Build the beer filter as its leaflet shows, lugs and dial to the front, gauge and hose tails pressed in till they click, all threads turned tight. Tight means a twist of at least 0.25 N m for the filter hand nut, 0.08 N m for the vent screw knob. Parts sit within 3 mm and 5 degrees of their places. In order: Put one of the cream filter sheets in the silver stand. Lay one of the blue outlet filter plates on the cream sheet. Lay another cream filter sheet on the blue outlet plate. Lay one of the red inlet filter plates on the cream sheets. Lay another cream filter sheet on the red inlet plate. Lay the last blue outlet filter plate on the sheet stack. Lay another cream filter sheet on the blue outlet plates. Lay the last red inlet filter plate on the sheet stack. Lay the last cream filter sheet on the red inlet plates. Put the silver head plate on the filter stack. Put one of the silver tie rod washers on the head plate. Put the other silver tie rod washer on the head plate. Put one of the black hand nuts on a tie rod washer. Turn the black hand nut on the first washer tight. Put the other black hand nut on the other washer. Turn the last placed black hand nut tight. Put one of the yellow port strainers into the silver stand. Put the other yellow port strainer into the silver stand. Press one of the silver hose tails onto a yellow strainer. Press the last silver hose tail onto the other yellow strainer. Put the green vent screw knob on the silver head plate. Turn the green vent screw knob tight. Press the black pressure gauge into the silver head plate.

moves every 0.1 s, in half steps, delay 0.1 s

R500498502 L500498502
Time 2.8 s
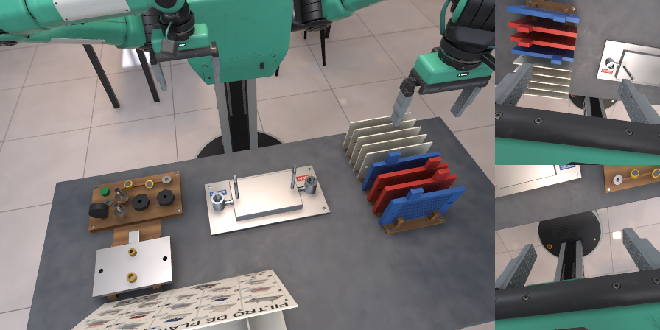C553 R462622401500600500401500483110e370581407 L579614362500600499401500483110e612574449

B498502506
B492508520
B484515538
R507496511 B477521552
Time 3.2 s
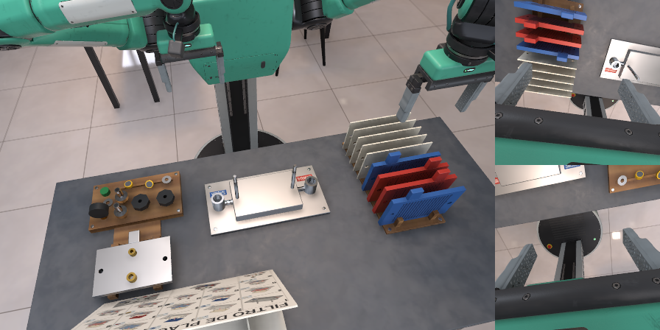C553 R467622402501600500402501479110e374580406 L585614368500600500402500479110e614574453

B475523559
B476522558
B480518548
L489500493 B487512532
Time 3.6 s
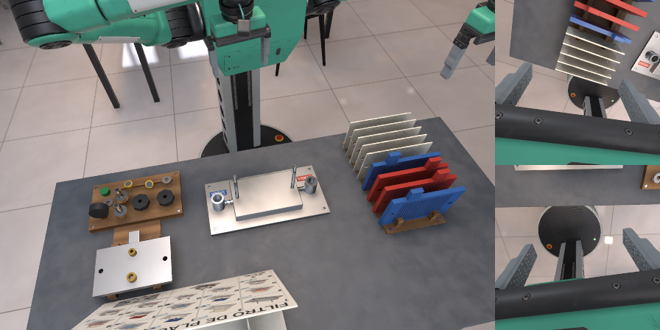C553 R493621415500600499407500463110e398580402 L616614401500600499407499463110e628574487

hold
hold
hold
hold
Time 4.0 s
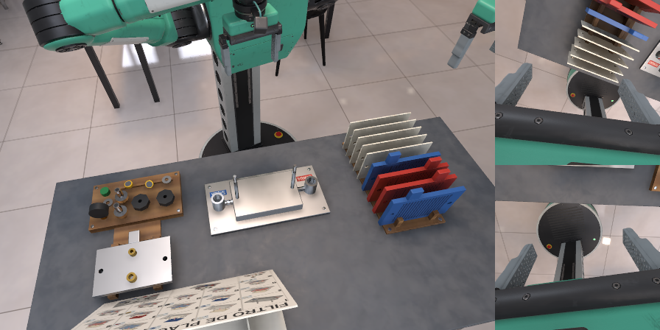C553 R497622416500600500408500460110e406581401 L620614407500600499408500460110e631574499

hold
hold
hold
hold
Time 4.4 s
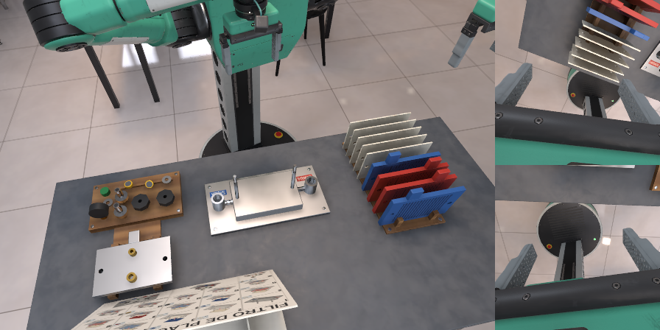C553 R497621417500600499408500460110e407581401 L620614408500600499408500460110e631574499

hold
hold
hold
L498498502
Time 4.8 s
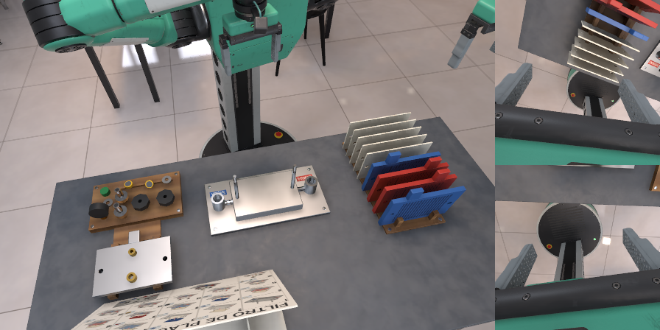C553 R497622417500600500408500460110e406581401 L620614407500600499408500460110e631574499

L492500499498500504500
L481502494495498509500
L471504489492496515500e502504496
L461504485490494521500e502504498
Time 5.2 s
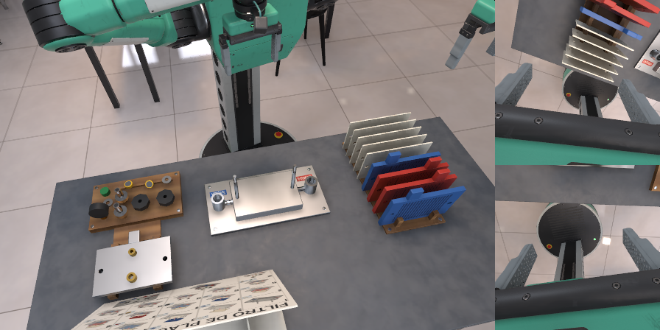C553 R497622417500600500408500460110e406581401 L618615406495600497409495459110e632575499

L450502480487492527500e504506498
L440500477486490533500e506510499
L431494474485486539500e508512499
L423488471485482547500e510516501
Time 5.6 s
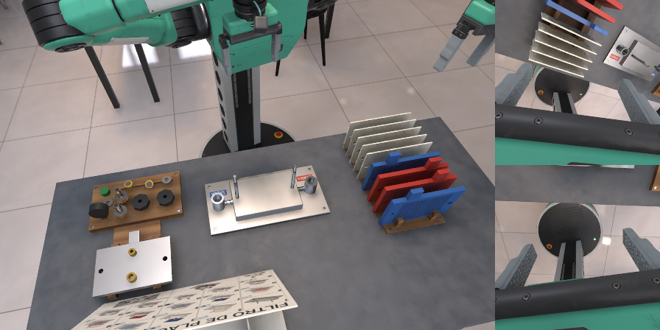C553 R497622417500600500408500460110e406580401 L605615400472595485417468454110e633576500

L417476468484478552500e512516503
L415464466485474559500e512516503
L418450464488470565500e514518504
L426438463492466572500e515522508
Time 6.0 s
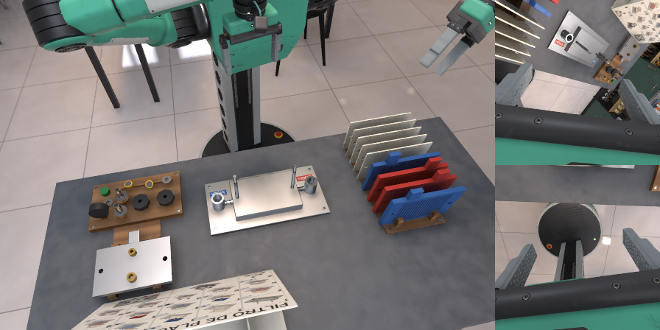C553 R497622417500600500408500460110e406580401 L590610394445578471441439447110e635578501

L436426460497462578500e515522506
L452416458502458583500e515522508
L473412457508454586500e515524508
L495414455516452588500e517526510
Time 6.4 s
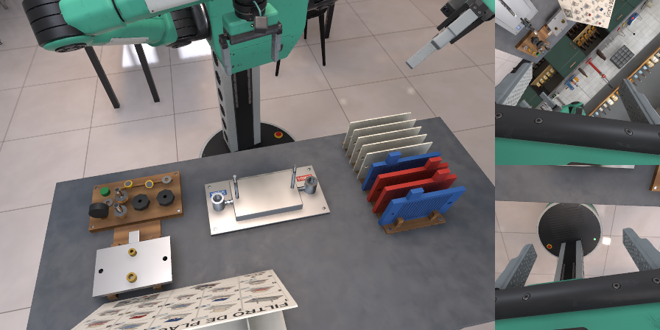C553 R497622417500600500408500460110e406580401 L578595385422539450500421439110e638582503

L517420454522450591500e517526510
L542432454529448594500e517526512
L561454457535448595500e517528512
L569478460541452595500e513524508
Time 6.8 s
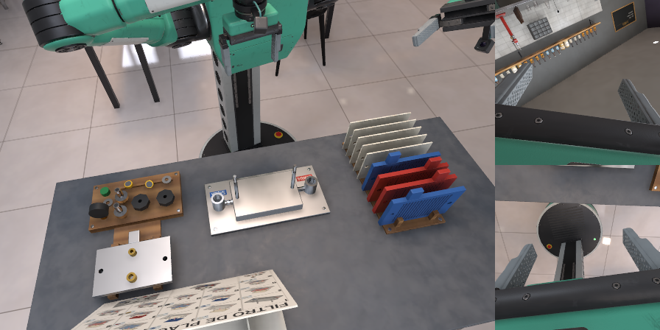C553 R497622417500600500408500460110e406581401 L585579374436497423573464441110e642588507

L562500465546456592500e510518503
L552520470548460586500e506514499
L543542479553462583500
L533568490559464579500
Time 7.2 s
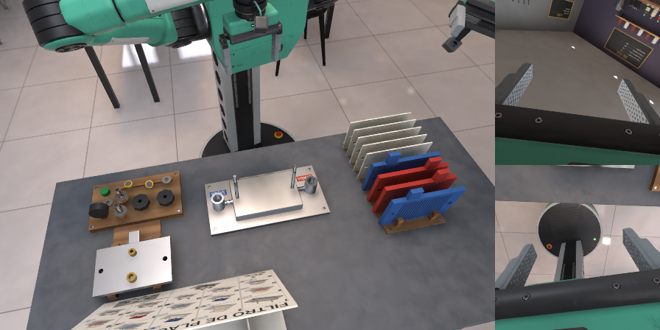C553 R497622417500600500408500460110e406580401 L596581367463494407588528463110e643590507

L528588501562464576500e504510498
L528610515566462574500e506518497
L528634533572462571500e508518501
L518640552575464565500e506512503
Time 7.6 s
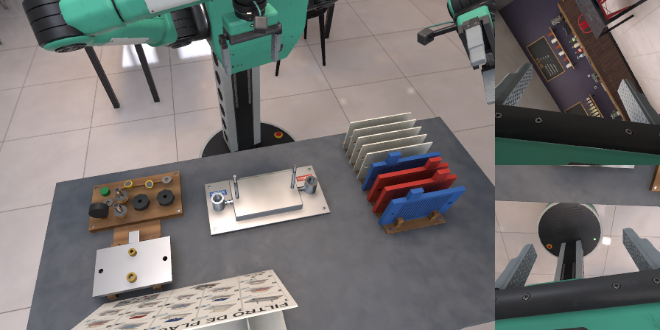C553 R497622417500600500408500460110e406581401 L603602368484525404560580511110e644592508

L500638570576466559500e506512503
L486626583575468551500e504514498
L475610594573472545500e504512500
L468594599570476540500
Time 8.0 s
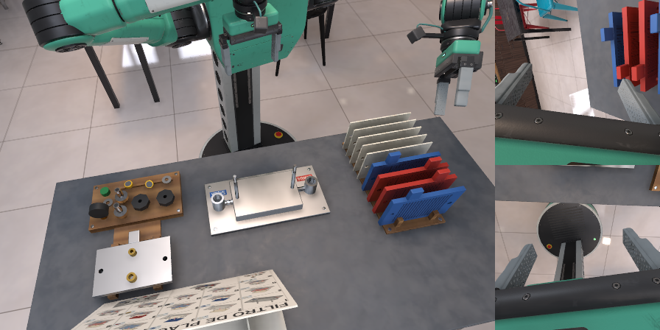C553 R497622417500600500408500460110e406581401 L602634386485571431511571570110e646596510

L464576601564480536500
L462560598561484529500
L463544592556488525500
L466532585550492520500
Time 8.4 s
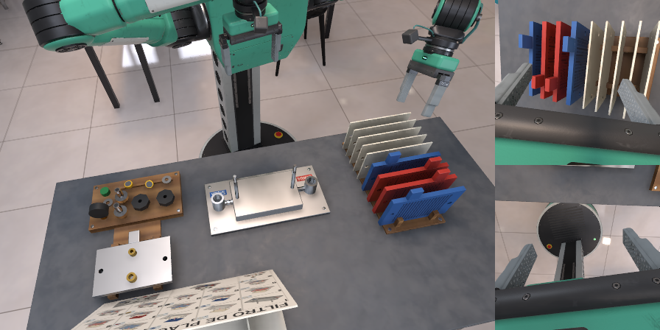C553 R497622417500600500408500460110e406581401 L595648407473590464487533593110e647598511

L471522575542494517500
L476512564535496512500
L480506550525496509500
L486502537517498506500
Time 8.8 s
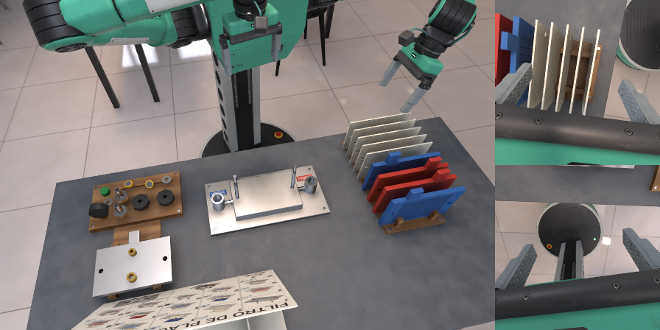C553 R497622417500600500408500460110e406581401 L590652421465593487481506598110e648600512

L491502523512500503500
hold
L498498502502500500500
hold
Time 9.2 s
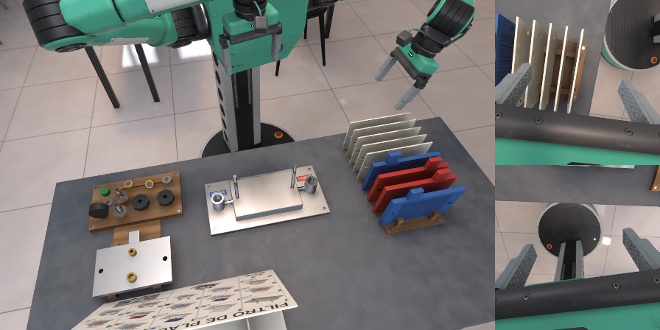C553 R497622417500600500408500460110e406581401 L589652424464593492481501598110e648600512

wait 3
L498498502
hold
L498496504
hold
L498498502
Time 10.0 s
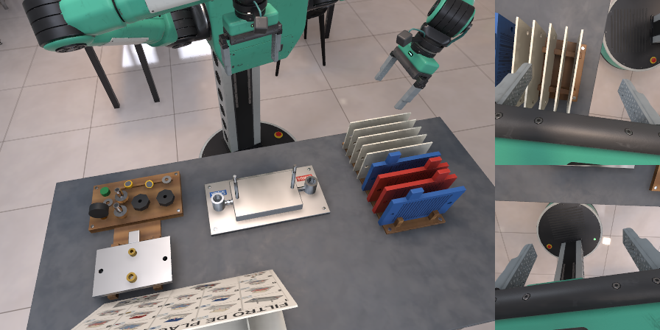C553 R497622417500600500408500460110e406581401 L589652424464593492481501598110e648600512

hold
R496500500 L498504502500500500460
R489504493500502498500 L498518502500500500460
R476510483500504496500 L498538502500500500460e503510494
R458518467503506492500 L498560502500500500460e503516492
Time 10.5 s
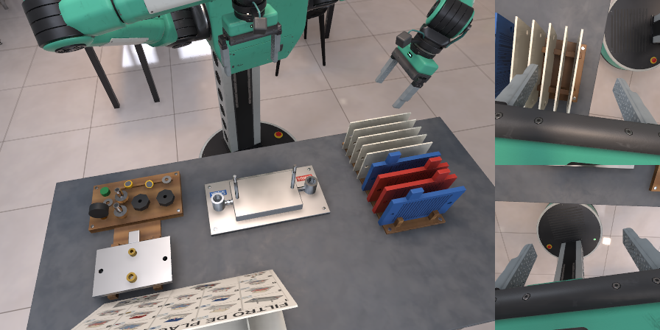C553 R496622416501600500408500460110e405581401 L589654424464593492481501598084e648601512

R443526455503508488500 L498568502500500500460e505522493
R436530448503510488500 L498558502500500500474e505522493
R434530448503512488500 L498538500e503516492
R434532448503512488500 L498520502e501508494
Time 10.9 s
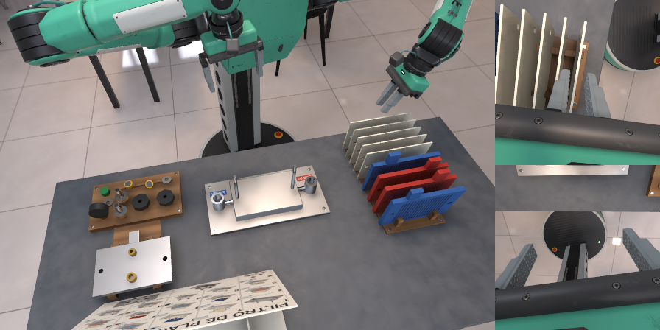C553 R486627407508600502406508466110e391591403 L588666424463593493481500598020e649605511

R434530446503510488500
R434530444503510488500
R436530446503510488500
R439530451503510488500
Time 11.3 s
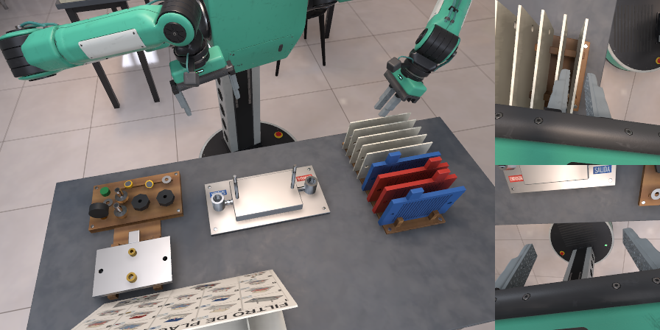C553 R470635394518598504405519474110e371608412 L588669424463593492481500598020e649606510

R447526456503510490500e456534535
R460516467501508494500
R476508481500504496500
R491504493
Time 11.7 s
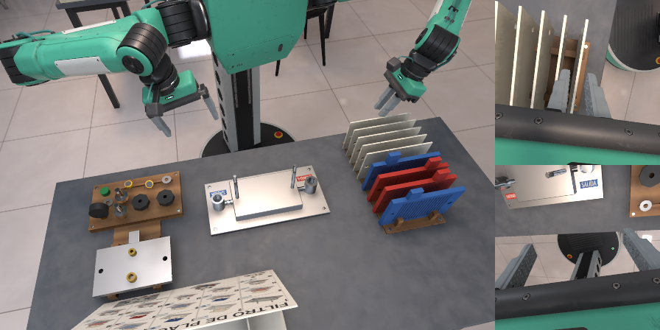C553 R461640386525597505405525480110e365613417 L588669424464593492481500598020e649606510

R498500500
hold
hold
hold
hold
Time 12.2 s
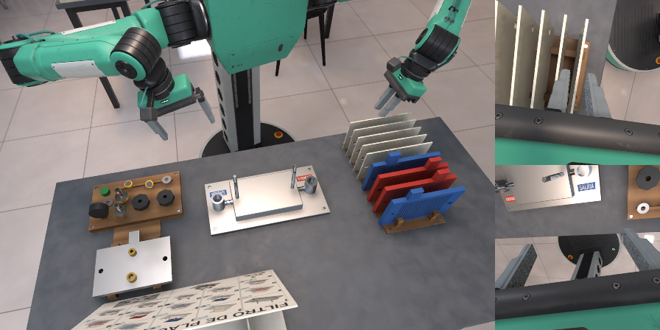C553 R459640384526597505405526481110e364614418 L588669424464593492481500598020e649606510

R502496504
hold
hold
R500498504
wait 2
L502504504
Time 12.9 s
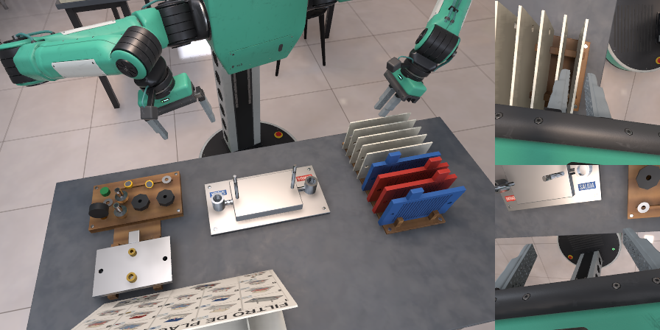C553 R460640385526597505405526481110e364614418 L588669424464593492481500598020e649606510

L502514504
L502528504
L502540504
L502540504
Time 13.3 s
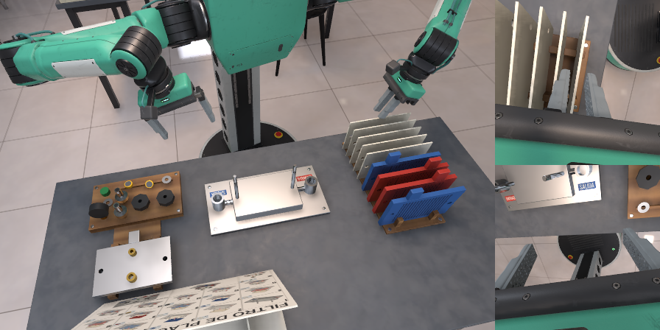C553 R460640385526597505405526481110e364614418 L588672424464593492481500598020e649607510

L500530504
L500516504
hold
L500500502
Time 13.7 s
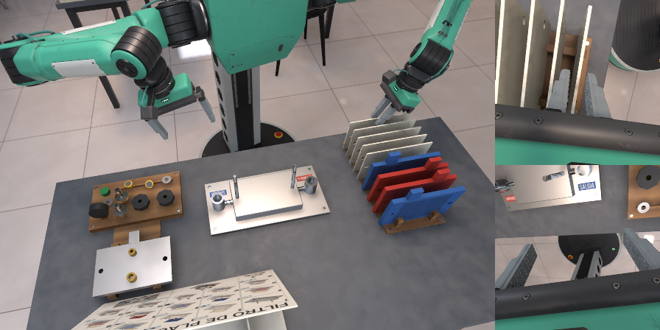C553 R460640385526597505405526481110e364614418 L589679424463593493481500598020e650610510

L500498502500500500480
hold
L500498502
hold
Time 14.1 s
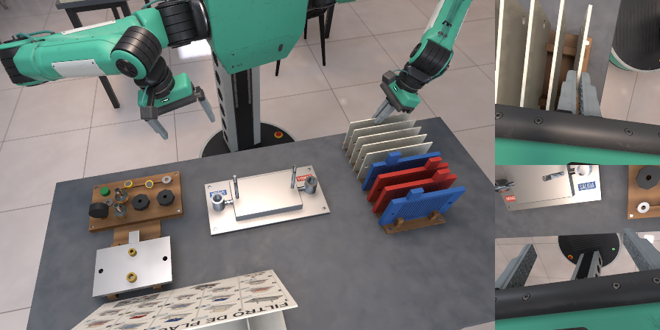C553 R460640385526597505405526481110e364614418 L589679424464593493481500598003e650610510

hold
hold
L500484502e498488500
L498462502
L492428501
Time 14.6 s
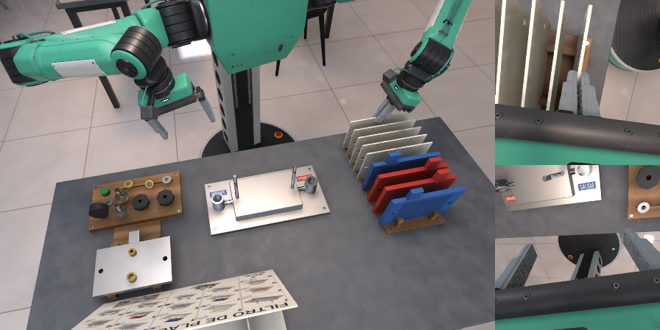C553 R460640385526597505405526481110e364614418 L589677424463593492481500598003e650609510

L486400498e492464501
L476380495e485450494
L464372494498500500500e481446488
L449382488492500499500e478448481
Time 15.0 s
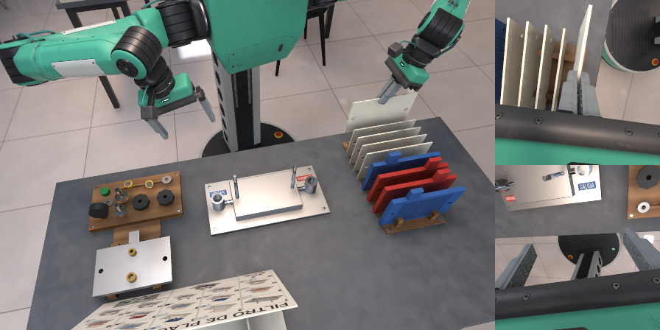C553 R460640385525597505405526481110e364614418 L585656423464593492481501598003e648601510

L438404479482500496500e476452477
L421448467466500494500e478462477
L406488457453500490500e479468471
L393520449441500489500e473470457
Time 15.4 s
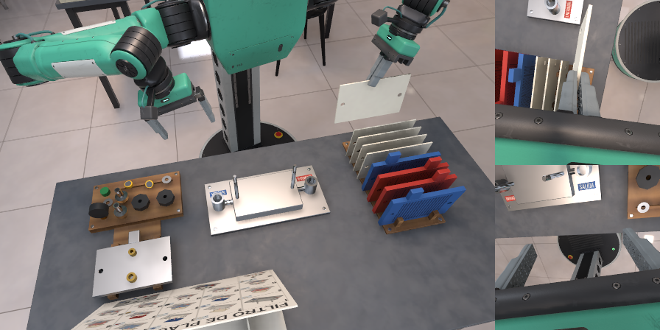C553 R460640385526597505405526481110e364614418 L570640417467591476481519596003e643591507

L388534445435500488500e458456445
L397536452441500489500e449454436
L410530461449502490500
L416528464451504490500e462518407
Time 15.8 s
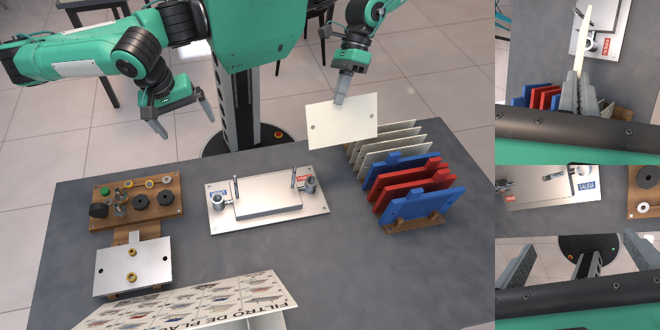C553 R459640385526597505405526481110e364614418 L548646406475576440484558580003e635582496

L412530462449502490500e463562381
L408530459445502492500e455584370
L398530456441502491500e434596361
L389530453435502488500e406606356
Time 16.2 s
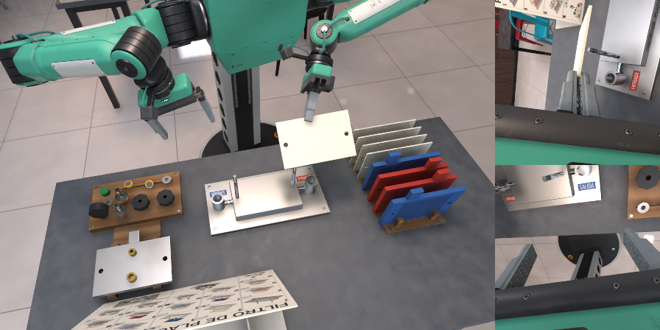C553 R460640385525597505405526481110e364614418 L530652397479550416491584553003e626590473

L390534459437500491500e392606371
L403538469445500492500e393598397
L424544479457500493500e408584425
L441546487468500494500
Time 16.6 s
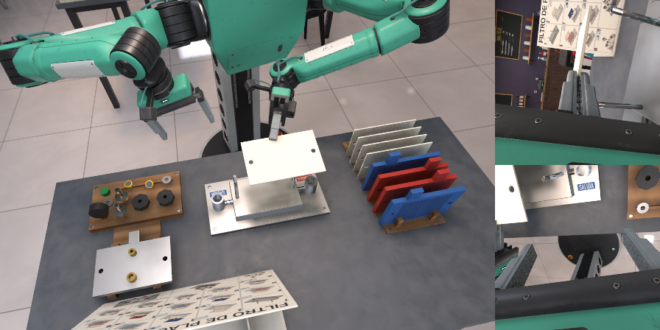C553 R459640385526597505405526481110e364613418 L506661388481511402498599511003e600615443

L459544493478500497500
L472536497486500498500
L486522498492500499500
hold
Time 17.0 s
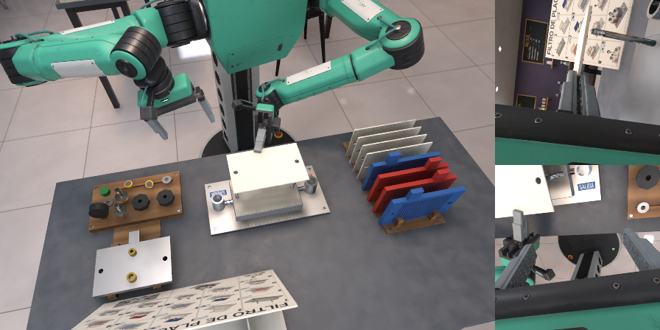C553 R459640385526597505405526481110e364613418 L499669386481500402500600500003e591625438

L500500502
hold
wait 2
L502498504
L504498504
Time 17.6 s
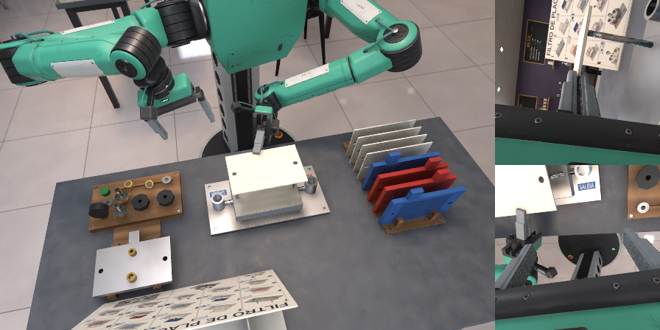C553 R459640385526597505405526481110e364613418 L499669386481500402500600500003e591625438

hold
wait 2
L500500502
L500502500504502498500
L500510500509502495500
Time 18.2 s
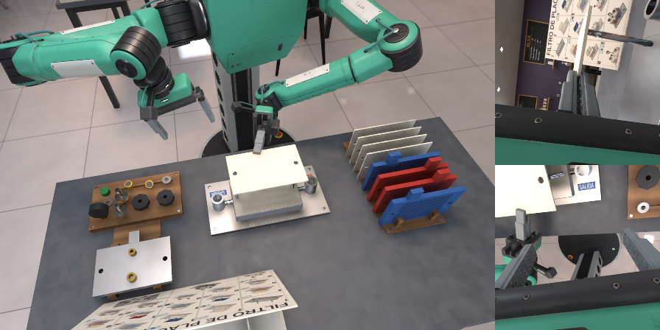C553 R459640385526597505405526481110e364613418 L499669386481500402500600500003e591625438

L500518502511500493500e494490499
Re502502498 L500528502509500493500e492498497
L500534502507500495500e494512497
Re500492500 L502542502504500500500e495526495
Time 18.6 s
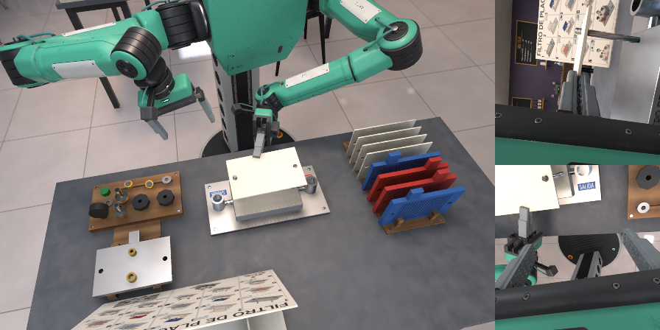C553 R459640385526597505405526481110e364614418 L499673386481507402504600506003e590624438

L502556502505500505500e496542496
L502562502505500509500e500552500
L502568502507500511500e500558502
L504552502505500509500e498540502
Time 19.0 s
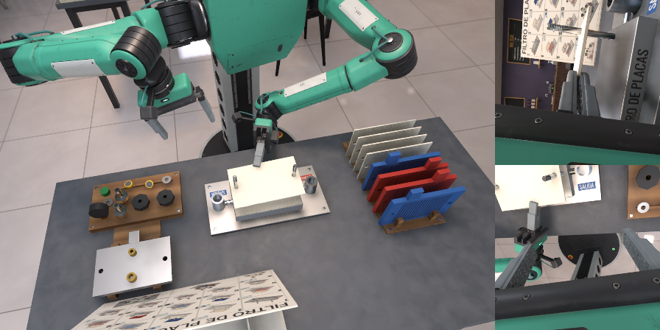C553 R459640385526597505405526481110e364613418 L499685386481510402502599510003e589632438

L502534504
L502514502
hold
hold
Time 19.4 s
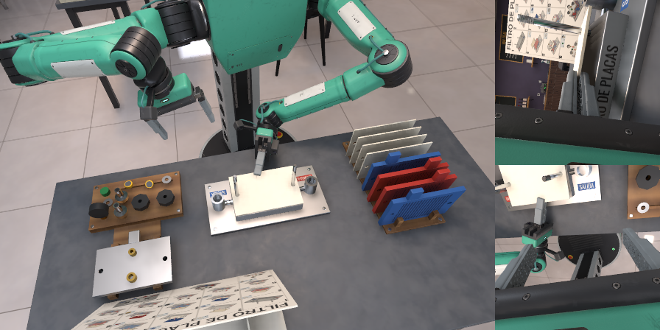C553 R459640385526597505405526481110e364613418 L499693386480512403498599513003e589638438

L500498502500500500510
L500498502500498500509
hold
L502498504
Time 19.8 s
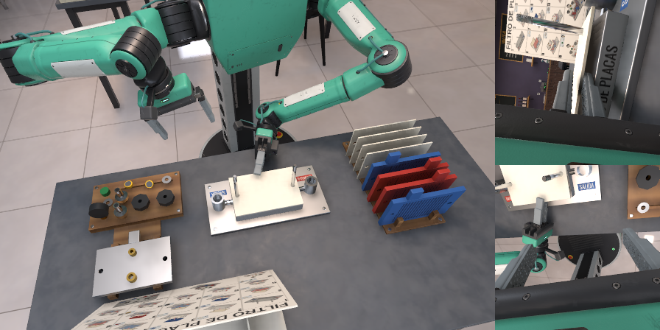C553 R460640385526597505405526481110e364613418 L499693386481512403498599513012e589639438

L501498506
L504496517
L509494527500502500500
L519488541502502500500
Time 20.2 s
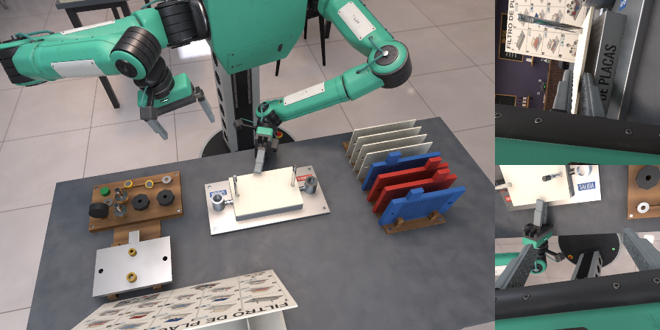C553 R459640385526597505405526481110e364613418 L500693388481512403498599513012e589639438

L529482546508500501500e535480512
L549476528520500504500e554456522
Re502500498 L568470504532500506500e578430537
L590464488543500507500e598402558
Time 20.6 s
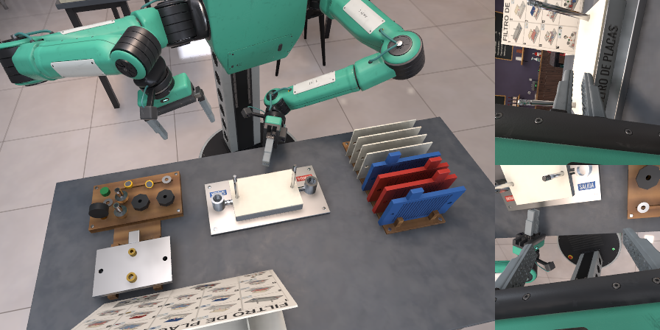C553 R459640385526597505405526481110e364613418 L508689394480522404496597523012e597634441

L602456486549500510516e602380576
L611450485553498512500
L608450488555498510500
L596454489549500510500
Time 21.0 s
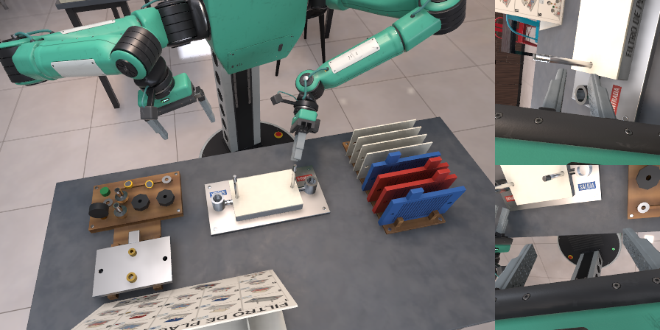C553 R460640385526597505405526481110e364613418 L532679390478557421489579560028e621604461

L586458492545500509500e500362572
L571466492537500508500e466366554
L549472494525498507500e454396533
L530484499518498504500e446420514
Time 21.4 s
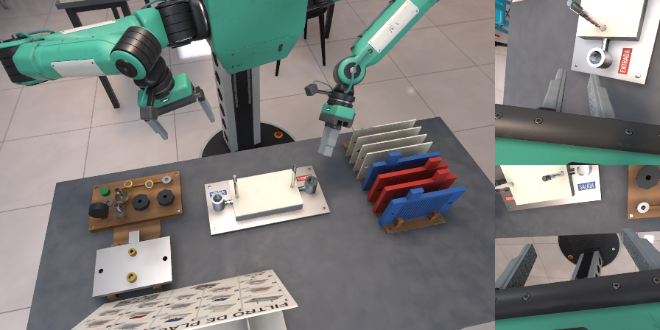C553 R459640385526597505405526481110e364614418 L547672388473574438485560578028e618578474

L526488501514500502500e431420506
L528488499512500501500e433432504
L527486497510498501500e455456505
L525486497510498501500e507500507
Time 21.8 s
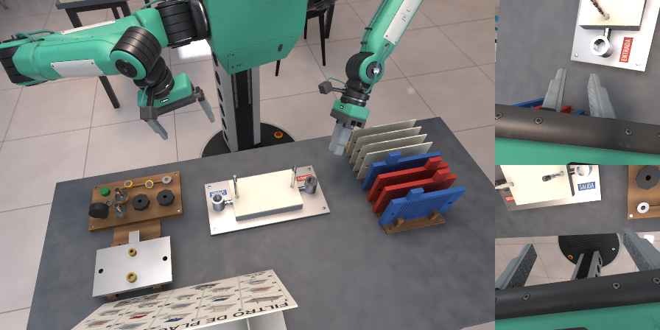C553 R459640385526597505405526481110e364613418 L551670388472578445484553583028e608567475

L524488501512500501500e557540513
L526490503514500504500
L536486500518500504500
L563468493532498506500
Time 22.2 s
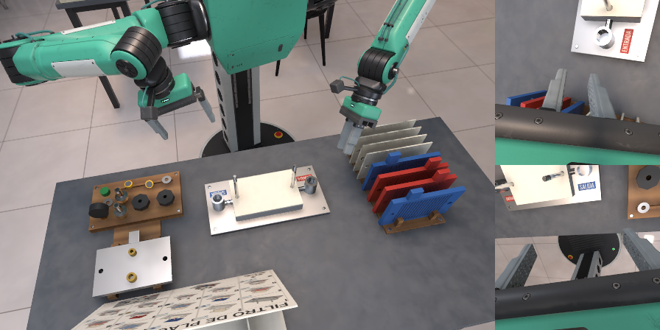C553 R460640385526597505405526481110e364613418 L558667387471584453483543588028e619574479

L591454492545500509500
L601450494551500512500
L593462495545500509500
L577488495534500506500
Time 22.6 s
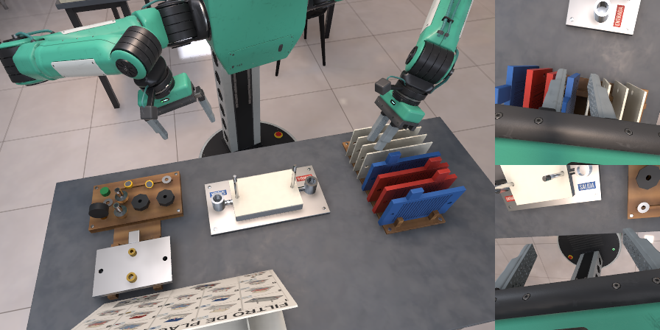C553 R460640385526597505405526481110e364613418 L578658385465592483480511597028e629588480

L561512495520500504500
L543524497510500501500
L526522499
hold
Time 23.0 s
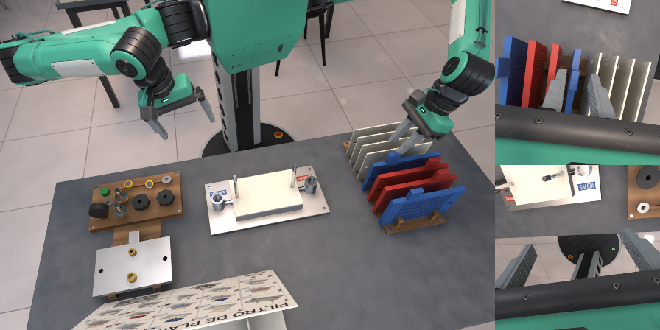C553 R460640385526597505405526481110e364613418 L587661384463593492480500598028e630593477

hold
L500498502
hold
L502502502
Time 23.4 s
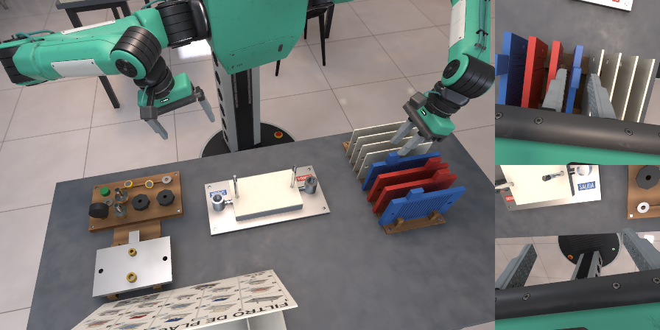C553 R460640385526597505405526481110e364613418 L588662384464593492480501598028e630594477

L500512502
L500526502e505528489
L500540502500502500500e509540489
L500546502
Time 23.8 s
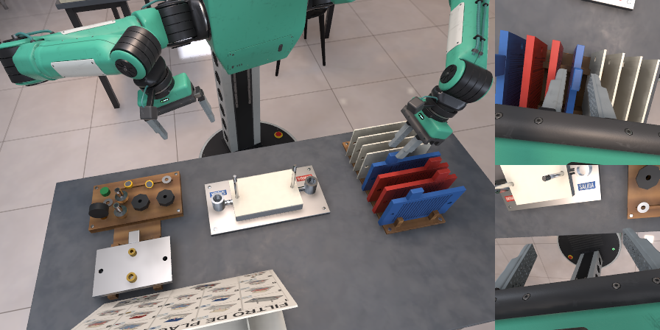C553 R459640385526597505405526481110e364613418 L588666383464593492480501598028e631596476

L500540504500500500500
L500528504
hold
hold
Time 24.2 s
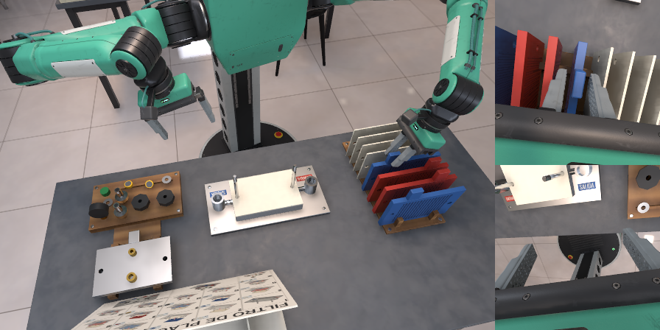C553 R460640385526597505405526481110e364613418 L588674384464593493481500598028e632602475

L500498502500500500472
hold
hold
hold
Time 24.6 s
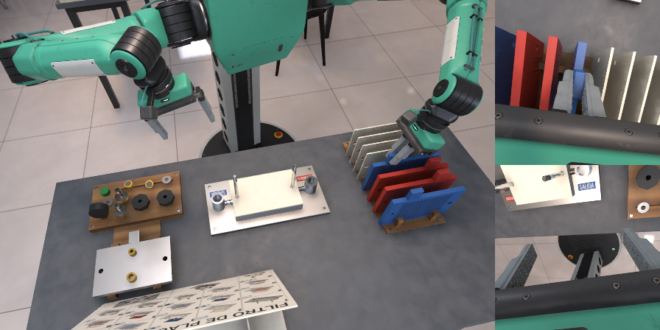C553 R460640385526597505405526481110e364613418 L587674383464593493481500598011e632602475

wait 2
L502482502
L500462502
L494428501e490468503
L484398500e484456502
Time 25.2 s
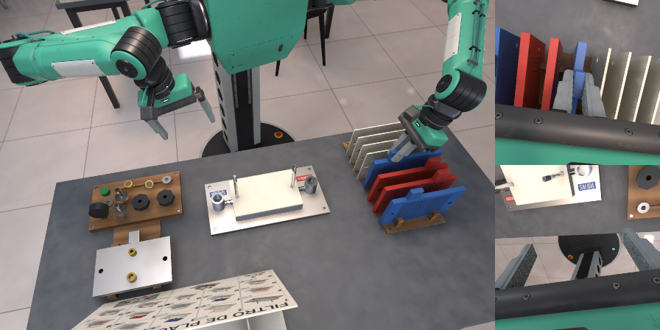C553 R460640385526597505405526481110e364613418 L587669383463593493481500598011e632601476

L472376497e476448499
L460374495496500500500e472448497
L440392497486500498500e473448503
L425422501476500495500e481452512
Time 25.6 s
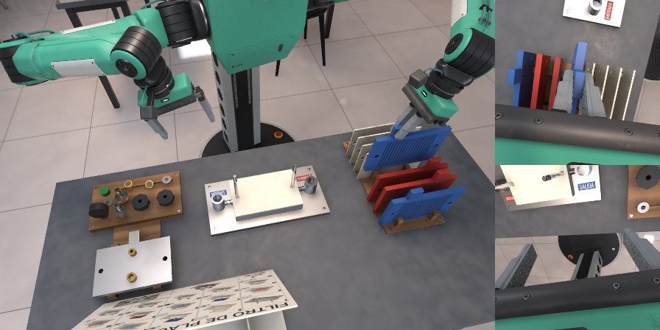C553 R460640385526597505405526481110e364613418 L580644382464593490480502598011e628590476

L407466505463500492500e490460521
L392502508449500488500e491460523
L384528511441500487500e476448517
L384532513439500489500e447426506
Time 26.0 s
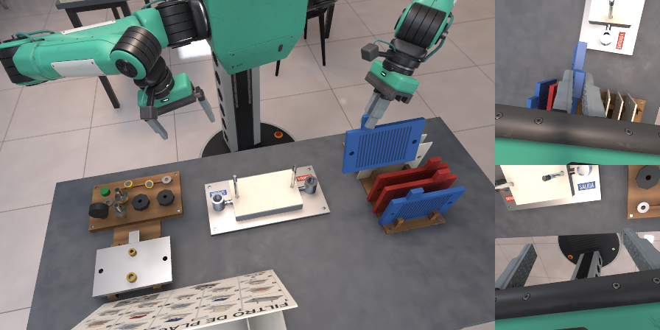C553 R460640385526597505405526481110e364613418 L560640382470588462482534592011e625580481

L404528515451500492500e426420497
L426522516462502494500e421430491
L442520513471502493500e446468478
L444520514473502493500e493526459
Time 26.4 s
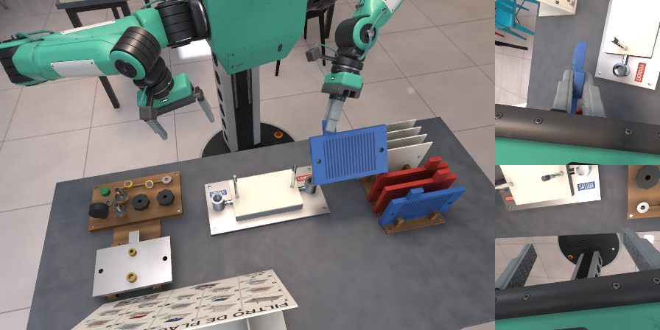C553 R459640385526597505405526481110e364613418 L539646385475570433486566574011e609563480

L434524512467502492500e528590431
L420524511457500493500e521616410
L406524511449500492500
L388524515443502489500
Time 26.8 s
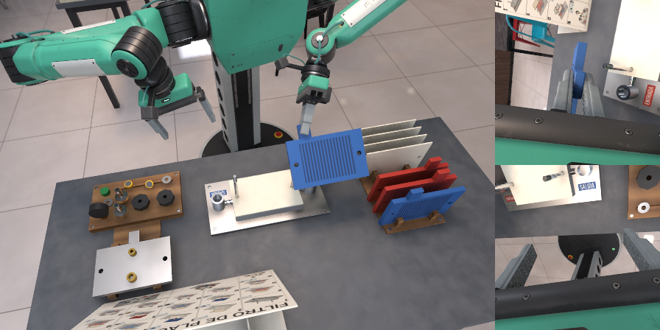C553 R460640385525597505405526481110e364613418 L525651386479553418490582556011e613578469

L379528518439502489500e395590381
L387532519443502489500e377586393
L404536515451502492500e379582415
L426542510462500494500e398572438
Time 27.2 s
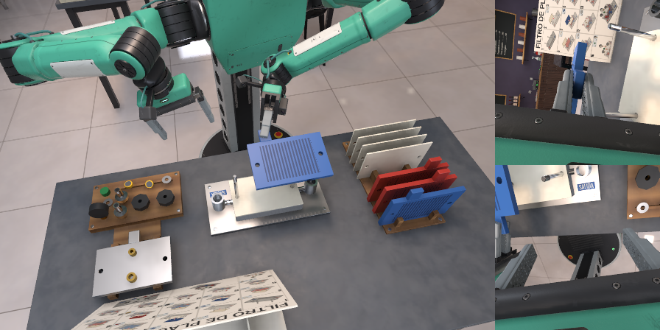C553 R459640385526597505405526481110e364613418 L499658389481513403497599514011e587601441

L447542506472500495500e418562458
L463536504482500496500e447550474
L478526501488500497500e474546485
L490512501e491530493
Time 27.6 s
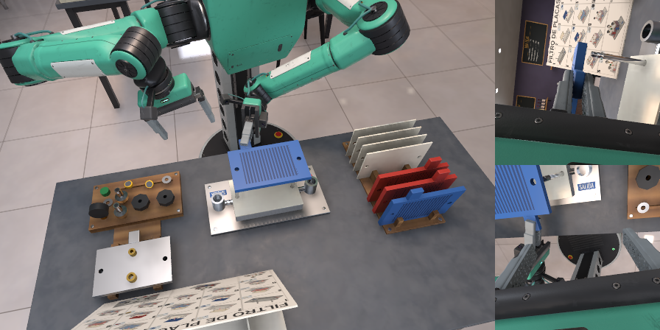C553 R459640385526597505405526481110e364613418 L490666390481500402500600500011e576610435

hold
hold
hold
L500502502
L498508502
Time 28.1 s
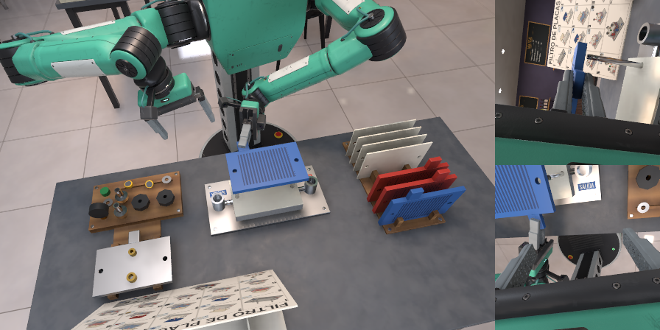C553 R459640385526597505405526481110e364613418 L489667390481499402500600499011e574614434

L498516502500500498500
L500520502502500496500
L500526502505500495500e510528497
L500534502e514552498
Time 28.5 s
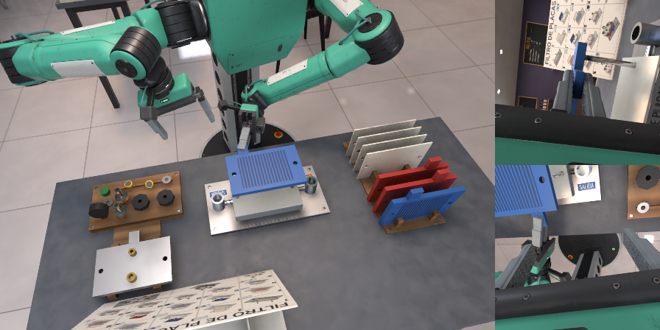C553 R459640385526597505405526481110e364613418 L489671389481501402501600501011e574616434

L502544502502500500500
L502554502504500502500
Re500500498 L502558502505500505500e516570502
L502562504507500505500e519580506
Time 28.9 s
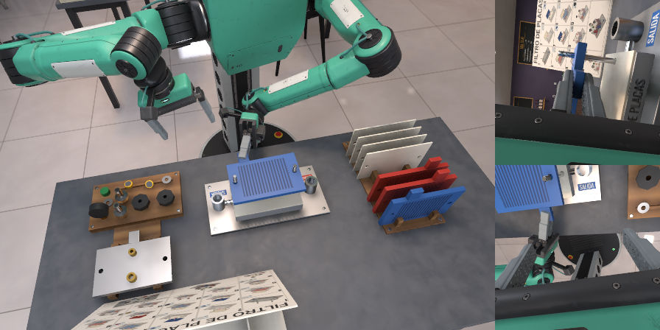C553 R459640385526597505405526481110e364614418 L489682389481505402501600504011e577631434

L502548504504502504500e513556506
L502528502e500526502
L500512502500500500500e496508500
hold
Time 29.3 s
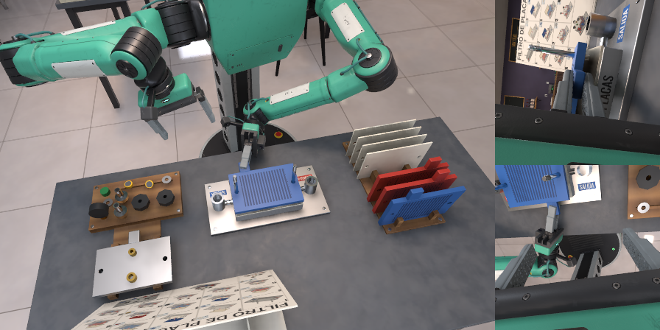C553 R460640385526597505405526481110e364614418 L489691389481507402499600507011e578639434

hold
L502496504
L502498504498500500510
L500498504498500500508
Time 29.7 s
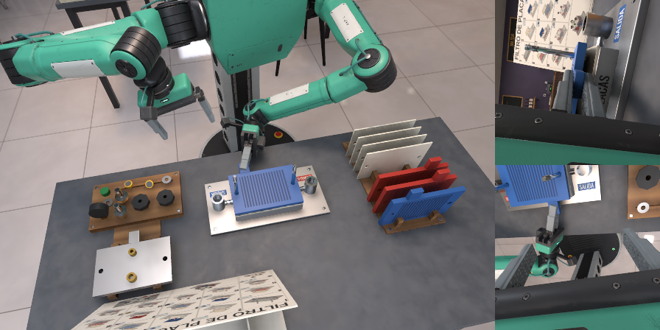C553 R460640385526597505405526481110e364614418 L489692389481508402498600508011e578639434

hold
hold
L502498504
L506496517
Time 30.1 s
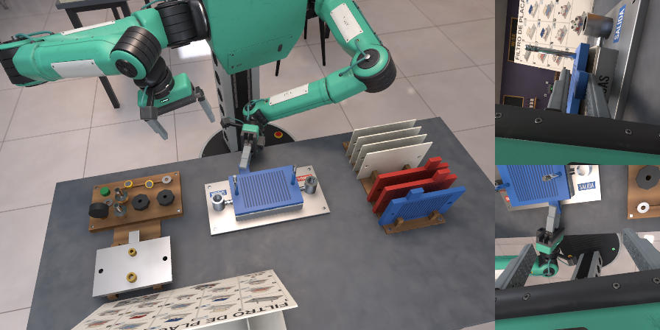C553 R460640385526597505405526481110e364614418 L489692389481507402499600507020e578639434

L508494533
L516492554502500500500
L524488567506500501500e522492505
L546484556516500502500e551474512
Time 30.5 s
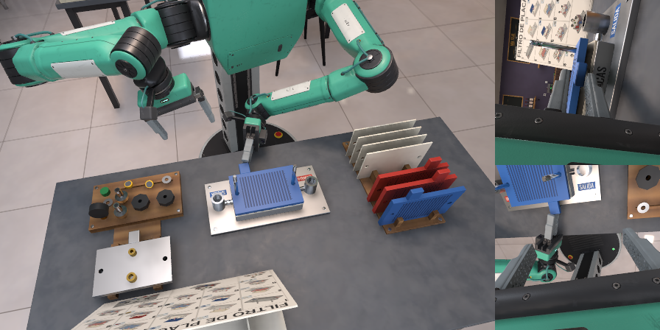C553 R459640385526597505405526481110e364614418 L491691397481509402498600509020e579640435

L571480534528500505500e586456526
Re502500498 L598474519541500509500e625432549
L617468518551500510500e646410575
L627464519555498510500e653392600
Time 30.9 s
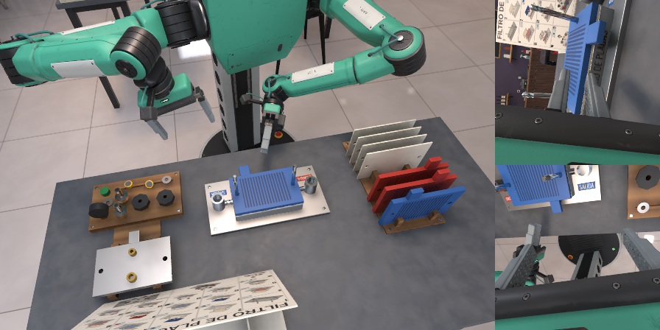C553 R460640385526597505405526481110e364614418 L511686404480535408494593537019e604626445

L628464523557498511500e637376621
L628464523557500511500e613368638
L624462522557500513500e588364647
L604466520549500512500e546380624
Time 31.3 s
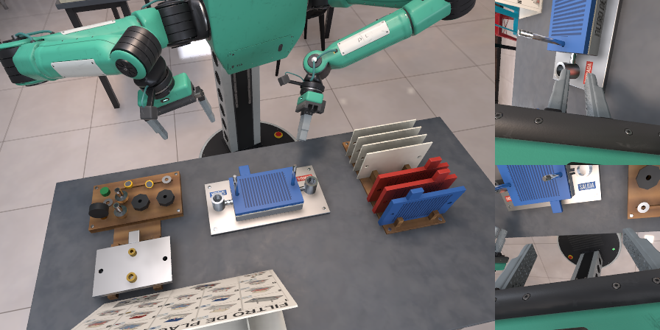C553 R460640385526597505405526481110e364613418 L535679408477563426488573567019e625606465

L585470516539498509500e511390594
L575476513534498506500e484392571
L571474510532498506500e479408562
L567474510530498505500e502458555
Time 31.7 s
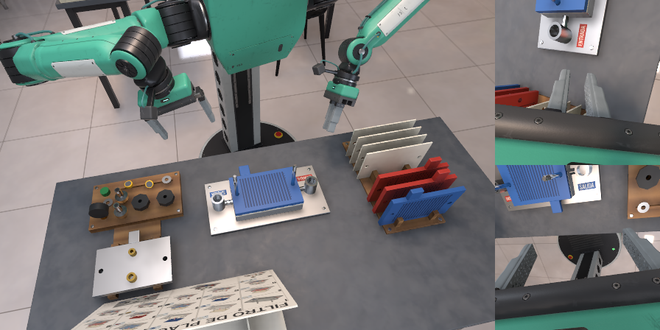C553 R460640385526597505405526481110e364614418 L552674412473580447484551585019e630582487

L565476512528498505500e535518548
L563480513527500507500e555558543
L573478516533500508500e560580541
L592472521543500507500
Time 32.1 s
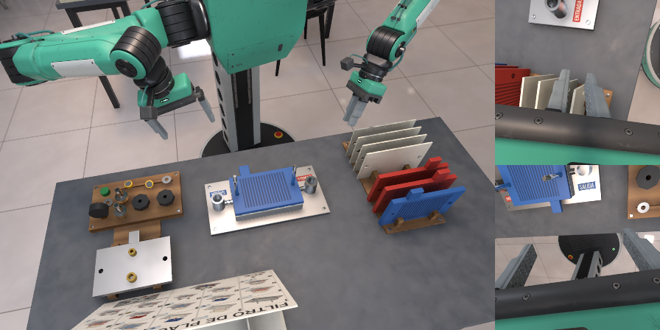C553 R460640385526597505405526481110e364614418 L568669414469589467480528594019e639587501

L600476522545502509500
L589494516533502508500
L570516508522500505500e510522501
L546526501
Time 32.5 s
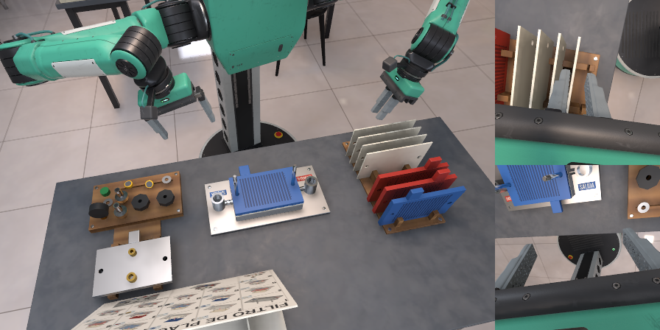C553 R460640385526597505405526481110e364614418 L587667417463592490480502598019e644595505

L524524499504500498500
L510512501
L502502502
hold
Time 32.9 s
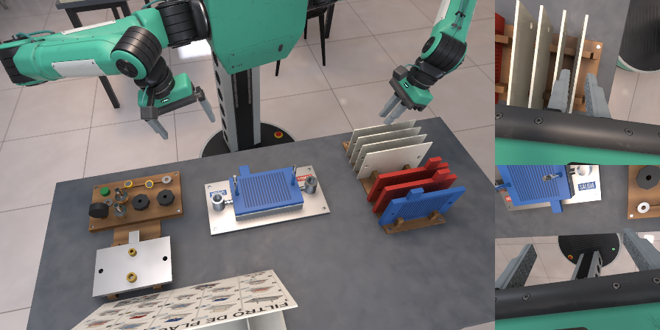C553 R460640385526597505405526481110e364614418 L590670417464593492480501598019e645597505

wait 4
L498498502
hold
hold
hold
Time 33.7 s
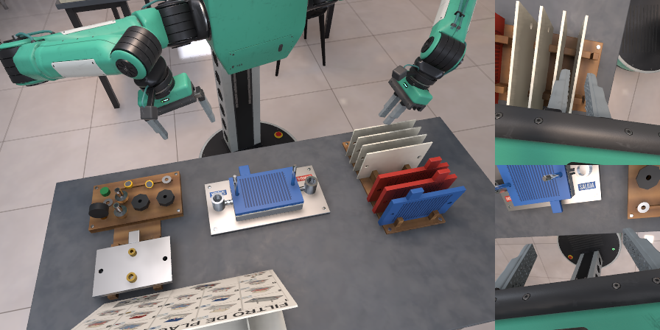C553 R460640385526597505405526481110e364614418 L590670417464593492480501598019e645596505

L500508502
L500518502
L498530502e505522491
R500498502 L498536502e507534489
L500532502e507530491
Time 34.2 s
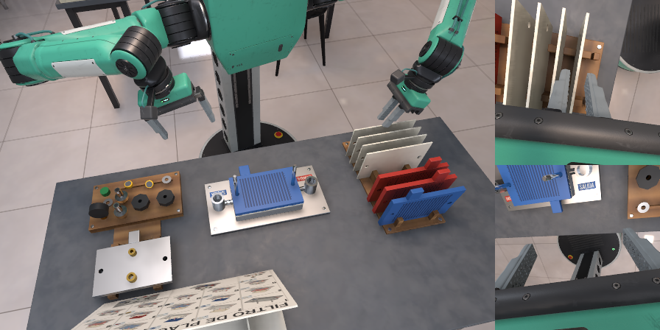C553 R460640385526597505405526481110e364614418 L590674417464593492480501598019e645599504

L502522502
L500508502500500500500
L500502504
hold
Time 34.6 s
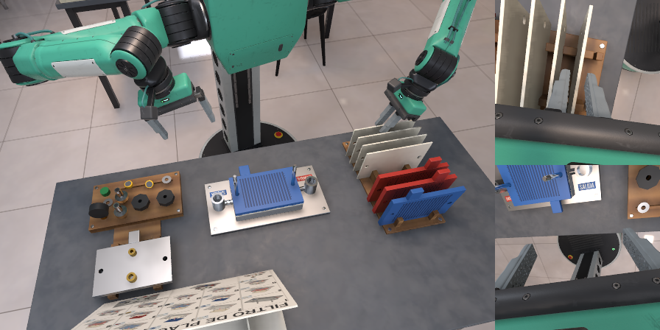C553 R460640385526597505405526481110e364614418 L590679417464593492480500598019e646603503

L502498502500500500480
hold
hold
hold
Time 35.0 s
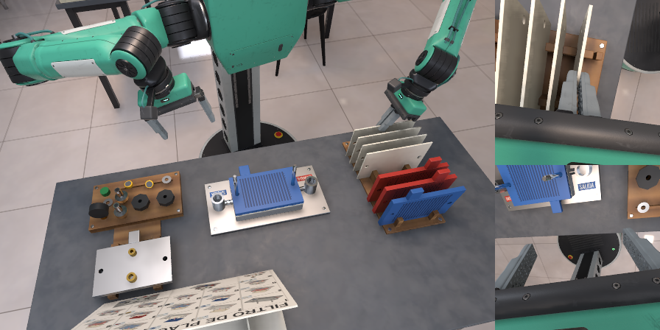C553 R460640385526597505405526481110e364614418 L590679417464593493480500598003e646603503

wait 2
L498484502
L498464502
L494430501
L486400500e487460505
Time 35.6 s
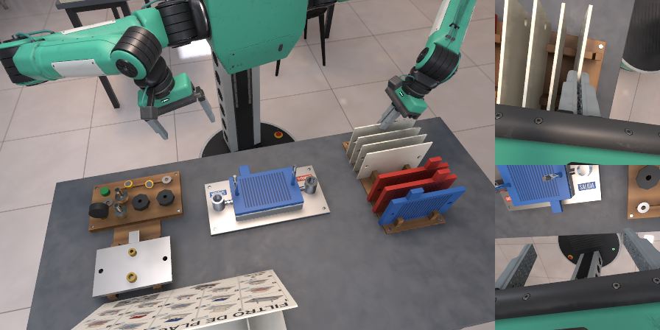C553 R460640385526597505405526481110e364614418 L590676417464593493480500598003e646602503

L476380497e480448498
L464372494498502500500e477446493
L451382488492502499500e475450489
L438404483482500496500e475454489
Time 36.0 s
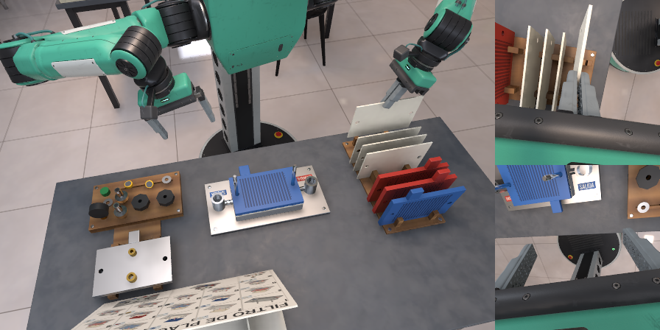C553 R460640385526597505405526481110e364614418 L584649415464593491481502598003e642589504

L418444474468500494500e477462487
L405484465453500490500e476466483
L392518457441500489500e469462474
L388532455435500488500e446438462
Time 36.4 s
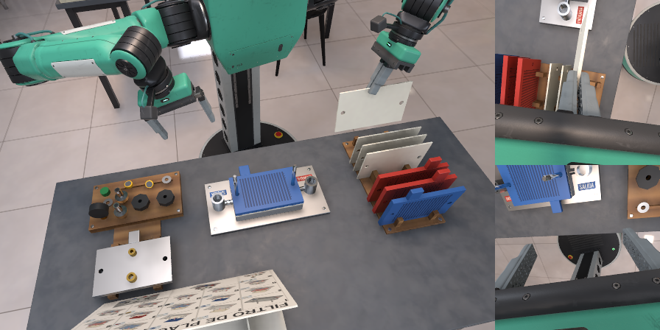C553 R460640385526597505405526481110e364614418 L569640410469591472481523596003e638583502

L401530464443500491500e435432456
L418524476455502493500e441454451
L430524482462502494500e471508436
L430526478461502491500e498568409
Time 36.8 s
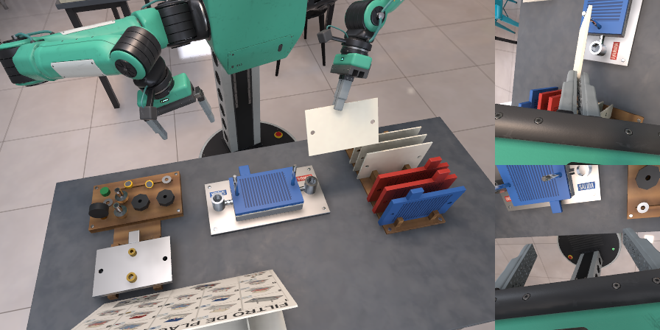C553 R459640385526597505405526481110e364614418 L546646401476573436486563576003e625572490

L423528471453502490500e497598387
L411526468445502492500e470602374
L395526466439502491500e437602364
L383528464435500488500e404608356
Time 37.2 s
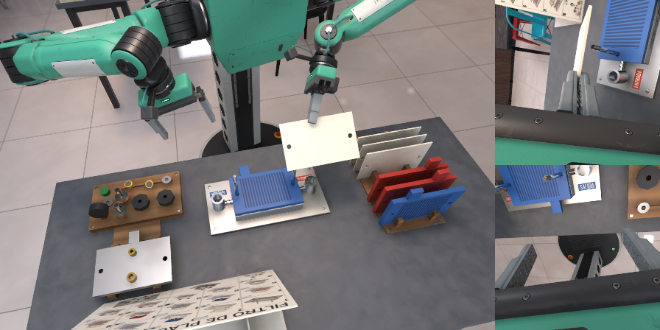C553 R460640385525597505405526481110e364614418 L529652394479548415491586550003e618592464

L389532469439500489500e394604373
L406538477449500492500e395596399
L429544486460500493500e412582429
L447546492470500495500e425568449
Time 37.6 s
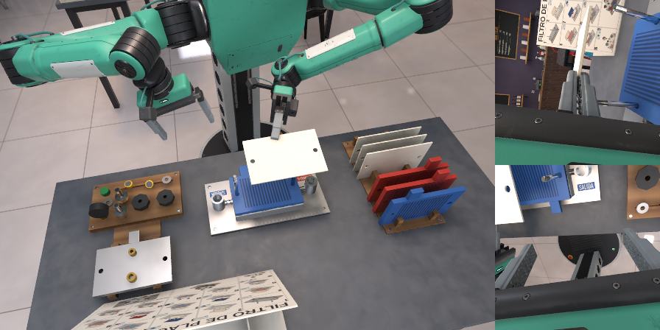C553 R459640384526597505405526481110e364613418 L507659387481512403497599512003e597611443

L462542496478500495500
L474532497486500496500
L488520501
L498506502
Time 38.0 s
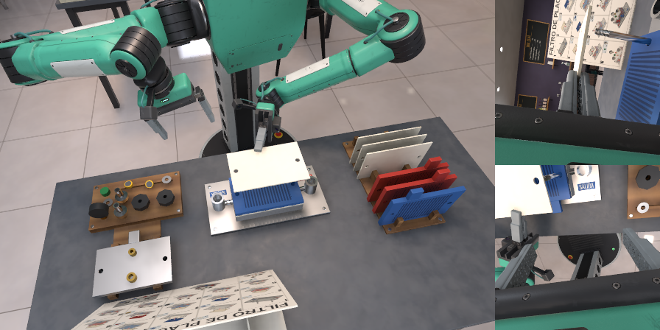C553 R459640385526597505405526481110e364613418 L499667386481499402500600499003e589619438

hold
hold
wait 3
L502496502
hold
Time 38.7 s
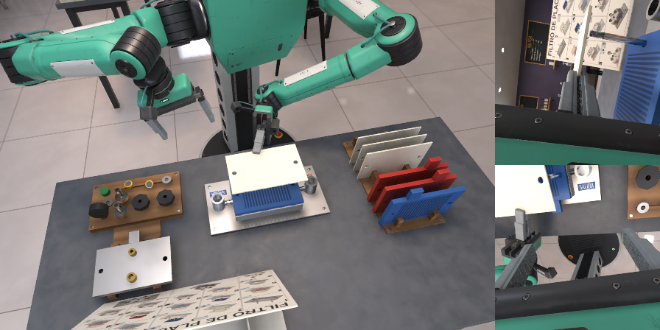C553 R459640385526597505405526481110e364613418 L499668386481499402500600499003e588620437

hold
L502506502504500500500
L500516502508500499500
L500526502511502493500
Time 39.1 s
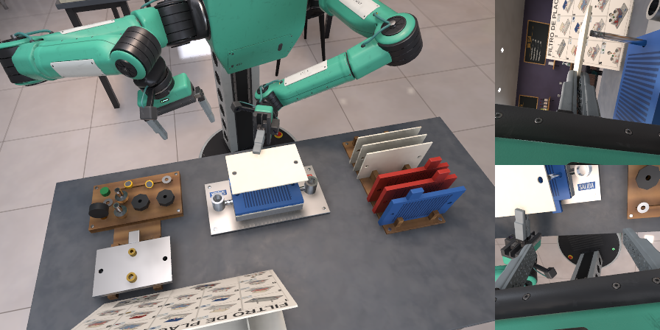C553 R459640385526597505405526481110e364613418 L499669386481500402500600500003e588620438

L500534502511502491500e494500499
L502540502509500495500e490512497
L500544502506500501500e493526495
L500552502505500509500e498542496
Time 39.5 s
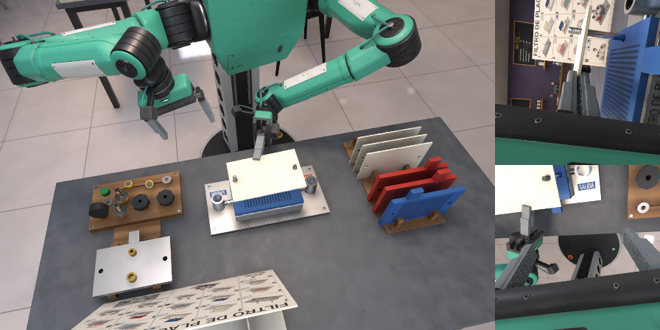C553 R459640385526597505405526481110e364614418 L499676386481508402505600508003e587622437

L502560502505500513500e500556498
Re500506498 L502550502505500511500e502546500
L502532502
L502512504
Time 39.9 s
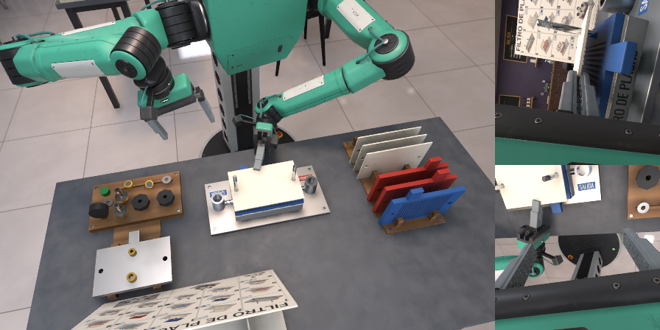C553 R460640385526597505405526481110e364614418 L499687386481511402498599511003e587631437

hold
hold
L500498502500500500510
L500498502498500500509
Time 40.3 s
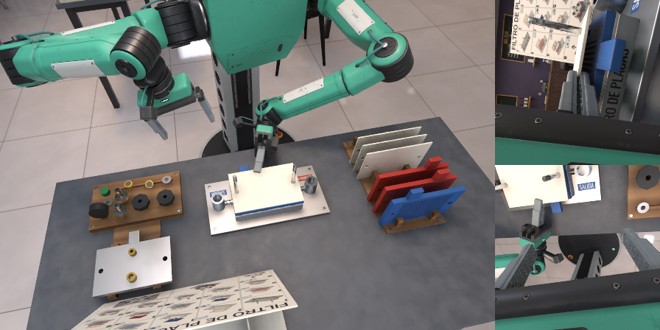C553 R459640385526597505405526481110e364614418 L499689386481511403498599512003e587632437

hold
hold
L502498504
L504496517
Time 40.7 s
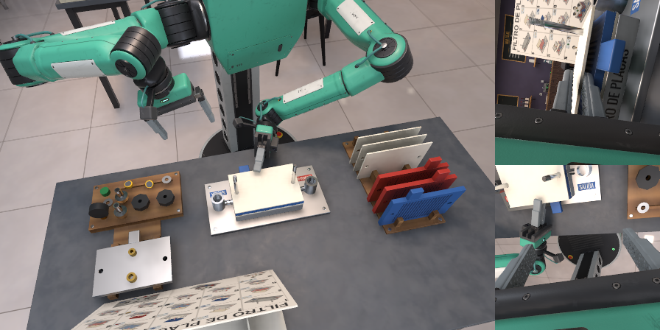C553 R459640385526597505405526481110e364614418 L499689386481510402498599511012e587633437

L510494531502500500500
L521490543504500500500
L535484544508500503500e537476512
L560478525520500504500e563450527
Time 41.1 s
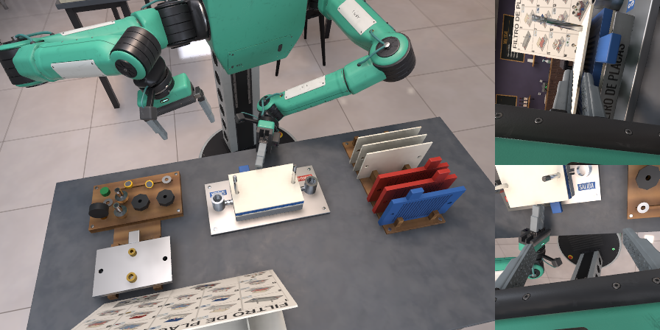C553 R459640385526597505405526481110e364614418 L501689391481512403498599513012e590632438

L582474502530500505500e591430547
L605470484539500509500e613412571
L617468481545500509500e610396589
L621460482547500510500e597382602
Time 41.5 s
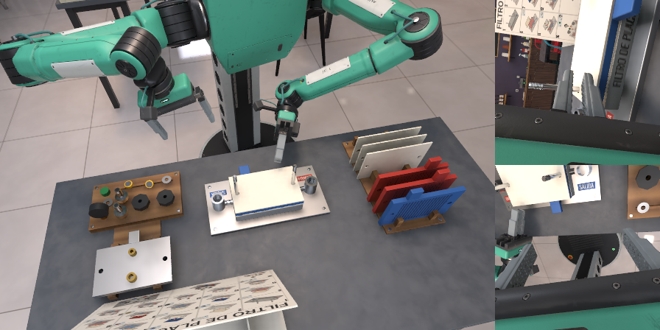C553 R459640385526597505405526481110e364614418 L517684392480530407494594532012e607619447

L621460484547500510516e572378605
L621462484547500510500e537368599
L612462485545500509500
L580470489532500506500
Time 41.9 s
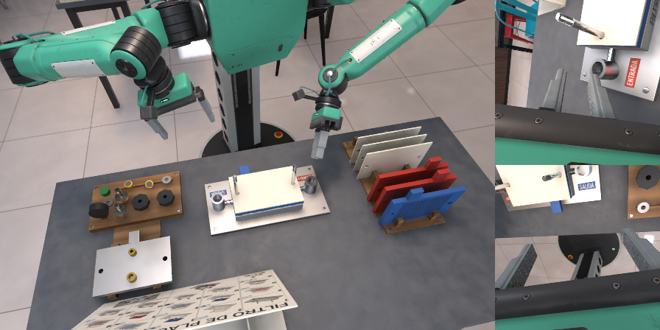C553 R460640385526597505405526481110e364614418 L546676388476561425487575565028e623586473

L543480495518500504500
L524492499512500501500
L524492499510500501500
L524492499508500501500
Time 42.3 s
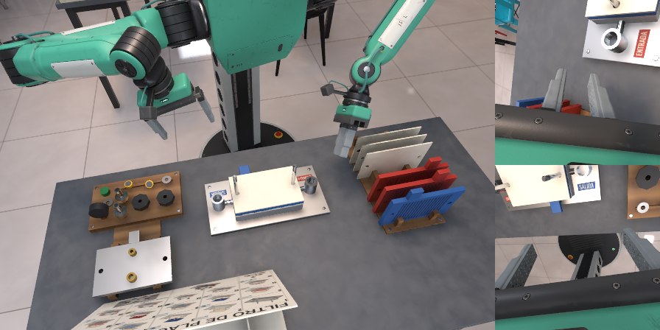C553 R459640385526597505405526481110e364614418 L556672386474570434485565575028e616573477

L524492499508498501500
L526492499510498501500e468470500
L524492499510500501500e489486505
L524490499508500501500e505500507
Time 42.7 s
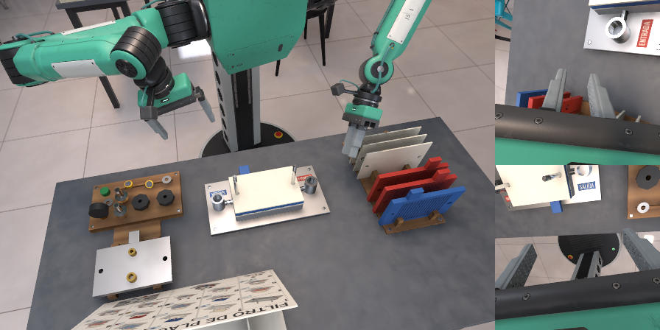C553 R459640385526597505405526481110e364614418 L561670385474575439484559579028e611567478

L524490499508500501500
L533488496512500501500e558546517
L547484495520500504500e601590528
L563482497525500507500e601602530
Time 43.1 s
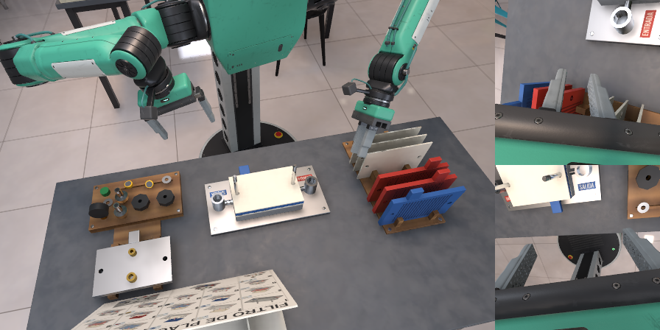C553 R459640385526596505405526481110e364614418 L567668384473579445484553583028e623575482

L569476496525502507500e576594521
L586470492534500506500e552582506
L604462488541500507500e525560489
L612460489543500509500e501538472
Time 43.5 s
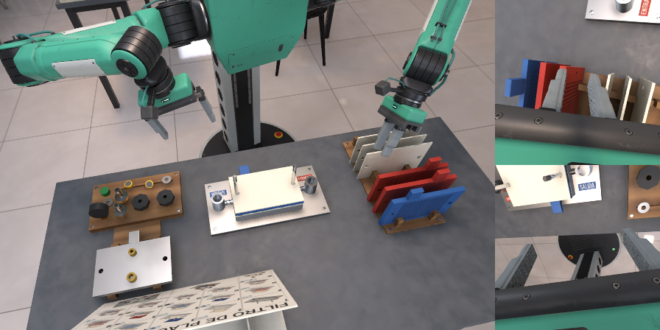C553 R460640385526597505405526481110e364614418 L584663382469588464481531593028e634591485

L608464488541500509500e485526456
L594484489534500506500e485538452
L576508491524500503500e489546456
L553526496512500499500
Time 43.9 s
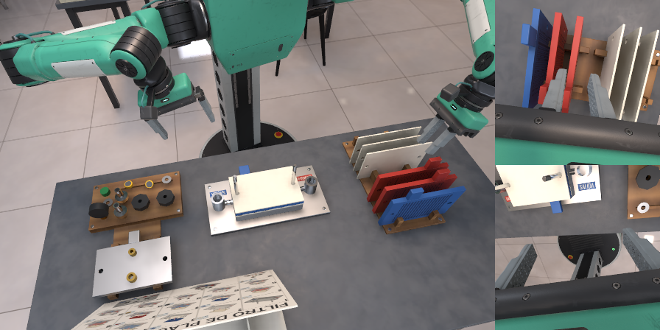C553 R460640385526597505405526481110e364614418 L604657380464592487481506598028e633596479

L533524496
L514516500500500498500
hold
L500500502
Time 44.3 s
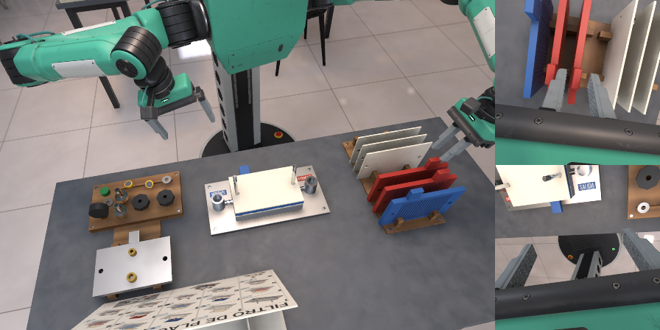C553 R460640385526597505405526481110e364614418 L612662379463593493481500598028e633602476

hold
hold
L500508504
L500520504
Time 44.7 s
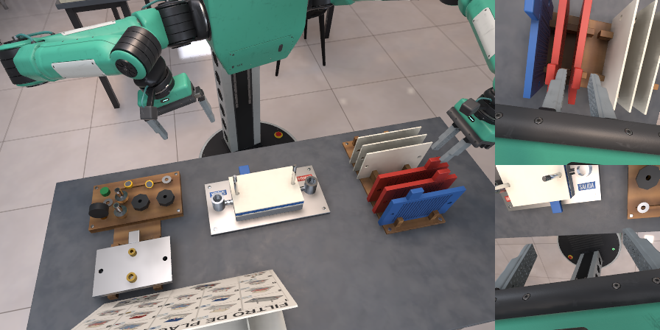C553 R460640385526597505405526481110e364614418 L612662378464593493481500598028e633602476

L500536504
L500546502
L502544504e499518490
L502532504
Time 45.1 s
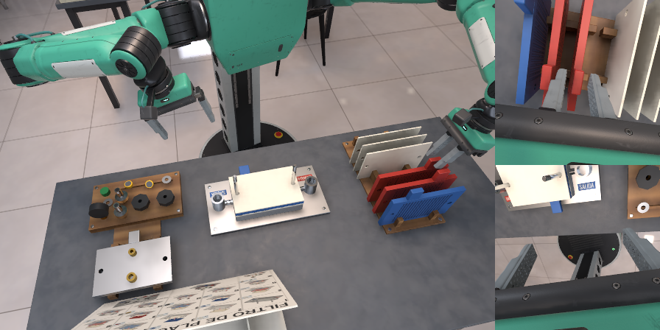C553 R460640385526597505405526481110e364614418 L611671379464593493481500598028e633606475

L500514502
hold
L500498502
L500498504500500500472
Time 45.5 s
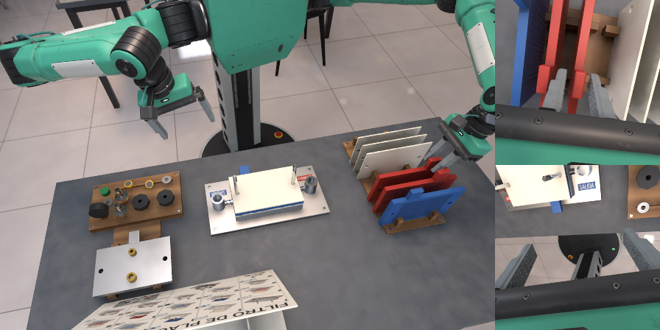C553 R460640385526597505405526481110e364614418 L611674379464593493481500598028e633607475

hold
hold
hold
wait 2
L500484502
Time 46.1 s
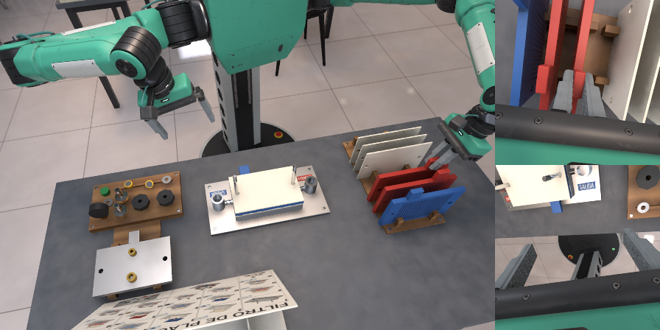C553 R460640385526597505405526481110e364614418 L611674379464593493481500598011e634607475

L500466502
L494434499
L488406501e486462496
L476388499e478450495
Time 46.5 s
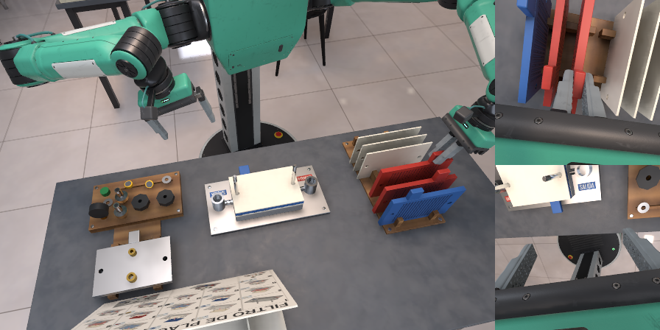C553 R460640385526597505405526481110e364614418 L610662378464593493481500598011e632602475

L464380496e474450495
L450390498492500499500e479452504
L436410501482500498500e492454519
L420448511470500495500e510464539
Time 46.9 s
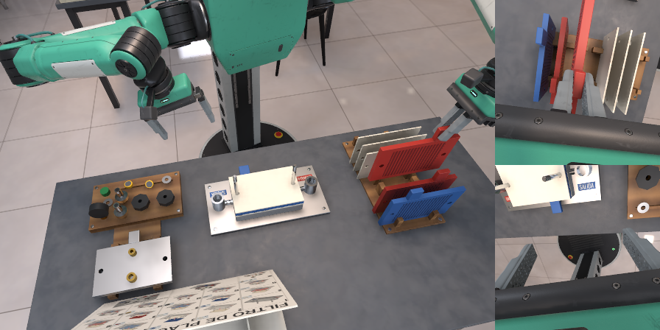C553 R459640385526597505405526481110e364614418 L602642377465593489481504598011e629593476

L405484517459500493500e520472553
L395514522449500492500e522480555
L393528524445500492500e515478548
L393532524447502492500e497468530
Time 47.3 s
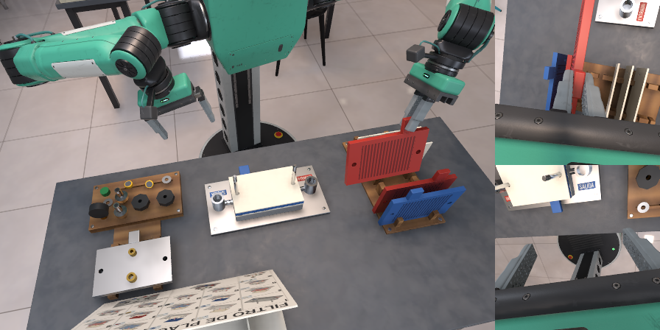C553 R460640385526597505405526481110e364614418 L581640380472587459481537591011e632585487

L397528524449502490500e469440510
L413524524459502493500e450430496
L429520524468504494500e467466486
L443520520474504495500e507532475
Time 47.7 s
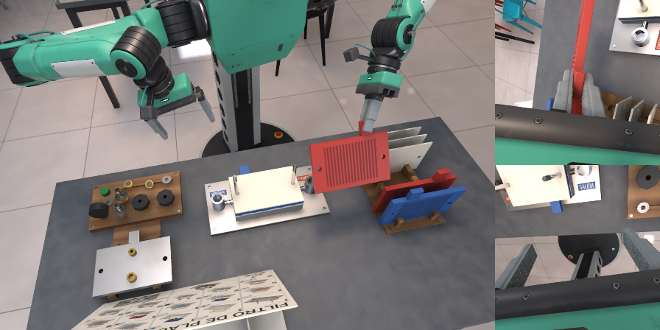C553 R459640385526597505405526481110e364614418 L560646384477568431486568572011e626572490

L448518516474502497500e534578466
L442518515470502497500e542610454
L425520520460502493500e525620437
L411522524453502490500
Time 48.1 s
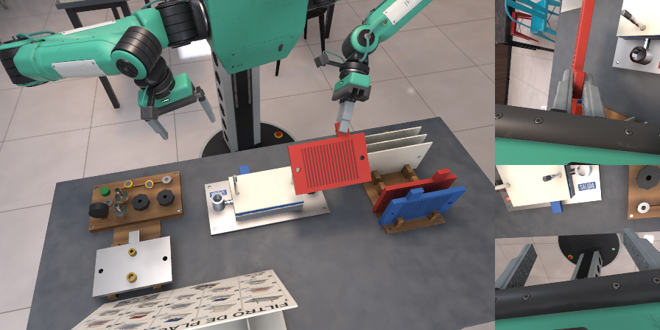C553 R460640385525597505405526481110e364614418 L549650387479555419489581558011e631586484

L396522526447502490500
L388524527445502490500e443608387
L396530526449502492500e428600393
L413534520459502493500e426590413
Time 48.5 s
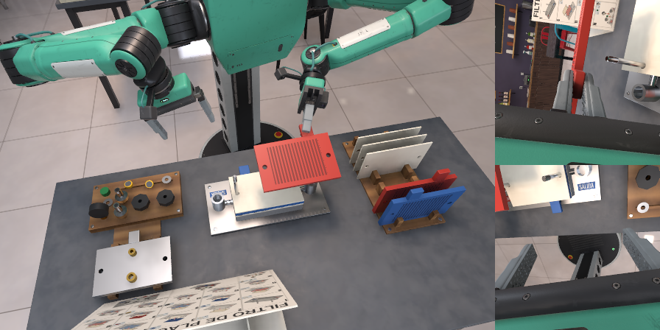C553 R459640385526597505405526481110e364614418 L525656392481519404496598520011e621614459

L432540514466502494500e433580434
L447540508474502495500e441566451
L463536504482502496500e458550467
L478526501488500499500e470532480
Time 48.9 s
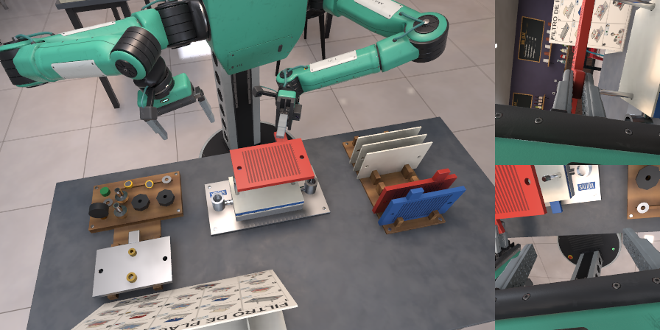C553 R459640385526597505405526481110e364614418 L513665394481501402500600501011e609628447

L490514503494500499500e485518490
hold
hold
hold
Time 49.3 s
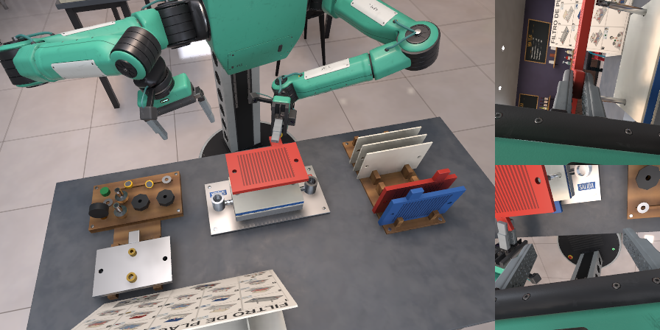C553 R459640385526597505405526481110e364614418 L512667394481499402500600499011e607631446

L498502502
L498508502
L498514502500500500500
L500518502502500498500
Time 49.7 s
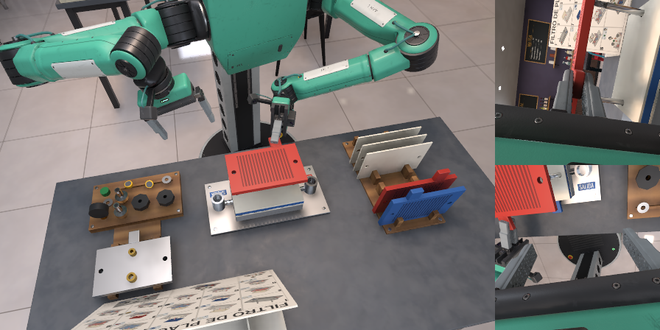C553 R459640385526597505405526481110e364614418 L511669394481499402500600499011e606631446

L502526502502500496500
L500536502502500496500e493512495
L500544502500500500500
L500552504500500504500
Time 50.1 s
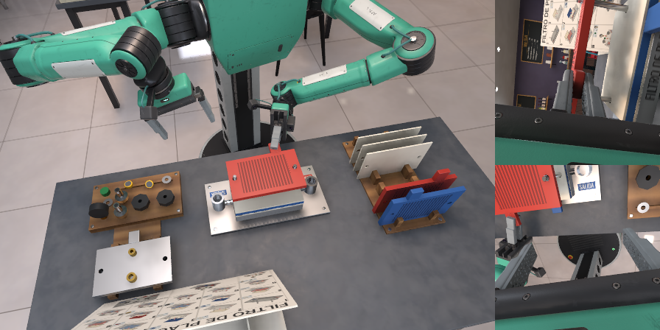C553 R460640385526597505405526481110e364614418 L511675394481502402502600501011e605634445

L502558504498500504500
L502554504498500504500e492542501
L502540504e490526499
L500524504
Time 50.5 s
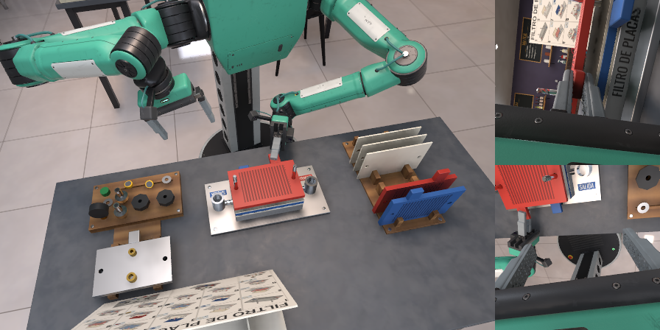C553 R460640385526597505405526481110e364614418 L511687394481501402500600501011e604644445

L502512502
L502502502498500502500
hold
hold
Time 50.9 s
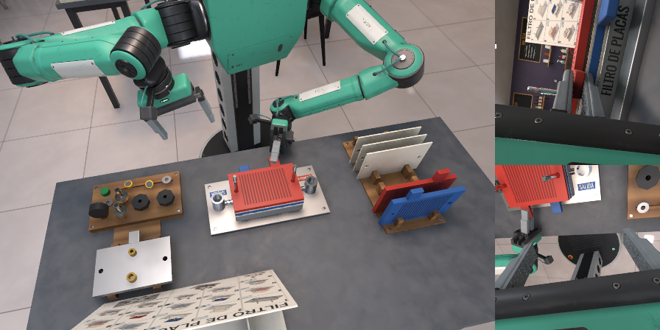C553 R459640385526597505405526481110e364614418 L511690394481501402499600501011e603646445

L500496502500500500510
L502496502500500500508
hold
hold
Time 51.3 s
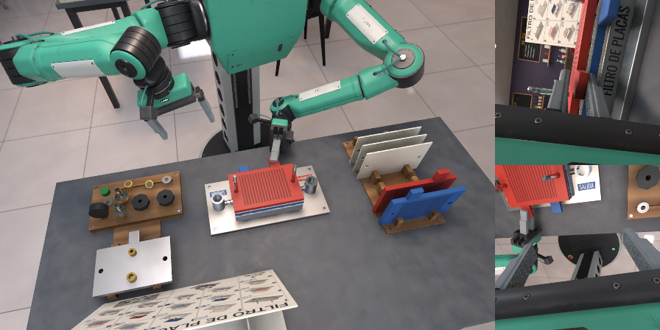C553 R459640385526597505405526481110e364614418 L511690394481501402499600502020e603646445

L502498504
L502498516
L506498535
L514496556
L521494565504500500500e521500512
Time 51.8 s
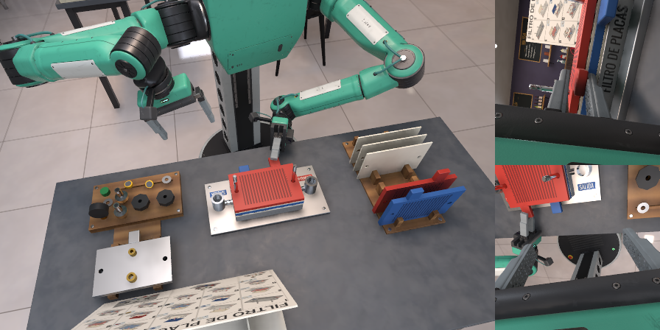C553 R459640385526597505405526481110e364614418 L512690397481501402499600501020e604647446

L536490551516500504500e540476521
L557484527530500505500e566448538
L583474510545500509500e597406564
Re502500498 L602466504559500511500e610370589
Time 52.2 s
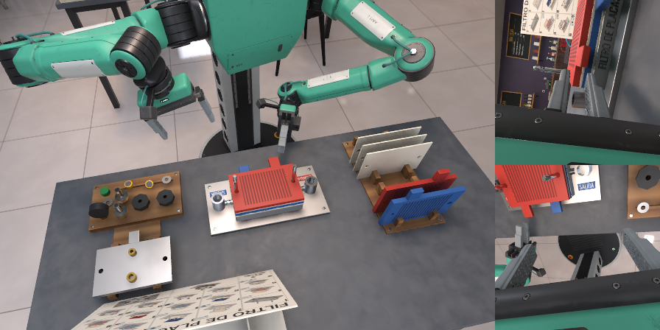C553 R459640385526597505405526481110e364614418 L519688407481512403497599513019e613642451

L612462503567500512500e603342615
L612460507569500514500e580332628
L598462507561500513500
L582466507551500510500
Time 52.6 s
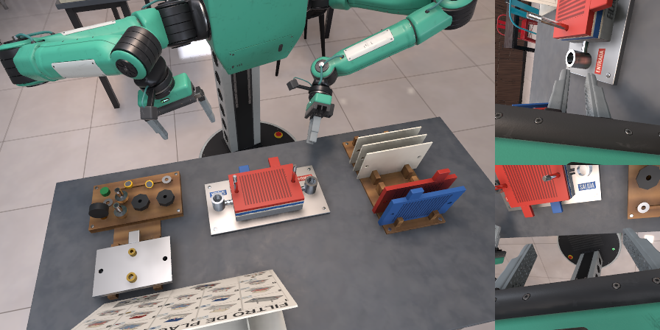C553 R460640385526597505405526481110e364614418 L542681407478552418489583555019e634612474

L574470505547500510500
L564474503540500507500
L546478501528498505500
L536486504522498503500e435402507
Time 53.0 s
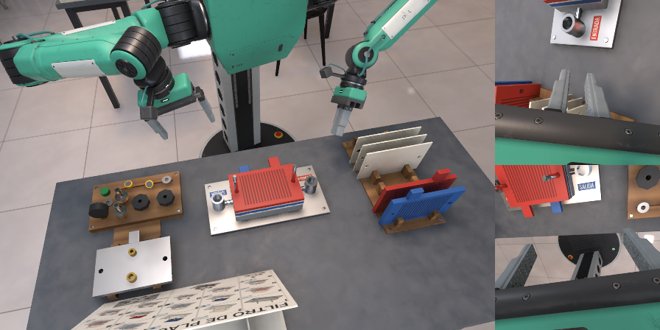C553 R460640385526597505405526481110e364614418 L559675408473576441484557581019e630577491

L534488502518498502500e443424503
L534486500516498502500e471460509
L532486502518498502500e514508516
L530488505520500504500e550546522
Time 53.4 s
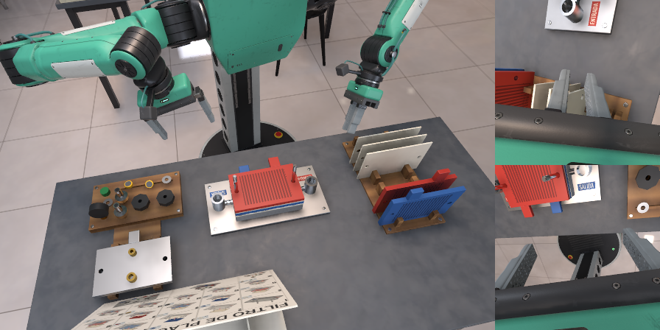C553 R459640385526597505405526481110e364614418 L564672408472582450482547587019e623567493

L529490507520502504500
L547482508528500505500
L574468509545500507500e558584517
L585472510551502510500e554594504
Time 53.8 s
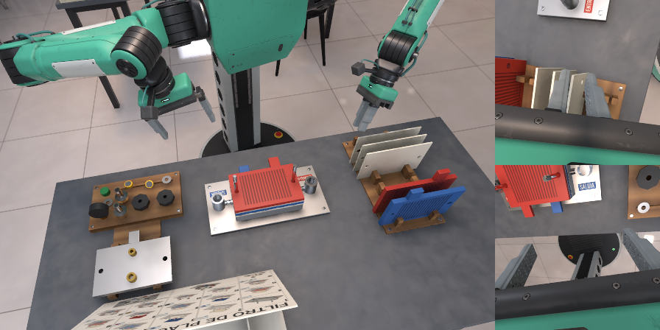C553 R460640385526597505405526481110e364614418 L572669409470588464481531593019e633577498

L582496507541502511500e541588493
L564518503526500505500e525564489
L542526501
L520520500
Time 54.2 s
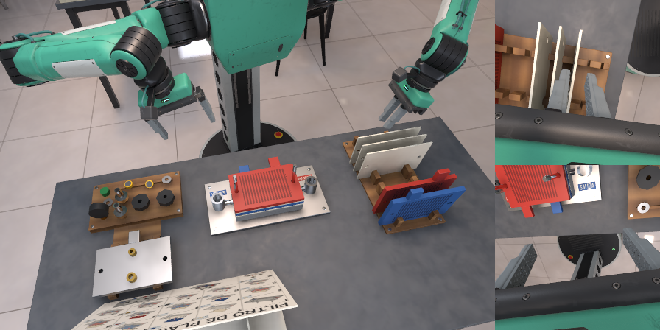C553 R460640385526597505405526481110e364614418 L589668410464593491481502598019e642594499

L506508501500500500500
L502502500
hold
hold
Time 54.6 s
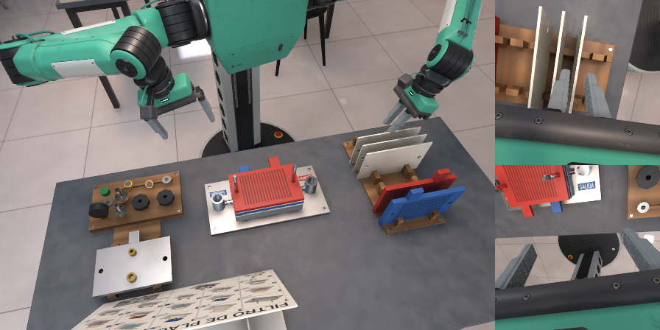C553 R460640385526597505405526481110e364614418 L591671410463593493481500598019e643597498

L500506502
L500516502
L500528502
L500536502
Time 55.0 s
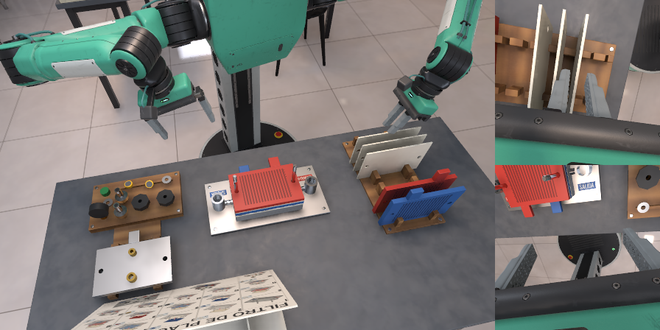C553 R460640385526597505405526481110e364614418 L592673409464593493481500598019e643599498

L500532504
L500520504e499506494
L500510502e497500494
L500502502
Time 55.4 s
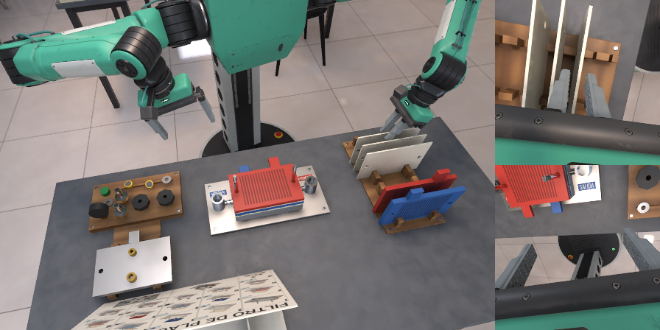C553 R460640385526597505405526481110e364614418 L592679409464593493481500598019e643600497

hold
L500498502500500500480
hold
hold
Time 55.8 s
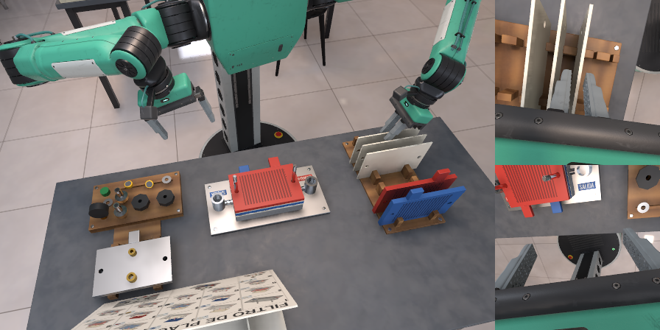C553 R460640385526597505405526481110e364614418 L591679409464593493481500598003e643600496

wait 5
L500500504
hold
hold
hold
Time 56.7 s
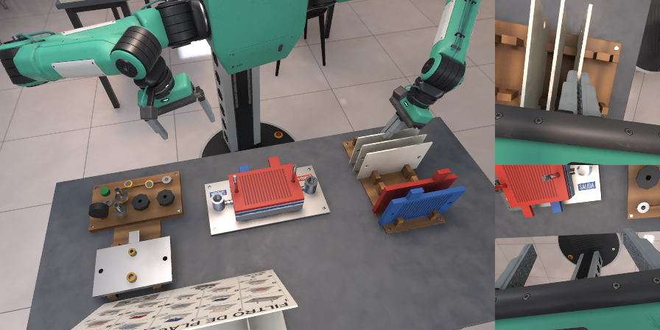C553 R460640385526597505405526481110e364614418 L591679410464593492481501598003e643600497

L500484502
L498466502
L494434501e493474505
L486406500e489462507
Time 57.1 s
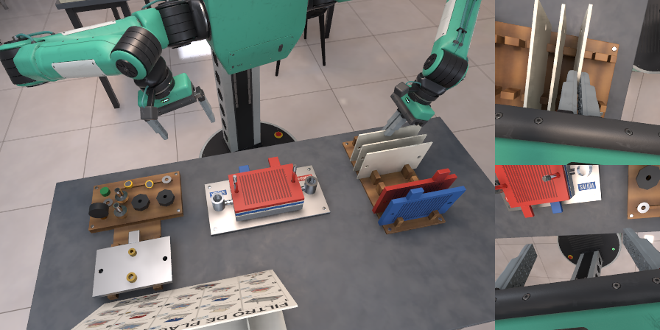C553 R460640385526597505405526481110e364614418 L591675409464593493481500598003e643599497

L474386497e483452504
L462380494498500500500e478452497
L447392490490500499500e476452497
L433416484480500496500e476456497
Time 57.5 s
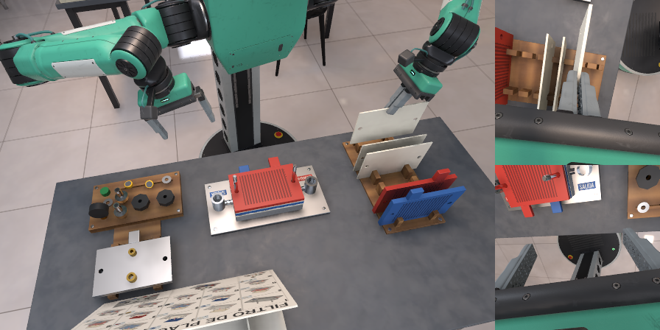C553 R460640385526597505405526481110e364614418 L583649408464593490481504598003e639587499

L414454478464500494500e476462495
L401490472451500490500e477464491
L391516467439500489500e464454482
L389528467437500489500e433424470
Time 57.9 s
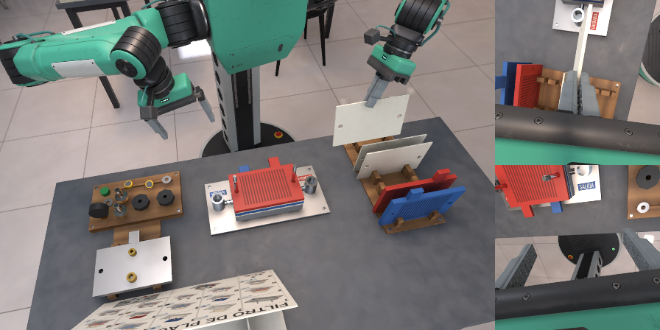C553 R460640385526597505405526481110e364614418 L566644402470589465482531593003e635581498

L406526477447500492500e416416464
L427520487460502493500e434446462
L441518491468502494500e479510451
L443520489468502494500e516564435
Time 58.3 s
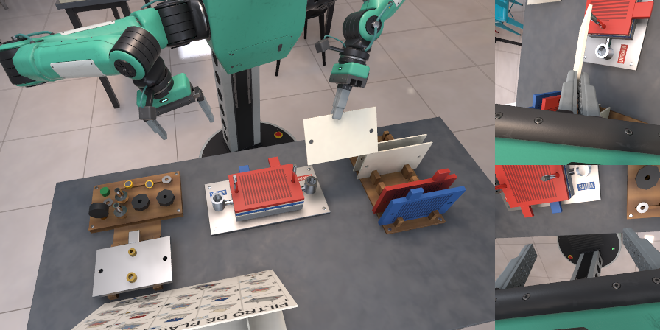C553 R459640385526596505405526481110e364614418 L546650397476571434486564575003e620568489

L436520482460502493500e518594415
L420520479453500492500
L404520477447500490500
L390522475439500489500e429604365
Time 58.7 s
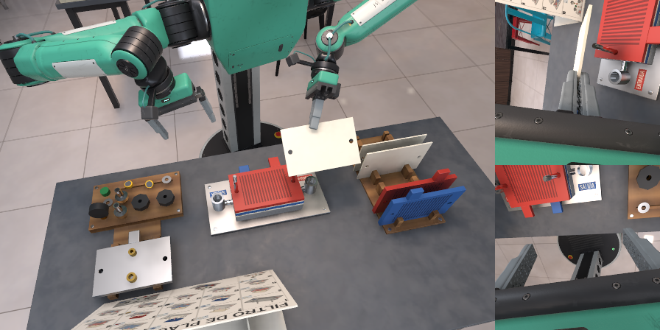C553 R460640385525597505405526481110e364614418 L532654393479552418490583555003e621582474

L384524476437502489500e401608366
L395530482443502489500e394598387
L413536488453500492500e399586412
L432540492462500494500e413576436
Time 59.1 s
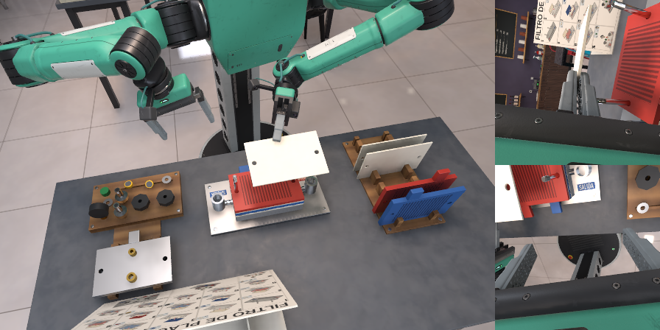C553 R459640385526597505405526481110e364614418 L510659388481516403497598517003e603602448

L448538496472500495500e431562456
L466534498482500496500e453546472
L480524498490500497500
hold
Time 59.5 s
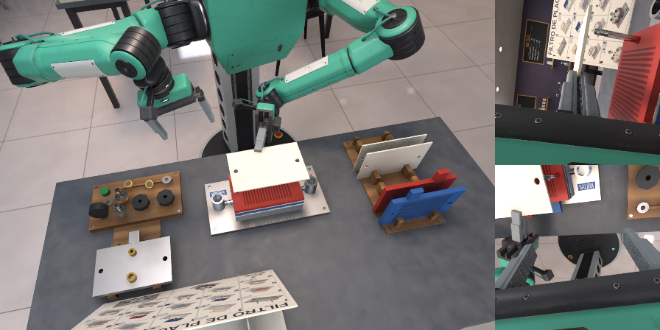C553 R459640385526597505405526481110e364614418 L500667386481499402500600499003e588616438

L500502502
L502498504
hold
L500500502
L500508502504500498500
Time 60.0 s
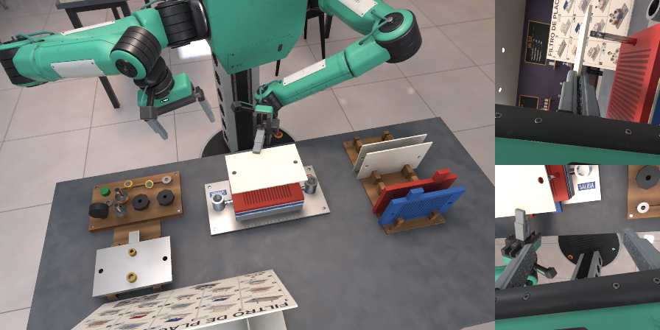C553 R459640385526597505405526481110e364614418 L499668386481499402500600499003e586618437

L502516502510500497500
L502524502513500493500
L502530502511500491500e494498497
L500536502507500495500e491508495
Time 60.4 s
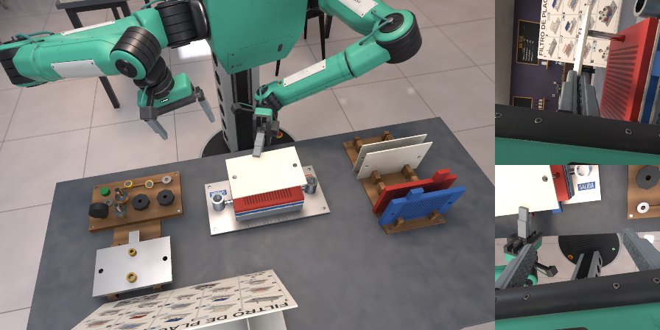C553 R459640385526597505405526481110e364614418 L499673386481506402504600506003e587618437

L500538502504500500500
L502540502505500511500
L502538502506500515500
L502532504505500511500
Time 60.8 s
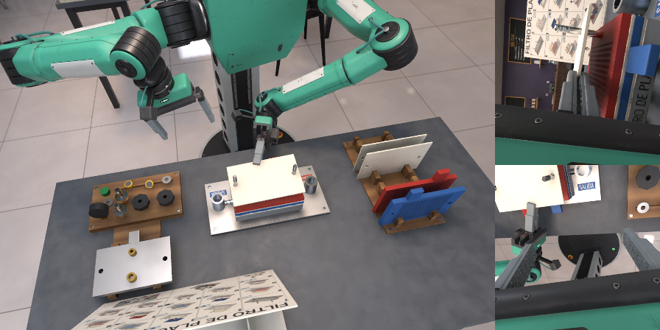C553 R459640385526597505405526481110e364614418 L499681386481510402500600510003e586623436

L502522504e500520498
Re500500500 L502510502e494506497
hold
hold
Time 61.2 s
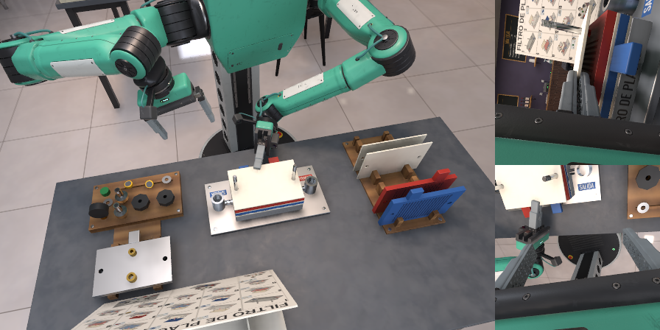C553 R459640385526597505405526481110e364614418 L499686386481511402498599511003e586628436

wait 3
L502498502
hold
hold
L502498502500500500510
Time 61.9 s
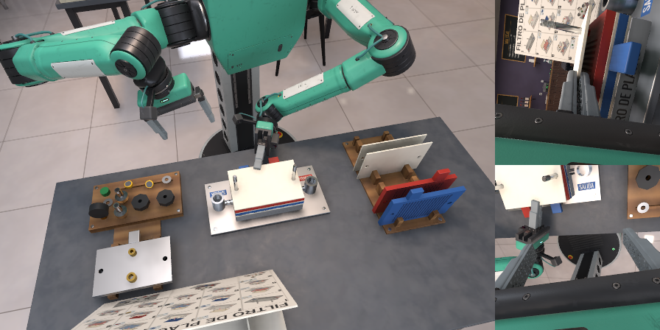C553 R459640385526597505405526481110e364614418 L499685386481511402497599511003e586627436

L502498502500500500509
hold
hold
hold
L503496512
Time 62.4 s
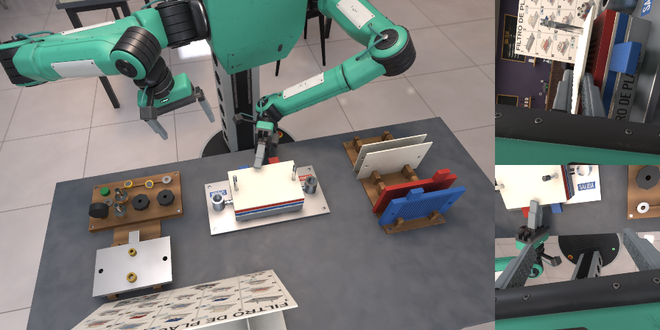C553 R459640385526597505405526481110e364614418 L499685386481511402497599512012e586627436

L505494525
L514492538502500500500
L525488545506500501500e527488511
Re500500498 L543480527516500504500e548466524
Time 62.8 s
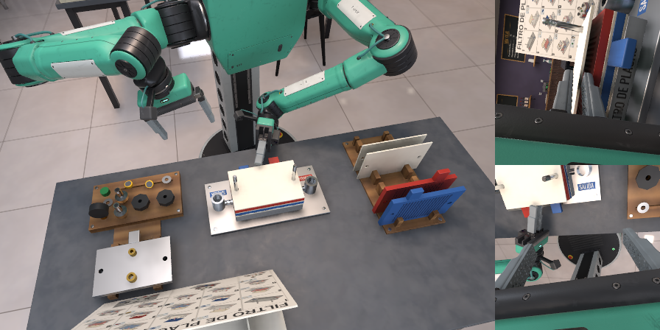C553 R459640385526597505405526481110e364614418 L501684391481512403497599513012e590626438

L561472497526500505500e572440537
L582464473535500508500e588412555
L597464465545500509500e598400576
L604454458549500510500e590388589
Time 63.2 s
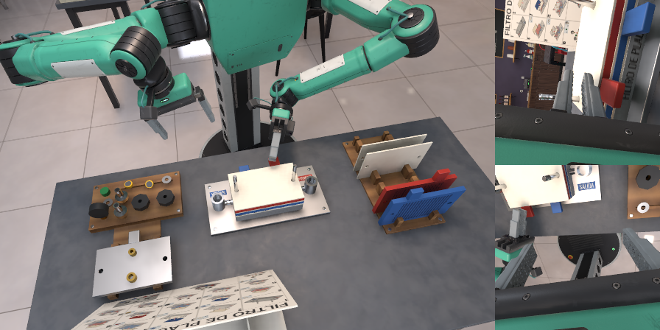C553 R460640385526597505405526481110e364613418 L515679389480532407493594533012e607609449

L605456460549500510516e564384590
L599456459547500510500e529376580
L591462464545500509500e484368565
L576466469537500508500e446370546
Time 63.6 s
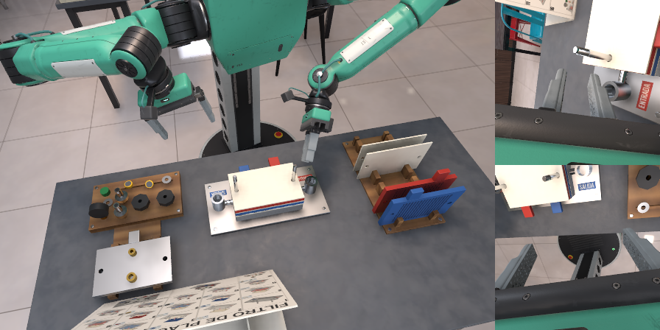C553 R460640385526597505405526481110e364614418 L535672381477557421488579561028e616591463

L549476479524500505500e439402525
L527486489514500504500e445438508
L519494496510500501500
L521494496508498501500
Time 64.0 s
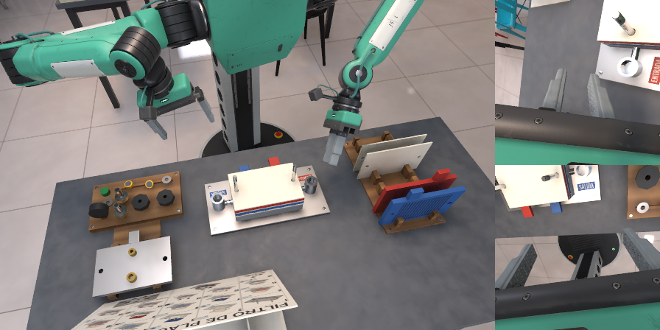C553 R459640385526597505405526481110e364614418 L546666376474571434485564575028e603568470

L521490494506498501500e448464498
L521488490506498501500e484488500
L517492494508500501500e520514500
L517496496510500501500e548536500
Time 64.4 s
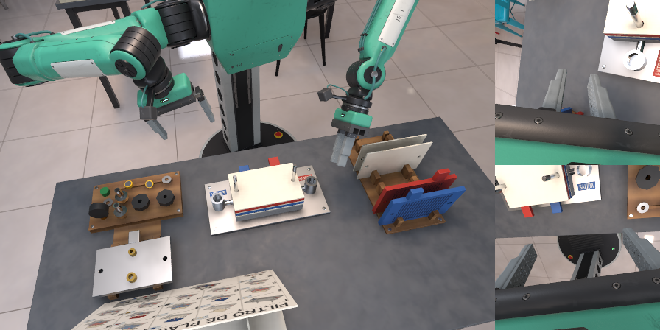C553 R459640385526597505405526481110e364614418 L550664373474574438484560578028e600564471

L516496498510502503500e566552502
L518492498508502503500e562554503
L517492496508500501500
L530486487514498502500
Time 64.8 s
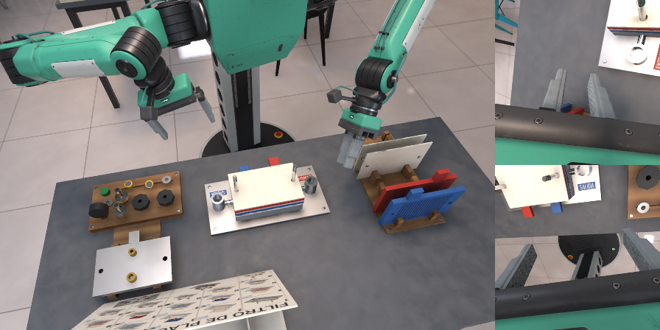C553 R460640385526597505405526481110e364614418 L554664372473578443484554582028e611573472

L562476471530498505500
L595466459543500509500e551594478
L608464454549502512500e511576457
L600464455547502510500e475558439
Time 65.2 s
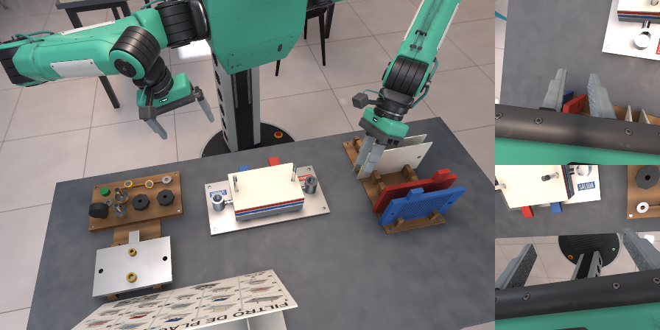C553 R459640385526597505405526481110e364614418 L566659366471587459481537591028e620586470

L587474462541502507500
L576490469534500506500
L563520479522500503500
L550538488512500499500
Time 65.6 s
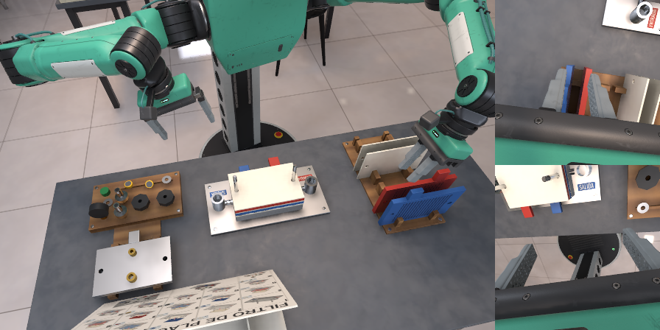C553 R459640385526597505405526481110e364614418 L587655357463592490481503598028e612601455

L533538496
L518526500
L508512503
L502502502
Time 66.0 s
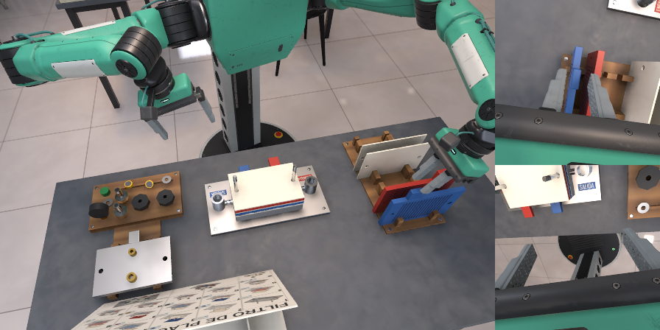C553 R460640385526597505405526481110e364614418 L593662356463593493481500598028e612605453

hold
hold
hold
hold
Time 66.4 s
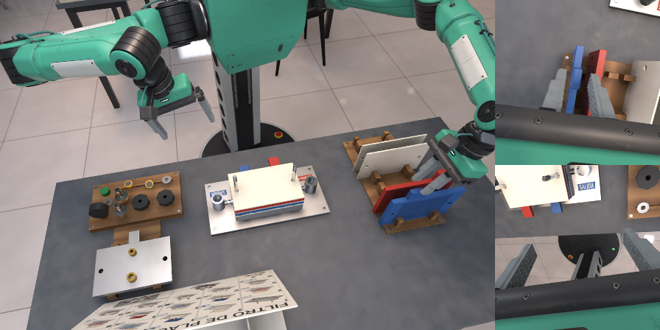C553 R459640385526597505405526481110e364614418 L593662355464593493481500598028e612606453

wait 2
L499510506500498502500
L499522506
L501538506
L502546504
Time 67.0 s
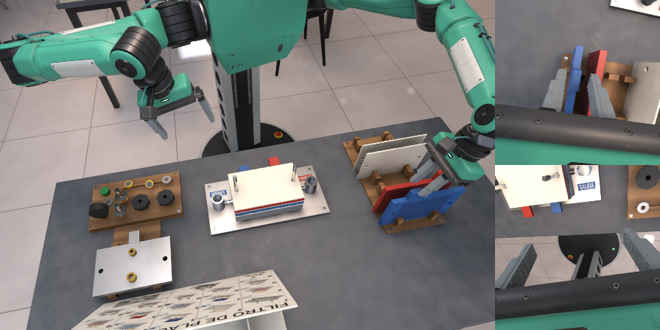C553 R459640385526597505405526481110e364614418 L593666356463593493480500598028e613607453

L502544504
L500530504
L500514504
hold
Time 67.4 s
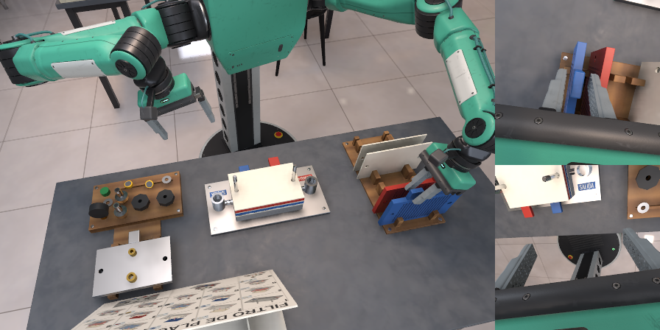C553 R459640385526597505405526481110e364614418 L593674356463593493480500598028e614612453

hold
L502498504500500500472
Le491500491
hold
L500498502
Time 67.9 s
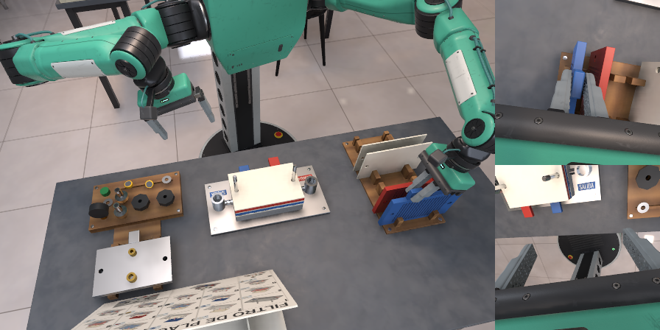C553 R459640385526597505405526481110e364614418 L593674356463593493480500598011e614611453

hold
hold
L500482504
L498462504
L494428501
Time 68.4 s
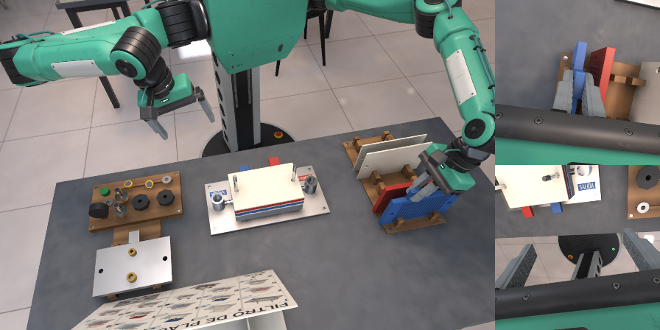C553 R460640385526597505405526481110e364614418 L593673356463593493480500598011e613611453

L488400501e475458493
L474378499e463446492
L460374499498500500500e462446494
L443392505490500497500e483444510
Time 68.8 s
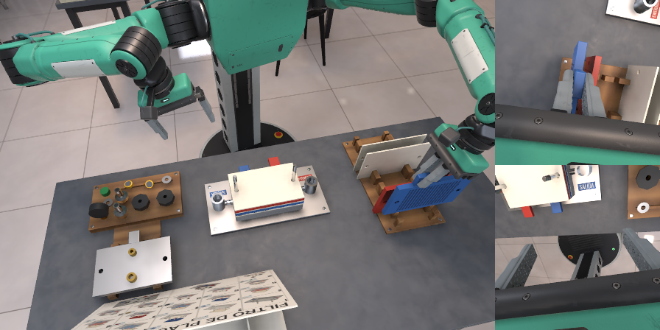C553 R460640385526597505405526481110e364614418 L590654355463593493480500598011e610602453

L432418514480500496500e506442531
L421458525468500494500e530444552
L413492534461500491500e539452561
L403516541455500491500e533454560
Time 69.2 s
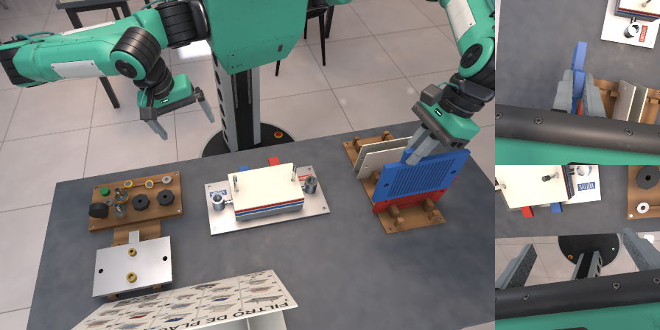C553 R459640385526597505405526481110e364614418 L573638358467591476480518596011e614586464

L394528544449500490500e514446552
L398530545451500490500e487436539
L411524542459502493500e457424525
L421520535462502494500e412406514
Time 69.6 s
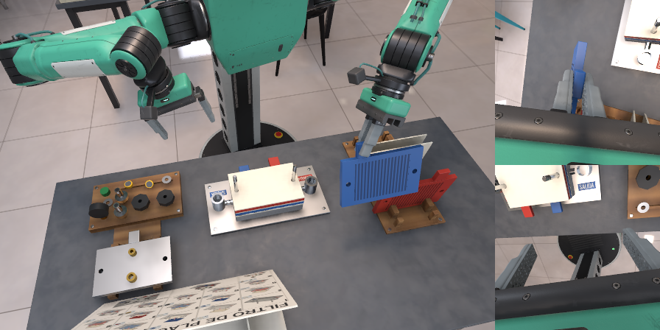C553 R459640385526597505405526481110e364614418 L554642365473581448482548586011e614576472

L438516529469500492500e392406508
L457512527481500494500e413438502
L467512524486500496500e462482494
L472512519486500496500e522528484
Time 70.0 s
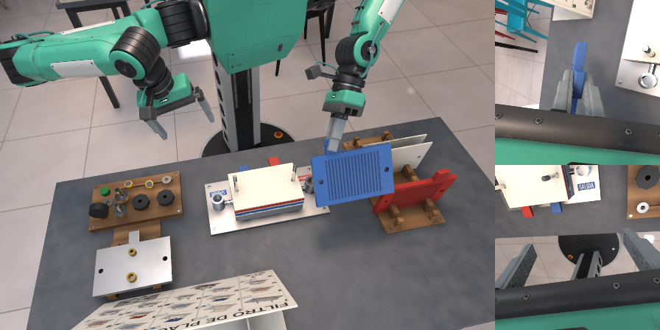C553 R459640385526597505405526481110e364614418 L540646370476569432486567573011e596558475

L472510517484502498500
L470506517482502498500
L466504516482500498500e548570467
L443510526472500495500e542594449
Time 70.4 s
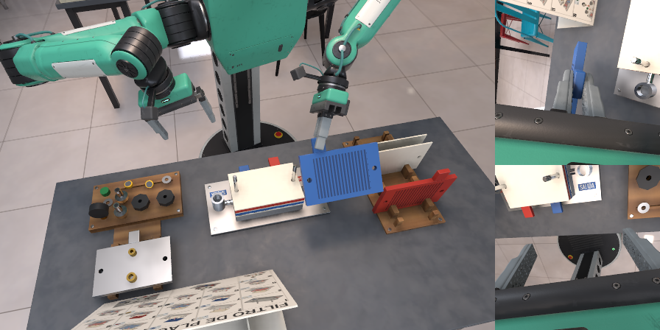C553 R460640385525597505405526481110e364614418 L534649374477562425487575565011e603567471

L419520537459500491500e514606427
L398524545451502490500
L387524551447502490500
L388528549447502490500e398580404
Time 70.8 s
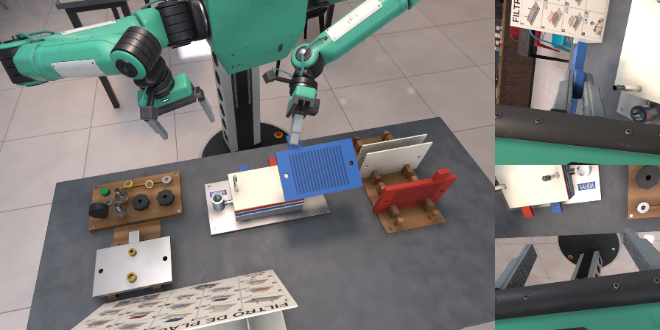C553 R460640385526597505405526481110e364614418 L518653380480541411492590543011e605585457

L400532543453502492500e385574416
L418536533460502493500e393572433
L437540521468500494500e407562451
L456540511478500495500
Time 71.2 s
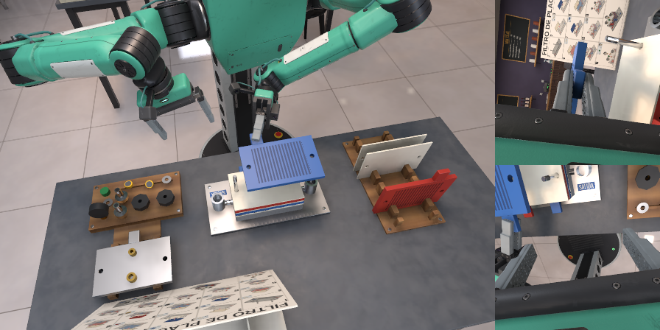C553 R459640385526597505405526481110e364614418 L497659389481510402498599511011e583601440

L469534504486500496500e456552479
L484520502492500497500e483542488
Le496524496
hold
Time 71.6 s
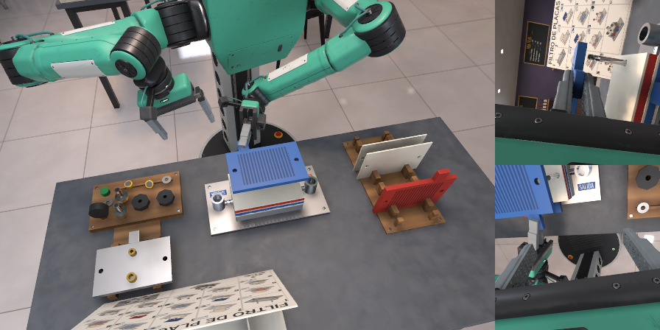C553 R459640385526597505405526481110e364614418 L489667390481499402500600499011e573612435

hold
hold
L500498502496500500500
hold
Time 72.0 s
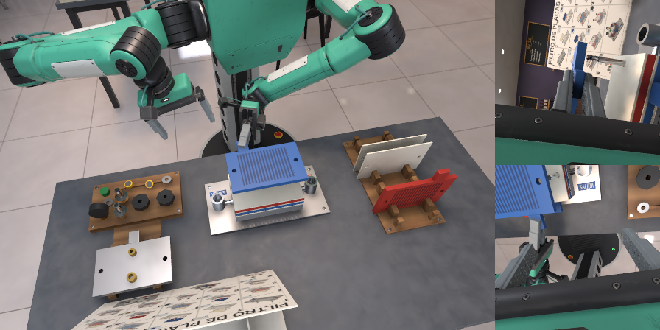C553 R459640385526597505405526481110e364614418 L489667390481499402500600499011e573613435

L500502500e502512498
L500506500500500498500e514524498
L502512500502500498500e516528498
L502516502502500496500e508530499
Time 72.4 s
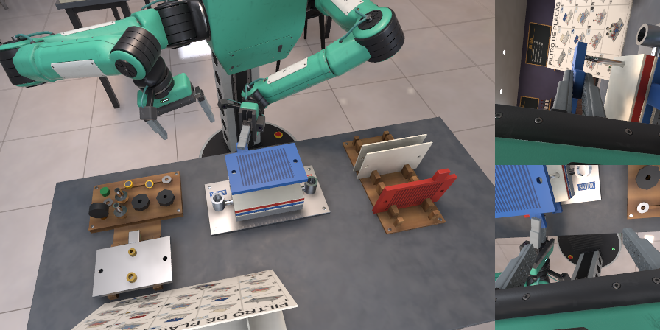C553 R459640385526597505405526481110e364613418 L489669389481499402501600499011e575617434

L500526502502500496500e500528498
L498530502502500496500
L500534504500500498500e506540497
L500540504496500500500e512566497
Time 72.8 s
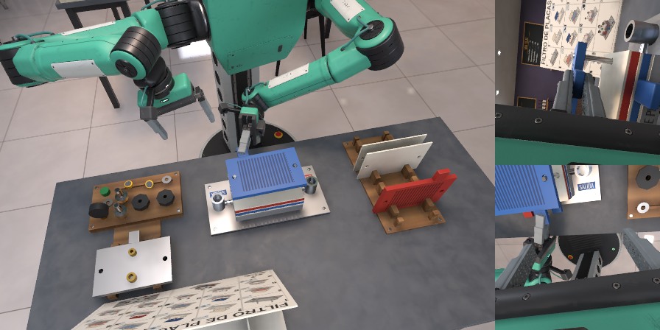C553 R459640385526597505405526481110e364614418 L489674389481502402502600501011e575621434

L502546504494502503500e508568501
L502546504494502503500e506566503
L500534502494500503500e509560505
L500524504e505544505
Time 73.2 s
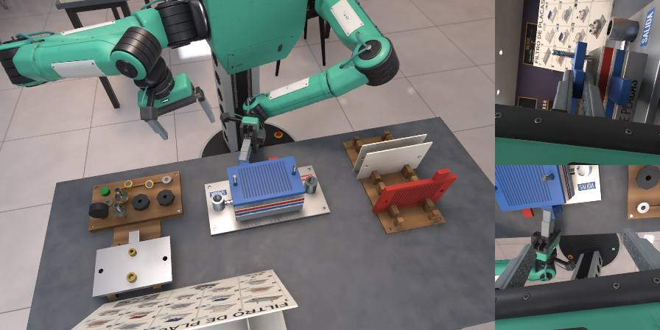C553 R460640385526597505405526481110e364614418 L489683389481499402501600499011e577634434

L500510504e504518502
Le502510502
hold
hold
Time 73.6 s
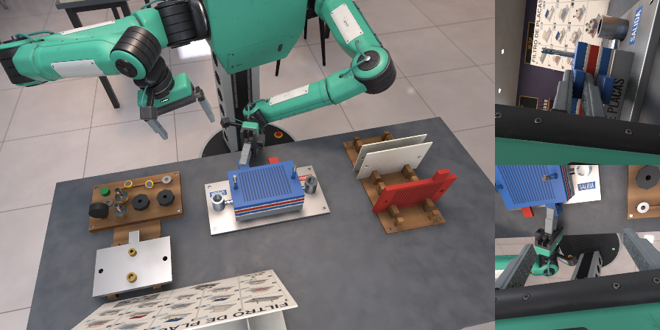C553 R459640385526597505405526481110e364613418 L489687389481498402500600497011e578641435

L502498502500500500510
L502496502500500500508
hold
hold
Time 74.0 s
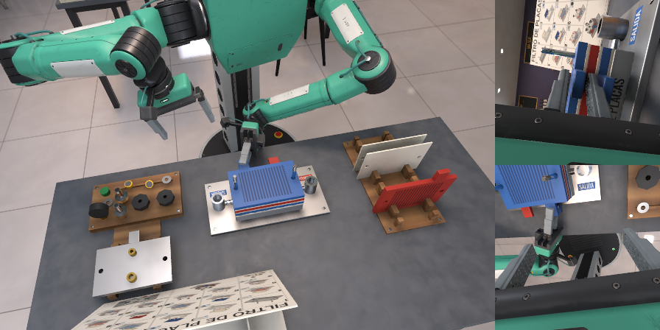C553 R459640385526597505405526481110e364613418 L489687389481498402500600498019e578641435

L502500504
L502500516
L506498533
L512498554
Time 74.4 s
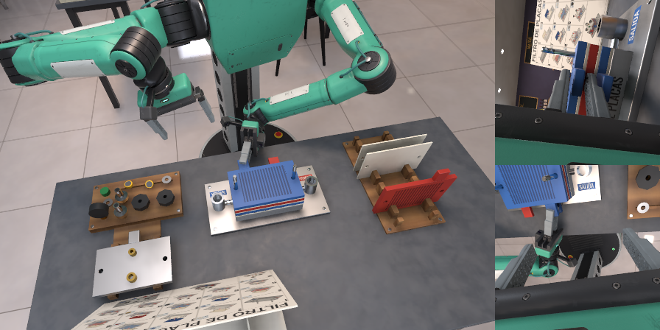C553 R459640385526597505405526481110e364613418 L489687391481498402500600498019e578641435

L521496565502500502500e527522509
L538490553512500503500e556522521
L559482531522500505500e581494528
L587472514536500506500e610452541
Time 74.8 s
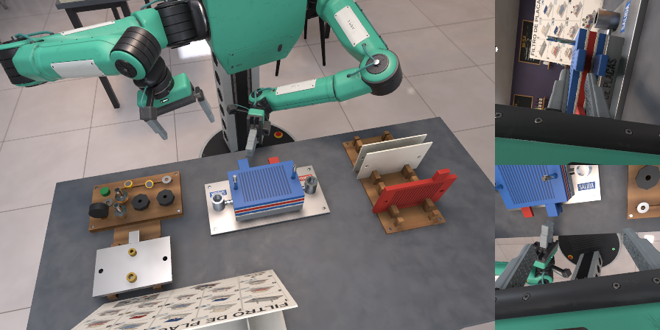C553 R459640385526597505405526481110e364614418 L495686402481504402499600504019e585645437

L606466506547500510500e630416557
Re502506496 L616462503555500510500e644398581
L620462504557500511500e635386602
L622462504557500511500e621378619
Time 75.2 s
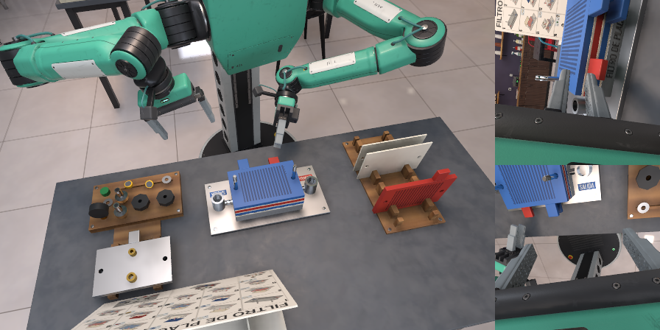C553 R460640385526597505405526481110e364614418 L518679403480536409493592538019e611630449

L620466506557500513500e598378628
L610466505553500512500
L600468502547500510500
L593472501543500507500
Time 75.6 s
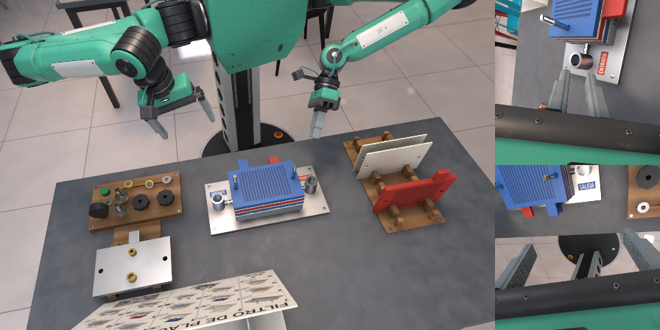C553 R460640385526597505405526481110e364614418 L542673404475566429486570570019e633604475

L587474498541498507500e510432568
L581474497537498508500e524492553
L587476500541498509500e540548541
L604474502549500510500e539564531
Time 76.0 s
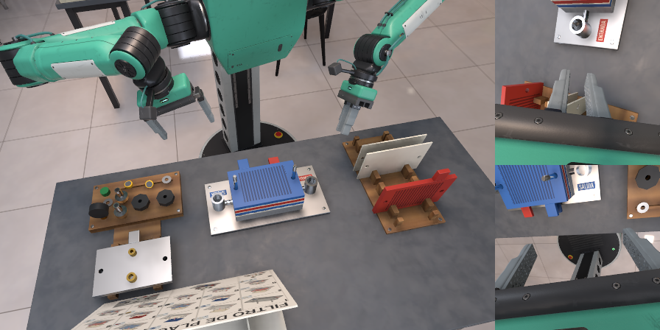C553 R459640385526597505405526481110e364614418 L560667403472582451482546587019e637591491

L612474505555502510500
L604478504551502510500
L590494502539502509500
L570520500526500505500
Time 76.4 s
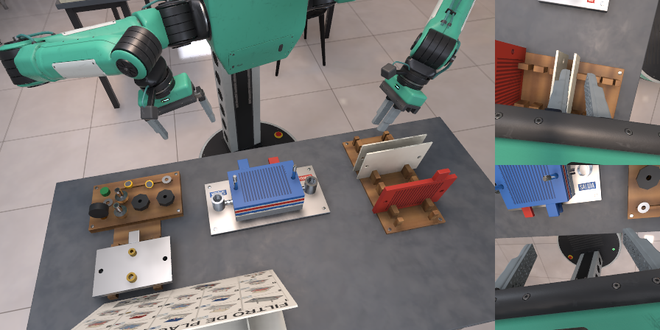C553 R460640385526597505405526481110e364614418 L585662403464592486481508598019e643603495

L550540500516500502500e500518486
L532542500
L518528500
L508514503500500498500
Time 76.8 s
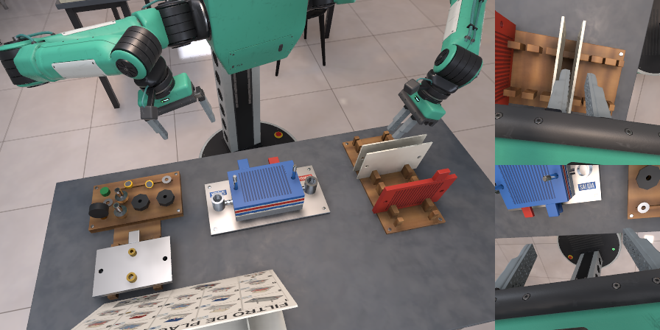C553 R460640385526597505405526481110e364614418 L592670402463593492481500598019e644605493

hold
hold
hold
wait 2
L498498500
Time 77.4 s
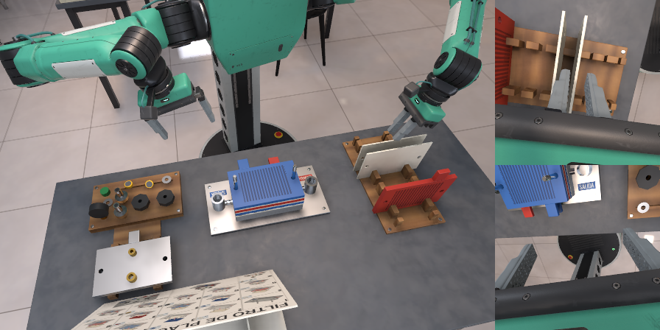C553 R460640385526597505405526481110e364614418 L593671402464593492481500598019e644606493

hold
hold
hold
L502506504
L502516504
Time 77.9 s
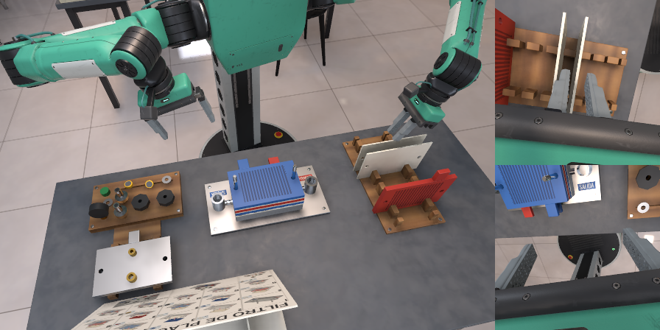C553 R460640385526597505405526481110e364614418 L593671402464593492481500598019e644606493

L502530504
L502536502
L500532502
L500520502
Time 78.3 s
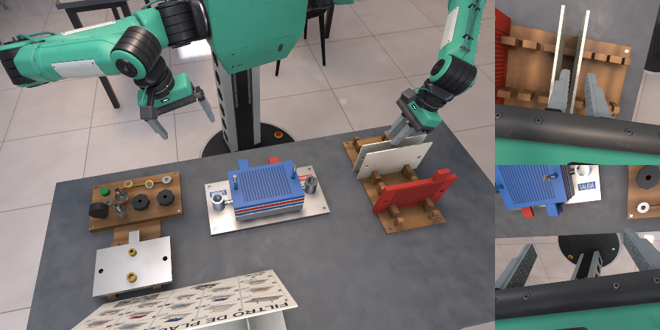C553 R460640385526597505405526481110e364614418 L593677402464593493481500598019e644610492

L500510502
hold
hold
L500498502500500500480
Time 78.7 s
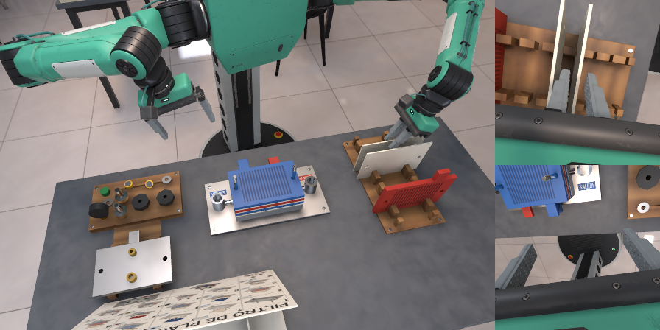C553 R460640385526597505405526481110e364614418 L593680402464593492481500598019e644611492

hold
hold
hold
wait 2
L500484502e496488498
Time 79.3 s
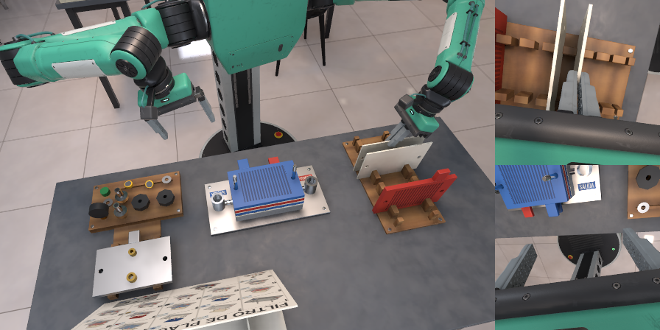C553 R460640385526597505405526481110e364614418 L593680402464593493481500598003e644611492

L498464502e496480502
L494432501e494472501
L486406500e490460501
L474386497e484452496
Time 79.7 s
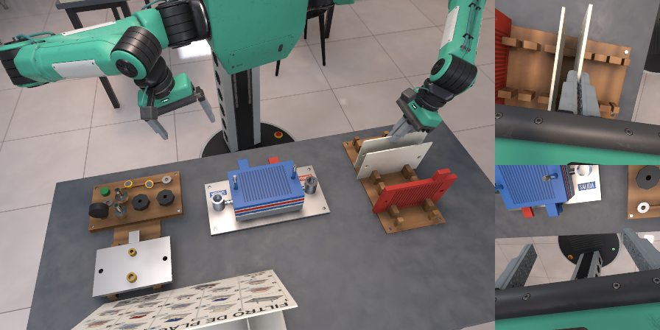C553 R460640385526597505405526481110e364614418 L592670402464593492481501598003e643604493

L462380496498500500500e479450490
L447392492490500497500e479454490
L431416488480500496500e481458494
L413456484464500494500e486468498
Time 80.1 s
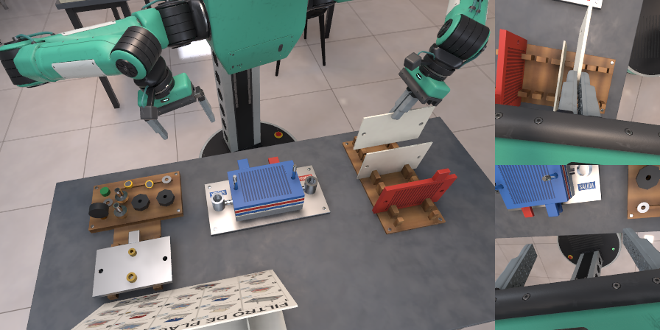C553 R460640385526597505405526481110e364614418 L585649401465593490481504598003e640596492

L400492480451500490500e488474499
L392516479441500489500e485476490
L388528479437500489500e473466477
L395528484443500491500e458456467
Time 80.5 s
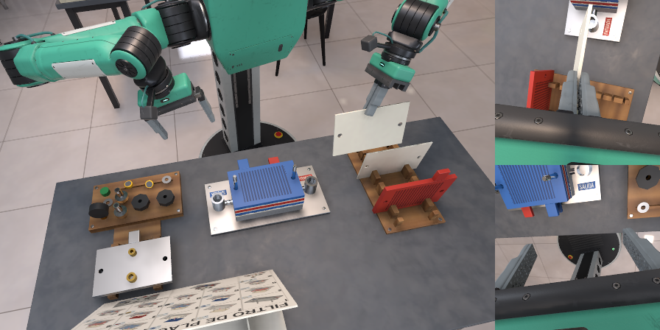C553 R460640385526597505405526481110e364614418 L565645396471587460482536591003e637589491

L407524489451502492500
L416524492455502491500
L411528490453502490500e484576412
L405524487449502492500e484622393
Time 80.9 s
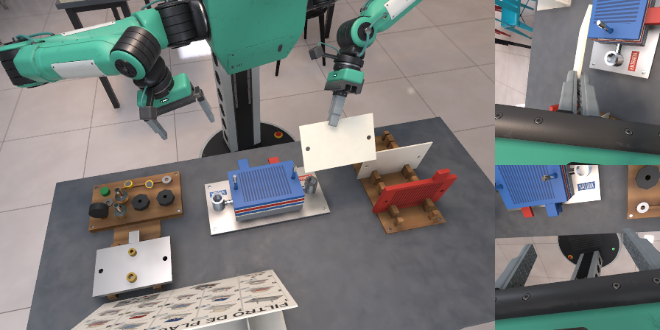C553 R459640385526597505405526481110e364615418 L542651392477565427487572568003e628589477

L401522484445502492500e461624387
L389522485437500489500e425614379
L385526489437500489500e399608382
L394530490443500491500e395596401
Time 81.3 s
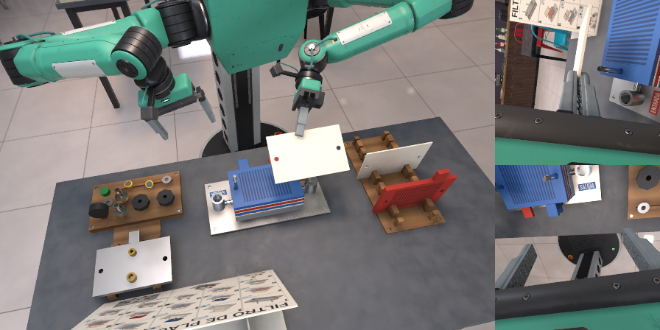C553 R460640385525597505405526481110e364614418 L519656388480532407494594534003e614612453

L416536492455500493500
L436542497466500494500
L454538499476500495500
L468532498484500496500
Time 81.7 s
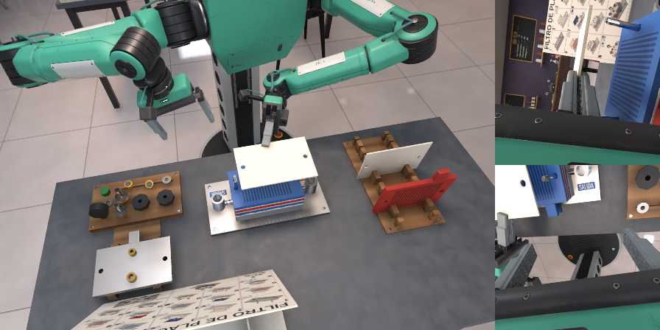C553 R459640385526597505405526481110e364614417 L502664386481504402498600504003e597628441

L482520500490500497500
L494510501
hold
hold
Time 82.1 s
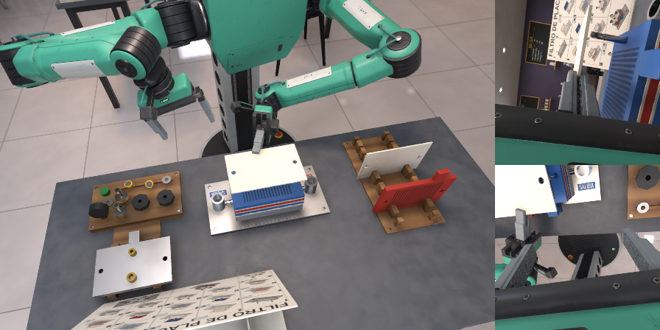C553 R459640385526597505405526481110e364614418 L499668386481498402500600498003e594631439

hold
hold
L502506502506500499500
L502516502510500497500e500490498
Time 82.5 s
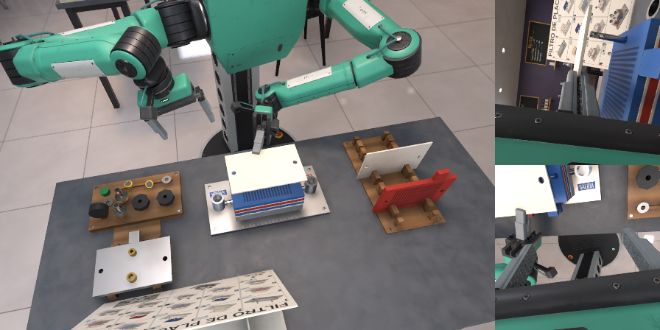C553 R459640385526597505405526481110e364614418 L499669386481499402500600499003e594631439

Re502494500 L502526500513500495500
L500532500511500491500
L500536502509500495500
L502538502506500503500
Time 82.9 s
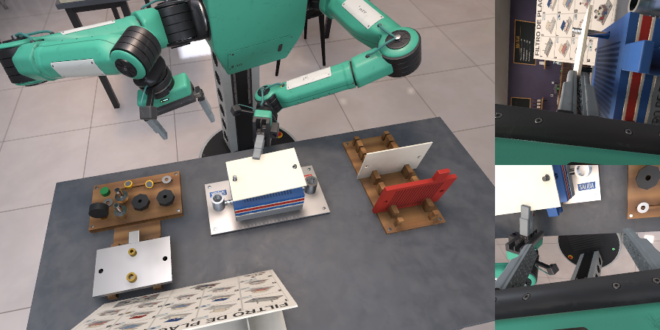C553 R459640385526597505405526481110e364613418 L499675385482508402505600507003e593630439

L502532502505500511500
L502522504505500513500
L502512504505500509500
hold
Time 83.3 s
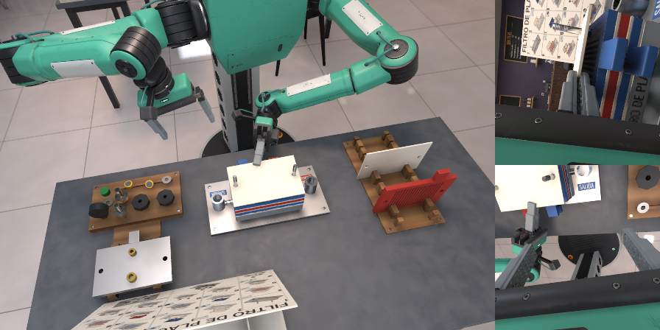C553 R459640385526597505405526481110e364613418 L499681385481511402498599512003e594637440

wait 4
L502498502
hold
L502498502
hold
hold
L502498502498500500510
L502498502498500500509
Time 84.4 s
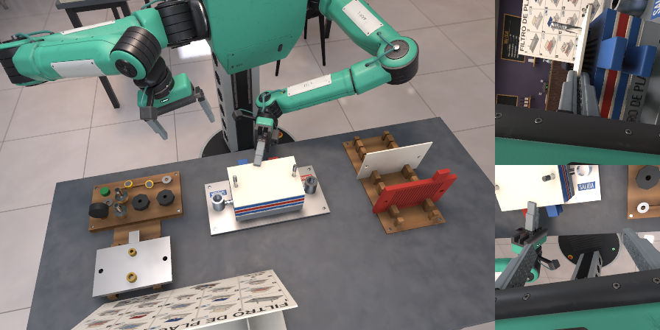C553 R459640385526597505405526481110e364613418 L499681385481512403498599512003e594637440

hold
hold
L503496512
L505494527
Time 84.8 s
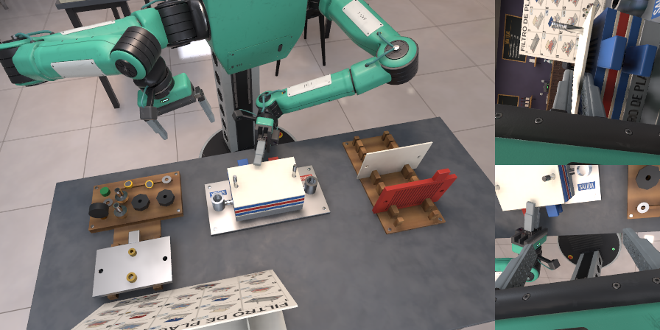C553 R459640385526597505405526481110e364613418 L499681385481511402498599512012e594637440

L516492538504500500500e515488506
L529486546508500503500
L553480532516500504500
Re502498498 L578474507528500505500e587442548
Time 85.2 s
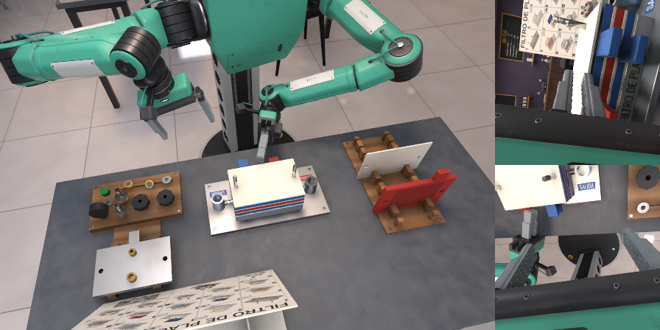C553 R459640385526597505405526481110e364613418 L503680392481514403497599515012e598635441

L602468486538500506500e603414568
L617464477543500509500e608398589
L624462476547500510500e599390602
L624462476549500510500e575384603
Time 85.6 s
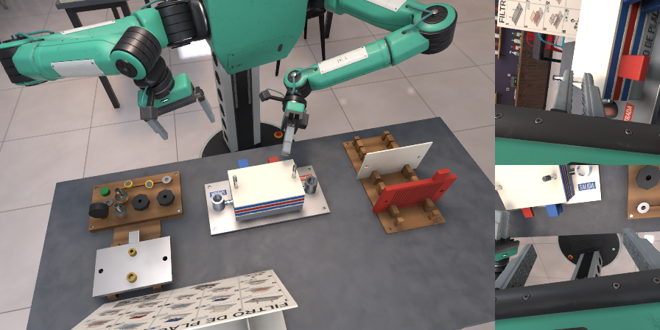C553 R460640385526597505405526481110e364613418 L526674390479540411492590542012e623614461

L615464477545500509516e547384594
L603468480539500509500
L591472482535500508500
L582474483534498506500
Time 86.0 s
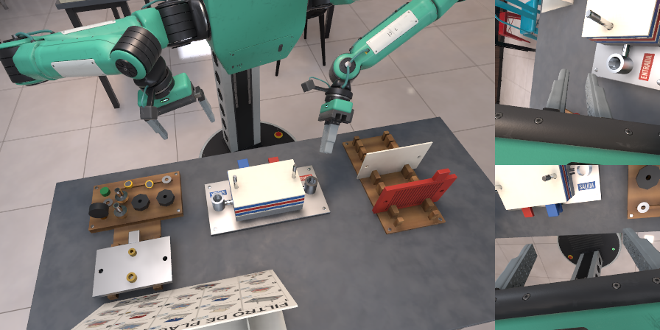C553 R459640385526597505405526481110e364614418 L549667385476564427487572568028e629591478

L574478484528498505500e479432526
L568478484524498505500e512496519
L568482486526500505500e539548515
L589480480536500506500e541568507
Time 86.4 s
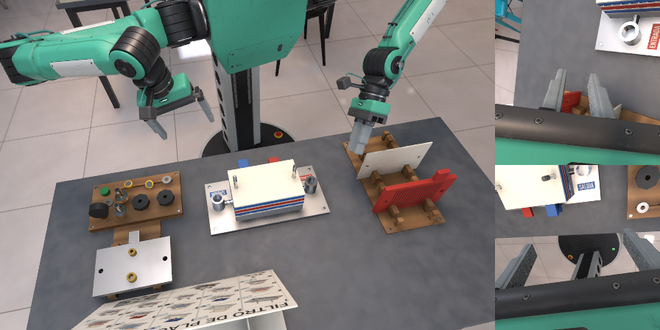C553 R459640385526596505405526481110e364613418 L563662381474575439484559579028e628583483

L610474474543500509500e527562493
L618468473547502510500e505546474
L618468473547502510500e485534454
L614474475543500509500e473532438
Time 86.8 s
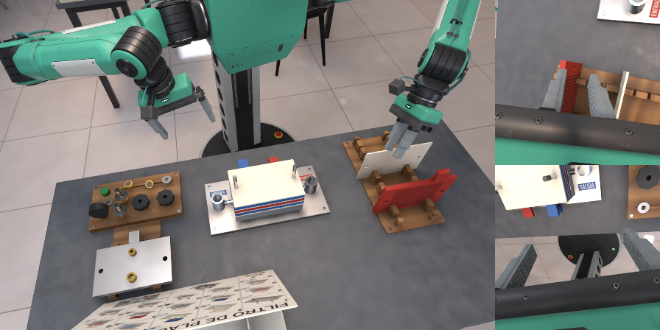C553 R460640385526597505405526481110e364613418 L585657376469588464481532593028e634595482

L605484476538500506500e460526429
L587508482528500503500
L562534487518500502500
L539544494
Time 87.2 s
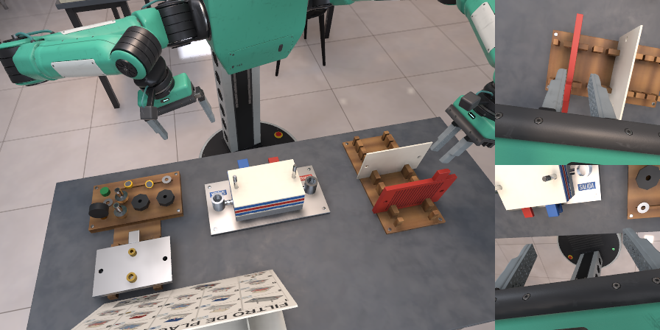C553 R460640385526597505405526481110e364613418 L607655371464593489481504598028e628600470

L524538499
L512520501
hold
L502500502500500498500
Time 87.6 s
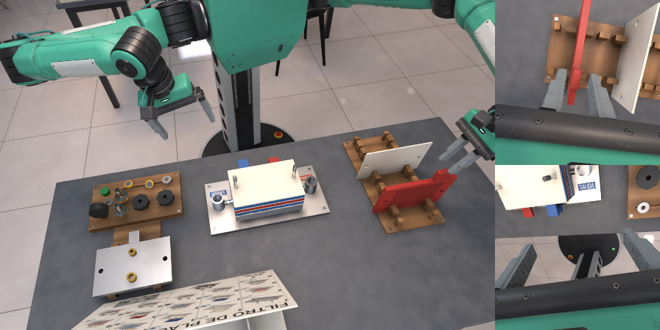C553 R460640385526597505405526481110e364613418 L613662369463593492481500598028e627606467

hold
hold
L500508504
L500520504
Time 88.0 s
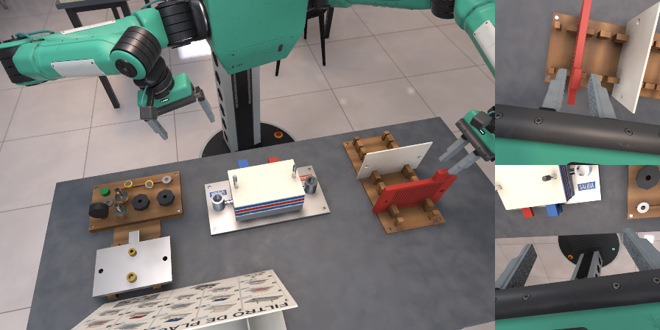C553 R460640385526597505405526481110e364613418 L613663369464593493481500598028e627606467

L502536504502500500500
L502546502e495522489
L500544502e495518489
L500530504
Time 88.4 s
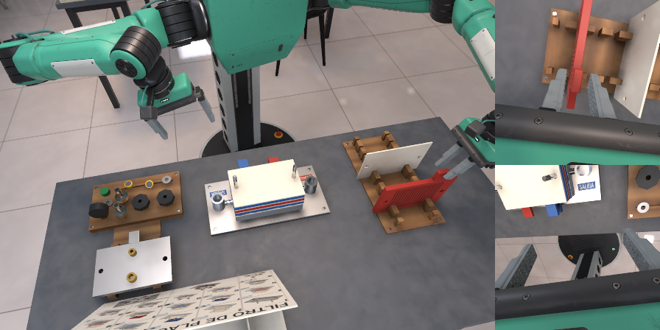C553 R460640385526597505405526481110e364613418 L613670369464593494481499598028e627609466

L500516504
hold
hold
L500498502500500500472
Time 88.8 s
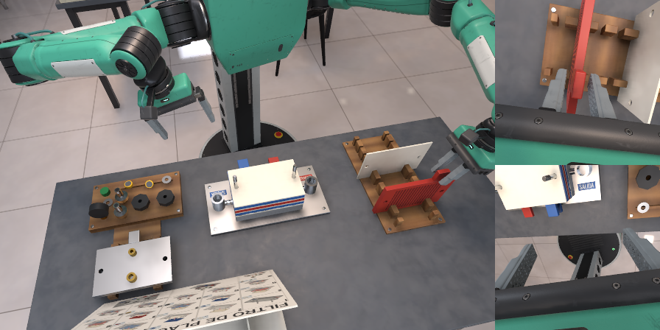C553 R460640385526597505405526481110e364613418 L613674369464593494481499598028e627611466

hold
hold
hold
hold
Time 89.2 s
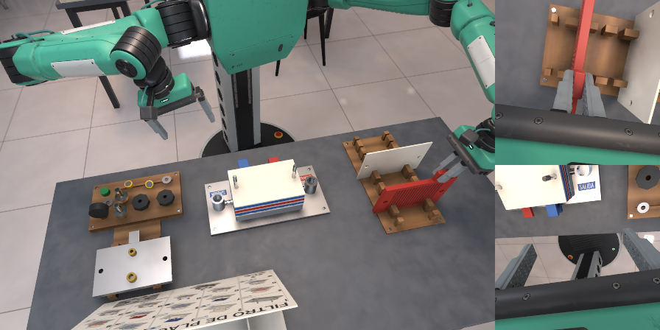C553 R460640385526597505405526481110e364613418 L613674369464593494481499598011e627611465

hold
L500484504
L500464504
L494430501
L486402500e480456496
L474382499
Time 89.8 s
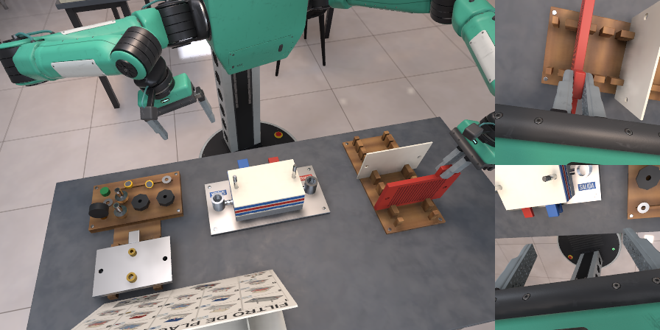C553 R460640385526597505405526481110e364613418 L613667369464593494481499598011e627608466

L462378498498500500500
L448392500490500499500e485448510
L433414506480500498500
L417452519468500494500
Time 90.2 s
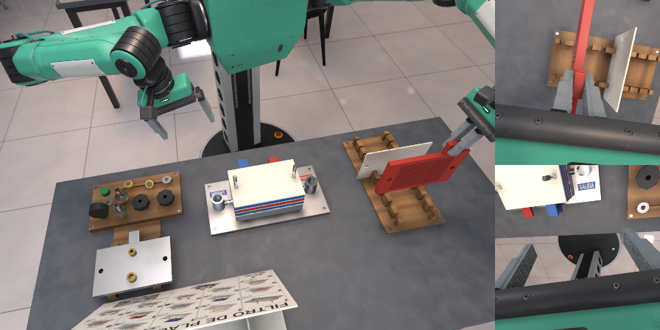C553 R459640385526597505405526481110e364613418 L605644368465593491481502598011e623596467

L402490529457500493500e540468571
L393516534449500492500e538474573
L389528537447500492500e525474559
L391532538447502492500e505466541
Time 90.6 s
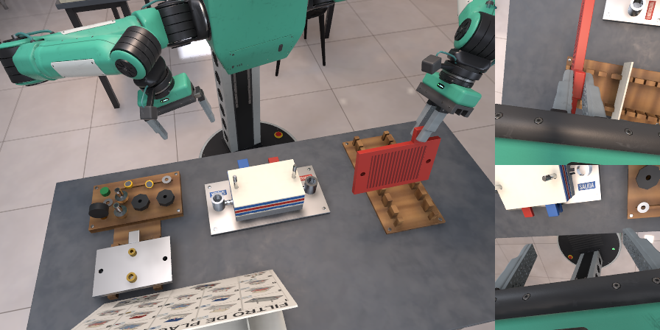C553 R460640385526597505405526481110e364613418 L585640372471588463481533593011e630587481

L393530534449502492500e475438523
L410524532457502493500
L428520530468504494500e473470493
L440518527474504495500e512534481
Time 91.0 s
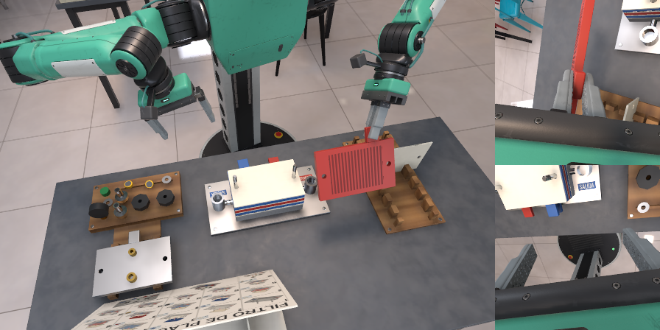C553 R460640385526597505405526481110e364613418 L563646379476570433485565574011e626575488

L447520522474502497500e538580470
L439518523468502496500e541610458
L422520529460502493500e525620442
L408520532453502490500e497612425
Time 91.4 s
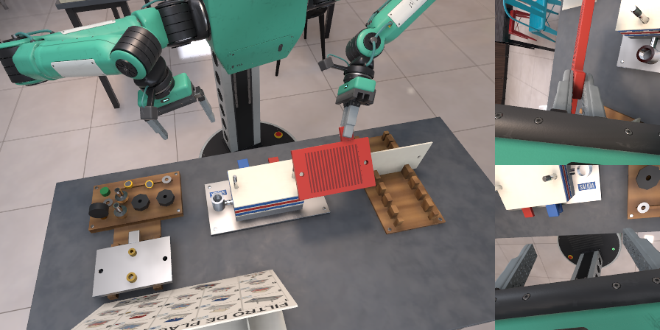C553 R460640385525597505405526481110e364613418 L549651384479554419489581557011e632594479

L393520536447502490500e469608406
L389524539447502492500e444608395
L397530534451502492500e427602399
L414536526459502493500e421588414
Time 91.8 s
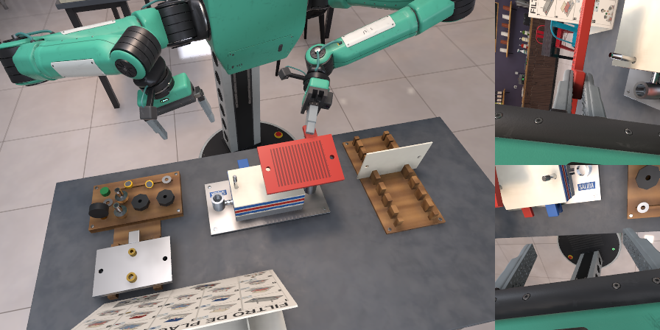C553 R459640385526597505405526481110e364613418 L527656391481522404495597523011e621616458

L431540518466502494500
L448540512474502495500
L465536506482500496500
L480524502490500497500
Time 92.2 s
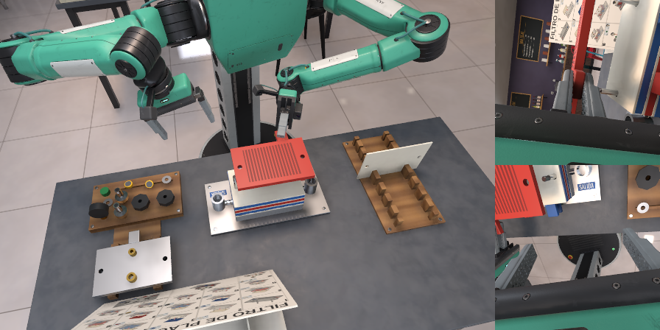C553 R459640385526597505405526481110e364613418 L514664394481502402499600503011e610628449

L490510501
hold
hold
L502498502
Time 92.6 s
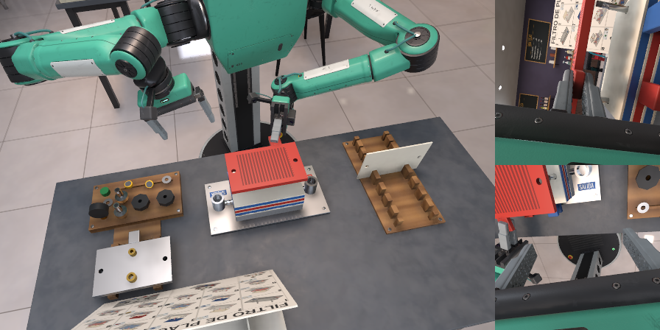C553 R459640385526597505405526481110e364613418 L511667394481499402500600499011e607632446

L502502502498500502500
L502508502
L502514502500498500500
L500520500502498496500e495504495
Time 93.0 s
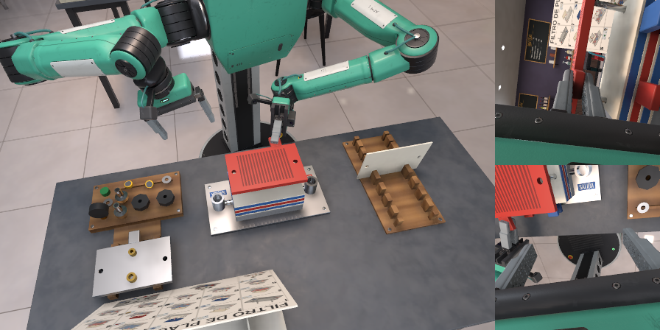C553 R459640385526597505405526481110e364613418 L511669394481499402500600499011e607633446

Re502508496 L500526500502500496500e493504495
L500532502
L502540504
L502540504494500503500
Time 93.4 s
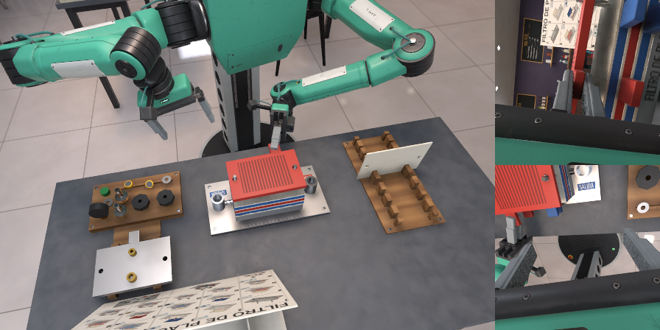C553 R459640385526597505405526481110e364614418 L511676393482502402502600501011e606636446

L502536504e492532499
L502528504494500503500
L500512504
hold
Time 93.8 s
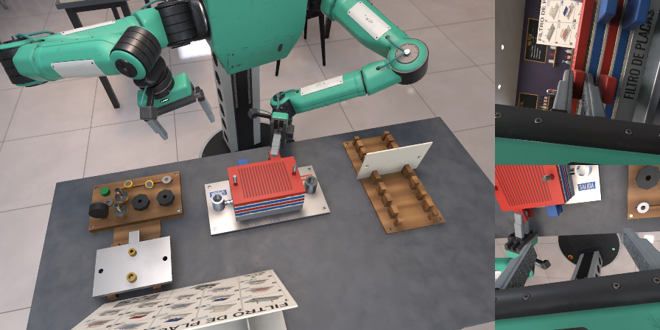C553 R459640385526597505405526481110e364614418 L511683394482498402500600498011e604643446

hold
hold
L502498502500500502510
L502498502500500502508
hold
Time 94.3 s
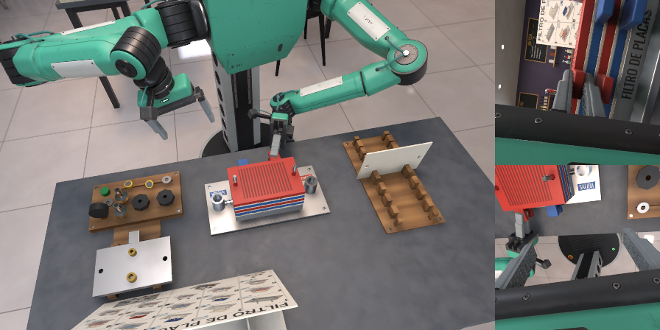C553 R459640385526597505405526481110e364614418 L511683394482498402499600498021e604643446

hold
L503498510
L505498525
L511498546
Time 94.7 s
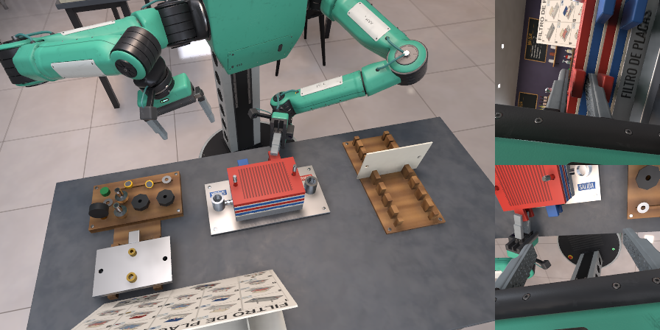C553 R459640385526597505405526481110e364614418 L511683395482498402499600498021e604644446

L517498562e515506510
L532494556508500501500e530488518
L547490528522500505500e557462531
L572484502538500506500e582430554
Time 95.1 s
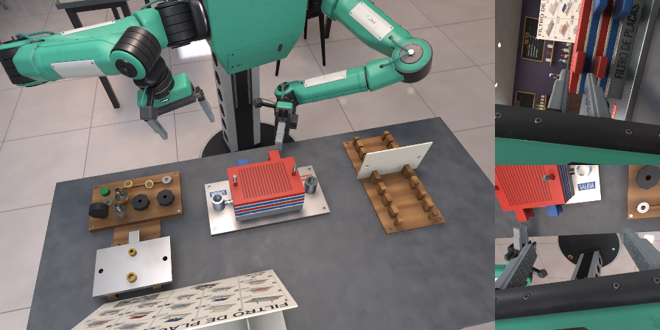C553 R459640385526597505405526481110e364614418 L516683405481502402499600502019e608644448

Re502498498 L596478487553500510500e605390583
L611474483565500514500e608362607
L615472483569500514500e587348619
L606472486565500514500e556348611
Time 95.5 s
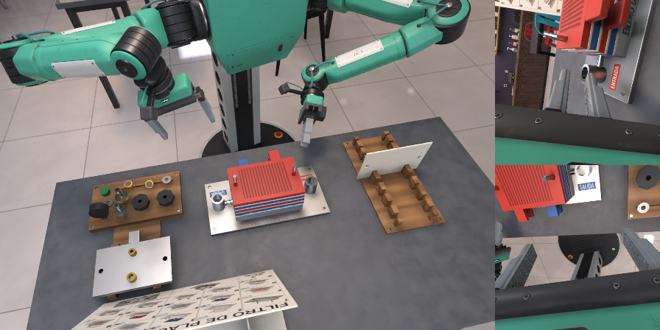C553 R460640385526597505405526481110e364614418 L537679402480539410491591541019e628623464

L588474490555500510500
L573478492547500510500
L567480494543500509500
L555484496535500508500
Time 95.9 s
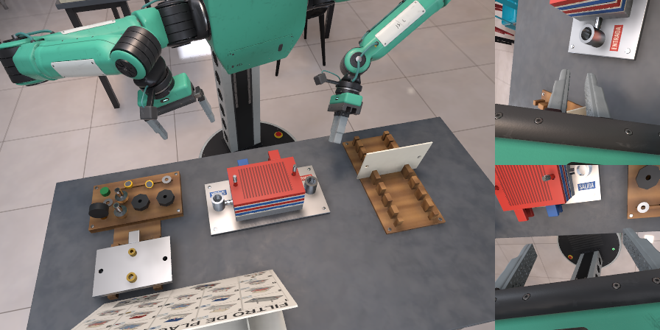C553 R460640385526597505405526481110e364614418 L557674399475571434485564575019e633587486

L541484497524500505500
L532490500520500502500e432414498
L530490497518498502500e446438498
L531490496514496502500e486484502
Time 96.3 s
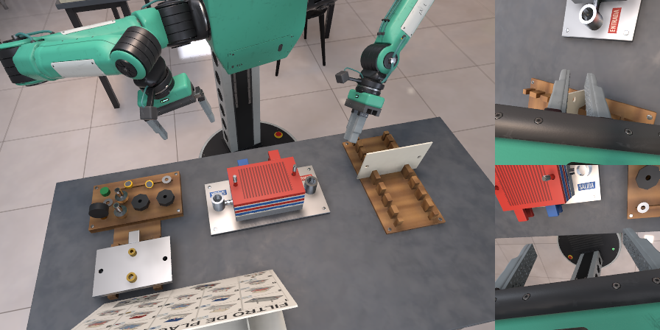C553 R459640385526597505405526481110e364614418 L564671398472579445484552584019e623571488

L526492499516498502500e529526509
L526494503518500504500
L528492501518502504500
L528492501516502504500
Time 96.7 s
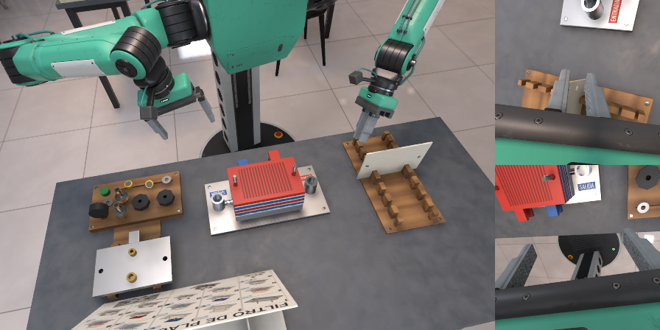C553 R460640385526597505405526481110e364614418 L570669398471585456482541590019e628576491

L547484497530500505500
L579474493549500510500
L591480492551502512500e535584478
L583504494539502509500e525580473
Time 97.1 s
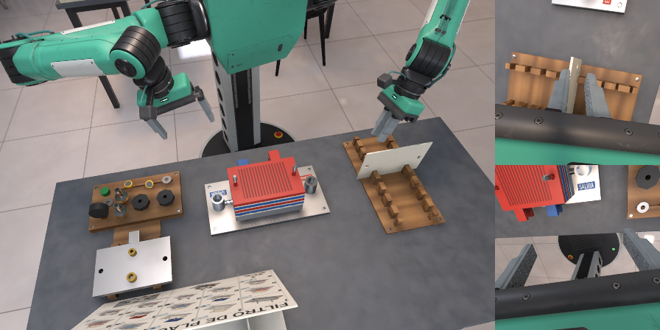C553 R459640385526597505405526481110e364614418 L584665396465592482481512597019e636589490

L563522495524500505500
L541526497
L520520500502500498500
hold
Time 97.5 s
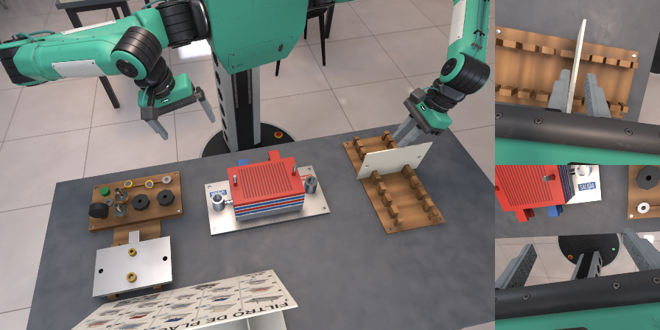C553 R460640385526597505405526481110e364614418 L594670395463593492481501598019e638597487

hold
L502498502500498500500
hold
L500498502500500500500
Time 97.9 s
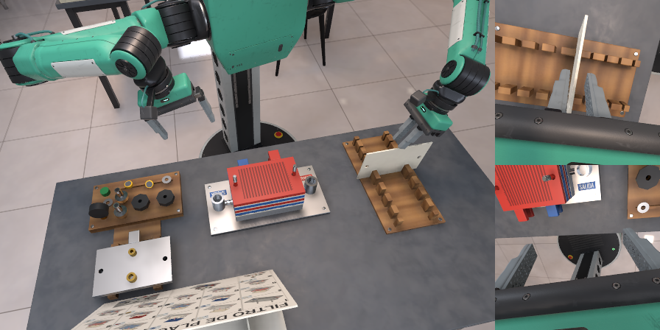C553 R460640385526597505405526481110e364614418 L595671395464593492480501598019e638598487

L498504502
L496512502
L496524502
L496534500502500500500
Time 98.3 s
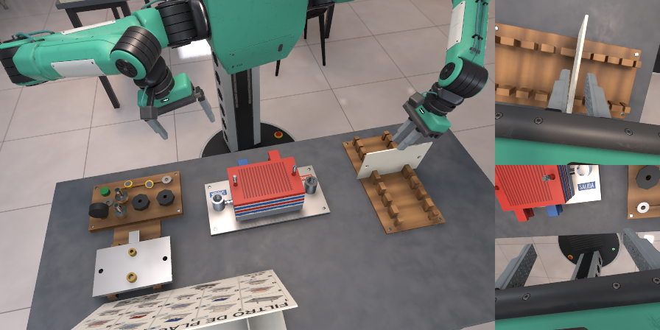C553 R460640385526597505405526481110e364614418 L594673395464593492481501598019e638599486

L498534502e496514483
L498526502e495508487
L500514502
hold
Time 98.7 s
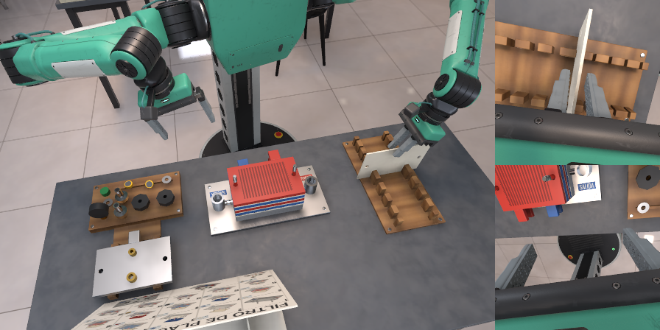C553 R460640385526597505405526481110e364614418 L593679395464593493481500598019e638601484

hold
L500498502498500500480
hold
L500498504500500500500
hold
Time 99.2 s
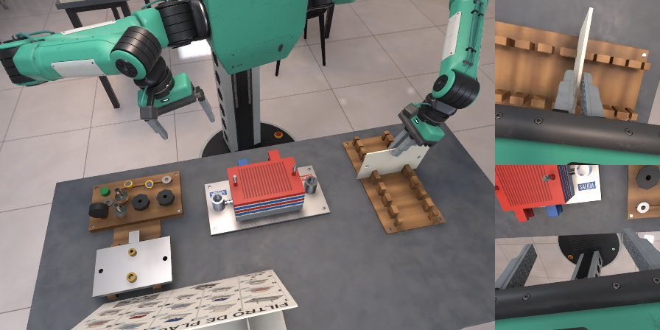C553 R460640385526597505405526481110e364614418 L594680395464593493481500598003e638601484

hold
hold
L500482502
L498464502
L494434501e492472503
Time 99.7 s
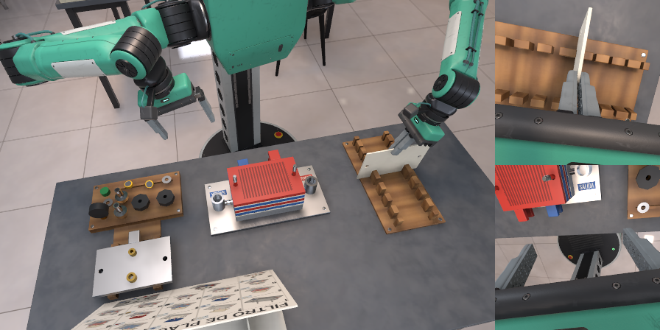C553 R460640385526597505405526481110e364614418 L593679395464593493481500598003e638601485

L488408499e487460505
L476386497e480452500
L462380496498500500500e476450499
L444392494490500497500e476450501
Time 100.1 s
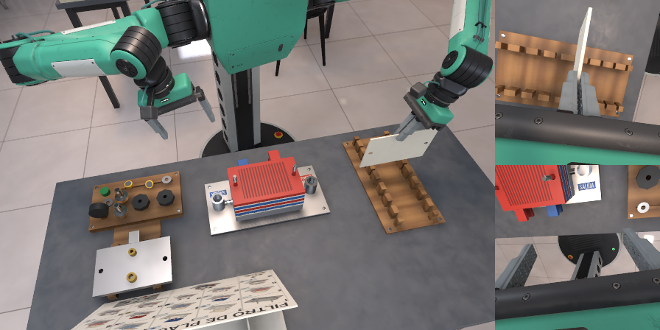C553 R460640385526597505405526481110e364614418 L590658394464593493480500598003e634590487

L430414492480500496500e479454506
L413454490464500494500e484462512
L400492490451500490500e484464514
L391518489441500489500e473454507
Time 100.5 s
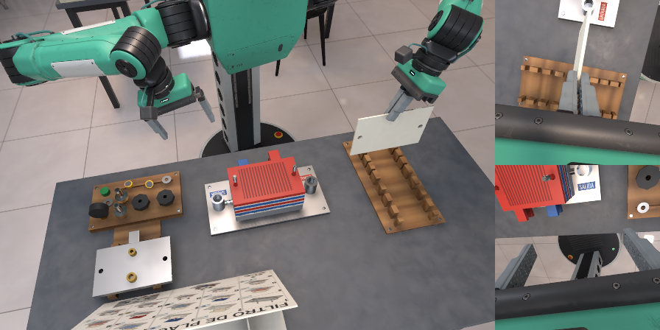C553 R459640385526597505405526481110e364614418 L576643392467592479480515597003e631582488

L386526491437500489500
L406524495449502492500
L432518500462502494500
L449516502472502495500e455472475
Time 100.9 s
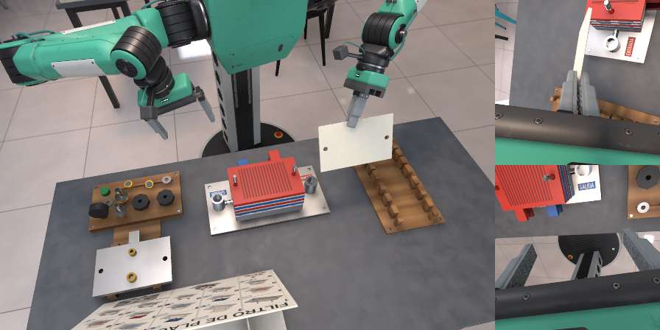C553 R459640385526597505405526481110e364614418 L552648389474576441484557581003e617566487

L451516504474502495500e498526464
L448518500472502495500e532576447
L434518496462500494500e535608426
L418518495453500492500e511614409
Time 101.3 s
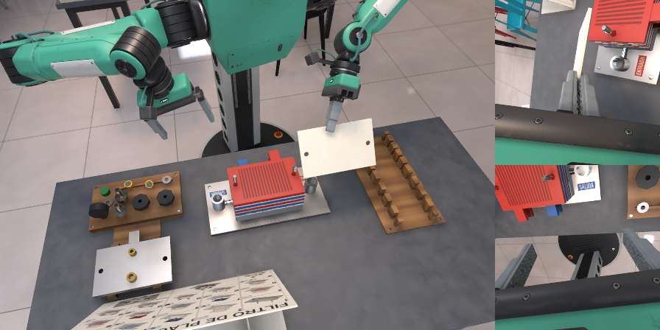C553 R459640385526597505405526481110e364614418 L542651389477566429487570570003e618572481

L402518495445500492500e474610392
L388522495439502489500e436610378
L386524497437502489500e410606377
L395530500445500490500e398596393
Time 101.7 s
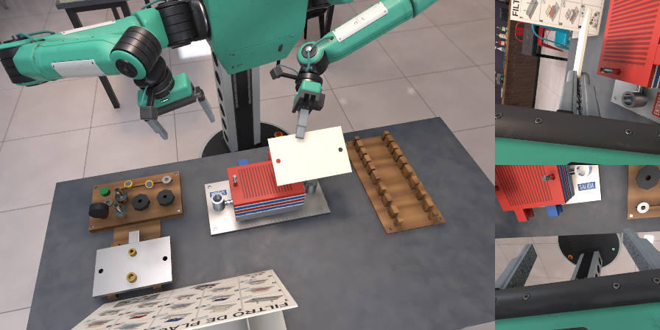C553 R459640385526597505405526481110e364614418 L523656387480537409493592539003e614594459

L415536502455500493500e403586418
L434540500464500494500e416574440
L452538500474500495500
L468532500484500496500
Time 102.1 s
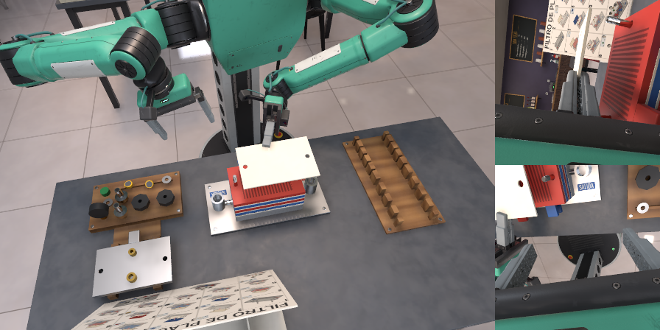C553 R459640385526597505405526481110e364614418 L504663386481506402498600506003e594612441

L484522500492500497500
hold
L500500502
hold
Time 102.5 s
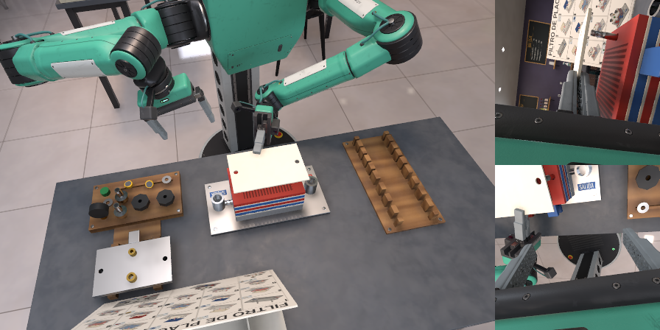C553 R459640385526597505405526481110e364614418 L499668386481499402500600499003e587619437

hold
L496504502502500500500
L492510499504500500500
L494514499508500497500
L500518502511500493500
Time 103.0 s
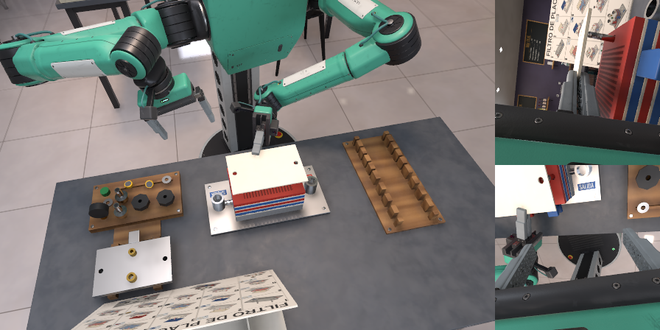C553 R459640385526597505405526481110e364614418 L498669385481500402500600500003e587619437

L502522502509502493500e494496499
L500528502507502495500e492502497
L500526502506500499500
L500522502506500503500
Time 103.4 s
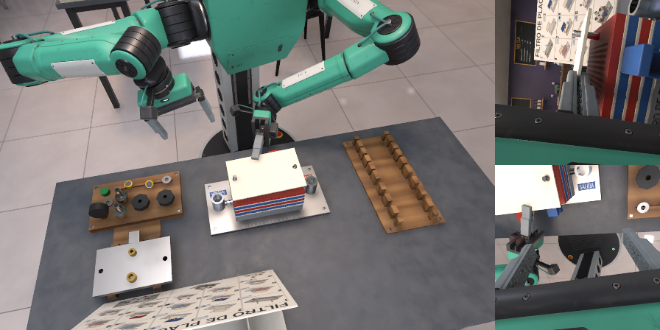C553 R460640385526597505405526481110e364614418 L498675385481508402504600507003e585620437

L500512502505500509500
L502502502505500513500
L502498502503500510500
hold
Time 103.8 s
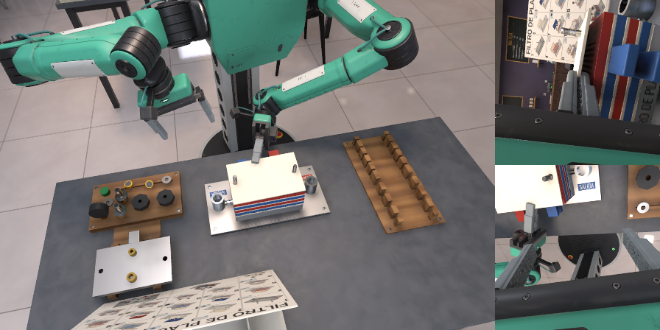C553 R459640385526597505405526481110e364614418 L498678385481511402498599511003e587623437

hold
R496498498500504500500 L500498504500500500510
R491500491500510502500 L501498506500500500509
R483512476500522504500 L504496519
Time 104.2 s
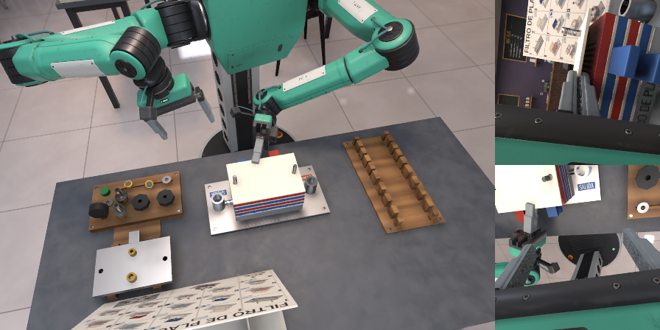C553 R459640384526597505405526482110e364614418 L498678385481511402497599512004e587623437

R473526459499532506500 L508494535
R461544439501546508500 L516490556502500500500e513494506
R450558424501558510500 L526486569506502503500e529482511
R445566415503564510500 L546480556519502508500e559468529
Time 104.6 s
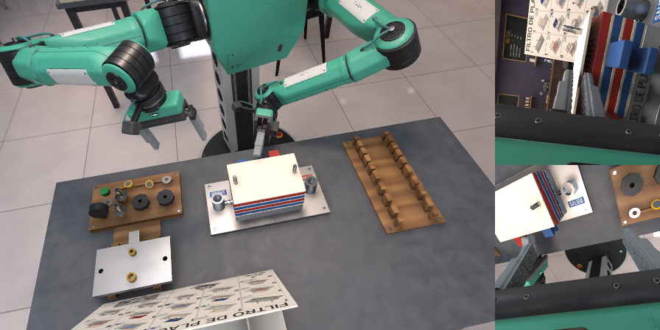C553 R453646375522597500403522504110e362616419 L500677392481511403497599512012e589623438

R442568413503566510490 L567472534533502512500e595448551
R442572411503568512500 L585464516544504517500e622426581
R442570411503568512500 L594458507550506520500e630410608
R443572415505566511500 L598458505554506522500e618404626
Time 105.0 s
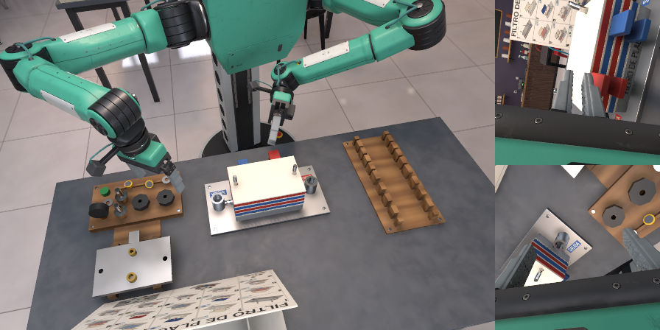C553 R441660356513599494414514550110e363618418 L512671400477530407490594533012e607612448

R443572415505566509500 L596456507554506522500e593394634
R446568423505560507500 L588456506550506520500e558390624
R452562430505554507500 L580460503546506517500e516378607
R464548445504542504500 L564464499537504514540
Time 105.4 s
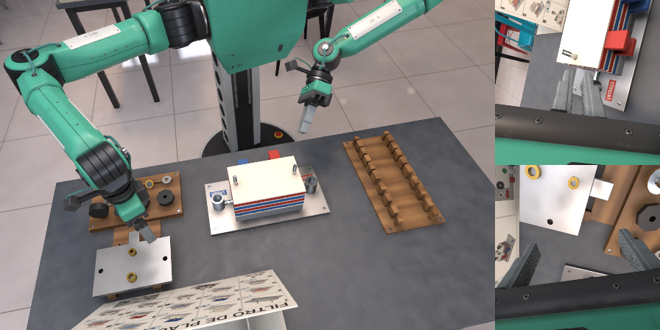C553 R429676338505600496446506584100e367620413 L532663400467558426480572566012e627591474

R480528467502526502500 L545472497525502511540
R490514485500514502500 L530484499517502508540
R493508489500510502500 L529484495511498505540e450434516
R493508489500510502500 L529482493512498503540e518512514
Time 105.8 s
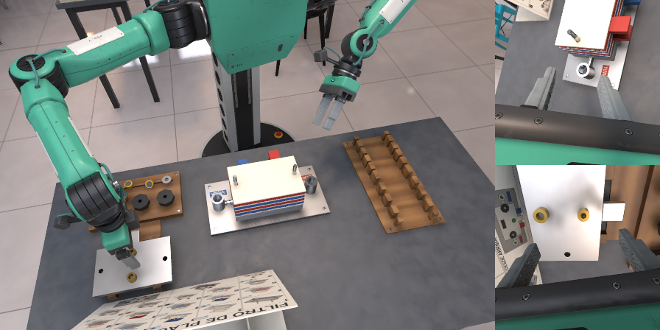C553 R423683330502600498466503594100e371621409 L542658400459569440476555580062e620569487

R493510489500510502500 L527488497514500504527e565568512
R495510487500510502500 L528492503515504506500e567578510
R495508489502510500500 L526488503515504506500e553568508
R489510489502512500500 L541478497525502509500e558588507
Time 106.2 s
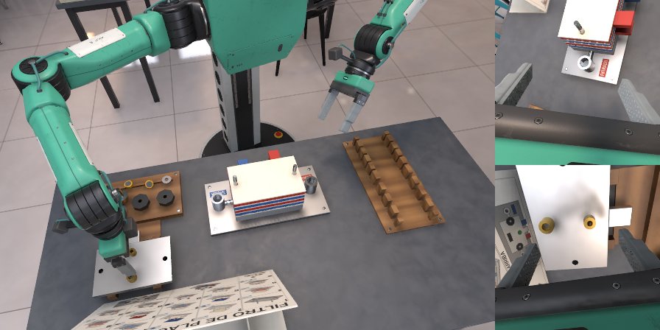C553 R422686326500600498474502596100e374621407 L549655399456573448474545585109e631579491

R487516488502512500500 L572464486539504515500
R495514491500508502500 L591456482546506519500
L584456484544506521500
L562464489534504516500
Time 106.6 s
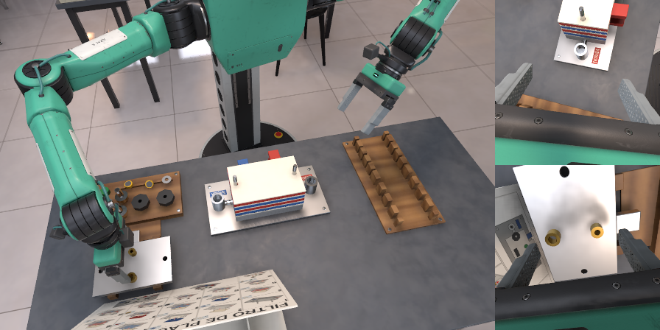C553 R420689324500600500480500598100e375622405 L562649396449579468474521594109e639593492

L537476492521504508500e492508479
R498496502 L519488496512502503500
L508494501
hold
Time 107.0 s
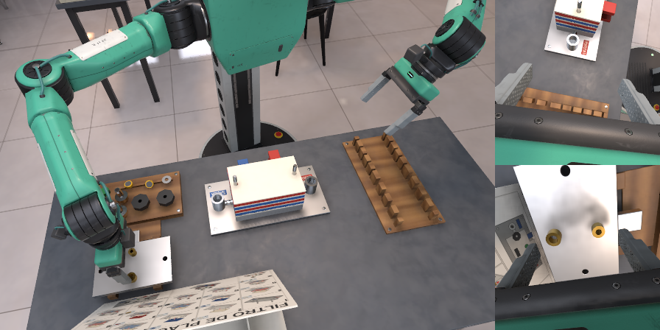C553 R420689324500600499480501598100e375622406 L571643394441579484475501597109e639596489

hold
R502498502
R502506500500500498500
R504516498
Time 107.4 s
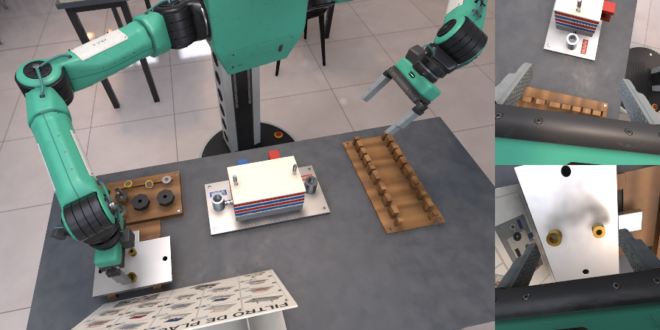C553 R420690324500600499480501598100e375622405 L572643394441579484475501597109e638596489

R504528500
R502536502
R500532502
R500520502
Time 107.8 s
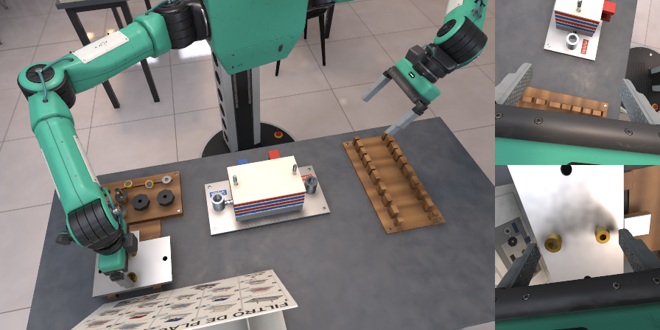C553 R420696323500600500480501598100e376625404 L572643394441580484475501597109e638596489

R500508504
hold
R502496502
R502496502500500500460
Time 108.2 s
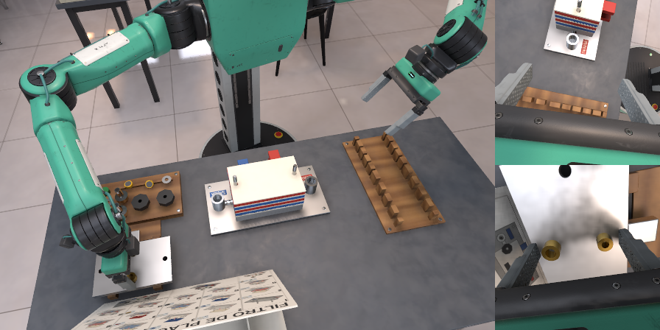C553 R420699323500600499480501598100e376625404 L571643394441580484475501597109e638596489

R502496502500500500460
R502498502500500500460
R502498502500500500490
R502498502500500500490
R500498502500500500490
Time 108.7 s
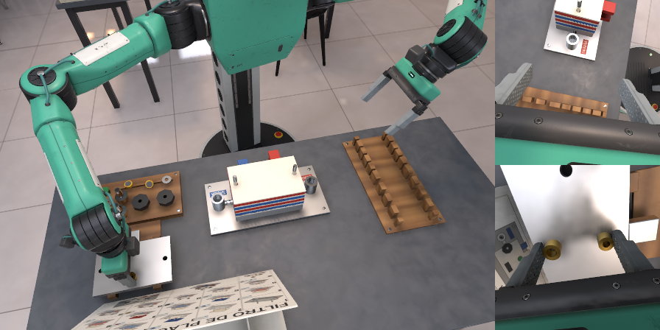C553 R420699323501600499480501598085e376625404 L572643394441579484475501597109e638596489

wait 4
R504484504
R511466509
R536442522e504474498
R560424539e504470498
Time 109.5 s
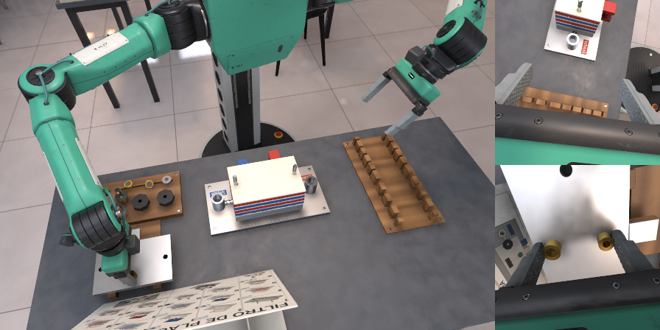C553 R421696324501600500481500598084e376625405 L571644393442580484475501597109e638596489

R583410552e509474495
R592410557e513472493
R596414559e522472486 L502500502
R596418559e526468485
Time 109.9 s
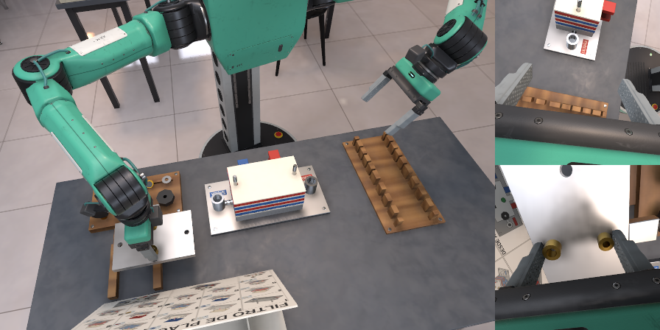C553 R439679334500600499481501598084e376619405 L572643394441579484475501597109e639596489

R602424562e535466480
R605430567e541466477
R609442569e550470472
R611450569e556470470
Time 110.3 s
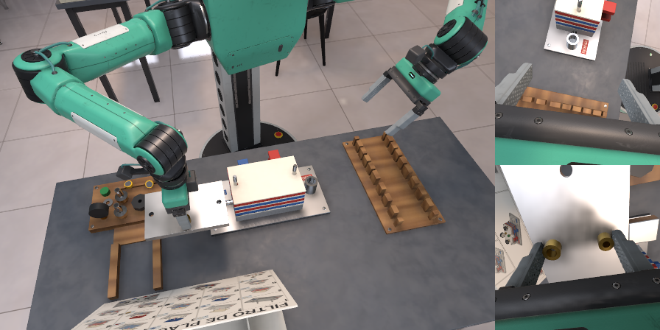C553 R462665349500600499481501598085e384610401 L572643394441580484475501597109e639596489

R613462569e564472467
R615472572e572472466
R616480574e583474465
R613488571e584480468
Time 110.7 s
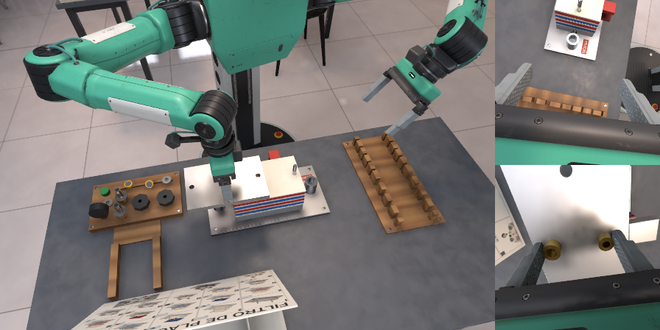C553 R483660362500600500481500598085e394606396 L572643394441580484475501597109e639596489

R600498562e578484473
R579508551e569492478
R550516534e548502483
R526520519e527508489
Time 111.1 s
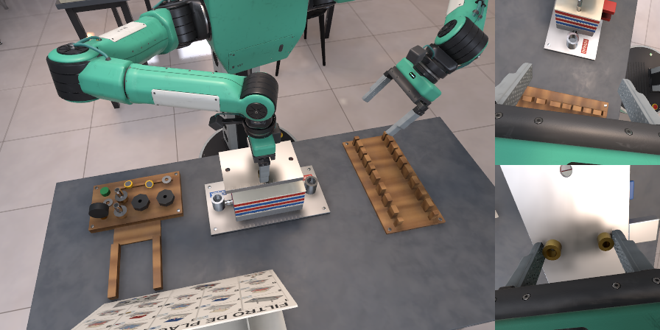C553 R502662373500600500481500598085e409602390 L572644394441579484475501597109e638596489

R507510507e515506494
R502500504e508502497
Re506500499
hold
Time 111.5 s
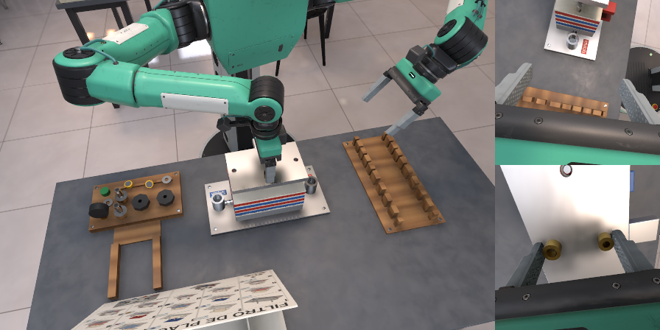C553 R504665374500600500480500598085e412603389 L572644394441579484475501597109e639596489

hold
R498500502
R498510502502500502500
R498520502506500501500
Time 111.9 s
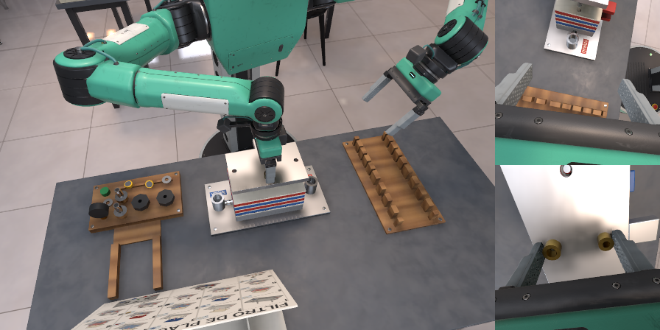C553 R504667374500600500480500598085e412604389 L572643394441579484475501597109e639596489

R498526500506500497500
R498530500
R498528504
R499522506496500502500
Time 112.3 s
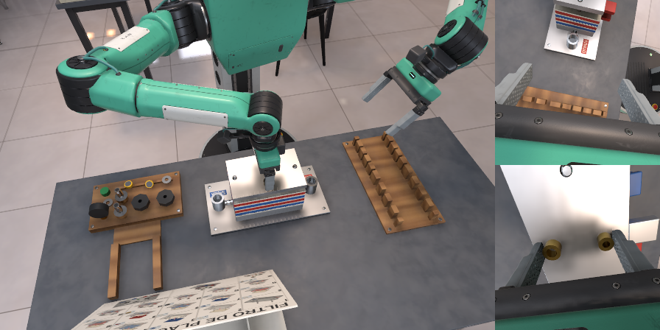C553 R504674374501600503480497598085e412608388 L572644394441579484475501597109e639596489

R501512506494500503500
R502502504494500503500
hold
hold
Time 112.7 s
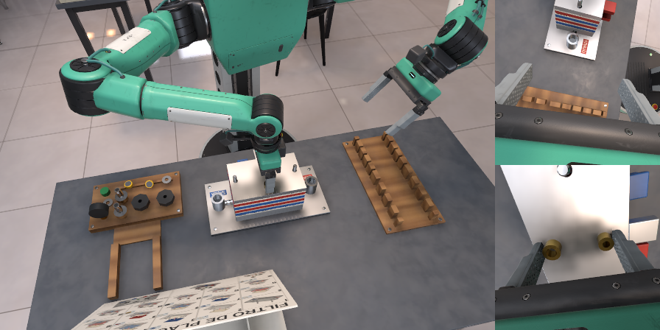C553 R505677374500600499480501598085e413609387 L572644394441579484475501597109e639596489

hold
hold
R500500502500500500510
hold
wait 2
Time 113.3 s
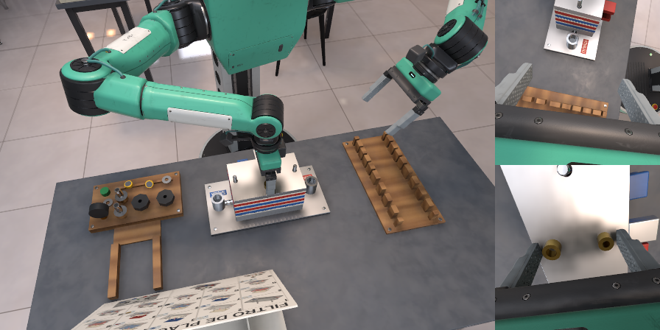C553 R505677374500600499480500598094e413609387 L572643394441579484475501597109e639596489

R498492502
R498480502
R487466505500498500500e489482507
R469458508500492500500
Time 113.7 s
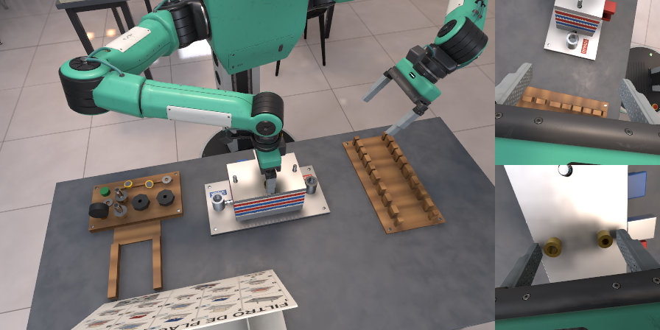C553 R504674374500600499480501598095e413608387 L572644394441579484475501597109e639596489

R440462515500484500500
R409476520500476500500
R389490523500470500460
R380502524500468500460
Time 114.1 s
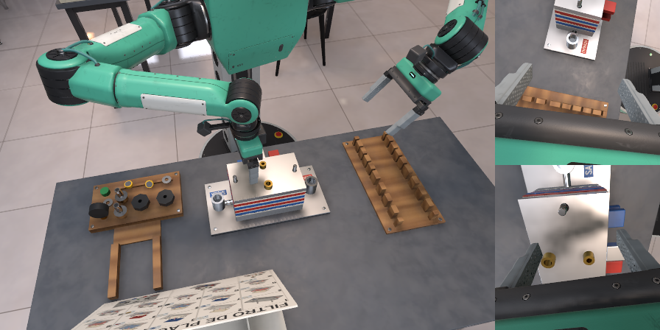C553 R490668377500600499467501594095e401606392 L572644394441579484475501597109e639596489

R380514524500468500460e395530558
R382526525502468500468e396534566
R384536525502468500500e403542571
R388546525500470502500
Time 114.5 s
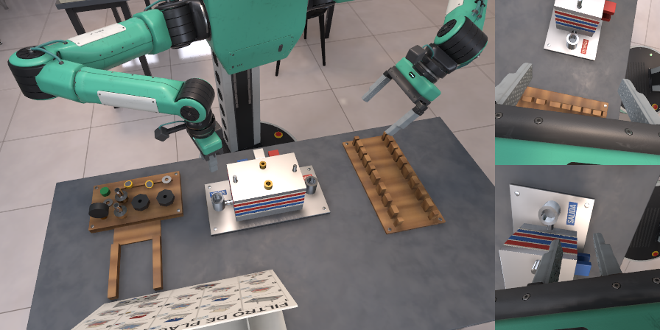C553 R462673383501600499443501582039e372615409 L572643394441579484475501597109e638596489

R390552526500470502500
R393556524500470500500
R403554521500474500500
R421548519500480502500
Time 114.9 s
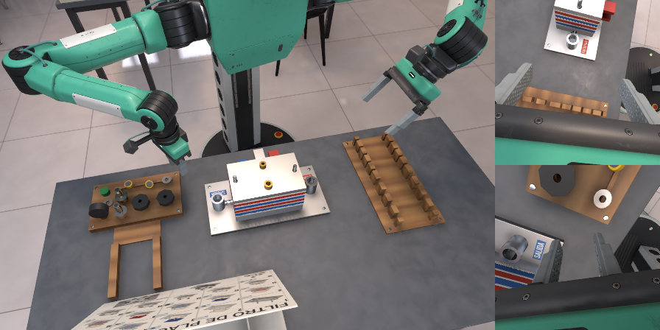C553 R442684387501600499429502570039e358624424 L572643394441579484475501597109e638596489

R446540514500486502500
R467532508500490502500
R483518506
R496506504
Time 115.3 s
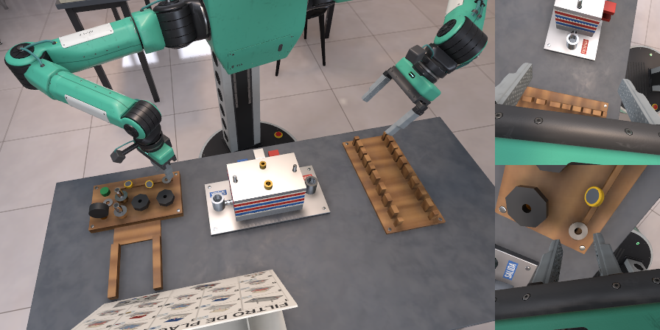C553 R431693389500600499422501563039e350630436 L572643394441579484475501597109e638596489

R500500502500500500500
hold
hold
R502504502
R502514500
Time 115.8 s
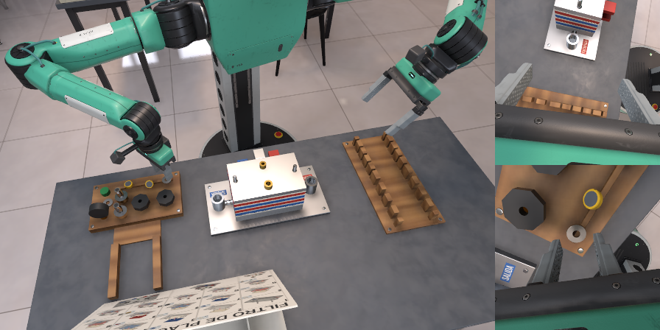C553 R431693389501600499422501563039e350630436 L572643394441580484475501597109e638596489

R500526500
R500530502
R502526502
R502518502
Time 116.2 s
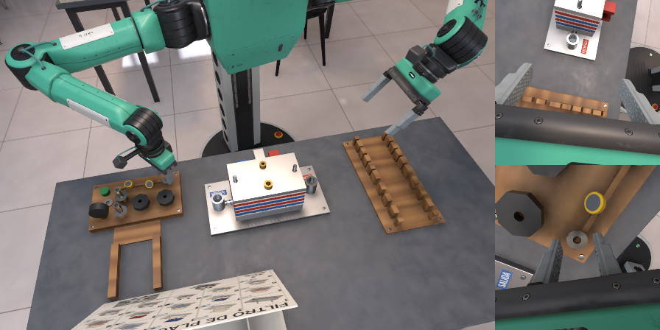C553 R431698389500600500422501563039e351630435 L572643394441580484475501597109e638596489

hold
hold
R500498502500500500460
hold
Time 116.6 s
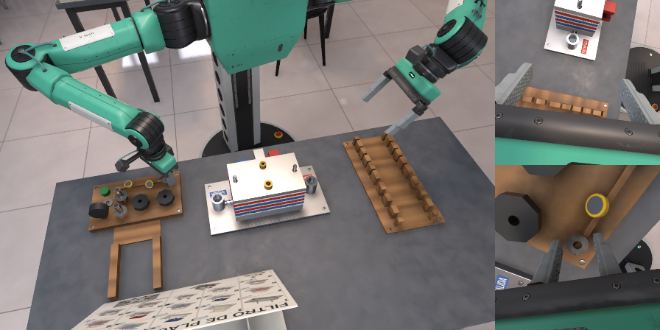C553 R431701389500600499422501563039e351630435 L572643394441580484475501597109e638596489

hold
hold
hold
hold
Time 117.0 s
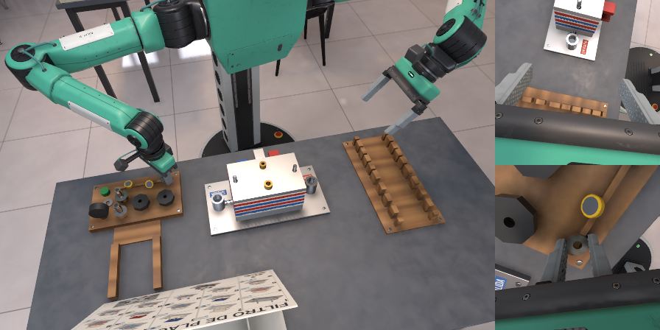C553 R430701390500600500423500563026e351630435 L571643394441580484475501597109e638596489

hold
R504486498
R506470501500498500500
R521442496500492500500
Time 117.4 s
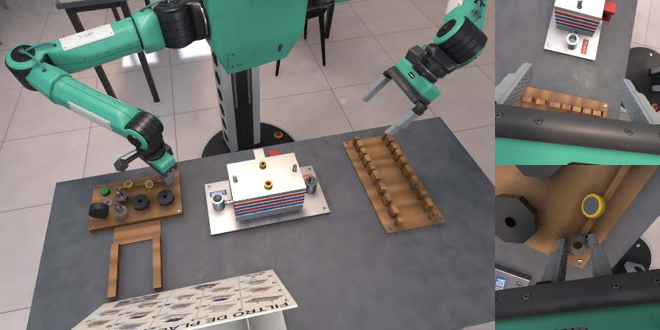C553 R430700389500600500423500563026e351630435 L572644394441580484475501597109e638596489

R539428490500486500500
R569420480500476500500e544464431
R592418470500468500500e563452409
R607418466500462500500e578442402
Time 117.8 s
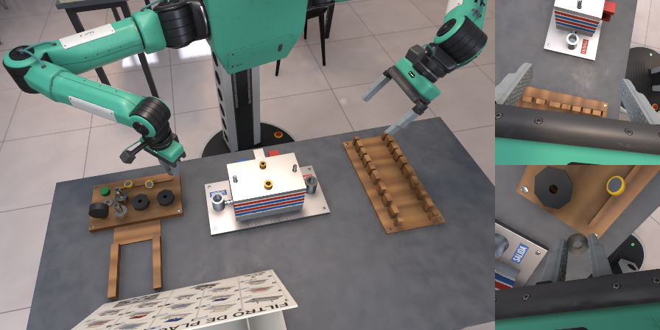C553 R441684386500600500415500552026e355626428 L572643394442580484475501597109e639596489

R608422468500460500500
R609420466498460500500
R608424468498460498500
R602430470498464498500
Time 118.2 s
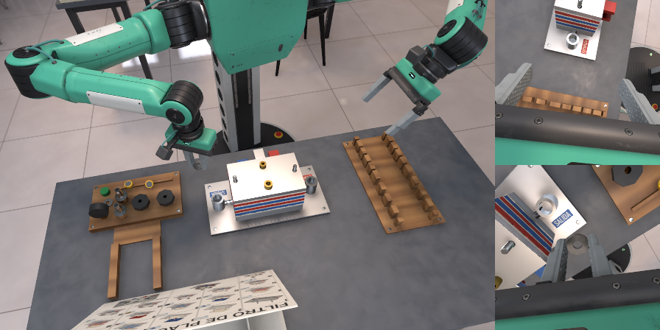C553 R464668378499600500403499526026e373615408 L572644394441580484475501597109e638596489

R594442473500466498500e588456450
R573472478500472498500
R552504484498480500500
R529526491498488500500
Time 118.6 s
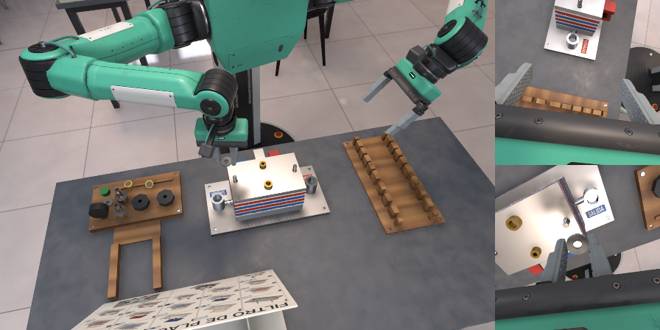C553 R483660372500600500400500501026e393606396 L572644394441579484475501597109e638596489

R512530497498492498500
R502520500
hold
hold
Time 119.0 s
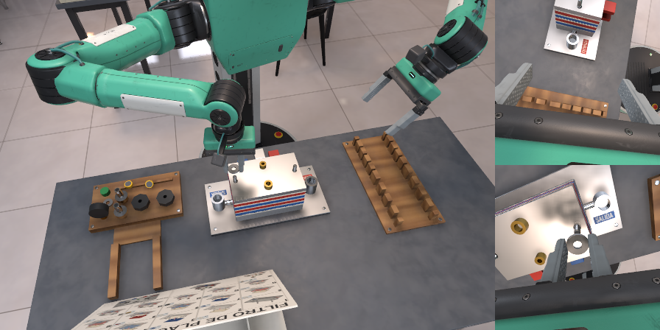C553 R485664371501600499400501498026e394608395 L572643394441579484475501597109e638596489

hold
R500508502500500502500
R500520502
R500530500
R500532500
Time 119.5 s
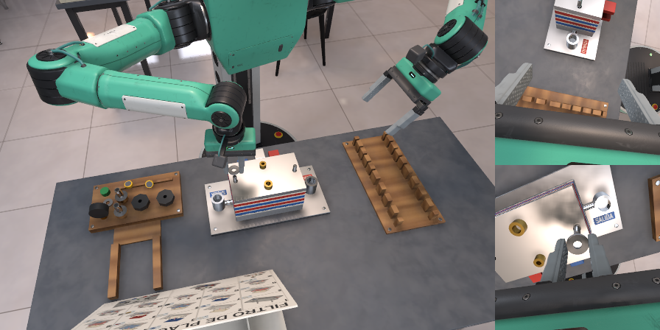C553 R485667371500600499400500498026e394609395 L572643394441579484475501597109e638596489

R500530502
R500530504
R500528504
R500524502
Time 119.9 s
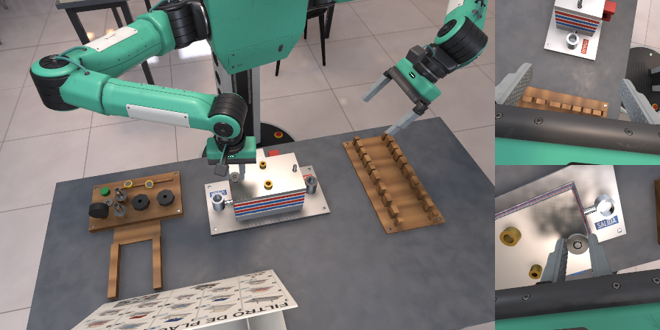C553 R485673371500600499400500498026e394612394 L572643394441579484475501597109e638596489

R500514502
hold
hold
R500498502502500500512
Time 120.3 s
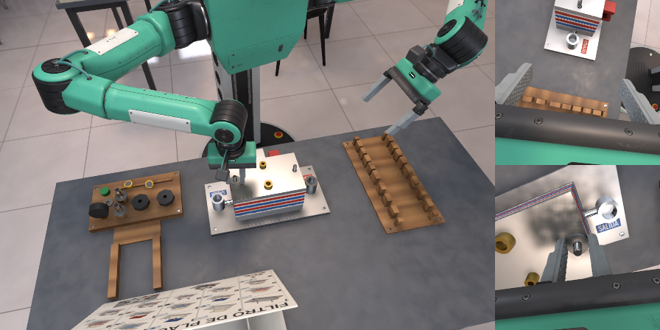C553 R485677371500600499400500498026e394613394 L572643394441579484475501597109e638596489

hold
hold
hold
R500494502e506492499
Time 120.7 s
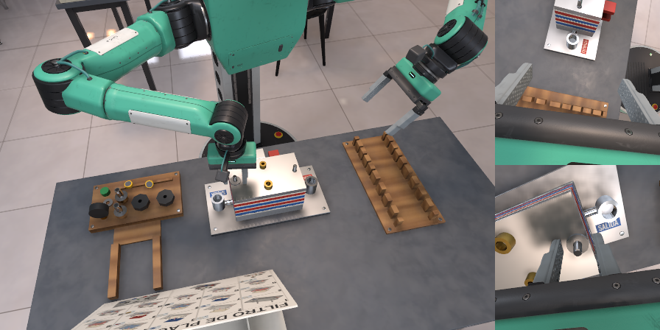C553 R485677371500600500400500498038e395613394 L572643394441579484475501597109e638596489

R500484502
R498470502
R482460502498502500500
R460458501498506500500
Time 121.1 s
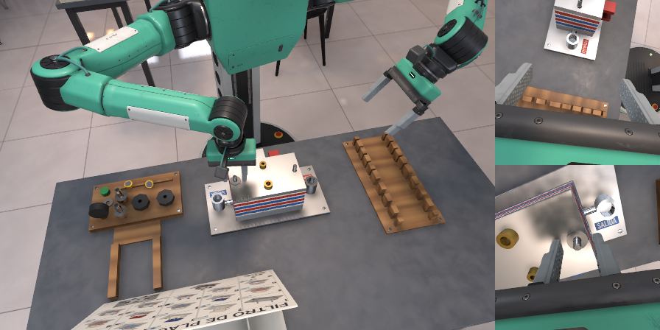C553 R484673371500600500400500498038e394611394 L572644394441579484475501597109e638596489

R431474502500510500500
R409496500500512500500
R391512499500514500500e415524555
R379518500500516500500e410530566
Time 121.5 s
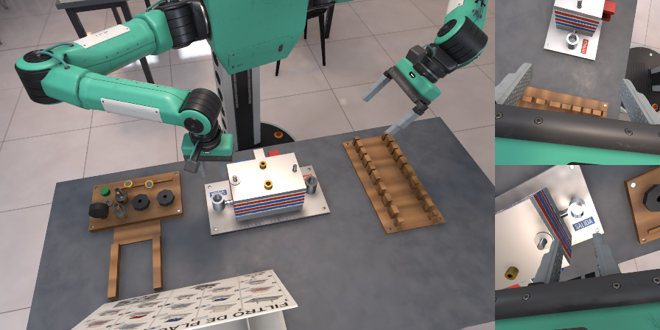C553 R469669371500600499400500505038e383612401 L572643394441579484475501597109e638596489

R375520502500516500500e413536572
R373522501500516500500e423536576
R375524502500516502500
R375524502500516502500
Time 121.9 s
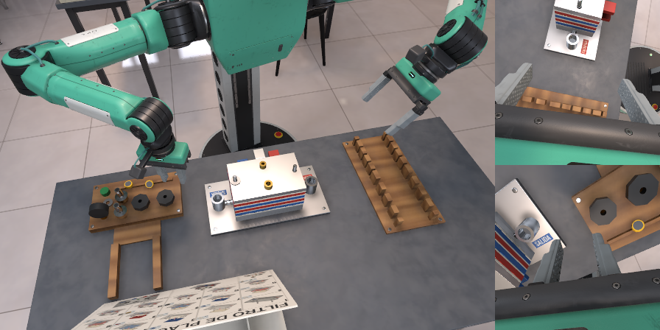C553 R442674371501600499401501517038e364620417 L572643394441579484475501597109e638596489

R375524502502518502500
R375522502500518500500
R377522502500516500500
R377522502500516502500
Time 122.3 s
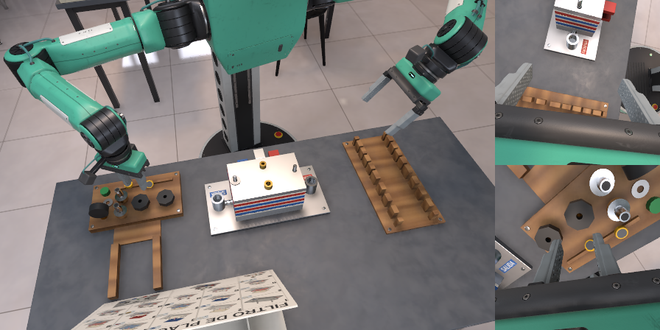C553 R415680371501600500404501529038e351629435 L572643394441579484475501597109e638596489

R389522501500514502500
R405522501500514502500
R436520501
R464516502500504502500e496512516
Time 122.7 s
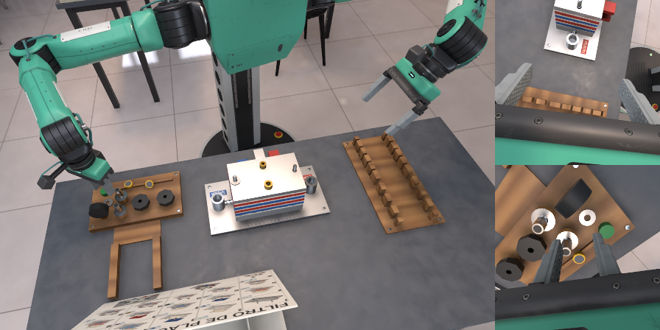C553 R392686370501600500408501539038e344634451 L572643394441580484475501597109e638596489

R486508502
hold
hold
hold
hold
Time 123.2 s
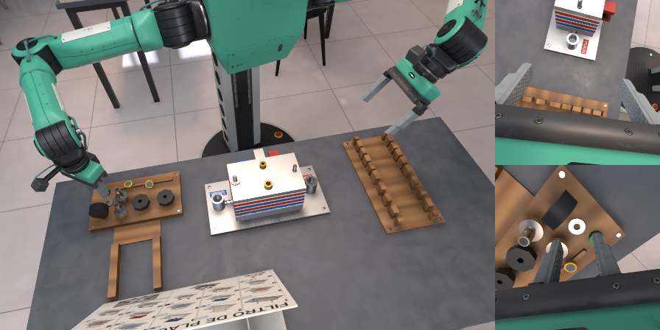C553 R390687370500600500408500540038e344636452 L572644394441579484475501597109e638596489

R502510500500502500497
R502524500
R502534502
R502540504
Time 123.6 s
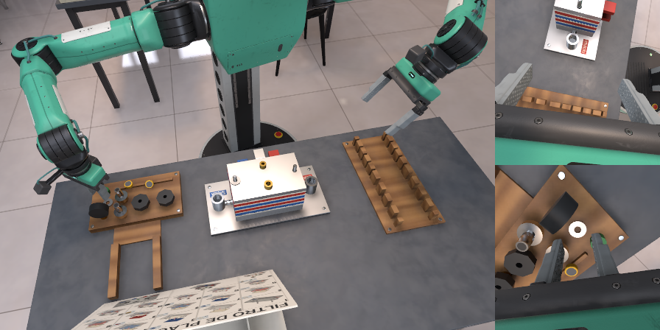C553 R390691370500600500409500541035e344635452 L572643394441580484475501597109e638596489

R502542504
R500540502
R500534502
R502524502
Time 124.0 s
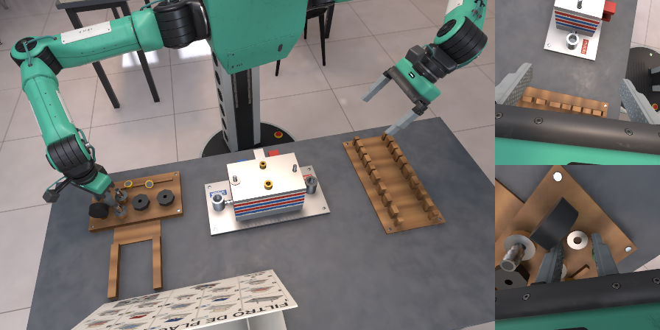C553 R390700370500600500409500541035e344635451 L572643394441580484475501597109e638596489

R502512502498500500500
hold
hold
R500498502500500500465
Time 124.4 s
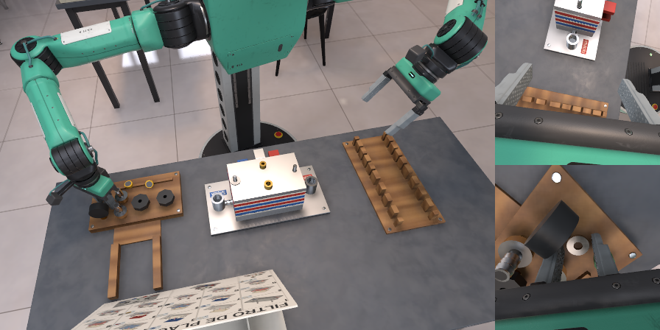C553 R390703370500600499409501541035e344634451 L572643394441580484475501597109e638596489

hold
hold
hold
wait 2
R502484502
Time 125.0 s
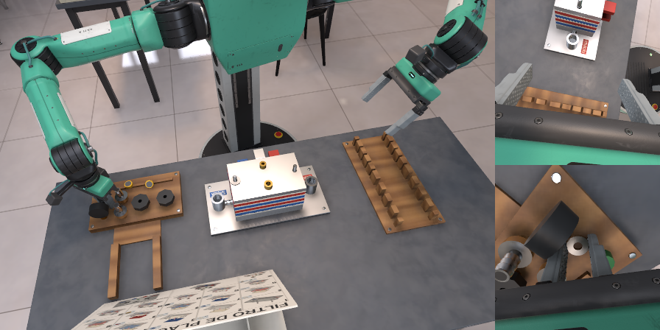C553 R390703370500600500409501541026e344634451 L572643394441580484475501597109e638596489

R502464502
R506434503
R514412502
R540412505500496500500
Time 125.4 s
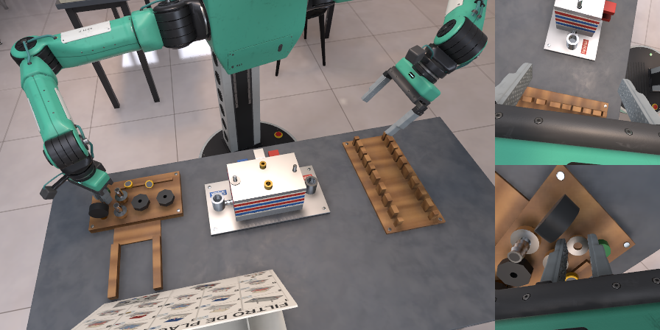C553 R391693370500600499409501541026e344634452 L571643394441580484475501597109e638596489

R570428506500494500500
R602446508500490500500
R624462508502488500500
R634470511502488500500
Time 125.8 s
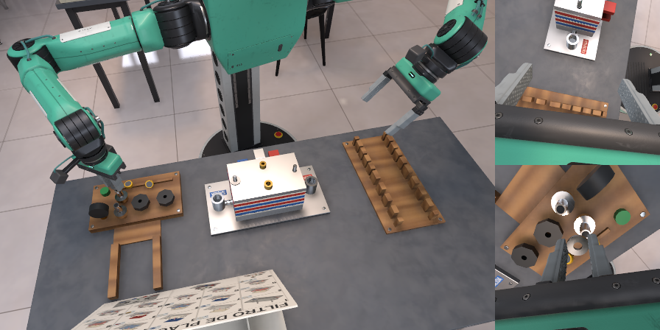C553 R411679371500600500406500535026e348630440 L572643394441580484475501597109e638596489

R632472511500488500500e548462415
R634470511500488498500e555458412
R632470511500488498500e565450411
R634472511500486500500e573454410
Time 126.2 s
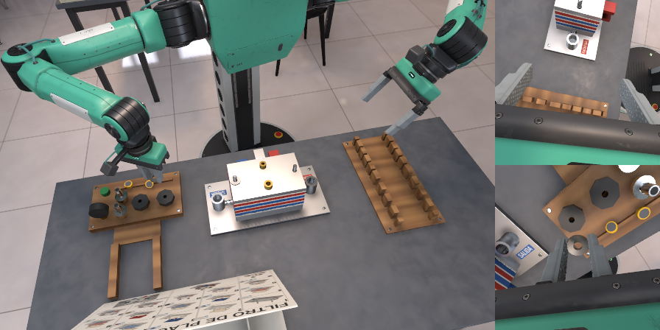C553 R435674373500600500404500527026e356624427 L572644394441580484475501597109e638596489

R634470509498486500500e587454409
R634474511500488498500e595456414
R632474511500488498500e598458423
R634476511500488498500e609462426
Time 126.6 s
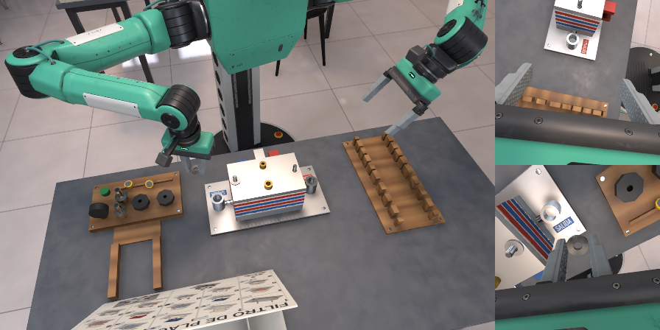C553 R463668375500600500402500518026e373614408 L572644394441580484475501597109e638596489

R634476511500488498500e617464433
R634476511500488498500e620468441
R632476509498488498500e625472450
R632476509498486500500e626476458
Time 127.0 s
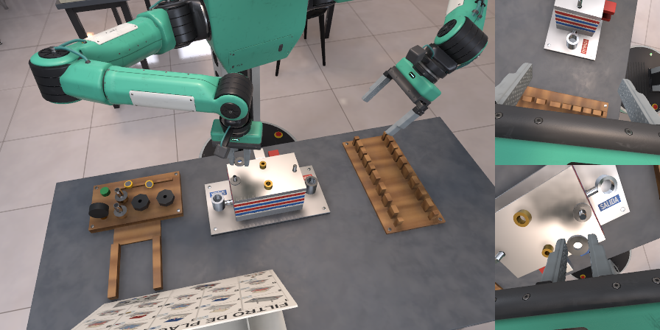C553 R492664377500600500400500509026e397606394 L572643394441580484475501597109e638596489

R630478511500486500500e627484466
R614488509500490498500e613490477
R592502507498492498500e592498485
R560514505498494498500e564508489
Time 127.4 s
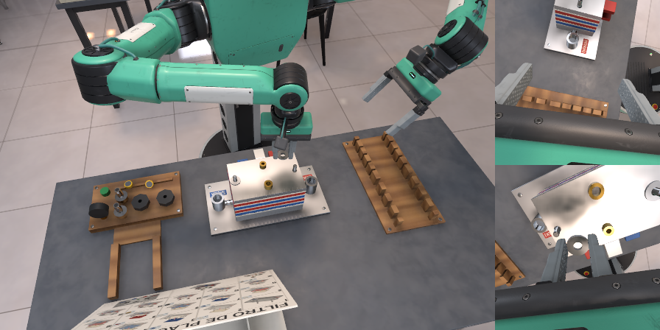C553 R520661378499600500400499500026e427602386 L572644394441579484475501597109e638596489

R530520503500496498500e533510494
R508516501500498498500e515512496
R500506500
hold
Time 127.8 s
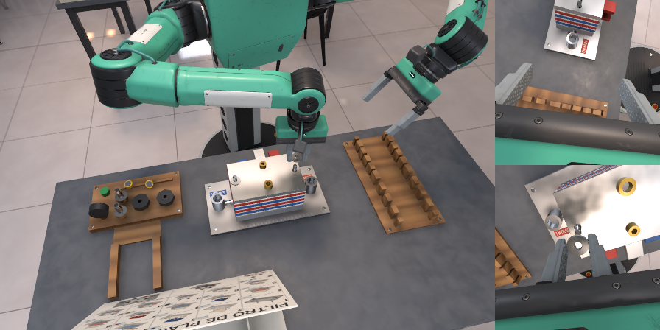C553 R524664379500600500400500498026e431603385 L572643394441579484475501597109e639596489

hold
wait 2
R496498500
hold
hold
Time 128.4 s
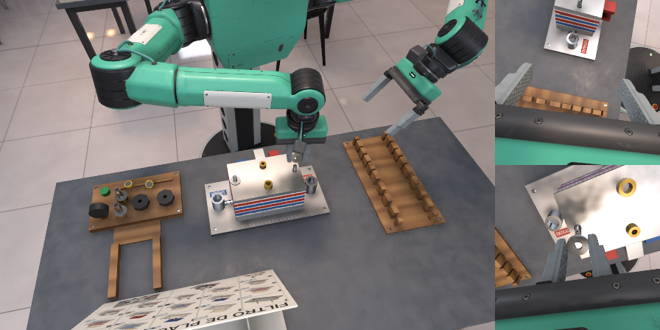C553 R524664378500600500400500498026e431603385 L572643394441579484475501597109e639596489

R498498502
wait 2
R498510502
R498522502498500500500
R500530502
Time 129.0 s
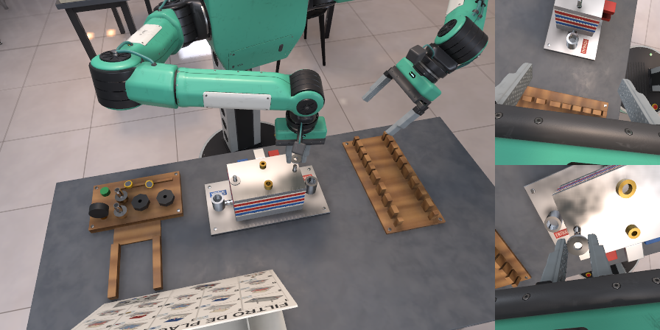C553 R524666378500600500400500498026e431605385 L572643394441579484475501597109e639596489

R500530502
R498530502
R498528502
R498526502
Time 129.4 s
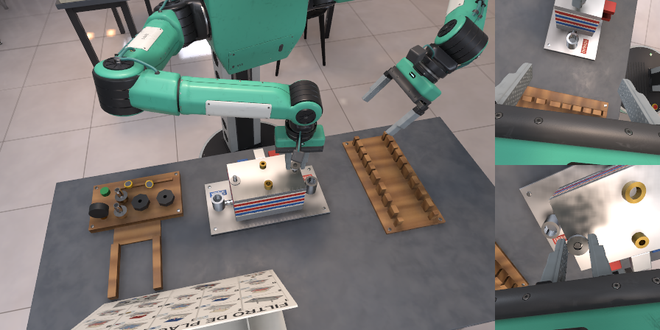C553 R524672378500600499400500498026e431607384 L572644394441579484475501597109e639596489

R498526504
hold
R500504502
hold
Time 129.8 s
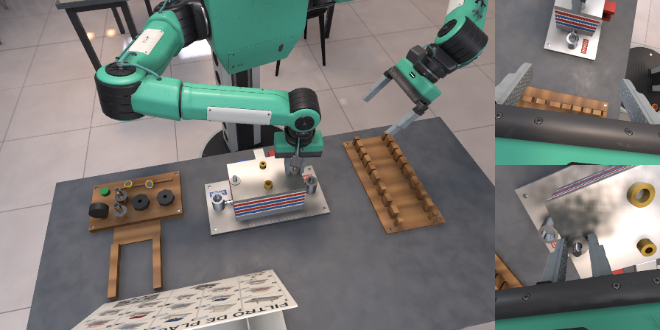C553 R524677378500600499400500498026e431610384 L572644394441579484475501597109e639596489

hold
R498498502500500502512
hold
hold
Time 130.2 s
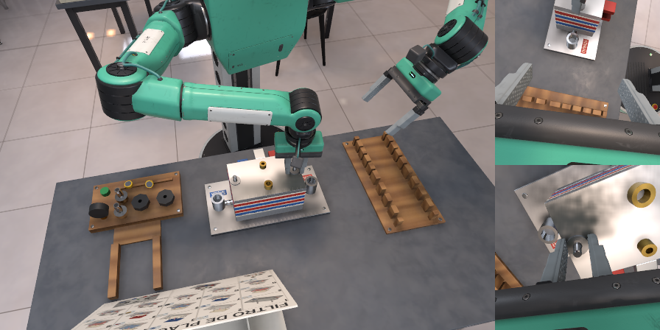C553 R524677378499600499400499498026e432610384 L572643394441579484475501597109e638596489

hold
hold
hold
R500496502
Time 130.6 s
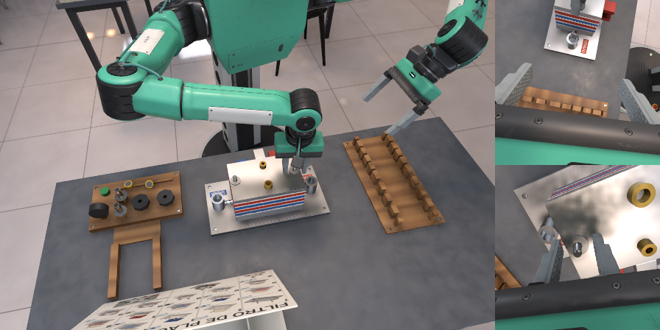C553 R524677378499600499400499498038e432610384 L572643394441579484475501597109e639596489

R500484502
R496470502500500498500
R482458500e483480506
R462456498500502500500
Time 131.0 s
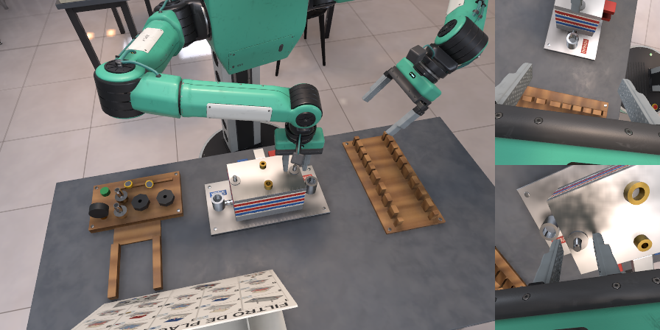C553 R523673378500600499400500498038e431608384 L572644394441579484475501597109e639596489

R430466496500506500500
R400480492500508500500
R380490490500508500500
R372496489500508500500e385510533
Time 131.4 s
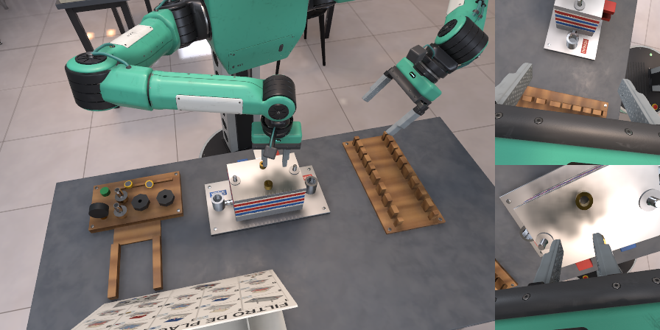C553 R504667377500600499400500503038e411606388 L572643394441579484475501597109e639596489

R372502491500508500500e386512541
R374508491500508500520e392522546
R376516492502508500500e397528551
R376524492502510502500
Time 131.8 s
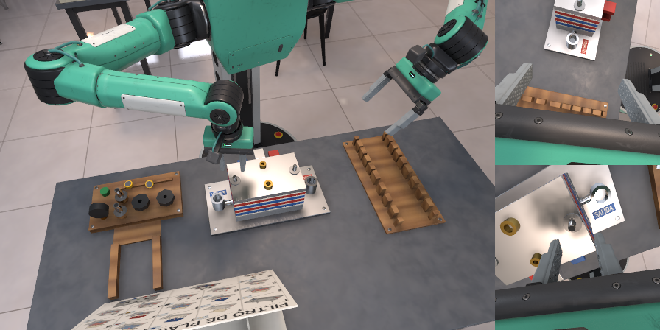C553 R480668375501600499400501508052e392609396 L572643394441579484475501597109e639596489

R378532492500510502500
R380538492500508500500
R384546495500508500500
R390550495500508502500
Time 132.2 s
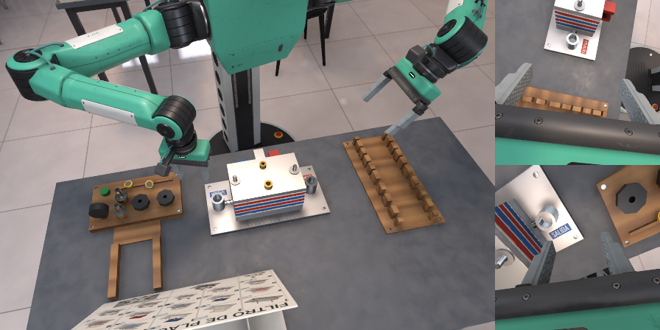C553 R451677372501600500401501515058e367620413 L572643394441579484475501597109e638596489

R404550495500506502500
R424546495500504502500
R452536498
R474526501500502500500
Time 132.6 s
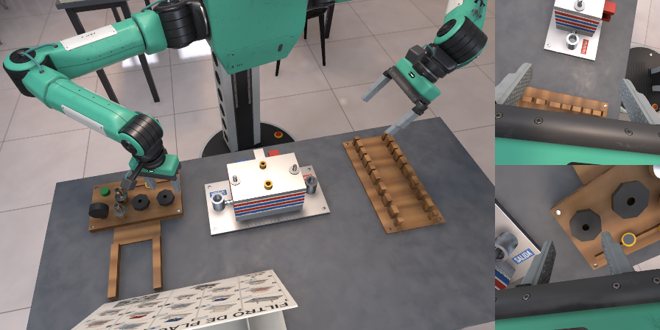C553 R436686371501600500402501518058e359625423 L572643394441579484475501597109e638596489

R490512501
R498502502
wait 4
R504498502
hold
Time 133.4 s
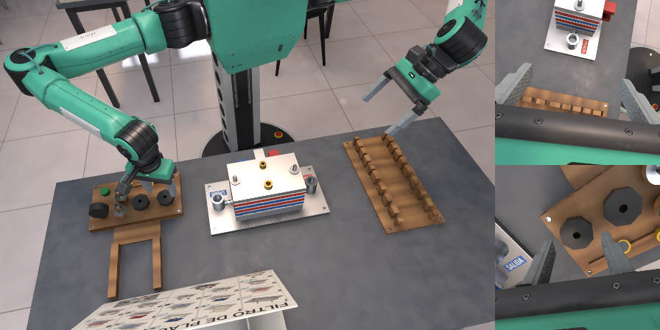C553 R433689371501600500402501519058e357626425 L572643394441580484475501597109e638596489

hold
hold
R502508504500500502500
R502518504
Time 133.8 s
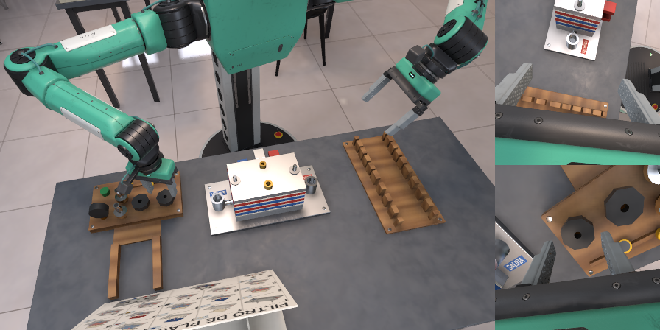C553 R434689371501600500402501519058e357626425 L572643394441579484475501597109e638596489

R500532502
R500538502
R500534502e507498493
R500522502
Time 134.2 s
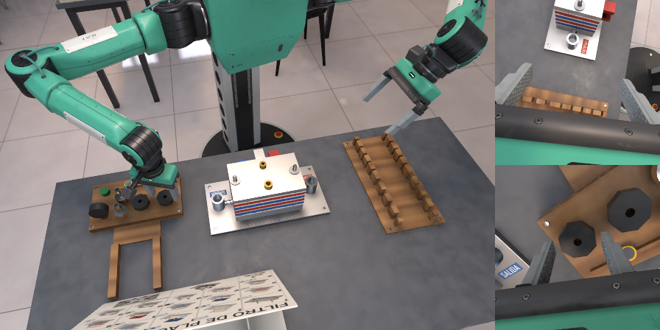C553 R434697371500600500402500519058e358627423 L572643394441580484475501597109e638596489

R500508502
hold
hold
R502498502500500500460
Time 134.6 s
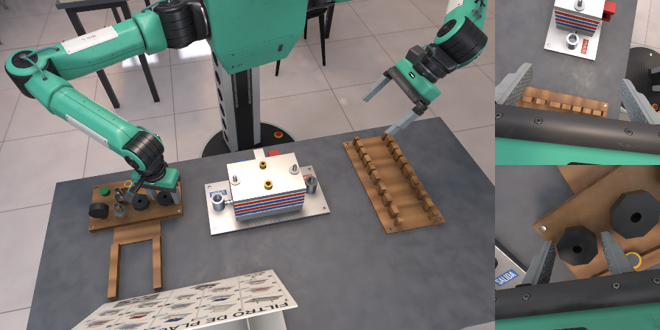C553 R434699371500600500402500519058e358627423 L572643394441579484475501597109e638596489

R502498502500500500460
R500498502500500500460
R500498502498500500490
R500498502498500500490
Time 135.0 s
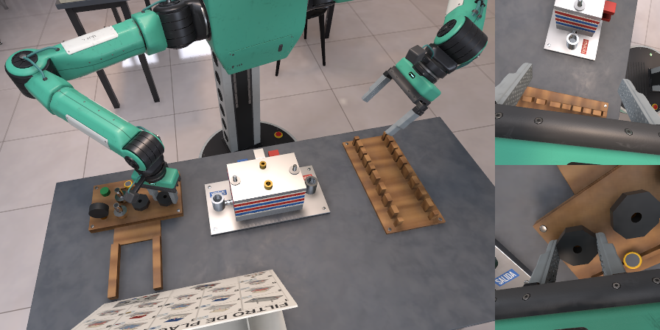C553 R434699371500600500402500519045e358627423 L572643394441579484475501597109e638596489

R502498502500500500490
hold
hold
hold
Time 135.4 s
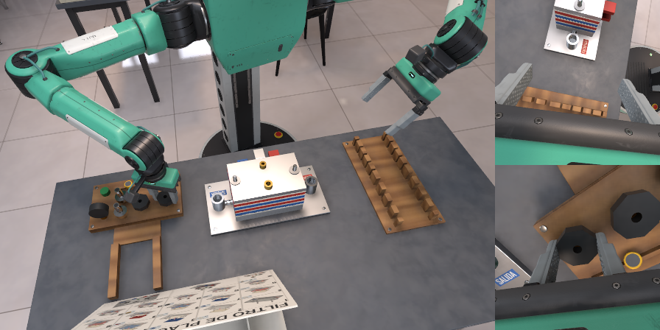C553 R434699371500600500402500519045e358627423 L572643394441579484475501597109e638596489

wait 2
R504484502
R512466503500498500500
R536444502500494500500
R564426501500490500500
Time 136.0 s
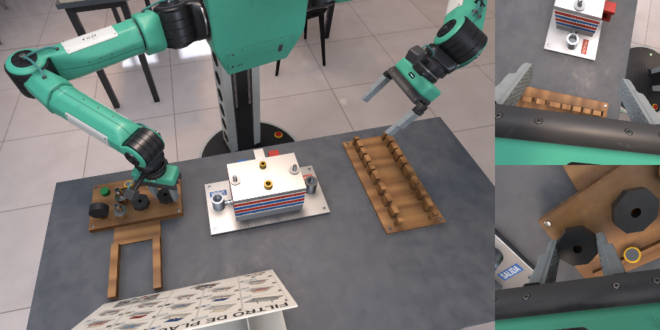C553 R436695371500600500402500518045e358626423 L572643394441580484475501597109e638596489

R586414502500486502500
R598410501500484500500e568450433
R602410502500484500500e574446434
R604408502500484500500e580448437
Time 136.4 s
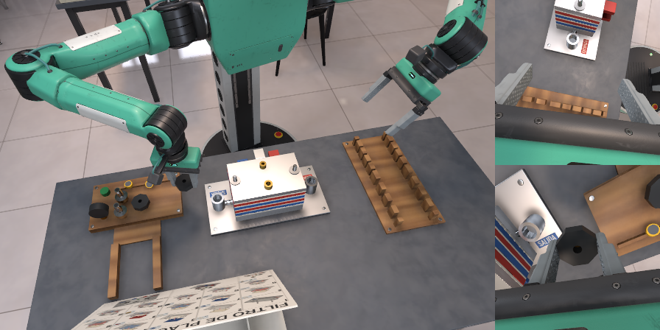C553 R457675371500600500400500506045e372616409 L572644394441580484475501597109e638596489

R604412502500484500500e585448441
R602418502500484498500
R588438502500486498500
R572460502500488498500
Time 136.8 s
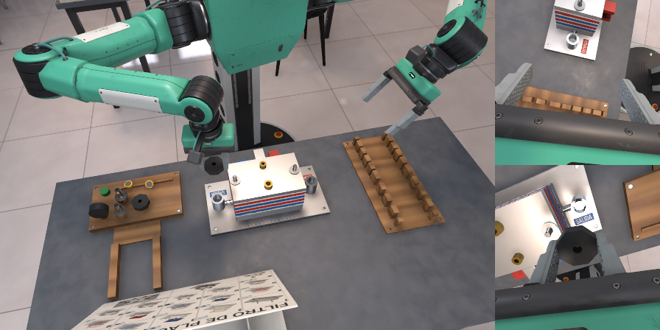C553 R478658371500600500400500495045e388607399 L572644394441579484475501597109e638596489

R548490504500492500500
R528512503500496500500
R510514501
hold
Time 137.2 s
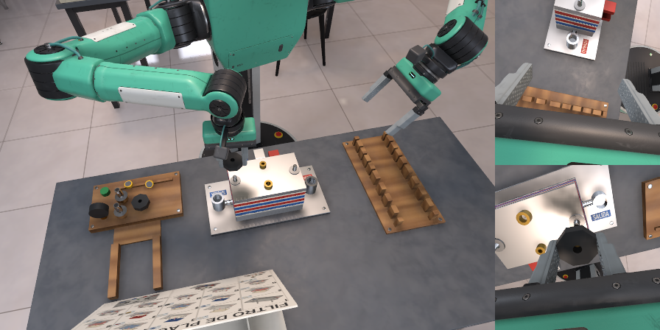C553 R485658371500600500400500491045e395605395 L572644394441579484475501597109e638596489

hold
R500498504
hold
hold
R500500502
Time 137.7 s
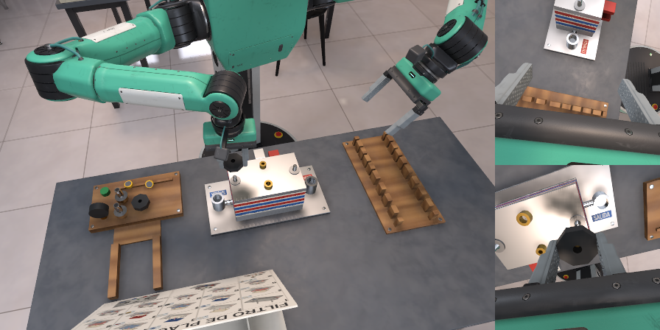C553 R485659371500600500400500491045e395606395 L572643394441579484475501597109e638596489

R498500502
hold
hold
hold
R500510504
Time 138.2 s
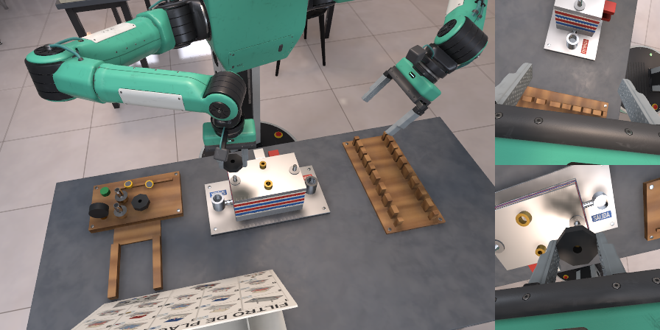C553 R485659371500600500400500491045e395606395 L572643394441579484475501597109e638596489

R500522504
R500532504
R500534502
R500532502e502508496
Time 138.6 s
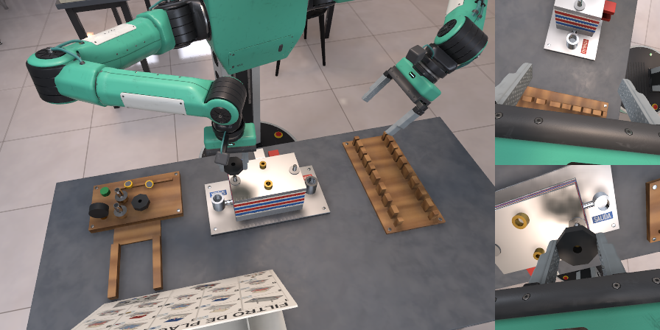C553 R485663371500600500400500491045e394608395 L572643394441579484475501597109e638596489

R500526504
R500520504
R500518502498506500500
R500510502500534500500
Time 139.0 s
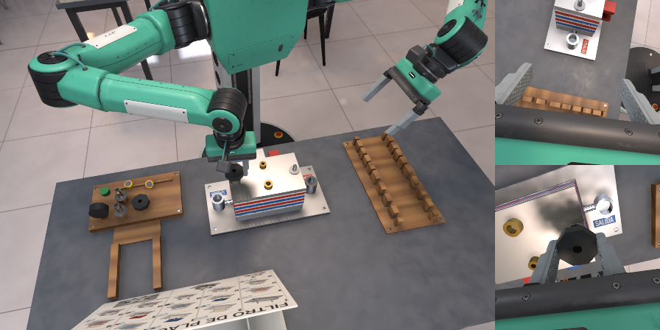C553 R485670371500600500400500491045e394610394 L572643394441579484475501597109e638596489

R500502504500566500500
R500500504500594500500e502492500
R500500504500612500500
R500500504500620500500e504490500
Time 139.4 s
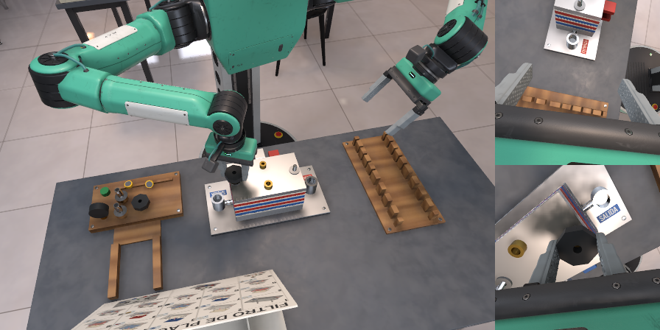C553 R485671371500600499410500543045e395609395 L572644394441579484475501597109e638596489

R500500504500620500500
R500500504500618500500e508490499
R500500504500620500500
R500500504500618500500e506488501
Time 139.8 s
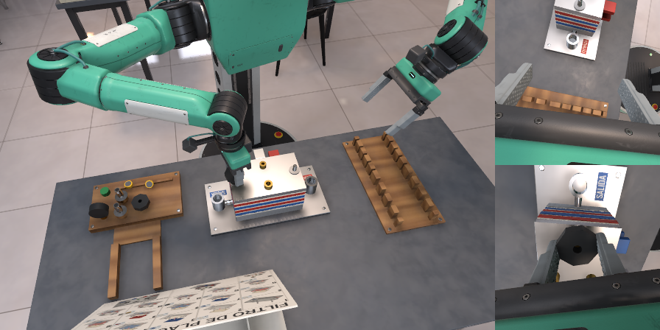C553 R485671371500600500466500594045e395607395 L572643394441579484475501597109e638596489

R500500504500618500500
R500500504500620500500
R500500504500620500500e504488500
R500500504500618500500
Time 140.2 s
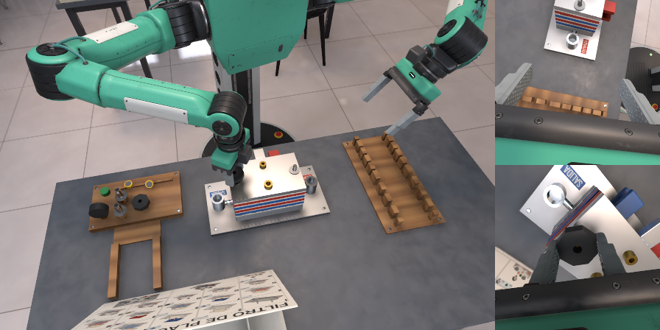C553 R485671371501600500559500580045e395604396 L572643394441579484475501597109e638596489

R500500504500620500500
R499500506502620500500e508486501
R499500506502620500500
R499500506502620502500
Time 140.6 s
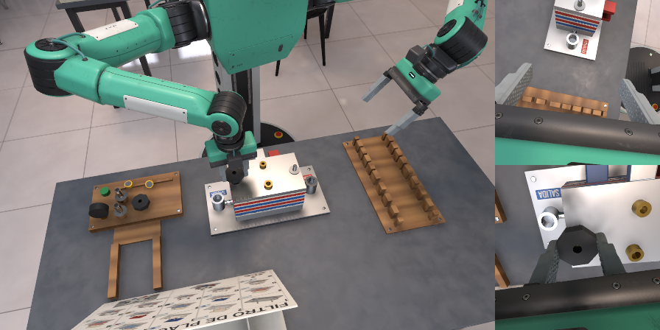C553 R485671371501600499600499506045e395601396 L572644394441579484475501597109e638596489

R499500506502620500500e512486499
R499500506502620500500
R499500506502618500500
R499500506502610500500e510486501
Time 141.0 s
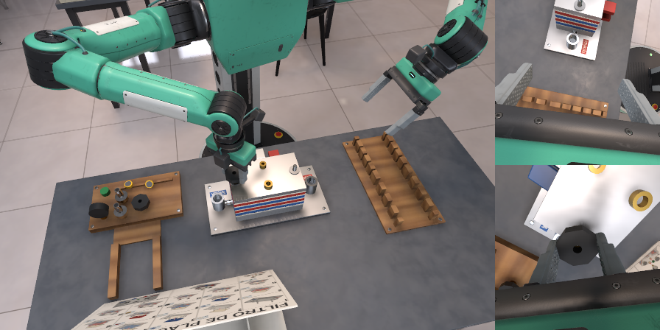C553 R485671371501600499568499427045e396598397 L572643394441579484475501597109e638596489

R500500504502600500500
R500500504502576500500
R500500504502548500500
R500500504502524500500
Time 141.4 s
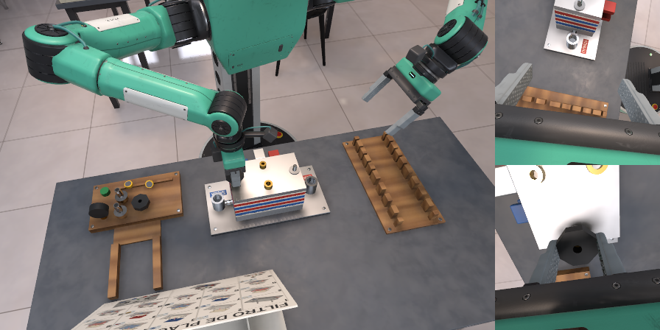C553 R485671371501600499515499401045e397596398 L572643394441579484475501597109e638596489

hold
hold
R500500504502500500512
hold
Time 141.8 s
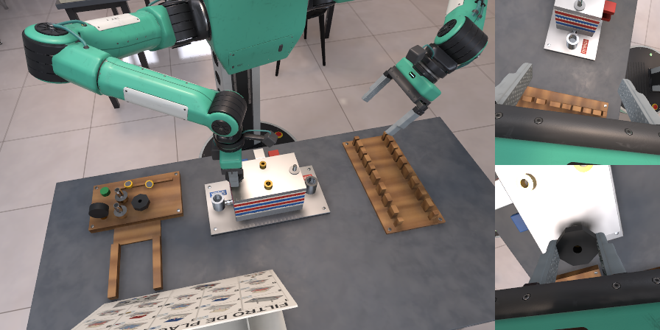C553 R485671371500600499504499400045e397596398 L572643394441579484475501597109e638596489

hold
hold
R500498502500494500500
R500498502500466500500
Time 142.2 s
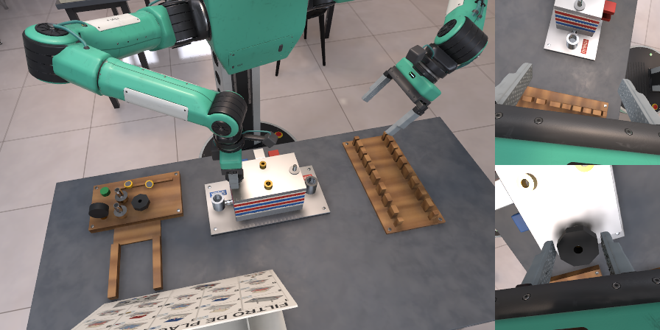C553 R485671371500600500505500400057e397596397 L572643394441579484475501597109e638596489

R500498502500434500500e502506496
R500498502500408498500
R500498502500392498500
R500498504500386500500e499516494
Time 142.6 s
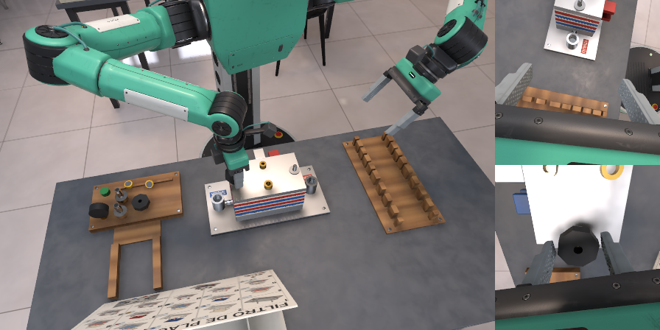C553 R485671371501600500545500411057e397597397 L572643394441579484475501597109e638596489

R500498502498384500500
R500498502498382500500
R500498502500384500500e501516494
R500500502500384500500
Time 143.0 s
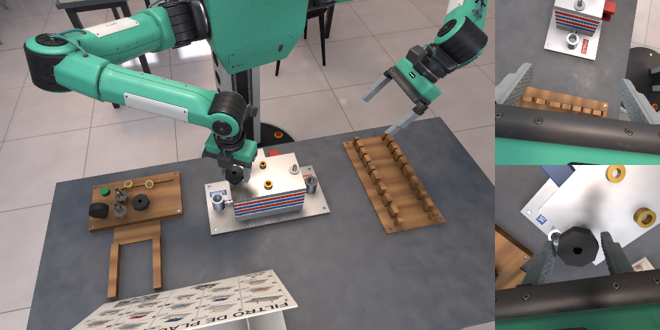C553 R485671371500600500597500475057e396601396 L572643394441579484475501597109e638596489

R500498502500382498500e500510496
R498498502500384498500
R500498502500384500500
R500500502500384500500e505512495
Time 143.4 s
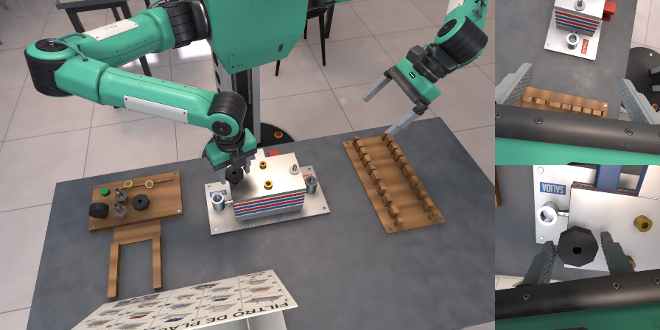C553 R485671371500600500576500565057e395604395 L572643394441579484475501597109e639596489

R500498502500384500500
R500498502500384500500
R500498504500384498500e502512496
R500498502500384498500
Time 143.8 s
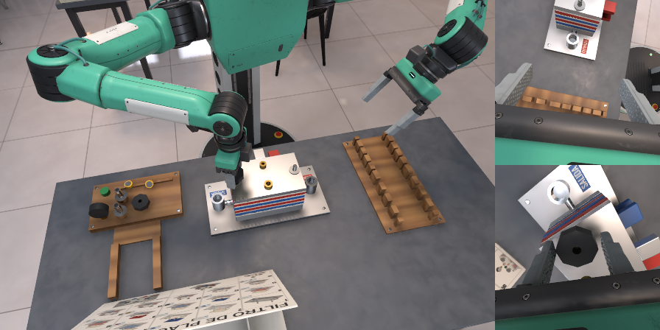C553 R485671371500600500511500599057e395606395 L572644394441579484475501597109e639596489

R498498502500384500500
R500498502500382500500e502510496
R500498502500384500500
R500498502500384500500e502508496
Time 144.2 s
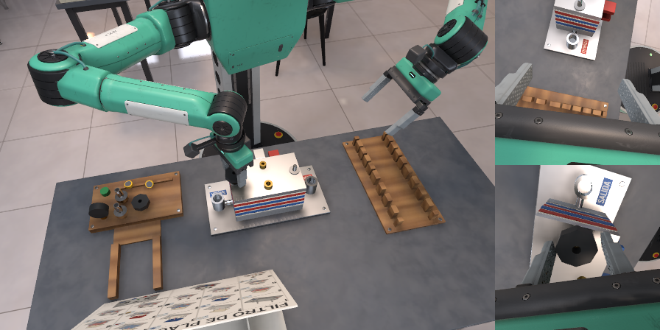C553 R485671371500600500432500574057e394608395 L572643394441579484475501597109e638596489

R500500502500384500500
R500498502500382498500e504508496
R500498502500384498500
R500498502500392500500
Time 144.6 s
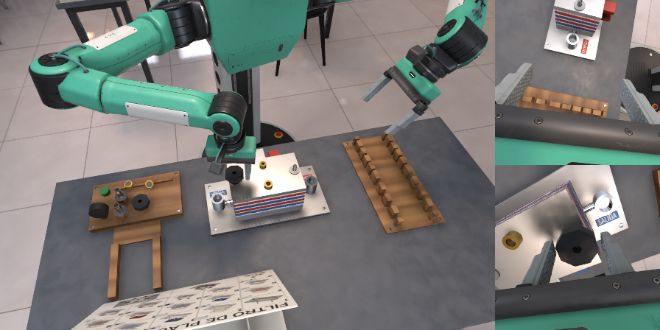C553 R485671371501600500401501486057e394611394 L572643394441579484475501597109e638596489

R500500504500402500500e504506496
R500498502500426500500
R500498502500454500460
R500498502500478500460
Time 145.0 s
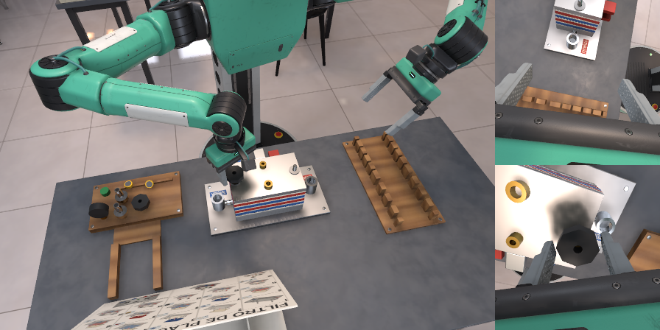C553 R485671372501600500425500433057e394612394 L572643394441579484475501597109e638596489

R500498502500492500460
R500498502500498500490
R500498502500506500490
R502498502500534500490
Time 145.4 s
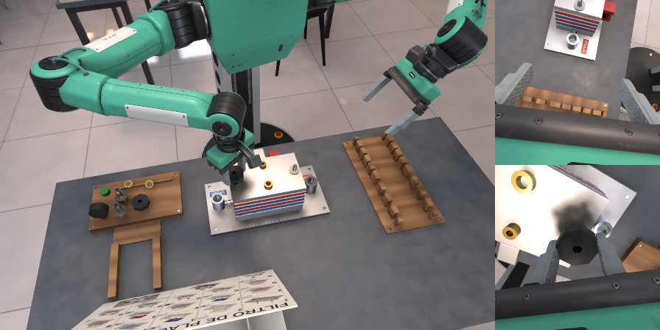C553 R484671371500600500433500426045e394612394 L572643394441579484475501597109e638596489

R502498502500566500500
R500498502500594500500e508490499
R500498502500610502500
R500498502500616502500
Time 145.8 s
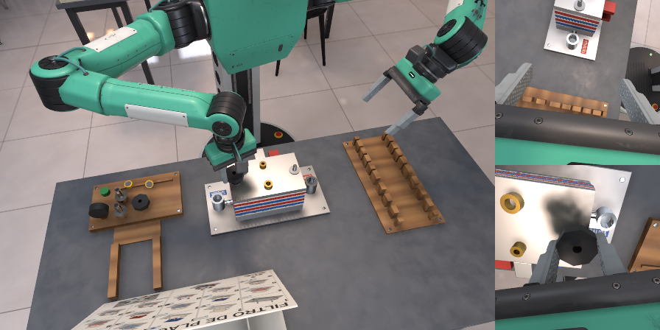C553 R485671371501600500404501471045e394611394 L572643394441579484475501597109e638596489

R500498502500616502500e506490499
R500498502500616502500
R498498502500616502500
R498498502500618502500e508488499
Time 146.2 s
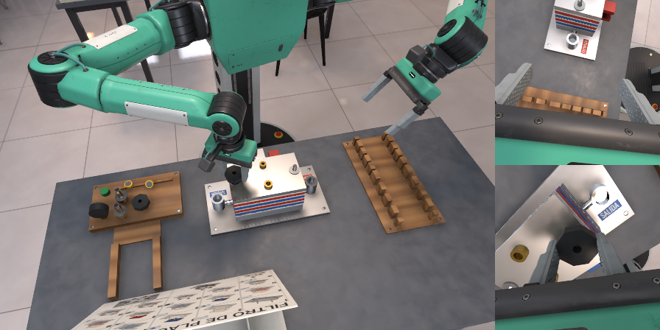C553 R485671371501600500415501552045e394609395 L572643394441579484475501597109e638596489

R498498502502618502500
R498498504502618502500
R498498504502618502500e508488499
R498498504502618502500
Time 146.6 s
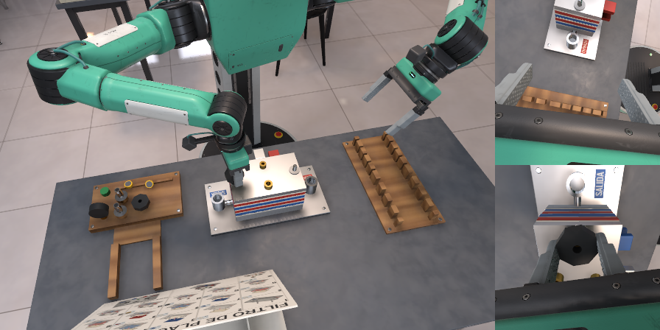C553 R485672371501600499474501597045e394608395 L572644394441579484475501597109e639596489

R498498504502618502500e508486499
R497498506502618500500
R497498506502616500500e506488501
R497498506502616500500
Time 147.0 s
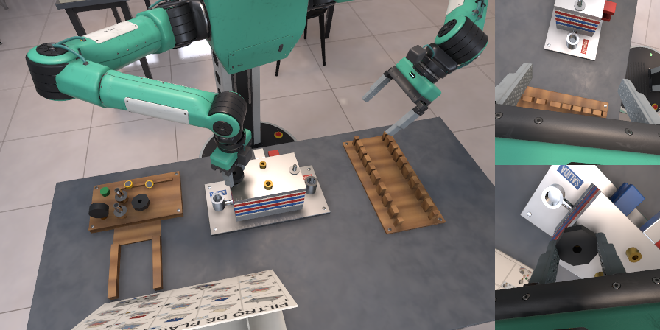C553 R485672371501600499557501582045e395605395 L572643394441579484475501597109e639596489

R497498506502618500500
R497498506502618500500e508486501
R499498506502616500500
R499498506502616500500
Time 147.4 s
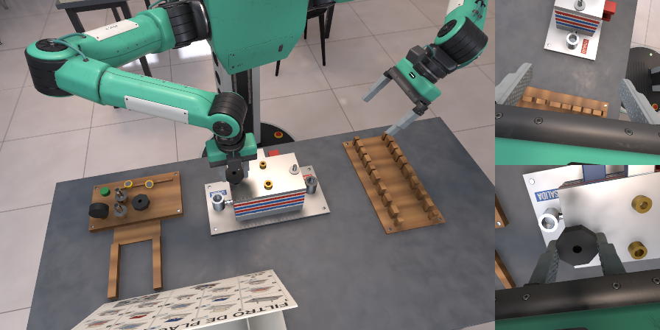C553 R485672371500600499600500500045e396601396 L572644394441579484475501597109e638596489

R499498506502616498500e508486501
R499498506502618500500
R501498506500616500500
R501498506500610500500
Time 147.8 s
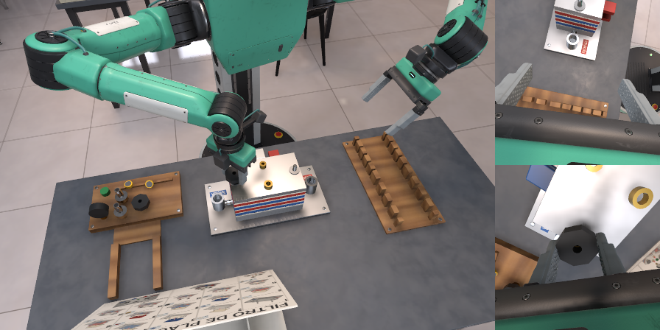C553 R484672371500600499565499424045e396598397 L572643394441579484475501597109e638596489

R501498506500598500500e510484501
R501498506500574500500
R502498504500548500500
R502498504500522500500
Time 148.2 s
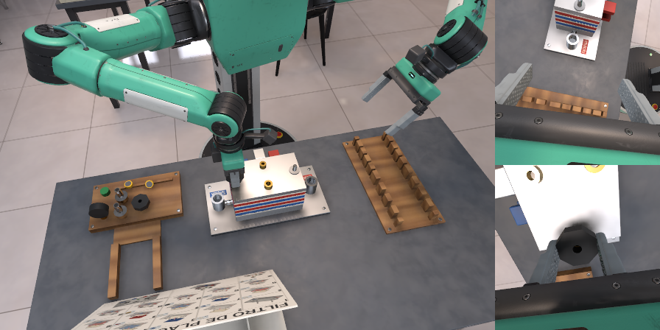C553 R484672371500600499512499401045e397596397 L572643394441579484475501597109e638596489

hold
R502498504500500500500
hold
R502498504500500500512
hold
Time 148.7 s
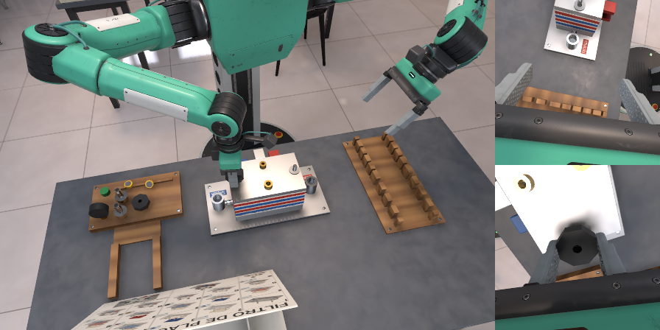C553 R484672371500600499502499400045e397596397 L572643394441579484475501597109e638596489

hold
hold
R500498502500494500500
R500498502500466500500
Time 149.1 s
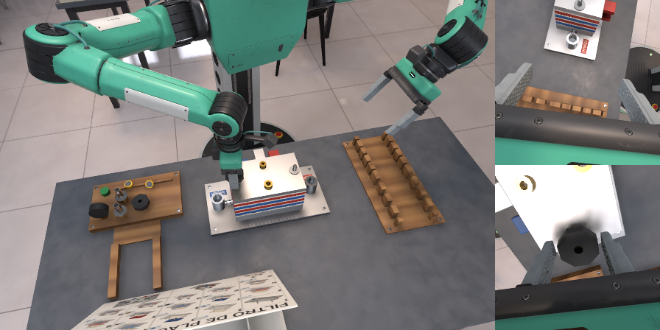C553 R485672371500600500502500400057e397596397 L572643394441579484475501597109e639596489

R500498502500434500500
R500498502500408498500e500512496
R500498502500392498500
R498498502500384500500
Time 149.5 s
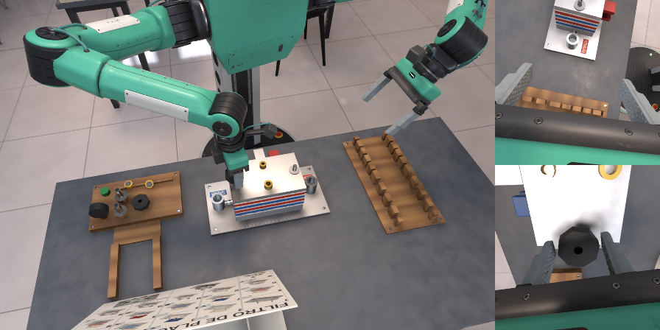C553 R485672371501600500552500415057e396598397 L572644394441579484475501597109e638596489

R498498502500384500500e501516494
R500500502500384500500
R500498502498384498500
R500498504500384498500e503514494
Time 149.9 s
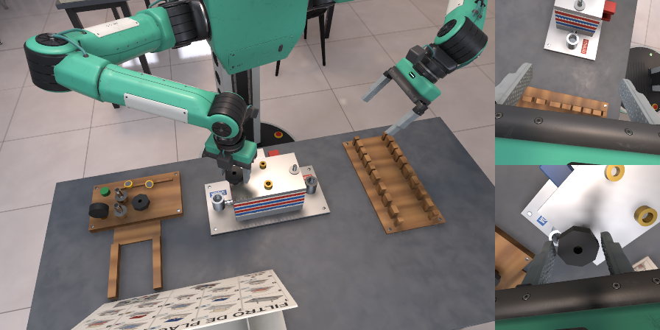C553 R485672371500600500596500473057e396601396 L572643394441579484475501597109e638596489

R500498504500384500500
R500498502500384500500
R500500502500382500500e500512496
R500498502500384498500
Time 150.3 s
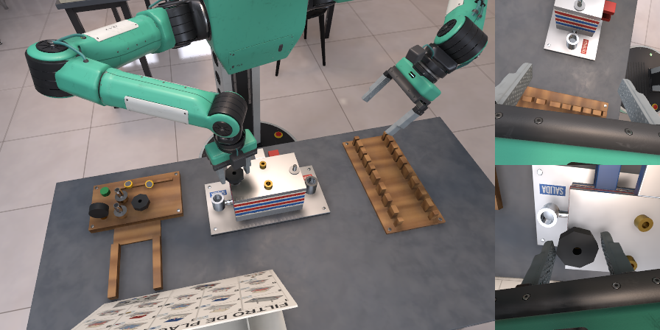C553 R485672372500600500584500555057e395604395 L572643394441579484475501597109e638596489

R500498502500384498500
R500498502500384498500e500510496
R500498502500384500500
R500498502498384500500
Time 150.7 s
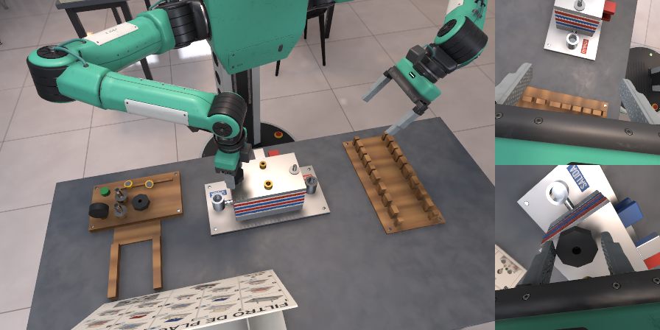C553 R485672371500600500503500600057e395606395 L572643394441579484475501597109e638596489

R500500502500384500500e500512496
R498498502500384498500
R500498502500384500500
R500498502500384500500e504508496
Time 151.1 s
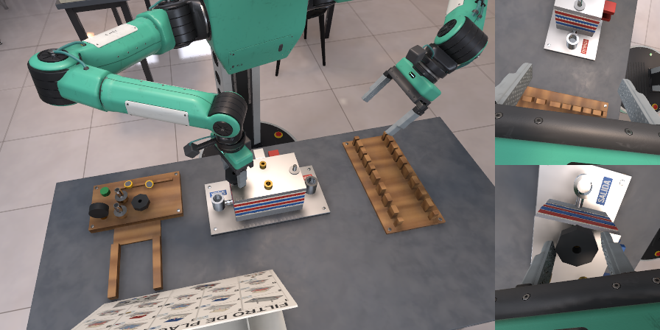C553 R485672371500600500434500575057e394609395 L572643394441579484475501597109e639596489

R500498502500384500500
R500498502500384500500
R500498502500384500500e502508496
R500498502500390500500
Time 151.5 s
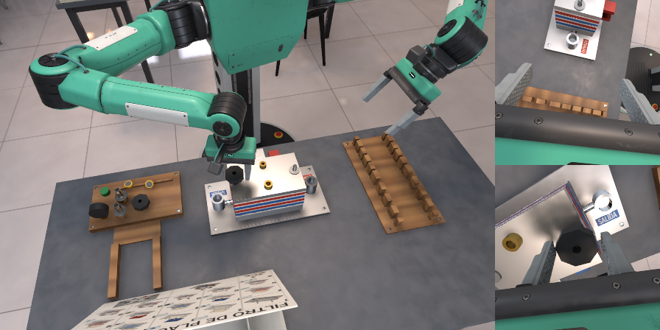C553 R485672371500600500400500500057e394611394 L572644394441579484475501597109e638596489

R500498502500402500500
R500500502500426500500
R500498502500454500460e502502498
R500498502500478500460
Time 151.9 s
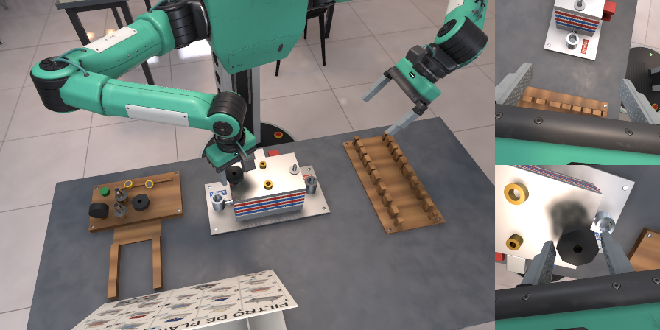C553 R485672371500600500426500432057e394612394 L572644394441579484475501597109e638596489

R500498504500492500460
R500498504500498500490
R500498504500506500490
R500498504500534500490
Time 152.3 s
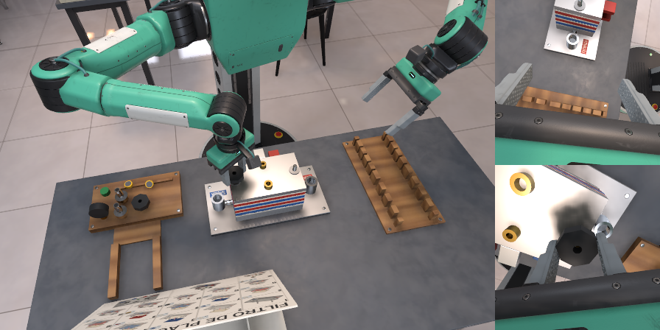C553 R485672371500600500431500428046e394612394 L572643394441579484475501597109e638596489

R500498504500566500500e506492499
R500498504500594500500
R500498502500610500500
R500498502500616500500e506492499
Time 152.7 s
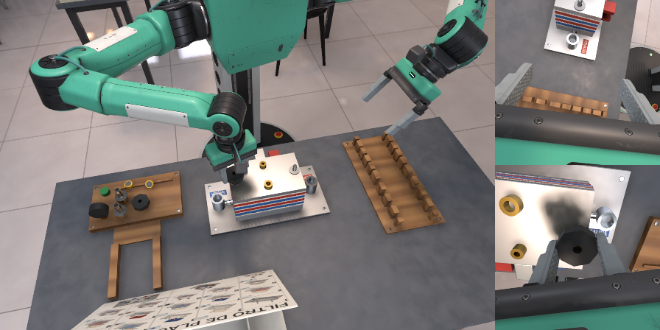C553 R485672371500600500407500463046e394611394 L572643394441579484475501597109e639596489

R500498502500616500500
R500498502500616502500
R500498504500616502500e508488499
R498498504500616502500
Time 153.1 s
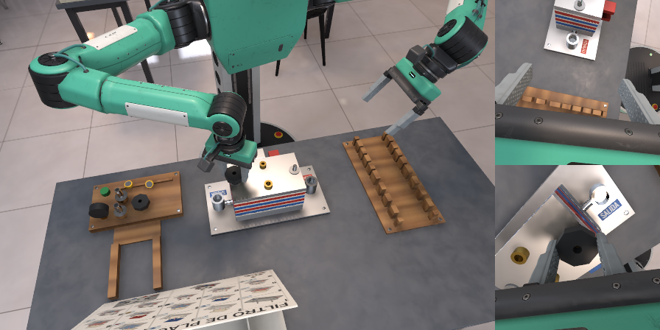C553 R485672371500600499416501554046e394609395 L572643394441579484475501597109e639596489

R498498504500616500500
R498498504502618500500e506486501
R498498504502618500500
R498498504502616500500
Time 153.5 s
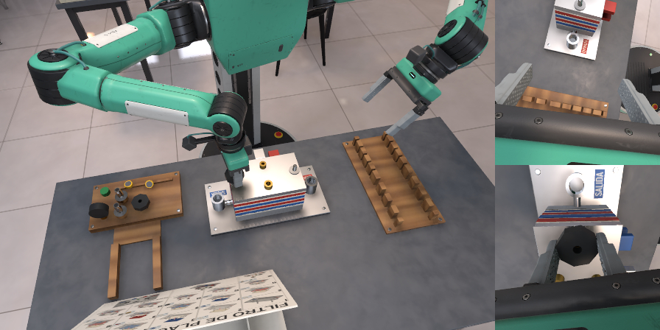C553 R485672371500600499476501597046e395607395 L572644394441579484475501597109e638596489

R498498504502616500500
R498498504502618500500e508490499
R497498506502618500500
R499498506502616500500
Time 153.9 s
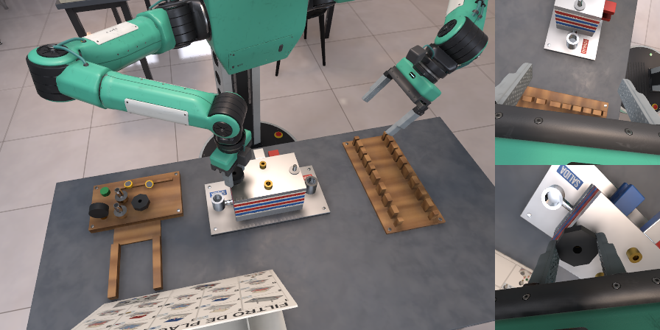C553 R485672371500600499566500575046e395604395 L572643394441579484475501597109e639596489

R499498506502616500500e508486501
R499498506502616500500
R499498506500616500500
R499498506500616500500e508486501
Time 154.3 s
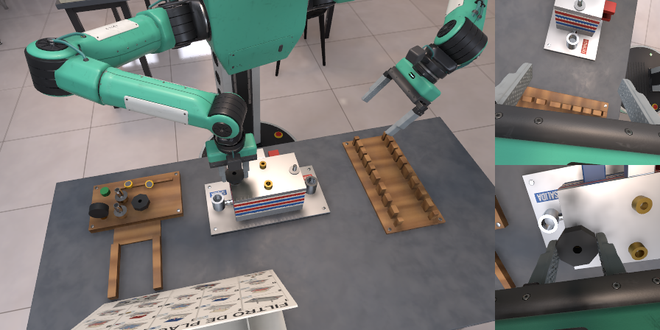C553 R485672371501600500599500511046e396602396 L572644394441579484475501597109e638596489

R499498506500618500500
R499498506502616500500
R499498506502616500500e508484501
R499498506502610500500
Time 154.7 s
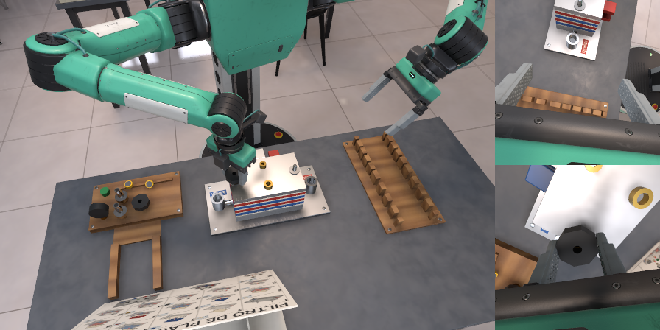C553 R485672371501600499573499432046e396600397 L572644394441579484475501597109e638596489

R501498506502598500500
R502498504502574500500
R502498504502546500500
R502498504502522500500
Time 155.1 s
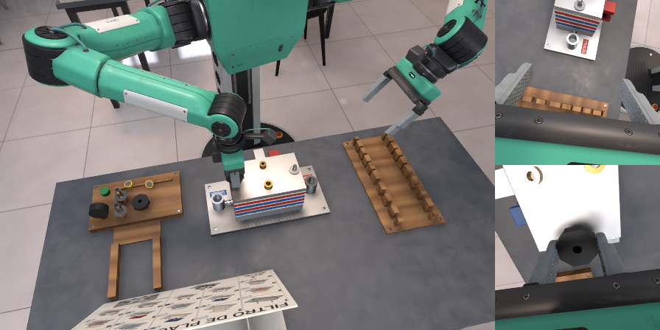C553 R484672371501600499512499401046e397597397 L572643394441579484475501597109e638596489

R502498504502508500500
hold
hold
R502498504502498500512
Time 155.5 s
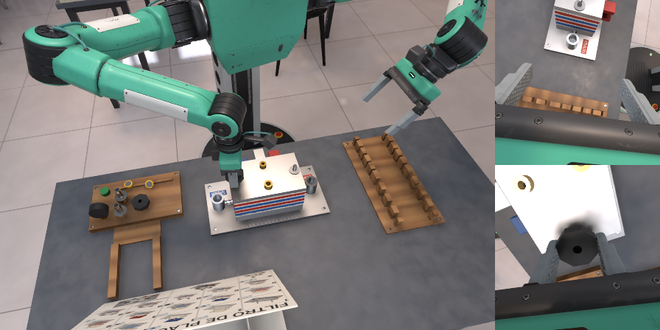C553 R484672371501600499501499400046e397597397 L572643394441579484475501597109e638596489

hold
hold
R500498502500500500500
R498498502500494500500
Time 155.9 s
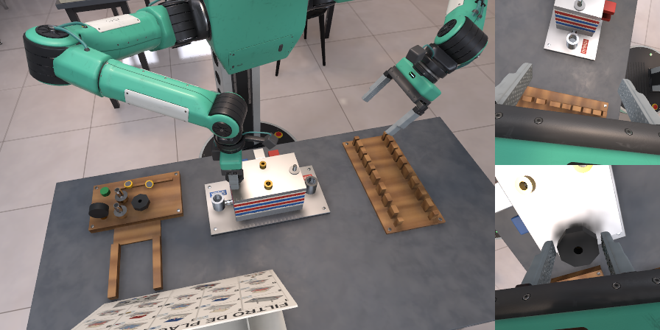C553 R485672371500600500502500400058e397597397 L572643394441579484475501597109e639596489

R500498504500466500500
R500498504500434500500e502506496
R500498502500408498500
R498498502500392498500
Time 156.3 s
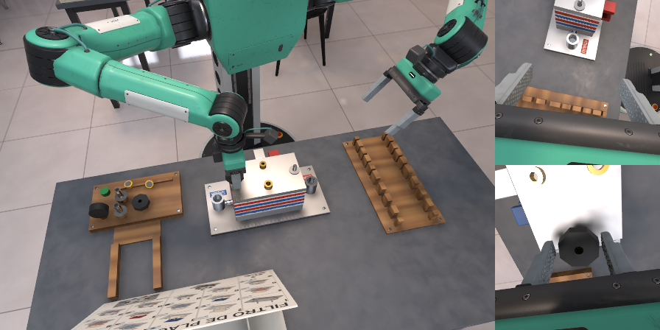C553 R485672372500600500526500403058e397597397 L572643394441579484475501597109e639596489

R498498502500384500500e501514494
R500498502498384500500
R502498502498384498500
R500500502500384500500e498514496
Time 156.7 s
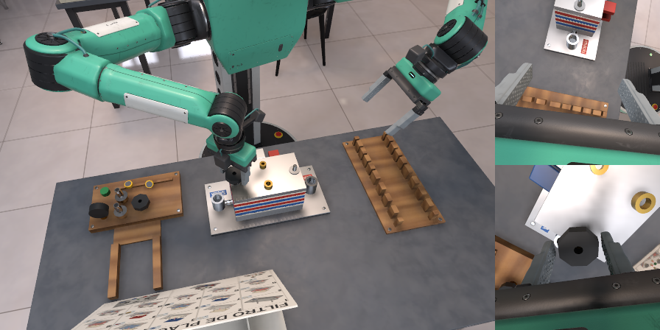C553 R485672371500600500588500453058e396600396 L572643394441579484475501597109e638596489

R498498502500384500500
R500498502500384500500
R500498502500384498500e500512496
R500498502500382498500
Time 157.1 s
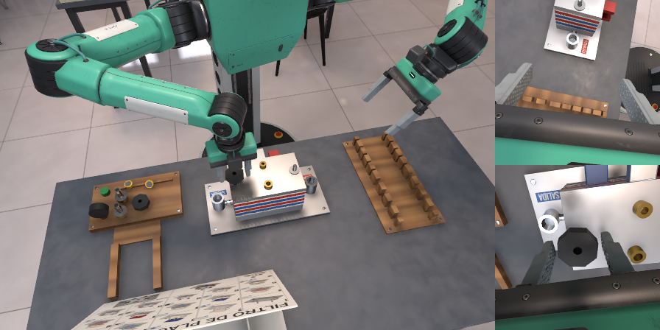C553 R485672372500600500594500535058e395604395 L572644394441579484475501597109e638596489

R500498502500382500500
R500498502500384500500e505512495
R500498502500384498500
R500498502500384498500e498510498
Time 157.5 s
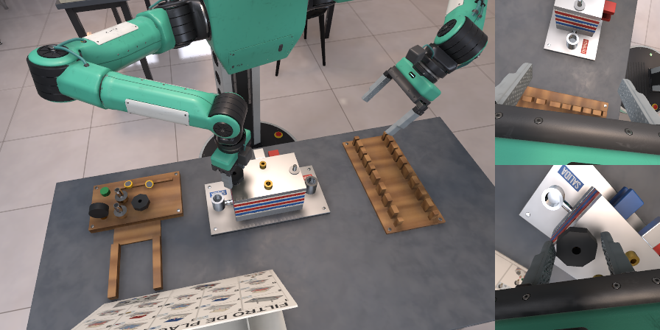C553 R485672371500600500534500594058e395606395 L572643394441579484475501597109e638596489

R498500502500384500500
R500498502498384500500
R500498502500384498500e504508496
R500498502500382500500
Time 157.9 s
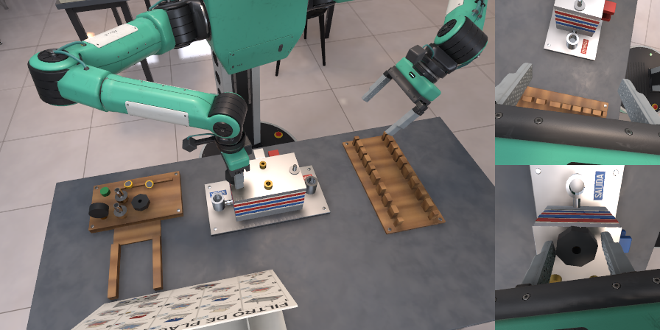C553 R485672371500600500452500588058e395609395 L572643394441579484475501597109e638596489

R500498502500384500500
R500500504500384500500e502510496
R500498502500384500500
R500498502500384500500
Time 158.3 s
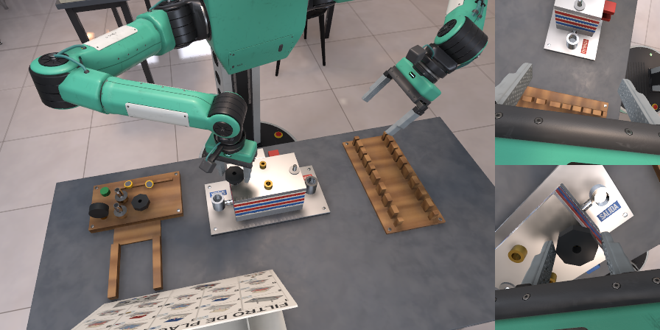C553 R485672372500600500402500521058e394610394 L572643394441579484475501597109e638596489

R500498502500390500500e504508496
R500498502500402500500
R500498502500428500500
R500498502500454500460
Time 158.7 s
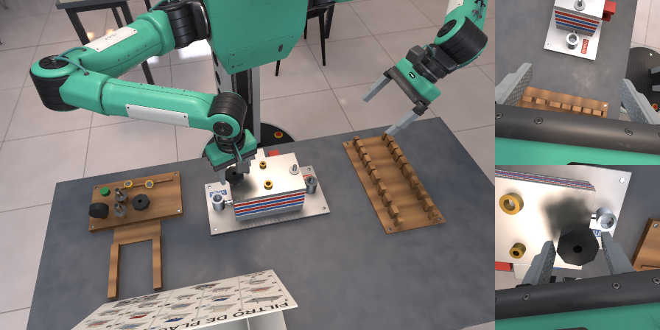C553 R485672372500600499421500439058e394612394 L572644394441579484475501597109e638596489

R500498502500476500460
R500498502500492500460
R500498504500500500490
R500498504500506500490
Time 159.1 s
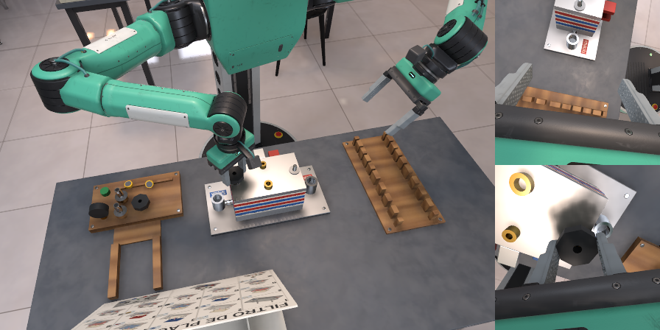C553 R485672371500600499431500428046e394613394 L572643394441579484475501597109e638596489

R500498504500534500490e502492500
R500498504500566500500
R500498504500594500500
R500498502500608500500e504494498
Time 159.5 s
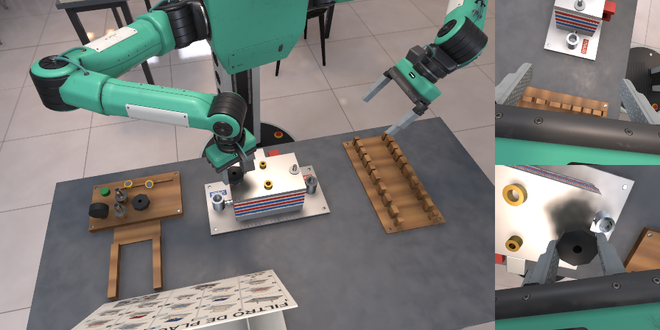C553 R485672371500600499416500446046e394611394 L572644394441579484475501597109e638596489

R500500502500616500500
R500500502500618500500e506492499
R500500502500616500500
R500500504500616500500e504490500
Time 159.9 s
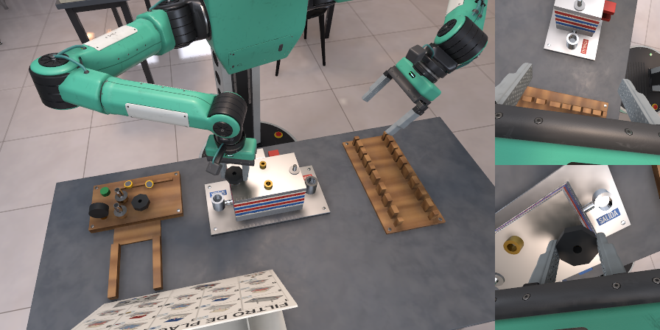C553 R485672371500600500403500525046e394610394 L572643394441579484475501597109e639596489

R498500504500616500500
R498500504500616502500
R498500504500616502500e506490499
R498500504500616500500
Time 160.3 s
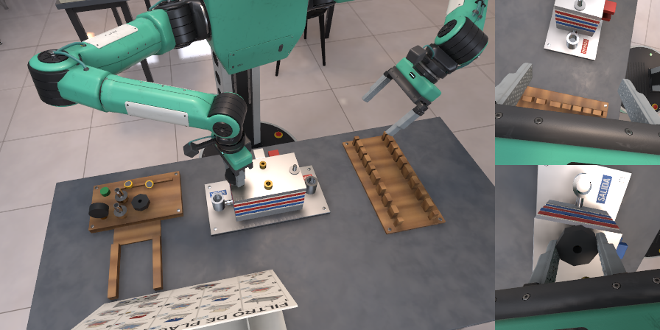C553 R485672371500600500455500589046e394608395 L572644394441579484475501597109e639596489

R498500504500616500500e506488501
R498500504500616500500
R498500504502616502500
R497500506502616502500e508488499
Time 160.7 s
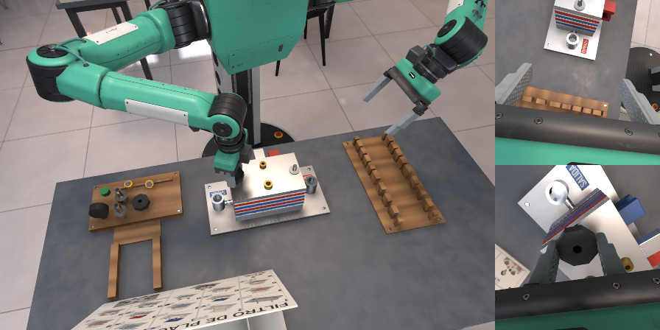C553 R485672371501600499538500593046e395606395 L572644394441579484475501597109e639596489

R497500506500618500500
R499500506500618500500
R499500506500616500500e508486501
R499500506502616500500
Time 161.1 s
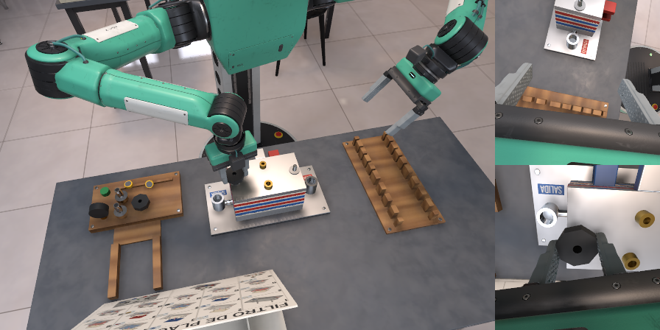C553 R485672371501600499598499521046e395603396 L572644394441579484475501597109e639596489

R499500506502616500500
R499500506502616500500e510488499
R499500506502616500500
R499500506502614502500
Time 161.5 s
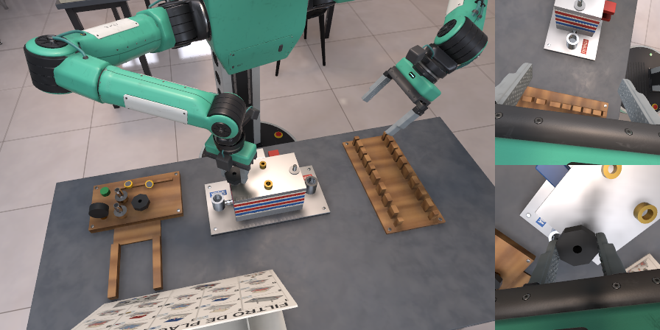C553 R485672371501600499586499449046e396601396 L572643394441579484475501597109e638596489

R499500506502608502500e512484499
R501498506502600500500
R501498506502574500500
R502498504502546500500
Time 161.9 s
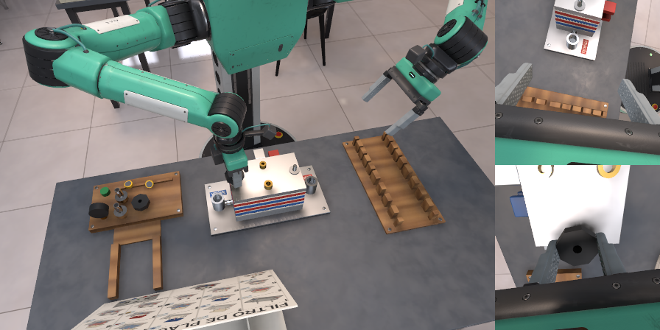C553 R484672371501600499518499402046e397597397 L572643394441579484475501597109e638596489

R502498504502522500500
R502498504502508500500
hold
hold
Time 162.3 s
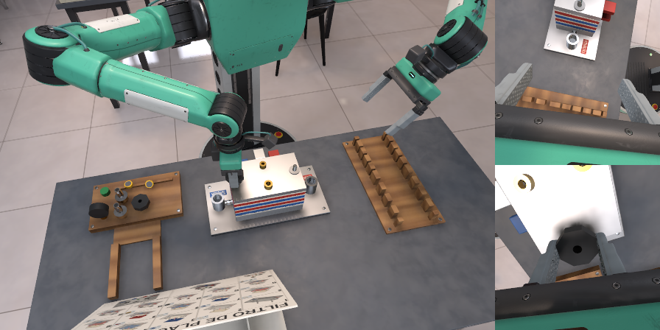C553 R484672371500600499503499400046e397597397 L572643394441579484475501597109e638596489

R502498504502500500512
hold
hold
R500498502500498498500
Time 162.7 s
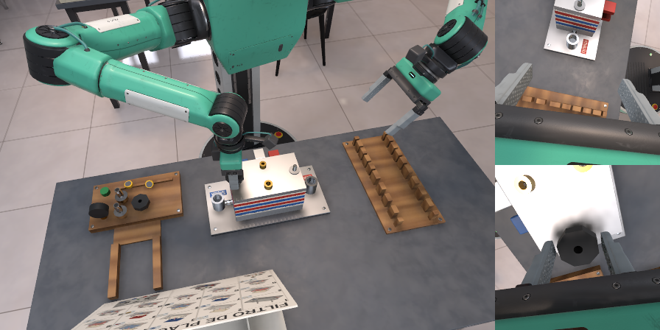C553 R485672371500600500502500400058e397597397 L572643394441579484475501597109e639596489

R500498502500480498500
R498498504500450500500
R498498502500420500500e502508496
R500500502500398500500
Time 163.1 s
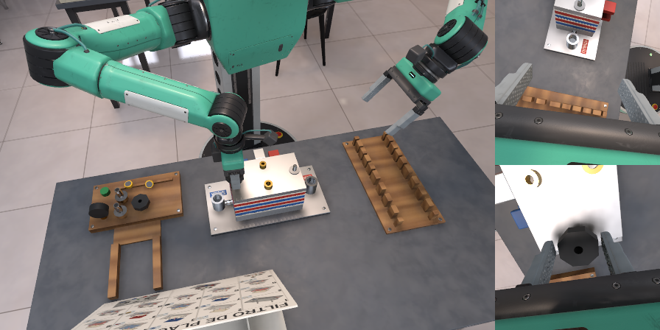C553 R485672372500600500526500404058e397598397 L572643394441579484475501597109e639596489

R500498502500388500500
R500498502500384498500e498514496
R500498502500384498500
R500498502498384500500
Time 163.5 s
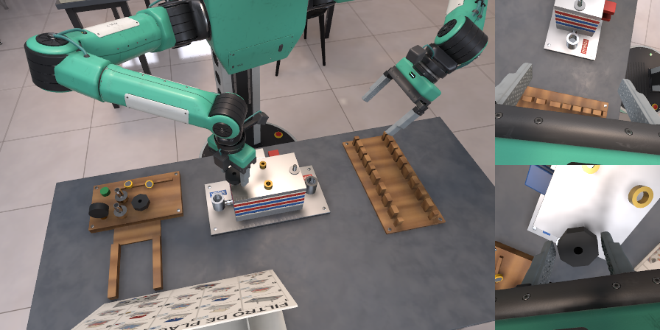C553 R485672371500600500583500445058e396600396 L572644394441579484475501597109e638596489

R500500502498384500500
R500498502500384498500e500512496
R498498502500384500500
R500498502500382500500
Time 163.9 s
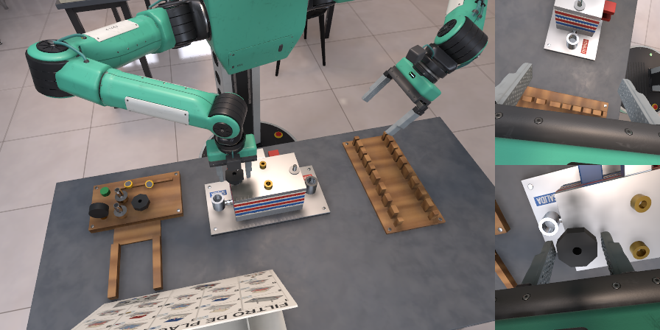C553 R485672371500600500597500526058e395603396 L572643394441579484475501597109e638596489

R500500502500382500500e503514494
R500498502500384498500
R500498502500384498500e500506498
R498498502500384500500
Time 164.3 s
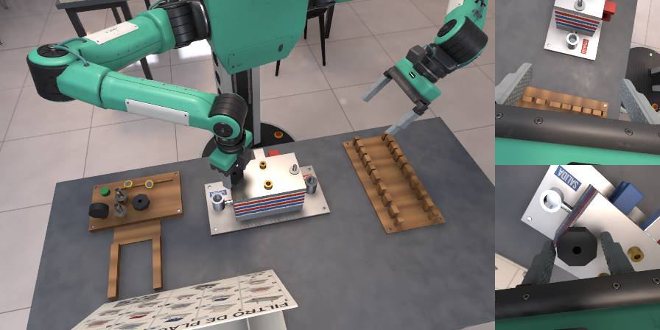C553 R485672371500600500543500590058e395606395 L572643394441579484475501597109e638596489

R500498502500384500500
R500498502500384500500
R500498502500384498500e504508496
R500498504500384498500
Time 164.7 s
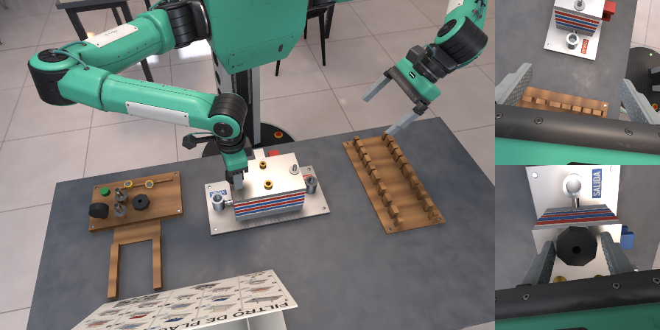C553 R485672371500600500460500592058e395608395 L572643394441579484475501597109e638596489

R500498504500384500500
R500500502500384500500e502510496
R500498500500384500500
R500498502500384500500
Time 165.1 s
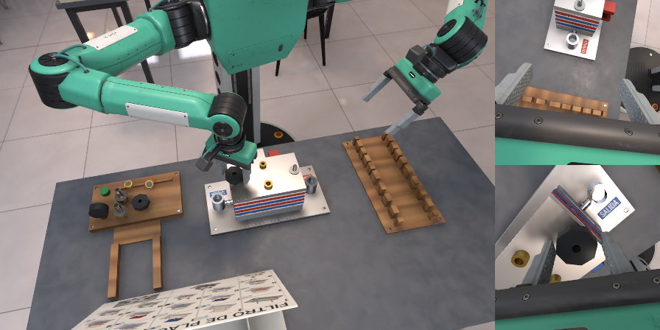C553 R485672372500600500405500530058e394610394 L572643394441579484475501597109e638596489

R500498502500388500500e502508496
R500498502500394500500
R500498502500412500500
R500500502500440500500
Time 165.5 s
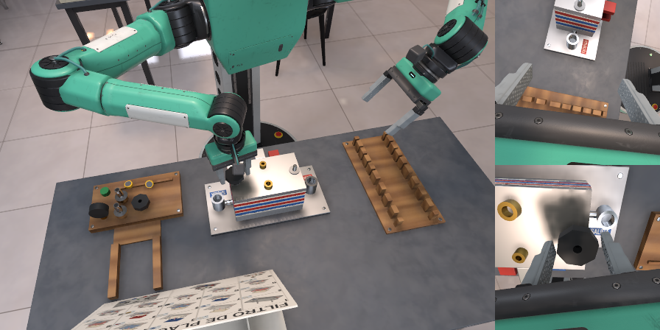C553 R485672371500600500417500444058e394612394 L572643394441579484475501597109e638596489

R500498502500466500460
R500498502500486500460
R500498502500498500460
R500498504500500498490
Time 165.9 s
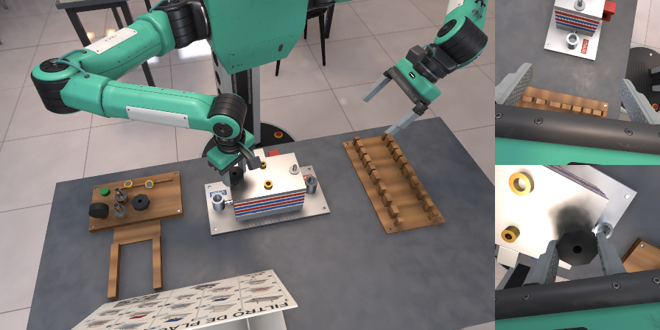C553 R485672371500600500432500427046e394613394 L572643394441579484475501597109e638596489

R500498504500518500490e502492500
R500498504500552500490
R500498504500586500500
R500498504500608500500e506494499
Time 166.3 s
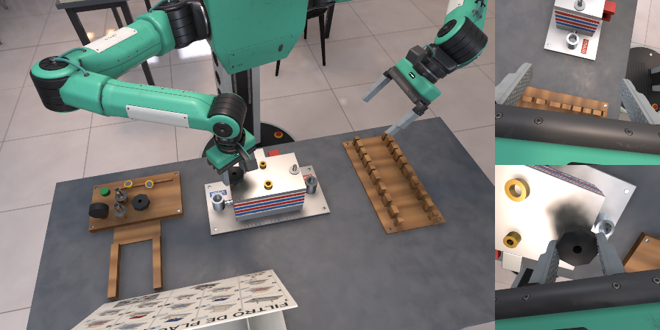C553 R485672371500600500416500446045e394612394 L572644394441579484475501597109e639596489

R500498504500618500500
R500498502500622500500e506492499
R500498502500622500500
R500498504500622502500e506488499
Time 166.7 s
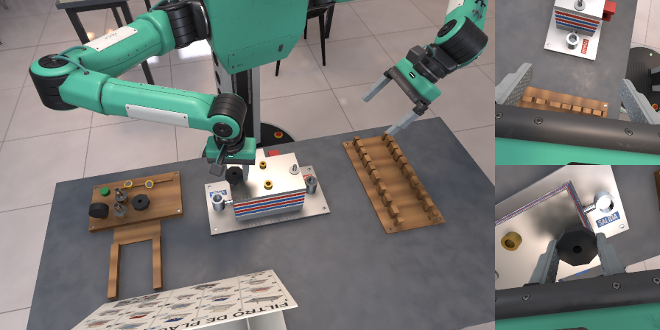C553 R485672371501600500402501518045e394611394 L572643394441579484475501597109e639596489

R498498504500622502500
R498498504500622502500e504488500
R498498504500622502500
R498498504500622502500e508488499
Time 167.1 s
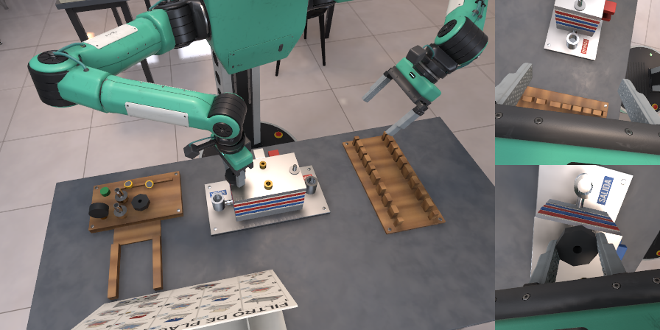C553 R485672371501600499463501593045e394608395 L572644394441579484475501597109e639596489

R498498504502622502500
R498498504502622500500e510488499
R498498504500622500500
R497498506500622500500
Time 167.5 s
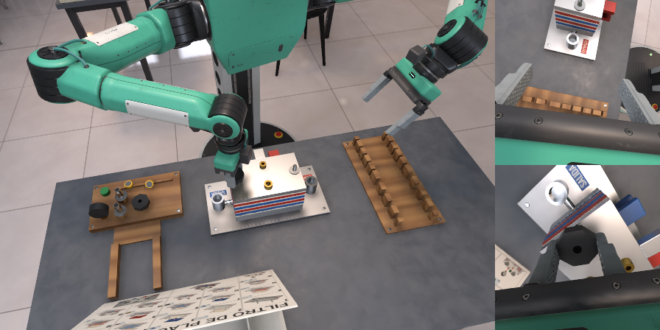C553 R485673371500600499539500592045e395606395 L572644394441579484475501597109e639596489

R497498506502622500500e506488501
R499498506502622500500
R499498506502622500500
R499498506502622500500e508486501
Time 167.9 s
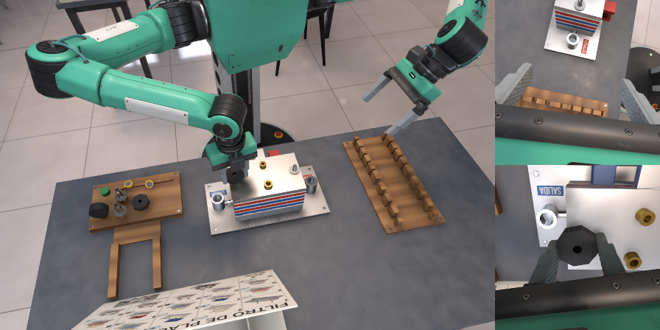C553 R485673371501600499596500528045e395603396 L572644394441579484475501597109e638596489

R499498506502624500500
R499498506502624500500
R499498506502620500500e506486501
R499498506502612500500
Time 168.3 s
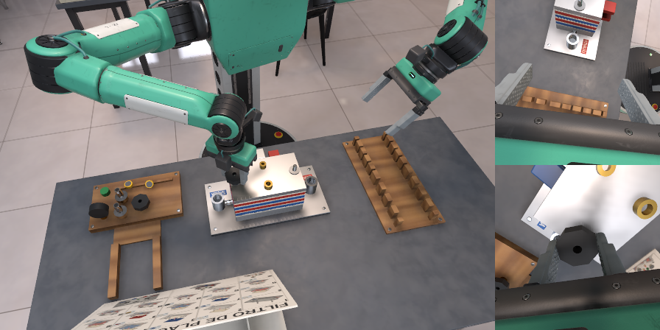C553 R485673371501600499582499443045e396601396 L572644394441579484475501597109e638596489

R499498506502592500500
R501498506502566500500
R501498506502542500500
hold
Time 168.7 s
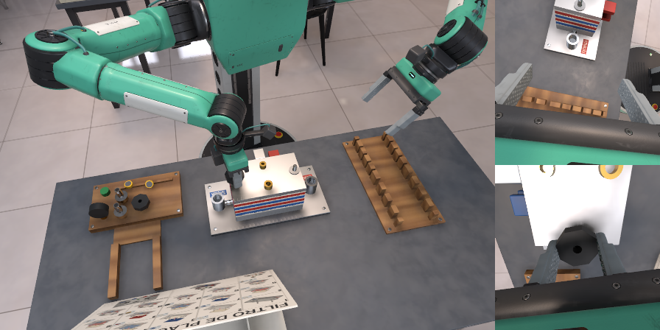C553 R484673371501600499531499405045e396599397 L572644394441579484475501597109e638596489

hold
hold
R502498504502506500512
hold
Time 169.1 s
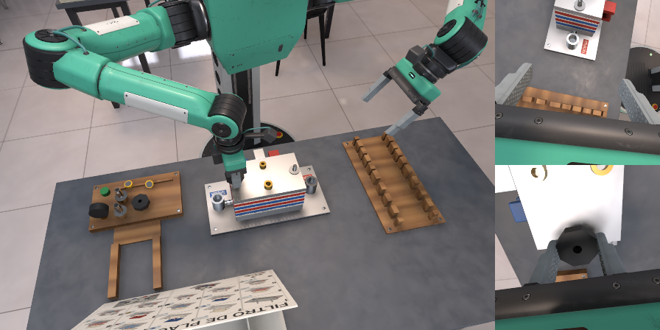C553 R484673371501600499524499403048e396598397 L572643394441579484475501597109e638596489

R502498504500504500500
hold
R498490502500498500500
R496476500500496500500
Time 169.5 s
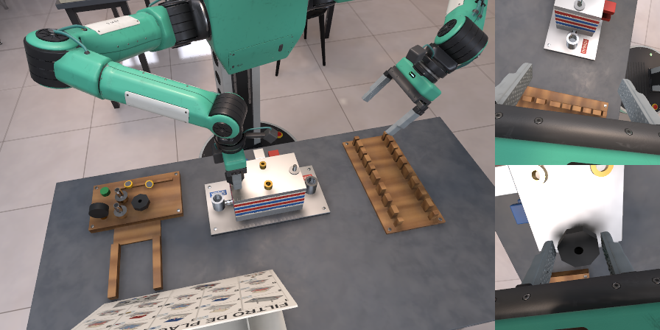C553 R485672371501600500523500403057e397598397 L572643394441579484475501597109e639596489

R490466499500486500500e491486509
R476466499500470500500
R456476499500450500500
R436490499500428498500
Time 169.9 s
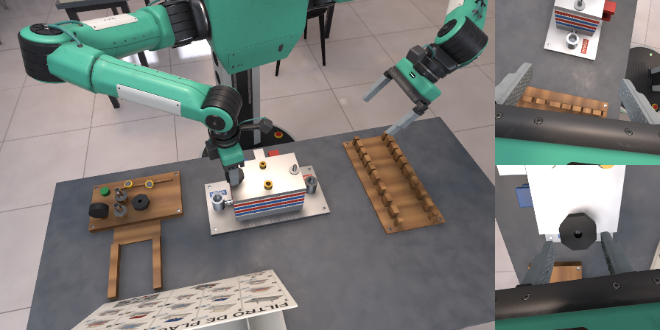C553 R481666371500600500538500408057e394597399 L572644394441579484475501597109e638596489

R422502497500412498500
R414514498500402500500e432538534
R412522498498398500500e435536539
R412526498498396500500
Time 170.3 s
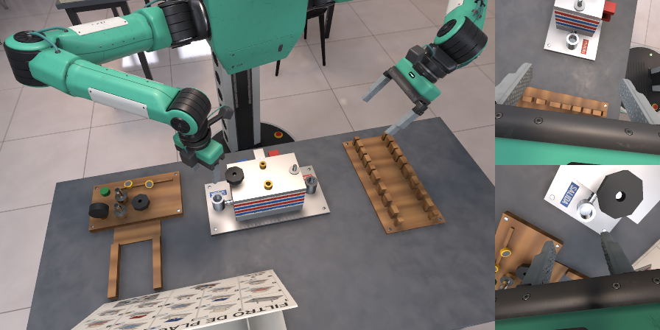C553 R462669370502600500591499458057e376606408 L572643394441579484475501597109e638596489

R410532498498396500500
R410536498500394502500
R410536498500396502500
R410536498500396500500
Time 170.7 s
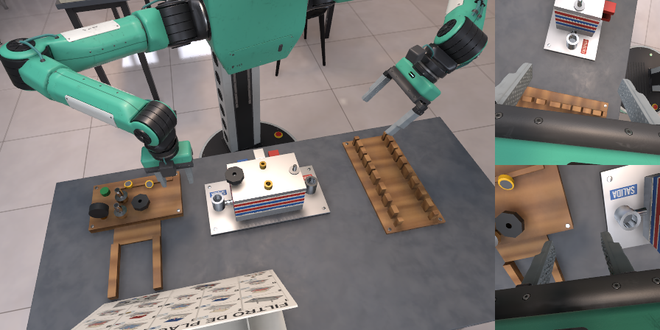C553 R445675369501600500597499524057e366614415 L572643394441579484475501597109e638596489

R409534500500396500500e456538551
R411534500498398500500e460532554
R422532499498408500500
R434528498500422500500
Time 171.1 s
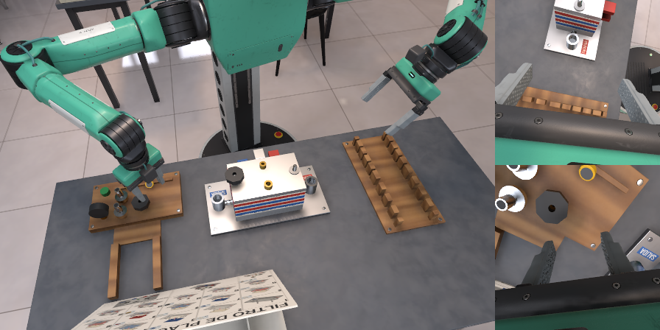C553 R424684368501600500548500587057e354625430 L572644394441579484475501597109e638596489

R452524500500442502500
R470520501500464502500
R484512502498482500500
R494504503500494500500
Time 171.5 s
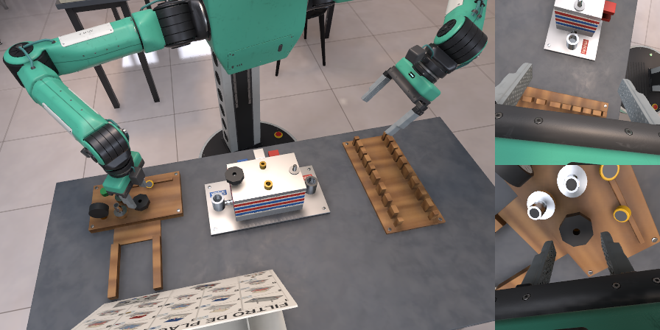C553 R417689368501600500520500598057e351628435 L572643394441579484475501597109e638596489

hold
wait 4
R502496502
hold
hold
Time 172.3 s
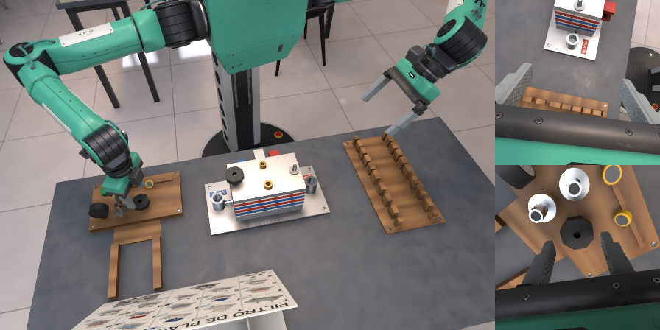C553 R417689368500600500520500598057e351628435 L572643394441580484475501597109e638596489

hold
R502508502498500500500
R502520502
R500534502
R500540502
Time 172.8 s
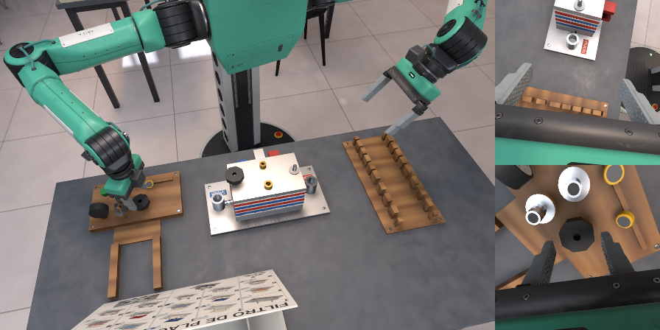C553 R417693368501600500520500598057e351628434 L572643394441580484475501597109e638596489

R500534504
R500522504
R502510502498498500500
hold
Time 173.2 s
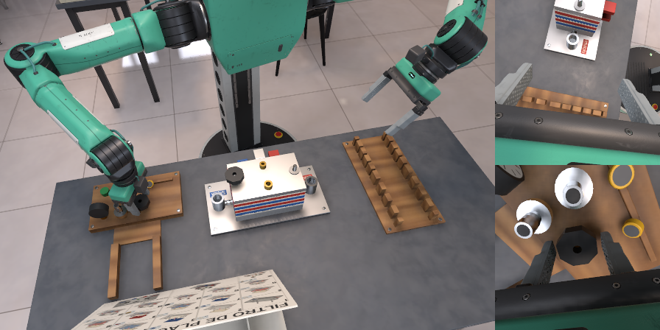C553 R417699368501600499519501598057e351629434 L572643394441580484475501597109e638596489

hold
R500496502500500500460
R500496502500500500460
R500496502500500500460
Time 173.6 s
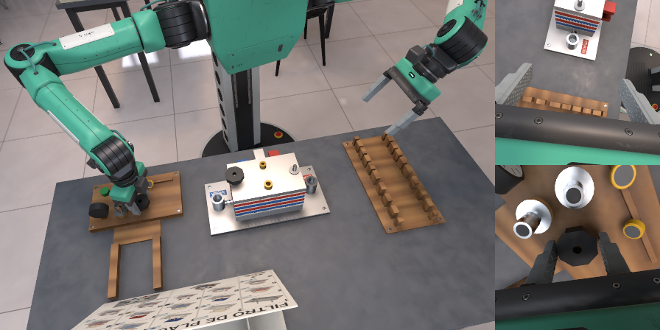C553 R417699368501600499519501598046e351629434 L572643394441580484475501597109e638596489

R502498502500500500490
R502498502500502500490
R502498504500500500490
hold
R500498502
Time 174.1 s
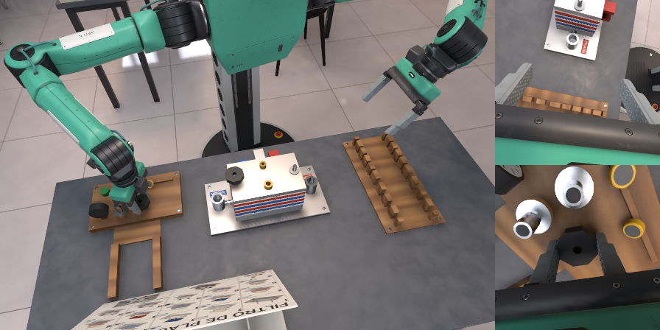C553 R417699368501600499519501598045e351629434 L572643394441580484475501597109e638596489

hold
hold
hold
R502484502
R508468503500496500500
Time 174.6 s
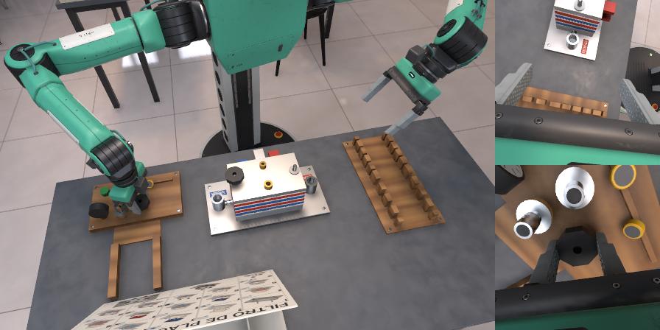C553 R417699368501600500519500598045e351629434 L572643394441580484475501597109e638596489

R524446505500486500500
R544430505500476500500
R572424508500462500500
R593426511500452500500
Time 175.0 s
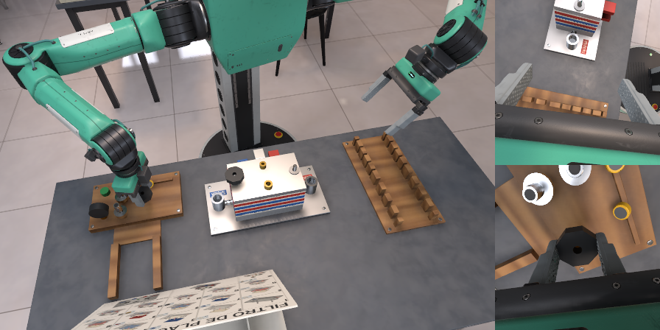C553 R423687368501600499506501600045e353627432 L571643394441580484475501597109e638596489

R605428512500444502500
R607428514500442500500
R609426515500442500500
R609426515500442500500e574438434
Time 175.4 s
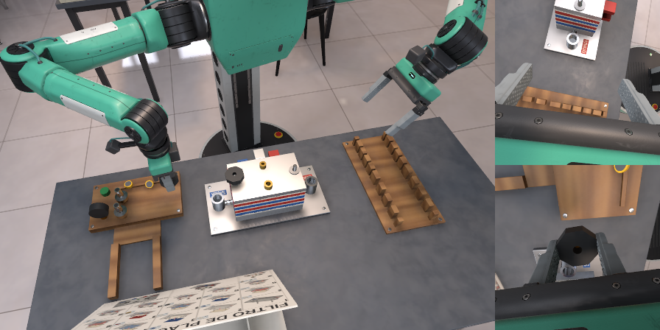C553 R448670371500600499461501592045e366616415 L572644394441580484475501597109e638596489

R609430515502440500500
R611434513500440498500
R615446513500438498500
R619454514500436500500e601454445
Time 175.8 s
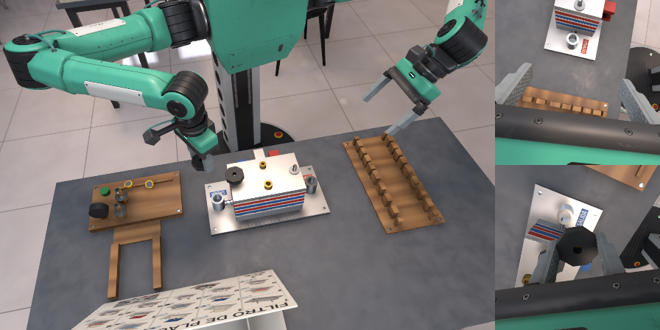C553 R468658373500600499429500570045e378606406 L572644394441580484475501597109e638596489

R623464516500434500500e611458448
R627472517500432498500e614470453
R627482517500430498500e618484455
R625488515500432498500e619490461
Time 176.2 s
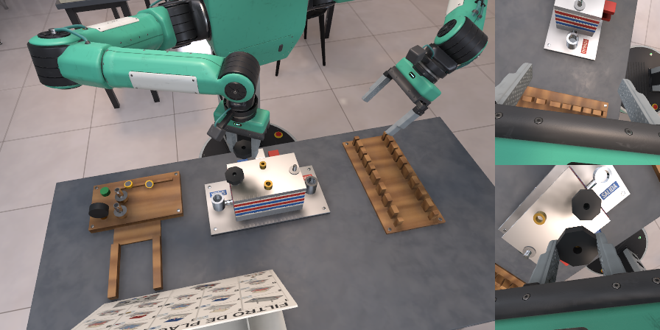C553 R495651376500600500404500527045e400598395 L572644394441579484475501597109e638596489

R615494513500438498500e612494471
R599498514500446498500e599500479
R575514511498458498500
R551534508498472500500
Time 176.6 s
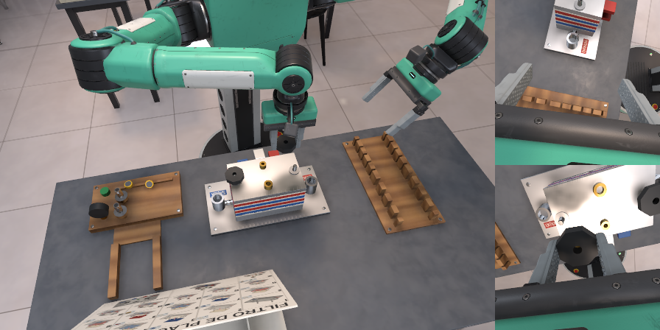C553 R518651378500600500401500484045e424596389 L572644394441579484475501597109e638596489

R528540505500484500500
R512532501500492500500
R500516500
R498504502
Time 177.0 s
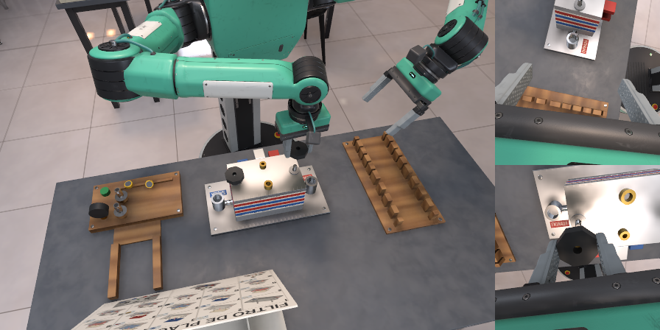C553 R524658379499600500404499473045e431600386 L572644394441579484475501597109e638596489

hold
hold
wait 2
R496500502
hold
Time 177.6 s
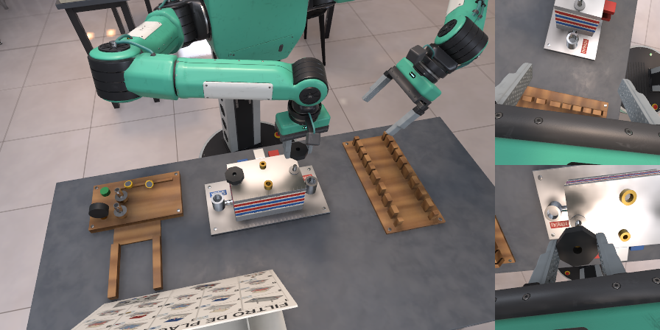C553 R524659379500600500404499473045e432600386 L572644394441579484475501597109e638596489

hold
R498498502
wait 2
R498510502
R498522502500500498500
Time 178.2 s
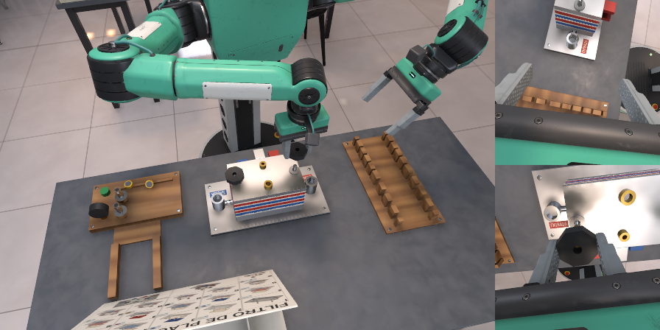C553 R524659379500600500404499473045e431600386 L572643394441579484475501597109e638596489

R498534502
R498536502
R498532502
R498524502
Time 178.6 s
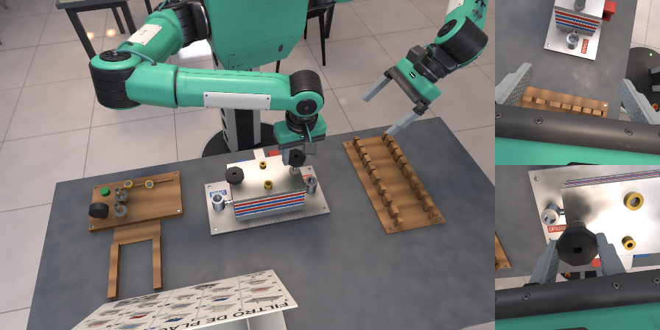C553 R524666379500600500404500473045e431604385 L572644394441579484475501597109e638596489

R498520502e504504498
R498518502500506500500e506504499
R498510502500534500500e506502499
R498502502500566500500e506496501
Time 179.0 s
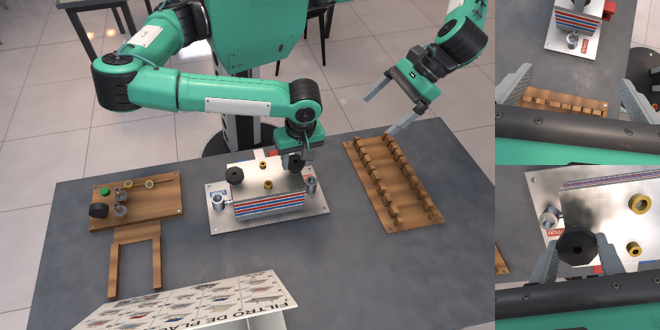C553 R524671379501600500403501478045e431605385 L572644394441579484475501597109e638596489

R498500502500594500500
R498500502500612502500
R498500502500618502500e509480505
R498500502500620502500
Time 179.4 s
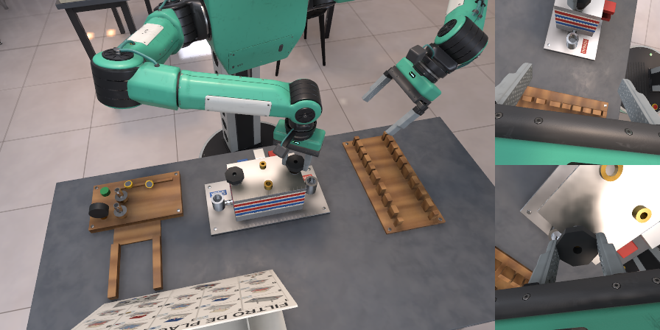C553 R524671379501600500412501547045e431603385 L572643394441579484475501597109e638596489

R498500502500620502500
R498500502502618502500e509480505
R498500502502618502500
R498500502502620502500
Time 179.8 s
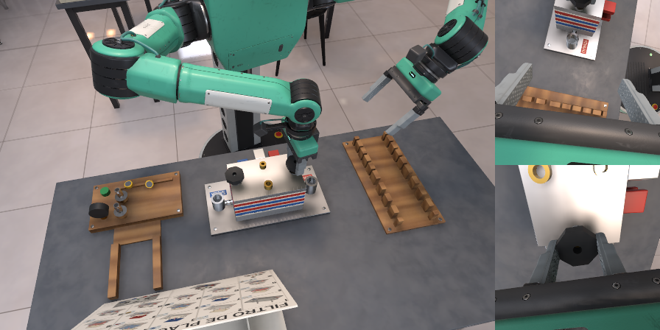C553 R524671379501600499479501598045e432598387 L572643394441579484475501597109e638596489

R498500502502620502500e511478507
R498500502502620500500
R498500502502620500500
R498500502502620500500e513476510
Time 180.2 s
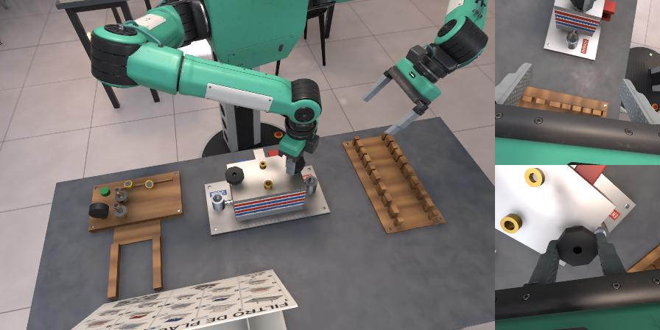C553 R524671379501600499562500579045e434593389 L572644394441579484475501597109e638596489

R498500502502620500500
R498500502502620500500
R498500502502620500500e517472512
R498500502502618498500
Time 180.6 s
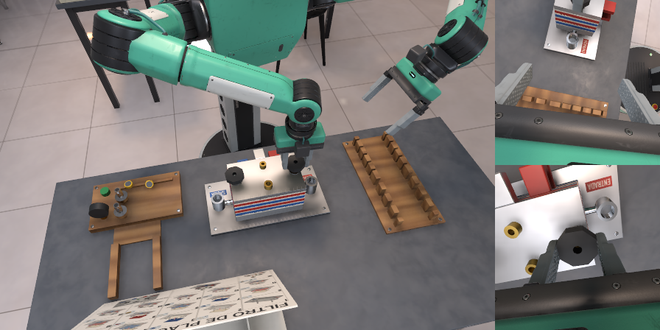C553 R524671379500600499600500491045e437585392 L572643394441579484475501597109e638596489

R498500502502618498500
R498500502502618498500e509490505
R498500502502612498500
R498500502502602500500
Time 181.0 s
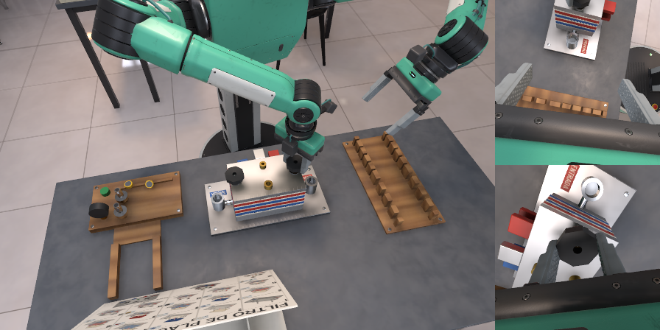C553 R524671379500600499567499426045e439581394 L572643394441579484475501597109e639596489

R498500502500576500500
R498500502500548500500
R498500502500524500500
hold
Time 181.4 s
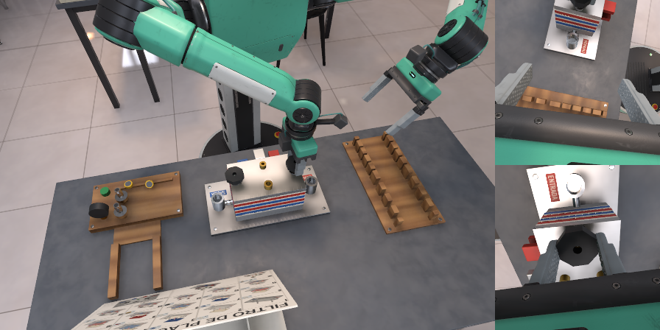C553 R524671379500600499524499403045e441577396 L572644394441579484475501597109e639596489

hold
R498500502500498500512
hold
hold
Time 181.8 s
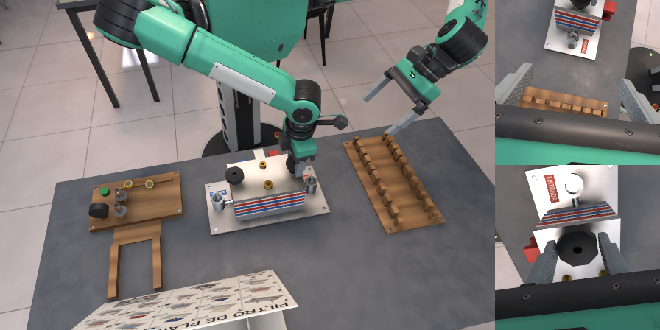C553 R524672379500600500522500403057e441577397 L572644394441579484475501597109e639596489

hold
R498496502500494498500
R498496502500466498500
R498498502500434500500
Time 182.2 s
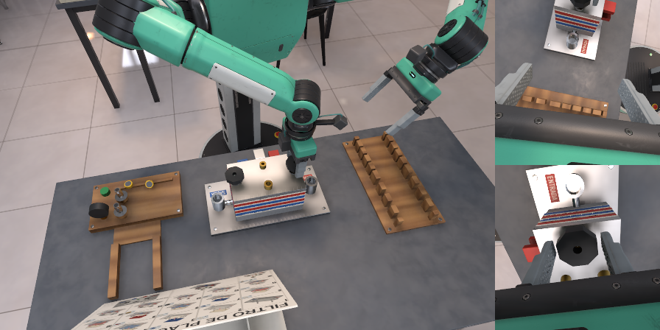C553 R524671379501600500532500405057e440578396 L572643394441579484475501597109e639596489

R498500502500408500500
R500500502500392500500
R500498502500386498500
R498498502500384498500
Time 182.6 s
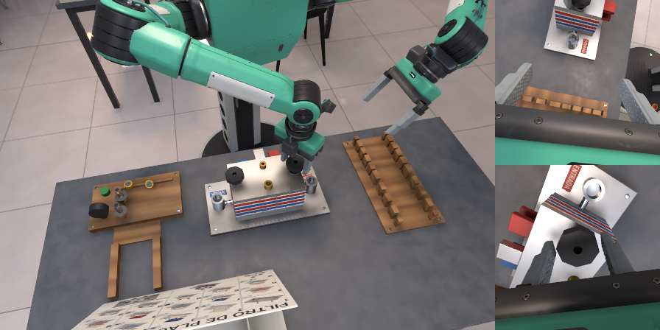C553 R524671379500600500583500444057e438583393 L572643394441579484475501597109e639596489

R498498502500384498500
R498498502498384500500
R498498500498384500500e495528489
R500500502500382500500
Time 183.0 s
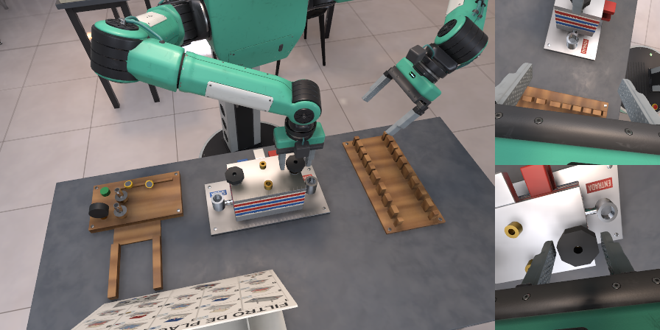C553 R524671379500600500597500525057e434590390 L572643394441579484475501597109e639596489

R500498502500384498500
R498498502500384498500e495528489
R496498502500384500500
R498500502500384500500
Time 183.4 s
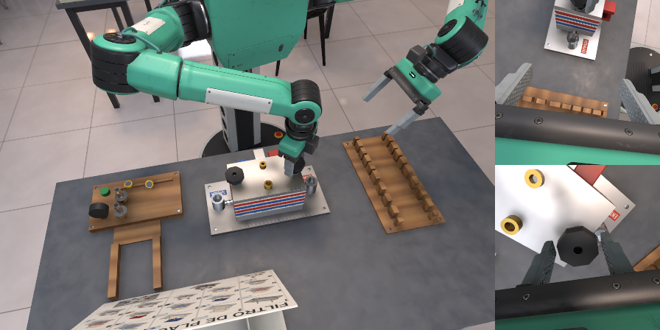C553 R524671379500600500535500594057e433597387 L572643394441579484475501597109e639596489

R500500502500384498500e499526492
R500500502500384498500
R498498502500384500500
R498498502500384500500e503520494
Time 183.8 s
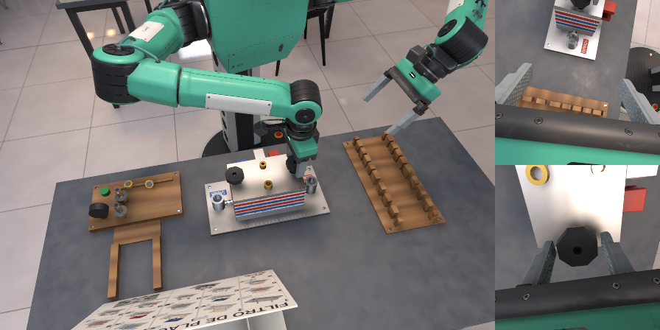C553 R524671379500600500452500588057e432602386 L572643394441579484475501597109e639596489

R500498500500384498500
R498498502500384498500
R498498502500384500500e498516496
R498498502500384500500
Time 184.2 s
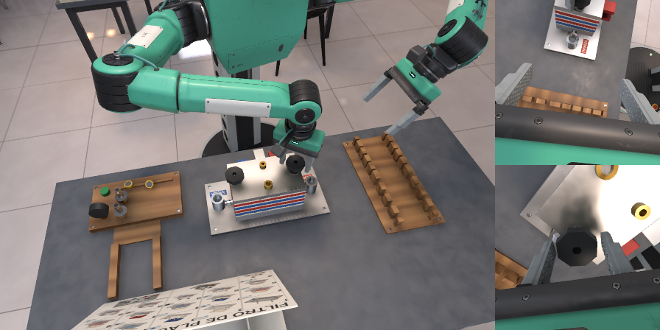C553 R524671379501600500405501532057e431605385 L572644394441579484475501597109e638596489

R500498502500384500500
R500500502500384500500e502516496
R500500502500390498500
R498498502500402500500
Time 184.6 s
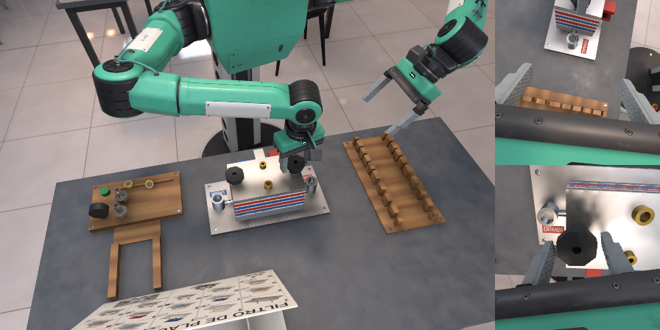C553 R524671379500600500413500450057e431608384 L572644394441579484475501597109e638596489

R498498502498426500500
R500498502498454500460
R498500502500478500460
R498498502500492500460
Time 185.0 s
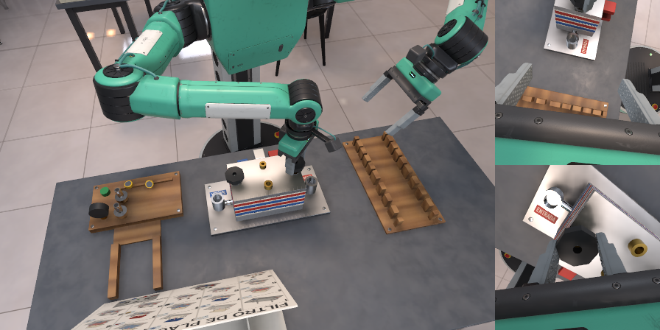C553 R524671379500600499447500415046e430611384 L572643394441579484475501597109e638596489

R498498502500498500490
R498498502500506500490
R498498502500536500490
R498500502500568500500e502488502
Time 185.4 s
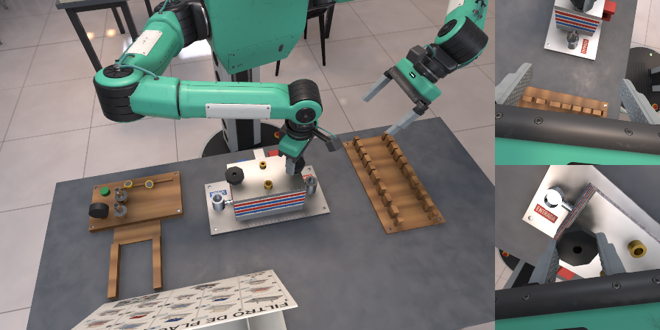C553 R524671379500600499439500421045e430611384 L572644394441579484475501597109e638596489

R498500502500594500500
R498500502500612500500
R498500500500618500500e506486503
R498500500500618500500
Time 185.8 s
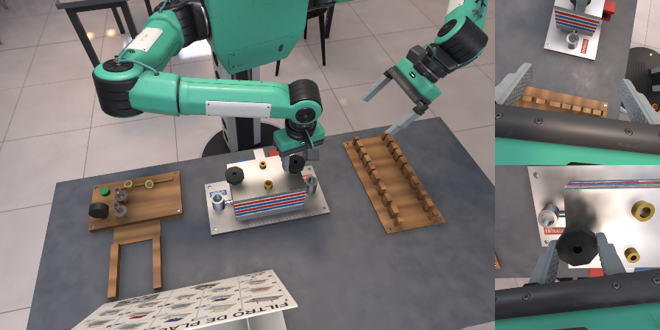C553 R524671379500600499403500475045e431608384 L572643394441579484475501597109e638596489

R498500502500618500500
R498500502500620500500e508486503
R496500502502620500500
R496500502502620500500e507480505
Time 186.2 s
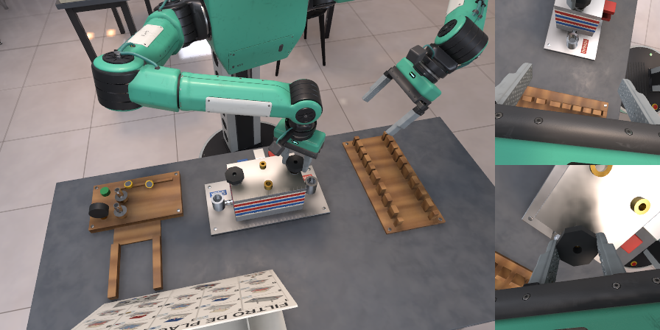C553 R524671379500600499418501558045e431604385 L572643394441579484475501597109e638596489

R496500502502620502500
R496500502502618502500
R496500502502620502500
R496500502502620502500e509480505
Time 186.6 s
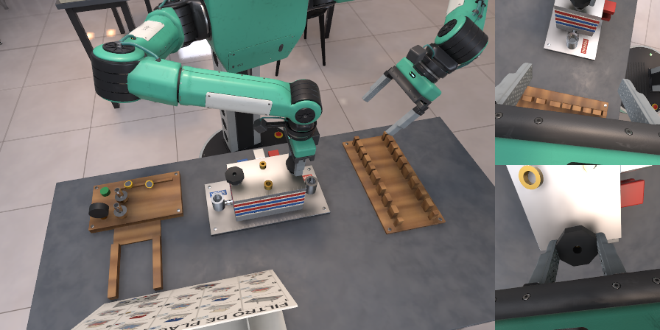C553 R524671379501600499492501600045e432600386 L572644394441579484475501597109e639596489

R496500502502620500500
R498500502502618500500
R498500502502618500500e511480507
R498500502502620500500
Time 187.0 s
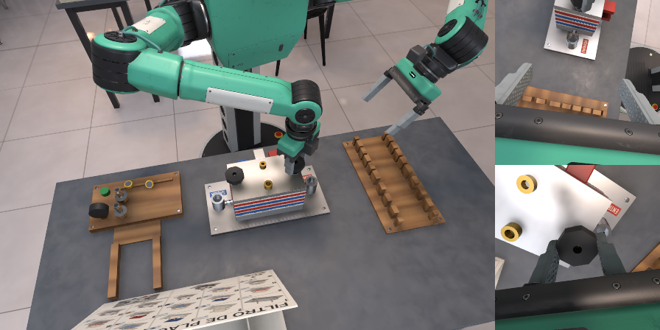C553 R524672379500600500571500570045e433596388 L572644394441579484475501597109e639596489

R498500502502620500500
R498500502500618500500e513472512
R498500504500620500500
R498500504500620500500
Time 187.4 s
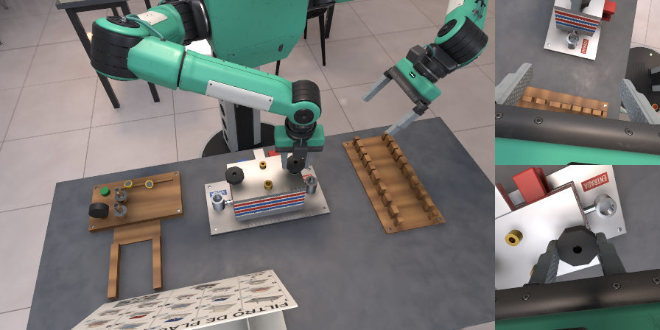C553 R524672379501600500599499490045e435590390 L572644394441579484475501597109e638596489

R498500504500618500500
R498500502502616500500e520470514
R498500502502612500500
R498500502502602502500
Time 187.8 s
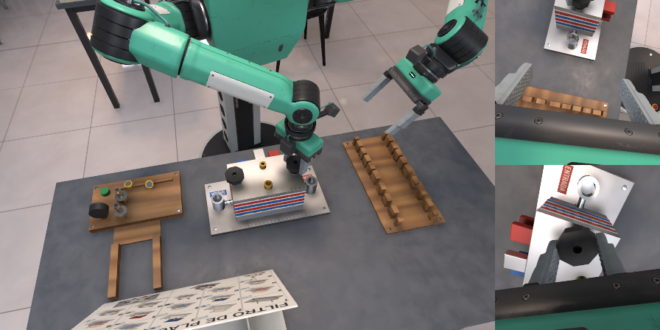C553 R524672379501600499557499418045e438583393 L572643394441579484475501597109e638596489

R498500502502576502500
R498498502502548500500
R498498502502522500500
hold
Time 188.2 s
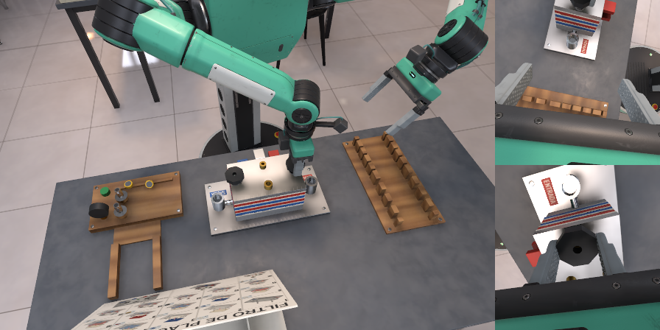C553 R524672379501600499511499401045e440577396 L572644394441579484475501597109e638596489

hold
R498498502502500500512
hold
hold
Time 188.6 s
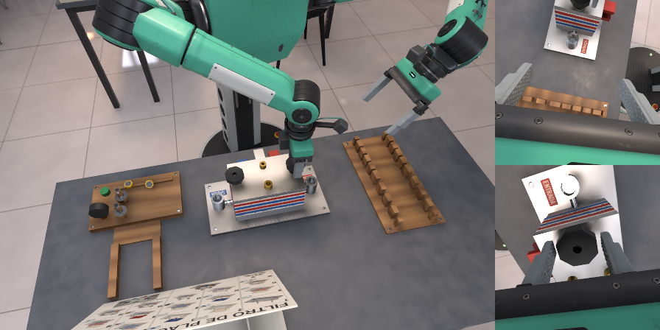C553 R524672379501600500510500401057e440577396 L572643394441579484475501597109e638596489

R500498502500500500500
R500498502500494500500
R498498504500468500500
R498500502500436500500
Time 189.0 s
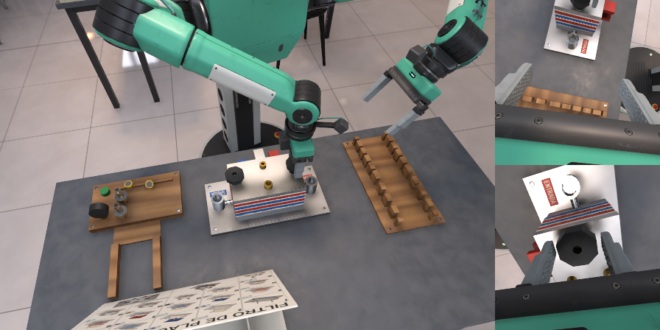C553 R524672379501600500514500401057e441577396 L572643394441579484475501597109e639596489

R498500502500408500500
R498500502500392498500
R498498502500384498500
R498498502500384498500e492532485
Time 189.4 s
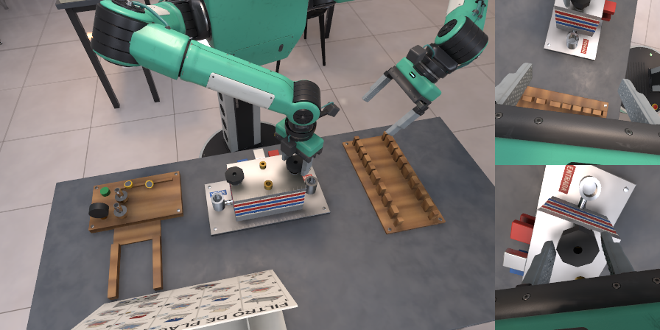C553 R524672379501600500574500433057e437583393 L572643394441579484475501597109e639596489

R498498502498384500500
R500498502498384498500
R498500502500382500500
R498500500500384500500
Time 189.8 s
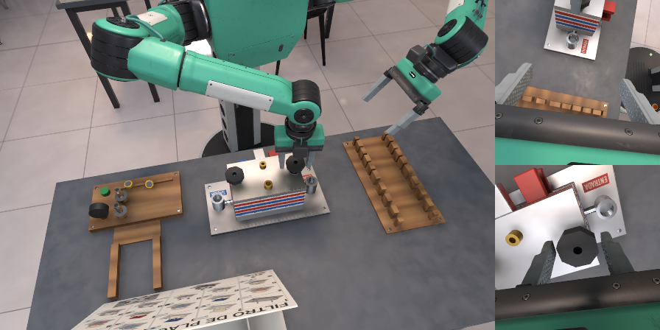C553 R524672379501600500599499513057e435590390 L572643394441579484475501597109e638596489

R500498502500384498500e497526490
R498498502500384498500
R498498502500384498500
R498500502500384500500
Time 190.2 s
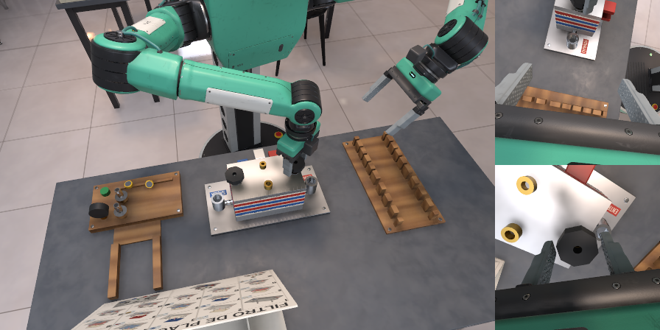C553 R524672379500600500546499589057e433597387 L572643394441579484475501597109e638596489

R500498500498384500500e501518494
R500498502500384498500
R498498502500384498500
R498500502500384500500
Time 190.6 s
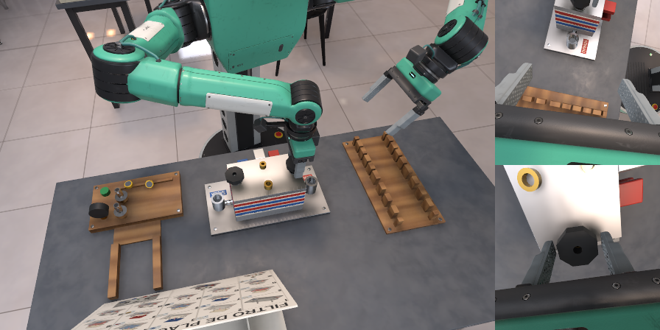C553 R524672379500600500474500597057e432600386 L572644394441579484475501597109e639596489

R498500502500384500500e503518494
R498498502500384500500
R498498502500382498500
R500498502500384498500e500520496
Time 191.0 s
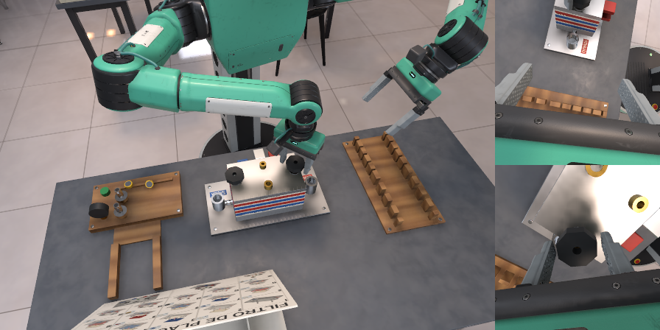C553 R524672379500600500410500544057e431604385 L572643394441579484475501597109e639596489

R498500502500384500500
R500498502498384500500
R500498502500390500500e502514496
R498498502500402500500
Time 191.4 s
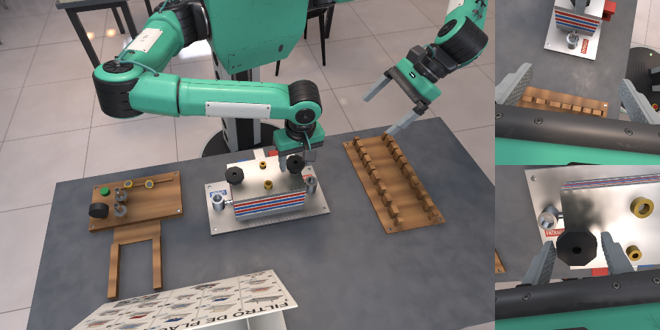C553 R524672379500600500412500453057e431609384 L572643394441579484475501597109e638596489

R498498502500426500500
R498500502500454500460
R500498502500478500460
R500498502500494500460
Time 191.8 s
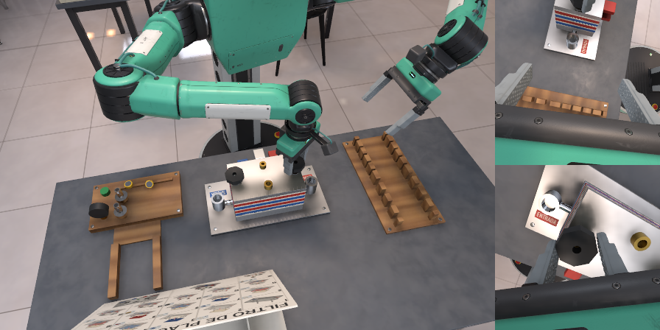C553 R524672379500600500436500423046e431610384 L572643394441579484475501597109e638596489

R498498500500500500490
R498498500500506500490
R498498500500534500490
R498498500500566500500e502488502
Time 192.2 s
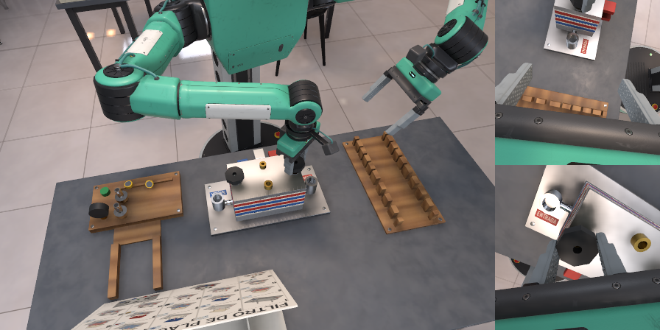C553 R524672379500600500434500425046e431611384 L572643394441579484475501597109e638596489

R498498500500594500500
R498498500500610500500
R498498500500616502500
R498498500500618502500e508484503
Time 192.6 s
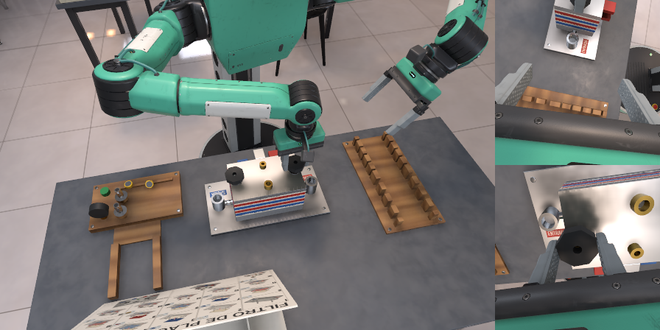C553 R524672379501600500400501496046e431608384 L572643394441579484475501597109e639596489

R498498500500618502500
R496498500500618502500
R496498502500618502500e507480505
R496498502500618502500
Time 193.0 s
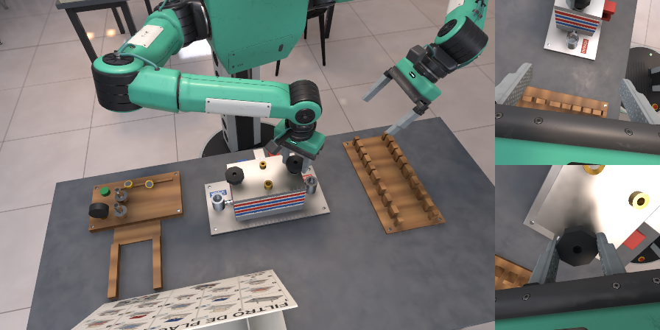C553 R524672379501600500424501565046e431605385 L572644394441579484475501597109e638596489

R496498502502618502500
R496498502502618502500e509480505
R496498502502618500500
R496498502502618500500
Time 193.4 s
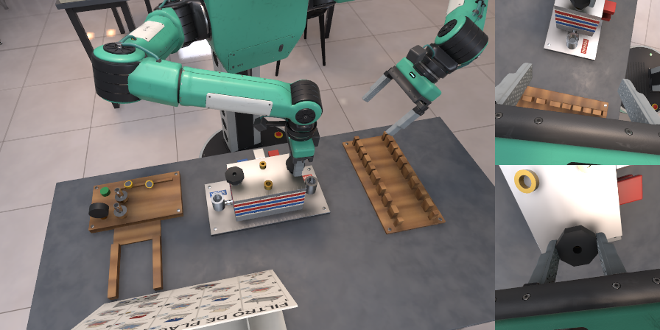C553 R524672379500600499499501600046e432600386 L572643394441579484475501597109e639596489

R496498502502618500500e511482505
R496498502502618500500
R498498502502618500500
R498498502500616500500e511474509
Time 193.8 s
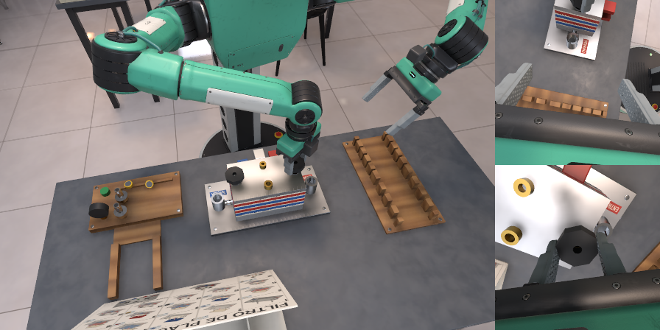C553 R524672379500600500575500566046e433596388 L572643394441579484475501597109e638596489

R498498502500616500500
R498498504500618500500
R498498504500616500500
R498498504500616500500e517470512
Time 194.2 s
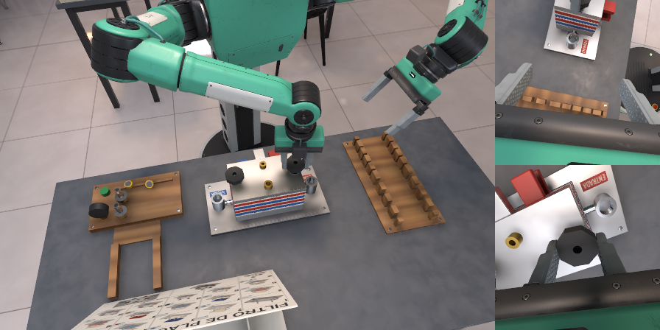C553 R524672379501600500597499476046e435589390 L572644394441579484475501597109e638596489

R498498504500616502500
R498498504500616502500
R498498502502610502500
R498498502502598500500e520472516
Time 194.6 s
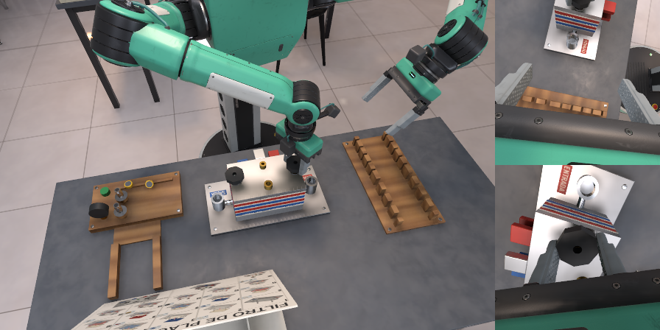C553 R524672379501600499555499417046e437583393 L572644394441579484475501597109e639596489

R498498502502574500500
R498498502502548500500
R498498502502522500500
hold
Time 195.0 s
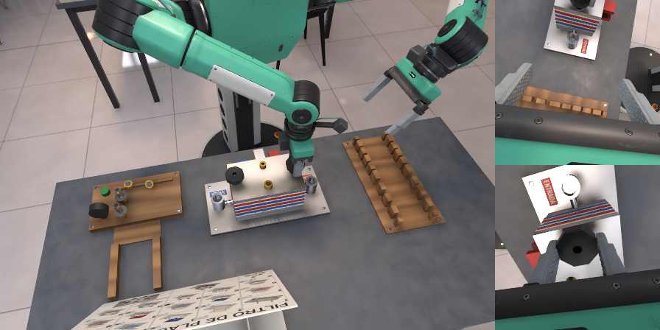C553 R524672379501600499510499401046e440578396 L572643394441579484475501597109e638596489

hold
R498498502502500500512
hold
hold
R500498502500500500500
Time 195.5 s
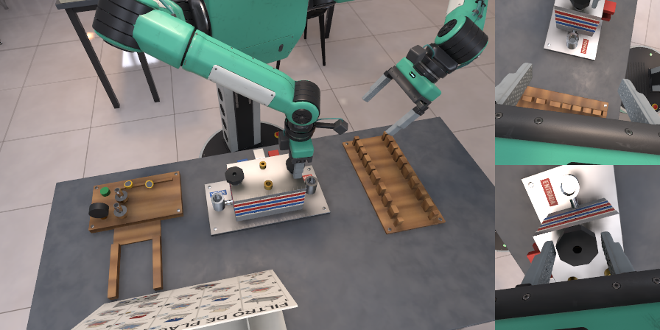C553 R524672379501600500510500401058e440578396 L572643394441579484475501597109e638596489

R500498502500496500500
R498498502500468500500
R498500502500434500500
R498500502500406498500
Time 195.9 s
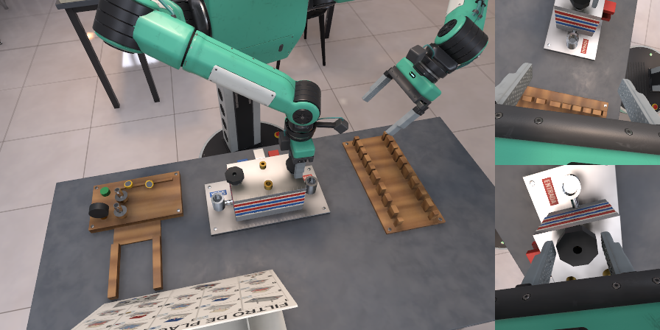C553 R524672379500600500519500402058e440579395 L572643394441579484475501597109e639596489

R498500502500392498500
R498498502500386500500
R498498502498384500500
R498498502500384498500e491528487
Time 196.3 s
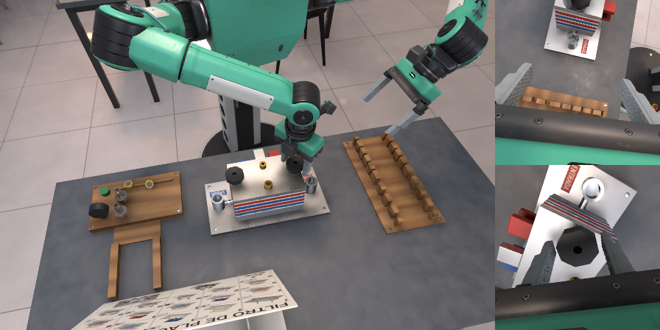C553 R524672379500600500587500450058e436588391 L572643394441579484475501597109e639596489

R498500502500382498500
R500498502500384498500
R498500502500384500500
R498498502498384500500
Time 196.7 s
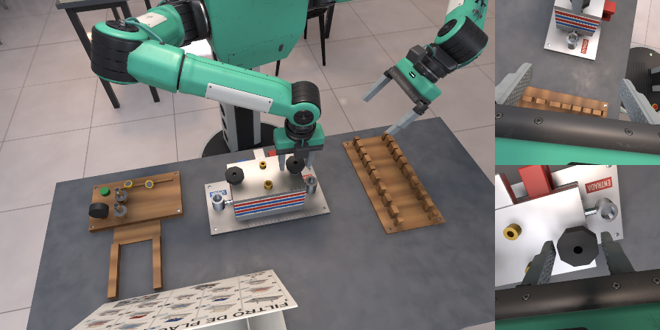C553 R524672379501600501597499523058e434592389 L572643394441579484475501597109e639596489

R498498502498384498500e497526492
R500498502500384498500
R500498502500384500500
R498498502500382500500e501522492
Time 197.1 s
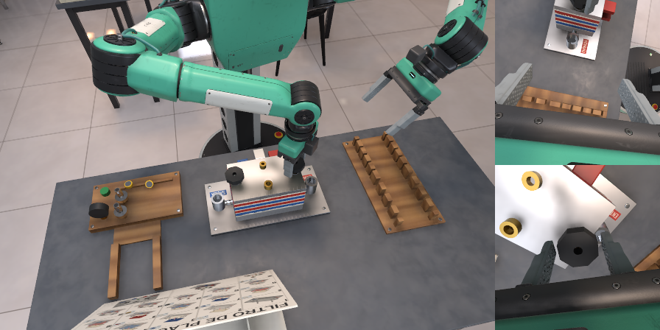C553 R524672379500600500547500588058e433597387 L572644394441579484475501597109e638596489

R498500502500384500500
R498498502500384498500
R498498502500384498500
R498498500500384500500e498516496
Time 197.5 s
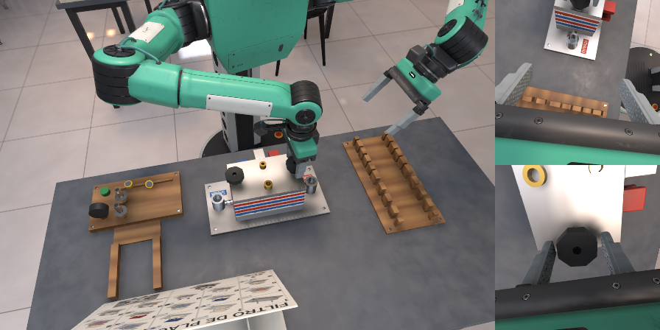C553 R524672379500600500454500589058e431604385 L572643394441579484475501597109e639596489

R498500502500384500500
R500498502500384500500
R500498502500384500500
R500498502500382500500e502516496
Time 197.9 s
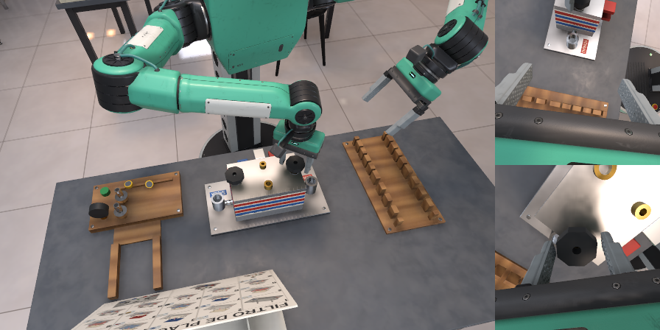C553 R524672379500600500406500534058e431606385 L572644394441579484475501597109e638596489

R498498502500384498500
R498498502500390498500
R498500502500402500500e504514496
R500500502500428500500
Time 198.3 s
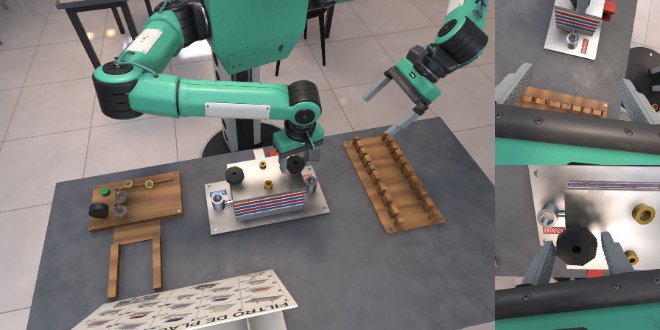C553 R524672379501600500412501453058e430610384 L572643394441579484475501597109e638596489

R500498502500454500460
R500498502500476500460
R498498502498492500460
R498498502498500500490
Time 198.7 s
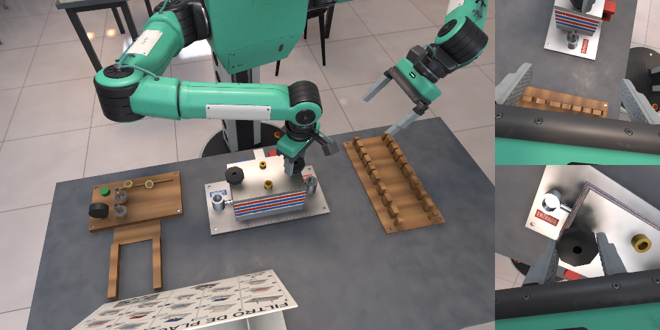C553 R524672379500600500436500423046e430611384 L572644394441579484475501597109e639596489

R498498502500506500490
R498498502500534500490
R498498502500566500500e508492501
R498498502500594500500
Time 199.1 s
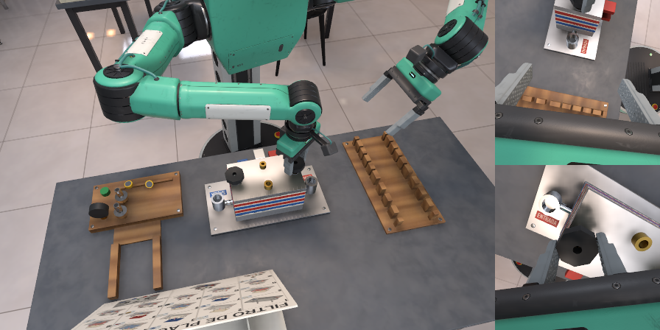C553 R524672379501600500430500429046e430611384 L572644394441579484475501597109e639596489

R498498502500608502500
R498498502500616502500e508484503
R498498502500616502500
R498498502502616502500
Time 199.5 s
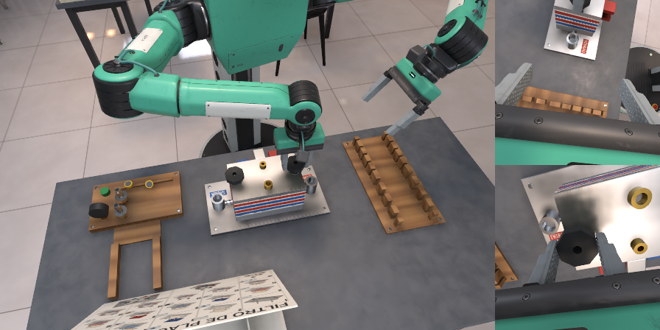C553 R524672379501600499400501496046e431608384 L572644394441579484475501597109e639596489

R496498502502616502500e508484503
R496498502502618502500
R496498502502618502500
R496498502502616502500e509482505
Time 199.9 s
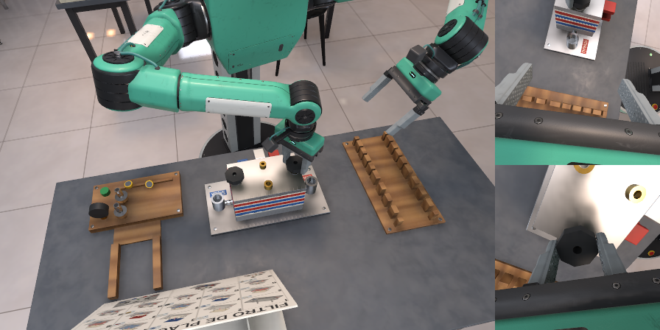C553 R524672379501600499432501573046e431604385 L572643394441579484475501597109e639596489

R496498502502616502500
R498498502502618500500
R498498502502616500500e509480505
R498498502502616500500
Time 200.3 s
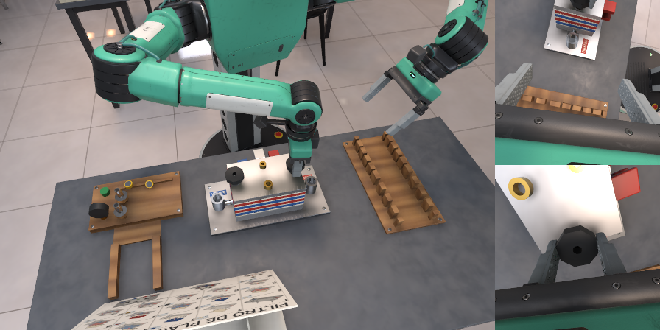C553 R524672379500600499521501598046e433598387 L572643394441579484475501597109e638596489

R498498502502616500500
R498498502502618500500
R498498502500616500500e509476509
R498498502500616500500
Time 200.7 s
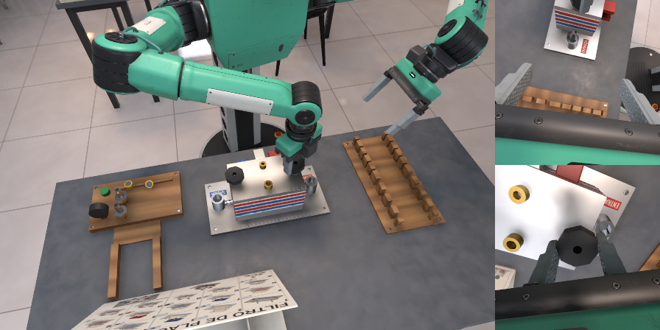C553 R524672379500600500588500548046e434594388 L572644394441579484475501597109e639596489

R498498502500616500500
R498498502500616500500e513470512
R498498502500616500500
R498498502500616502500
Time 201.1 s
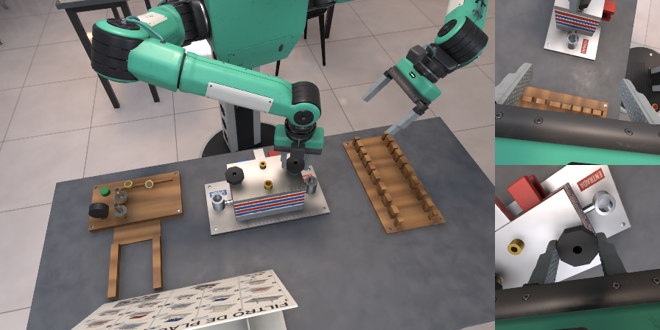C553 R524672379501600500597499476046e435589390 L572643394441579484475501597109e638596489

R498498502500616502500
R498498502500610502500
R498498502502598502500
R498498502502574500500
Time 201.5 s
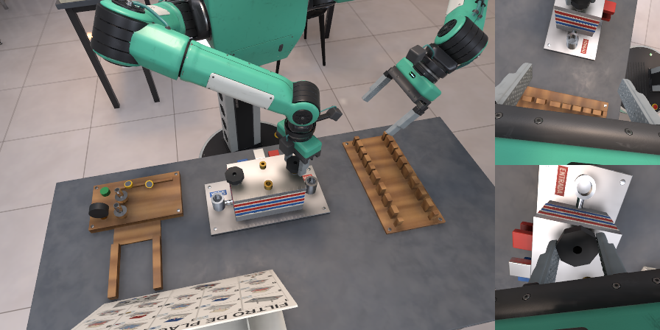C553 R524672379501600499548499412046e438583393 L572643394441579484475501597109e638596489

R498498502502546500500
R498498502502522500500
R498498502500508500500
hold
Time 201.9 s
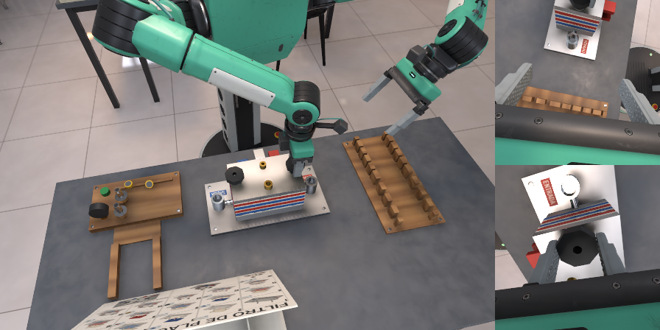C553 R524672379501600499510499401046e440580395 L572644394441579484475501597109e639596489

hold
R498498502500500500512
hold
hold
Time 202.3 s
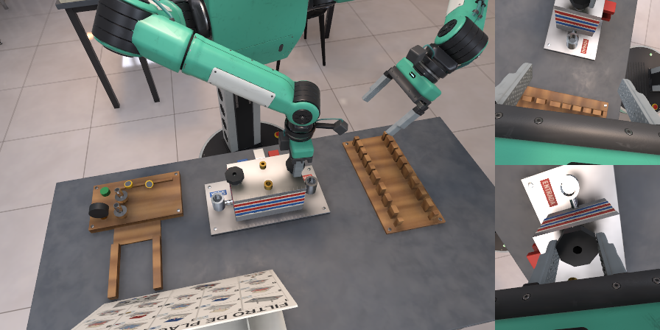C553 R524672379501600499510499400054e440580395 L572644394441579484475501597109e639596489

hold
R500498502500494500500
R500498502500466500500e501510494
R498498502500434500500
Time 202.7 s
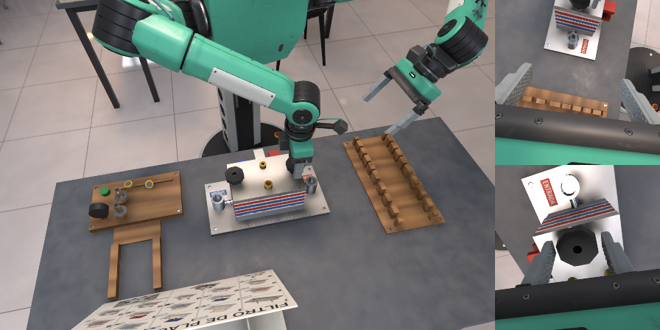C553 R524672379501600499512499401058e440580395 L572643394441579484475501597109e639596489

R496500502500408500500
R498500502500392498500
R498500502500386498500
R498498502500384500500e494532485
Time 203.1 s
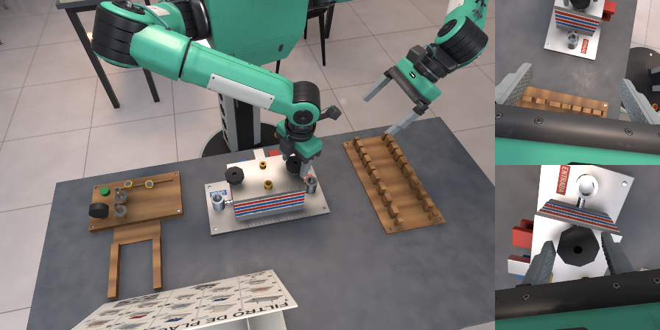C553 R524672379501600500575499433058e436587391 L572643394441579484475501597109e639596489

R500498502500384500500
R500498502500384500500
R498498502500384498500
R498498502500382498500e497528490
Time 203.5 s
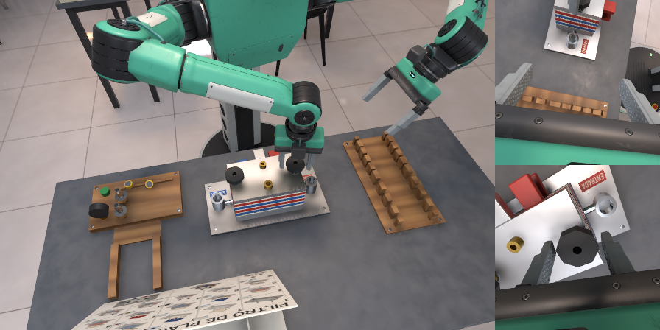C553 R524672379500600500599500512058e434593388 L572643394441579484475501597109e639596489

R498500502500384498500
R498498502498384498500
R498498502498384500500e499524492
R500498502500384500500
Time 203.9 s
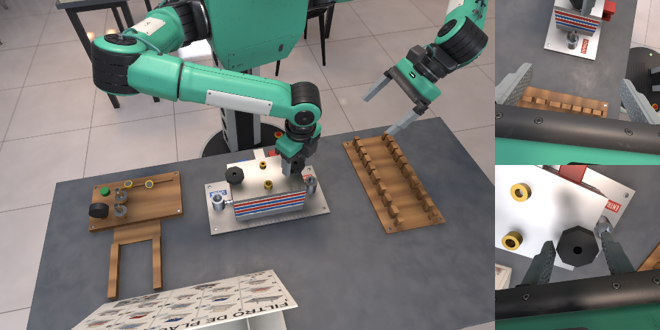C553 R524672379500600500564499577058e433597387 L572643394441579484475501597109e638596489

R500500502500384500500
R498500500500384498500e499522494
R498498502500384498500
R498498502500384500500
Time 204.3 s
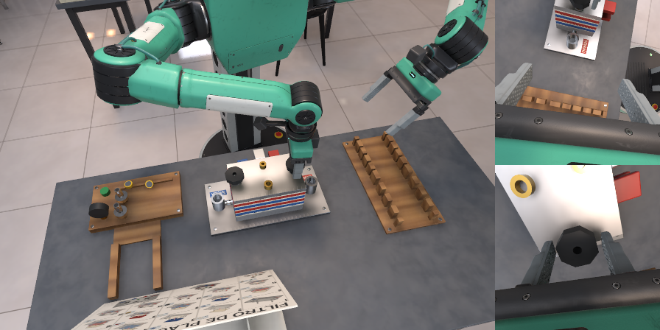C553 R524672379500600500484500599058e432602386 L572644394441579484475501597109e638596489

R498498502500382500500e501520494
R498500502500384500500
R500498502500384498500
R500498502500384498500e500518496
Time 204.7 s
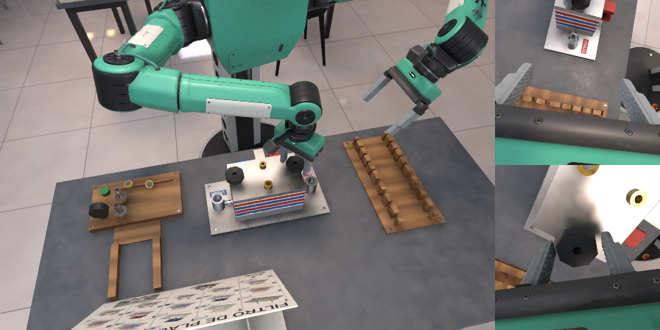C553 R524672379500600500415500553058e431605385 L572643394441579484475501597109e639596489

R498498502500384500500
R498498502500386500500
R500500502500390500500
R498498500500400500500e500508498
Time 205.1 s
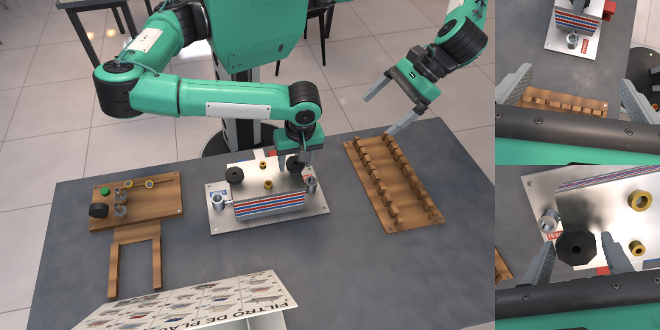C553 R524672379500600500404500471058e431609384 L572643394441579484475501597109e638596489

R498498502500428500500
R500498502500454500460
R500498502500478500460
R498498500498492500460
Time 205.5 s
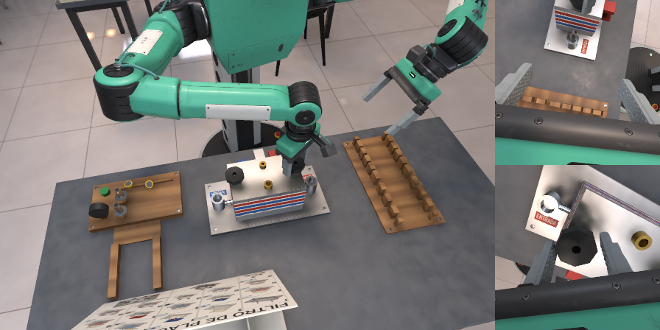C553 R524672379500600500434500425047e431610384 L572643394441579484475501597109e639596489

R498498500498500500490
R498498502500506500490
R498498502500534500490
R498498502500568500500
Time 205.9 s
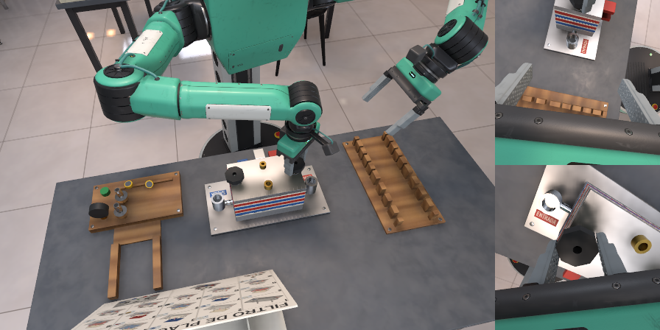C553 R524672379500600500436500423047e431611384 L572643394441579484475501597109e639596489

R498498502500596500500
R498498500500612500500e506486503
R498498500500618500500
R498498500500620502500
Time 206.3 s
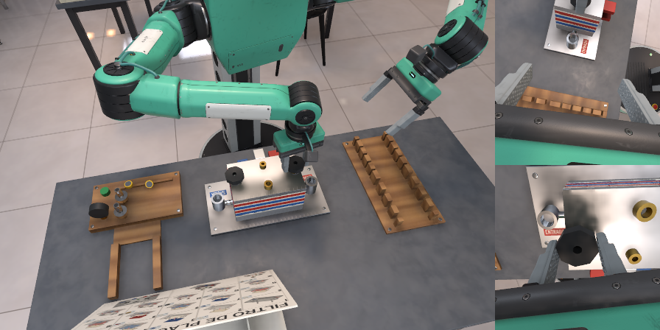C553 R524672379501600500403500476047e431609384 L572644394441579484475501597109e639596489

R498498502500620502500e508484503
R496498502500620502500
R496498502502618502500e507480505
R496498502502620502500
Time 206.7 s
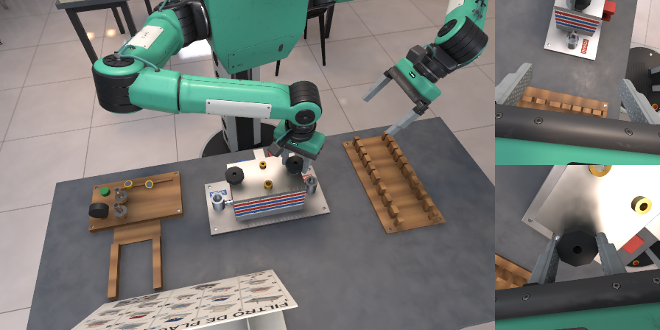C553 R524672379501600499427501568047e431604385 L572644394441579484475501597109e638596489

R496498502502620502500
R496498502502620502500
R496498502502620500500e509480505
R496498502502618500500
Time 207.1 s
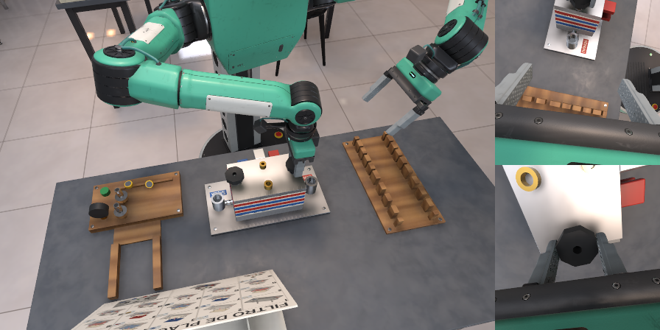C553 R524673379500600499495501600046e432602386 L572644394441579484475501597109e638596489

R496498502502618500500
R498498502502620500500e509482505
R498498502502620500500
R498498502502620500500e511474509
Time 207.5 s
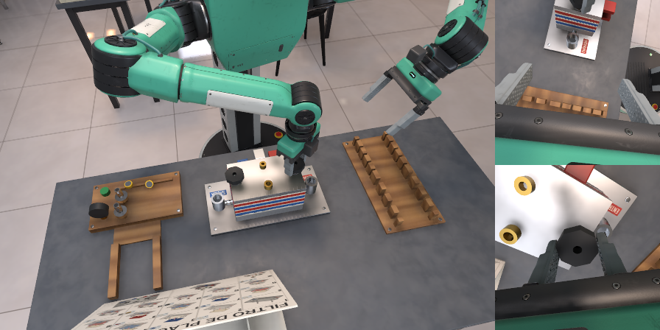C553 R524673379500600500580500560046e434595388 L572643394441579484475501597109e639596489

R498498502500618500500
R498498502500620500500
R498498502500620500500
R498498502500620500500e517470512
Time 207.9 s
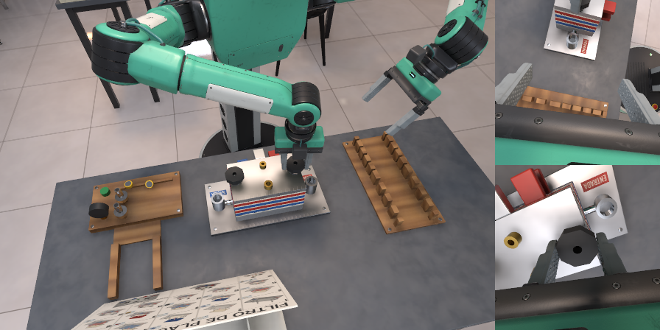C553 R524673379501600500599499488046e435591389 L572644394441579484475501597109e638596489

R498498502500612502500
R498498502500602502500
R498498502500580502500
R498498502500552500500
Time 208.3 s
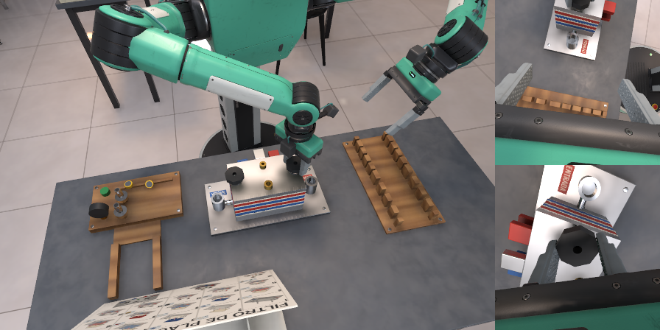C553 R524673379501600499555499416046e437584393 L572643394441579484475501597109e638596489

R498498502502528500500
hold
hold
R498498502500504500511
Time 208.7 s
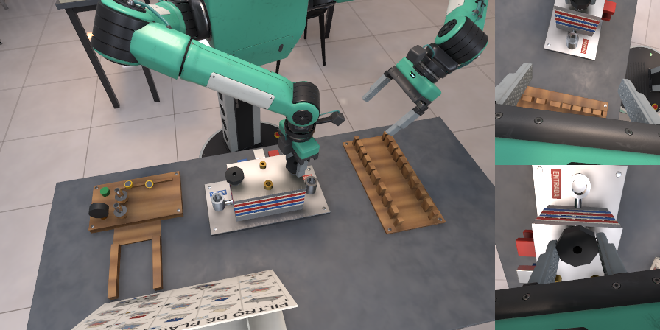C553 R524673379501600499541499409046e438583393 L572644394441579484475501597109e639596489

hold
hold
hold
R500496502
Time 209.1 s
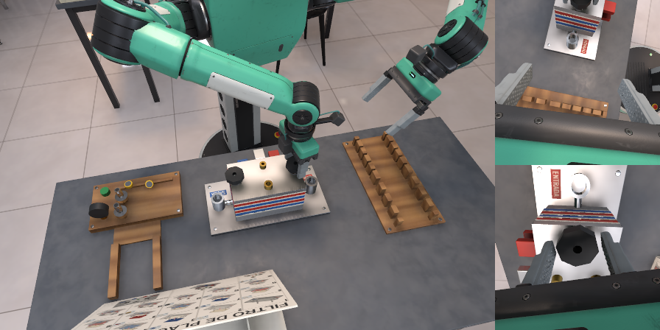C553 R524673379501600499540499408057e438583393 L572643394441579484475501597109e639596489

R498484502
R494470501500496498500
R480460502502490496500
R458460501507484495500
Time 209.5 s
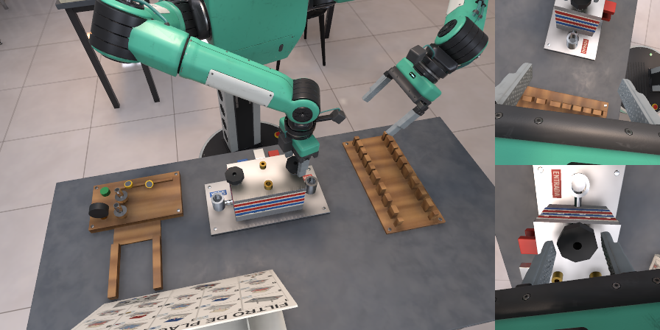C553 R523670379501600500541499409057e437582394 L572644394441579484475501597109e639596489

R426470499511474491500
R399484500516464486500
R379492502518458484500e364548512
R371494503518454484500e367554521
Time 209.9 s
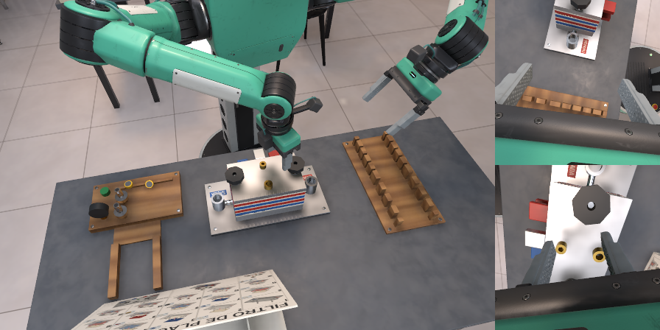C553 R506664379509599510560503420057e410588396 L572644394441579484475501597109e639596489

R373496505520454484500e374560528
R371504505520454484478e390564531
R371514505521454488500e406562533
R373524505521454490500e424558531
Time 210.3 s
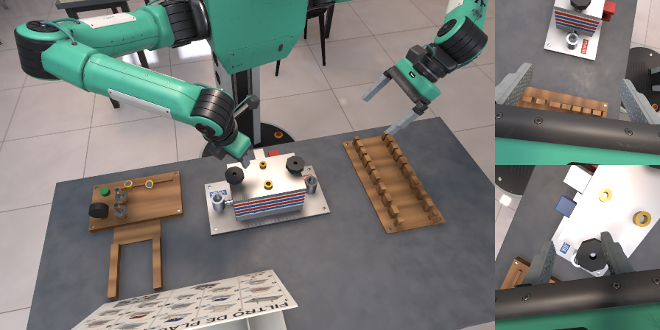C553 R482663379514596525581503442056e389597401 L572643394441579484475501597109e639596489

R375536504523456493500e440554527
R377544504523456495500e453546525
R379554504523458497500e466542518
R383562503522460499500e474540513
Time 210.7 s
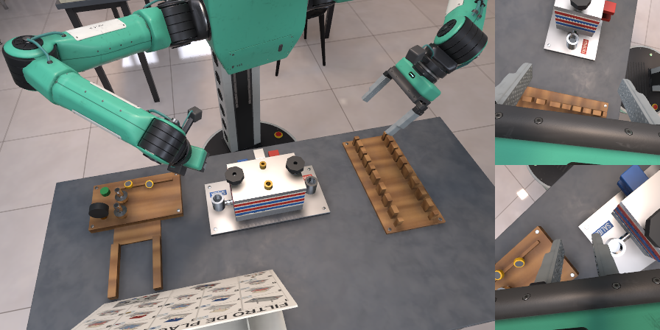C553 R456671380509590543596504472035e374609408 L572643394441579484475501597109e639596489

R385566503522460501500e483534508
R389564503520462500500e489528505
R405558503518468500500e494518503
R423552503514476502500
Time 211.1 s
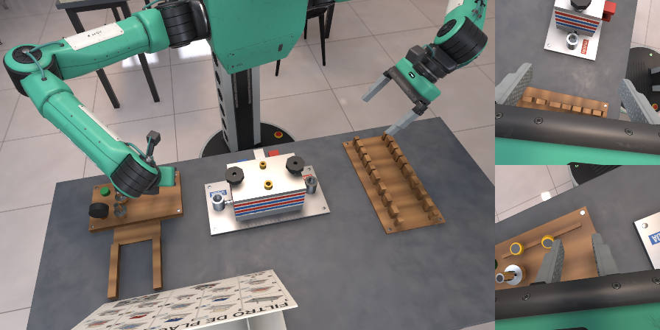C553 R431684380496581558600504501035e369617412 L572643394441579484475501597109e639596489

R449540502508486503500
R474528501504496502500
R490514501
hold
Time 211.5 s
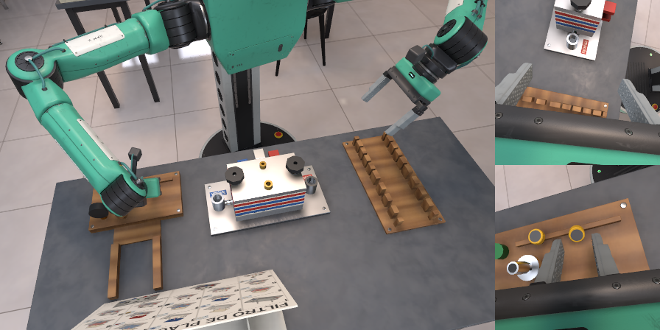C553 R419694380489577563599504512035e368620412 L572643394441580484475501597109e638596489

hold
R500498502500500500500
hold
R502498504
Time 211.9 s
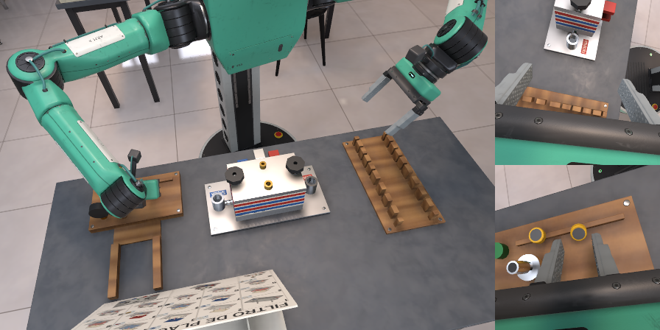C553 R419694380489577563599504512035e368620412 L572643394441579484475501597109e638596489

R501502508498500502500
R500508514496500502500
R500516520496498502500
R497522524496498502500e491520507
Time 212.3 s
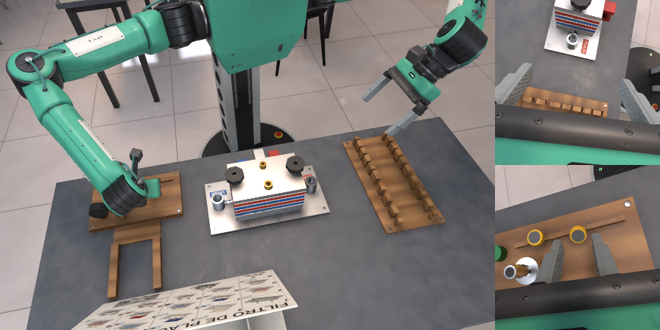C553 R419697382488578562599505513035e367621413 L572643394441579484475501597109e638596489

R498518520e491520507
R498512516
R501506508
hold
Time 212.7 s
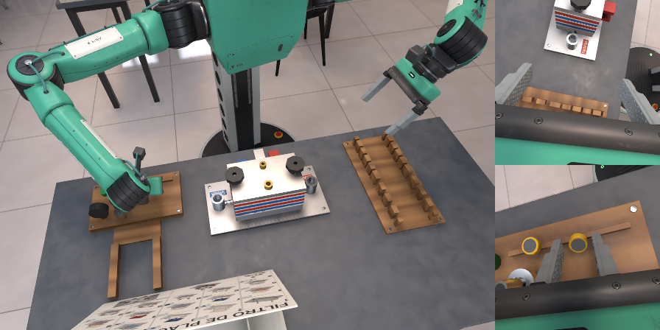C553 R419700385488578561599505513035e365624415 L572643394441580484475501597109e638596489

hold
R500496502500500500464
hold
hold
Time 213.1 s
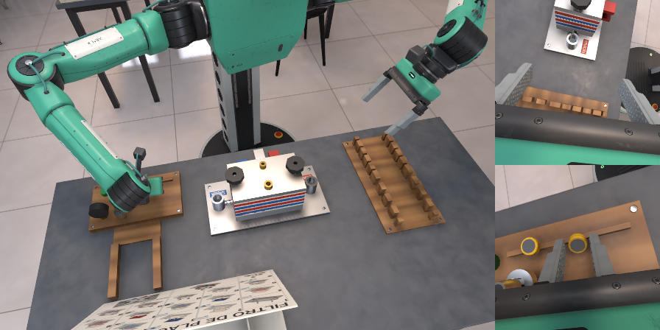C553 R419700385488578561599505513022e365624415 L572643394441580484475501597109e638596489

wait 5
R504498504
hold
hold
hold
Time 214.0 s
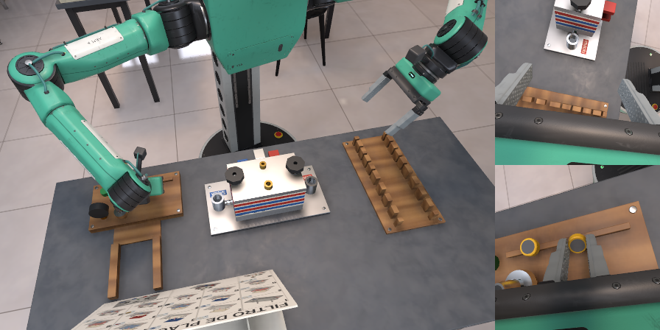C553 R419700385488578561599505513022e365624415 L572643394441580484475501597109e638596489

R504484502
R508468501498496500500
R521452496492486497500
R535444490489474495500
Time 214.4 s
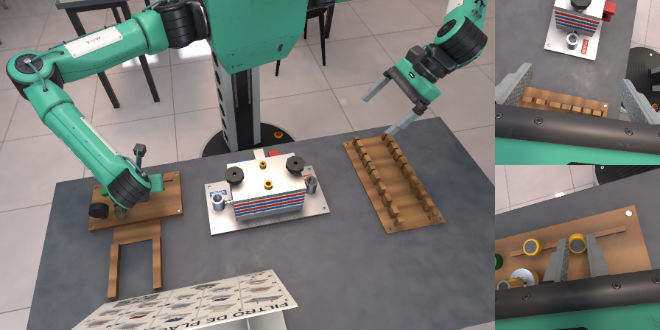C553 R420696385487579560599505515022e365623415 L572643394441580484475501597109e638596489

R559446481481458490500
R580456473474446483500
R598458467469434476500e549464459
R611458463467426472500e555460458
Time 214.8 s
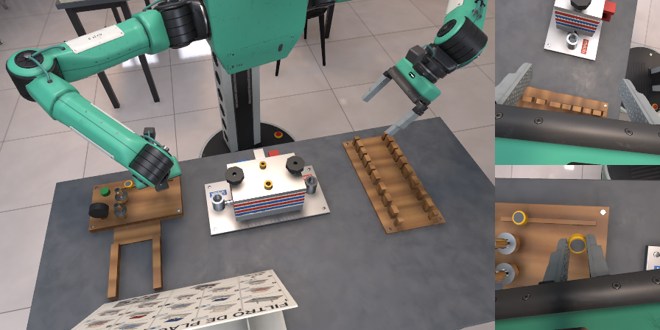C553 R436685379478590536585500552022e372617409 L572644394441580484475501597109e638596489

R617456463469424468500
R615460467474426465500
R602466472480434467500
R585478476483444472500
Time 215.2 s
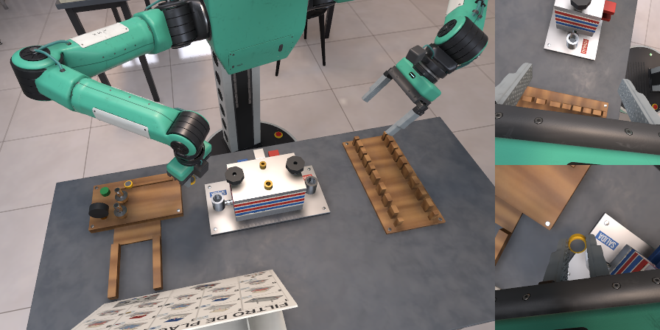C553 R458677372486599510551499586022e379612404 L572644394441579484475501597109e638596489

R564504483489458477500
R546528489494468483500e514510487
R525536495497480490500e509510491
R512530499499490494500
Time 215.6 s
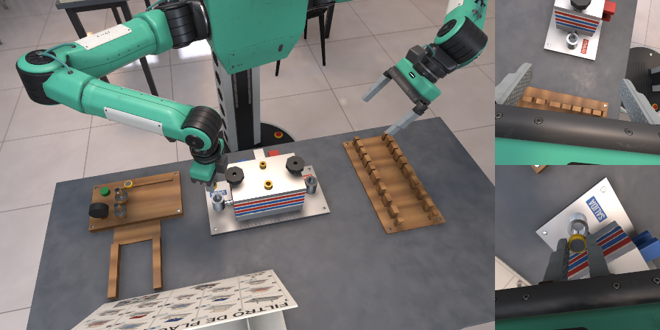C553 R470679369498600500523500597022e384612400 L572643394441579484475501597109e638596489

R504518502500496498500
hold
hold
hold
R498512502
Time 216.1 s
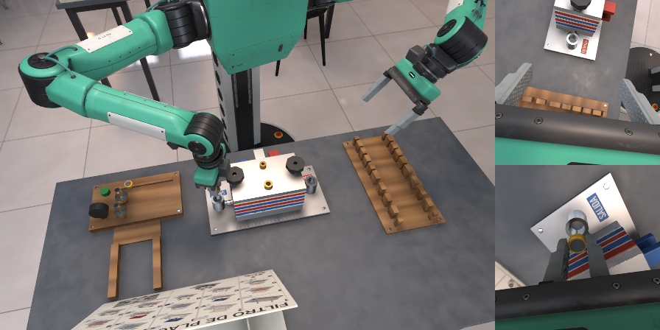C553 R471683369500600500520500598022e384613399 L572643394441579484475501597109e638596489

R498528502
R500540502498500498500
R500542502
R500534502
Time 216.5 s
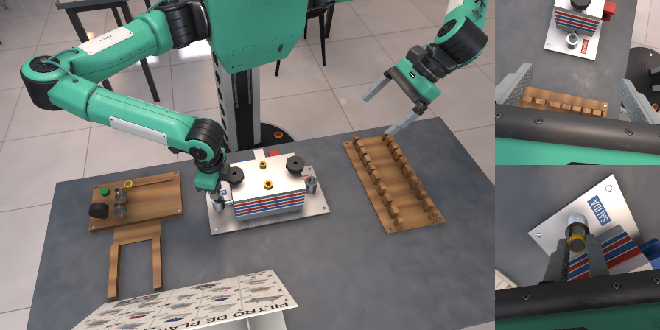C553 R471688368500600500521500598022e385616399 L572643394441579484475501597109e638596489

R500522502
R500510502
hold
hold
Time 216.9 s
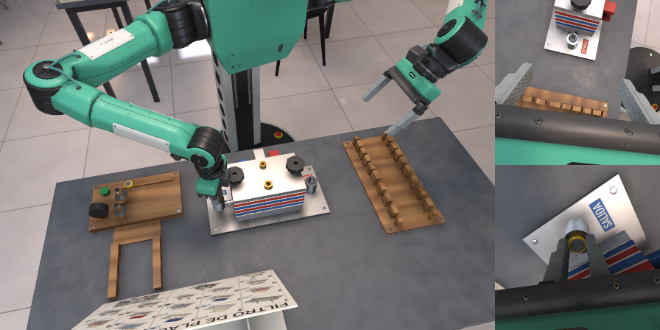C553 R471694368501600499521500598022e385618399 L572643394441579484475501597109e638596489

R500498502500500500510
R500498502500500500508
hold
hold
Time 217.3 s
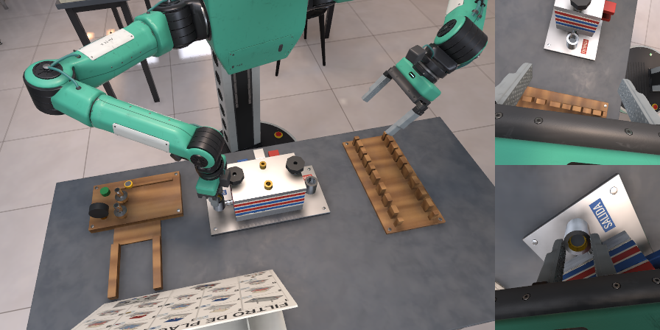C553 R471694368501600499521500598030e385618399 L572643394441579484475501597109e638596489

R500496502
R500484502
R496470504500498500500
R479468508500488500500
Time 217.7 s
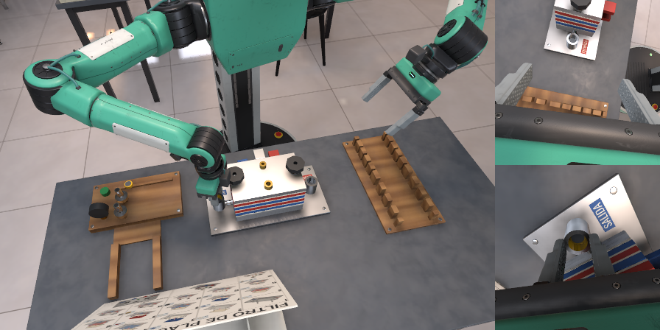C553 R471692368501600499520500598030e384617399 L572643394441579484475501597109e638596489

R458474513500474500500e465492526
R427482518500456500500
R402492525500442500500
R384498529500430500500
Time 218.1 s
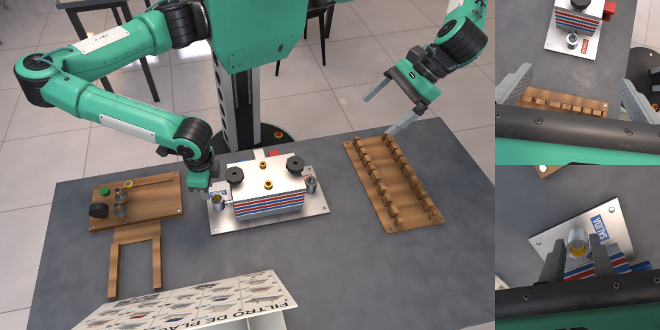C553 R460687371501600499496501600030e371618409 L572644394441579484475501597109e638596489

R375500532500424502506
R372500531500420502500
R372502531500420502500
R374504532502422502500
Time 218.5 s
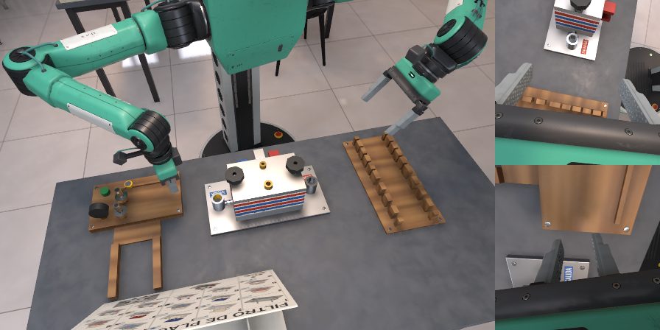C553 R433688377501600499444501583036e353628432 L572643394441579484475501597109e638596489

R377506532502426502500
R394506528500436502500
R415508522500448500500e475532576
R444510514500464502500e487526547
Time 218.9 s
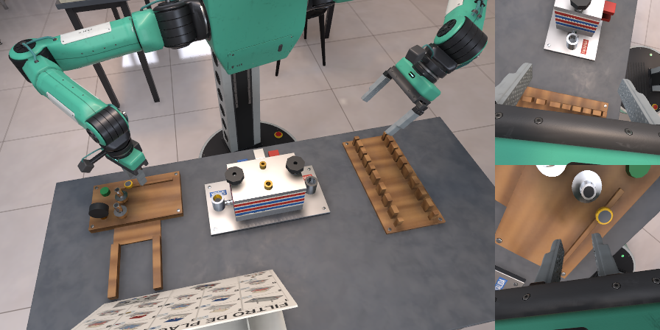C553 R409689383501600499411501545036e344636453 L571643394441579484475501597109e638596489

R469514506500480502500e496512520
R487510505
hold
hold
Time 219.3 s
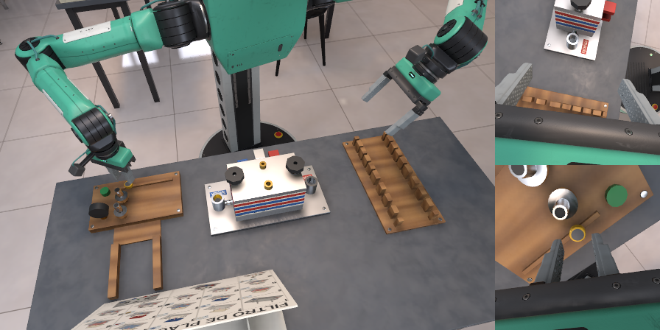C553 R403692384501600500406501533036e343638457 L572644394441579484475501597109e638596489

R502496502500500500500
R502500502
R502514502500498500500
R502528502
R500532502
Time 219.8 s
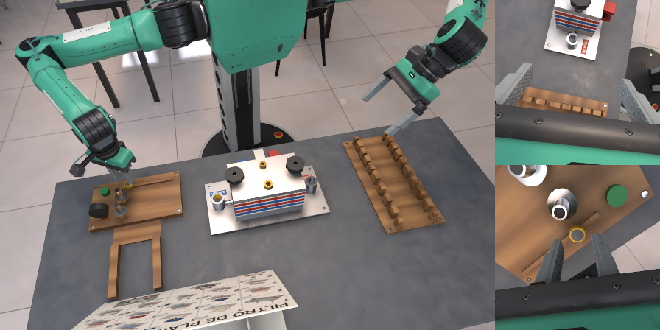C553 R403693385501600500405501532036e343638456 L572643394441580484475501597109e638596489

R500528502
R500516504
hold
R502496502
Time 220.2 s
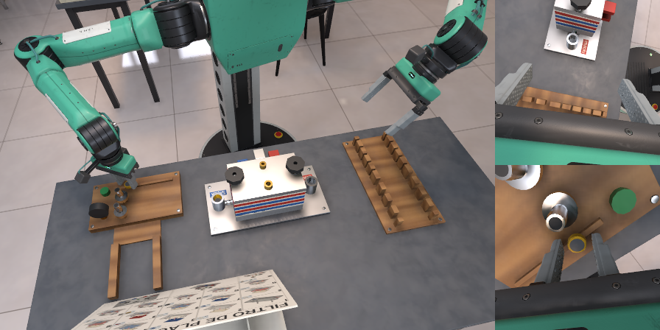C553 R403699385500600500405501532036e343637456 L572643394441580484475501597109e638596489

R502496502500500500464
hold
hold
hold
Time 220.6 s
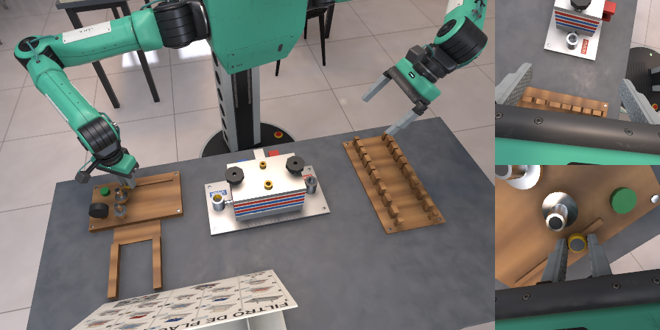C553 R403699385501600500405501532022e343637456 L572643394441580484475501597109e638596489

hold
hold
R504484502500498500500
R512468501500496500500
R536454500500488500500
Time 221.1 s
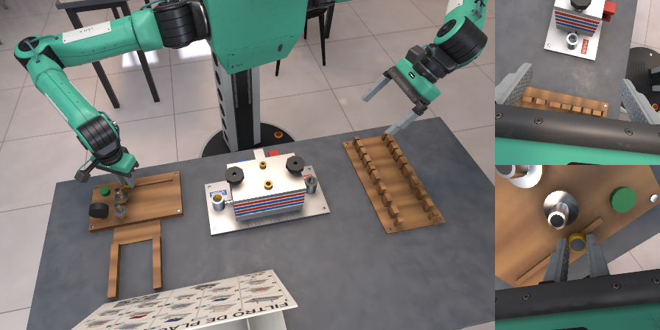C553 R404697385501600500405501531022e343637456 L572643394441580484475501597109e638596489

R564448499500478500500
R593446499500468500500
R613446499500460500500
R621446500500458500500
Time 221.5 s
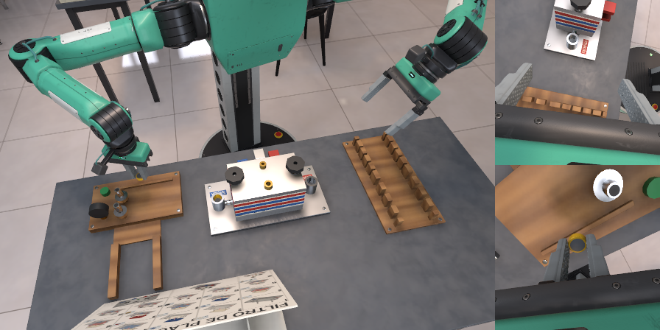C553 R419687384500600500401500513022e346633446 L572643394441580484475501597109e638596489

R623446500500458500500e558444396
R623446500500456500500e569438395
R623444500498456498500
R625448500500458498500
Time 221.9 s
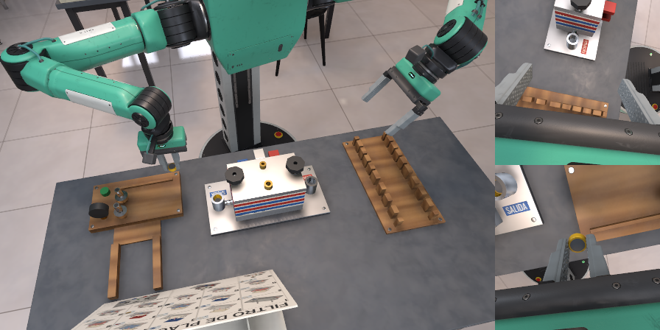C553 R448674384500600499403500477022e362619419 L572644394441580484475501597109e638596489

R625448500500458498500
R625454500500456500500e604444417
R627458499498454500500e609446426
R629466499498454498500e618456433
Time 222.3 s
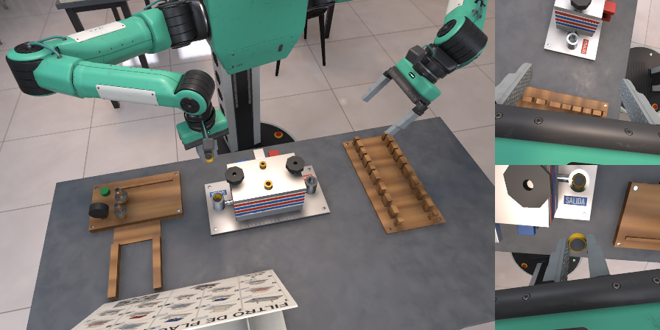C553 R475665383499600499415499447022e384607402 L572643394441580484475501597109e638596489

R629476501500454498500e624468440
R631486499500454498500e627478446
R633492499500454498500e628484454
R633498499500454498500
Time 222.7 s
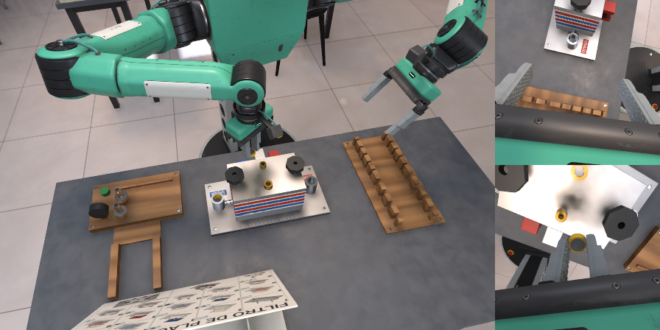C553 R499661383500600500434500425022e403602392 L572643394441580484475501597109e638596489

R629500499498454498500
R621504498498456498500
R609508499498460498500e612506489
R581526499498470498500e586516492
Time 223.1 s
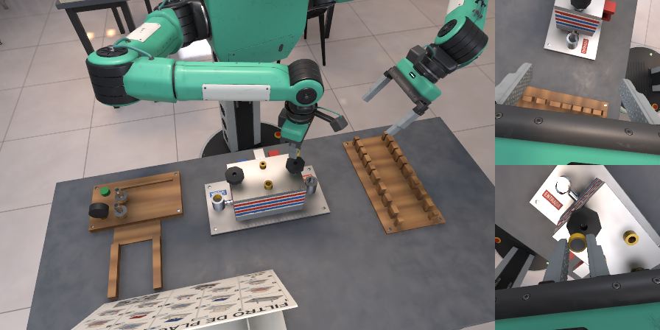C553 R526662382500600500462500407022e430602386 L572644394441579484475501597109e638596489

R552546500498482500500e557528493
R527572497500490498500e535544490
R510586497500494498500e519548490
R502572500
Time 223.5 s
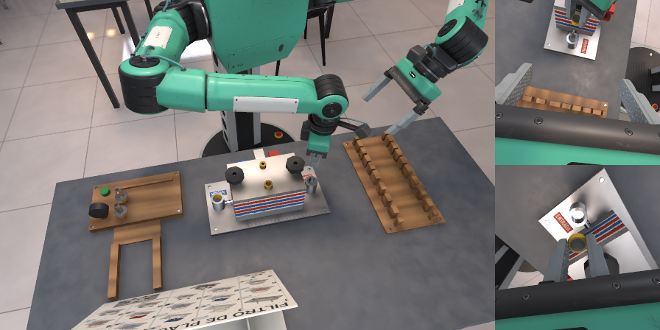C553 R537676382500600500475500403022e444609384 L572644394441579484475501597109e638596489

R500544502
R500520502
hold
hold
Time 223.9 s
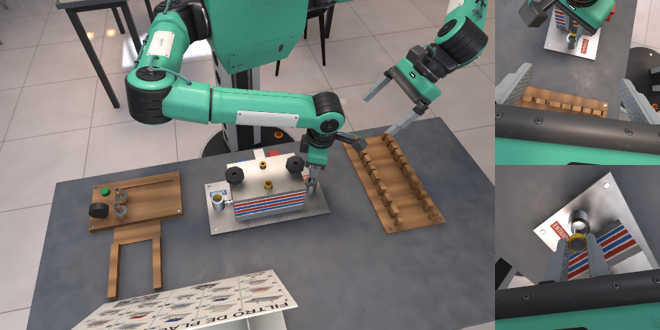C553 R538682382501600500476500403022e445612383 L572643394441579484475501597109e639596489

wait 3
R496498500
hold
R496498502
hold
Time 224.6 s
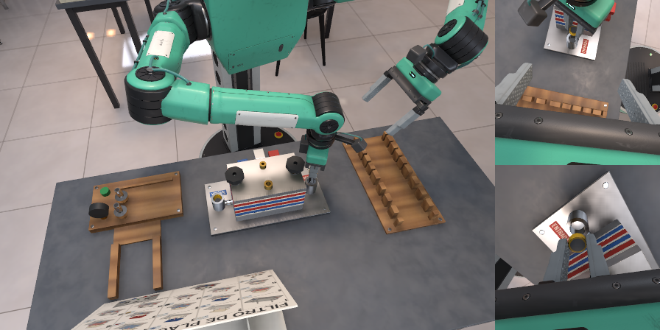C553 R537682382501600500475500403022e445612383 L572644394441579484475501597109e639596489

hold
R500514502
R500530502
R498542502
R498542500498500500500
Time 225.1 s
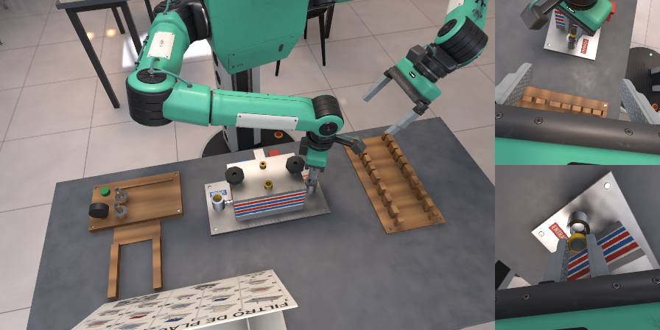C553 R537685382501600500475500403022e445614383 L572643394441579484475501597109e639596489

R498534500
R498522502
R498510502
hold
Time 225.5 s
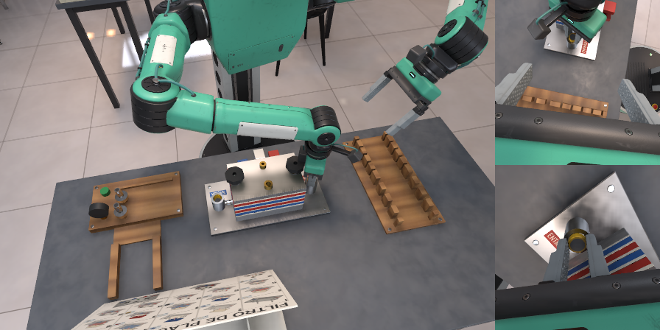C553 R537693381501600499475499403022e446618382 L572644394441579484475501597109e638596489

hold
hold
R500498502500500500510
R500498502500500500508
hold
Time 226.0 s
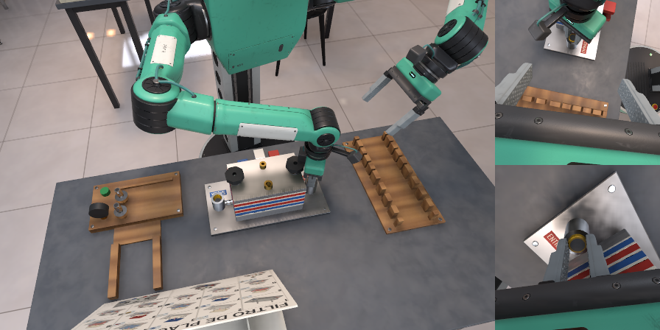C553 R537694381501600499475499403028e446618382 L572643394441579484475501597109e639596489

R498498502
R498490502
R498474500
R498448500
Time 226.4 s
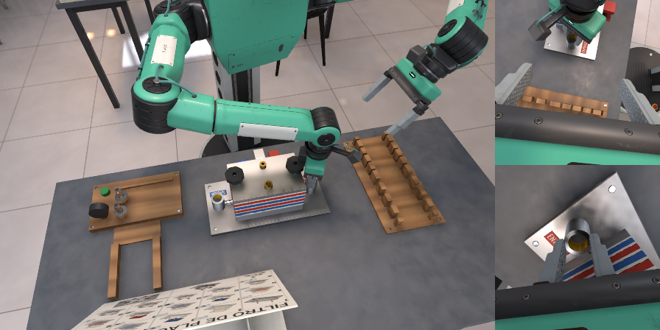C553 R538693382501600499475499403030e446618382 L572644394441579484475501597109e639596489

R496418500e497458506
R492398501e491446509
R484388500500504500500e483446510
R462404498500510500500e463456510
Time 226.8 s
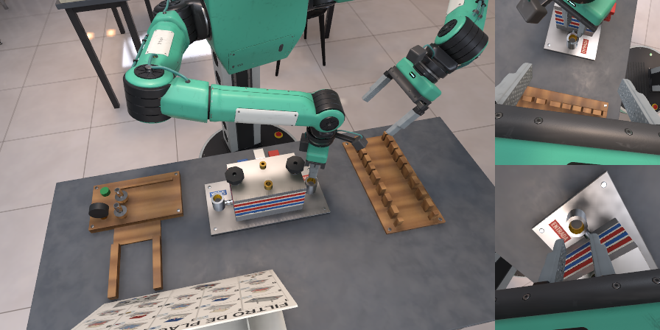C553 R537678381501600499476499403030e444610384 L572643394441579484475501597109e639596489

R430432496500518500500
R398462494500528500500
R376480492500534500500
R366492492502536500500e375502522
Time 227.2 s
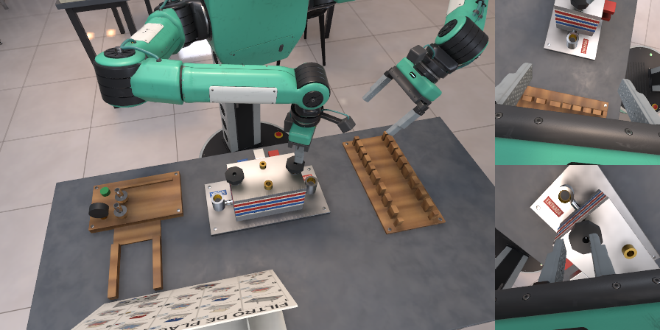C553 R524662380501600498463499407030e430602386 L572644394441579484475501597109e638596489

R362496492502538500500e374508530
R362500494500538500500e375514538
R362504492500538502500e376520546
R364510492502538502500e383524553
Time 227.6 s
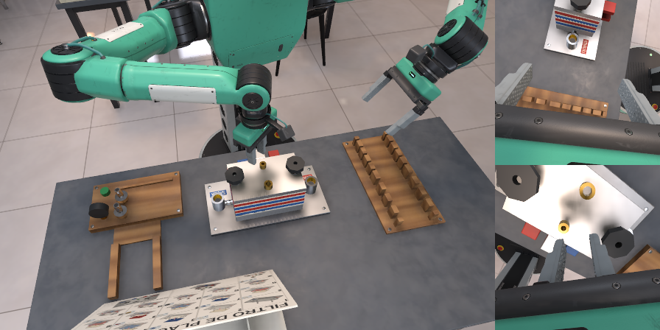C553 R492662378502600498437500422030e396605395 L572643394441579484475501597109e639596489

R364514492502538500500
R366518494502538500500
R364524494500538502500
R366528492500536502500
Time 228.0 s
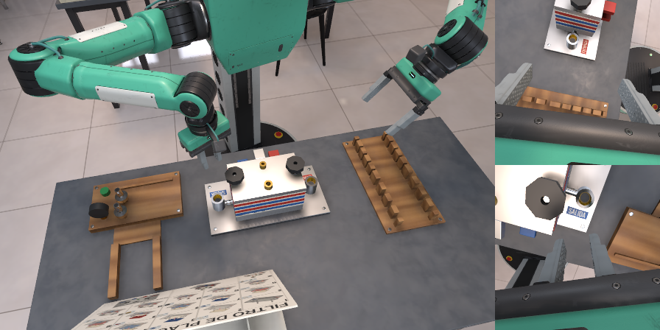C553 R463665377502600499418501443030e371614410 L572643394441579484475501597109e638596489

R368530493502536502500
R370532495502536502500
R370532495500536502500
R368530495500536502500
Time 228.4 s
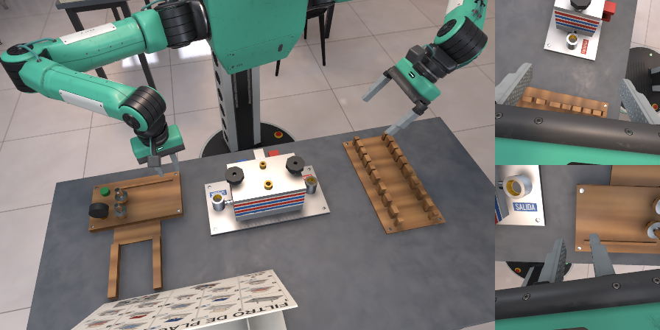C553 R439671375501600499407501463030e358622423 L572643394441579484475501597109e638596489

R370528495500536502500
R382532494500534502500
R404534495500526502500
R432534496500518500500e488522537
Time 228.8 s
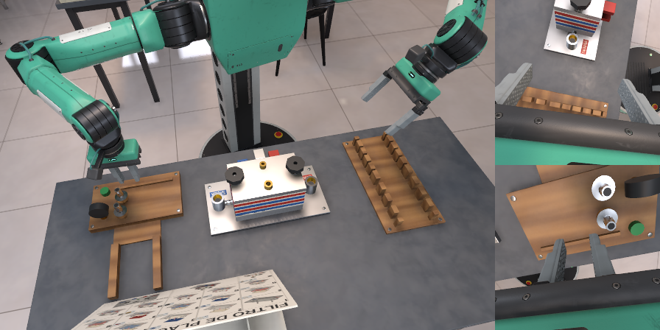C553 R409679373501600499400501491030e346632445 L571643394441579484475501597109e638596489

R460532499500510500500
R482522502
R496508502500502502500
R502500502
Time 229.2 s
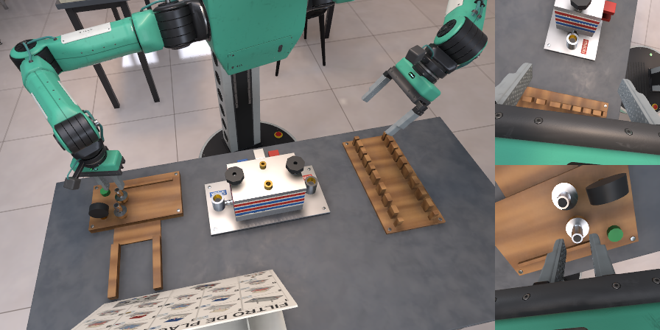C553 R401685373501600500400501497030e345634448 L572643394441580484475501597109e638597489

R502498502
hold
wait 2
R504496502
hold
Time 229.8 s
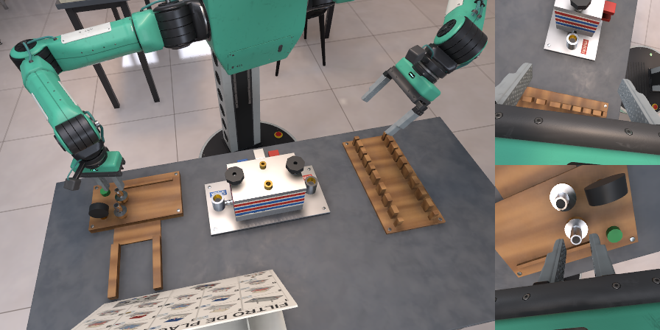C553 R401685373501600500400501498030e345634448 L572643394441580484475501597109e638597489

R504498504
R502498504
hold
R502498502
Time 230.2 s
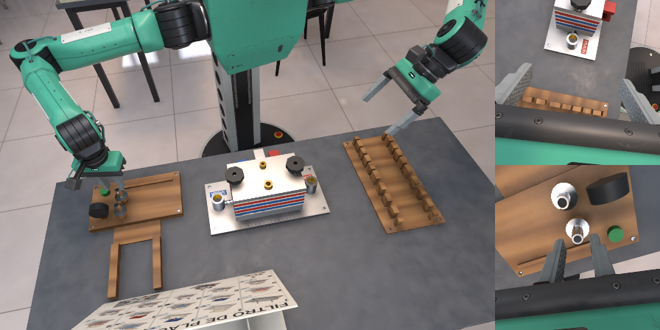C553 R402685373501600500400501498030e345634448 L572643394441580484475501597109e638597489

R502506502
R502516502
R502526504
R500532504
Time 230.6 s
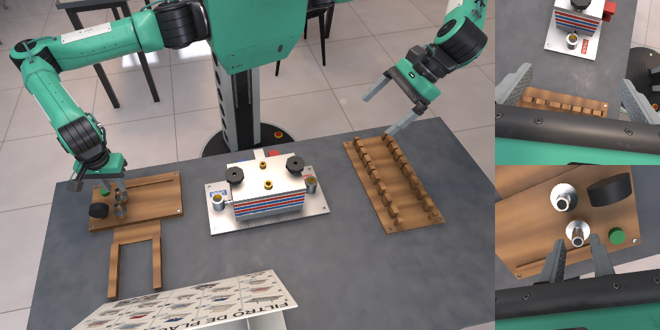C553 R402689373501600500400501498030e345634448 L572643394441580484475501597109e638597489

R500528502
R500520502
R502508502
hold
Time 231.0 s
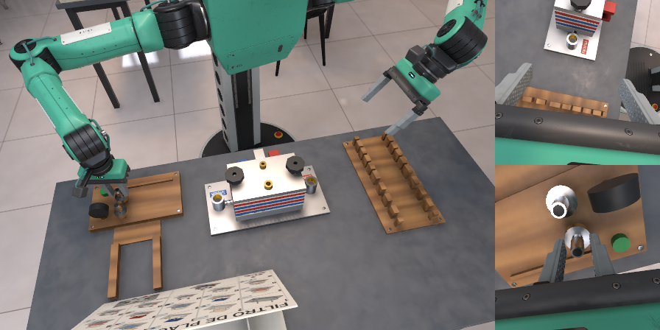C553 R402694373501600500400501498030e345634448 L572643394441580484475501597109e638597489

hold
R502498502500500502470
hold
hold
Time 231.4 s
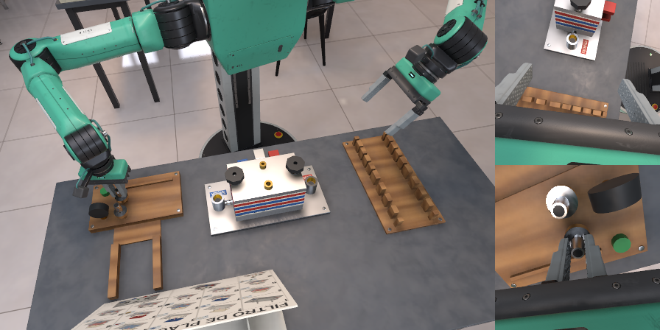C553 R402694373500600500400500498014e345634448 L572643394441580484475501597109e638597489

hold
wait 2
R504482502
R510466501
R532448500500498500500
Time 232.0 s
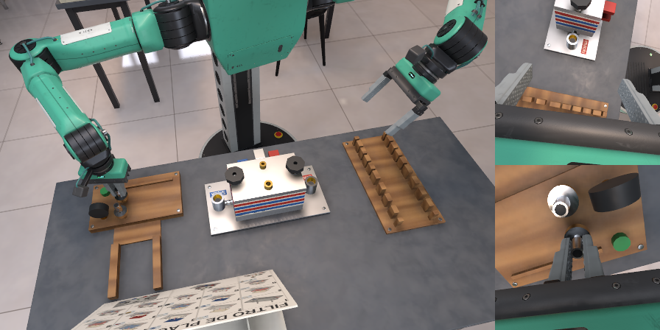C553 R402692373500600500400500498014e345634447 L572643394441580484475501597109e638597489

R559438499500496500500
R593442497500494500500
R618452494500492500500e544458413
R630460493500490500500e555448404
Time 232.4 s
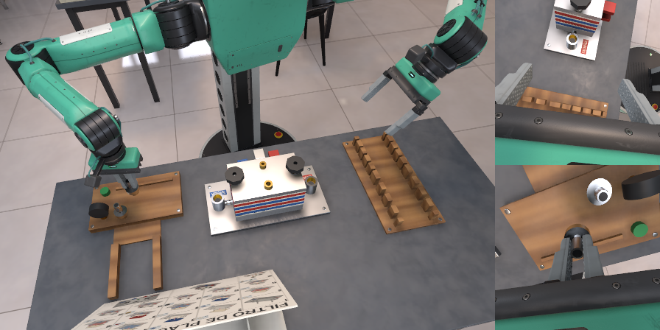C553 R417681372500600500400500495014e349631439 L572643394441580484475501597109e638597489

R631462495498490500500e565442405
R631464495498490500500e573450406
R629464495500492498500e583450409
R627470495500492498500e591452414
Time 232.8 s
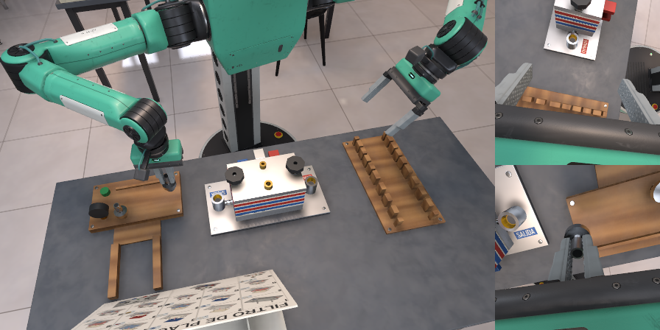C553 R445673370499600499401499487014e362620419 L572643394441580484475501597109e638597489

R619474496500492498500e589456426
R597496497500492498500
R569520498500494498500
R538534498
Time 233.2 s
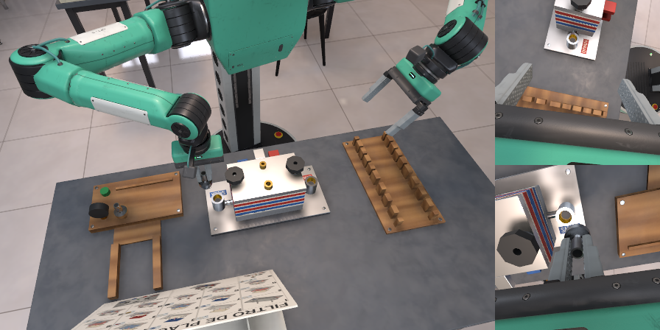C553 R469672369500600500402500482014e382611402 L572644394441579484475501597109e638596489

R518532500498498500500
R504518502
R500504504
hold
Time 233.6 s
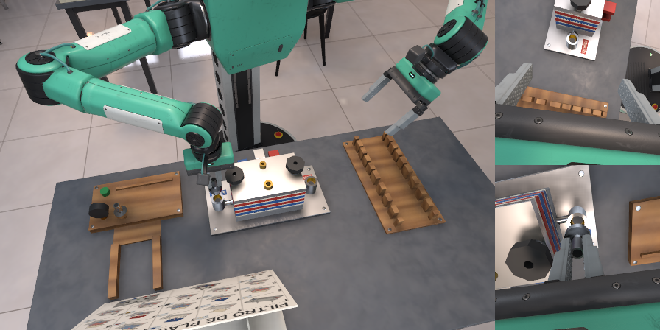C553 R471676368500600499402500481014e384612400 L572643394441579484475501597109e638596489

R500498502
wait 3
R498498502
hold
hold
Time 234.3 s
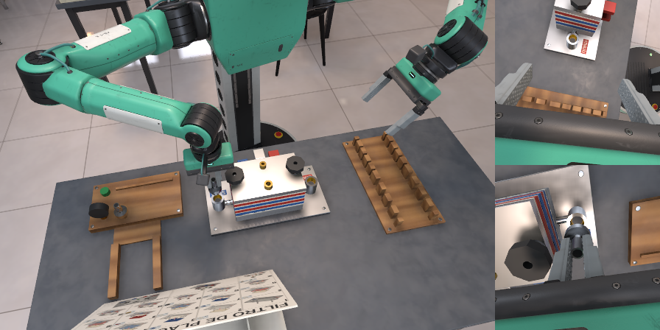C553 R471676368500600499402500481014e384612400 L572643394441579484475501597109e638596489

hold
R502508502
R502518502
R500528502500500498500
R500532502
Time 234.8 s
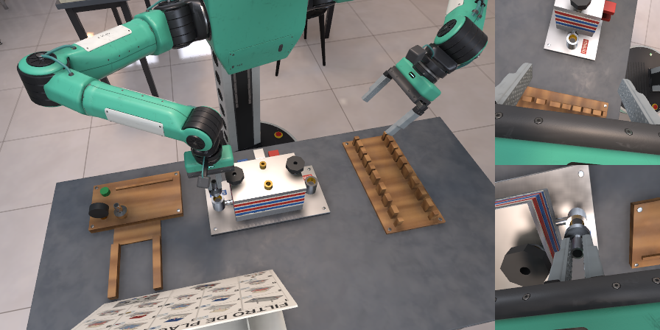C553 R471679368500600499402500481014e384613400 L572643394441579484475501597109e638596489

R500530504
R502522504500500500500
R502516502
R500512502
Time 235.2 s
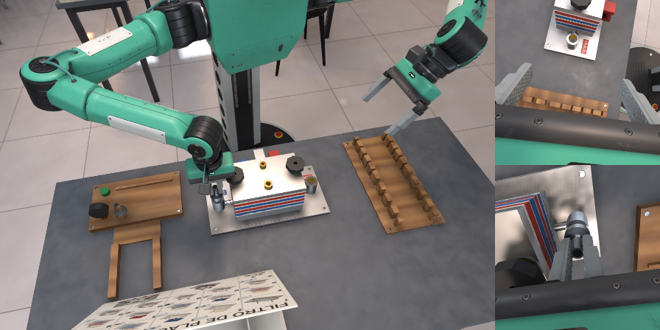C553 R471686368501600500402500481014e384616399 L572643394441579484475501597109e638596489

hold
hold
hold
hold
R500508502
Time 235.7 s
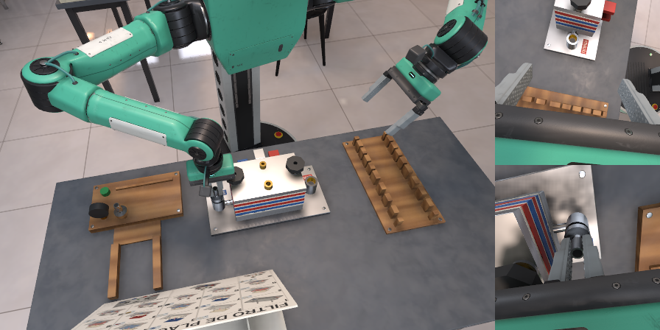C553 R471687368501600500402501481014e384617399 L572643394441579484475501597109e638596489

R500520502
R500524502e511502493
R500528502
R500530502
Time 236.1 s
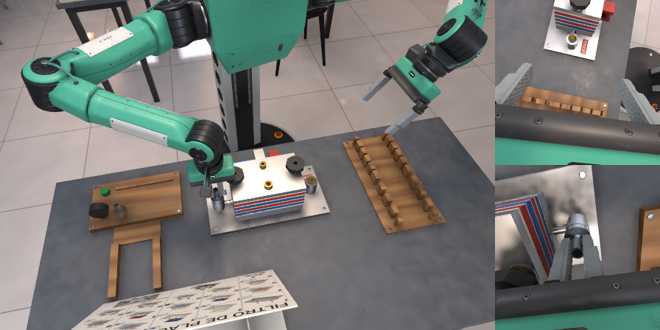C553 R471688368501600499402500481014e384616399 L572643394441579484475501597109e638596489

hold
R500514504
R500506504
R500496504
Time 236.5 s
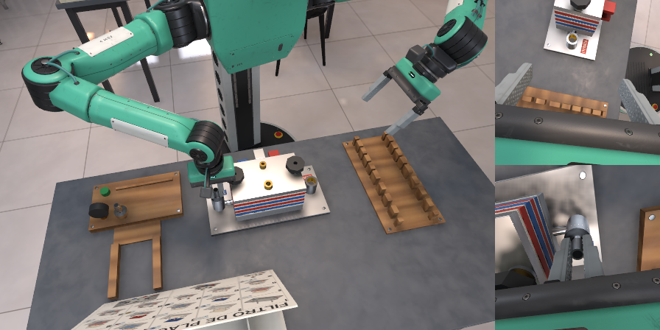C553 R471689368501600499402500481014e385616399 L572644394441579484475501597109e638596489

R500488504
R500486504
hold
hold
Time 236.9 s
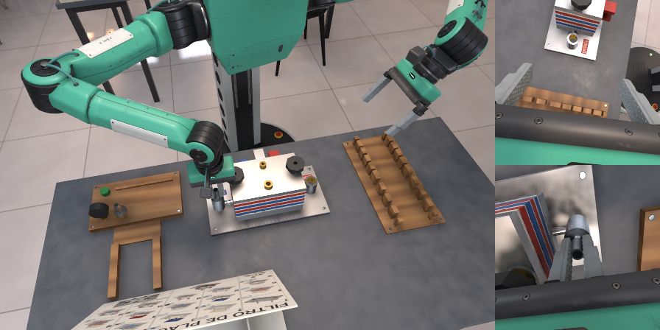C553 R471689368501600499402500481014e384617399 L572644393441580484475501597109e638596489

hold
R500486502502500500512
hold
R500490504
hold
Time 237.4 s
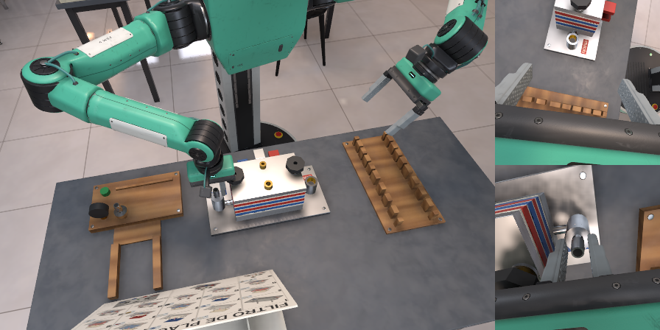C553 R471687368501600499402501481026e384616399 L572643394441579484475501597109e639596489

R500500502
R500486502
R500466502498500500500
R494446501
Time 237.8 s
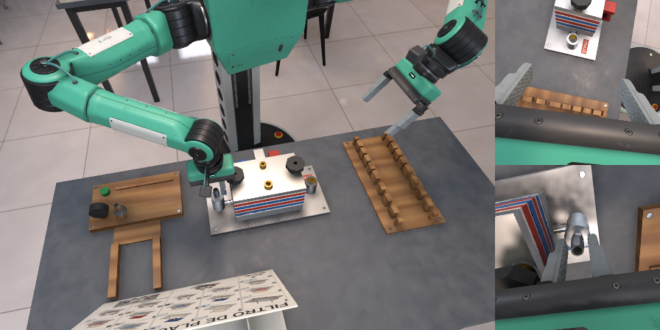C553 R471686368500600500402500481026e384616399 L572644394441579484475501597109e638596489

R480434500
R450446494500502500500
R416472492500504500500e440504545
R387494489500504500500e429518558
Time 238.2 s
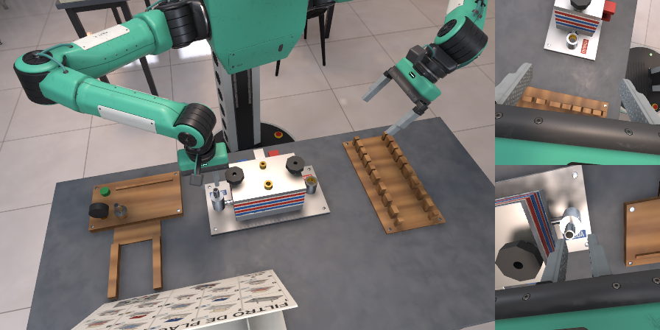C553 R466675368501600499402501481026e379614403 L572643394441579484475501597109e638596489

R373508487500504500504e426530566
R367514487500506502500
R367516487500506502500
R369516487
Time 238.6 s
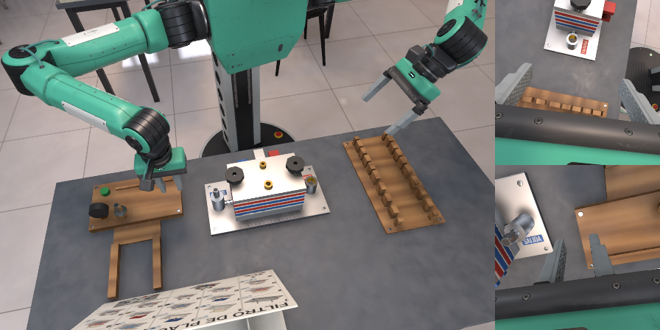C553 R441676365501600499401501485030e363620418 L572643394441579484475501597109e638596489

R371518487500504502500
R383520488500506502500
R402524491
R436524495
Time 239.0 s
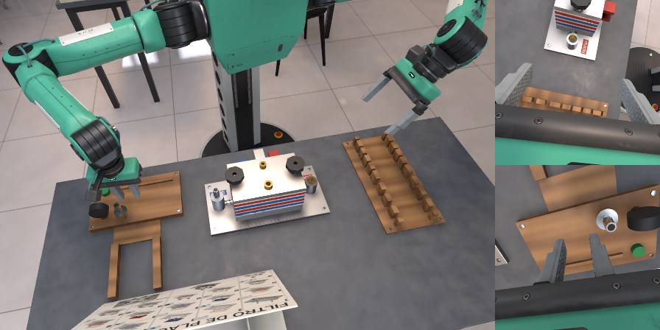C553 R411681361501600499401501488030e351628435 L571643394441580484475501597109e638596489

R466522498
R488514501
hold
hold
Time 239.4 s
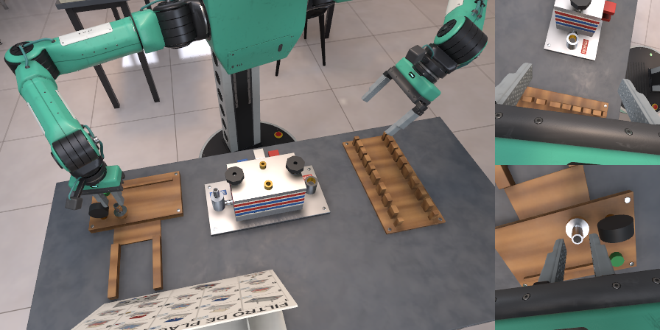C553 R404685361500600499401500489030e350630437 L572643394441579484475501597109e638596489

hold
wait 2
R504496502
hold
hold
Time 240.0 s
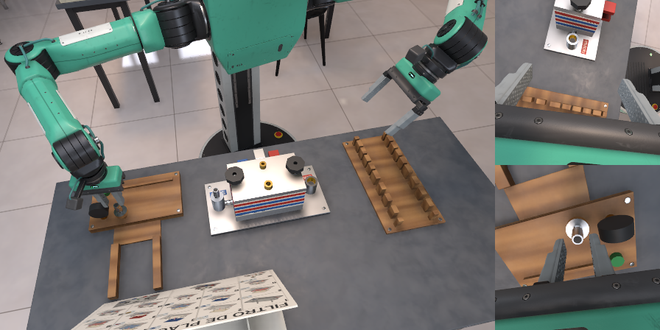C553 R404685361500600499401500489030e350629437 L572643394441580484475501597109e638596489

hold
R500506504500502500500
R500516504
R500526504
R500532502
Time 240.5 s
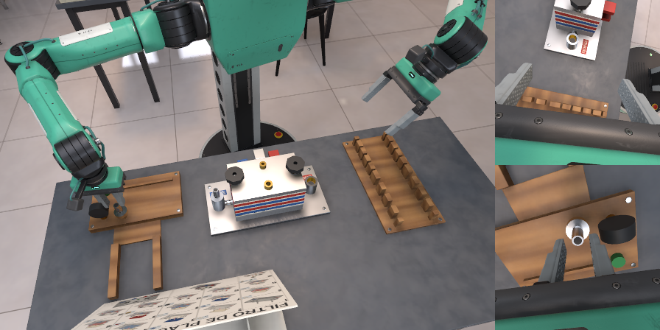C553 R404688361500600499401500489030e350630437 L572643394441580484475501597109e638596489

R500528502
R502518502
R502508504
hold
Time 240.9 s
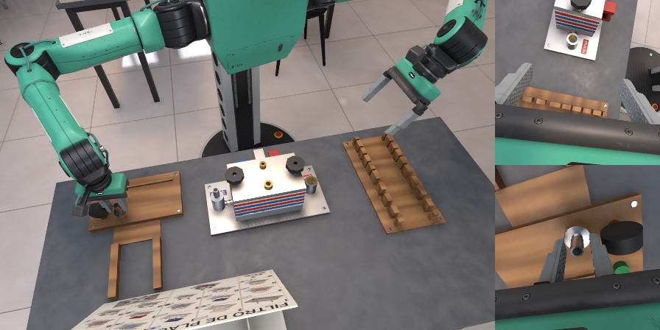C553 R404693361500600499401500489030e350630437 L572643394441580484475501597109e638596489

hold
R502496502500500500470
hold
hold
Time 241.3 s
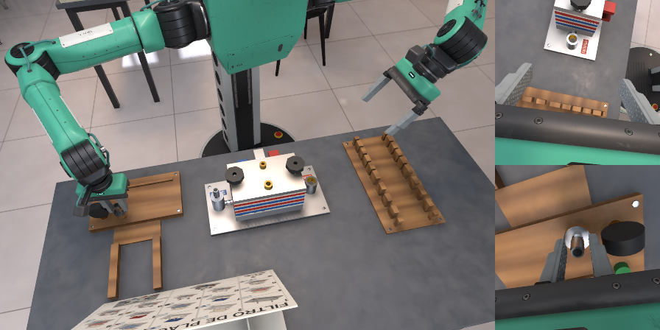C553 R404694361500600500401500489014e350630437 L572643394441580484475501597109e638596489

R500498502
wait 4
R500498502500500500500
hold
hold
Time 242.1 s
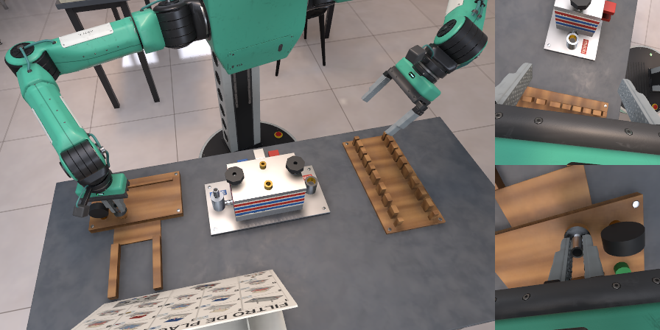C553 R404694361501600500401501489014e350630437 L572643394441579484475501597109e638596489

hold
R504484504500500500500
R511468505
R539450509
R571438512
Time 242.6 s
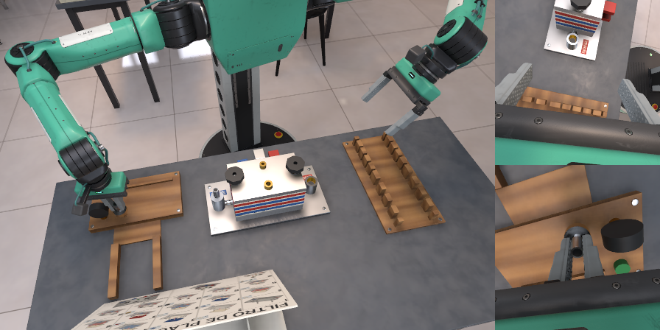C553 R405691361501600500401501489014e350630437 L571643394441580484475501597109e638596489

R599432516500498500500
R613434519e539464440
R619436520500498500500e546452435
R620436520500496500500
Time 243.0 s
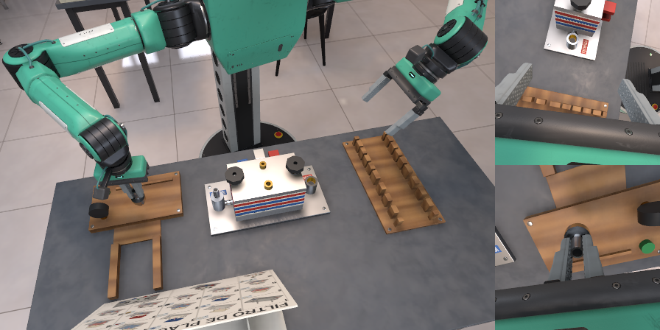C553 R427676364500600500401500489014e358622424 L572643394441580484475501597109e638596489

R618438522
R620438522500498500500
R620440520
R622442520500498498500e584448435
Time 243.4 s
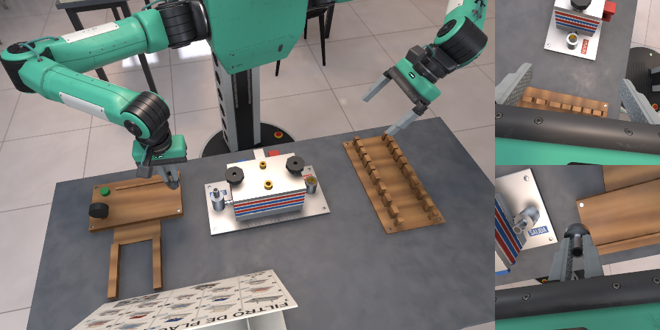C553 R449665368500600500401500487014e367615414 L572643394441580484475501597109e638596489

R624450522500496498500e592444440
R626458523e599448443
R628470523498498500500e611458444
R632480523500498500500e617464449
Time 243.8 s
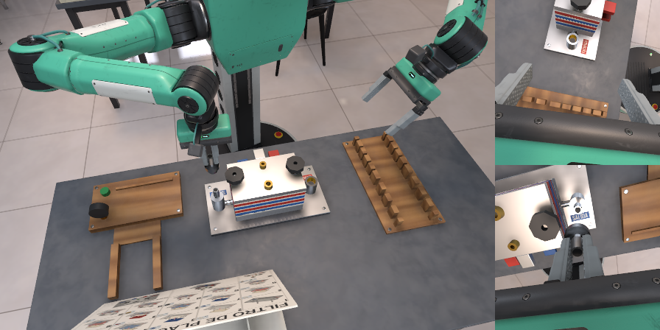C553 R475655372500600500401500485014e386604401 L572643394441580484475501597109e638596489

R632490523e620470456
R632496523500496498500e623478462
R630502523e624482470
R630504523
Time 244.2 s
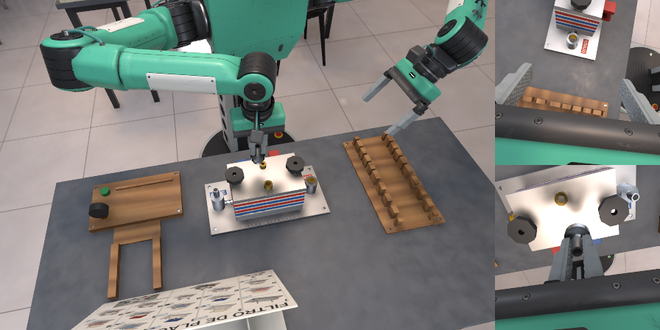C553 R503652376499600500401499483014e411597391 L572644394441579484475501597109e638596489

R624506520498498500500
R611512519
R579532513498498498500
R547556508
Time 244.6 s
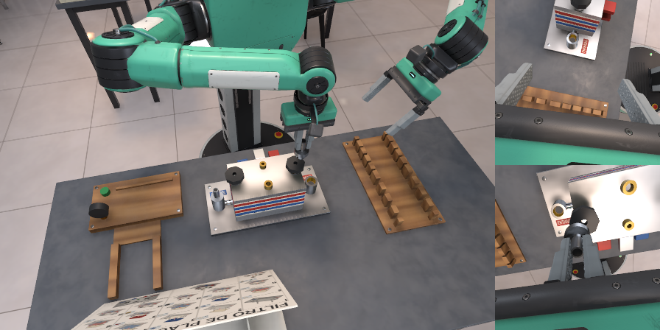C553 R532655381499600499402499482014e441596387 L572644394441579484475501597109e638596489

R522580503500498498500e529536489
R510592501
R504574502
R502546502
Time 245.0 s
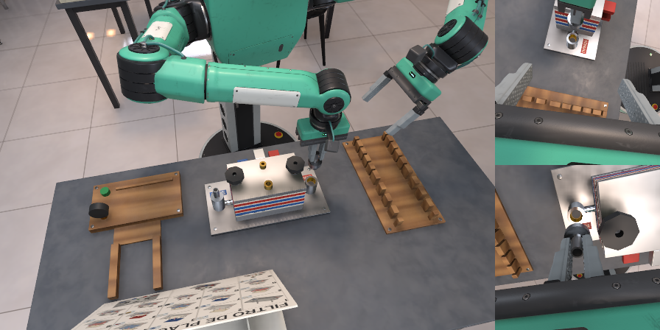C553 R537672382500600500402500481014e445604385 L572643394441579484475501597109e638596489

R500518502
hold
hold
R498498502
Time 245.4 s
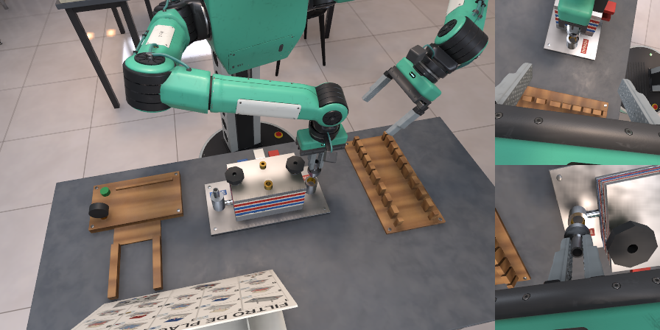C553 R538676382500600499402500481014e446605385 L572643394441579484475501597109e639596489

hold
hold
R496498502
hold
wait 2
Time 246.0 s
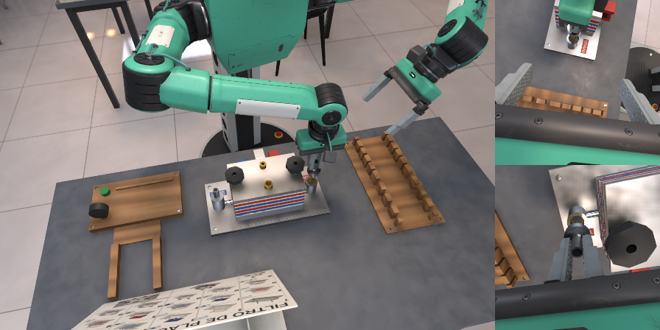C553 R537676382500600499402500481014e446605385 L572643394441579484475501597109e639596489

R498508502
R498518502
R496528502
R498532500
R498530502
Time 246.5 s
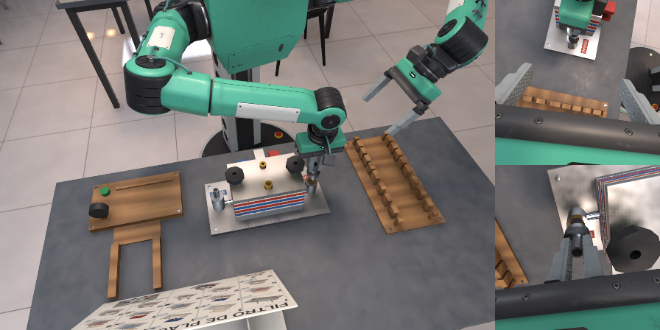C553 R537680382500600499402500481014e446607384 L572644394441579484475501597109e639596489

R498522502
R498516502
R498512502
hold
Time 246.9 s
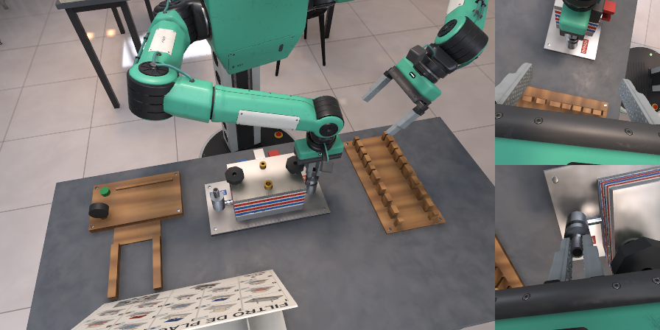C553 R537686382500600499402500481014e446610384 L572643394441579484475501597109e639596489

R498500502
hold
hold
R498508502
R498518502502500500500
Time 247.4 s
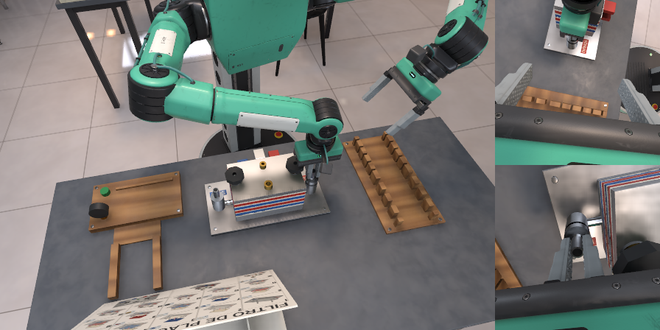C553 R537687382500600499402500481014e446611383 L572643394441579484475501597109e639596489

R498524502
R498528502
R498530502e508512499
R496526502
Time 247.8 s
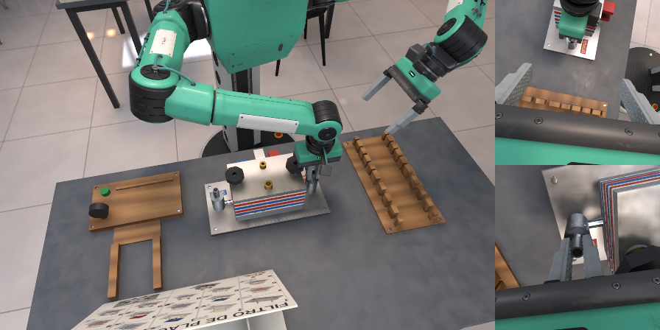C553 R537689382500600500402500481014e447612383 L572643394441579484475501597109e639596489

R496516502
R496506502
R496496502
R498488502
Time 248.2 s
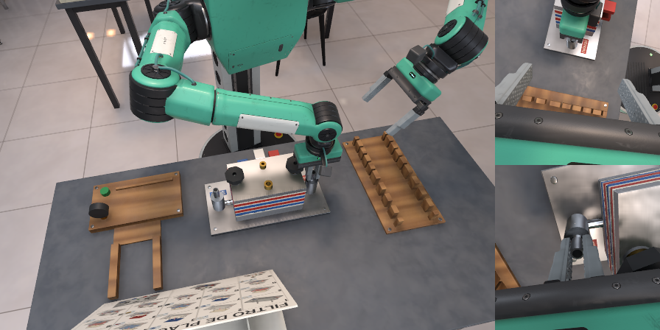C553 R537689382500600500402500481014e447612383 L572644394441579484475501597109e638596489

R498486502
hold
hold
hold
R498486502500500500512
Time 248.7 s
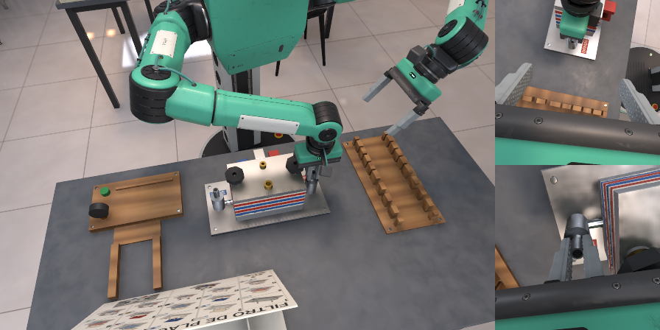C553 R537689382500600500402500481014e447611383 L572644394441579484475501597109e639596489

hold
hold
hold
R498502500
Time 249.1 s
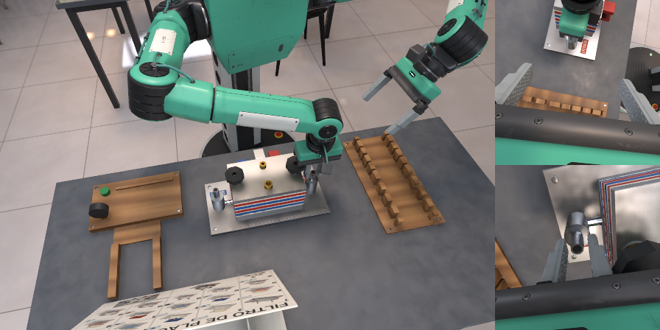C553 R537687382500600500402500481026e446611384 L572643394441579484475501597109e639596489

R498486502
R498466502
R496434502
R494406501
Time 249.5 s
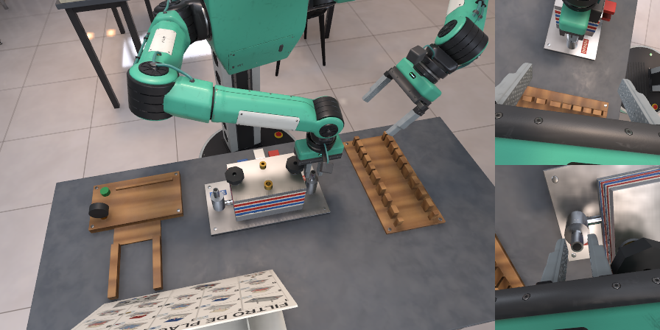C553 R537683382500600500402500481026e445608384 L572644394441579484475501597109e638596489

R492386501e488446513
R482386500500502500500e482442516
R460412499500506500500e462460512
R434444500500510500500e439480507
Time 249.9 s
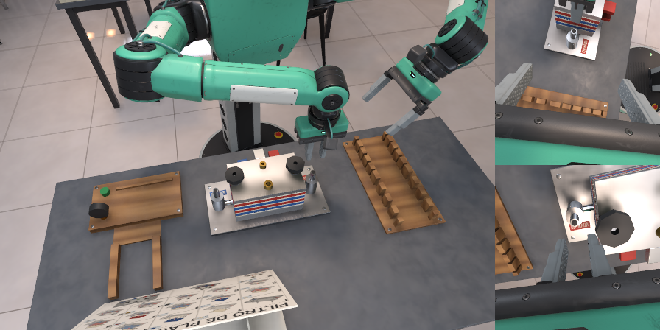C553 R535662381500600500402500481026e442598387 L572643394441579484475501597109e639596489

R402472499500516500500e411492508
R377486498500518500500e388498513
R367490499500520500500e377506520
R365490500500520500500e376512528
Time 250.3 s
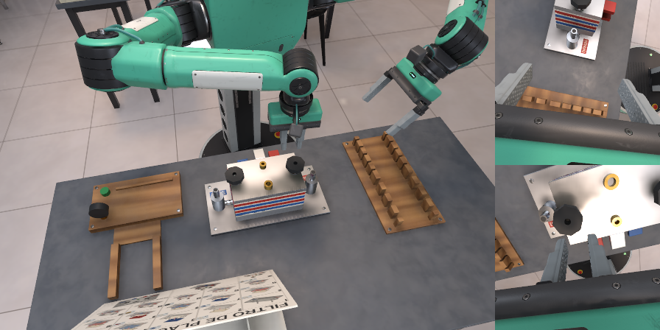C553 R517655381501600499400500491026e423595389 L572644394441579484475501597109e639596489

R365494500502520502500e377518536
R363498500502520502512e378524544
R363502500500520500500e381534551
R365508498500520500500e385540557
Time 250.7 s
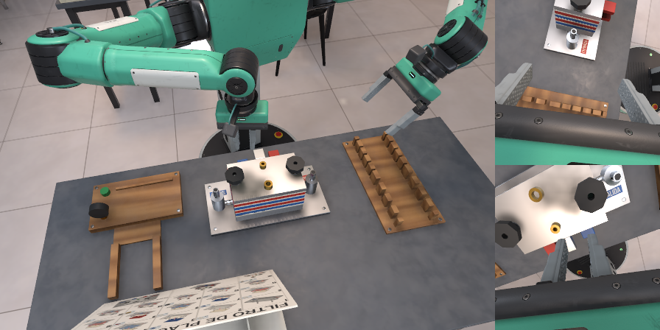C553 R485653381501600500400501508037e389600400 L572643394441579484475501597109e639596489

R365518498500520502500e392548562
R367524499500520502500e395554570
R369530501500520502500
R369536501500520502500
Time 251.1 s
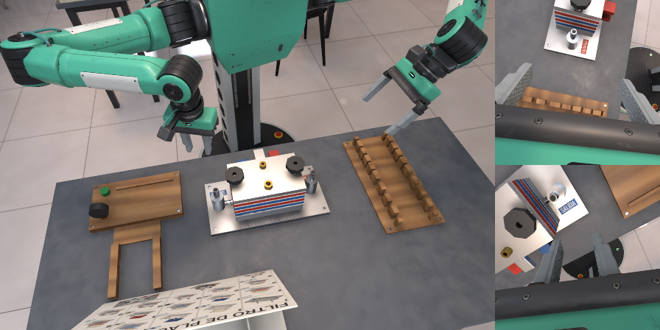C553 R457658380501600499403502522038e366612415 L572643394441579484475501597109e638596489

R369540499502520502500
R371542499502518502500
R371544499500518502500
R371544499500520502500
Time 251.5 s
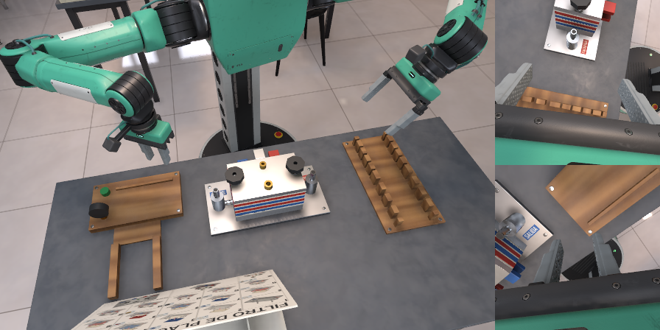C553 R433665380501600500406501534038e354623430 L572643394441579484475501597109e638596489

R371542499500520502500
R373542501500518502500e470556583
R377544500500518502500e477552576
R387548499500518502500e484540565
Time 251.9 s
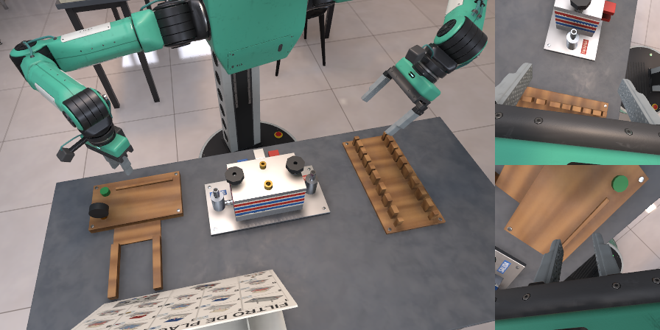C553 R406675380501600500412501547038e345636449 L572643394441579484475501597109e638596489

R413560502500512502500e490524549
R445570502500508502500e494514532
R472562501
R488542501
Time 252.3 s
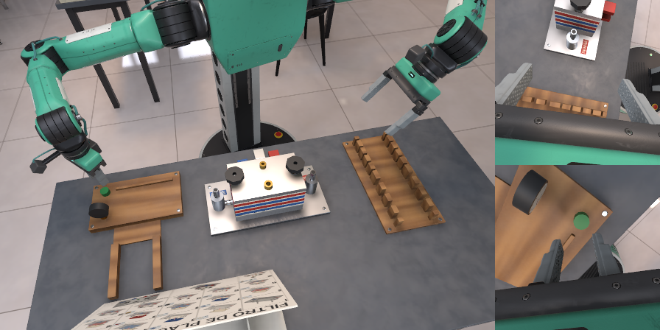C553 R388688380501600500417501555038e342643461 L572643394441580484475501597109e638596489

R496520502
hold
hold
hold
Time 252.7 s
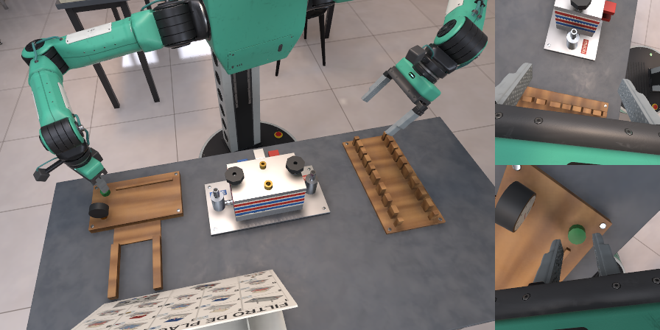C553 R386694379501600500417501556038e342643462 L572643394441580484475501597109e638596489

hold
hold
R504496502
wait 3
R502506504
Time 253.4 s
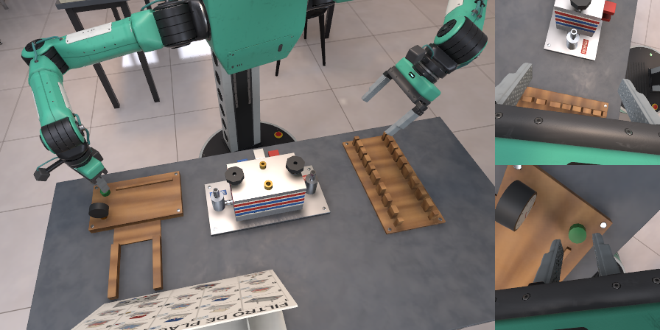C553 R386693379501600500417501556038e342643462 L572643394441580484475501597109e638596489

R502518504
R502530504
R502536502
R502530502e500502498
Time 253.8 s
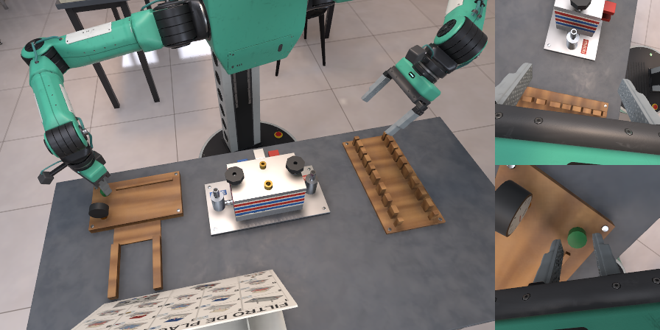C553 R386698380501600500417500556038e342642462 L572643394441580484475501597109e638596489

R500520502
R500508502498500500500
hold
hold
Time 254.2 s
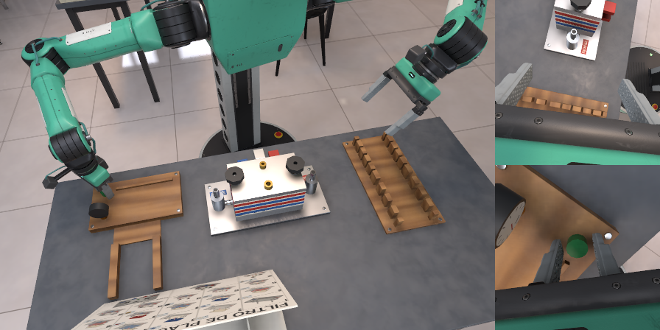C553 R386703380501600499417501556038e342643462 L572643394441580484475501597109e638596489

R502498502500500500462
hold
hold
hold
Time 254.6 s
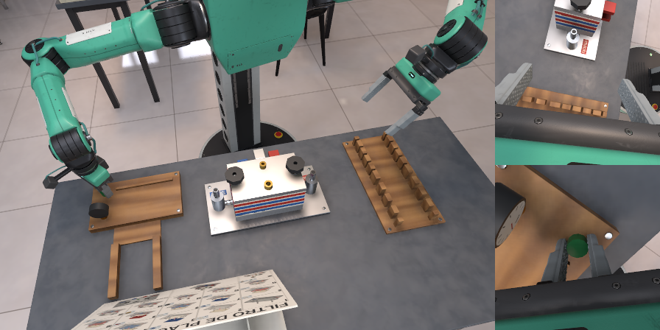C553 R386703380501600500417501556024e342643462 L572643394441580484475501597109e638596489

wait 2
R502484502
R502468502
R508448503500498500500
R520436502500496500500
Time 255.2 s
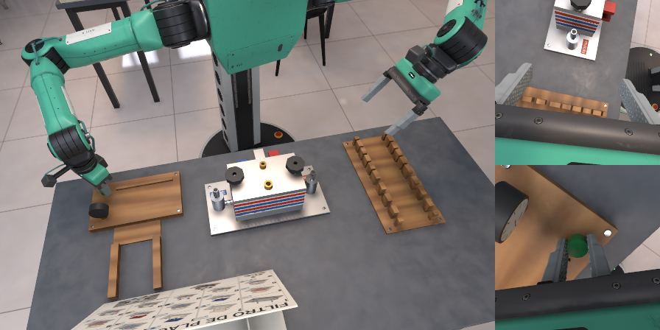C553 R386700380501600499417501556024e342643462 L572643394441580484475501597109e638596489

R550440502500490500500e506492468
R580452503500482502500
R604460504500476502500
R618462506500472500500
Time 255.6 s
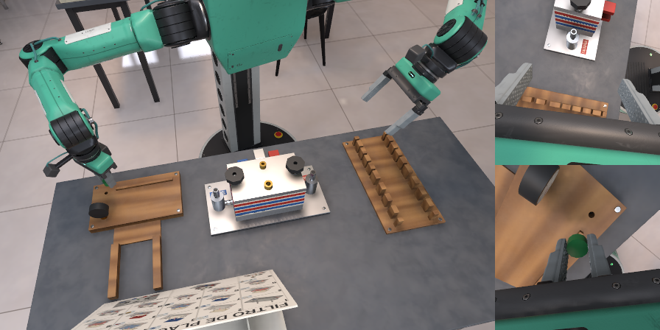C553 R396688380500600499413501549024e343641457 L572643394441580484475501597109e638596489

R624462506500470498500
R624464504500470498500
R624464504500472500500
R626464507500472500500e560434400
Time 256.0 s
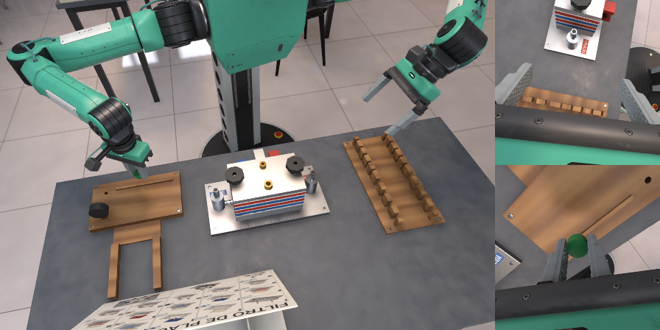C553 R421681380500600499405500530024e349630439 L572643394441580484475501597109e638596489

R626464507500470498500
R624464504500470498500
R624468506500470498500
R626468505500470498500
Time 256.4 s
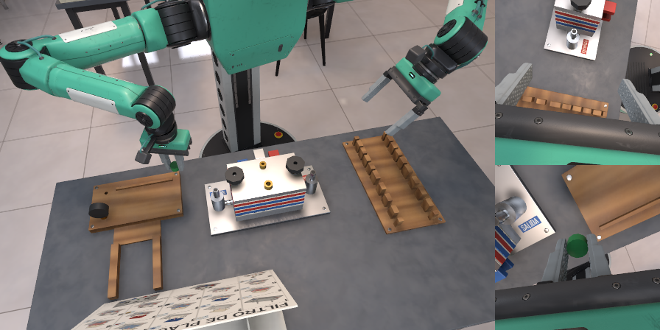C553 R448674381499600499400499509024e363617419 L572644394441580484475501597109e638596489

R626468505500470498500e608444420
R626468505500472498500e613446429
R626468505500472498500e614454437
R624470504500470498500e615464445
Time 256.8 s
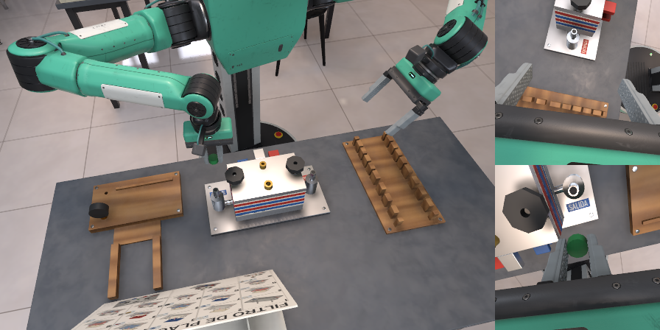C553 R478666382499600500401499485024e390603399 L572643394441580484475501597109e638596489

R612476505498474498500e606470458
R594482503498478498500
R564494503500484498500
R536506502500490498500
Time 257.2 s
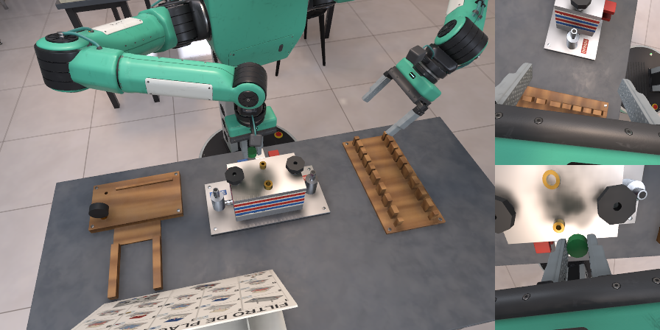C553 R500662382500600500406500467024e409598392 L572644394441579484475501597109e638596489

R514508502
R502502500
hold
hold
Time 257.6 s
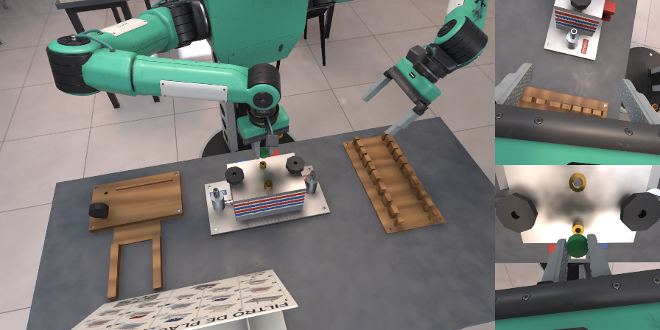C553 R503664382501600500407500464024e411599391 L572643394441579484475501597109e638596489

hold
hold
R498500502
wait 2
R498498502
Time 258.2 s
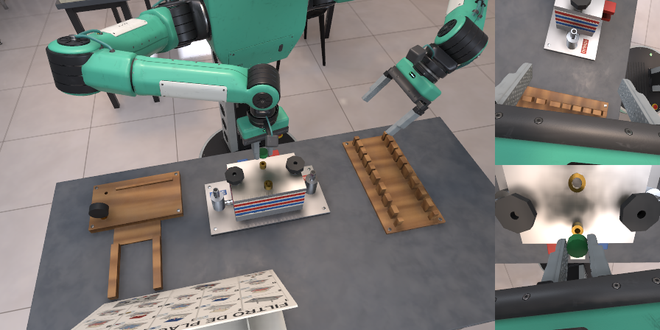C553 R503664382501600500407500464024e410599391 L572643394441579484475501597109e639596489

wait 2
R500512504
R500526504500500502500
R500530504
R500528502
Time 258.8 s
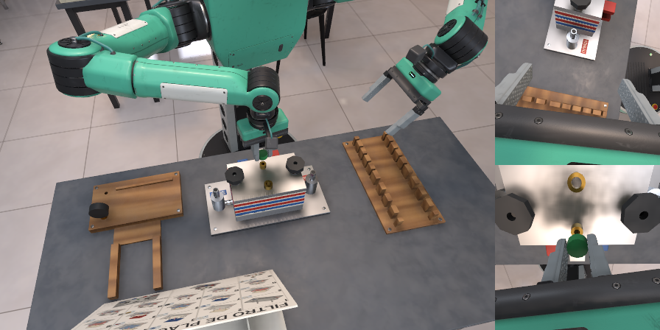C553 R503667383500600500407500464024e411600390 L572643394441579484475501597109e638596489

R500524502
R498520502498506500500
R498510502498534500500e506498499
R500502502500568500500e506490501
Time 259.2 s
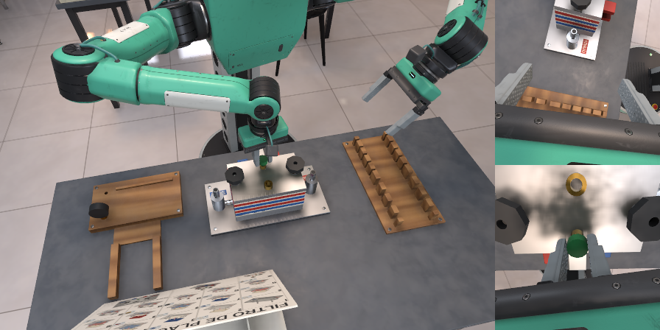C553 R503672383500600499406499466024e411602389 L572644394441579484475501597109e638596489

R498500502500598500500
R498500502500614500500e508484503
R498500502500620502500
R498500502500622500500
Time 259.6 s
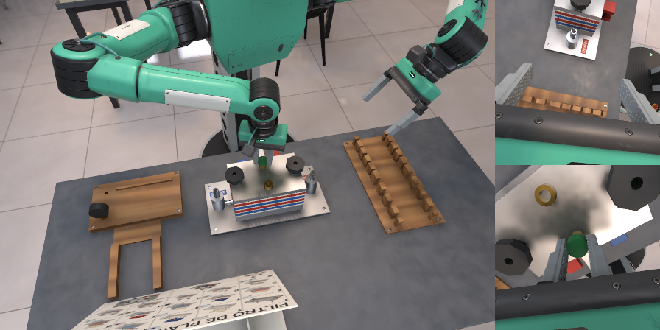C553 R503673383500600500404500529024e412599390 L572643394441579484475501597109e639596489

R498500504500622500500e509480505
R498500504500622502500
R498500504500622502500
R498500504500622502500e513480506
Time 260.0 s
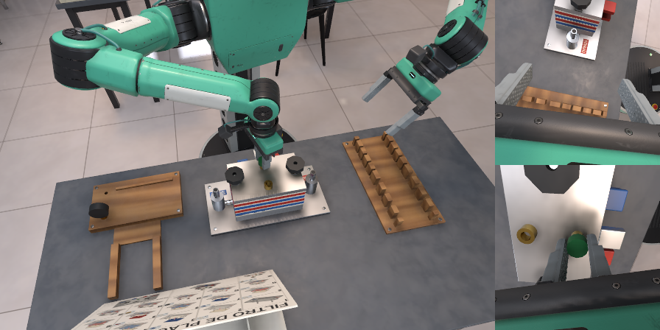C553 R503673383500600500463500593024e413595391 L572644394441579484475501597109e639596489

R498500504500622502500
R498500504500622502500e517476506
R498500504500622502500
R498500504500622502500e517472508
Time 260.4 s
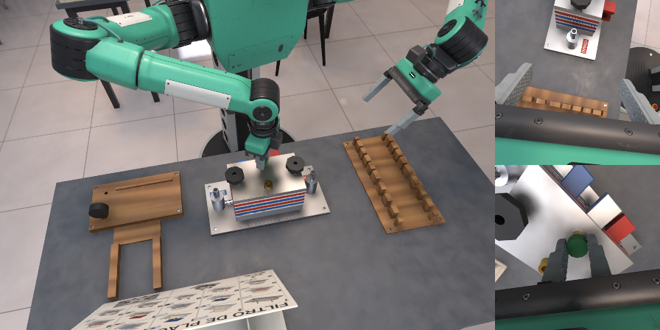C553 R503673383500600500559500581024e415589393 L572643394441579484475501597109e638596489

R498500504500622502500
R498500504500622502500e510494501
R500500504500622502500
R500500504500622500500e506504497
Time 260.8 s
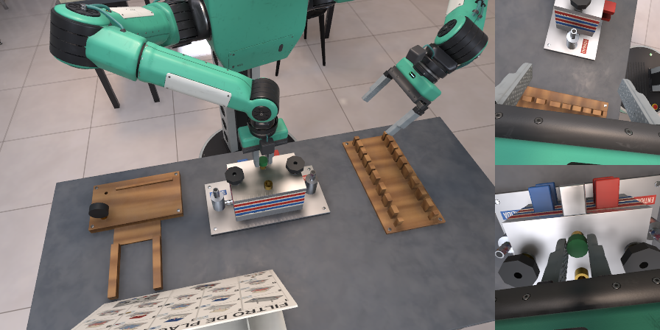C553 R503673383501600500600499505024e416585395 L572644394441579484475501597109e638596489

R500500504500622500500e505506495
R498500504502622500500
R500500504502616500500
R500500504500604502500
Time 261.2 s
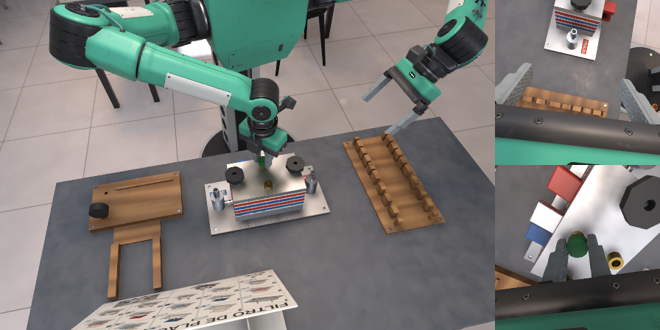C553 R503673383501600499567499425024e417584395 L572643394441579484475501597109e639596489

R500500504500576500500
R500500504502548500500e513488506
R500500504502524500500
hold
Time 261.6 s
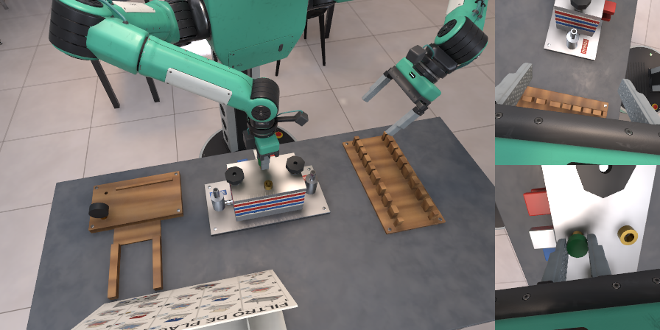C553 R503673383501600499525499403024e418581397 L572644394441579484475501597109e638596489

hold
hold
R500500504500500500510
hold
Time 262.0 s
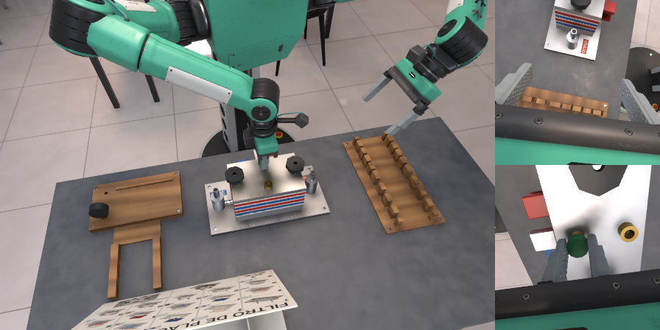C553 R503673383501600499521499402024e419580397 L572643394441579484475501597109e638596489

hold
R498498502502498500500
R498498500500480500500
R500498500500448500500
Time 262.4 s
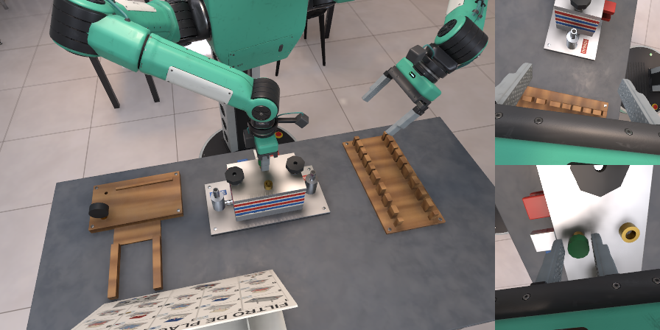C553 R503673383500600500523500403034e418581397 L572643394441579484475501597109e638596489

R500498502500416500500
R498498502500394500500
R498500502500384500500e491528487
R500500502500382500500
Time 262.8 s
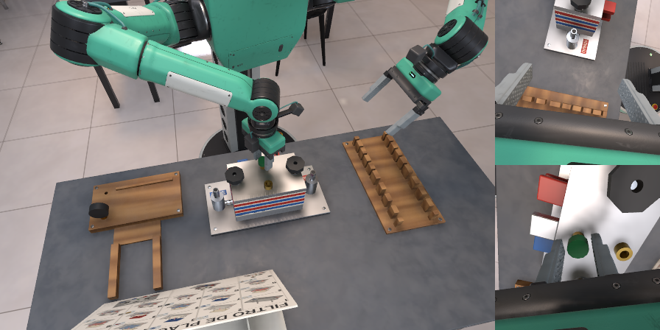C553 R503673383500600500569500428034e416585395 L572643394441579484475501597109e638596489

R500498502500380498500
R498498502502380500500
R498498502500380500500e497524490
R500500502500380500500
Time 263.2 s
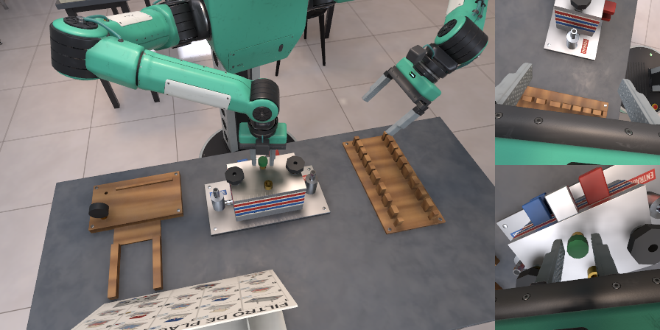C553 R503673383500600500600500507034e414591393 L572643394441579484475501597109e639596489

R500498502500380498500
R498498502500380498500e497524494
R498498502500380500500
R500498502500380500500
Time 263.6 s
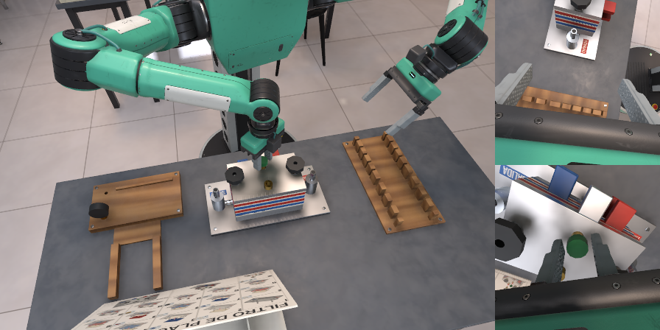C553 R503673383500600500557500582034e413596391 L572644394441579484475501597109e639596489

R500500502500380500500e501520492
R498500502500380500500
R498498502502380500500
R498498502502380500500e498516496
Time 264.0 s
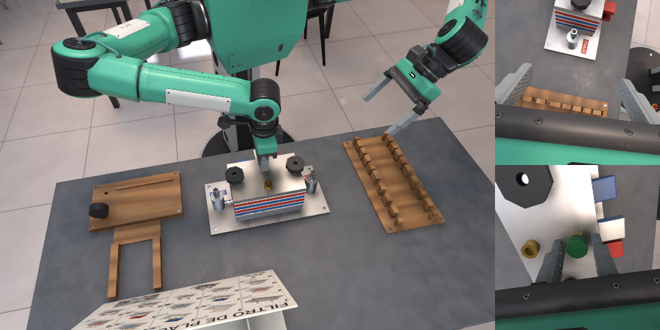C553 R503673383499600499473501596034e412600390 L572643394441579484475501597109e639596489

R500498500500380498500
R500498502500380498500
R500500502500380500500e503518494
R500500502500380500500
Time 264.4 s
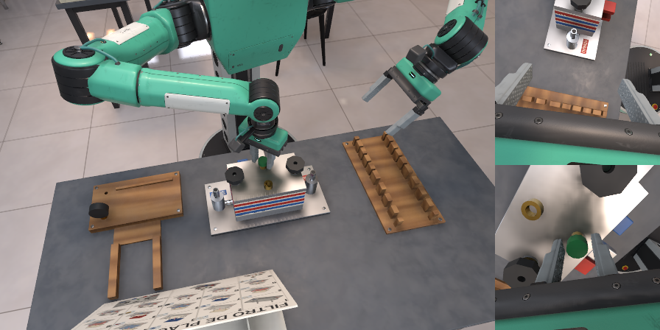C553 R503673383500600499409500541034e411604389 L572643394441579484475501597109e638596489

R500498502500382500500e502512496
R498498502500390500500
R498498502500410500500
R500500502500438500500
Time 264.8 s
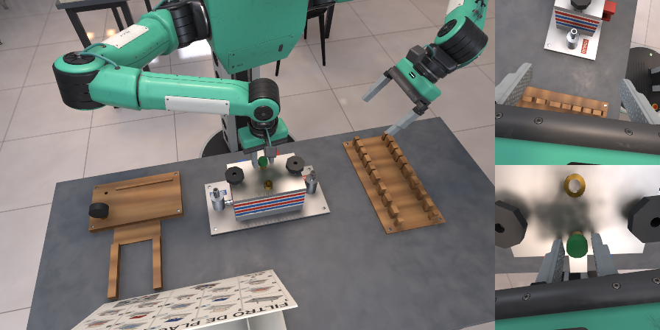C553 R503673383500600499409500458034e410607389 L572643394441579484475501597109e638596489

R500498502500466500465
R500498502500486500500
hold
hold
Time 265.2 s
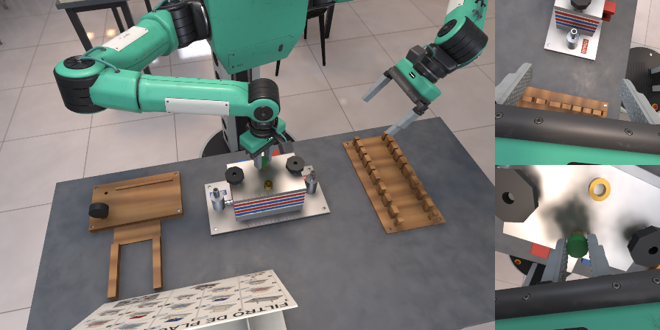C553 R503673383500600499427500432024e410608388 L572644394441579484475501597109e639596489

R498498502500520500500
R498498502500552500500e506490501
R498498502500584500500
R498498502500606500500
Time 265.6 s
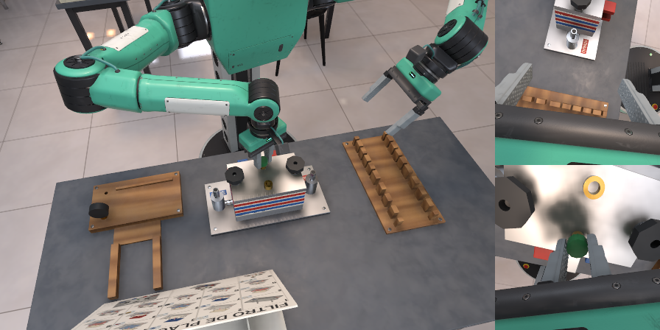C553 R503673383500600499416500446024e410607388 L572643394441579484475501597109e639596489

R498498502500618502500e510486501
R498498502500622502500
R498498502500622502500e508482503
R498498502500622502500
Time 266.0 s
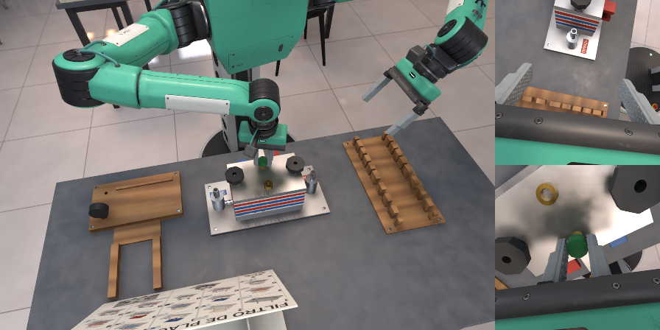C553 R503673383500600500407500536024e411604389 L572644394441579484475501597109e639596489

R498498502500622502500
R498498502500622502500e508480503
R498498502500622502500
R498498504500622502500
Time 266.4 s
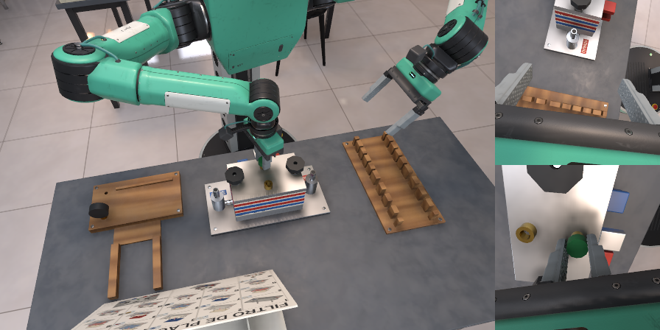C553 R503673383500600500459500591024e412601390 L572643394441579484475501597109e638596489

R498498504500622502500e510482503
R498498504500622502500
R498498504500622502500e511476505
R498498504500622502500
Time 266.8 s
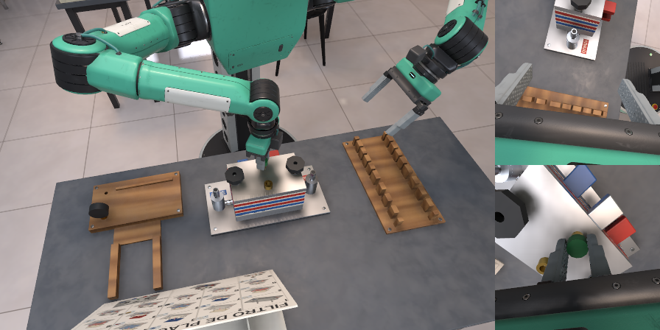C553 R503673383500600500546500589024e412597391 L572644394441579484475501597109e638596489

R498498504500622502500
R498498504500622502500e513476506
R498498504500622502500
R498498504500622502500e515474508
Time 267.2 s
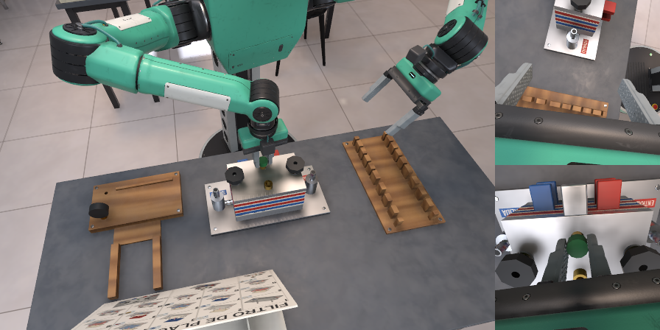C553 R503673382501600500600499509024e414591393 L572643394441579484475501597109e638596489

R500498504502622502500
R500498504502622502500e519472508
R500498504500618502500
R500498504500610502500
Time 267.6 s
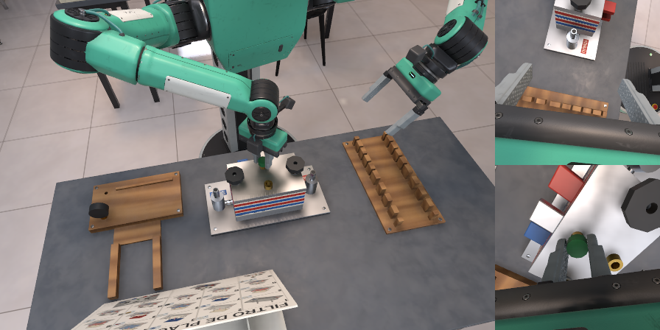C553 R503673382501600499577499436024e416586395 L572643394441579484475501597109e638596489

R500498504502592500500
R500498504502564500500e515482506
R500498504500536500500
hold
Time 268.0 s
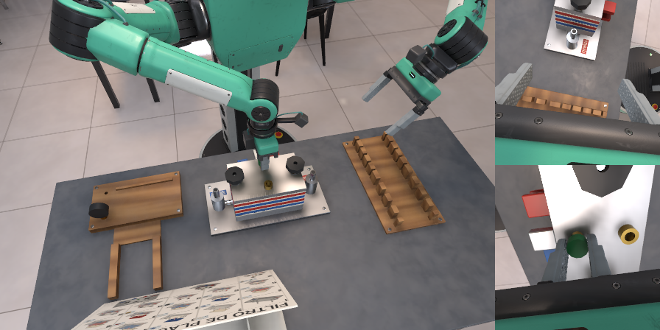C553 R503673382501600499518499402024e419580397 L572643394441579484475501597109e638596489

R500498504502502500500
hold
hold
R500498504502500500511
hold
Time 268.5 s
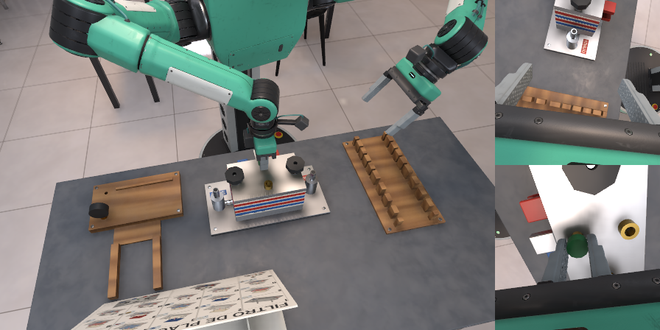C553 R503673383501600499514499401024e419580397 L572644394441579484475501597109e638596489

R500498502500498500500
hold
R498498502500480500500
R498498502500448500500
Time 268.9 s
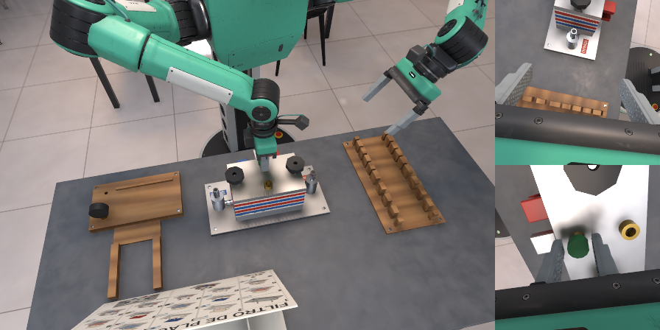C553 R503673383500600499516499401035e418581397 L572643394441579484475501597109e639596489

R498500502500416500500
R500500502500394500500
R500498502500382500500
R500498502500380500500e493528487
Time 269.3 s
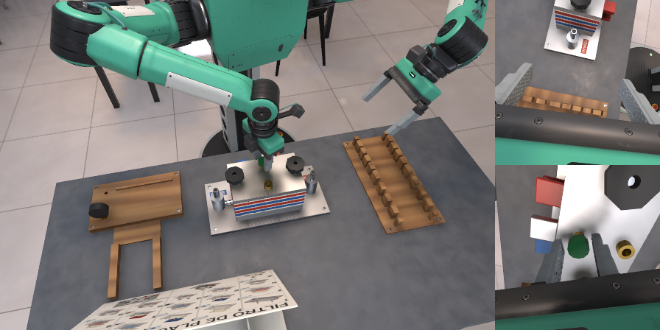C553 R503673383500600499565499424035e416585395 L572643394441579484475501597109e638596489

R498498502500378500500
R498498502502378500500
R498500502502378500500e495528489
R500500500500378498500
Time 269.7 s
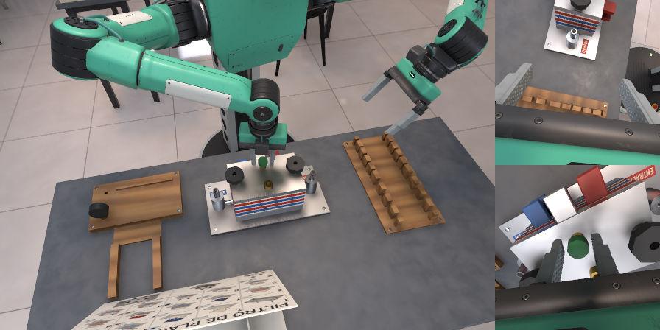C553 R503673383500600500600500502035e414592392 L572643394441579484475501597109e639596489

R500498502500378498500e497522494
R498498502500378500500
R498498502500378500500
R500498502500378500500e499520492
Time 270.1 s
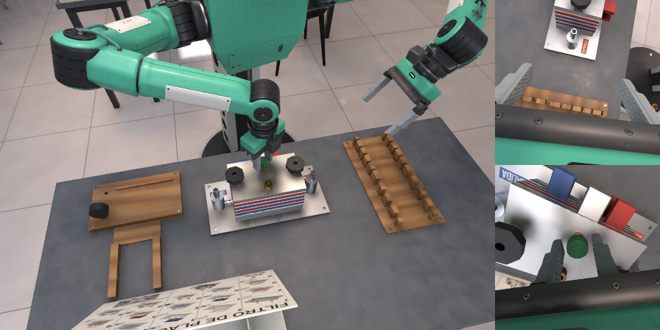C553 R503673383499600500551500586035e413598391 L572643394441579484475501597109e638596489

R500500502500378498500
R500498502500378500500
R498500502502378500500e501518494
R498498502502378500500
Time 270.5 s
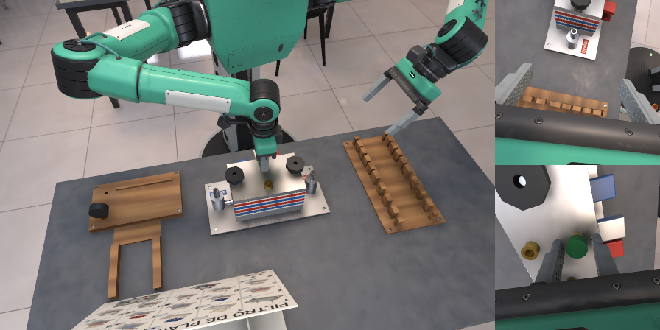C553 R503673383499600499476500597035e412601390 L572643394441579484475501597109e639596489

R500498502500378500500
R500498502500378500500e498516496
R500498502500378500500
R500498502500380500500
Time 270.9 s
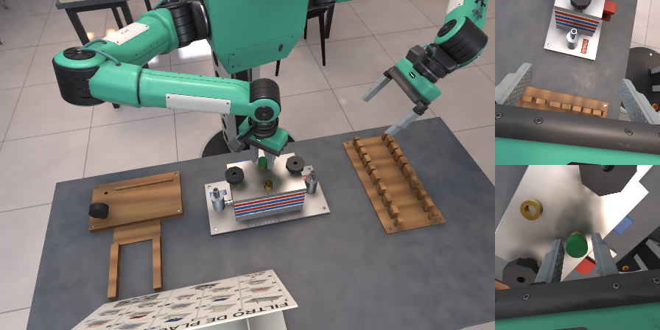C553 R503673383499600499409500541035e411604389 L572644394441579484475501597109e639596489

R500500502502378500500e498514496
R498500502502378500500
R498498502500382500500
R500498502500390500500e500514496
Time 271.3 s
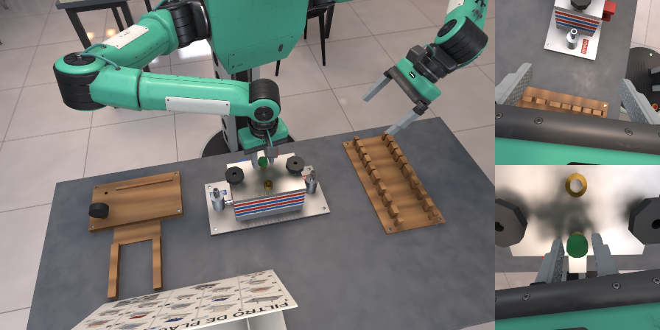C553 R503673383500600499416499445035e410608388 L572643394441579484475501597109e639596489

R500498502500410500500
R500498502500438500500
R500498502500464500465
hold
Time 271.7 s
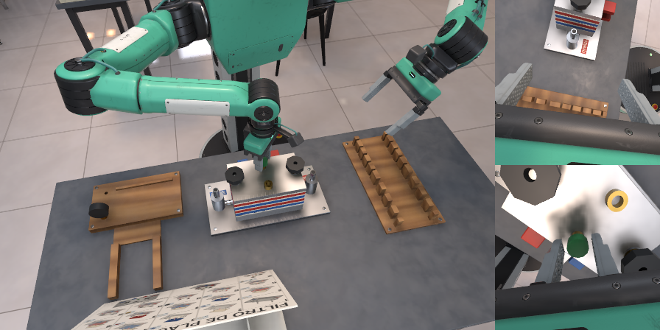C553 R503673383500600499457499410035e410609388 L572643394441579484475501597109e639596489

R498498502500496500500
hold
R500498502500520500500
R500498502500552500500e504492500
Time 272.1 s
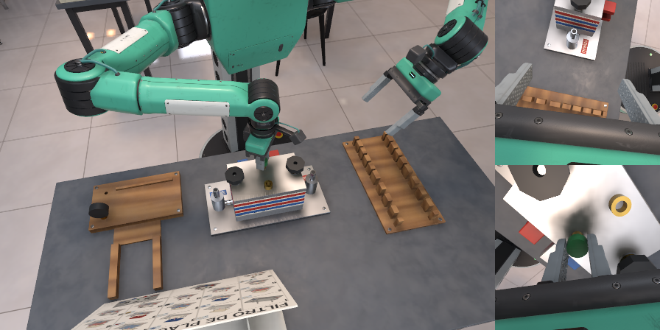C553 R503673383500600499464499407024e410610388 L572644394441579484475501597109e639596489

R500500502500584500500
R500500502500606500500e508488501
R498500502500618500500
R498500502498622500500e506484503
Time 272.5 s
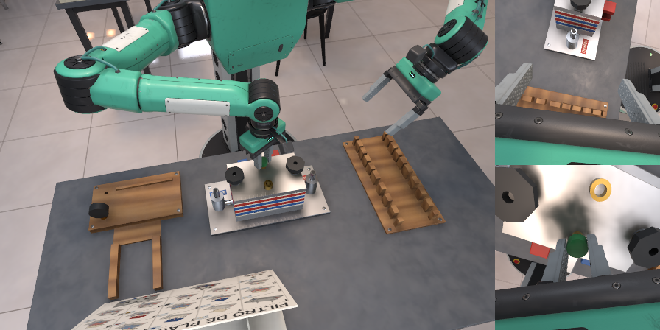C553 R503673383500600499414500449024e411607388 L572643394441579484475501597109e638596489

R498500502498622500500
R498500502500622502500
R498500502500622502500e508486501
R498500502500622502500
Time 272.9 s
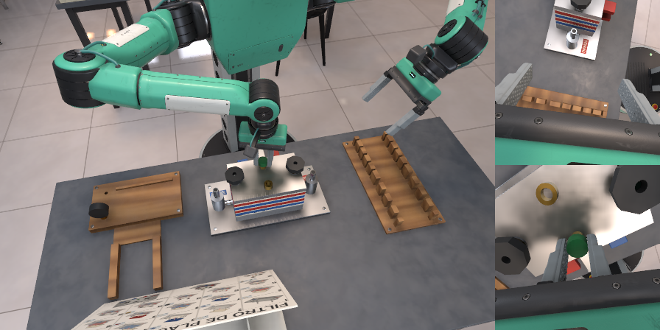C553 R503673383500600500407500536024e411604389 L572643394441579484475501597109e638596489

R498500502500622502500
R498500502500622502500e510480503
R498500502500622502500
R498500502500622502500
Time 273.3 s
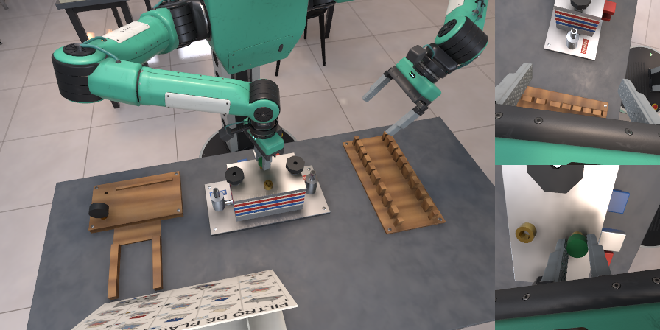C553 R503673383500600500459500591024e412601390 L572644394441579484475501597109e638596489

R498500504500622502500e510482503
R498500504500622502500
R498500504500622502500
R498500504500622502500e512480503
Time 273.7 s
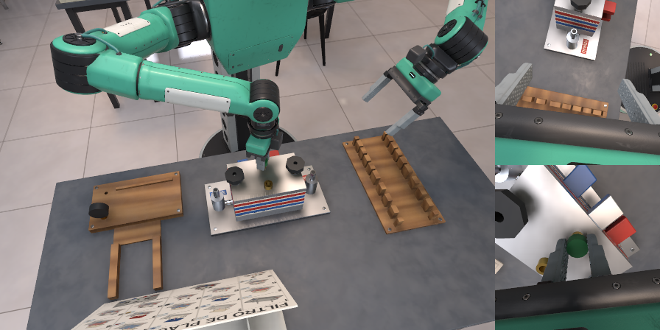C553 R503673383500600500555500584024e413597391 L572644394441579484475501597109e638596489

R498500504502622502500
R498500504502622502500e513476506
R498500504500622502500
R498500504500622502500
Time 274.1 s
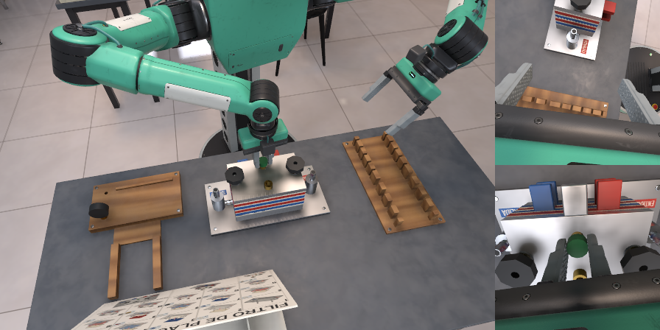C553 R503673382501600500598499520024e414593392 L572644394441579484475501597109e639596489

R500500504500622500500e515474508
R500500504500622500500
R500500504502618502500
R500500504500610500500
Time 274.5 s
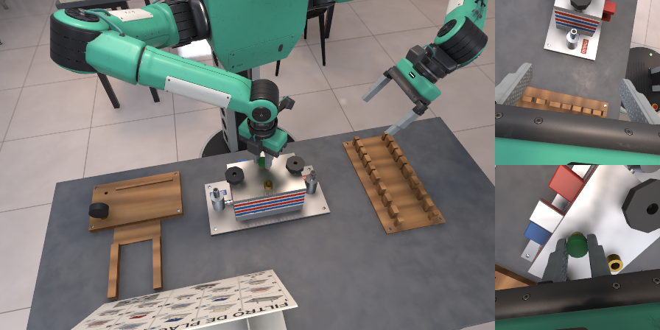C553 R503674382501600499577499436024e416587394 L572643394441579484475501597109e638596489

R500500504500590500500e517476508
R500500504502564500500
R500500504500536500500
hold
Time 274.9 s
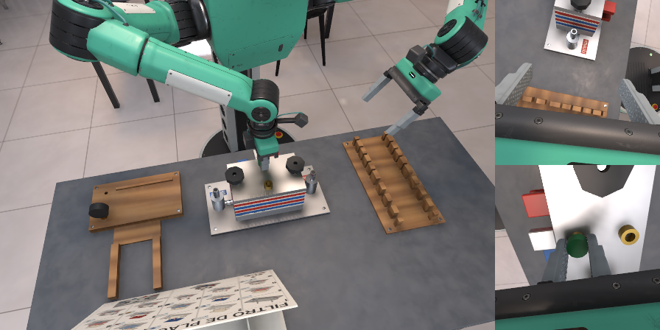C553 R503674382501600499521499402024e418582396 L572643394441579484475501597109e638596489

hold
R500500504500500500500
hold
hold
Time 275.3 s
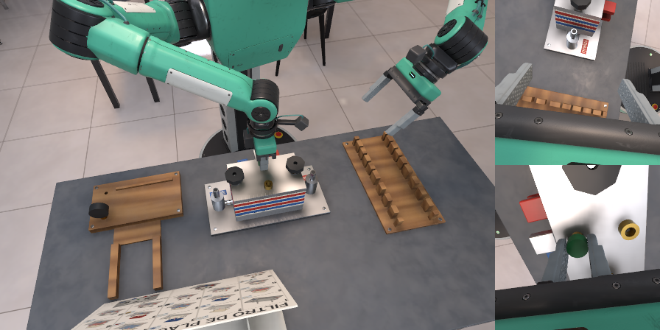C553 R503674383501600499514499401024e418581396 L572643394441579484475501597109e638596489

R500500504502498500510
hold
R500498502
hold
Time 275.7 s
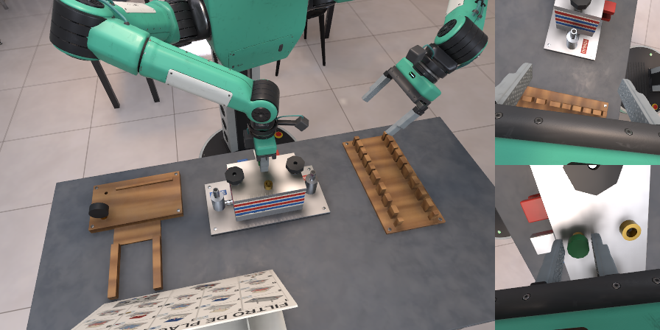C553 R503674383501600500515500401034e418582396 L572644394441579484475501597109e639596489

R500498502498482500500
R500498502498452500500
R498498502500422500500
R498498500500402500500
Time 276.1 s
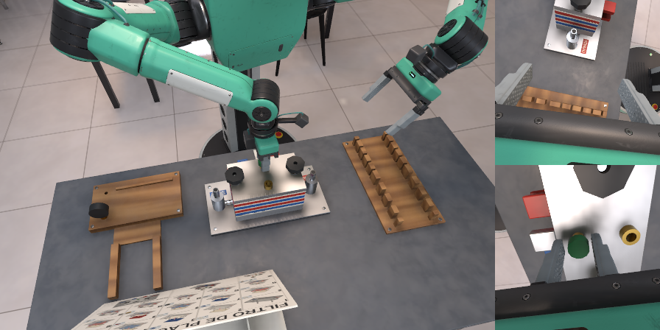C553 R503674383500600499537499407034e417584395 L572643394441579484475501597109e639596489

R498500500500392500500e493530487
R500500502500388500500
R500498502500386500500
R498498502500386500500e495524491
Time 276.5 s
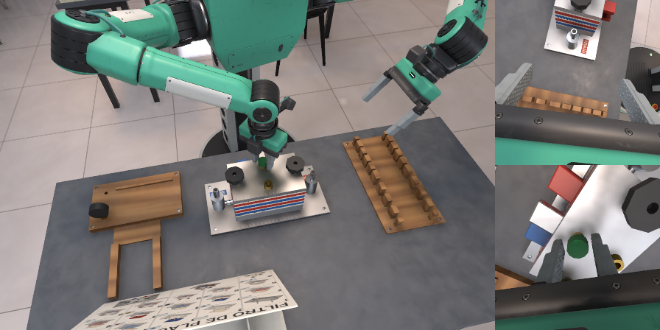C553 R503674383500600500592500462034e415590393 L572643394441579484475501597109e638596489

R498498502500388500500
R500498502502388500500
R500498502502388498500e497522492
R498500502500388498500
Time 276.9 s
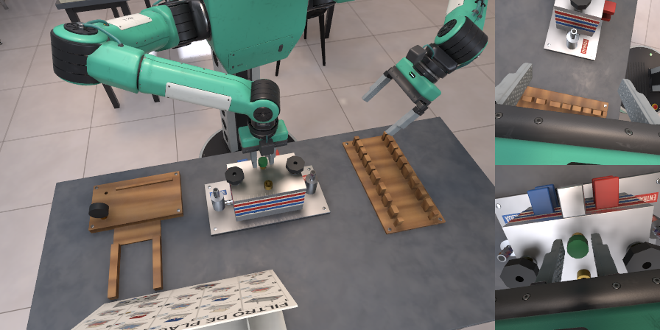C553 R503674383500600500594500533034e414594392 L572643394441579484475501597109e638596489

R498498502500388498500
R500500502500388500500e501520492
R500498502500388500500
R500498502500386500500
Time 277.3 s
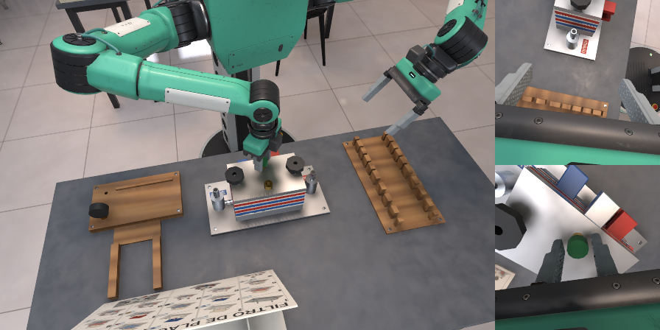C553 R503674383500600500540500592034e413598391 L572643394441579484475501597109e638596489

R498498502500390500500e501520494
R498500502500398500500
R498498502500416500500
R500498502500442500500e500504498
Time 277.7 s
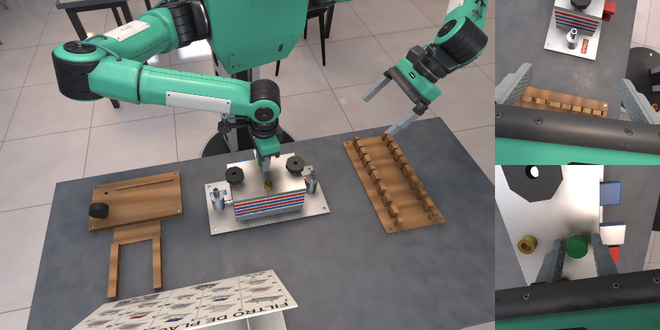C553 R503674383499600499462500593034e412602390 L572644394441579484475501597109e639596489

R500498502500468500465
R500498502500488500500
hold
hold
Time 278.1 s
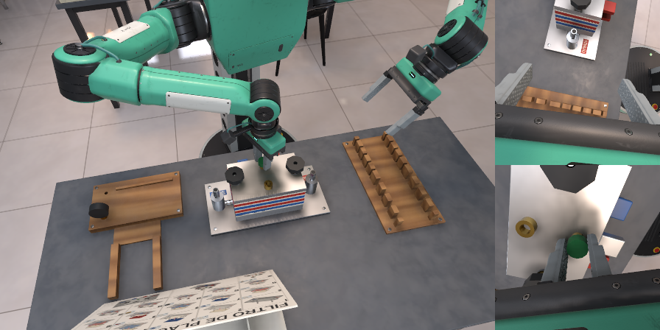C553 R503674383499600499438500578024e412602389 L572643394441579484475501597109e639596489

R500500504500518500500
R500500504500548500500
R500500504500578500500
R500500504500600500500e504486502
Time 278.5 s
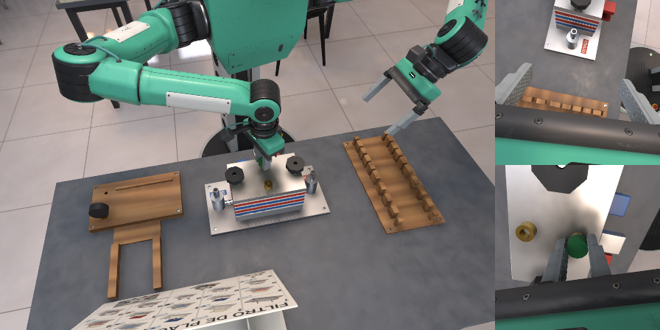C553 R503674383499600499451500587024e412602389 L572643394441579484475501597109e639596489

R500500504500612500500
R500500504500616500500
R500500504500616500500e504482504
R500500502500616500500
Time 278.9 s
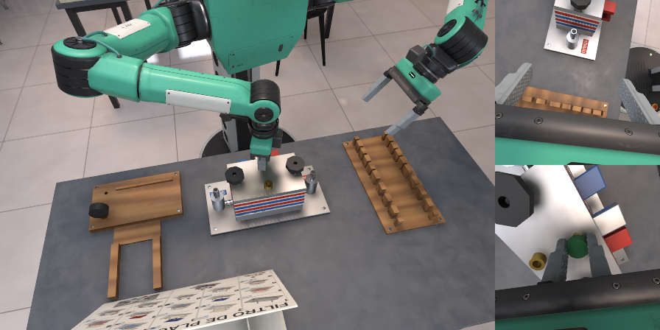C553 R503674383500600500536500593024e413598391 L572644394441579484475501597109e638596489

R500500502500616500500
R500500502498616500500e509480505
R500500502498616502500
R500500502500614502500
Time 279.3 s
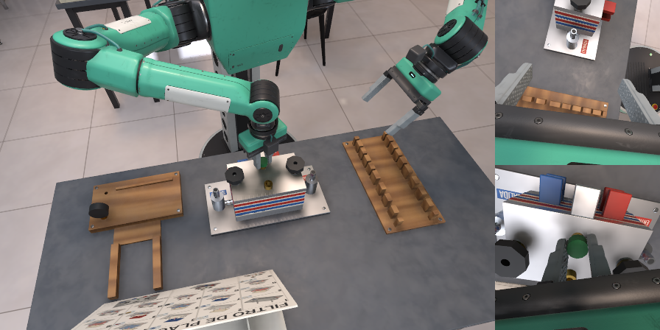C553 R503674383500600500589500545024e413595392 L572643394441579484475501597109e638596489

R500500502500614500500e511478505
R498500502500616502500
R498500502500612502500
R498500502500604502500
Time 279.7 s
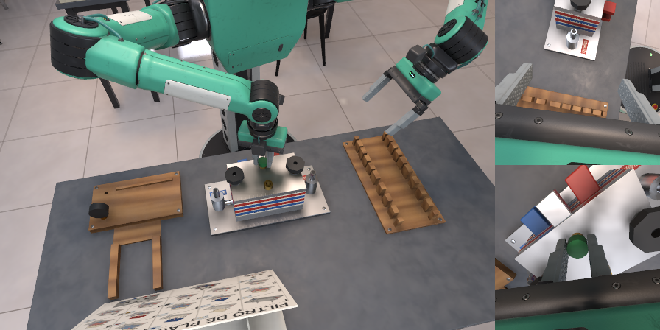C553 R503674383501600500593499463024e415589393 L572643394441579484475501597109e638596489

R498500502500586502500e515478508
R498500502500562502500
R498500502500536500500
R498500502500516500500
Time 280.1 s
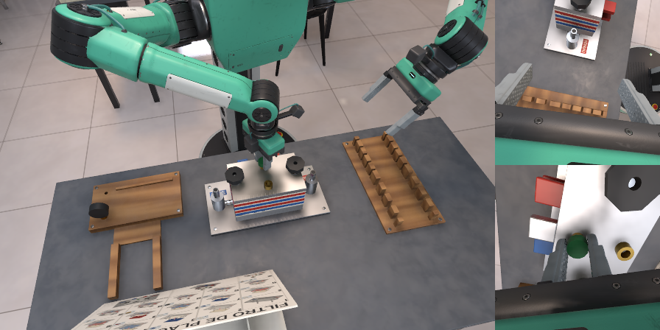C553 R503674383500600500552499415025e417585395 L572644394441579484475501597109e638596489

hold
hold
R498498502500502500512
hold
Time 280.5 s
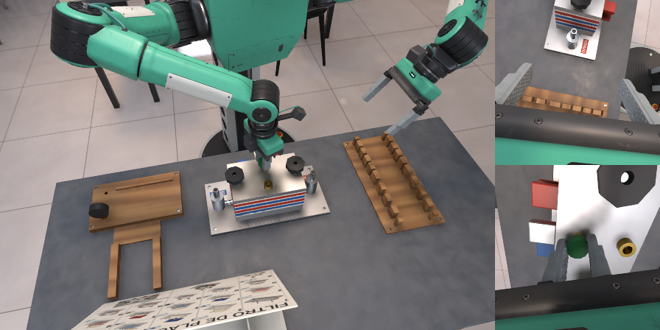C553 R503674383501600500550499413024e417585395 L572643394441579484475501597109e638596489

hold
hold
R500496502
R500484502
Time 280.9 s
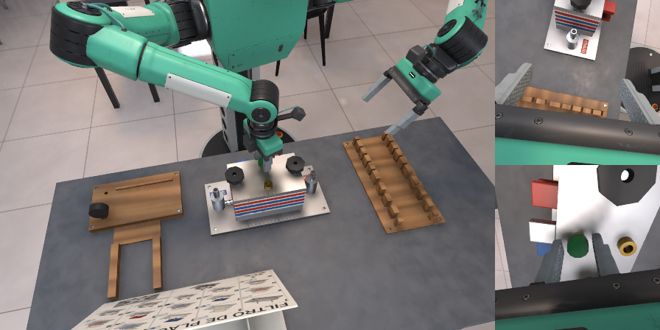C553 R503674383501600500549500413036e417585395 L572643394441579484475501597109e638596489

R496468502500496500500
R474454497500490500500
R447450490498482500500
R411462484500472498500
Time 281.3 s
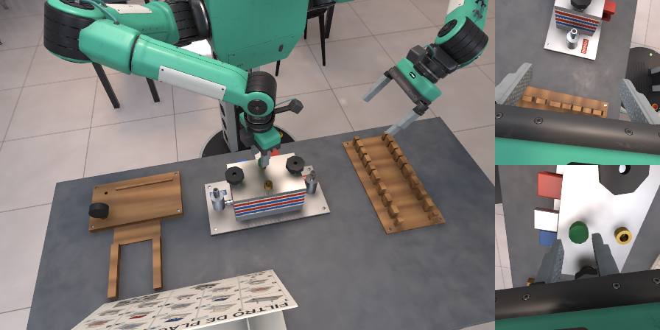C553 R500667382501600500553499415036e413583397 L572644394441579484475501597109e638596489

R384478478500464498528e380556524
R368492475500460500500
R364500474500458500500
R368506475500458500500e390576550
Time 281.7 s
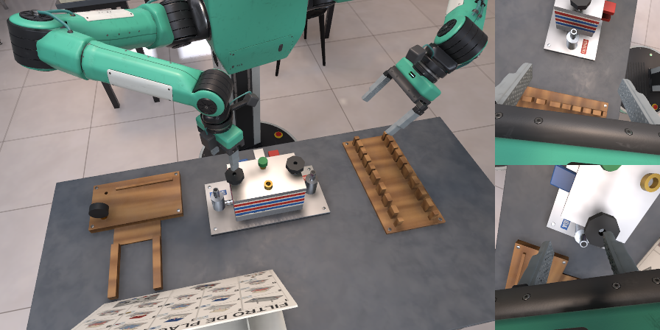C553 R475663377502600500573498432064e390592403 L572643394441579484475501597109e639596489

R368512475498458502500e401582553
R368520475498458502500e413576558
R368524477500458502500e424566562
R368528477500458502500
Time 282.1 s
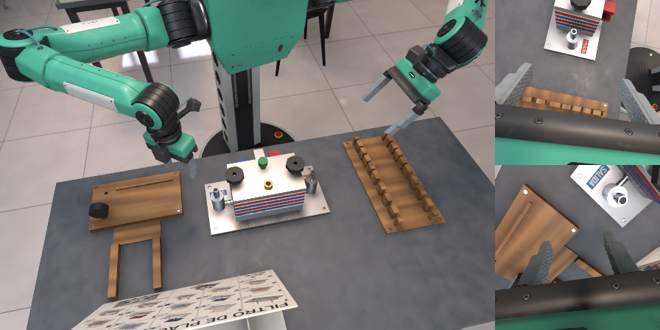C553 R448666371502600500591498458064e367608416 L572643394441579484475501597109e638596489

R370530475500458502500
R370530475500458502500
R370528475498458502500
R370528477498458502500
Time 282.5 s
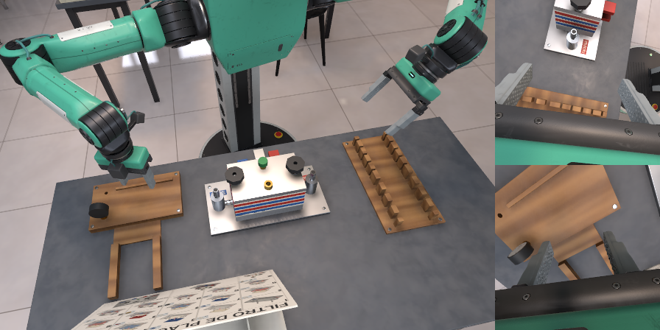C553 R417673365502600500600498492064e352626433 L572643394441579484475501597109e638596489

R376530478500460502500
R394532480500468502500
R417534484498474502500
R447534492498484502500
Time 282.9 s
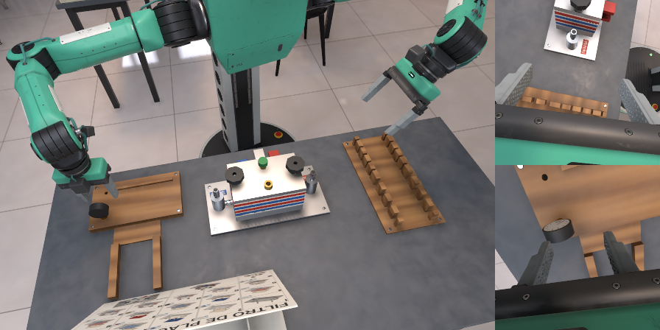C553 R396680361502600500599498514064e348632441 L571643394441580484475501597109e638596489

R472528497498492502500
R488516499
hold
hold
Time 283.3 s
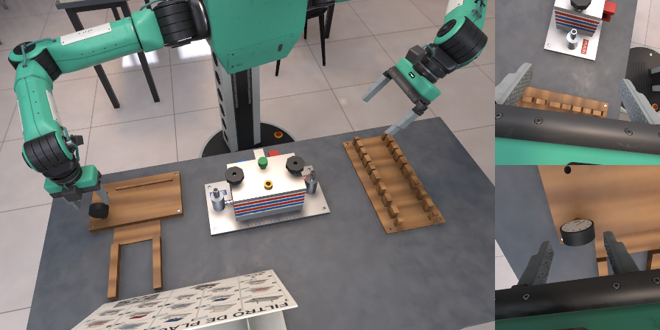C553 R390685360501600500598499520064e347633444 L572643394441580484475501597109e638596489

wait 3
R504496502
hold
hold
R502496504
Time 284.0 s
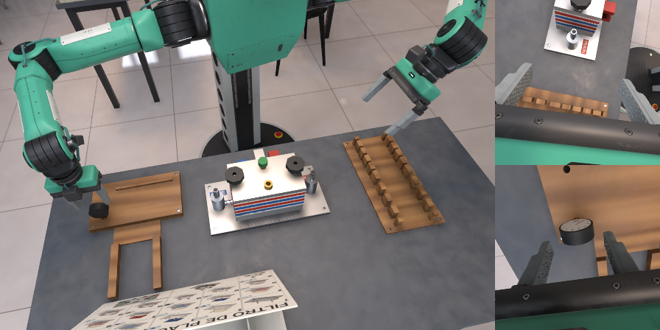C553 R390685360501600499598499520064e347633443 L572643394441580484475501597109e638596489

hold
R500498502
R500510502
R500522504
R499538506
R500546504500500502500
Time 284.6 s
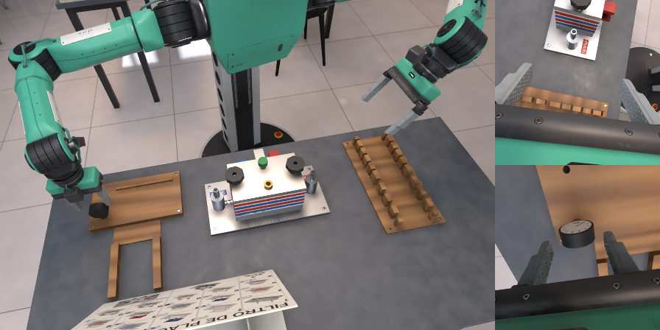C553 R390687360501600500598499520064e347633444 L572643394441580484475501597109e638596489

R502540502
R502526502
hold
R500500504
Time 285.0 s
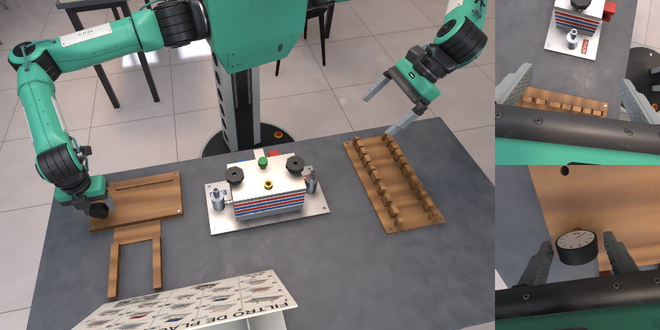C553 R390696360500600500598500520064e347633443 L572643394441580484475501597109e638596489

hold
R502498502500500500460
R502498502500500500460
R500498502500500500460
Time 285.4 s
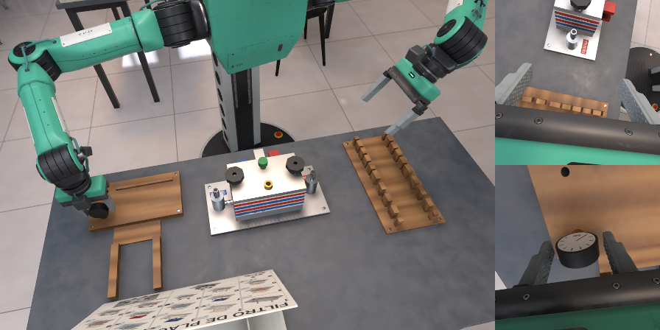C553 R390696360500600500598500520052e347633443 L572643394441580484475501597109e638596489

R500498502500500500490
R500498502500500500490
R502498502500500500490
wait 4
R502484502
R502466502
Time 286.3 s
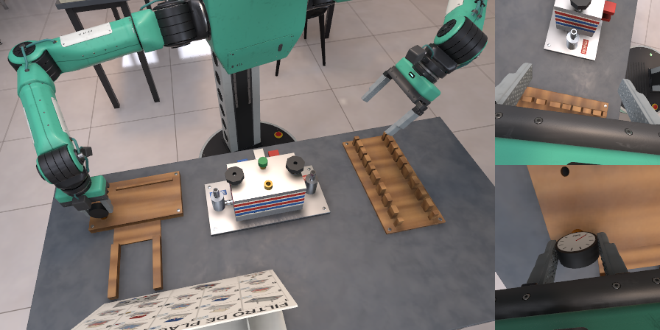C553 R390696360500600500598500520048e347633443 L572643394441580484475501597109e638596489

R506444503
R516432504
R546434505
R576444505
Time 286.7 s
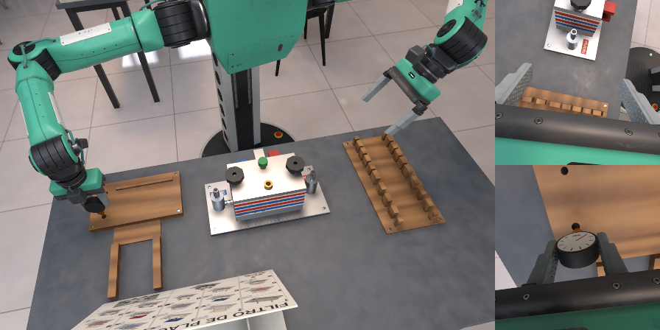C553 R391687360500600500598500520048e347633443 L572643394441580484475501597109e638596489

R602452506
R616458507
R624458510
R624458510e548450429
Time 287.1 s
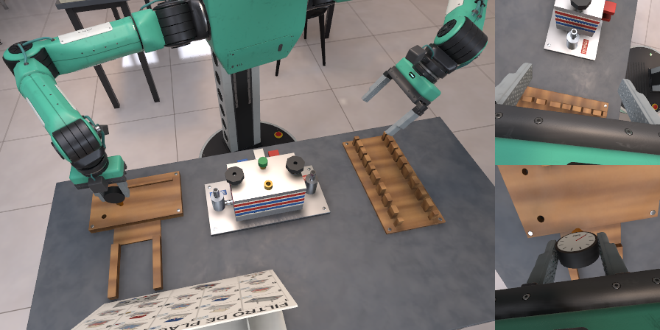C553 R414675361500600500598500520048e354625430 L572644394441580484475501597109e638596489

R624458510e555448428
R624458508e563442429
R624460508
R622458508
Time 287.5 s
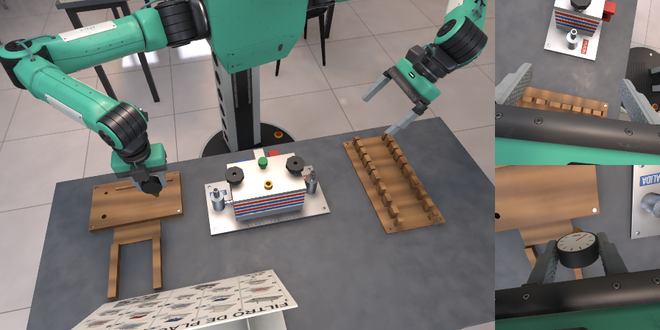C553 R437668363500600500598500520048e363616419 L572643394441580484475501597109e638596489

R624460510
R624462510
R624468510500502498500e595452443
R626474511e603454447
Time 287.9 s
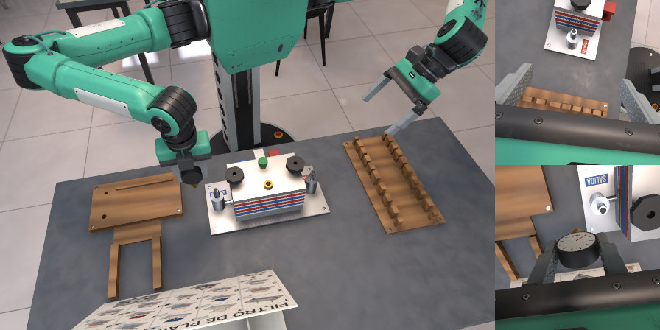C553 R463660364500600500598500520048e379606405 L572643394441580484475501597109e638596489

R628478509e608462450
R626486509e612472455
R614492509
R598500507
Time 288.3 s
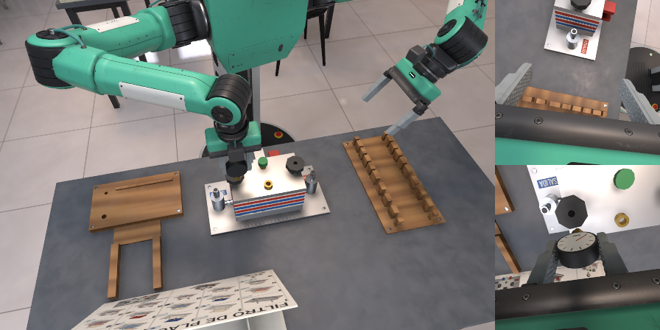C553 R490656366500600501598500519048e402597395 L572643394441579484475501597109e638596489

R568510506
R538514504
R514508502
R502502502
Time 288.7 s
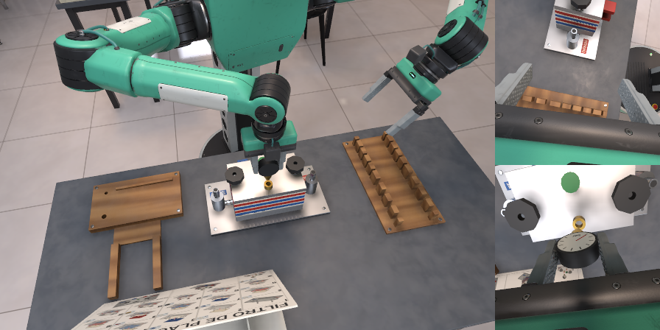C553 R506658367500600500598500519048e416596390 L572644394441579484475501597109e638596489

hold
hold
hold
hold
R496498502
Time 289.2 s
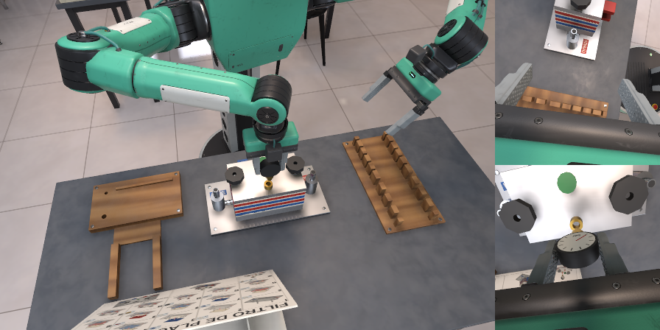C553 R507658367501600500598499519048e416596390 L572643394441579484475501597109e639596489

hold
hold
R498498502
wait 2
R500508504498498500500
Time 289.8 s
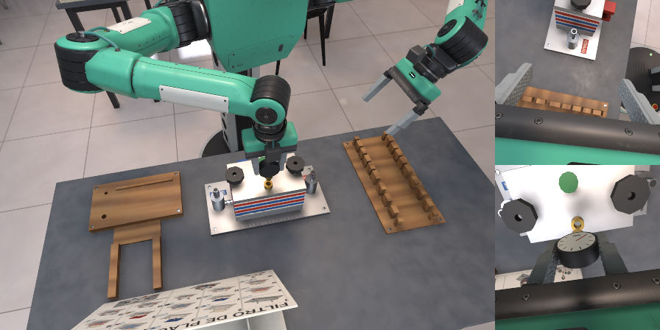C553 R506658367501600500598499519048e416597390 L572643394441579484475501597109e639596489

R499520506
R498526504
R498524502
R500520502
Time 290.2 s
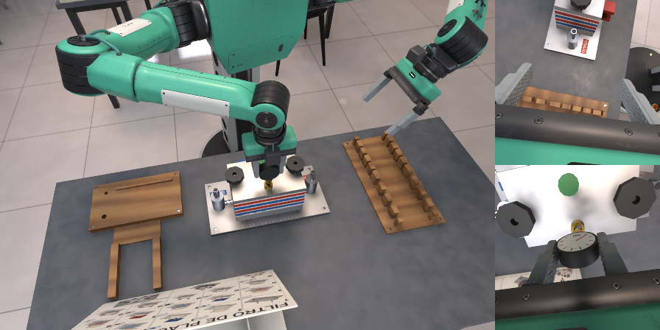C553 R506663367501600500598499520048e415599389 L572643394441579484475501597109e639596489

R500514504
R500508502
hold
R498498502
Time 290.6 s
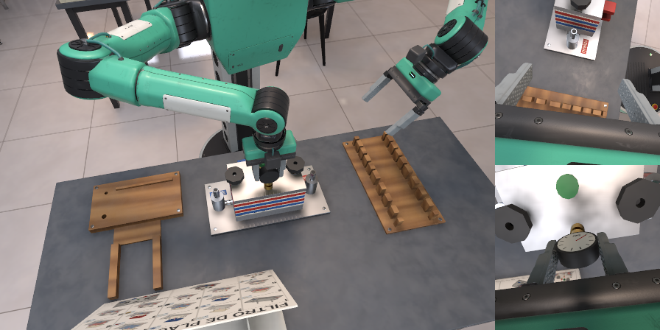C553 R506666367500600500598500520048e416600389 L572644394441579484475501597109e639596489

hold
hold
R500506502
R500516502
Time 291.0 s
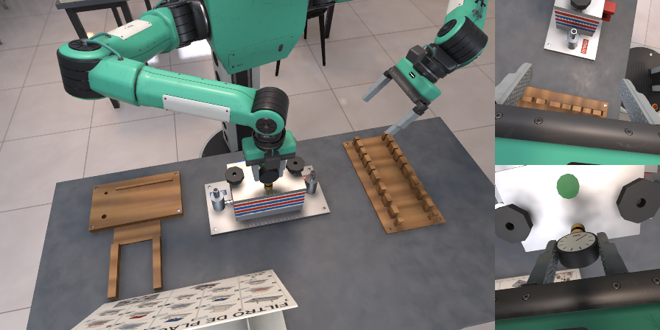C553 R506666367501600499598499520048e415600389 L572643394441579484475501597109e639596489

R500520502
R500524502
R498524502
hold
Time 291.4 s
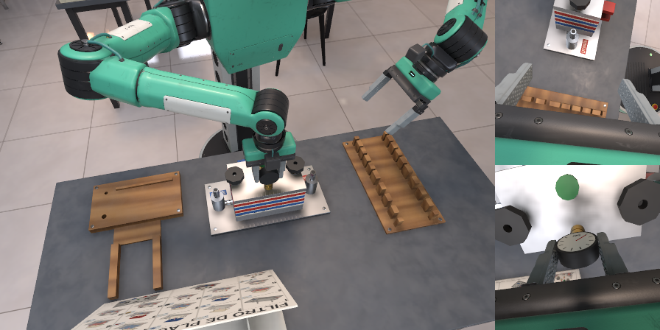C553 R506667367501600499598500520048e416601389 L572643394441579484475501597109e638596489

R498516502
R498508502e504496500
R498500502e506494501
R498492502
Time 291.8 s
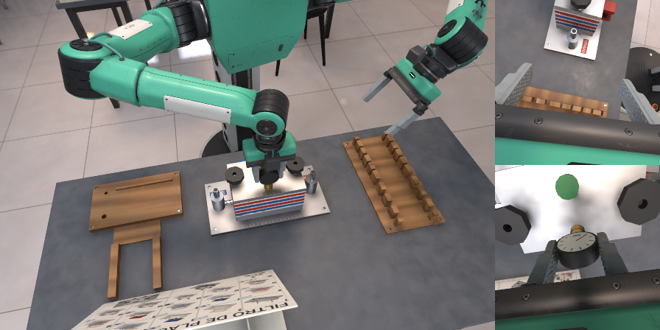C553 R506667367500600499598500520048e416600389 L572644394441579484475501597109e638596489

hold
hold
hold
hold
R500492502500500500513
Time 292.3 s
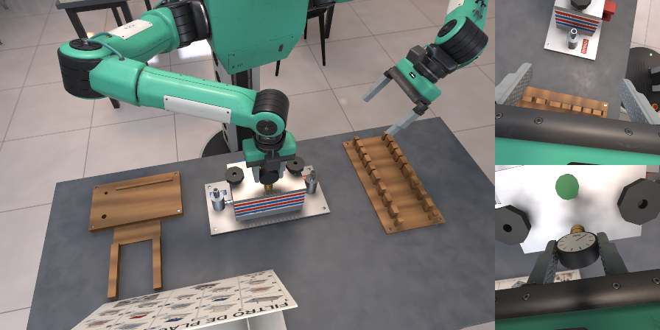C553 R506667367500600499598500520048e416599389 L572643394441579484475501597109e639596489

hold
hold
hold
R498498502
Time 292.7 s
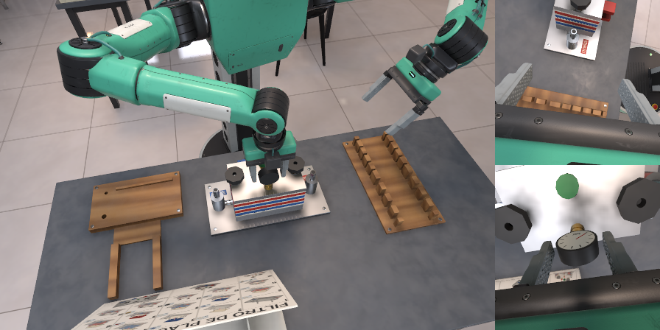C553 R506666367501600499598500520061e416599389 L572643394441579484475501597109e639596489

R498484502
R498464502500500500528
R496440504
R487424507
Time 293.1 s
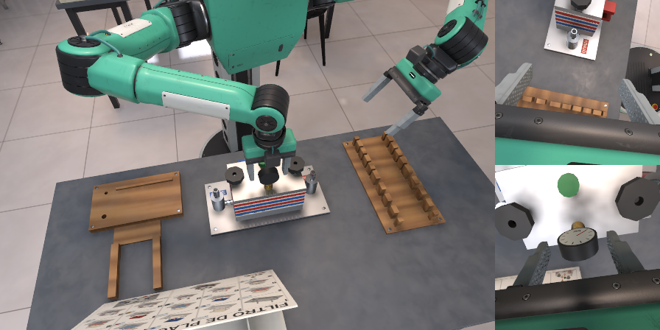C553 R506663367501600499598500520082e415598390 L572644394441579484475501597109e639596489

R458434513
R423454519
R392468526
R376470530e390510548
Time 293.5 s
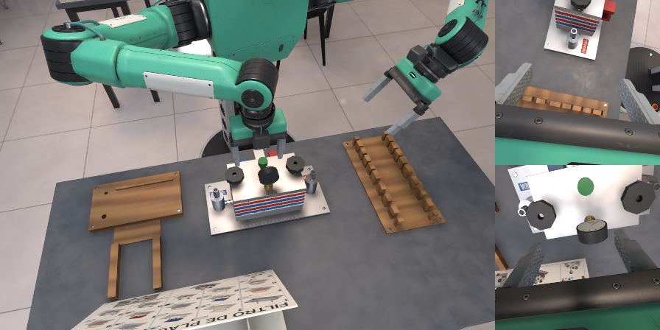C553 R495649370501600499598500520089e401595396 L572644394441579484475501597109e639596489

R375474532e391518552
R388478529e406524549
R419482521e435520537
R450490514e463512524
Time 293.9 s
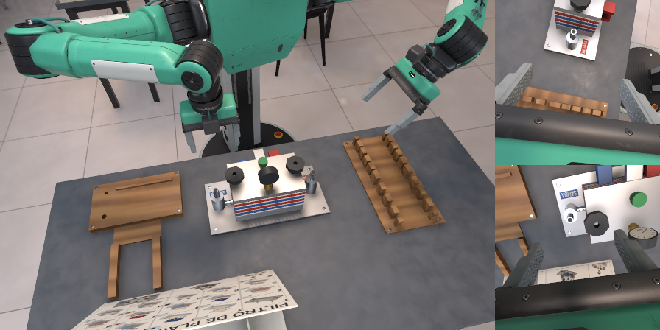C553 R470644376501600499598499520089e380599407 L572643394441579484475501597109e639596489

R479494508500498502500
hold
hold
R500498504
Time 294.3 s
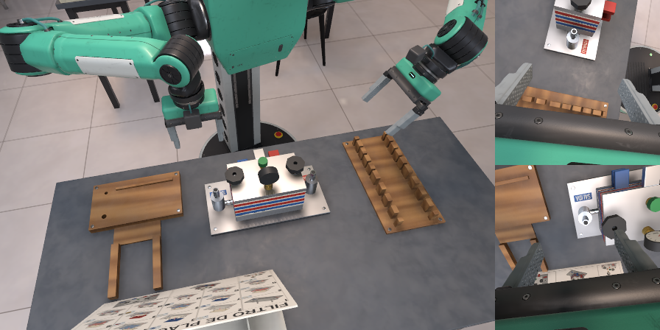C553 R466644377501600499598500520089e378600408 L572644394441579484475501597109e638596489

hold
hold
hold
hold
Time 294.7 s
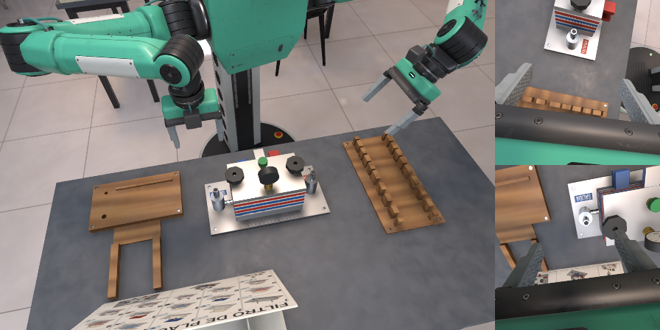C553 R466643377500600499598500520089e378599408 L572643394441579484475501597109e638596489

hold
hold
R500498502
hold
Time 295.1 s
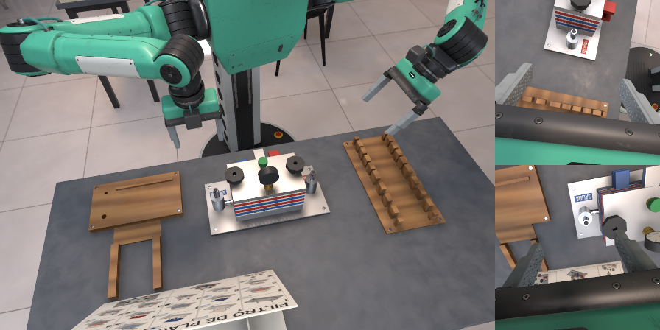C553 R466643377500600499598500520089e378599408 L572643394441579484475501597109e638596489

hold
hold
hold
hold
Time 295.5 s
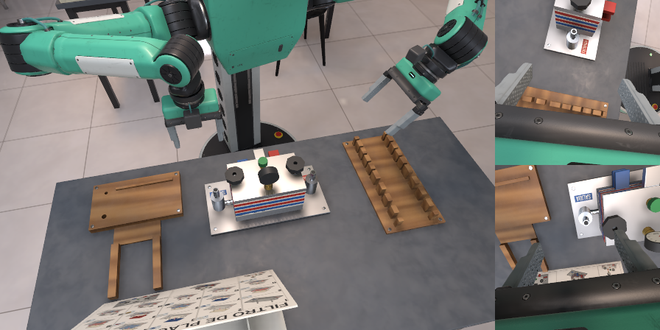C553 R466643377500600499598500520089e378599408 L572643394441579484475501597109e638596489

done
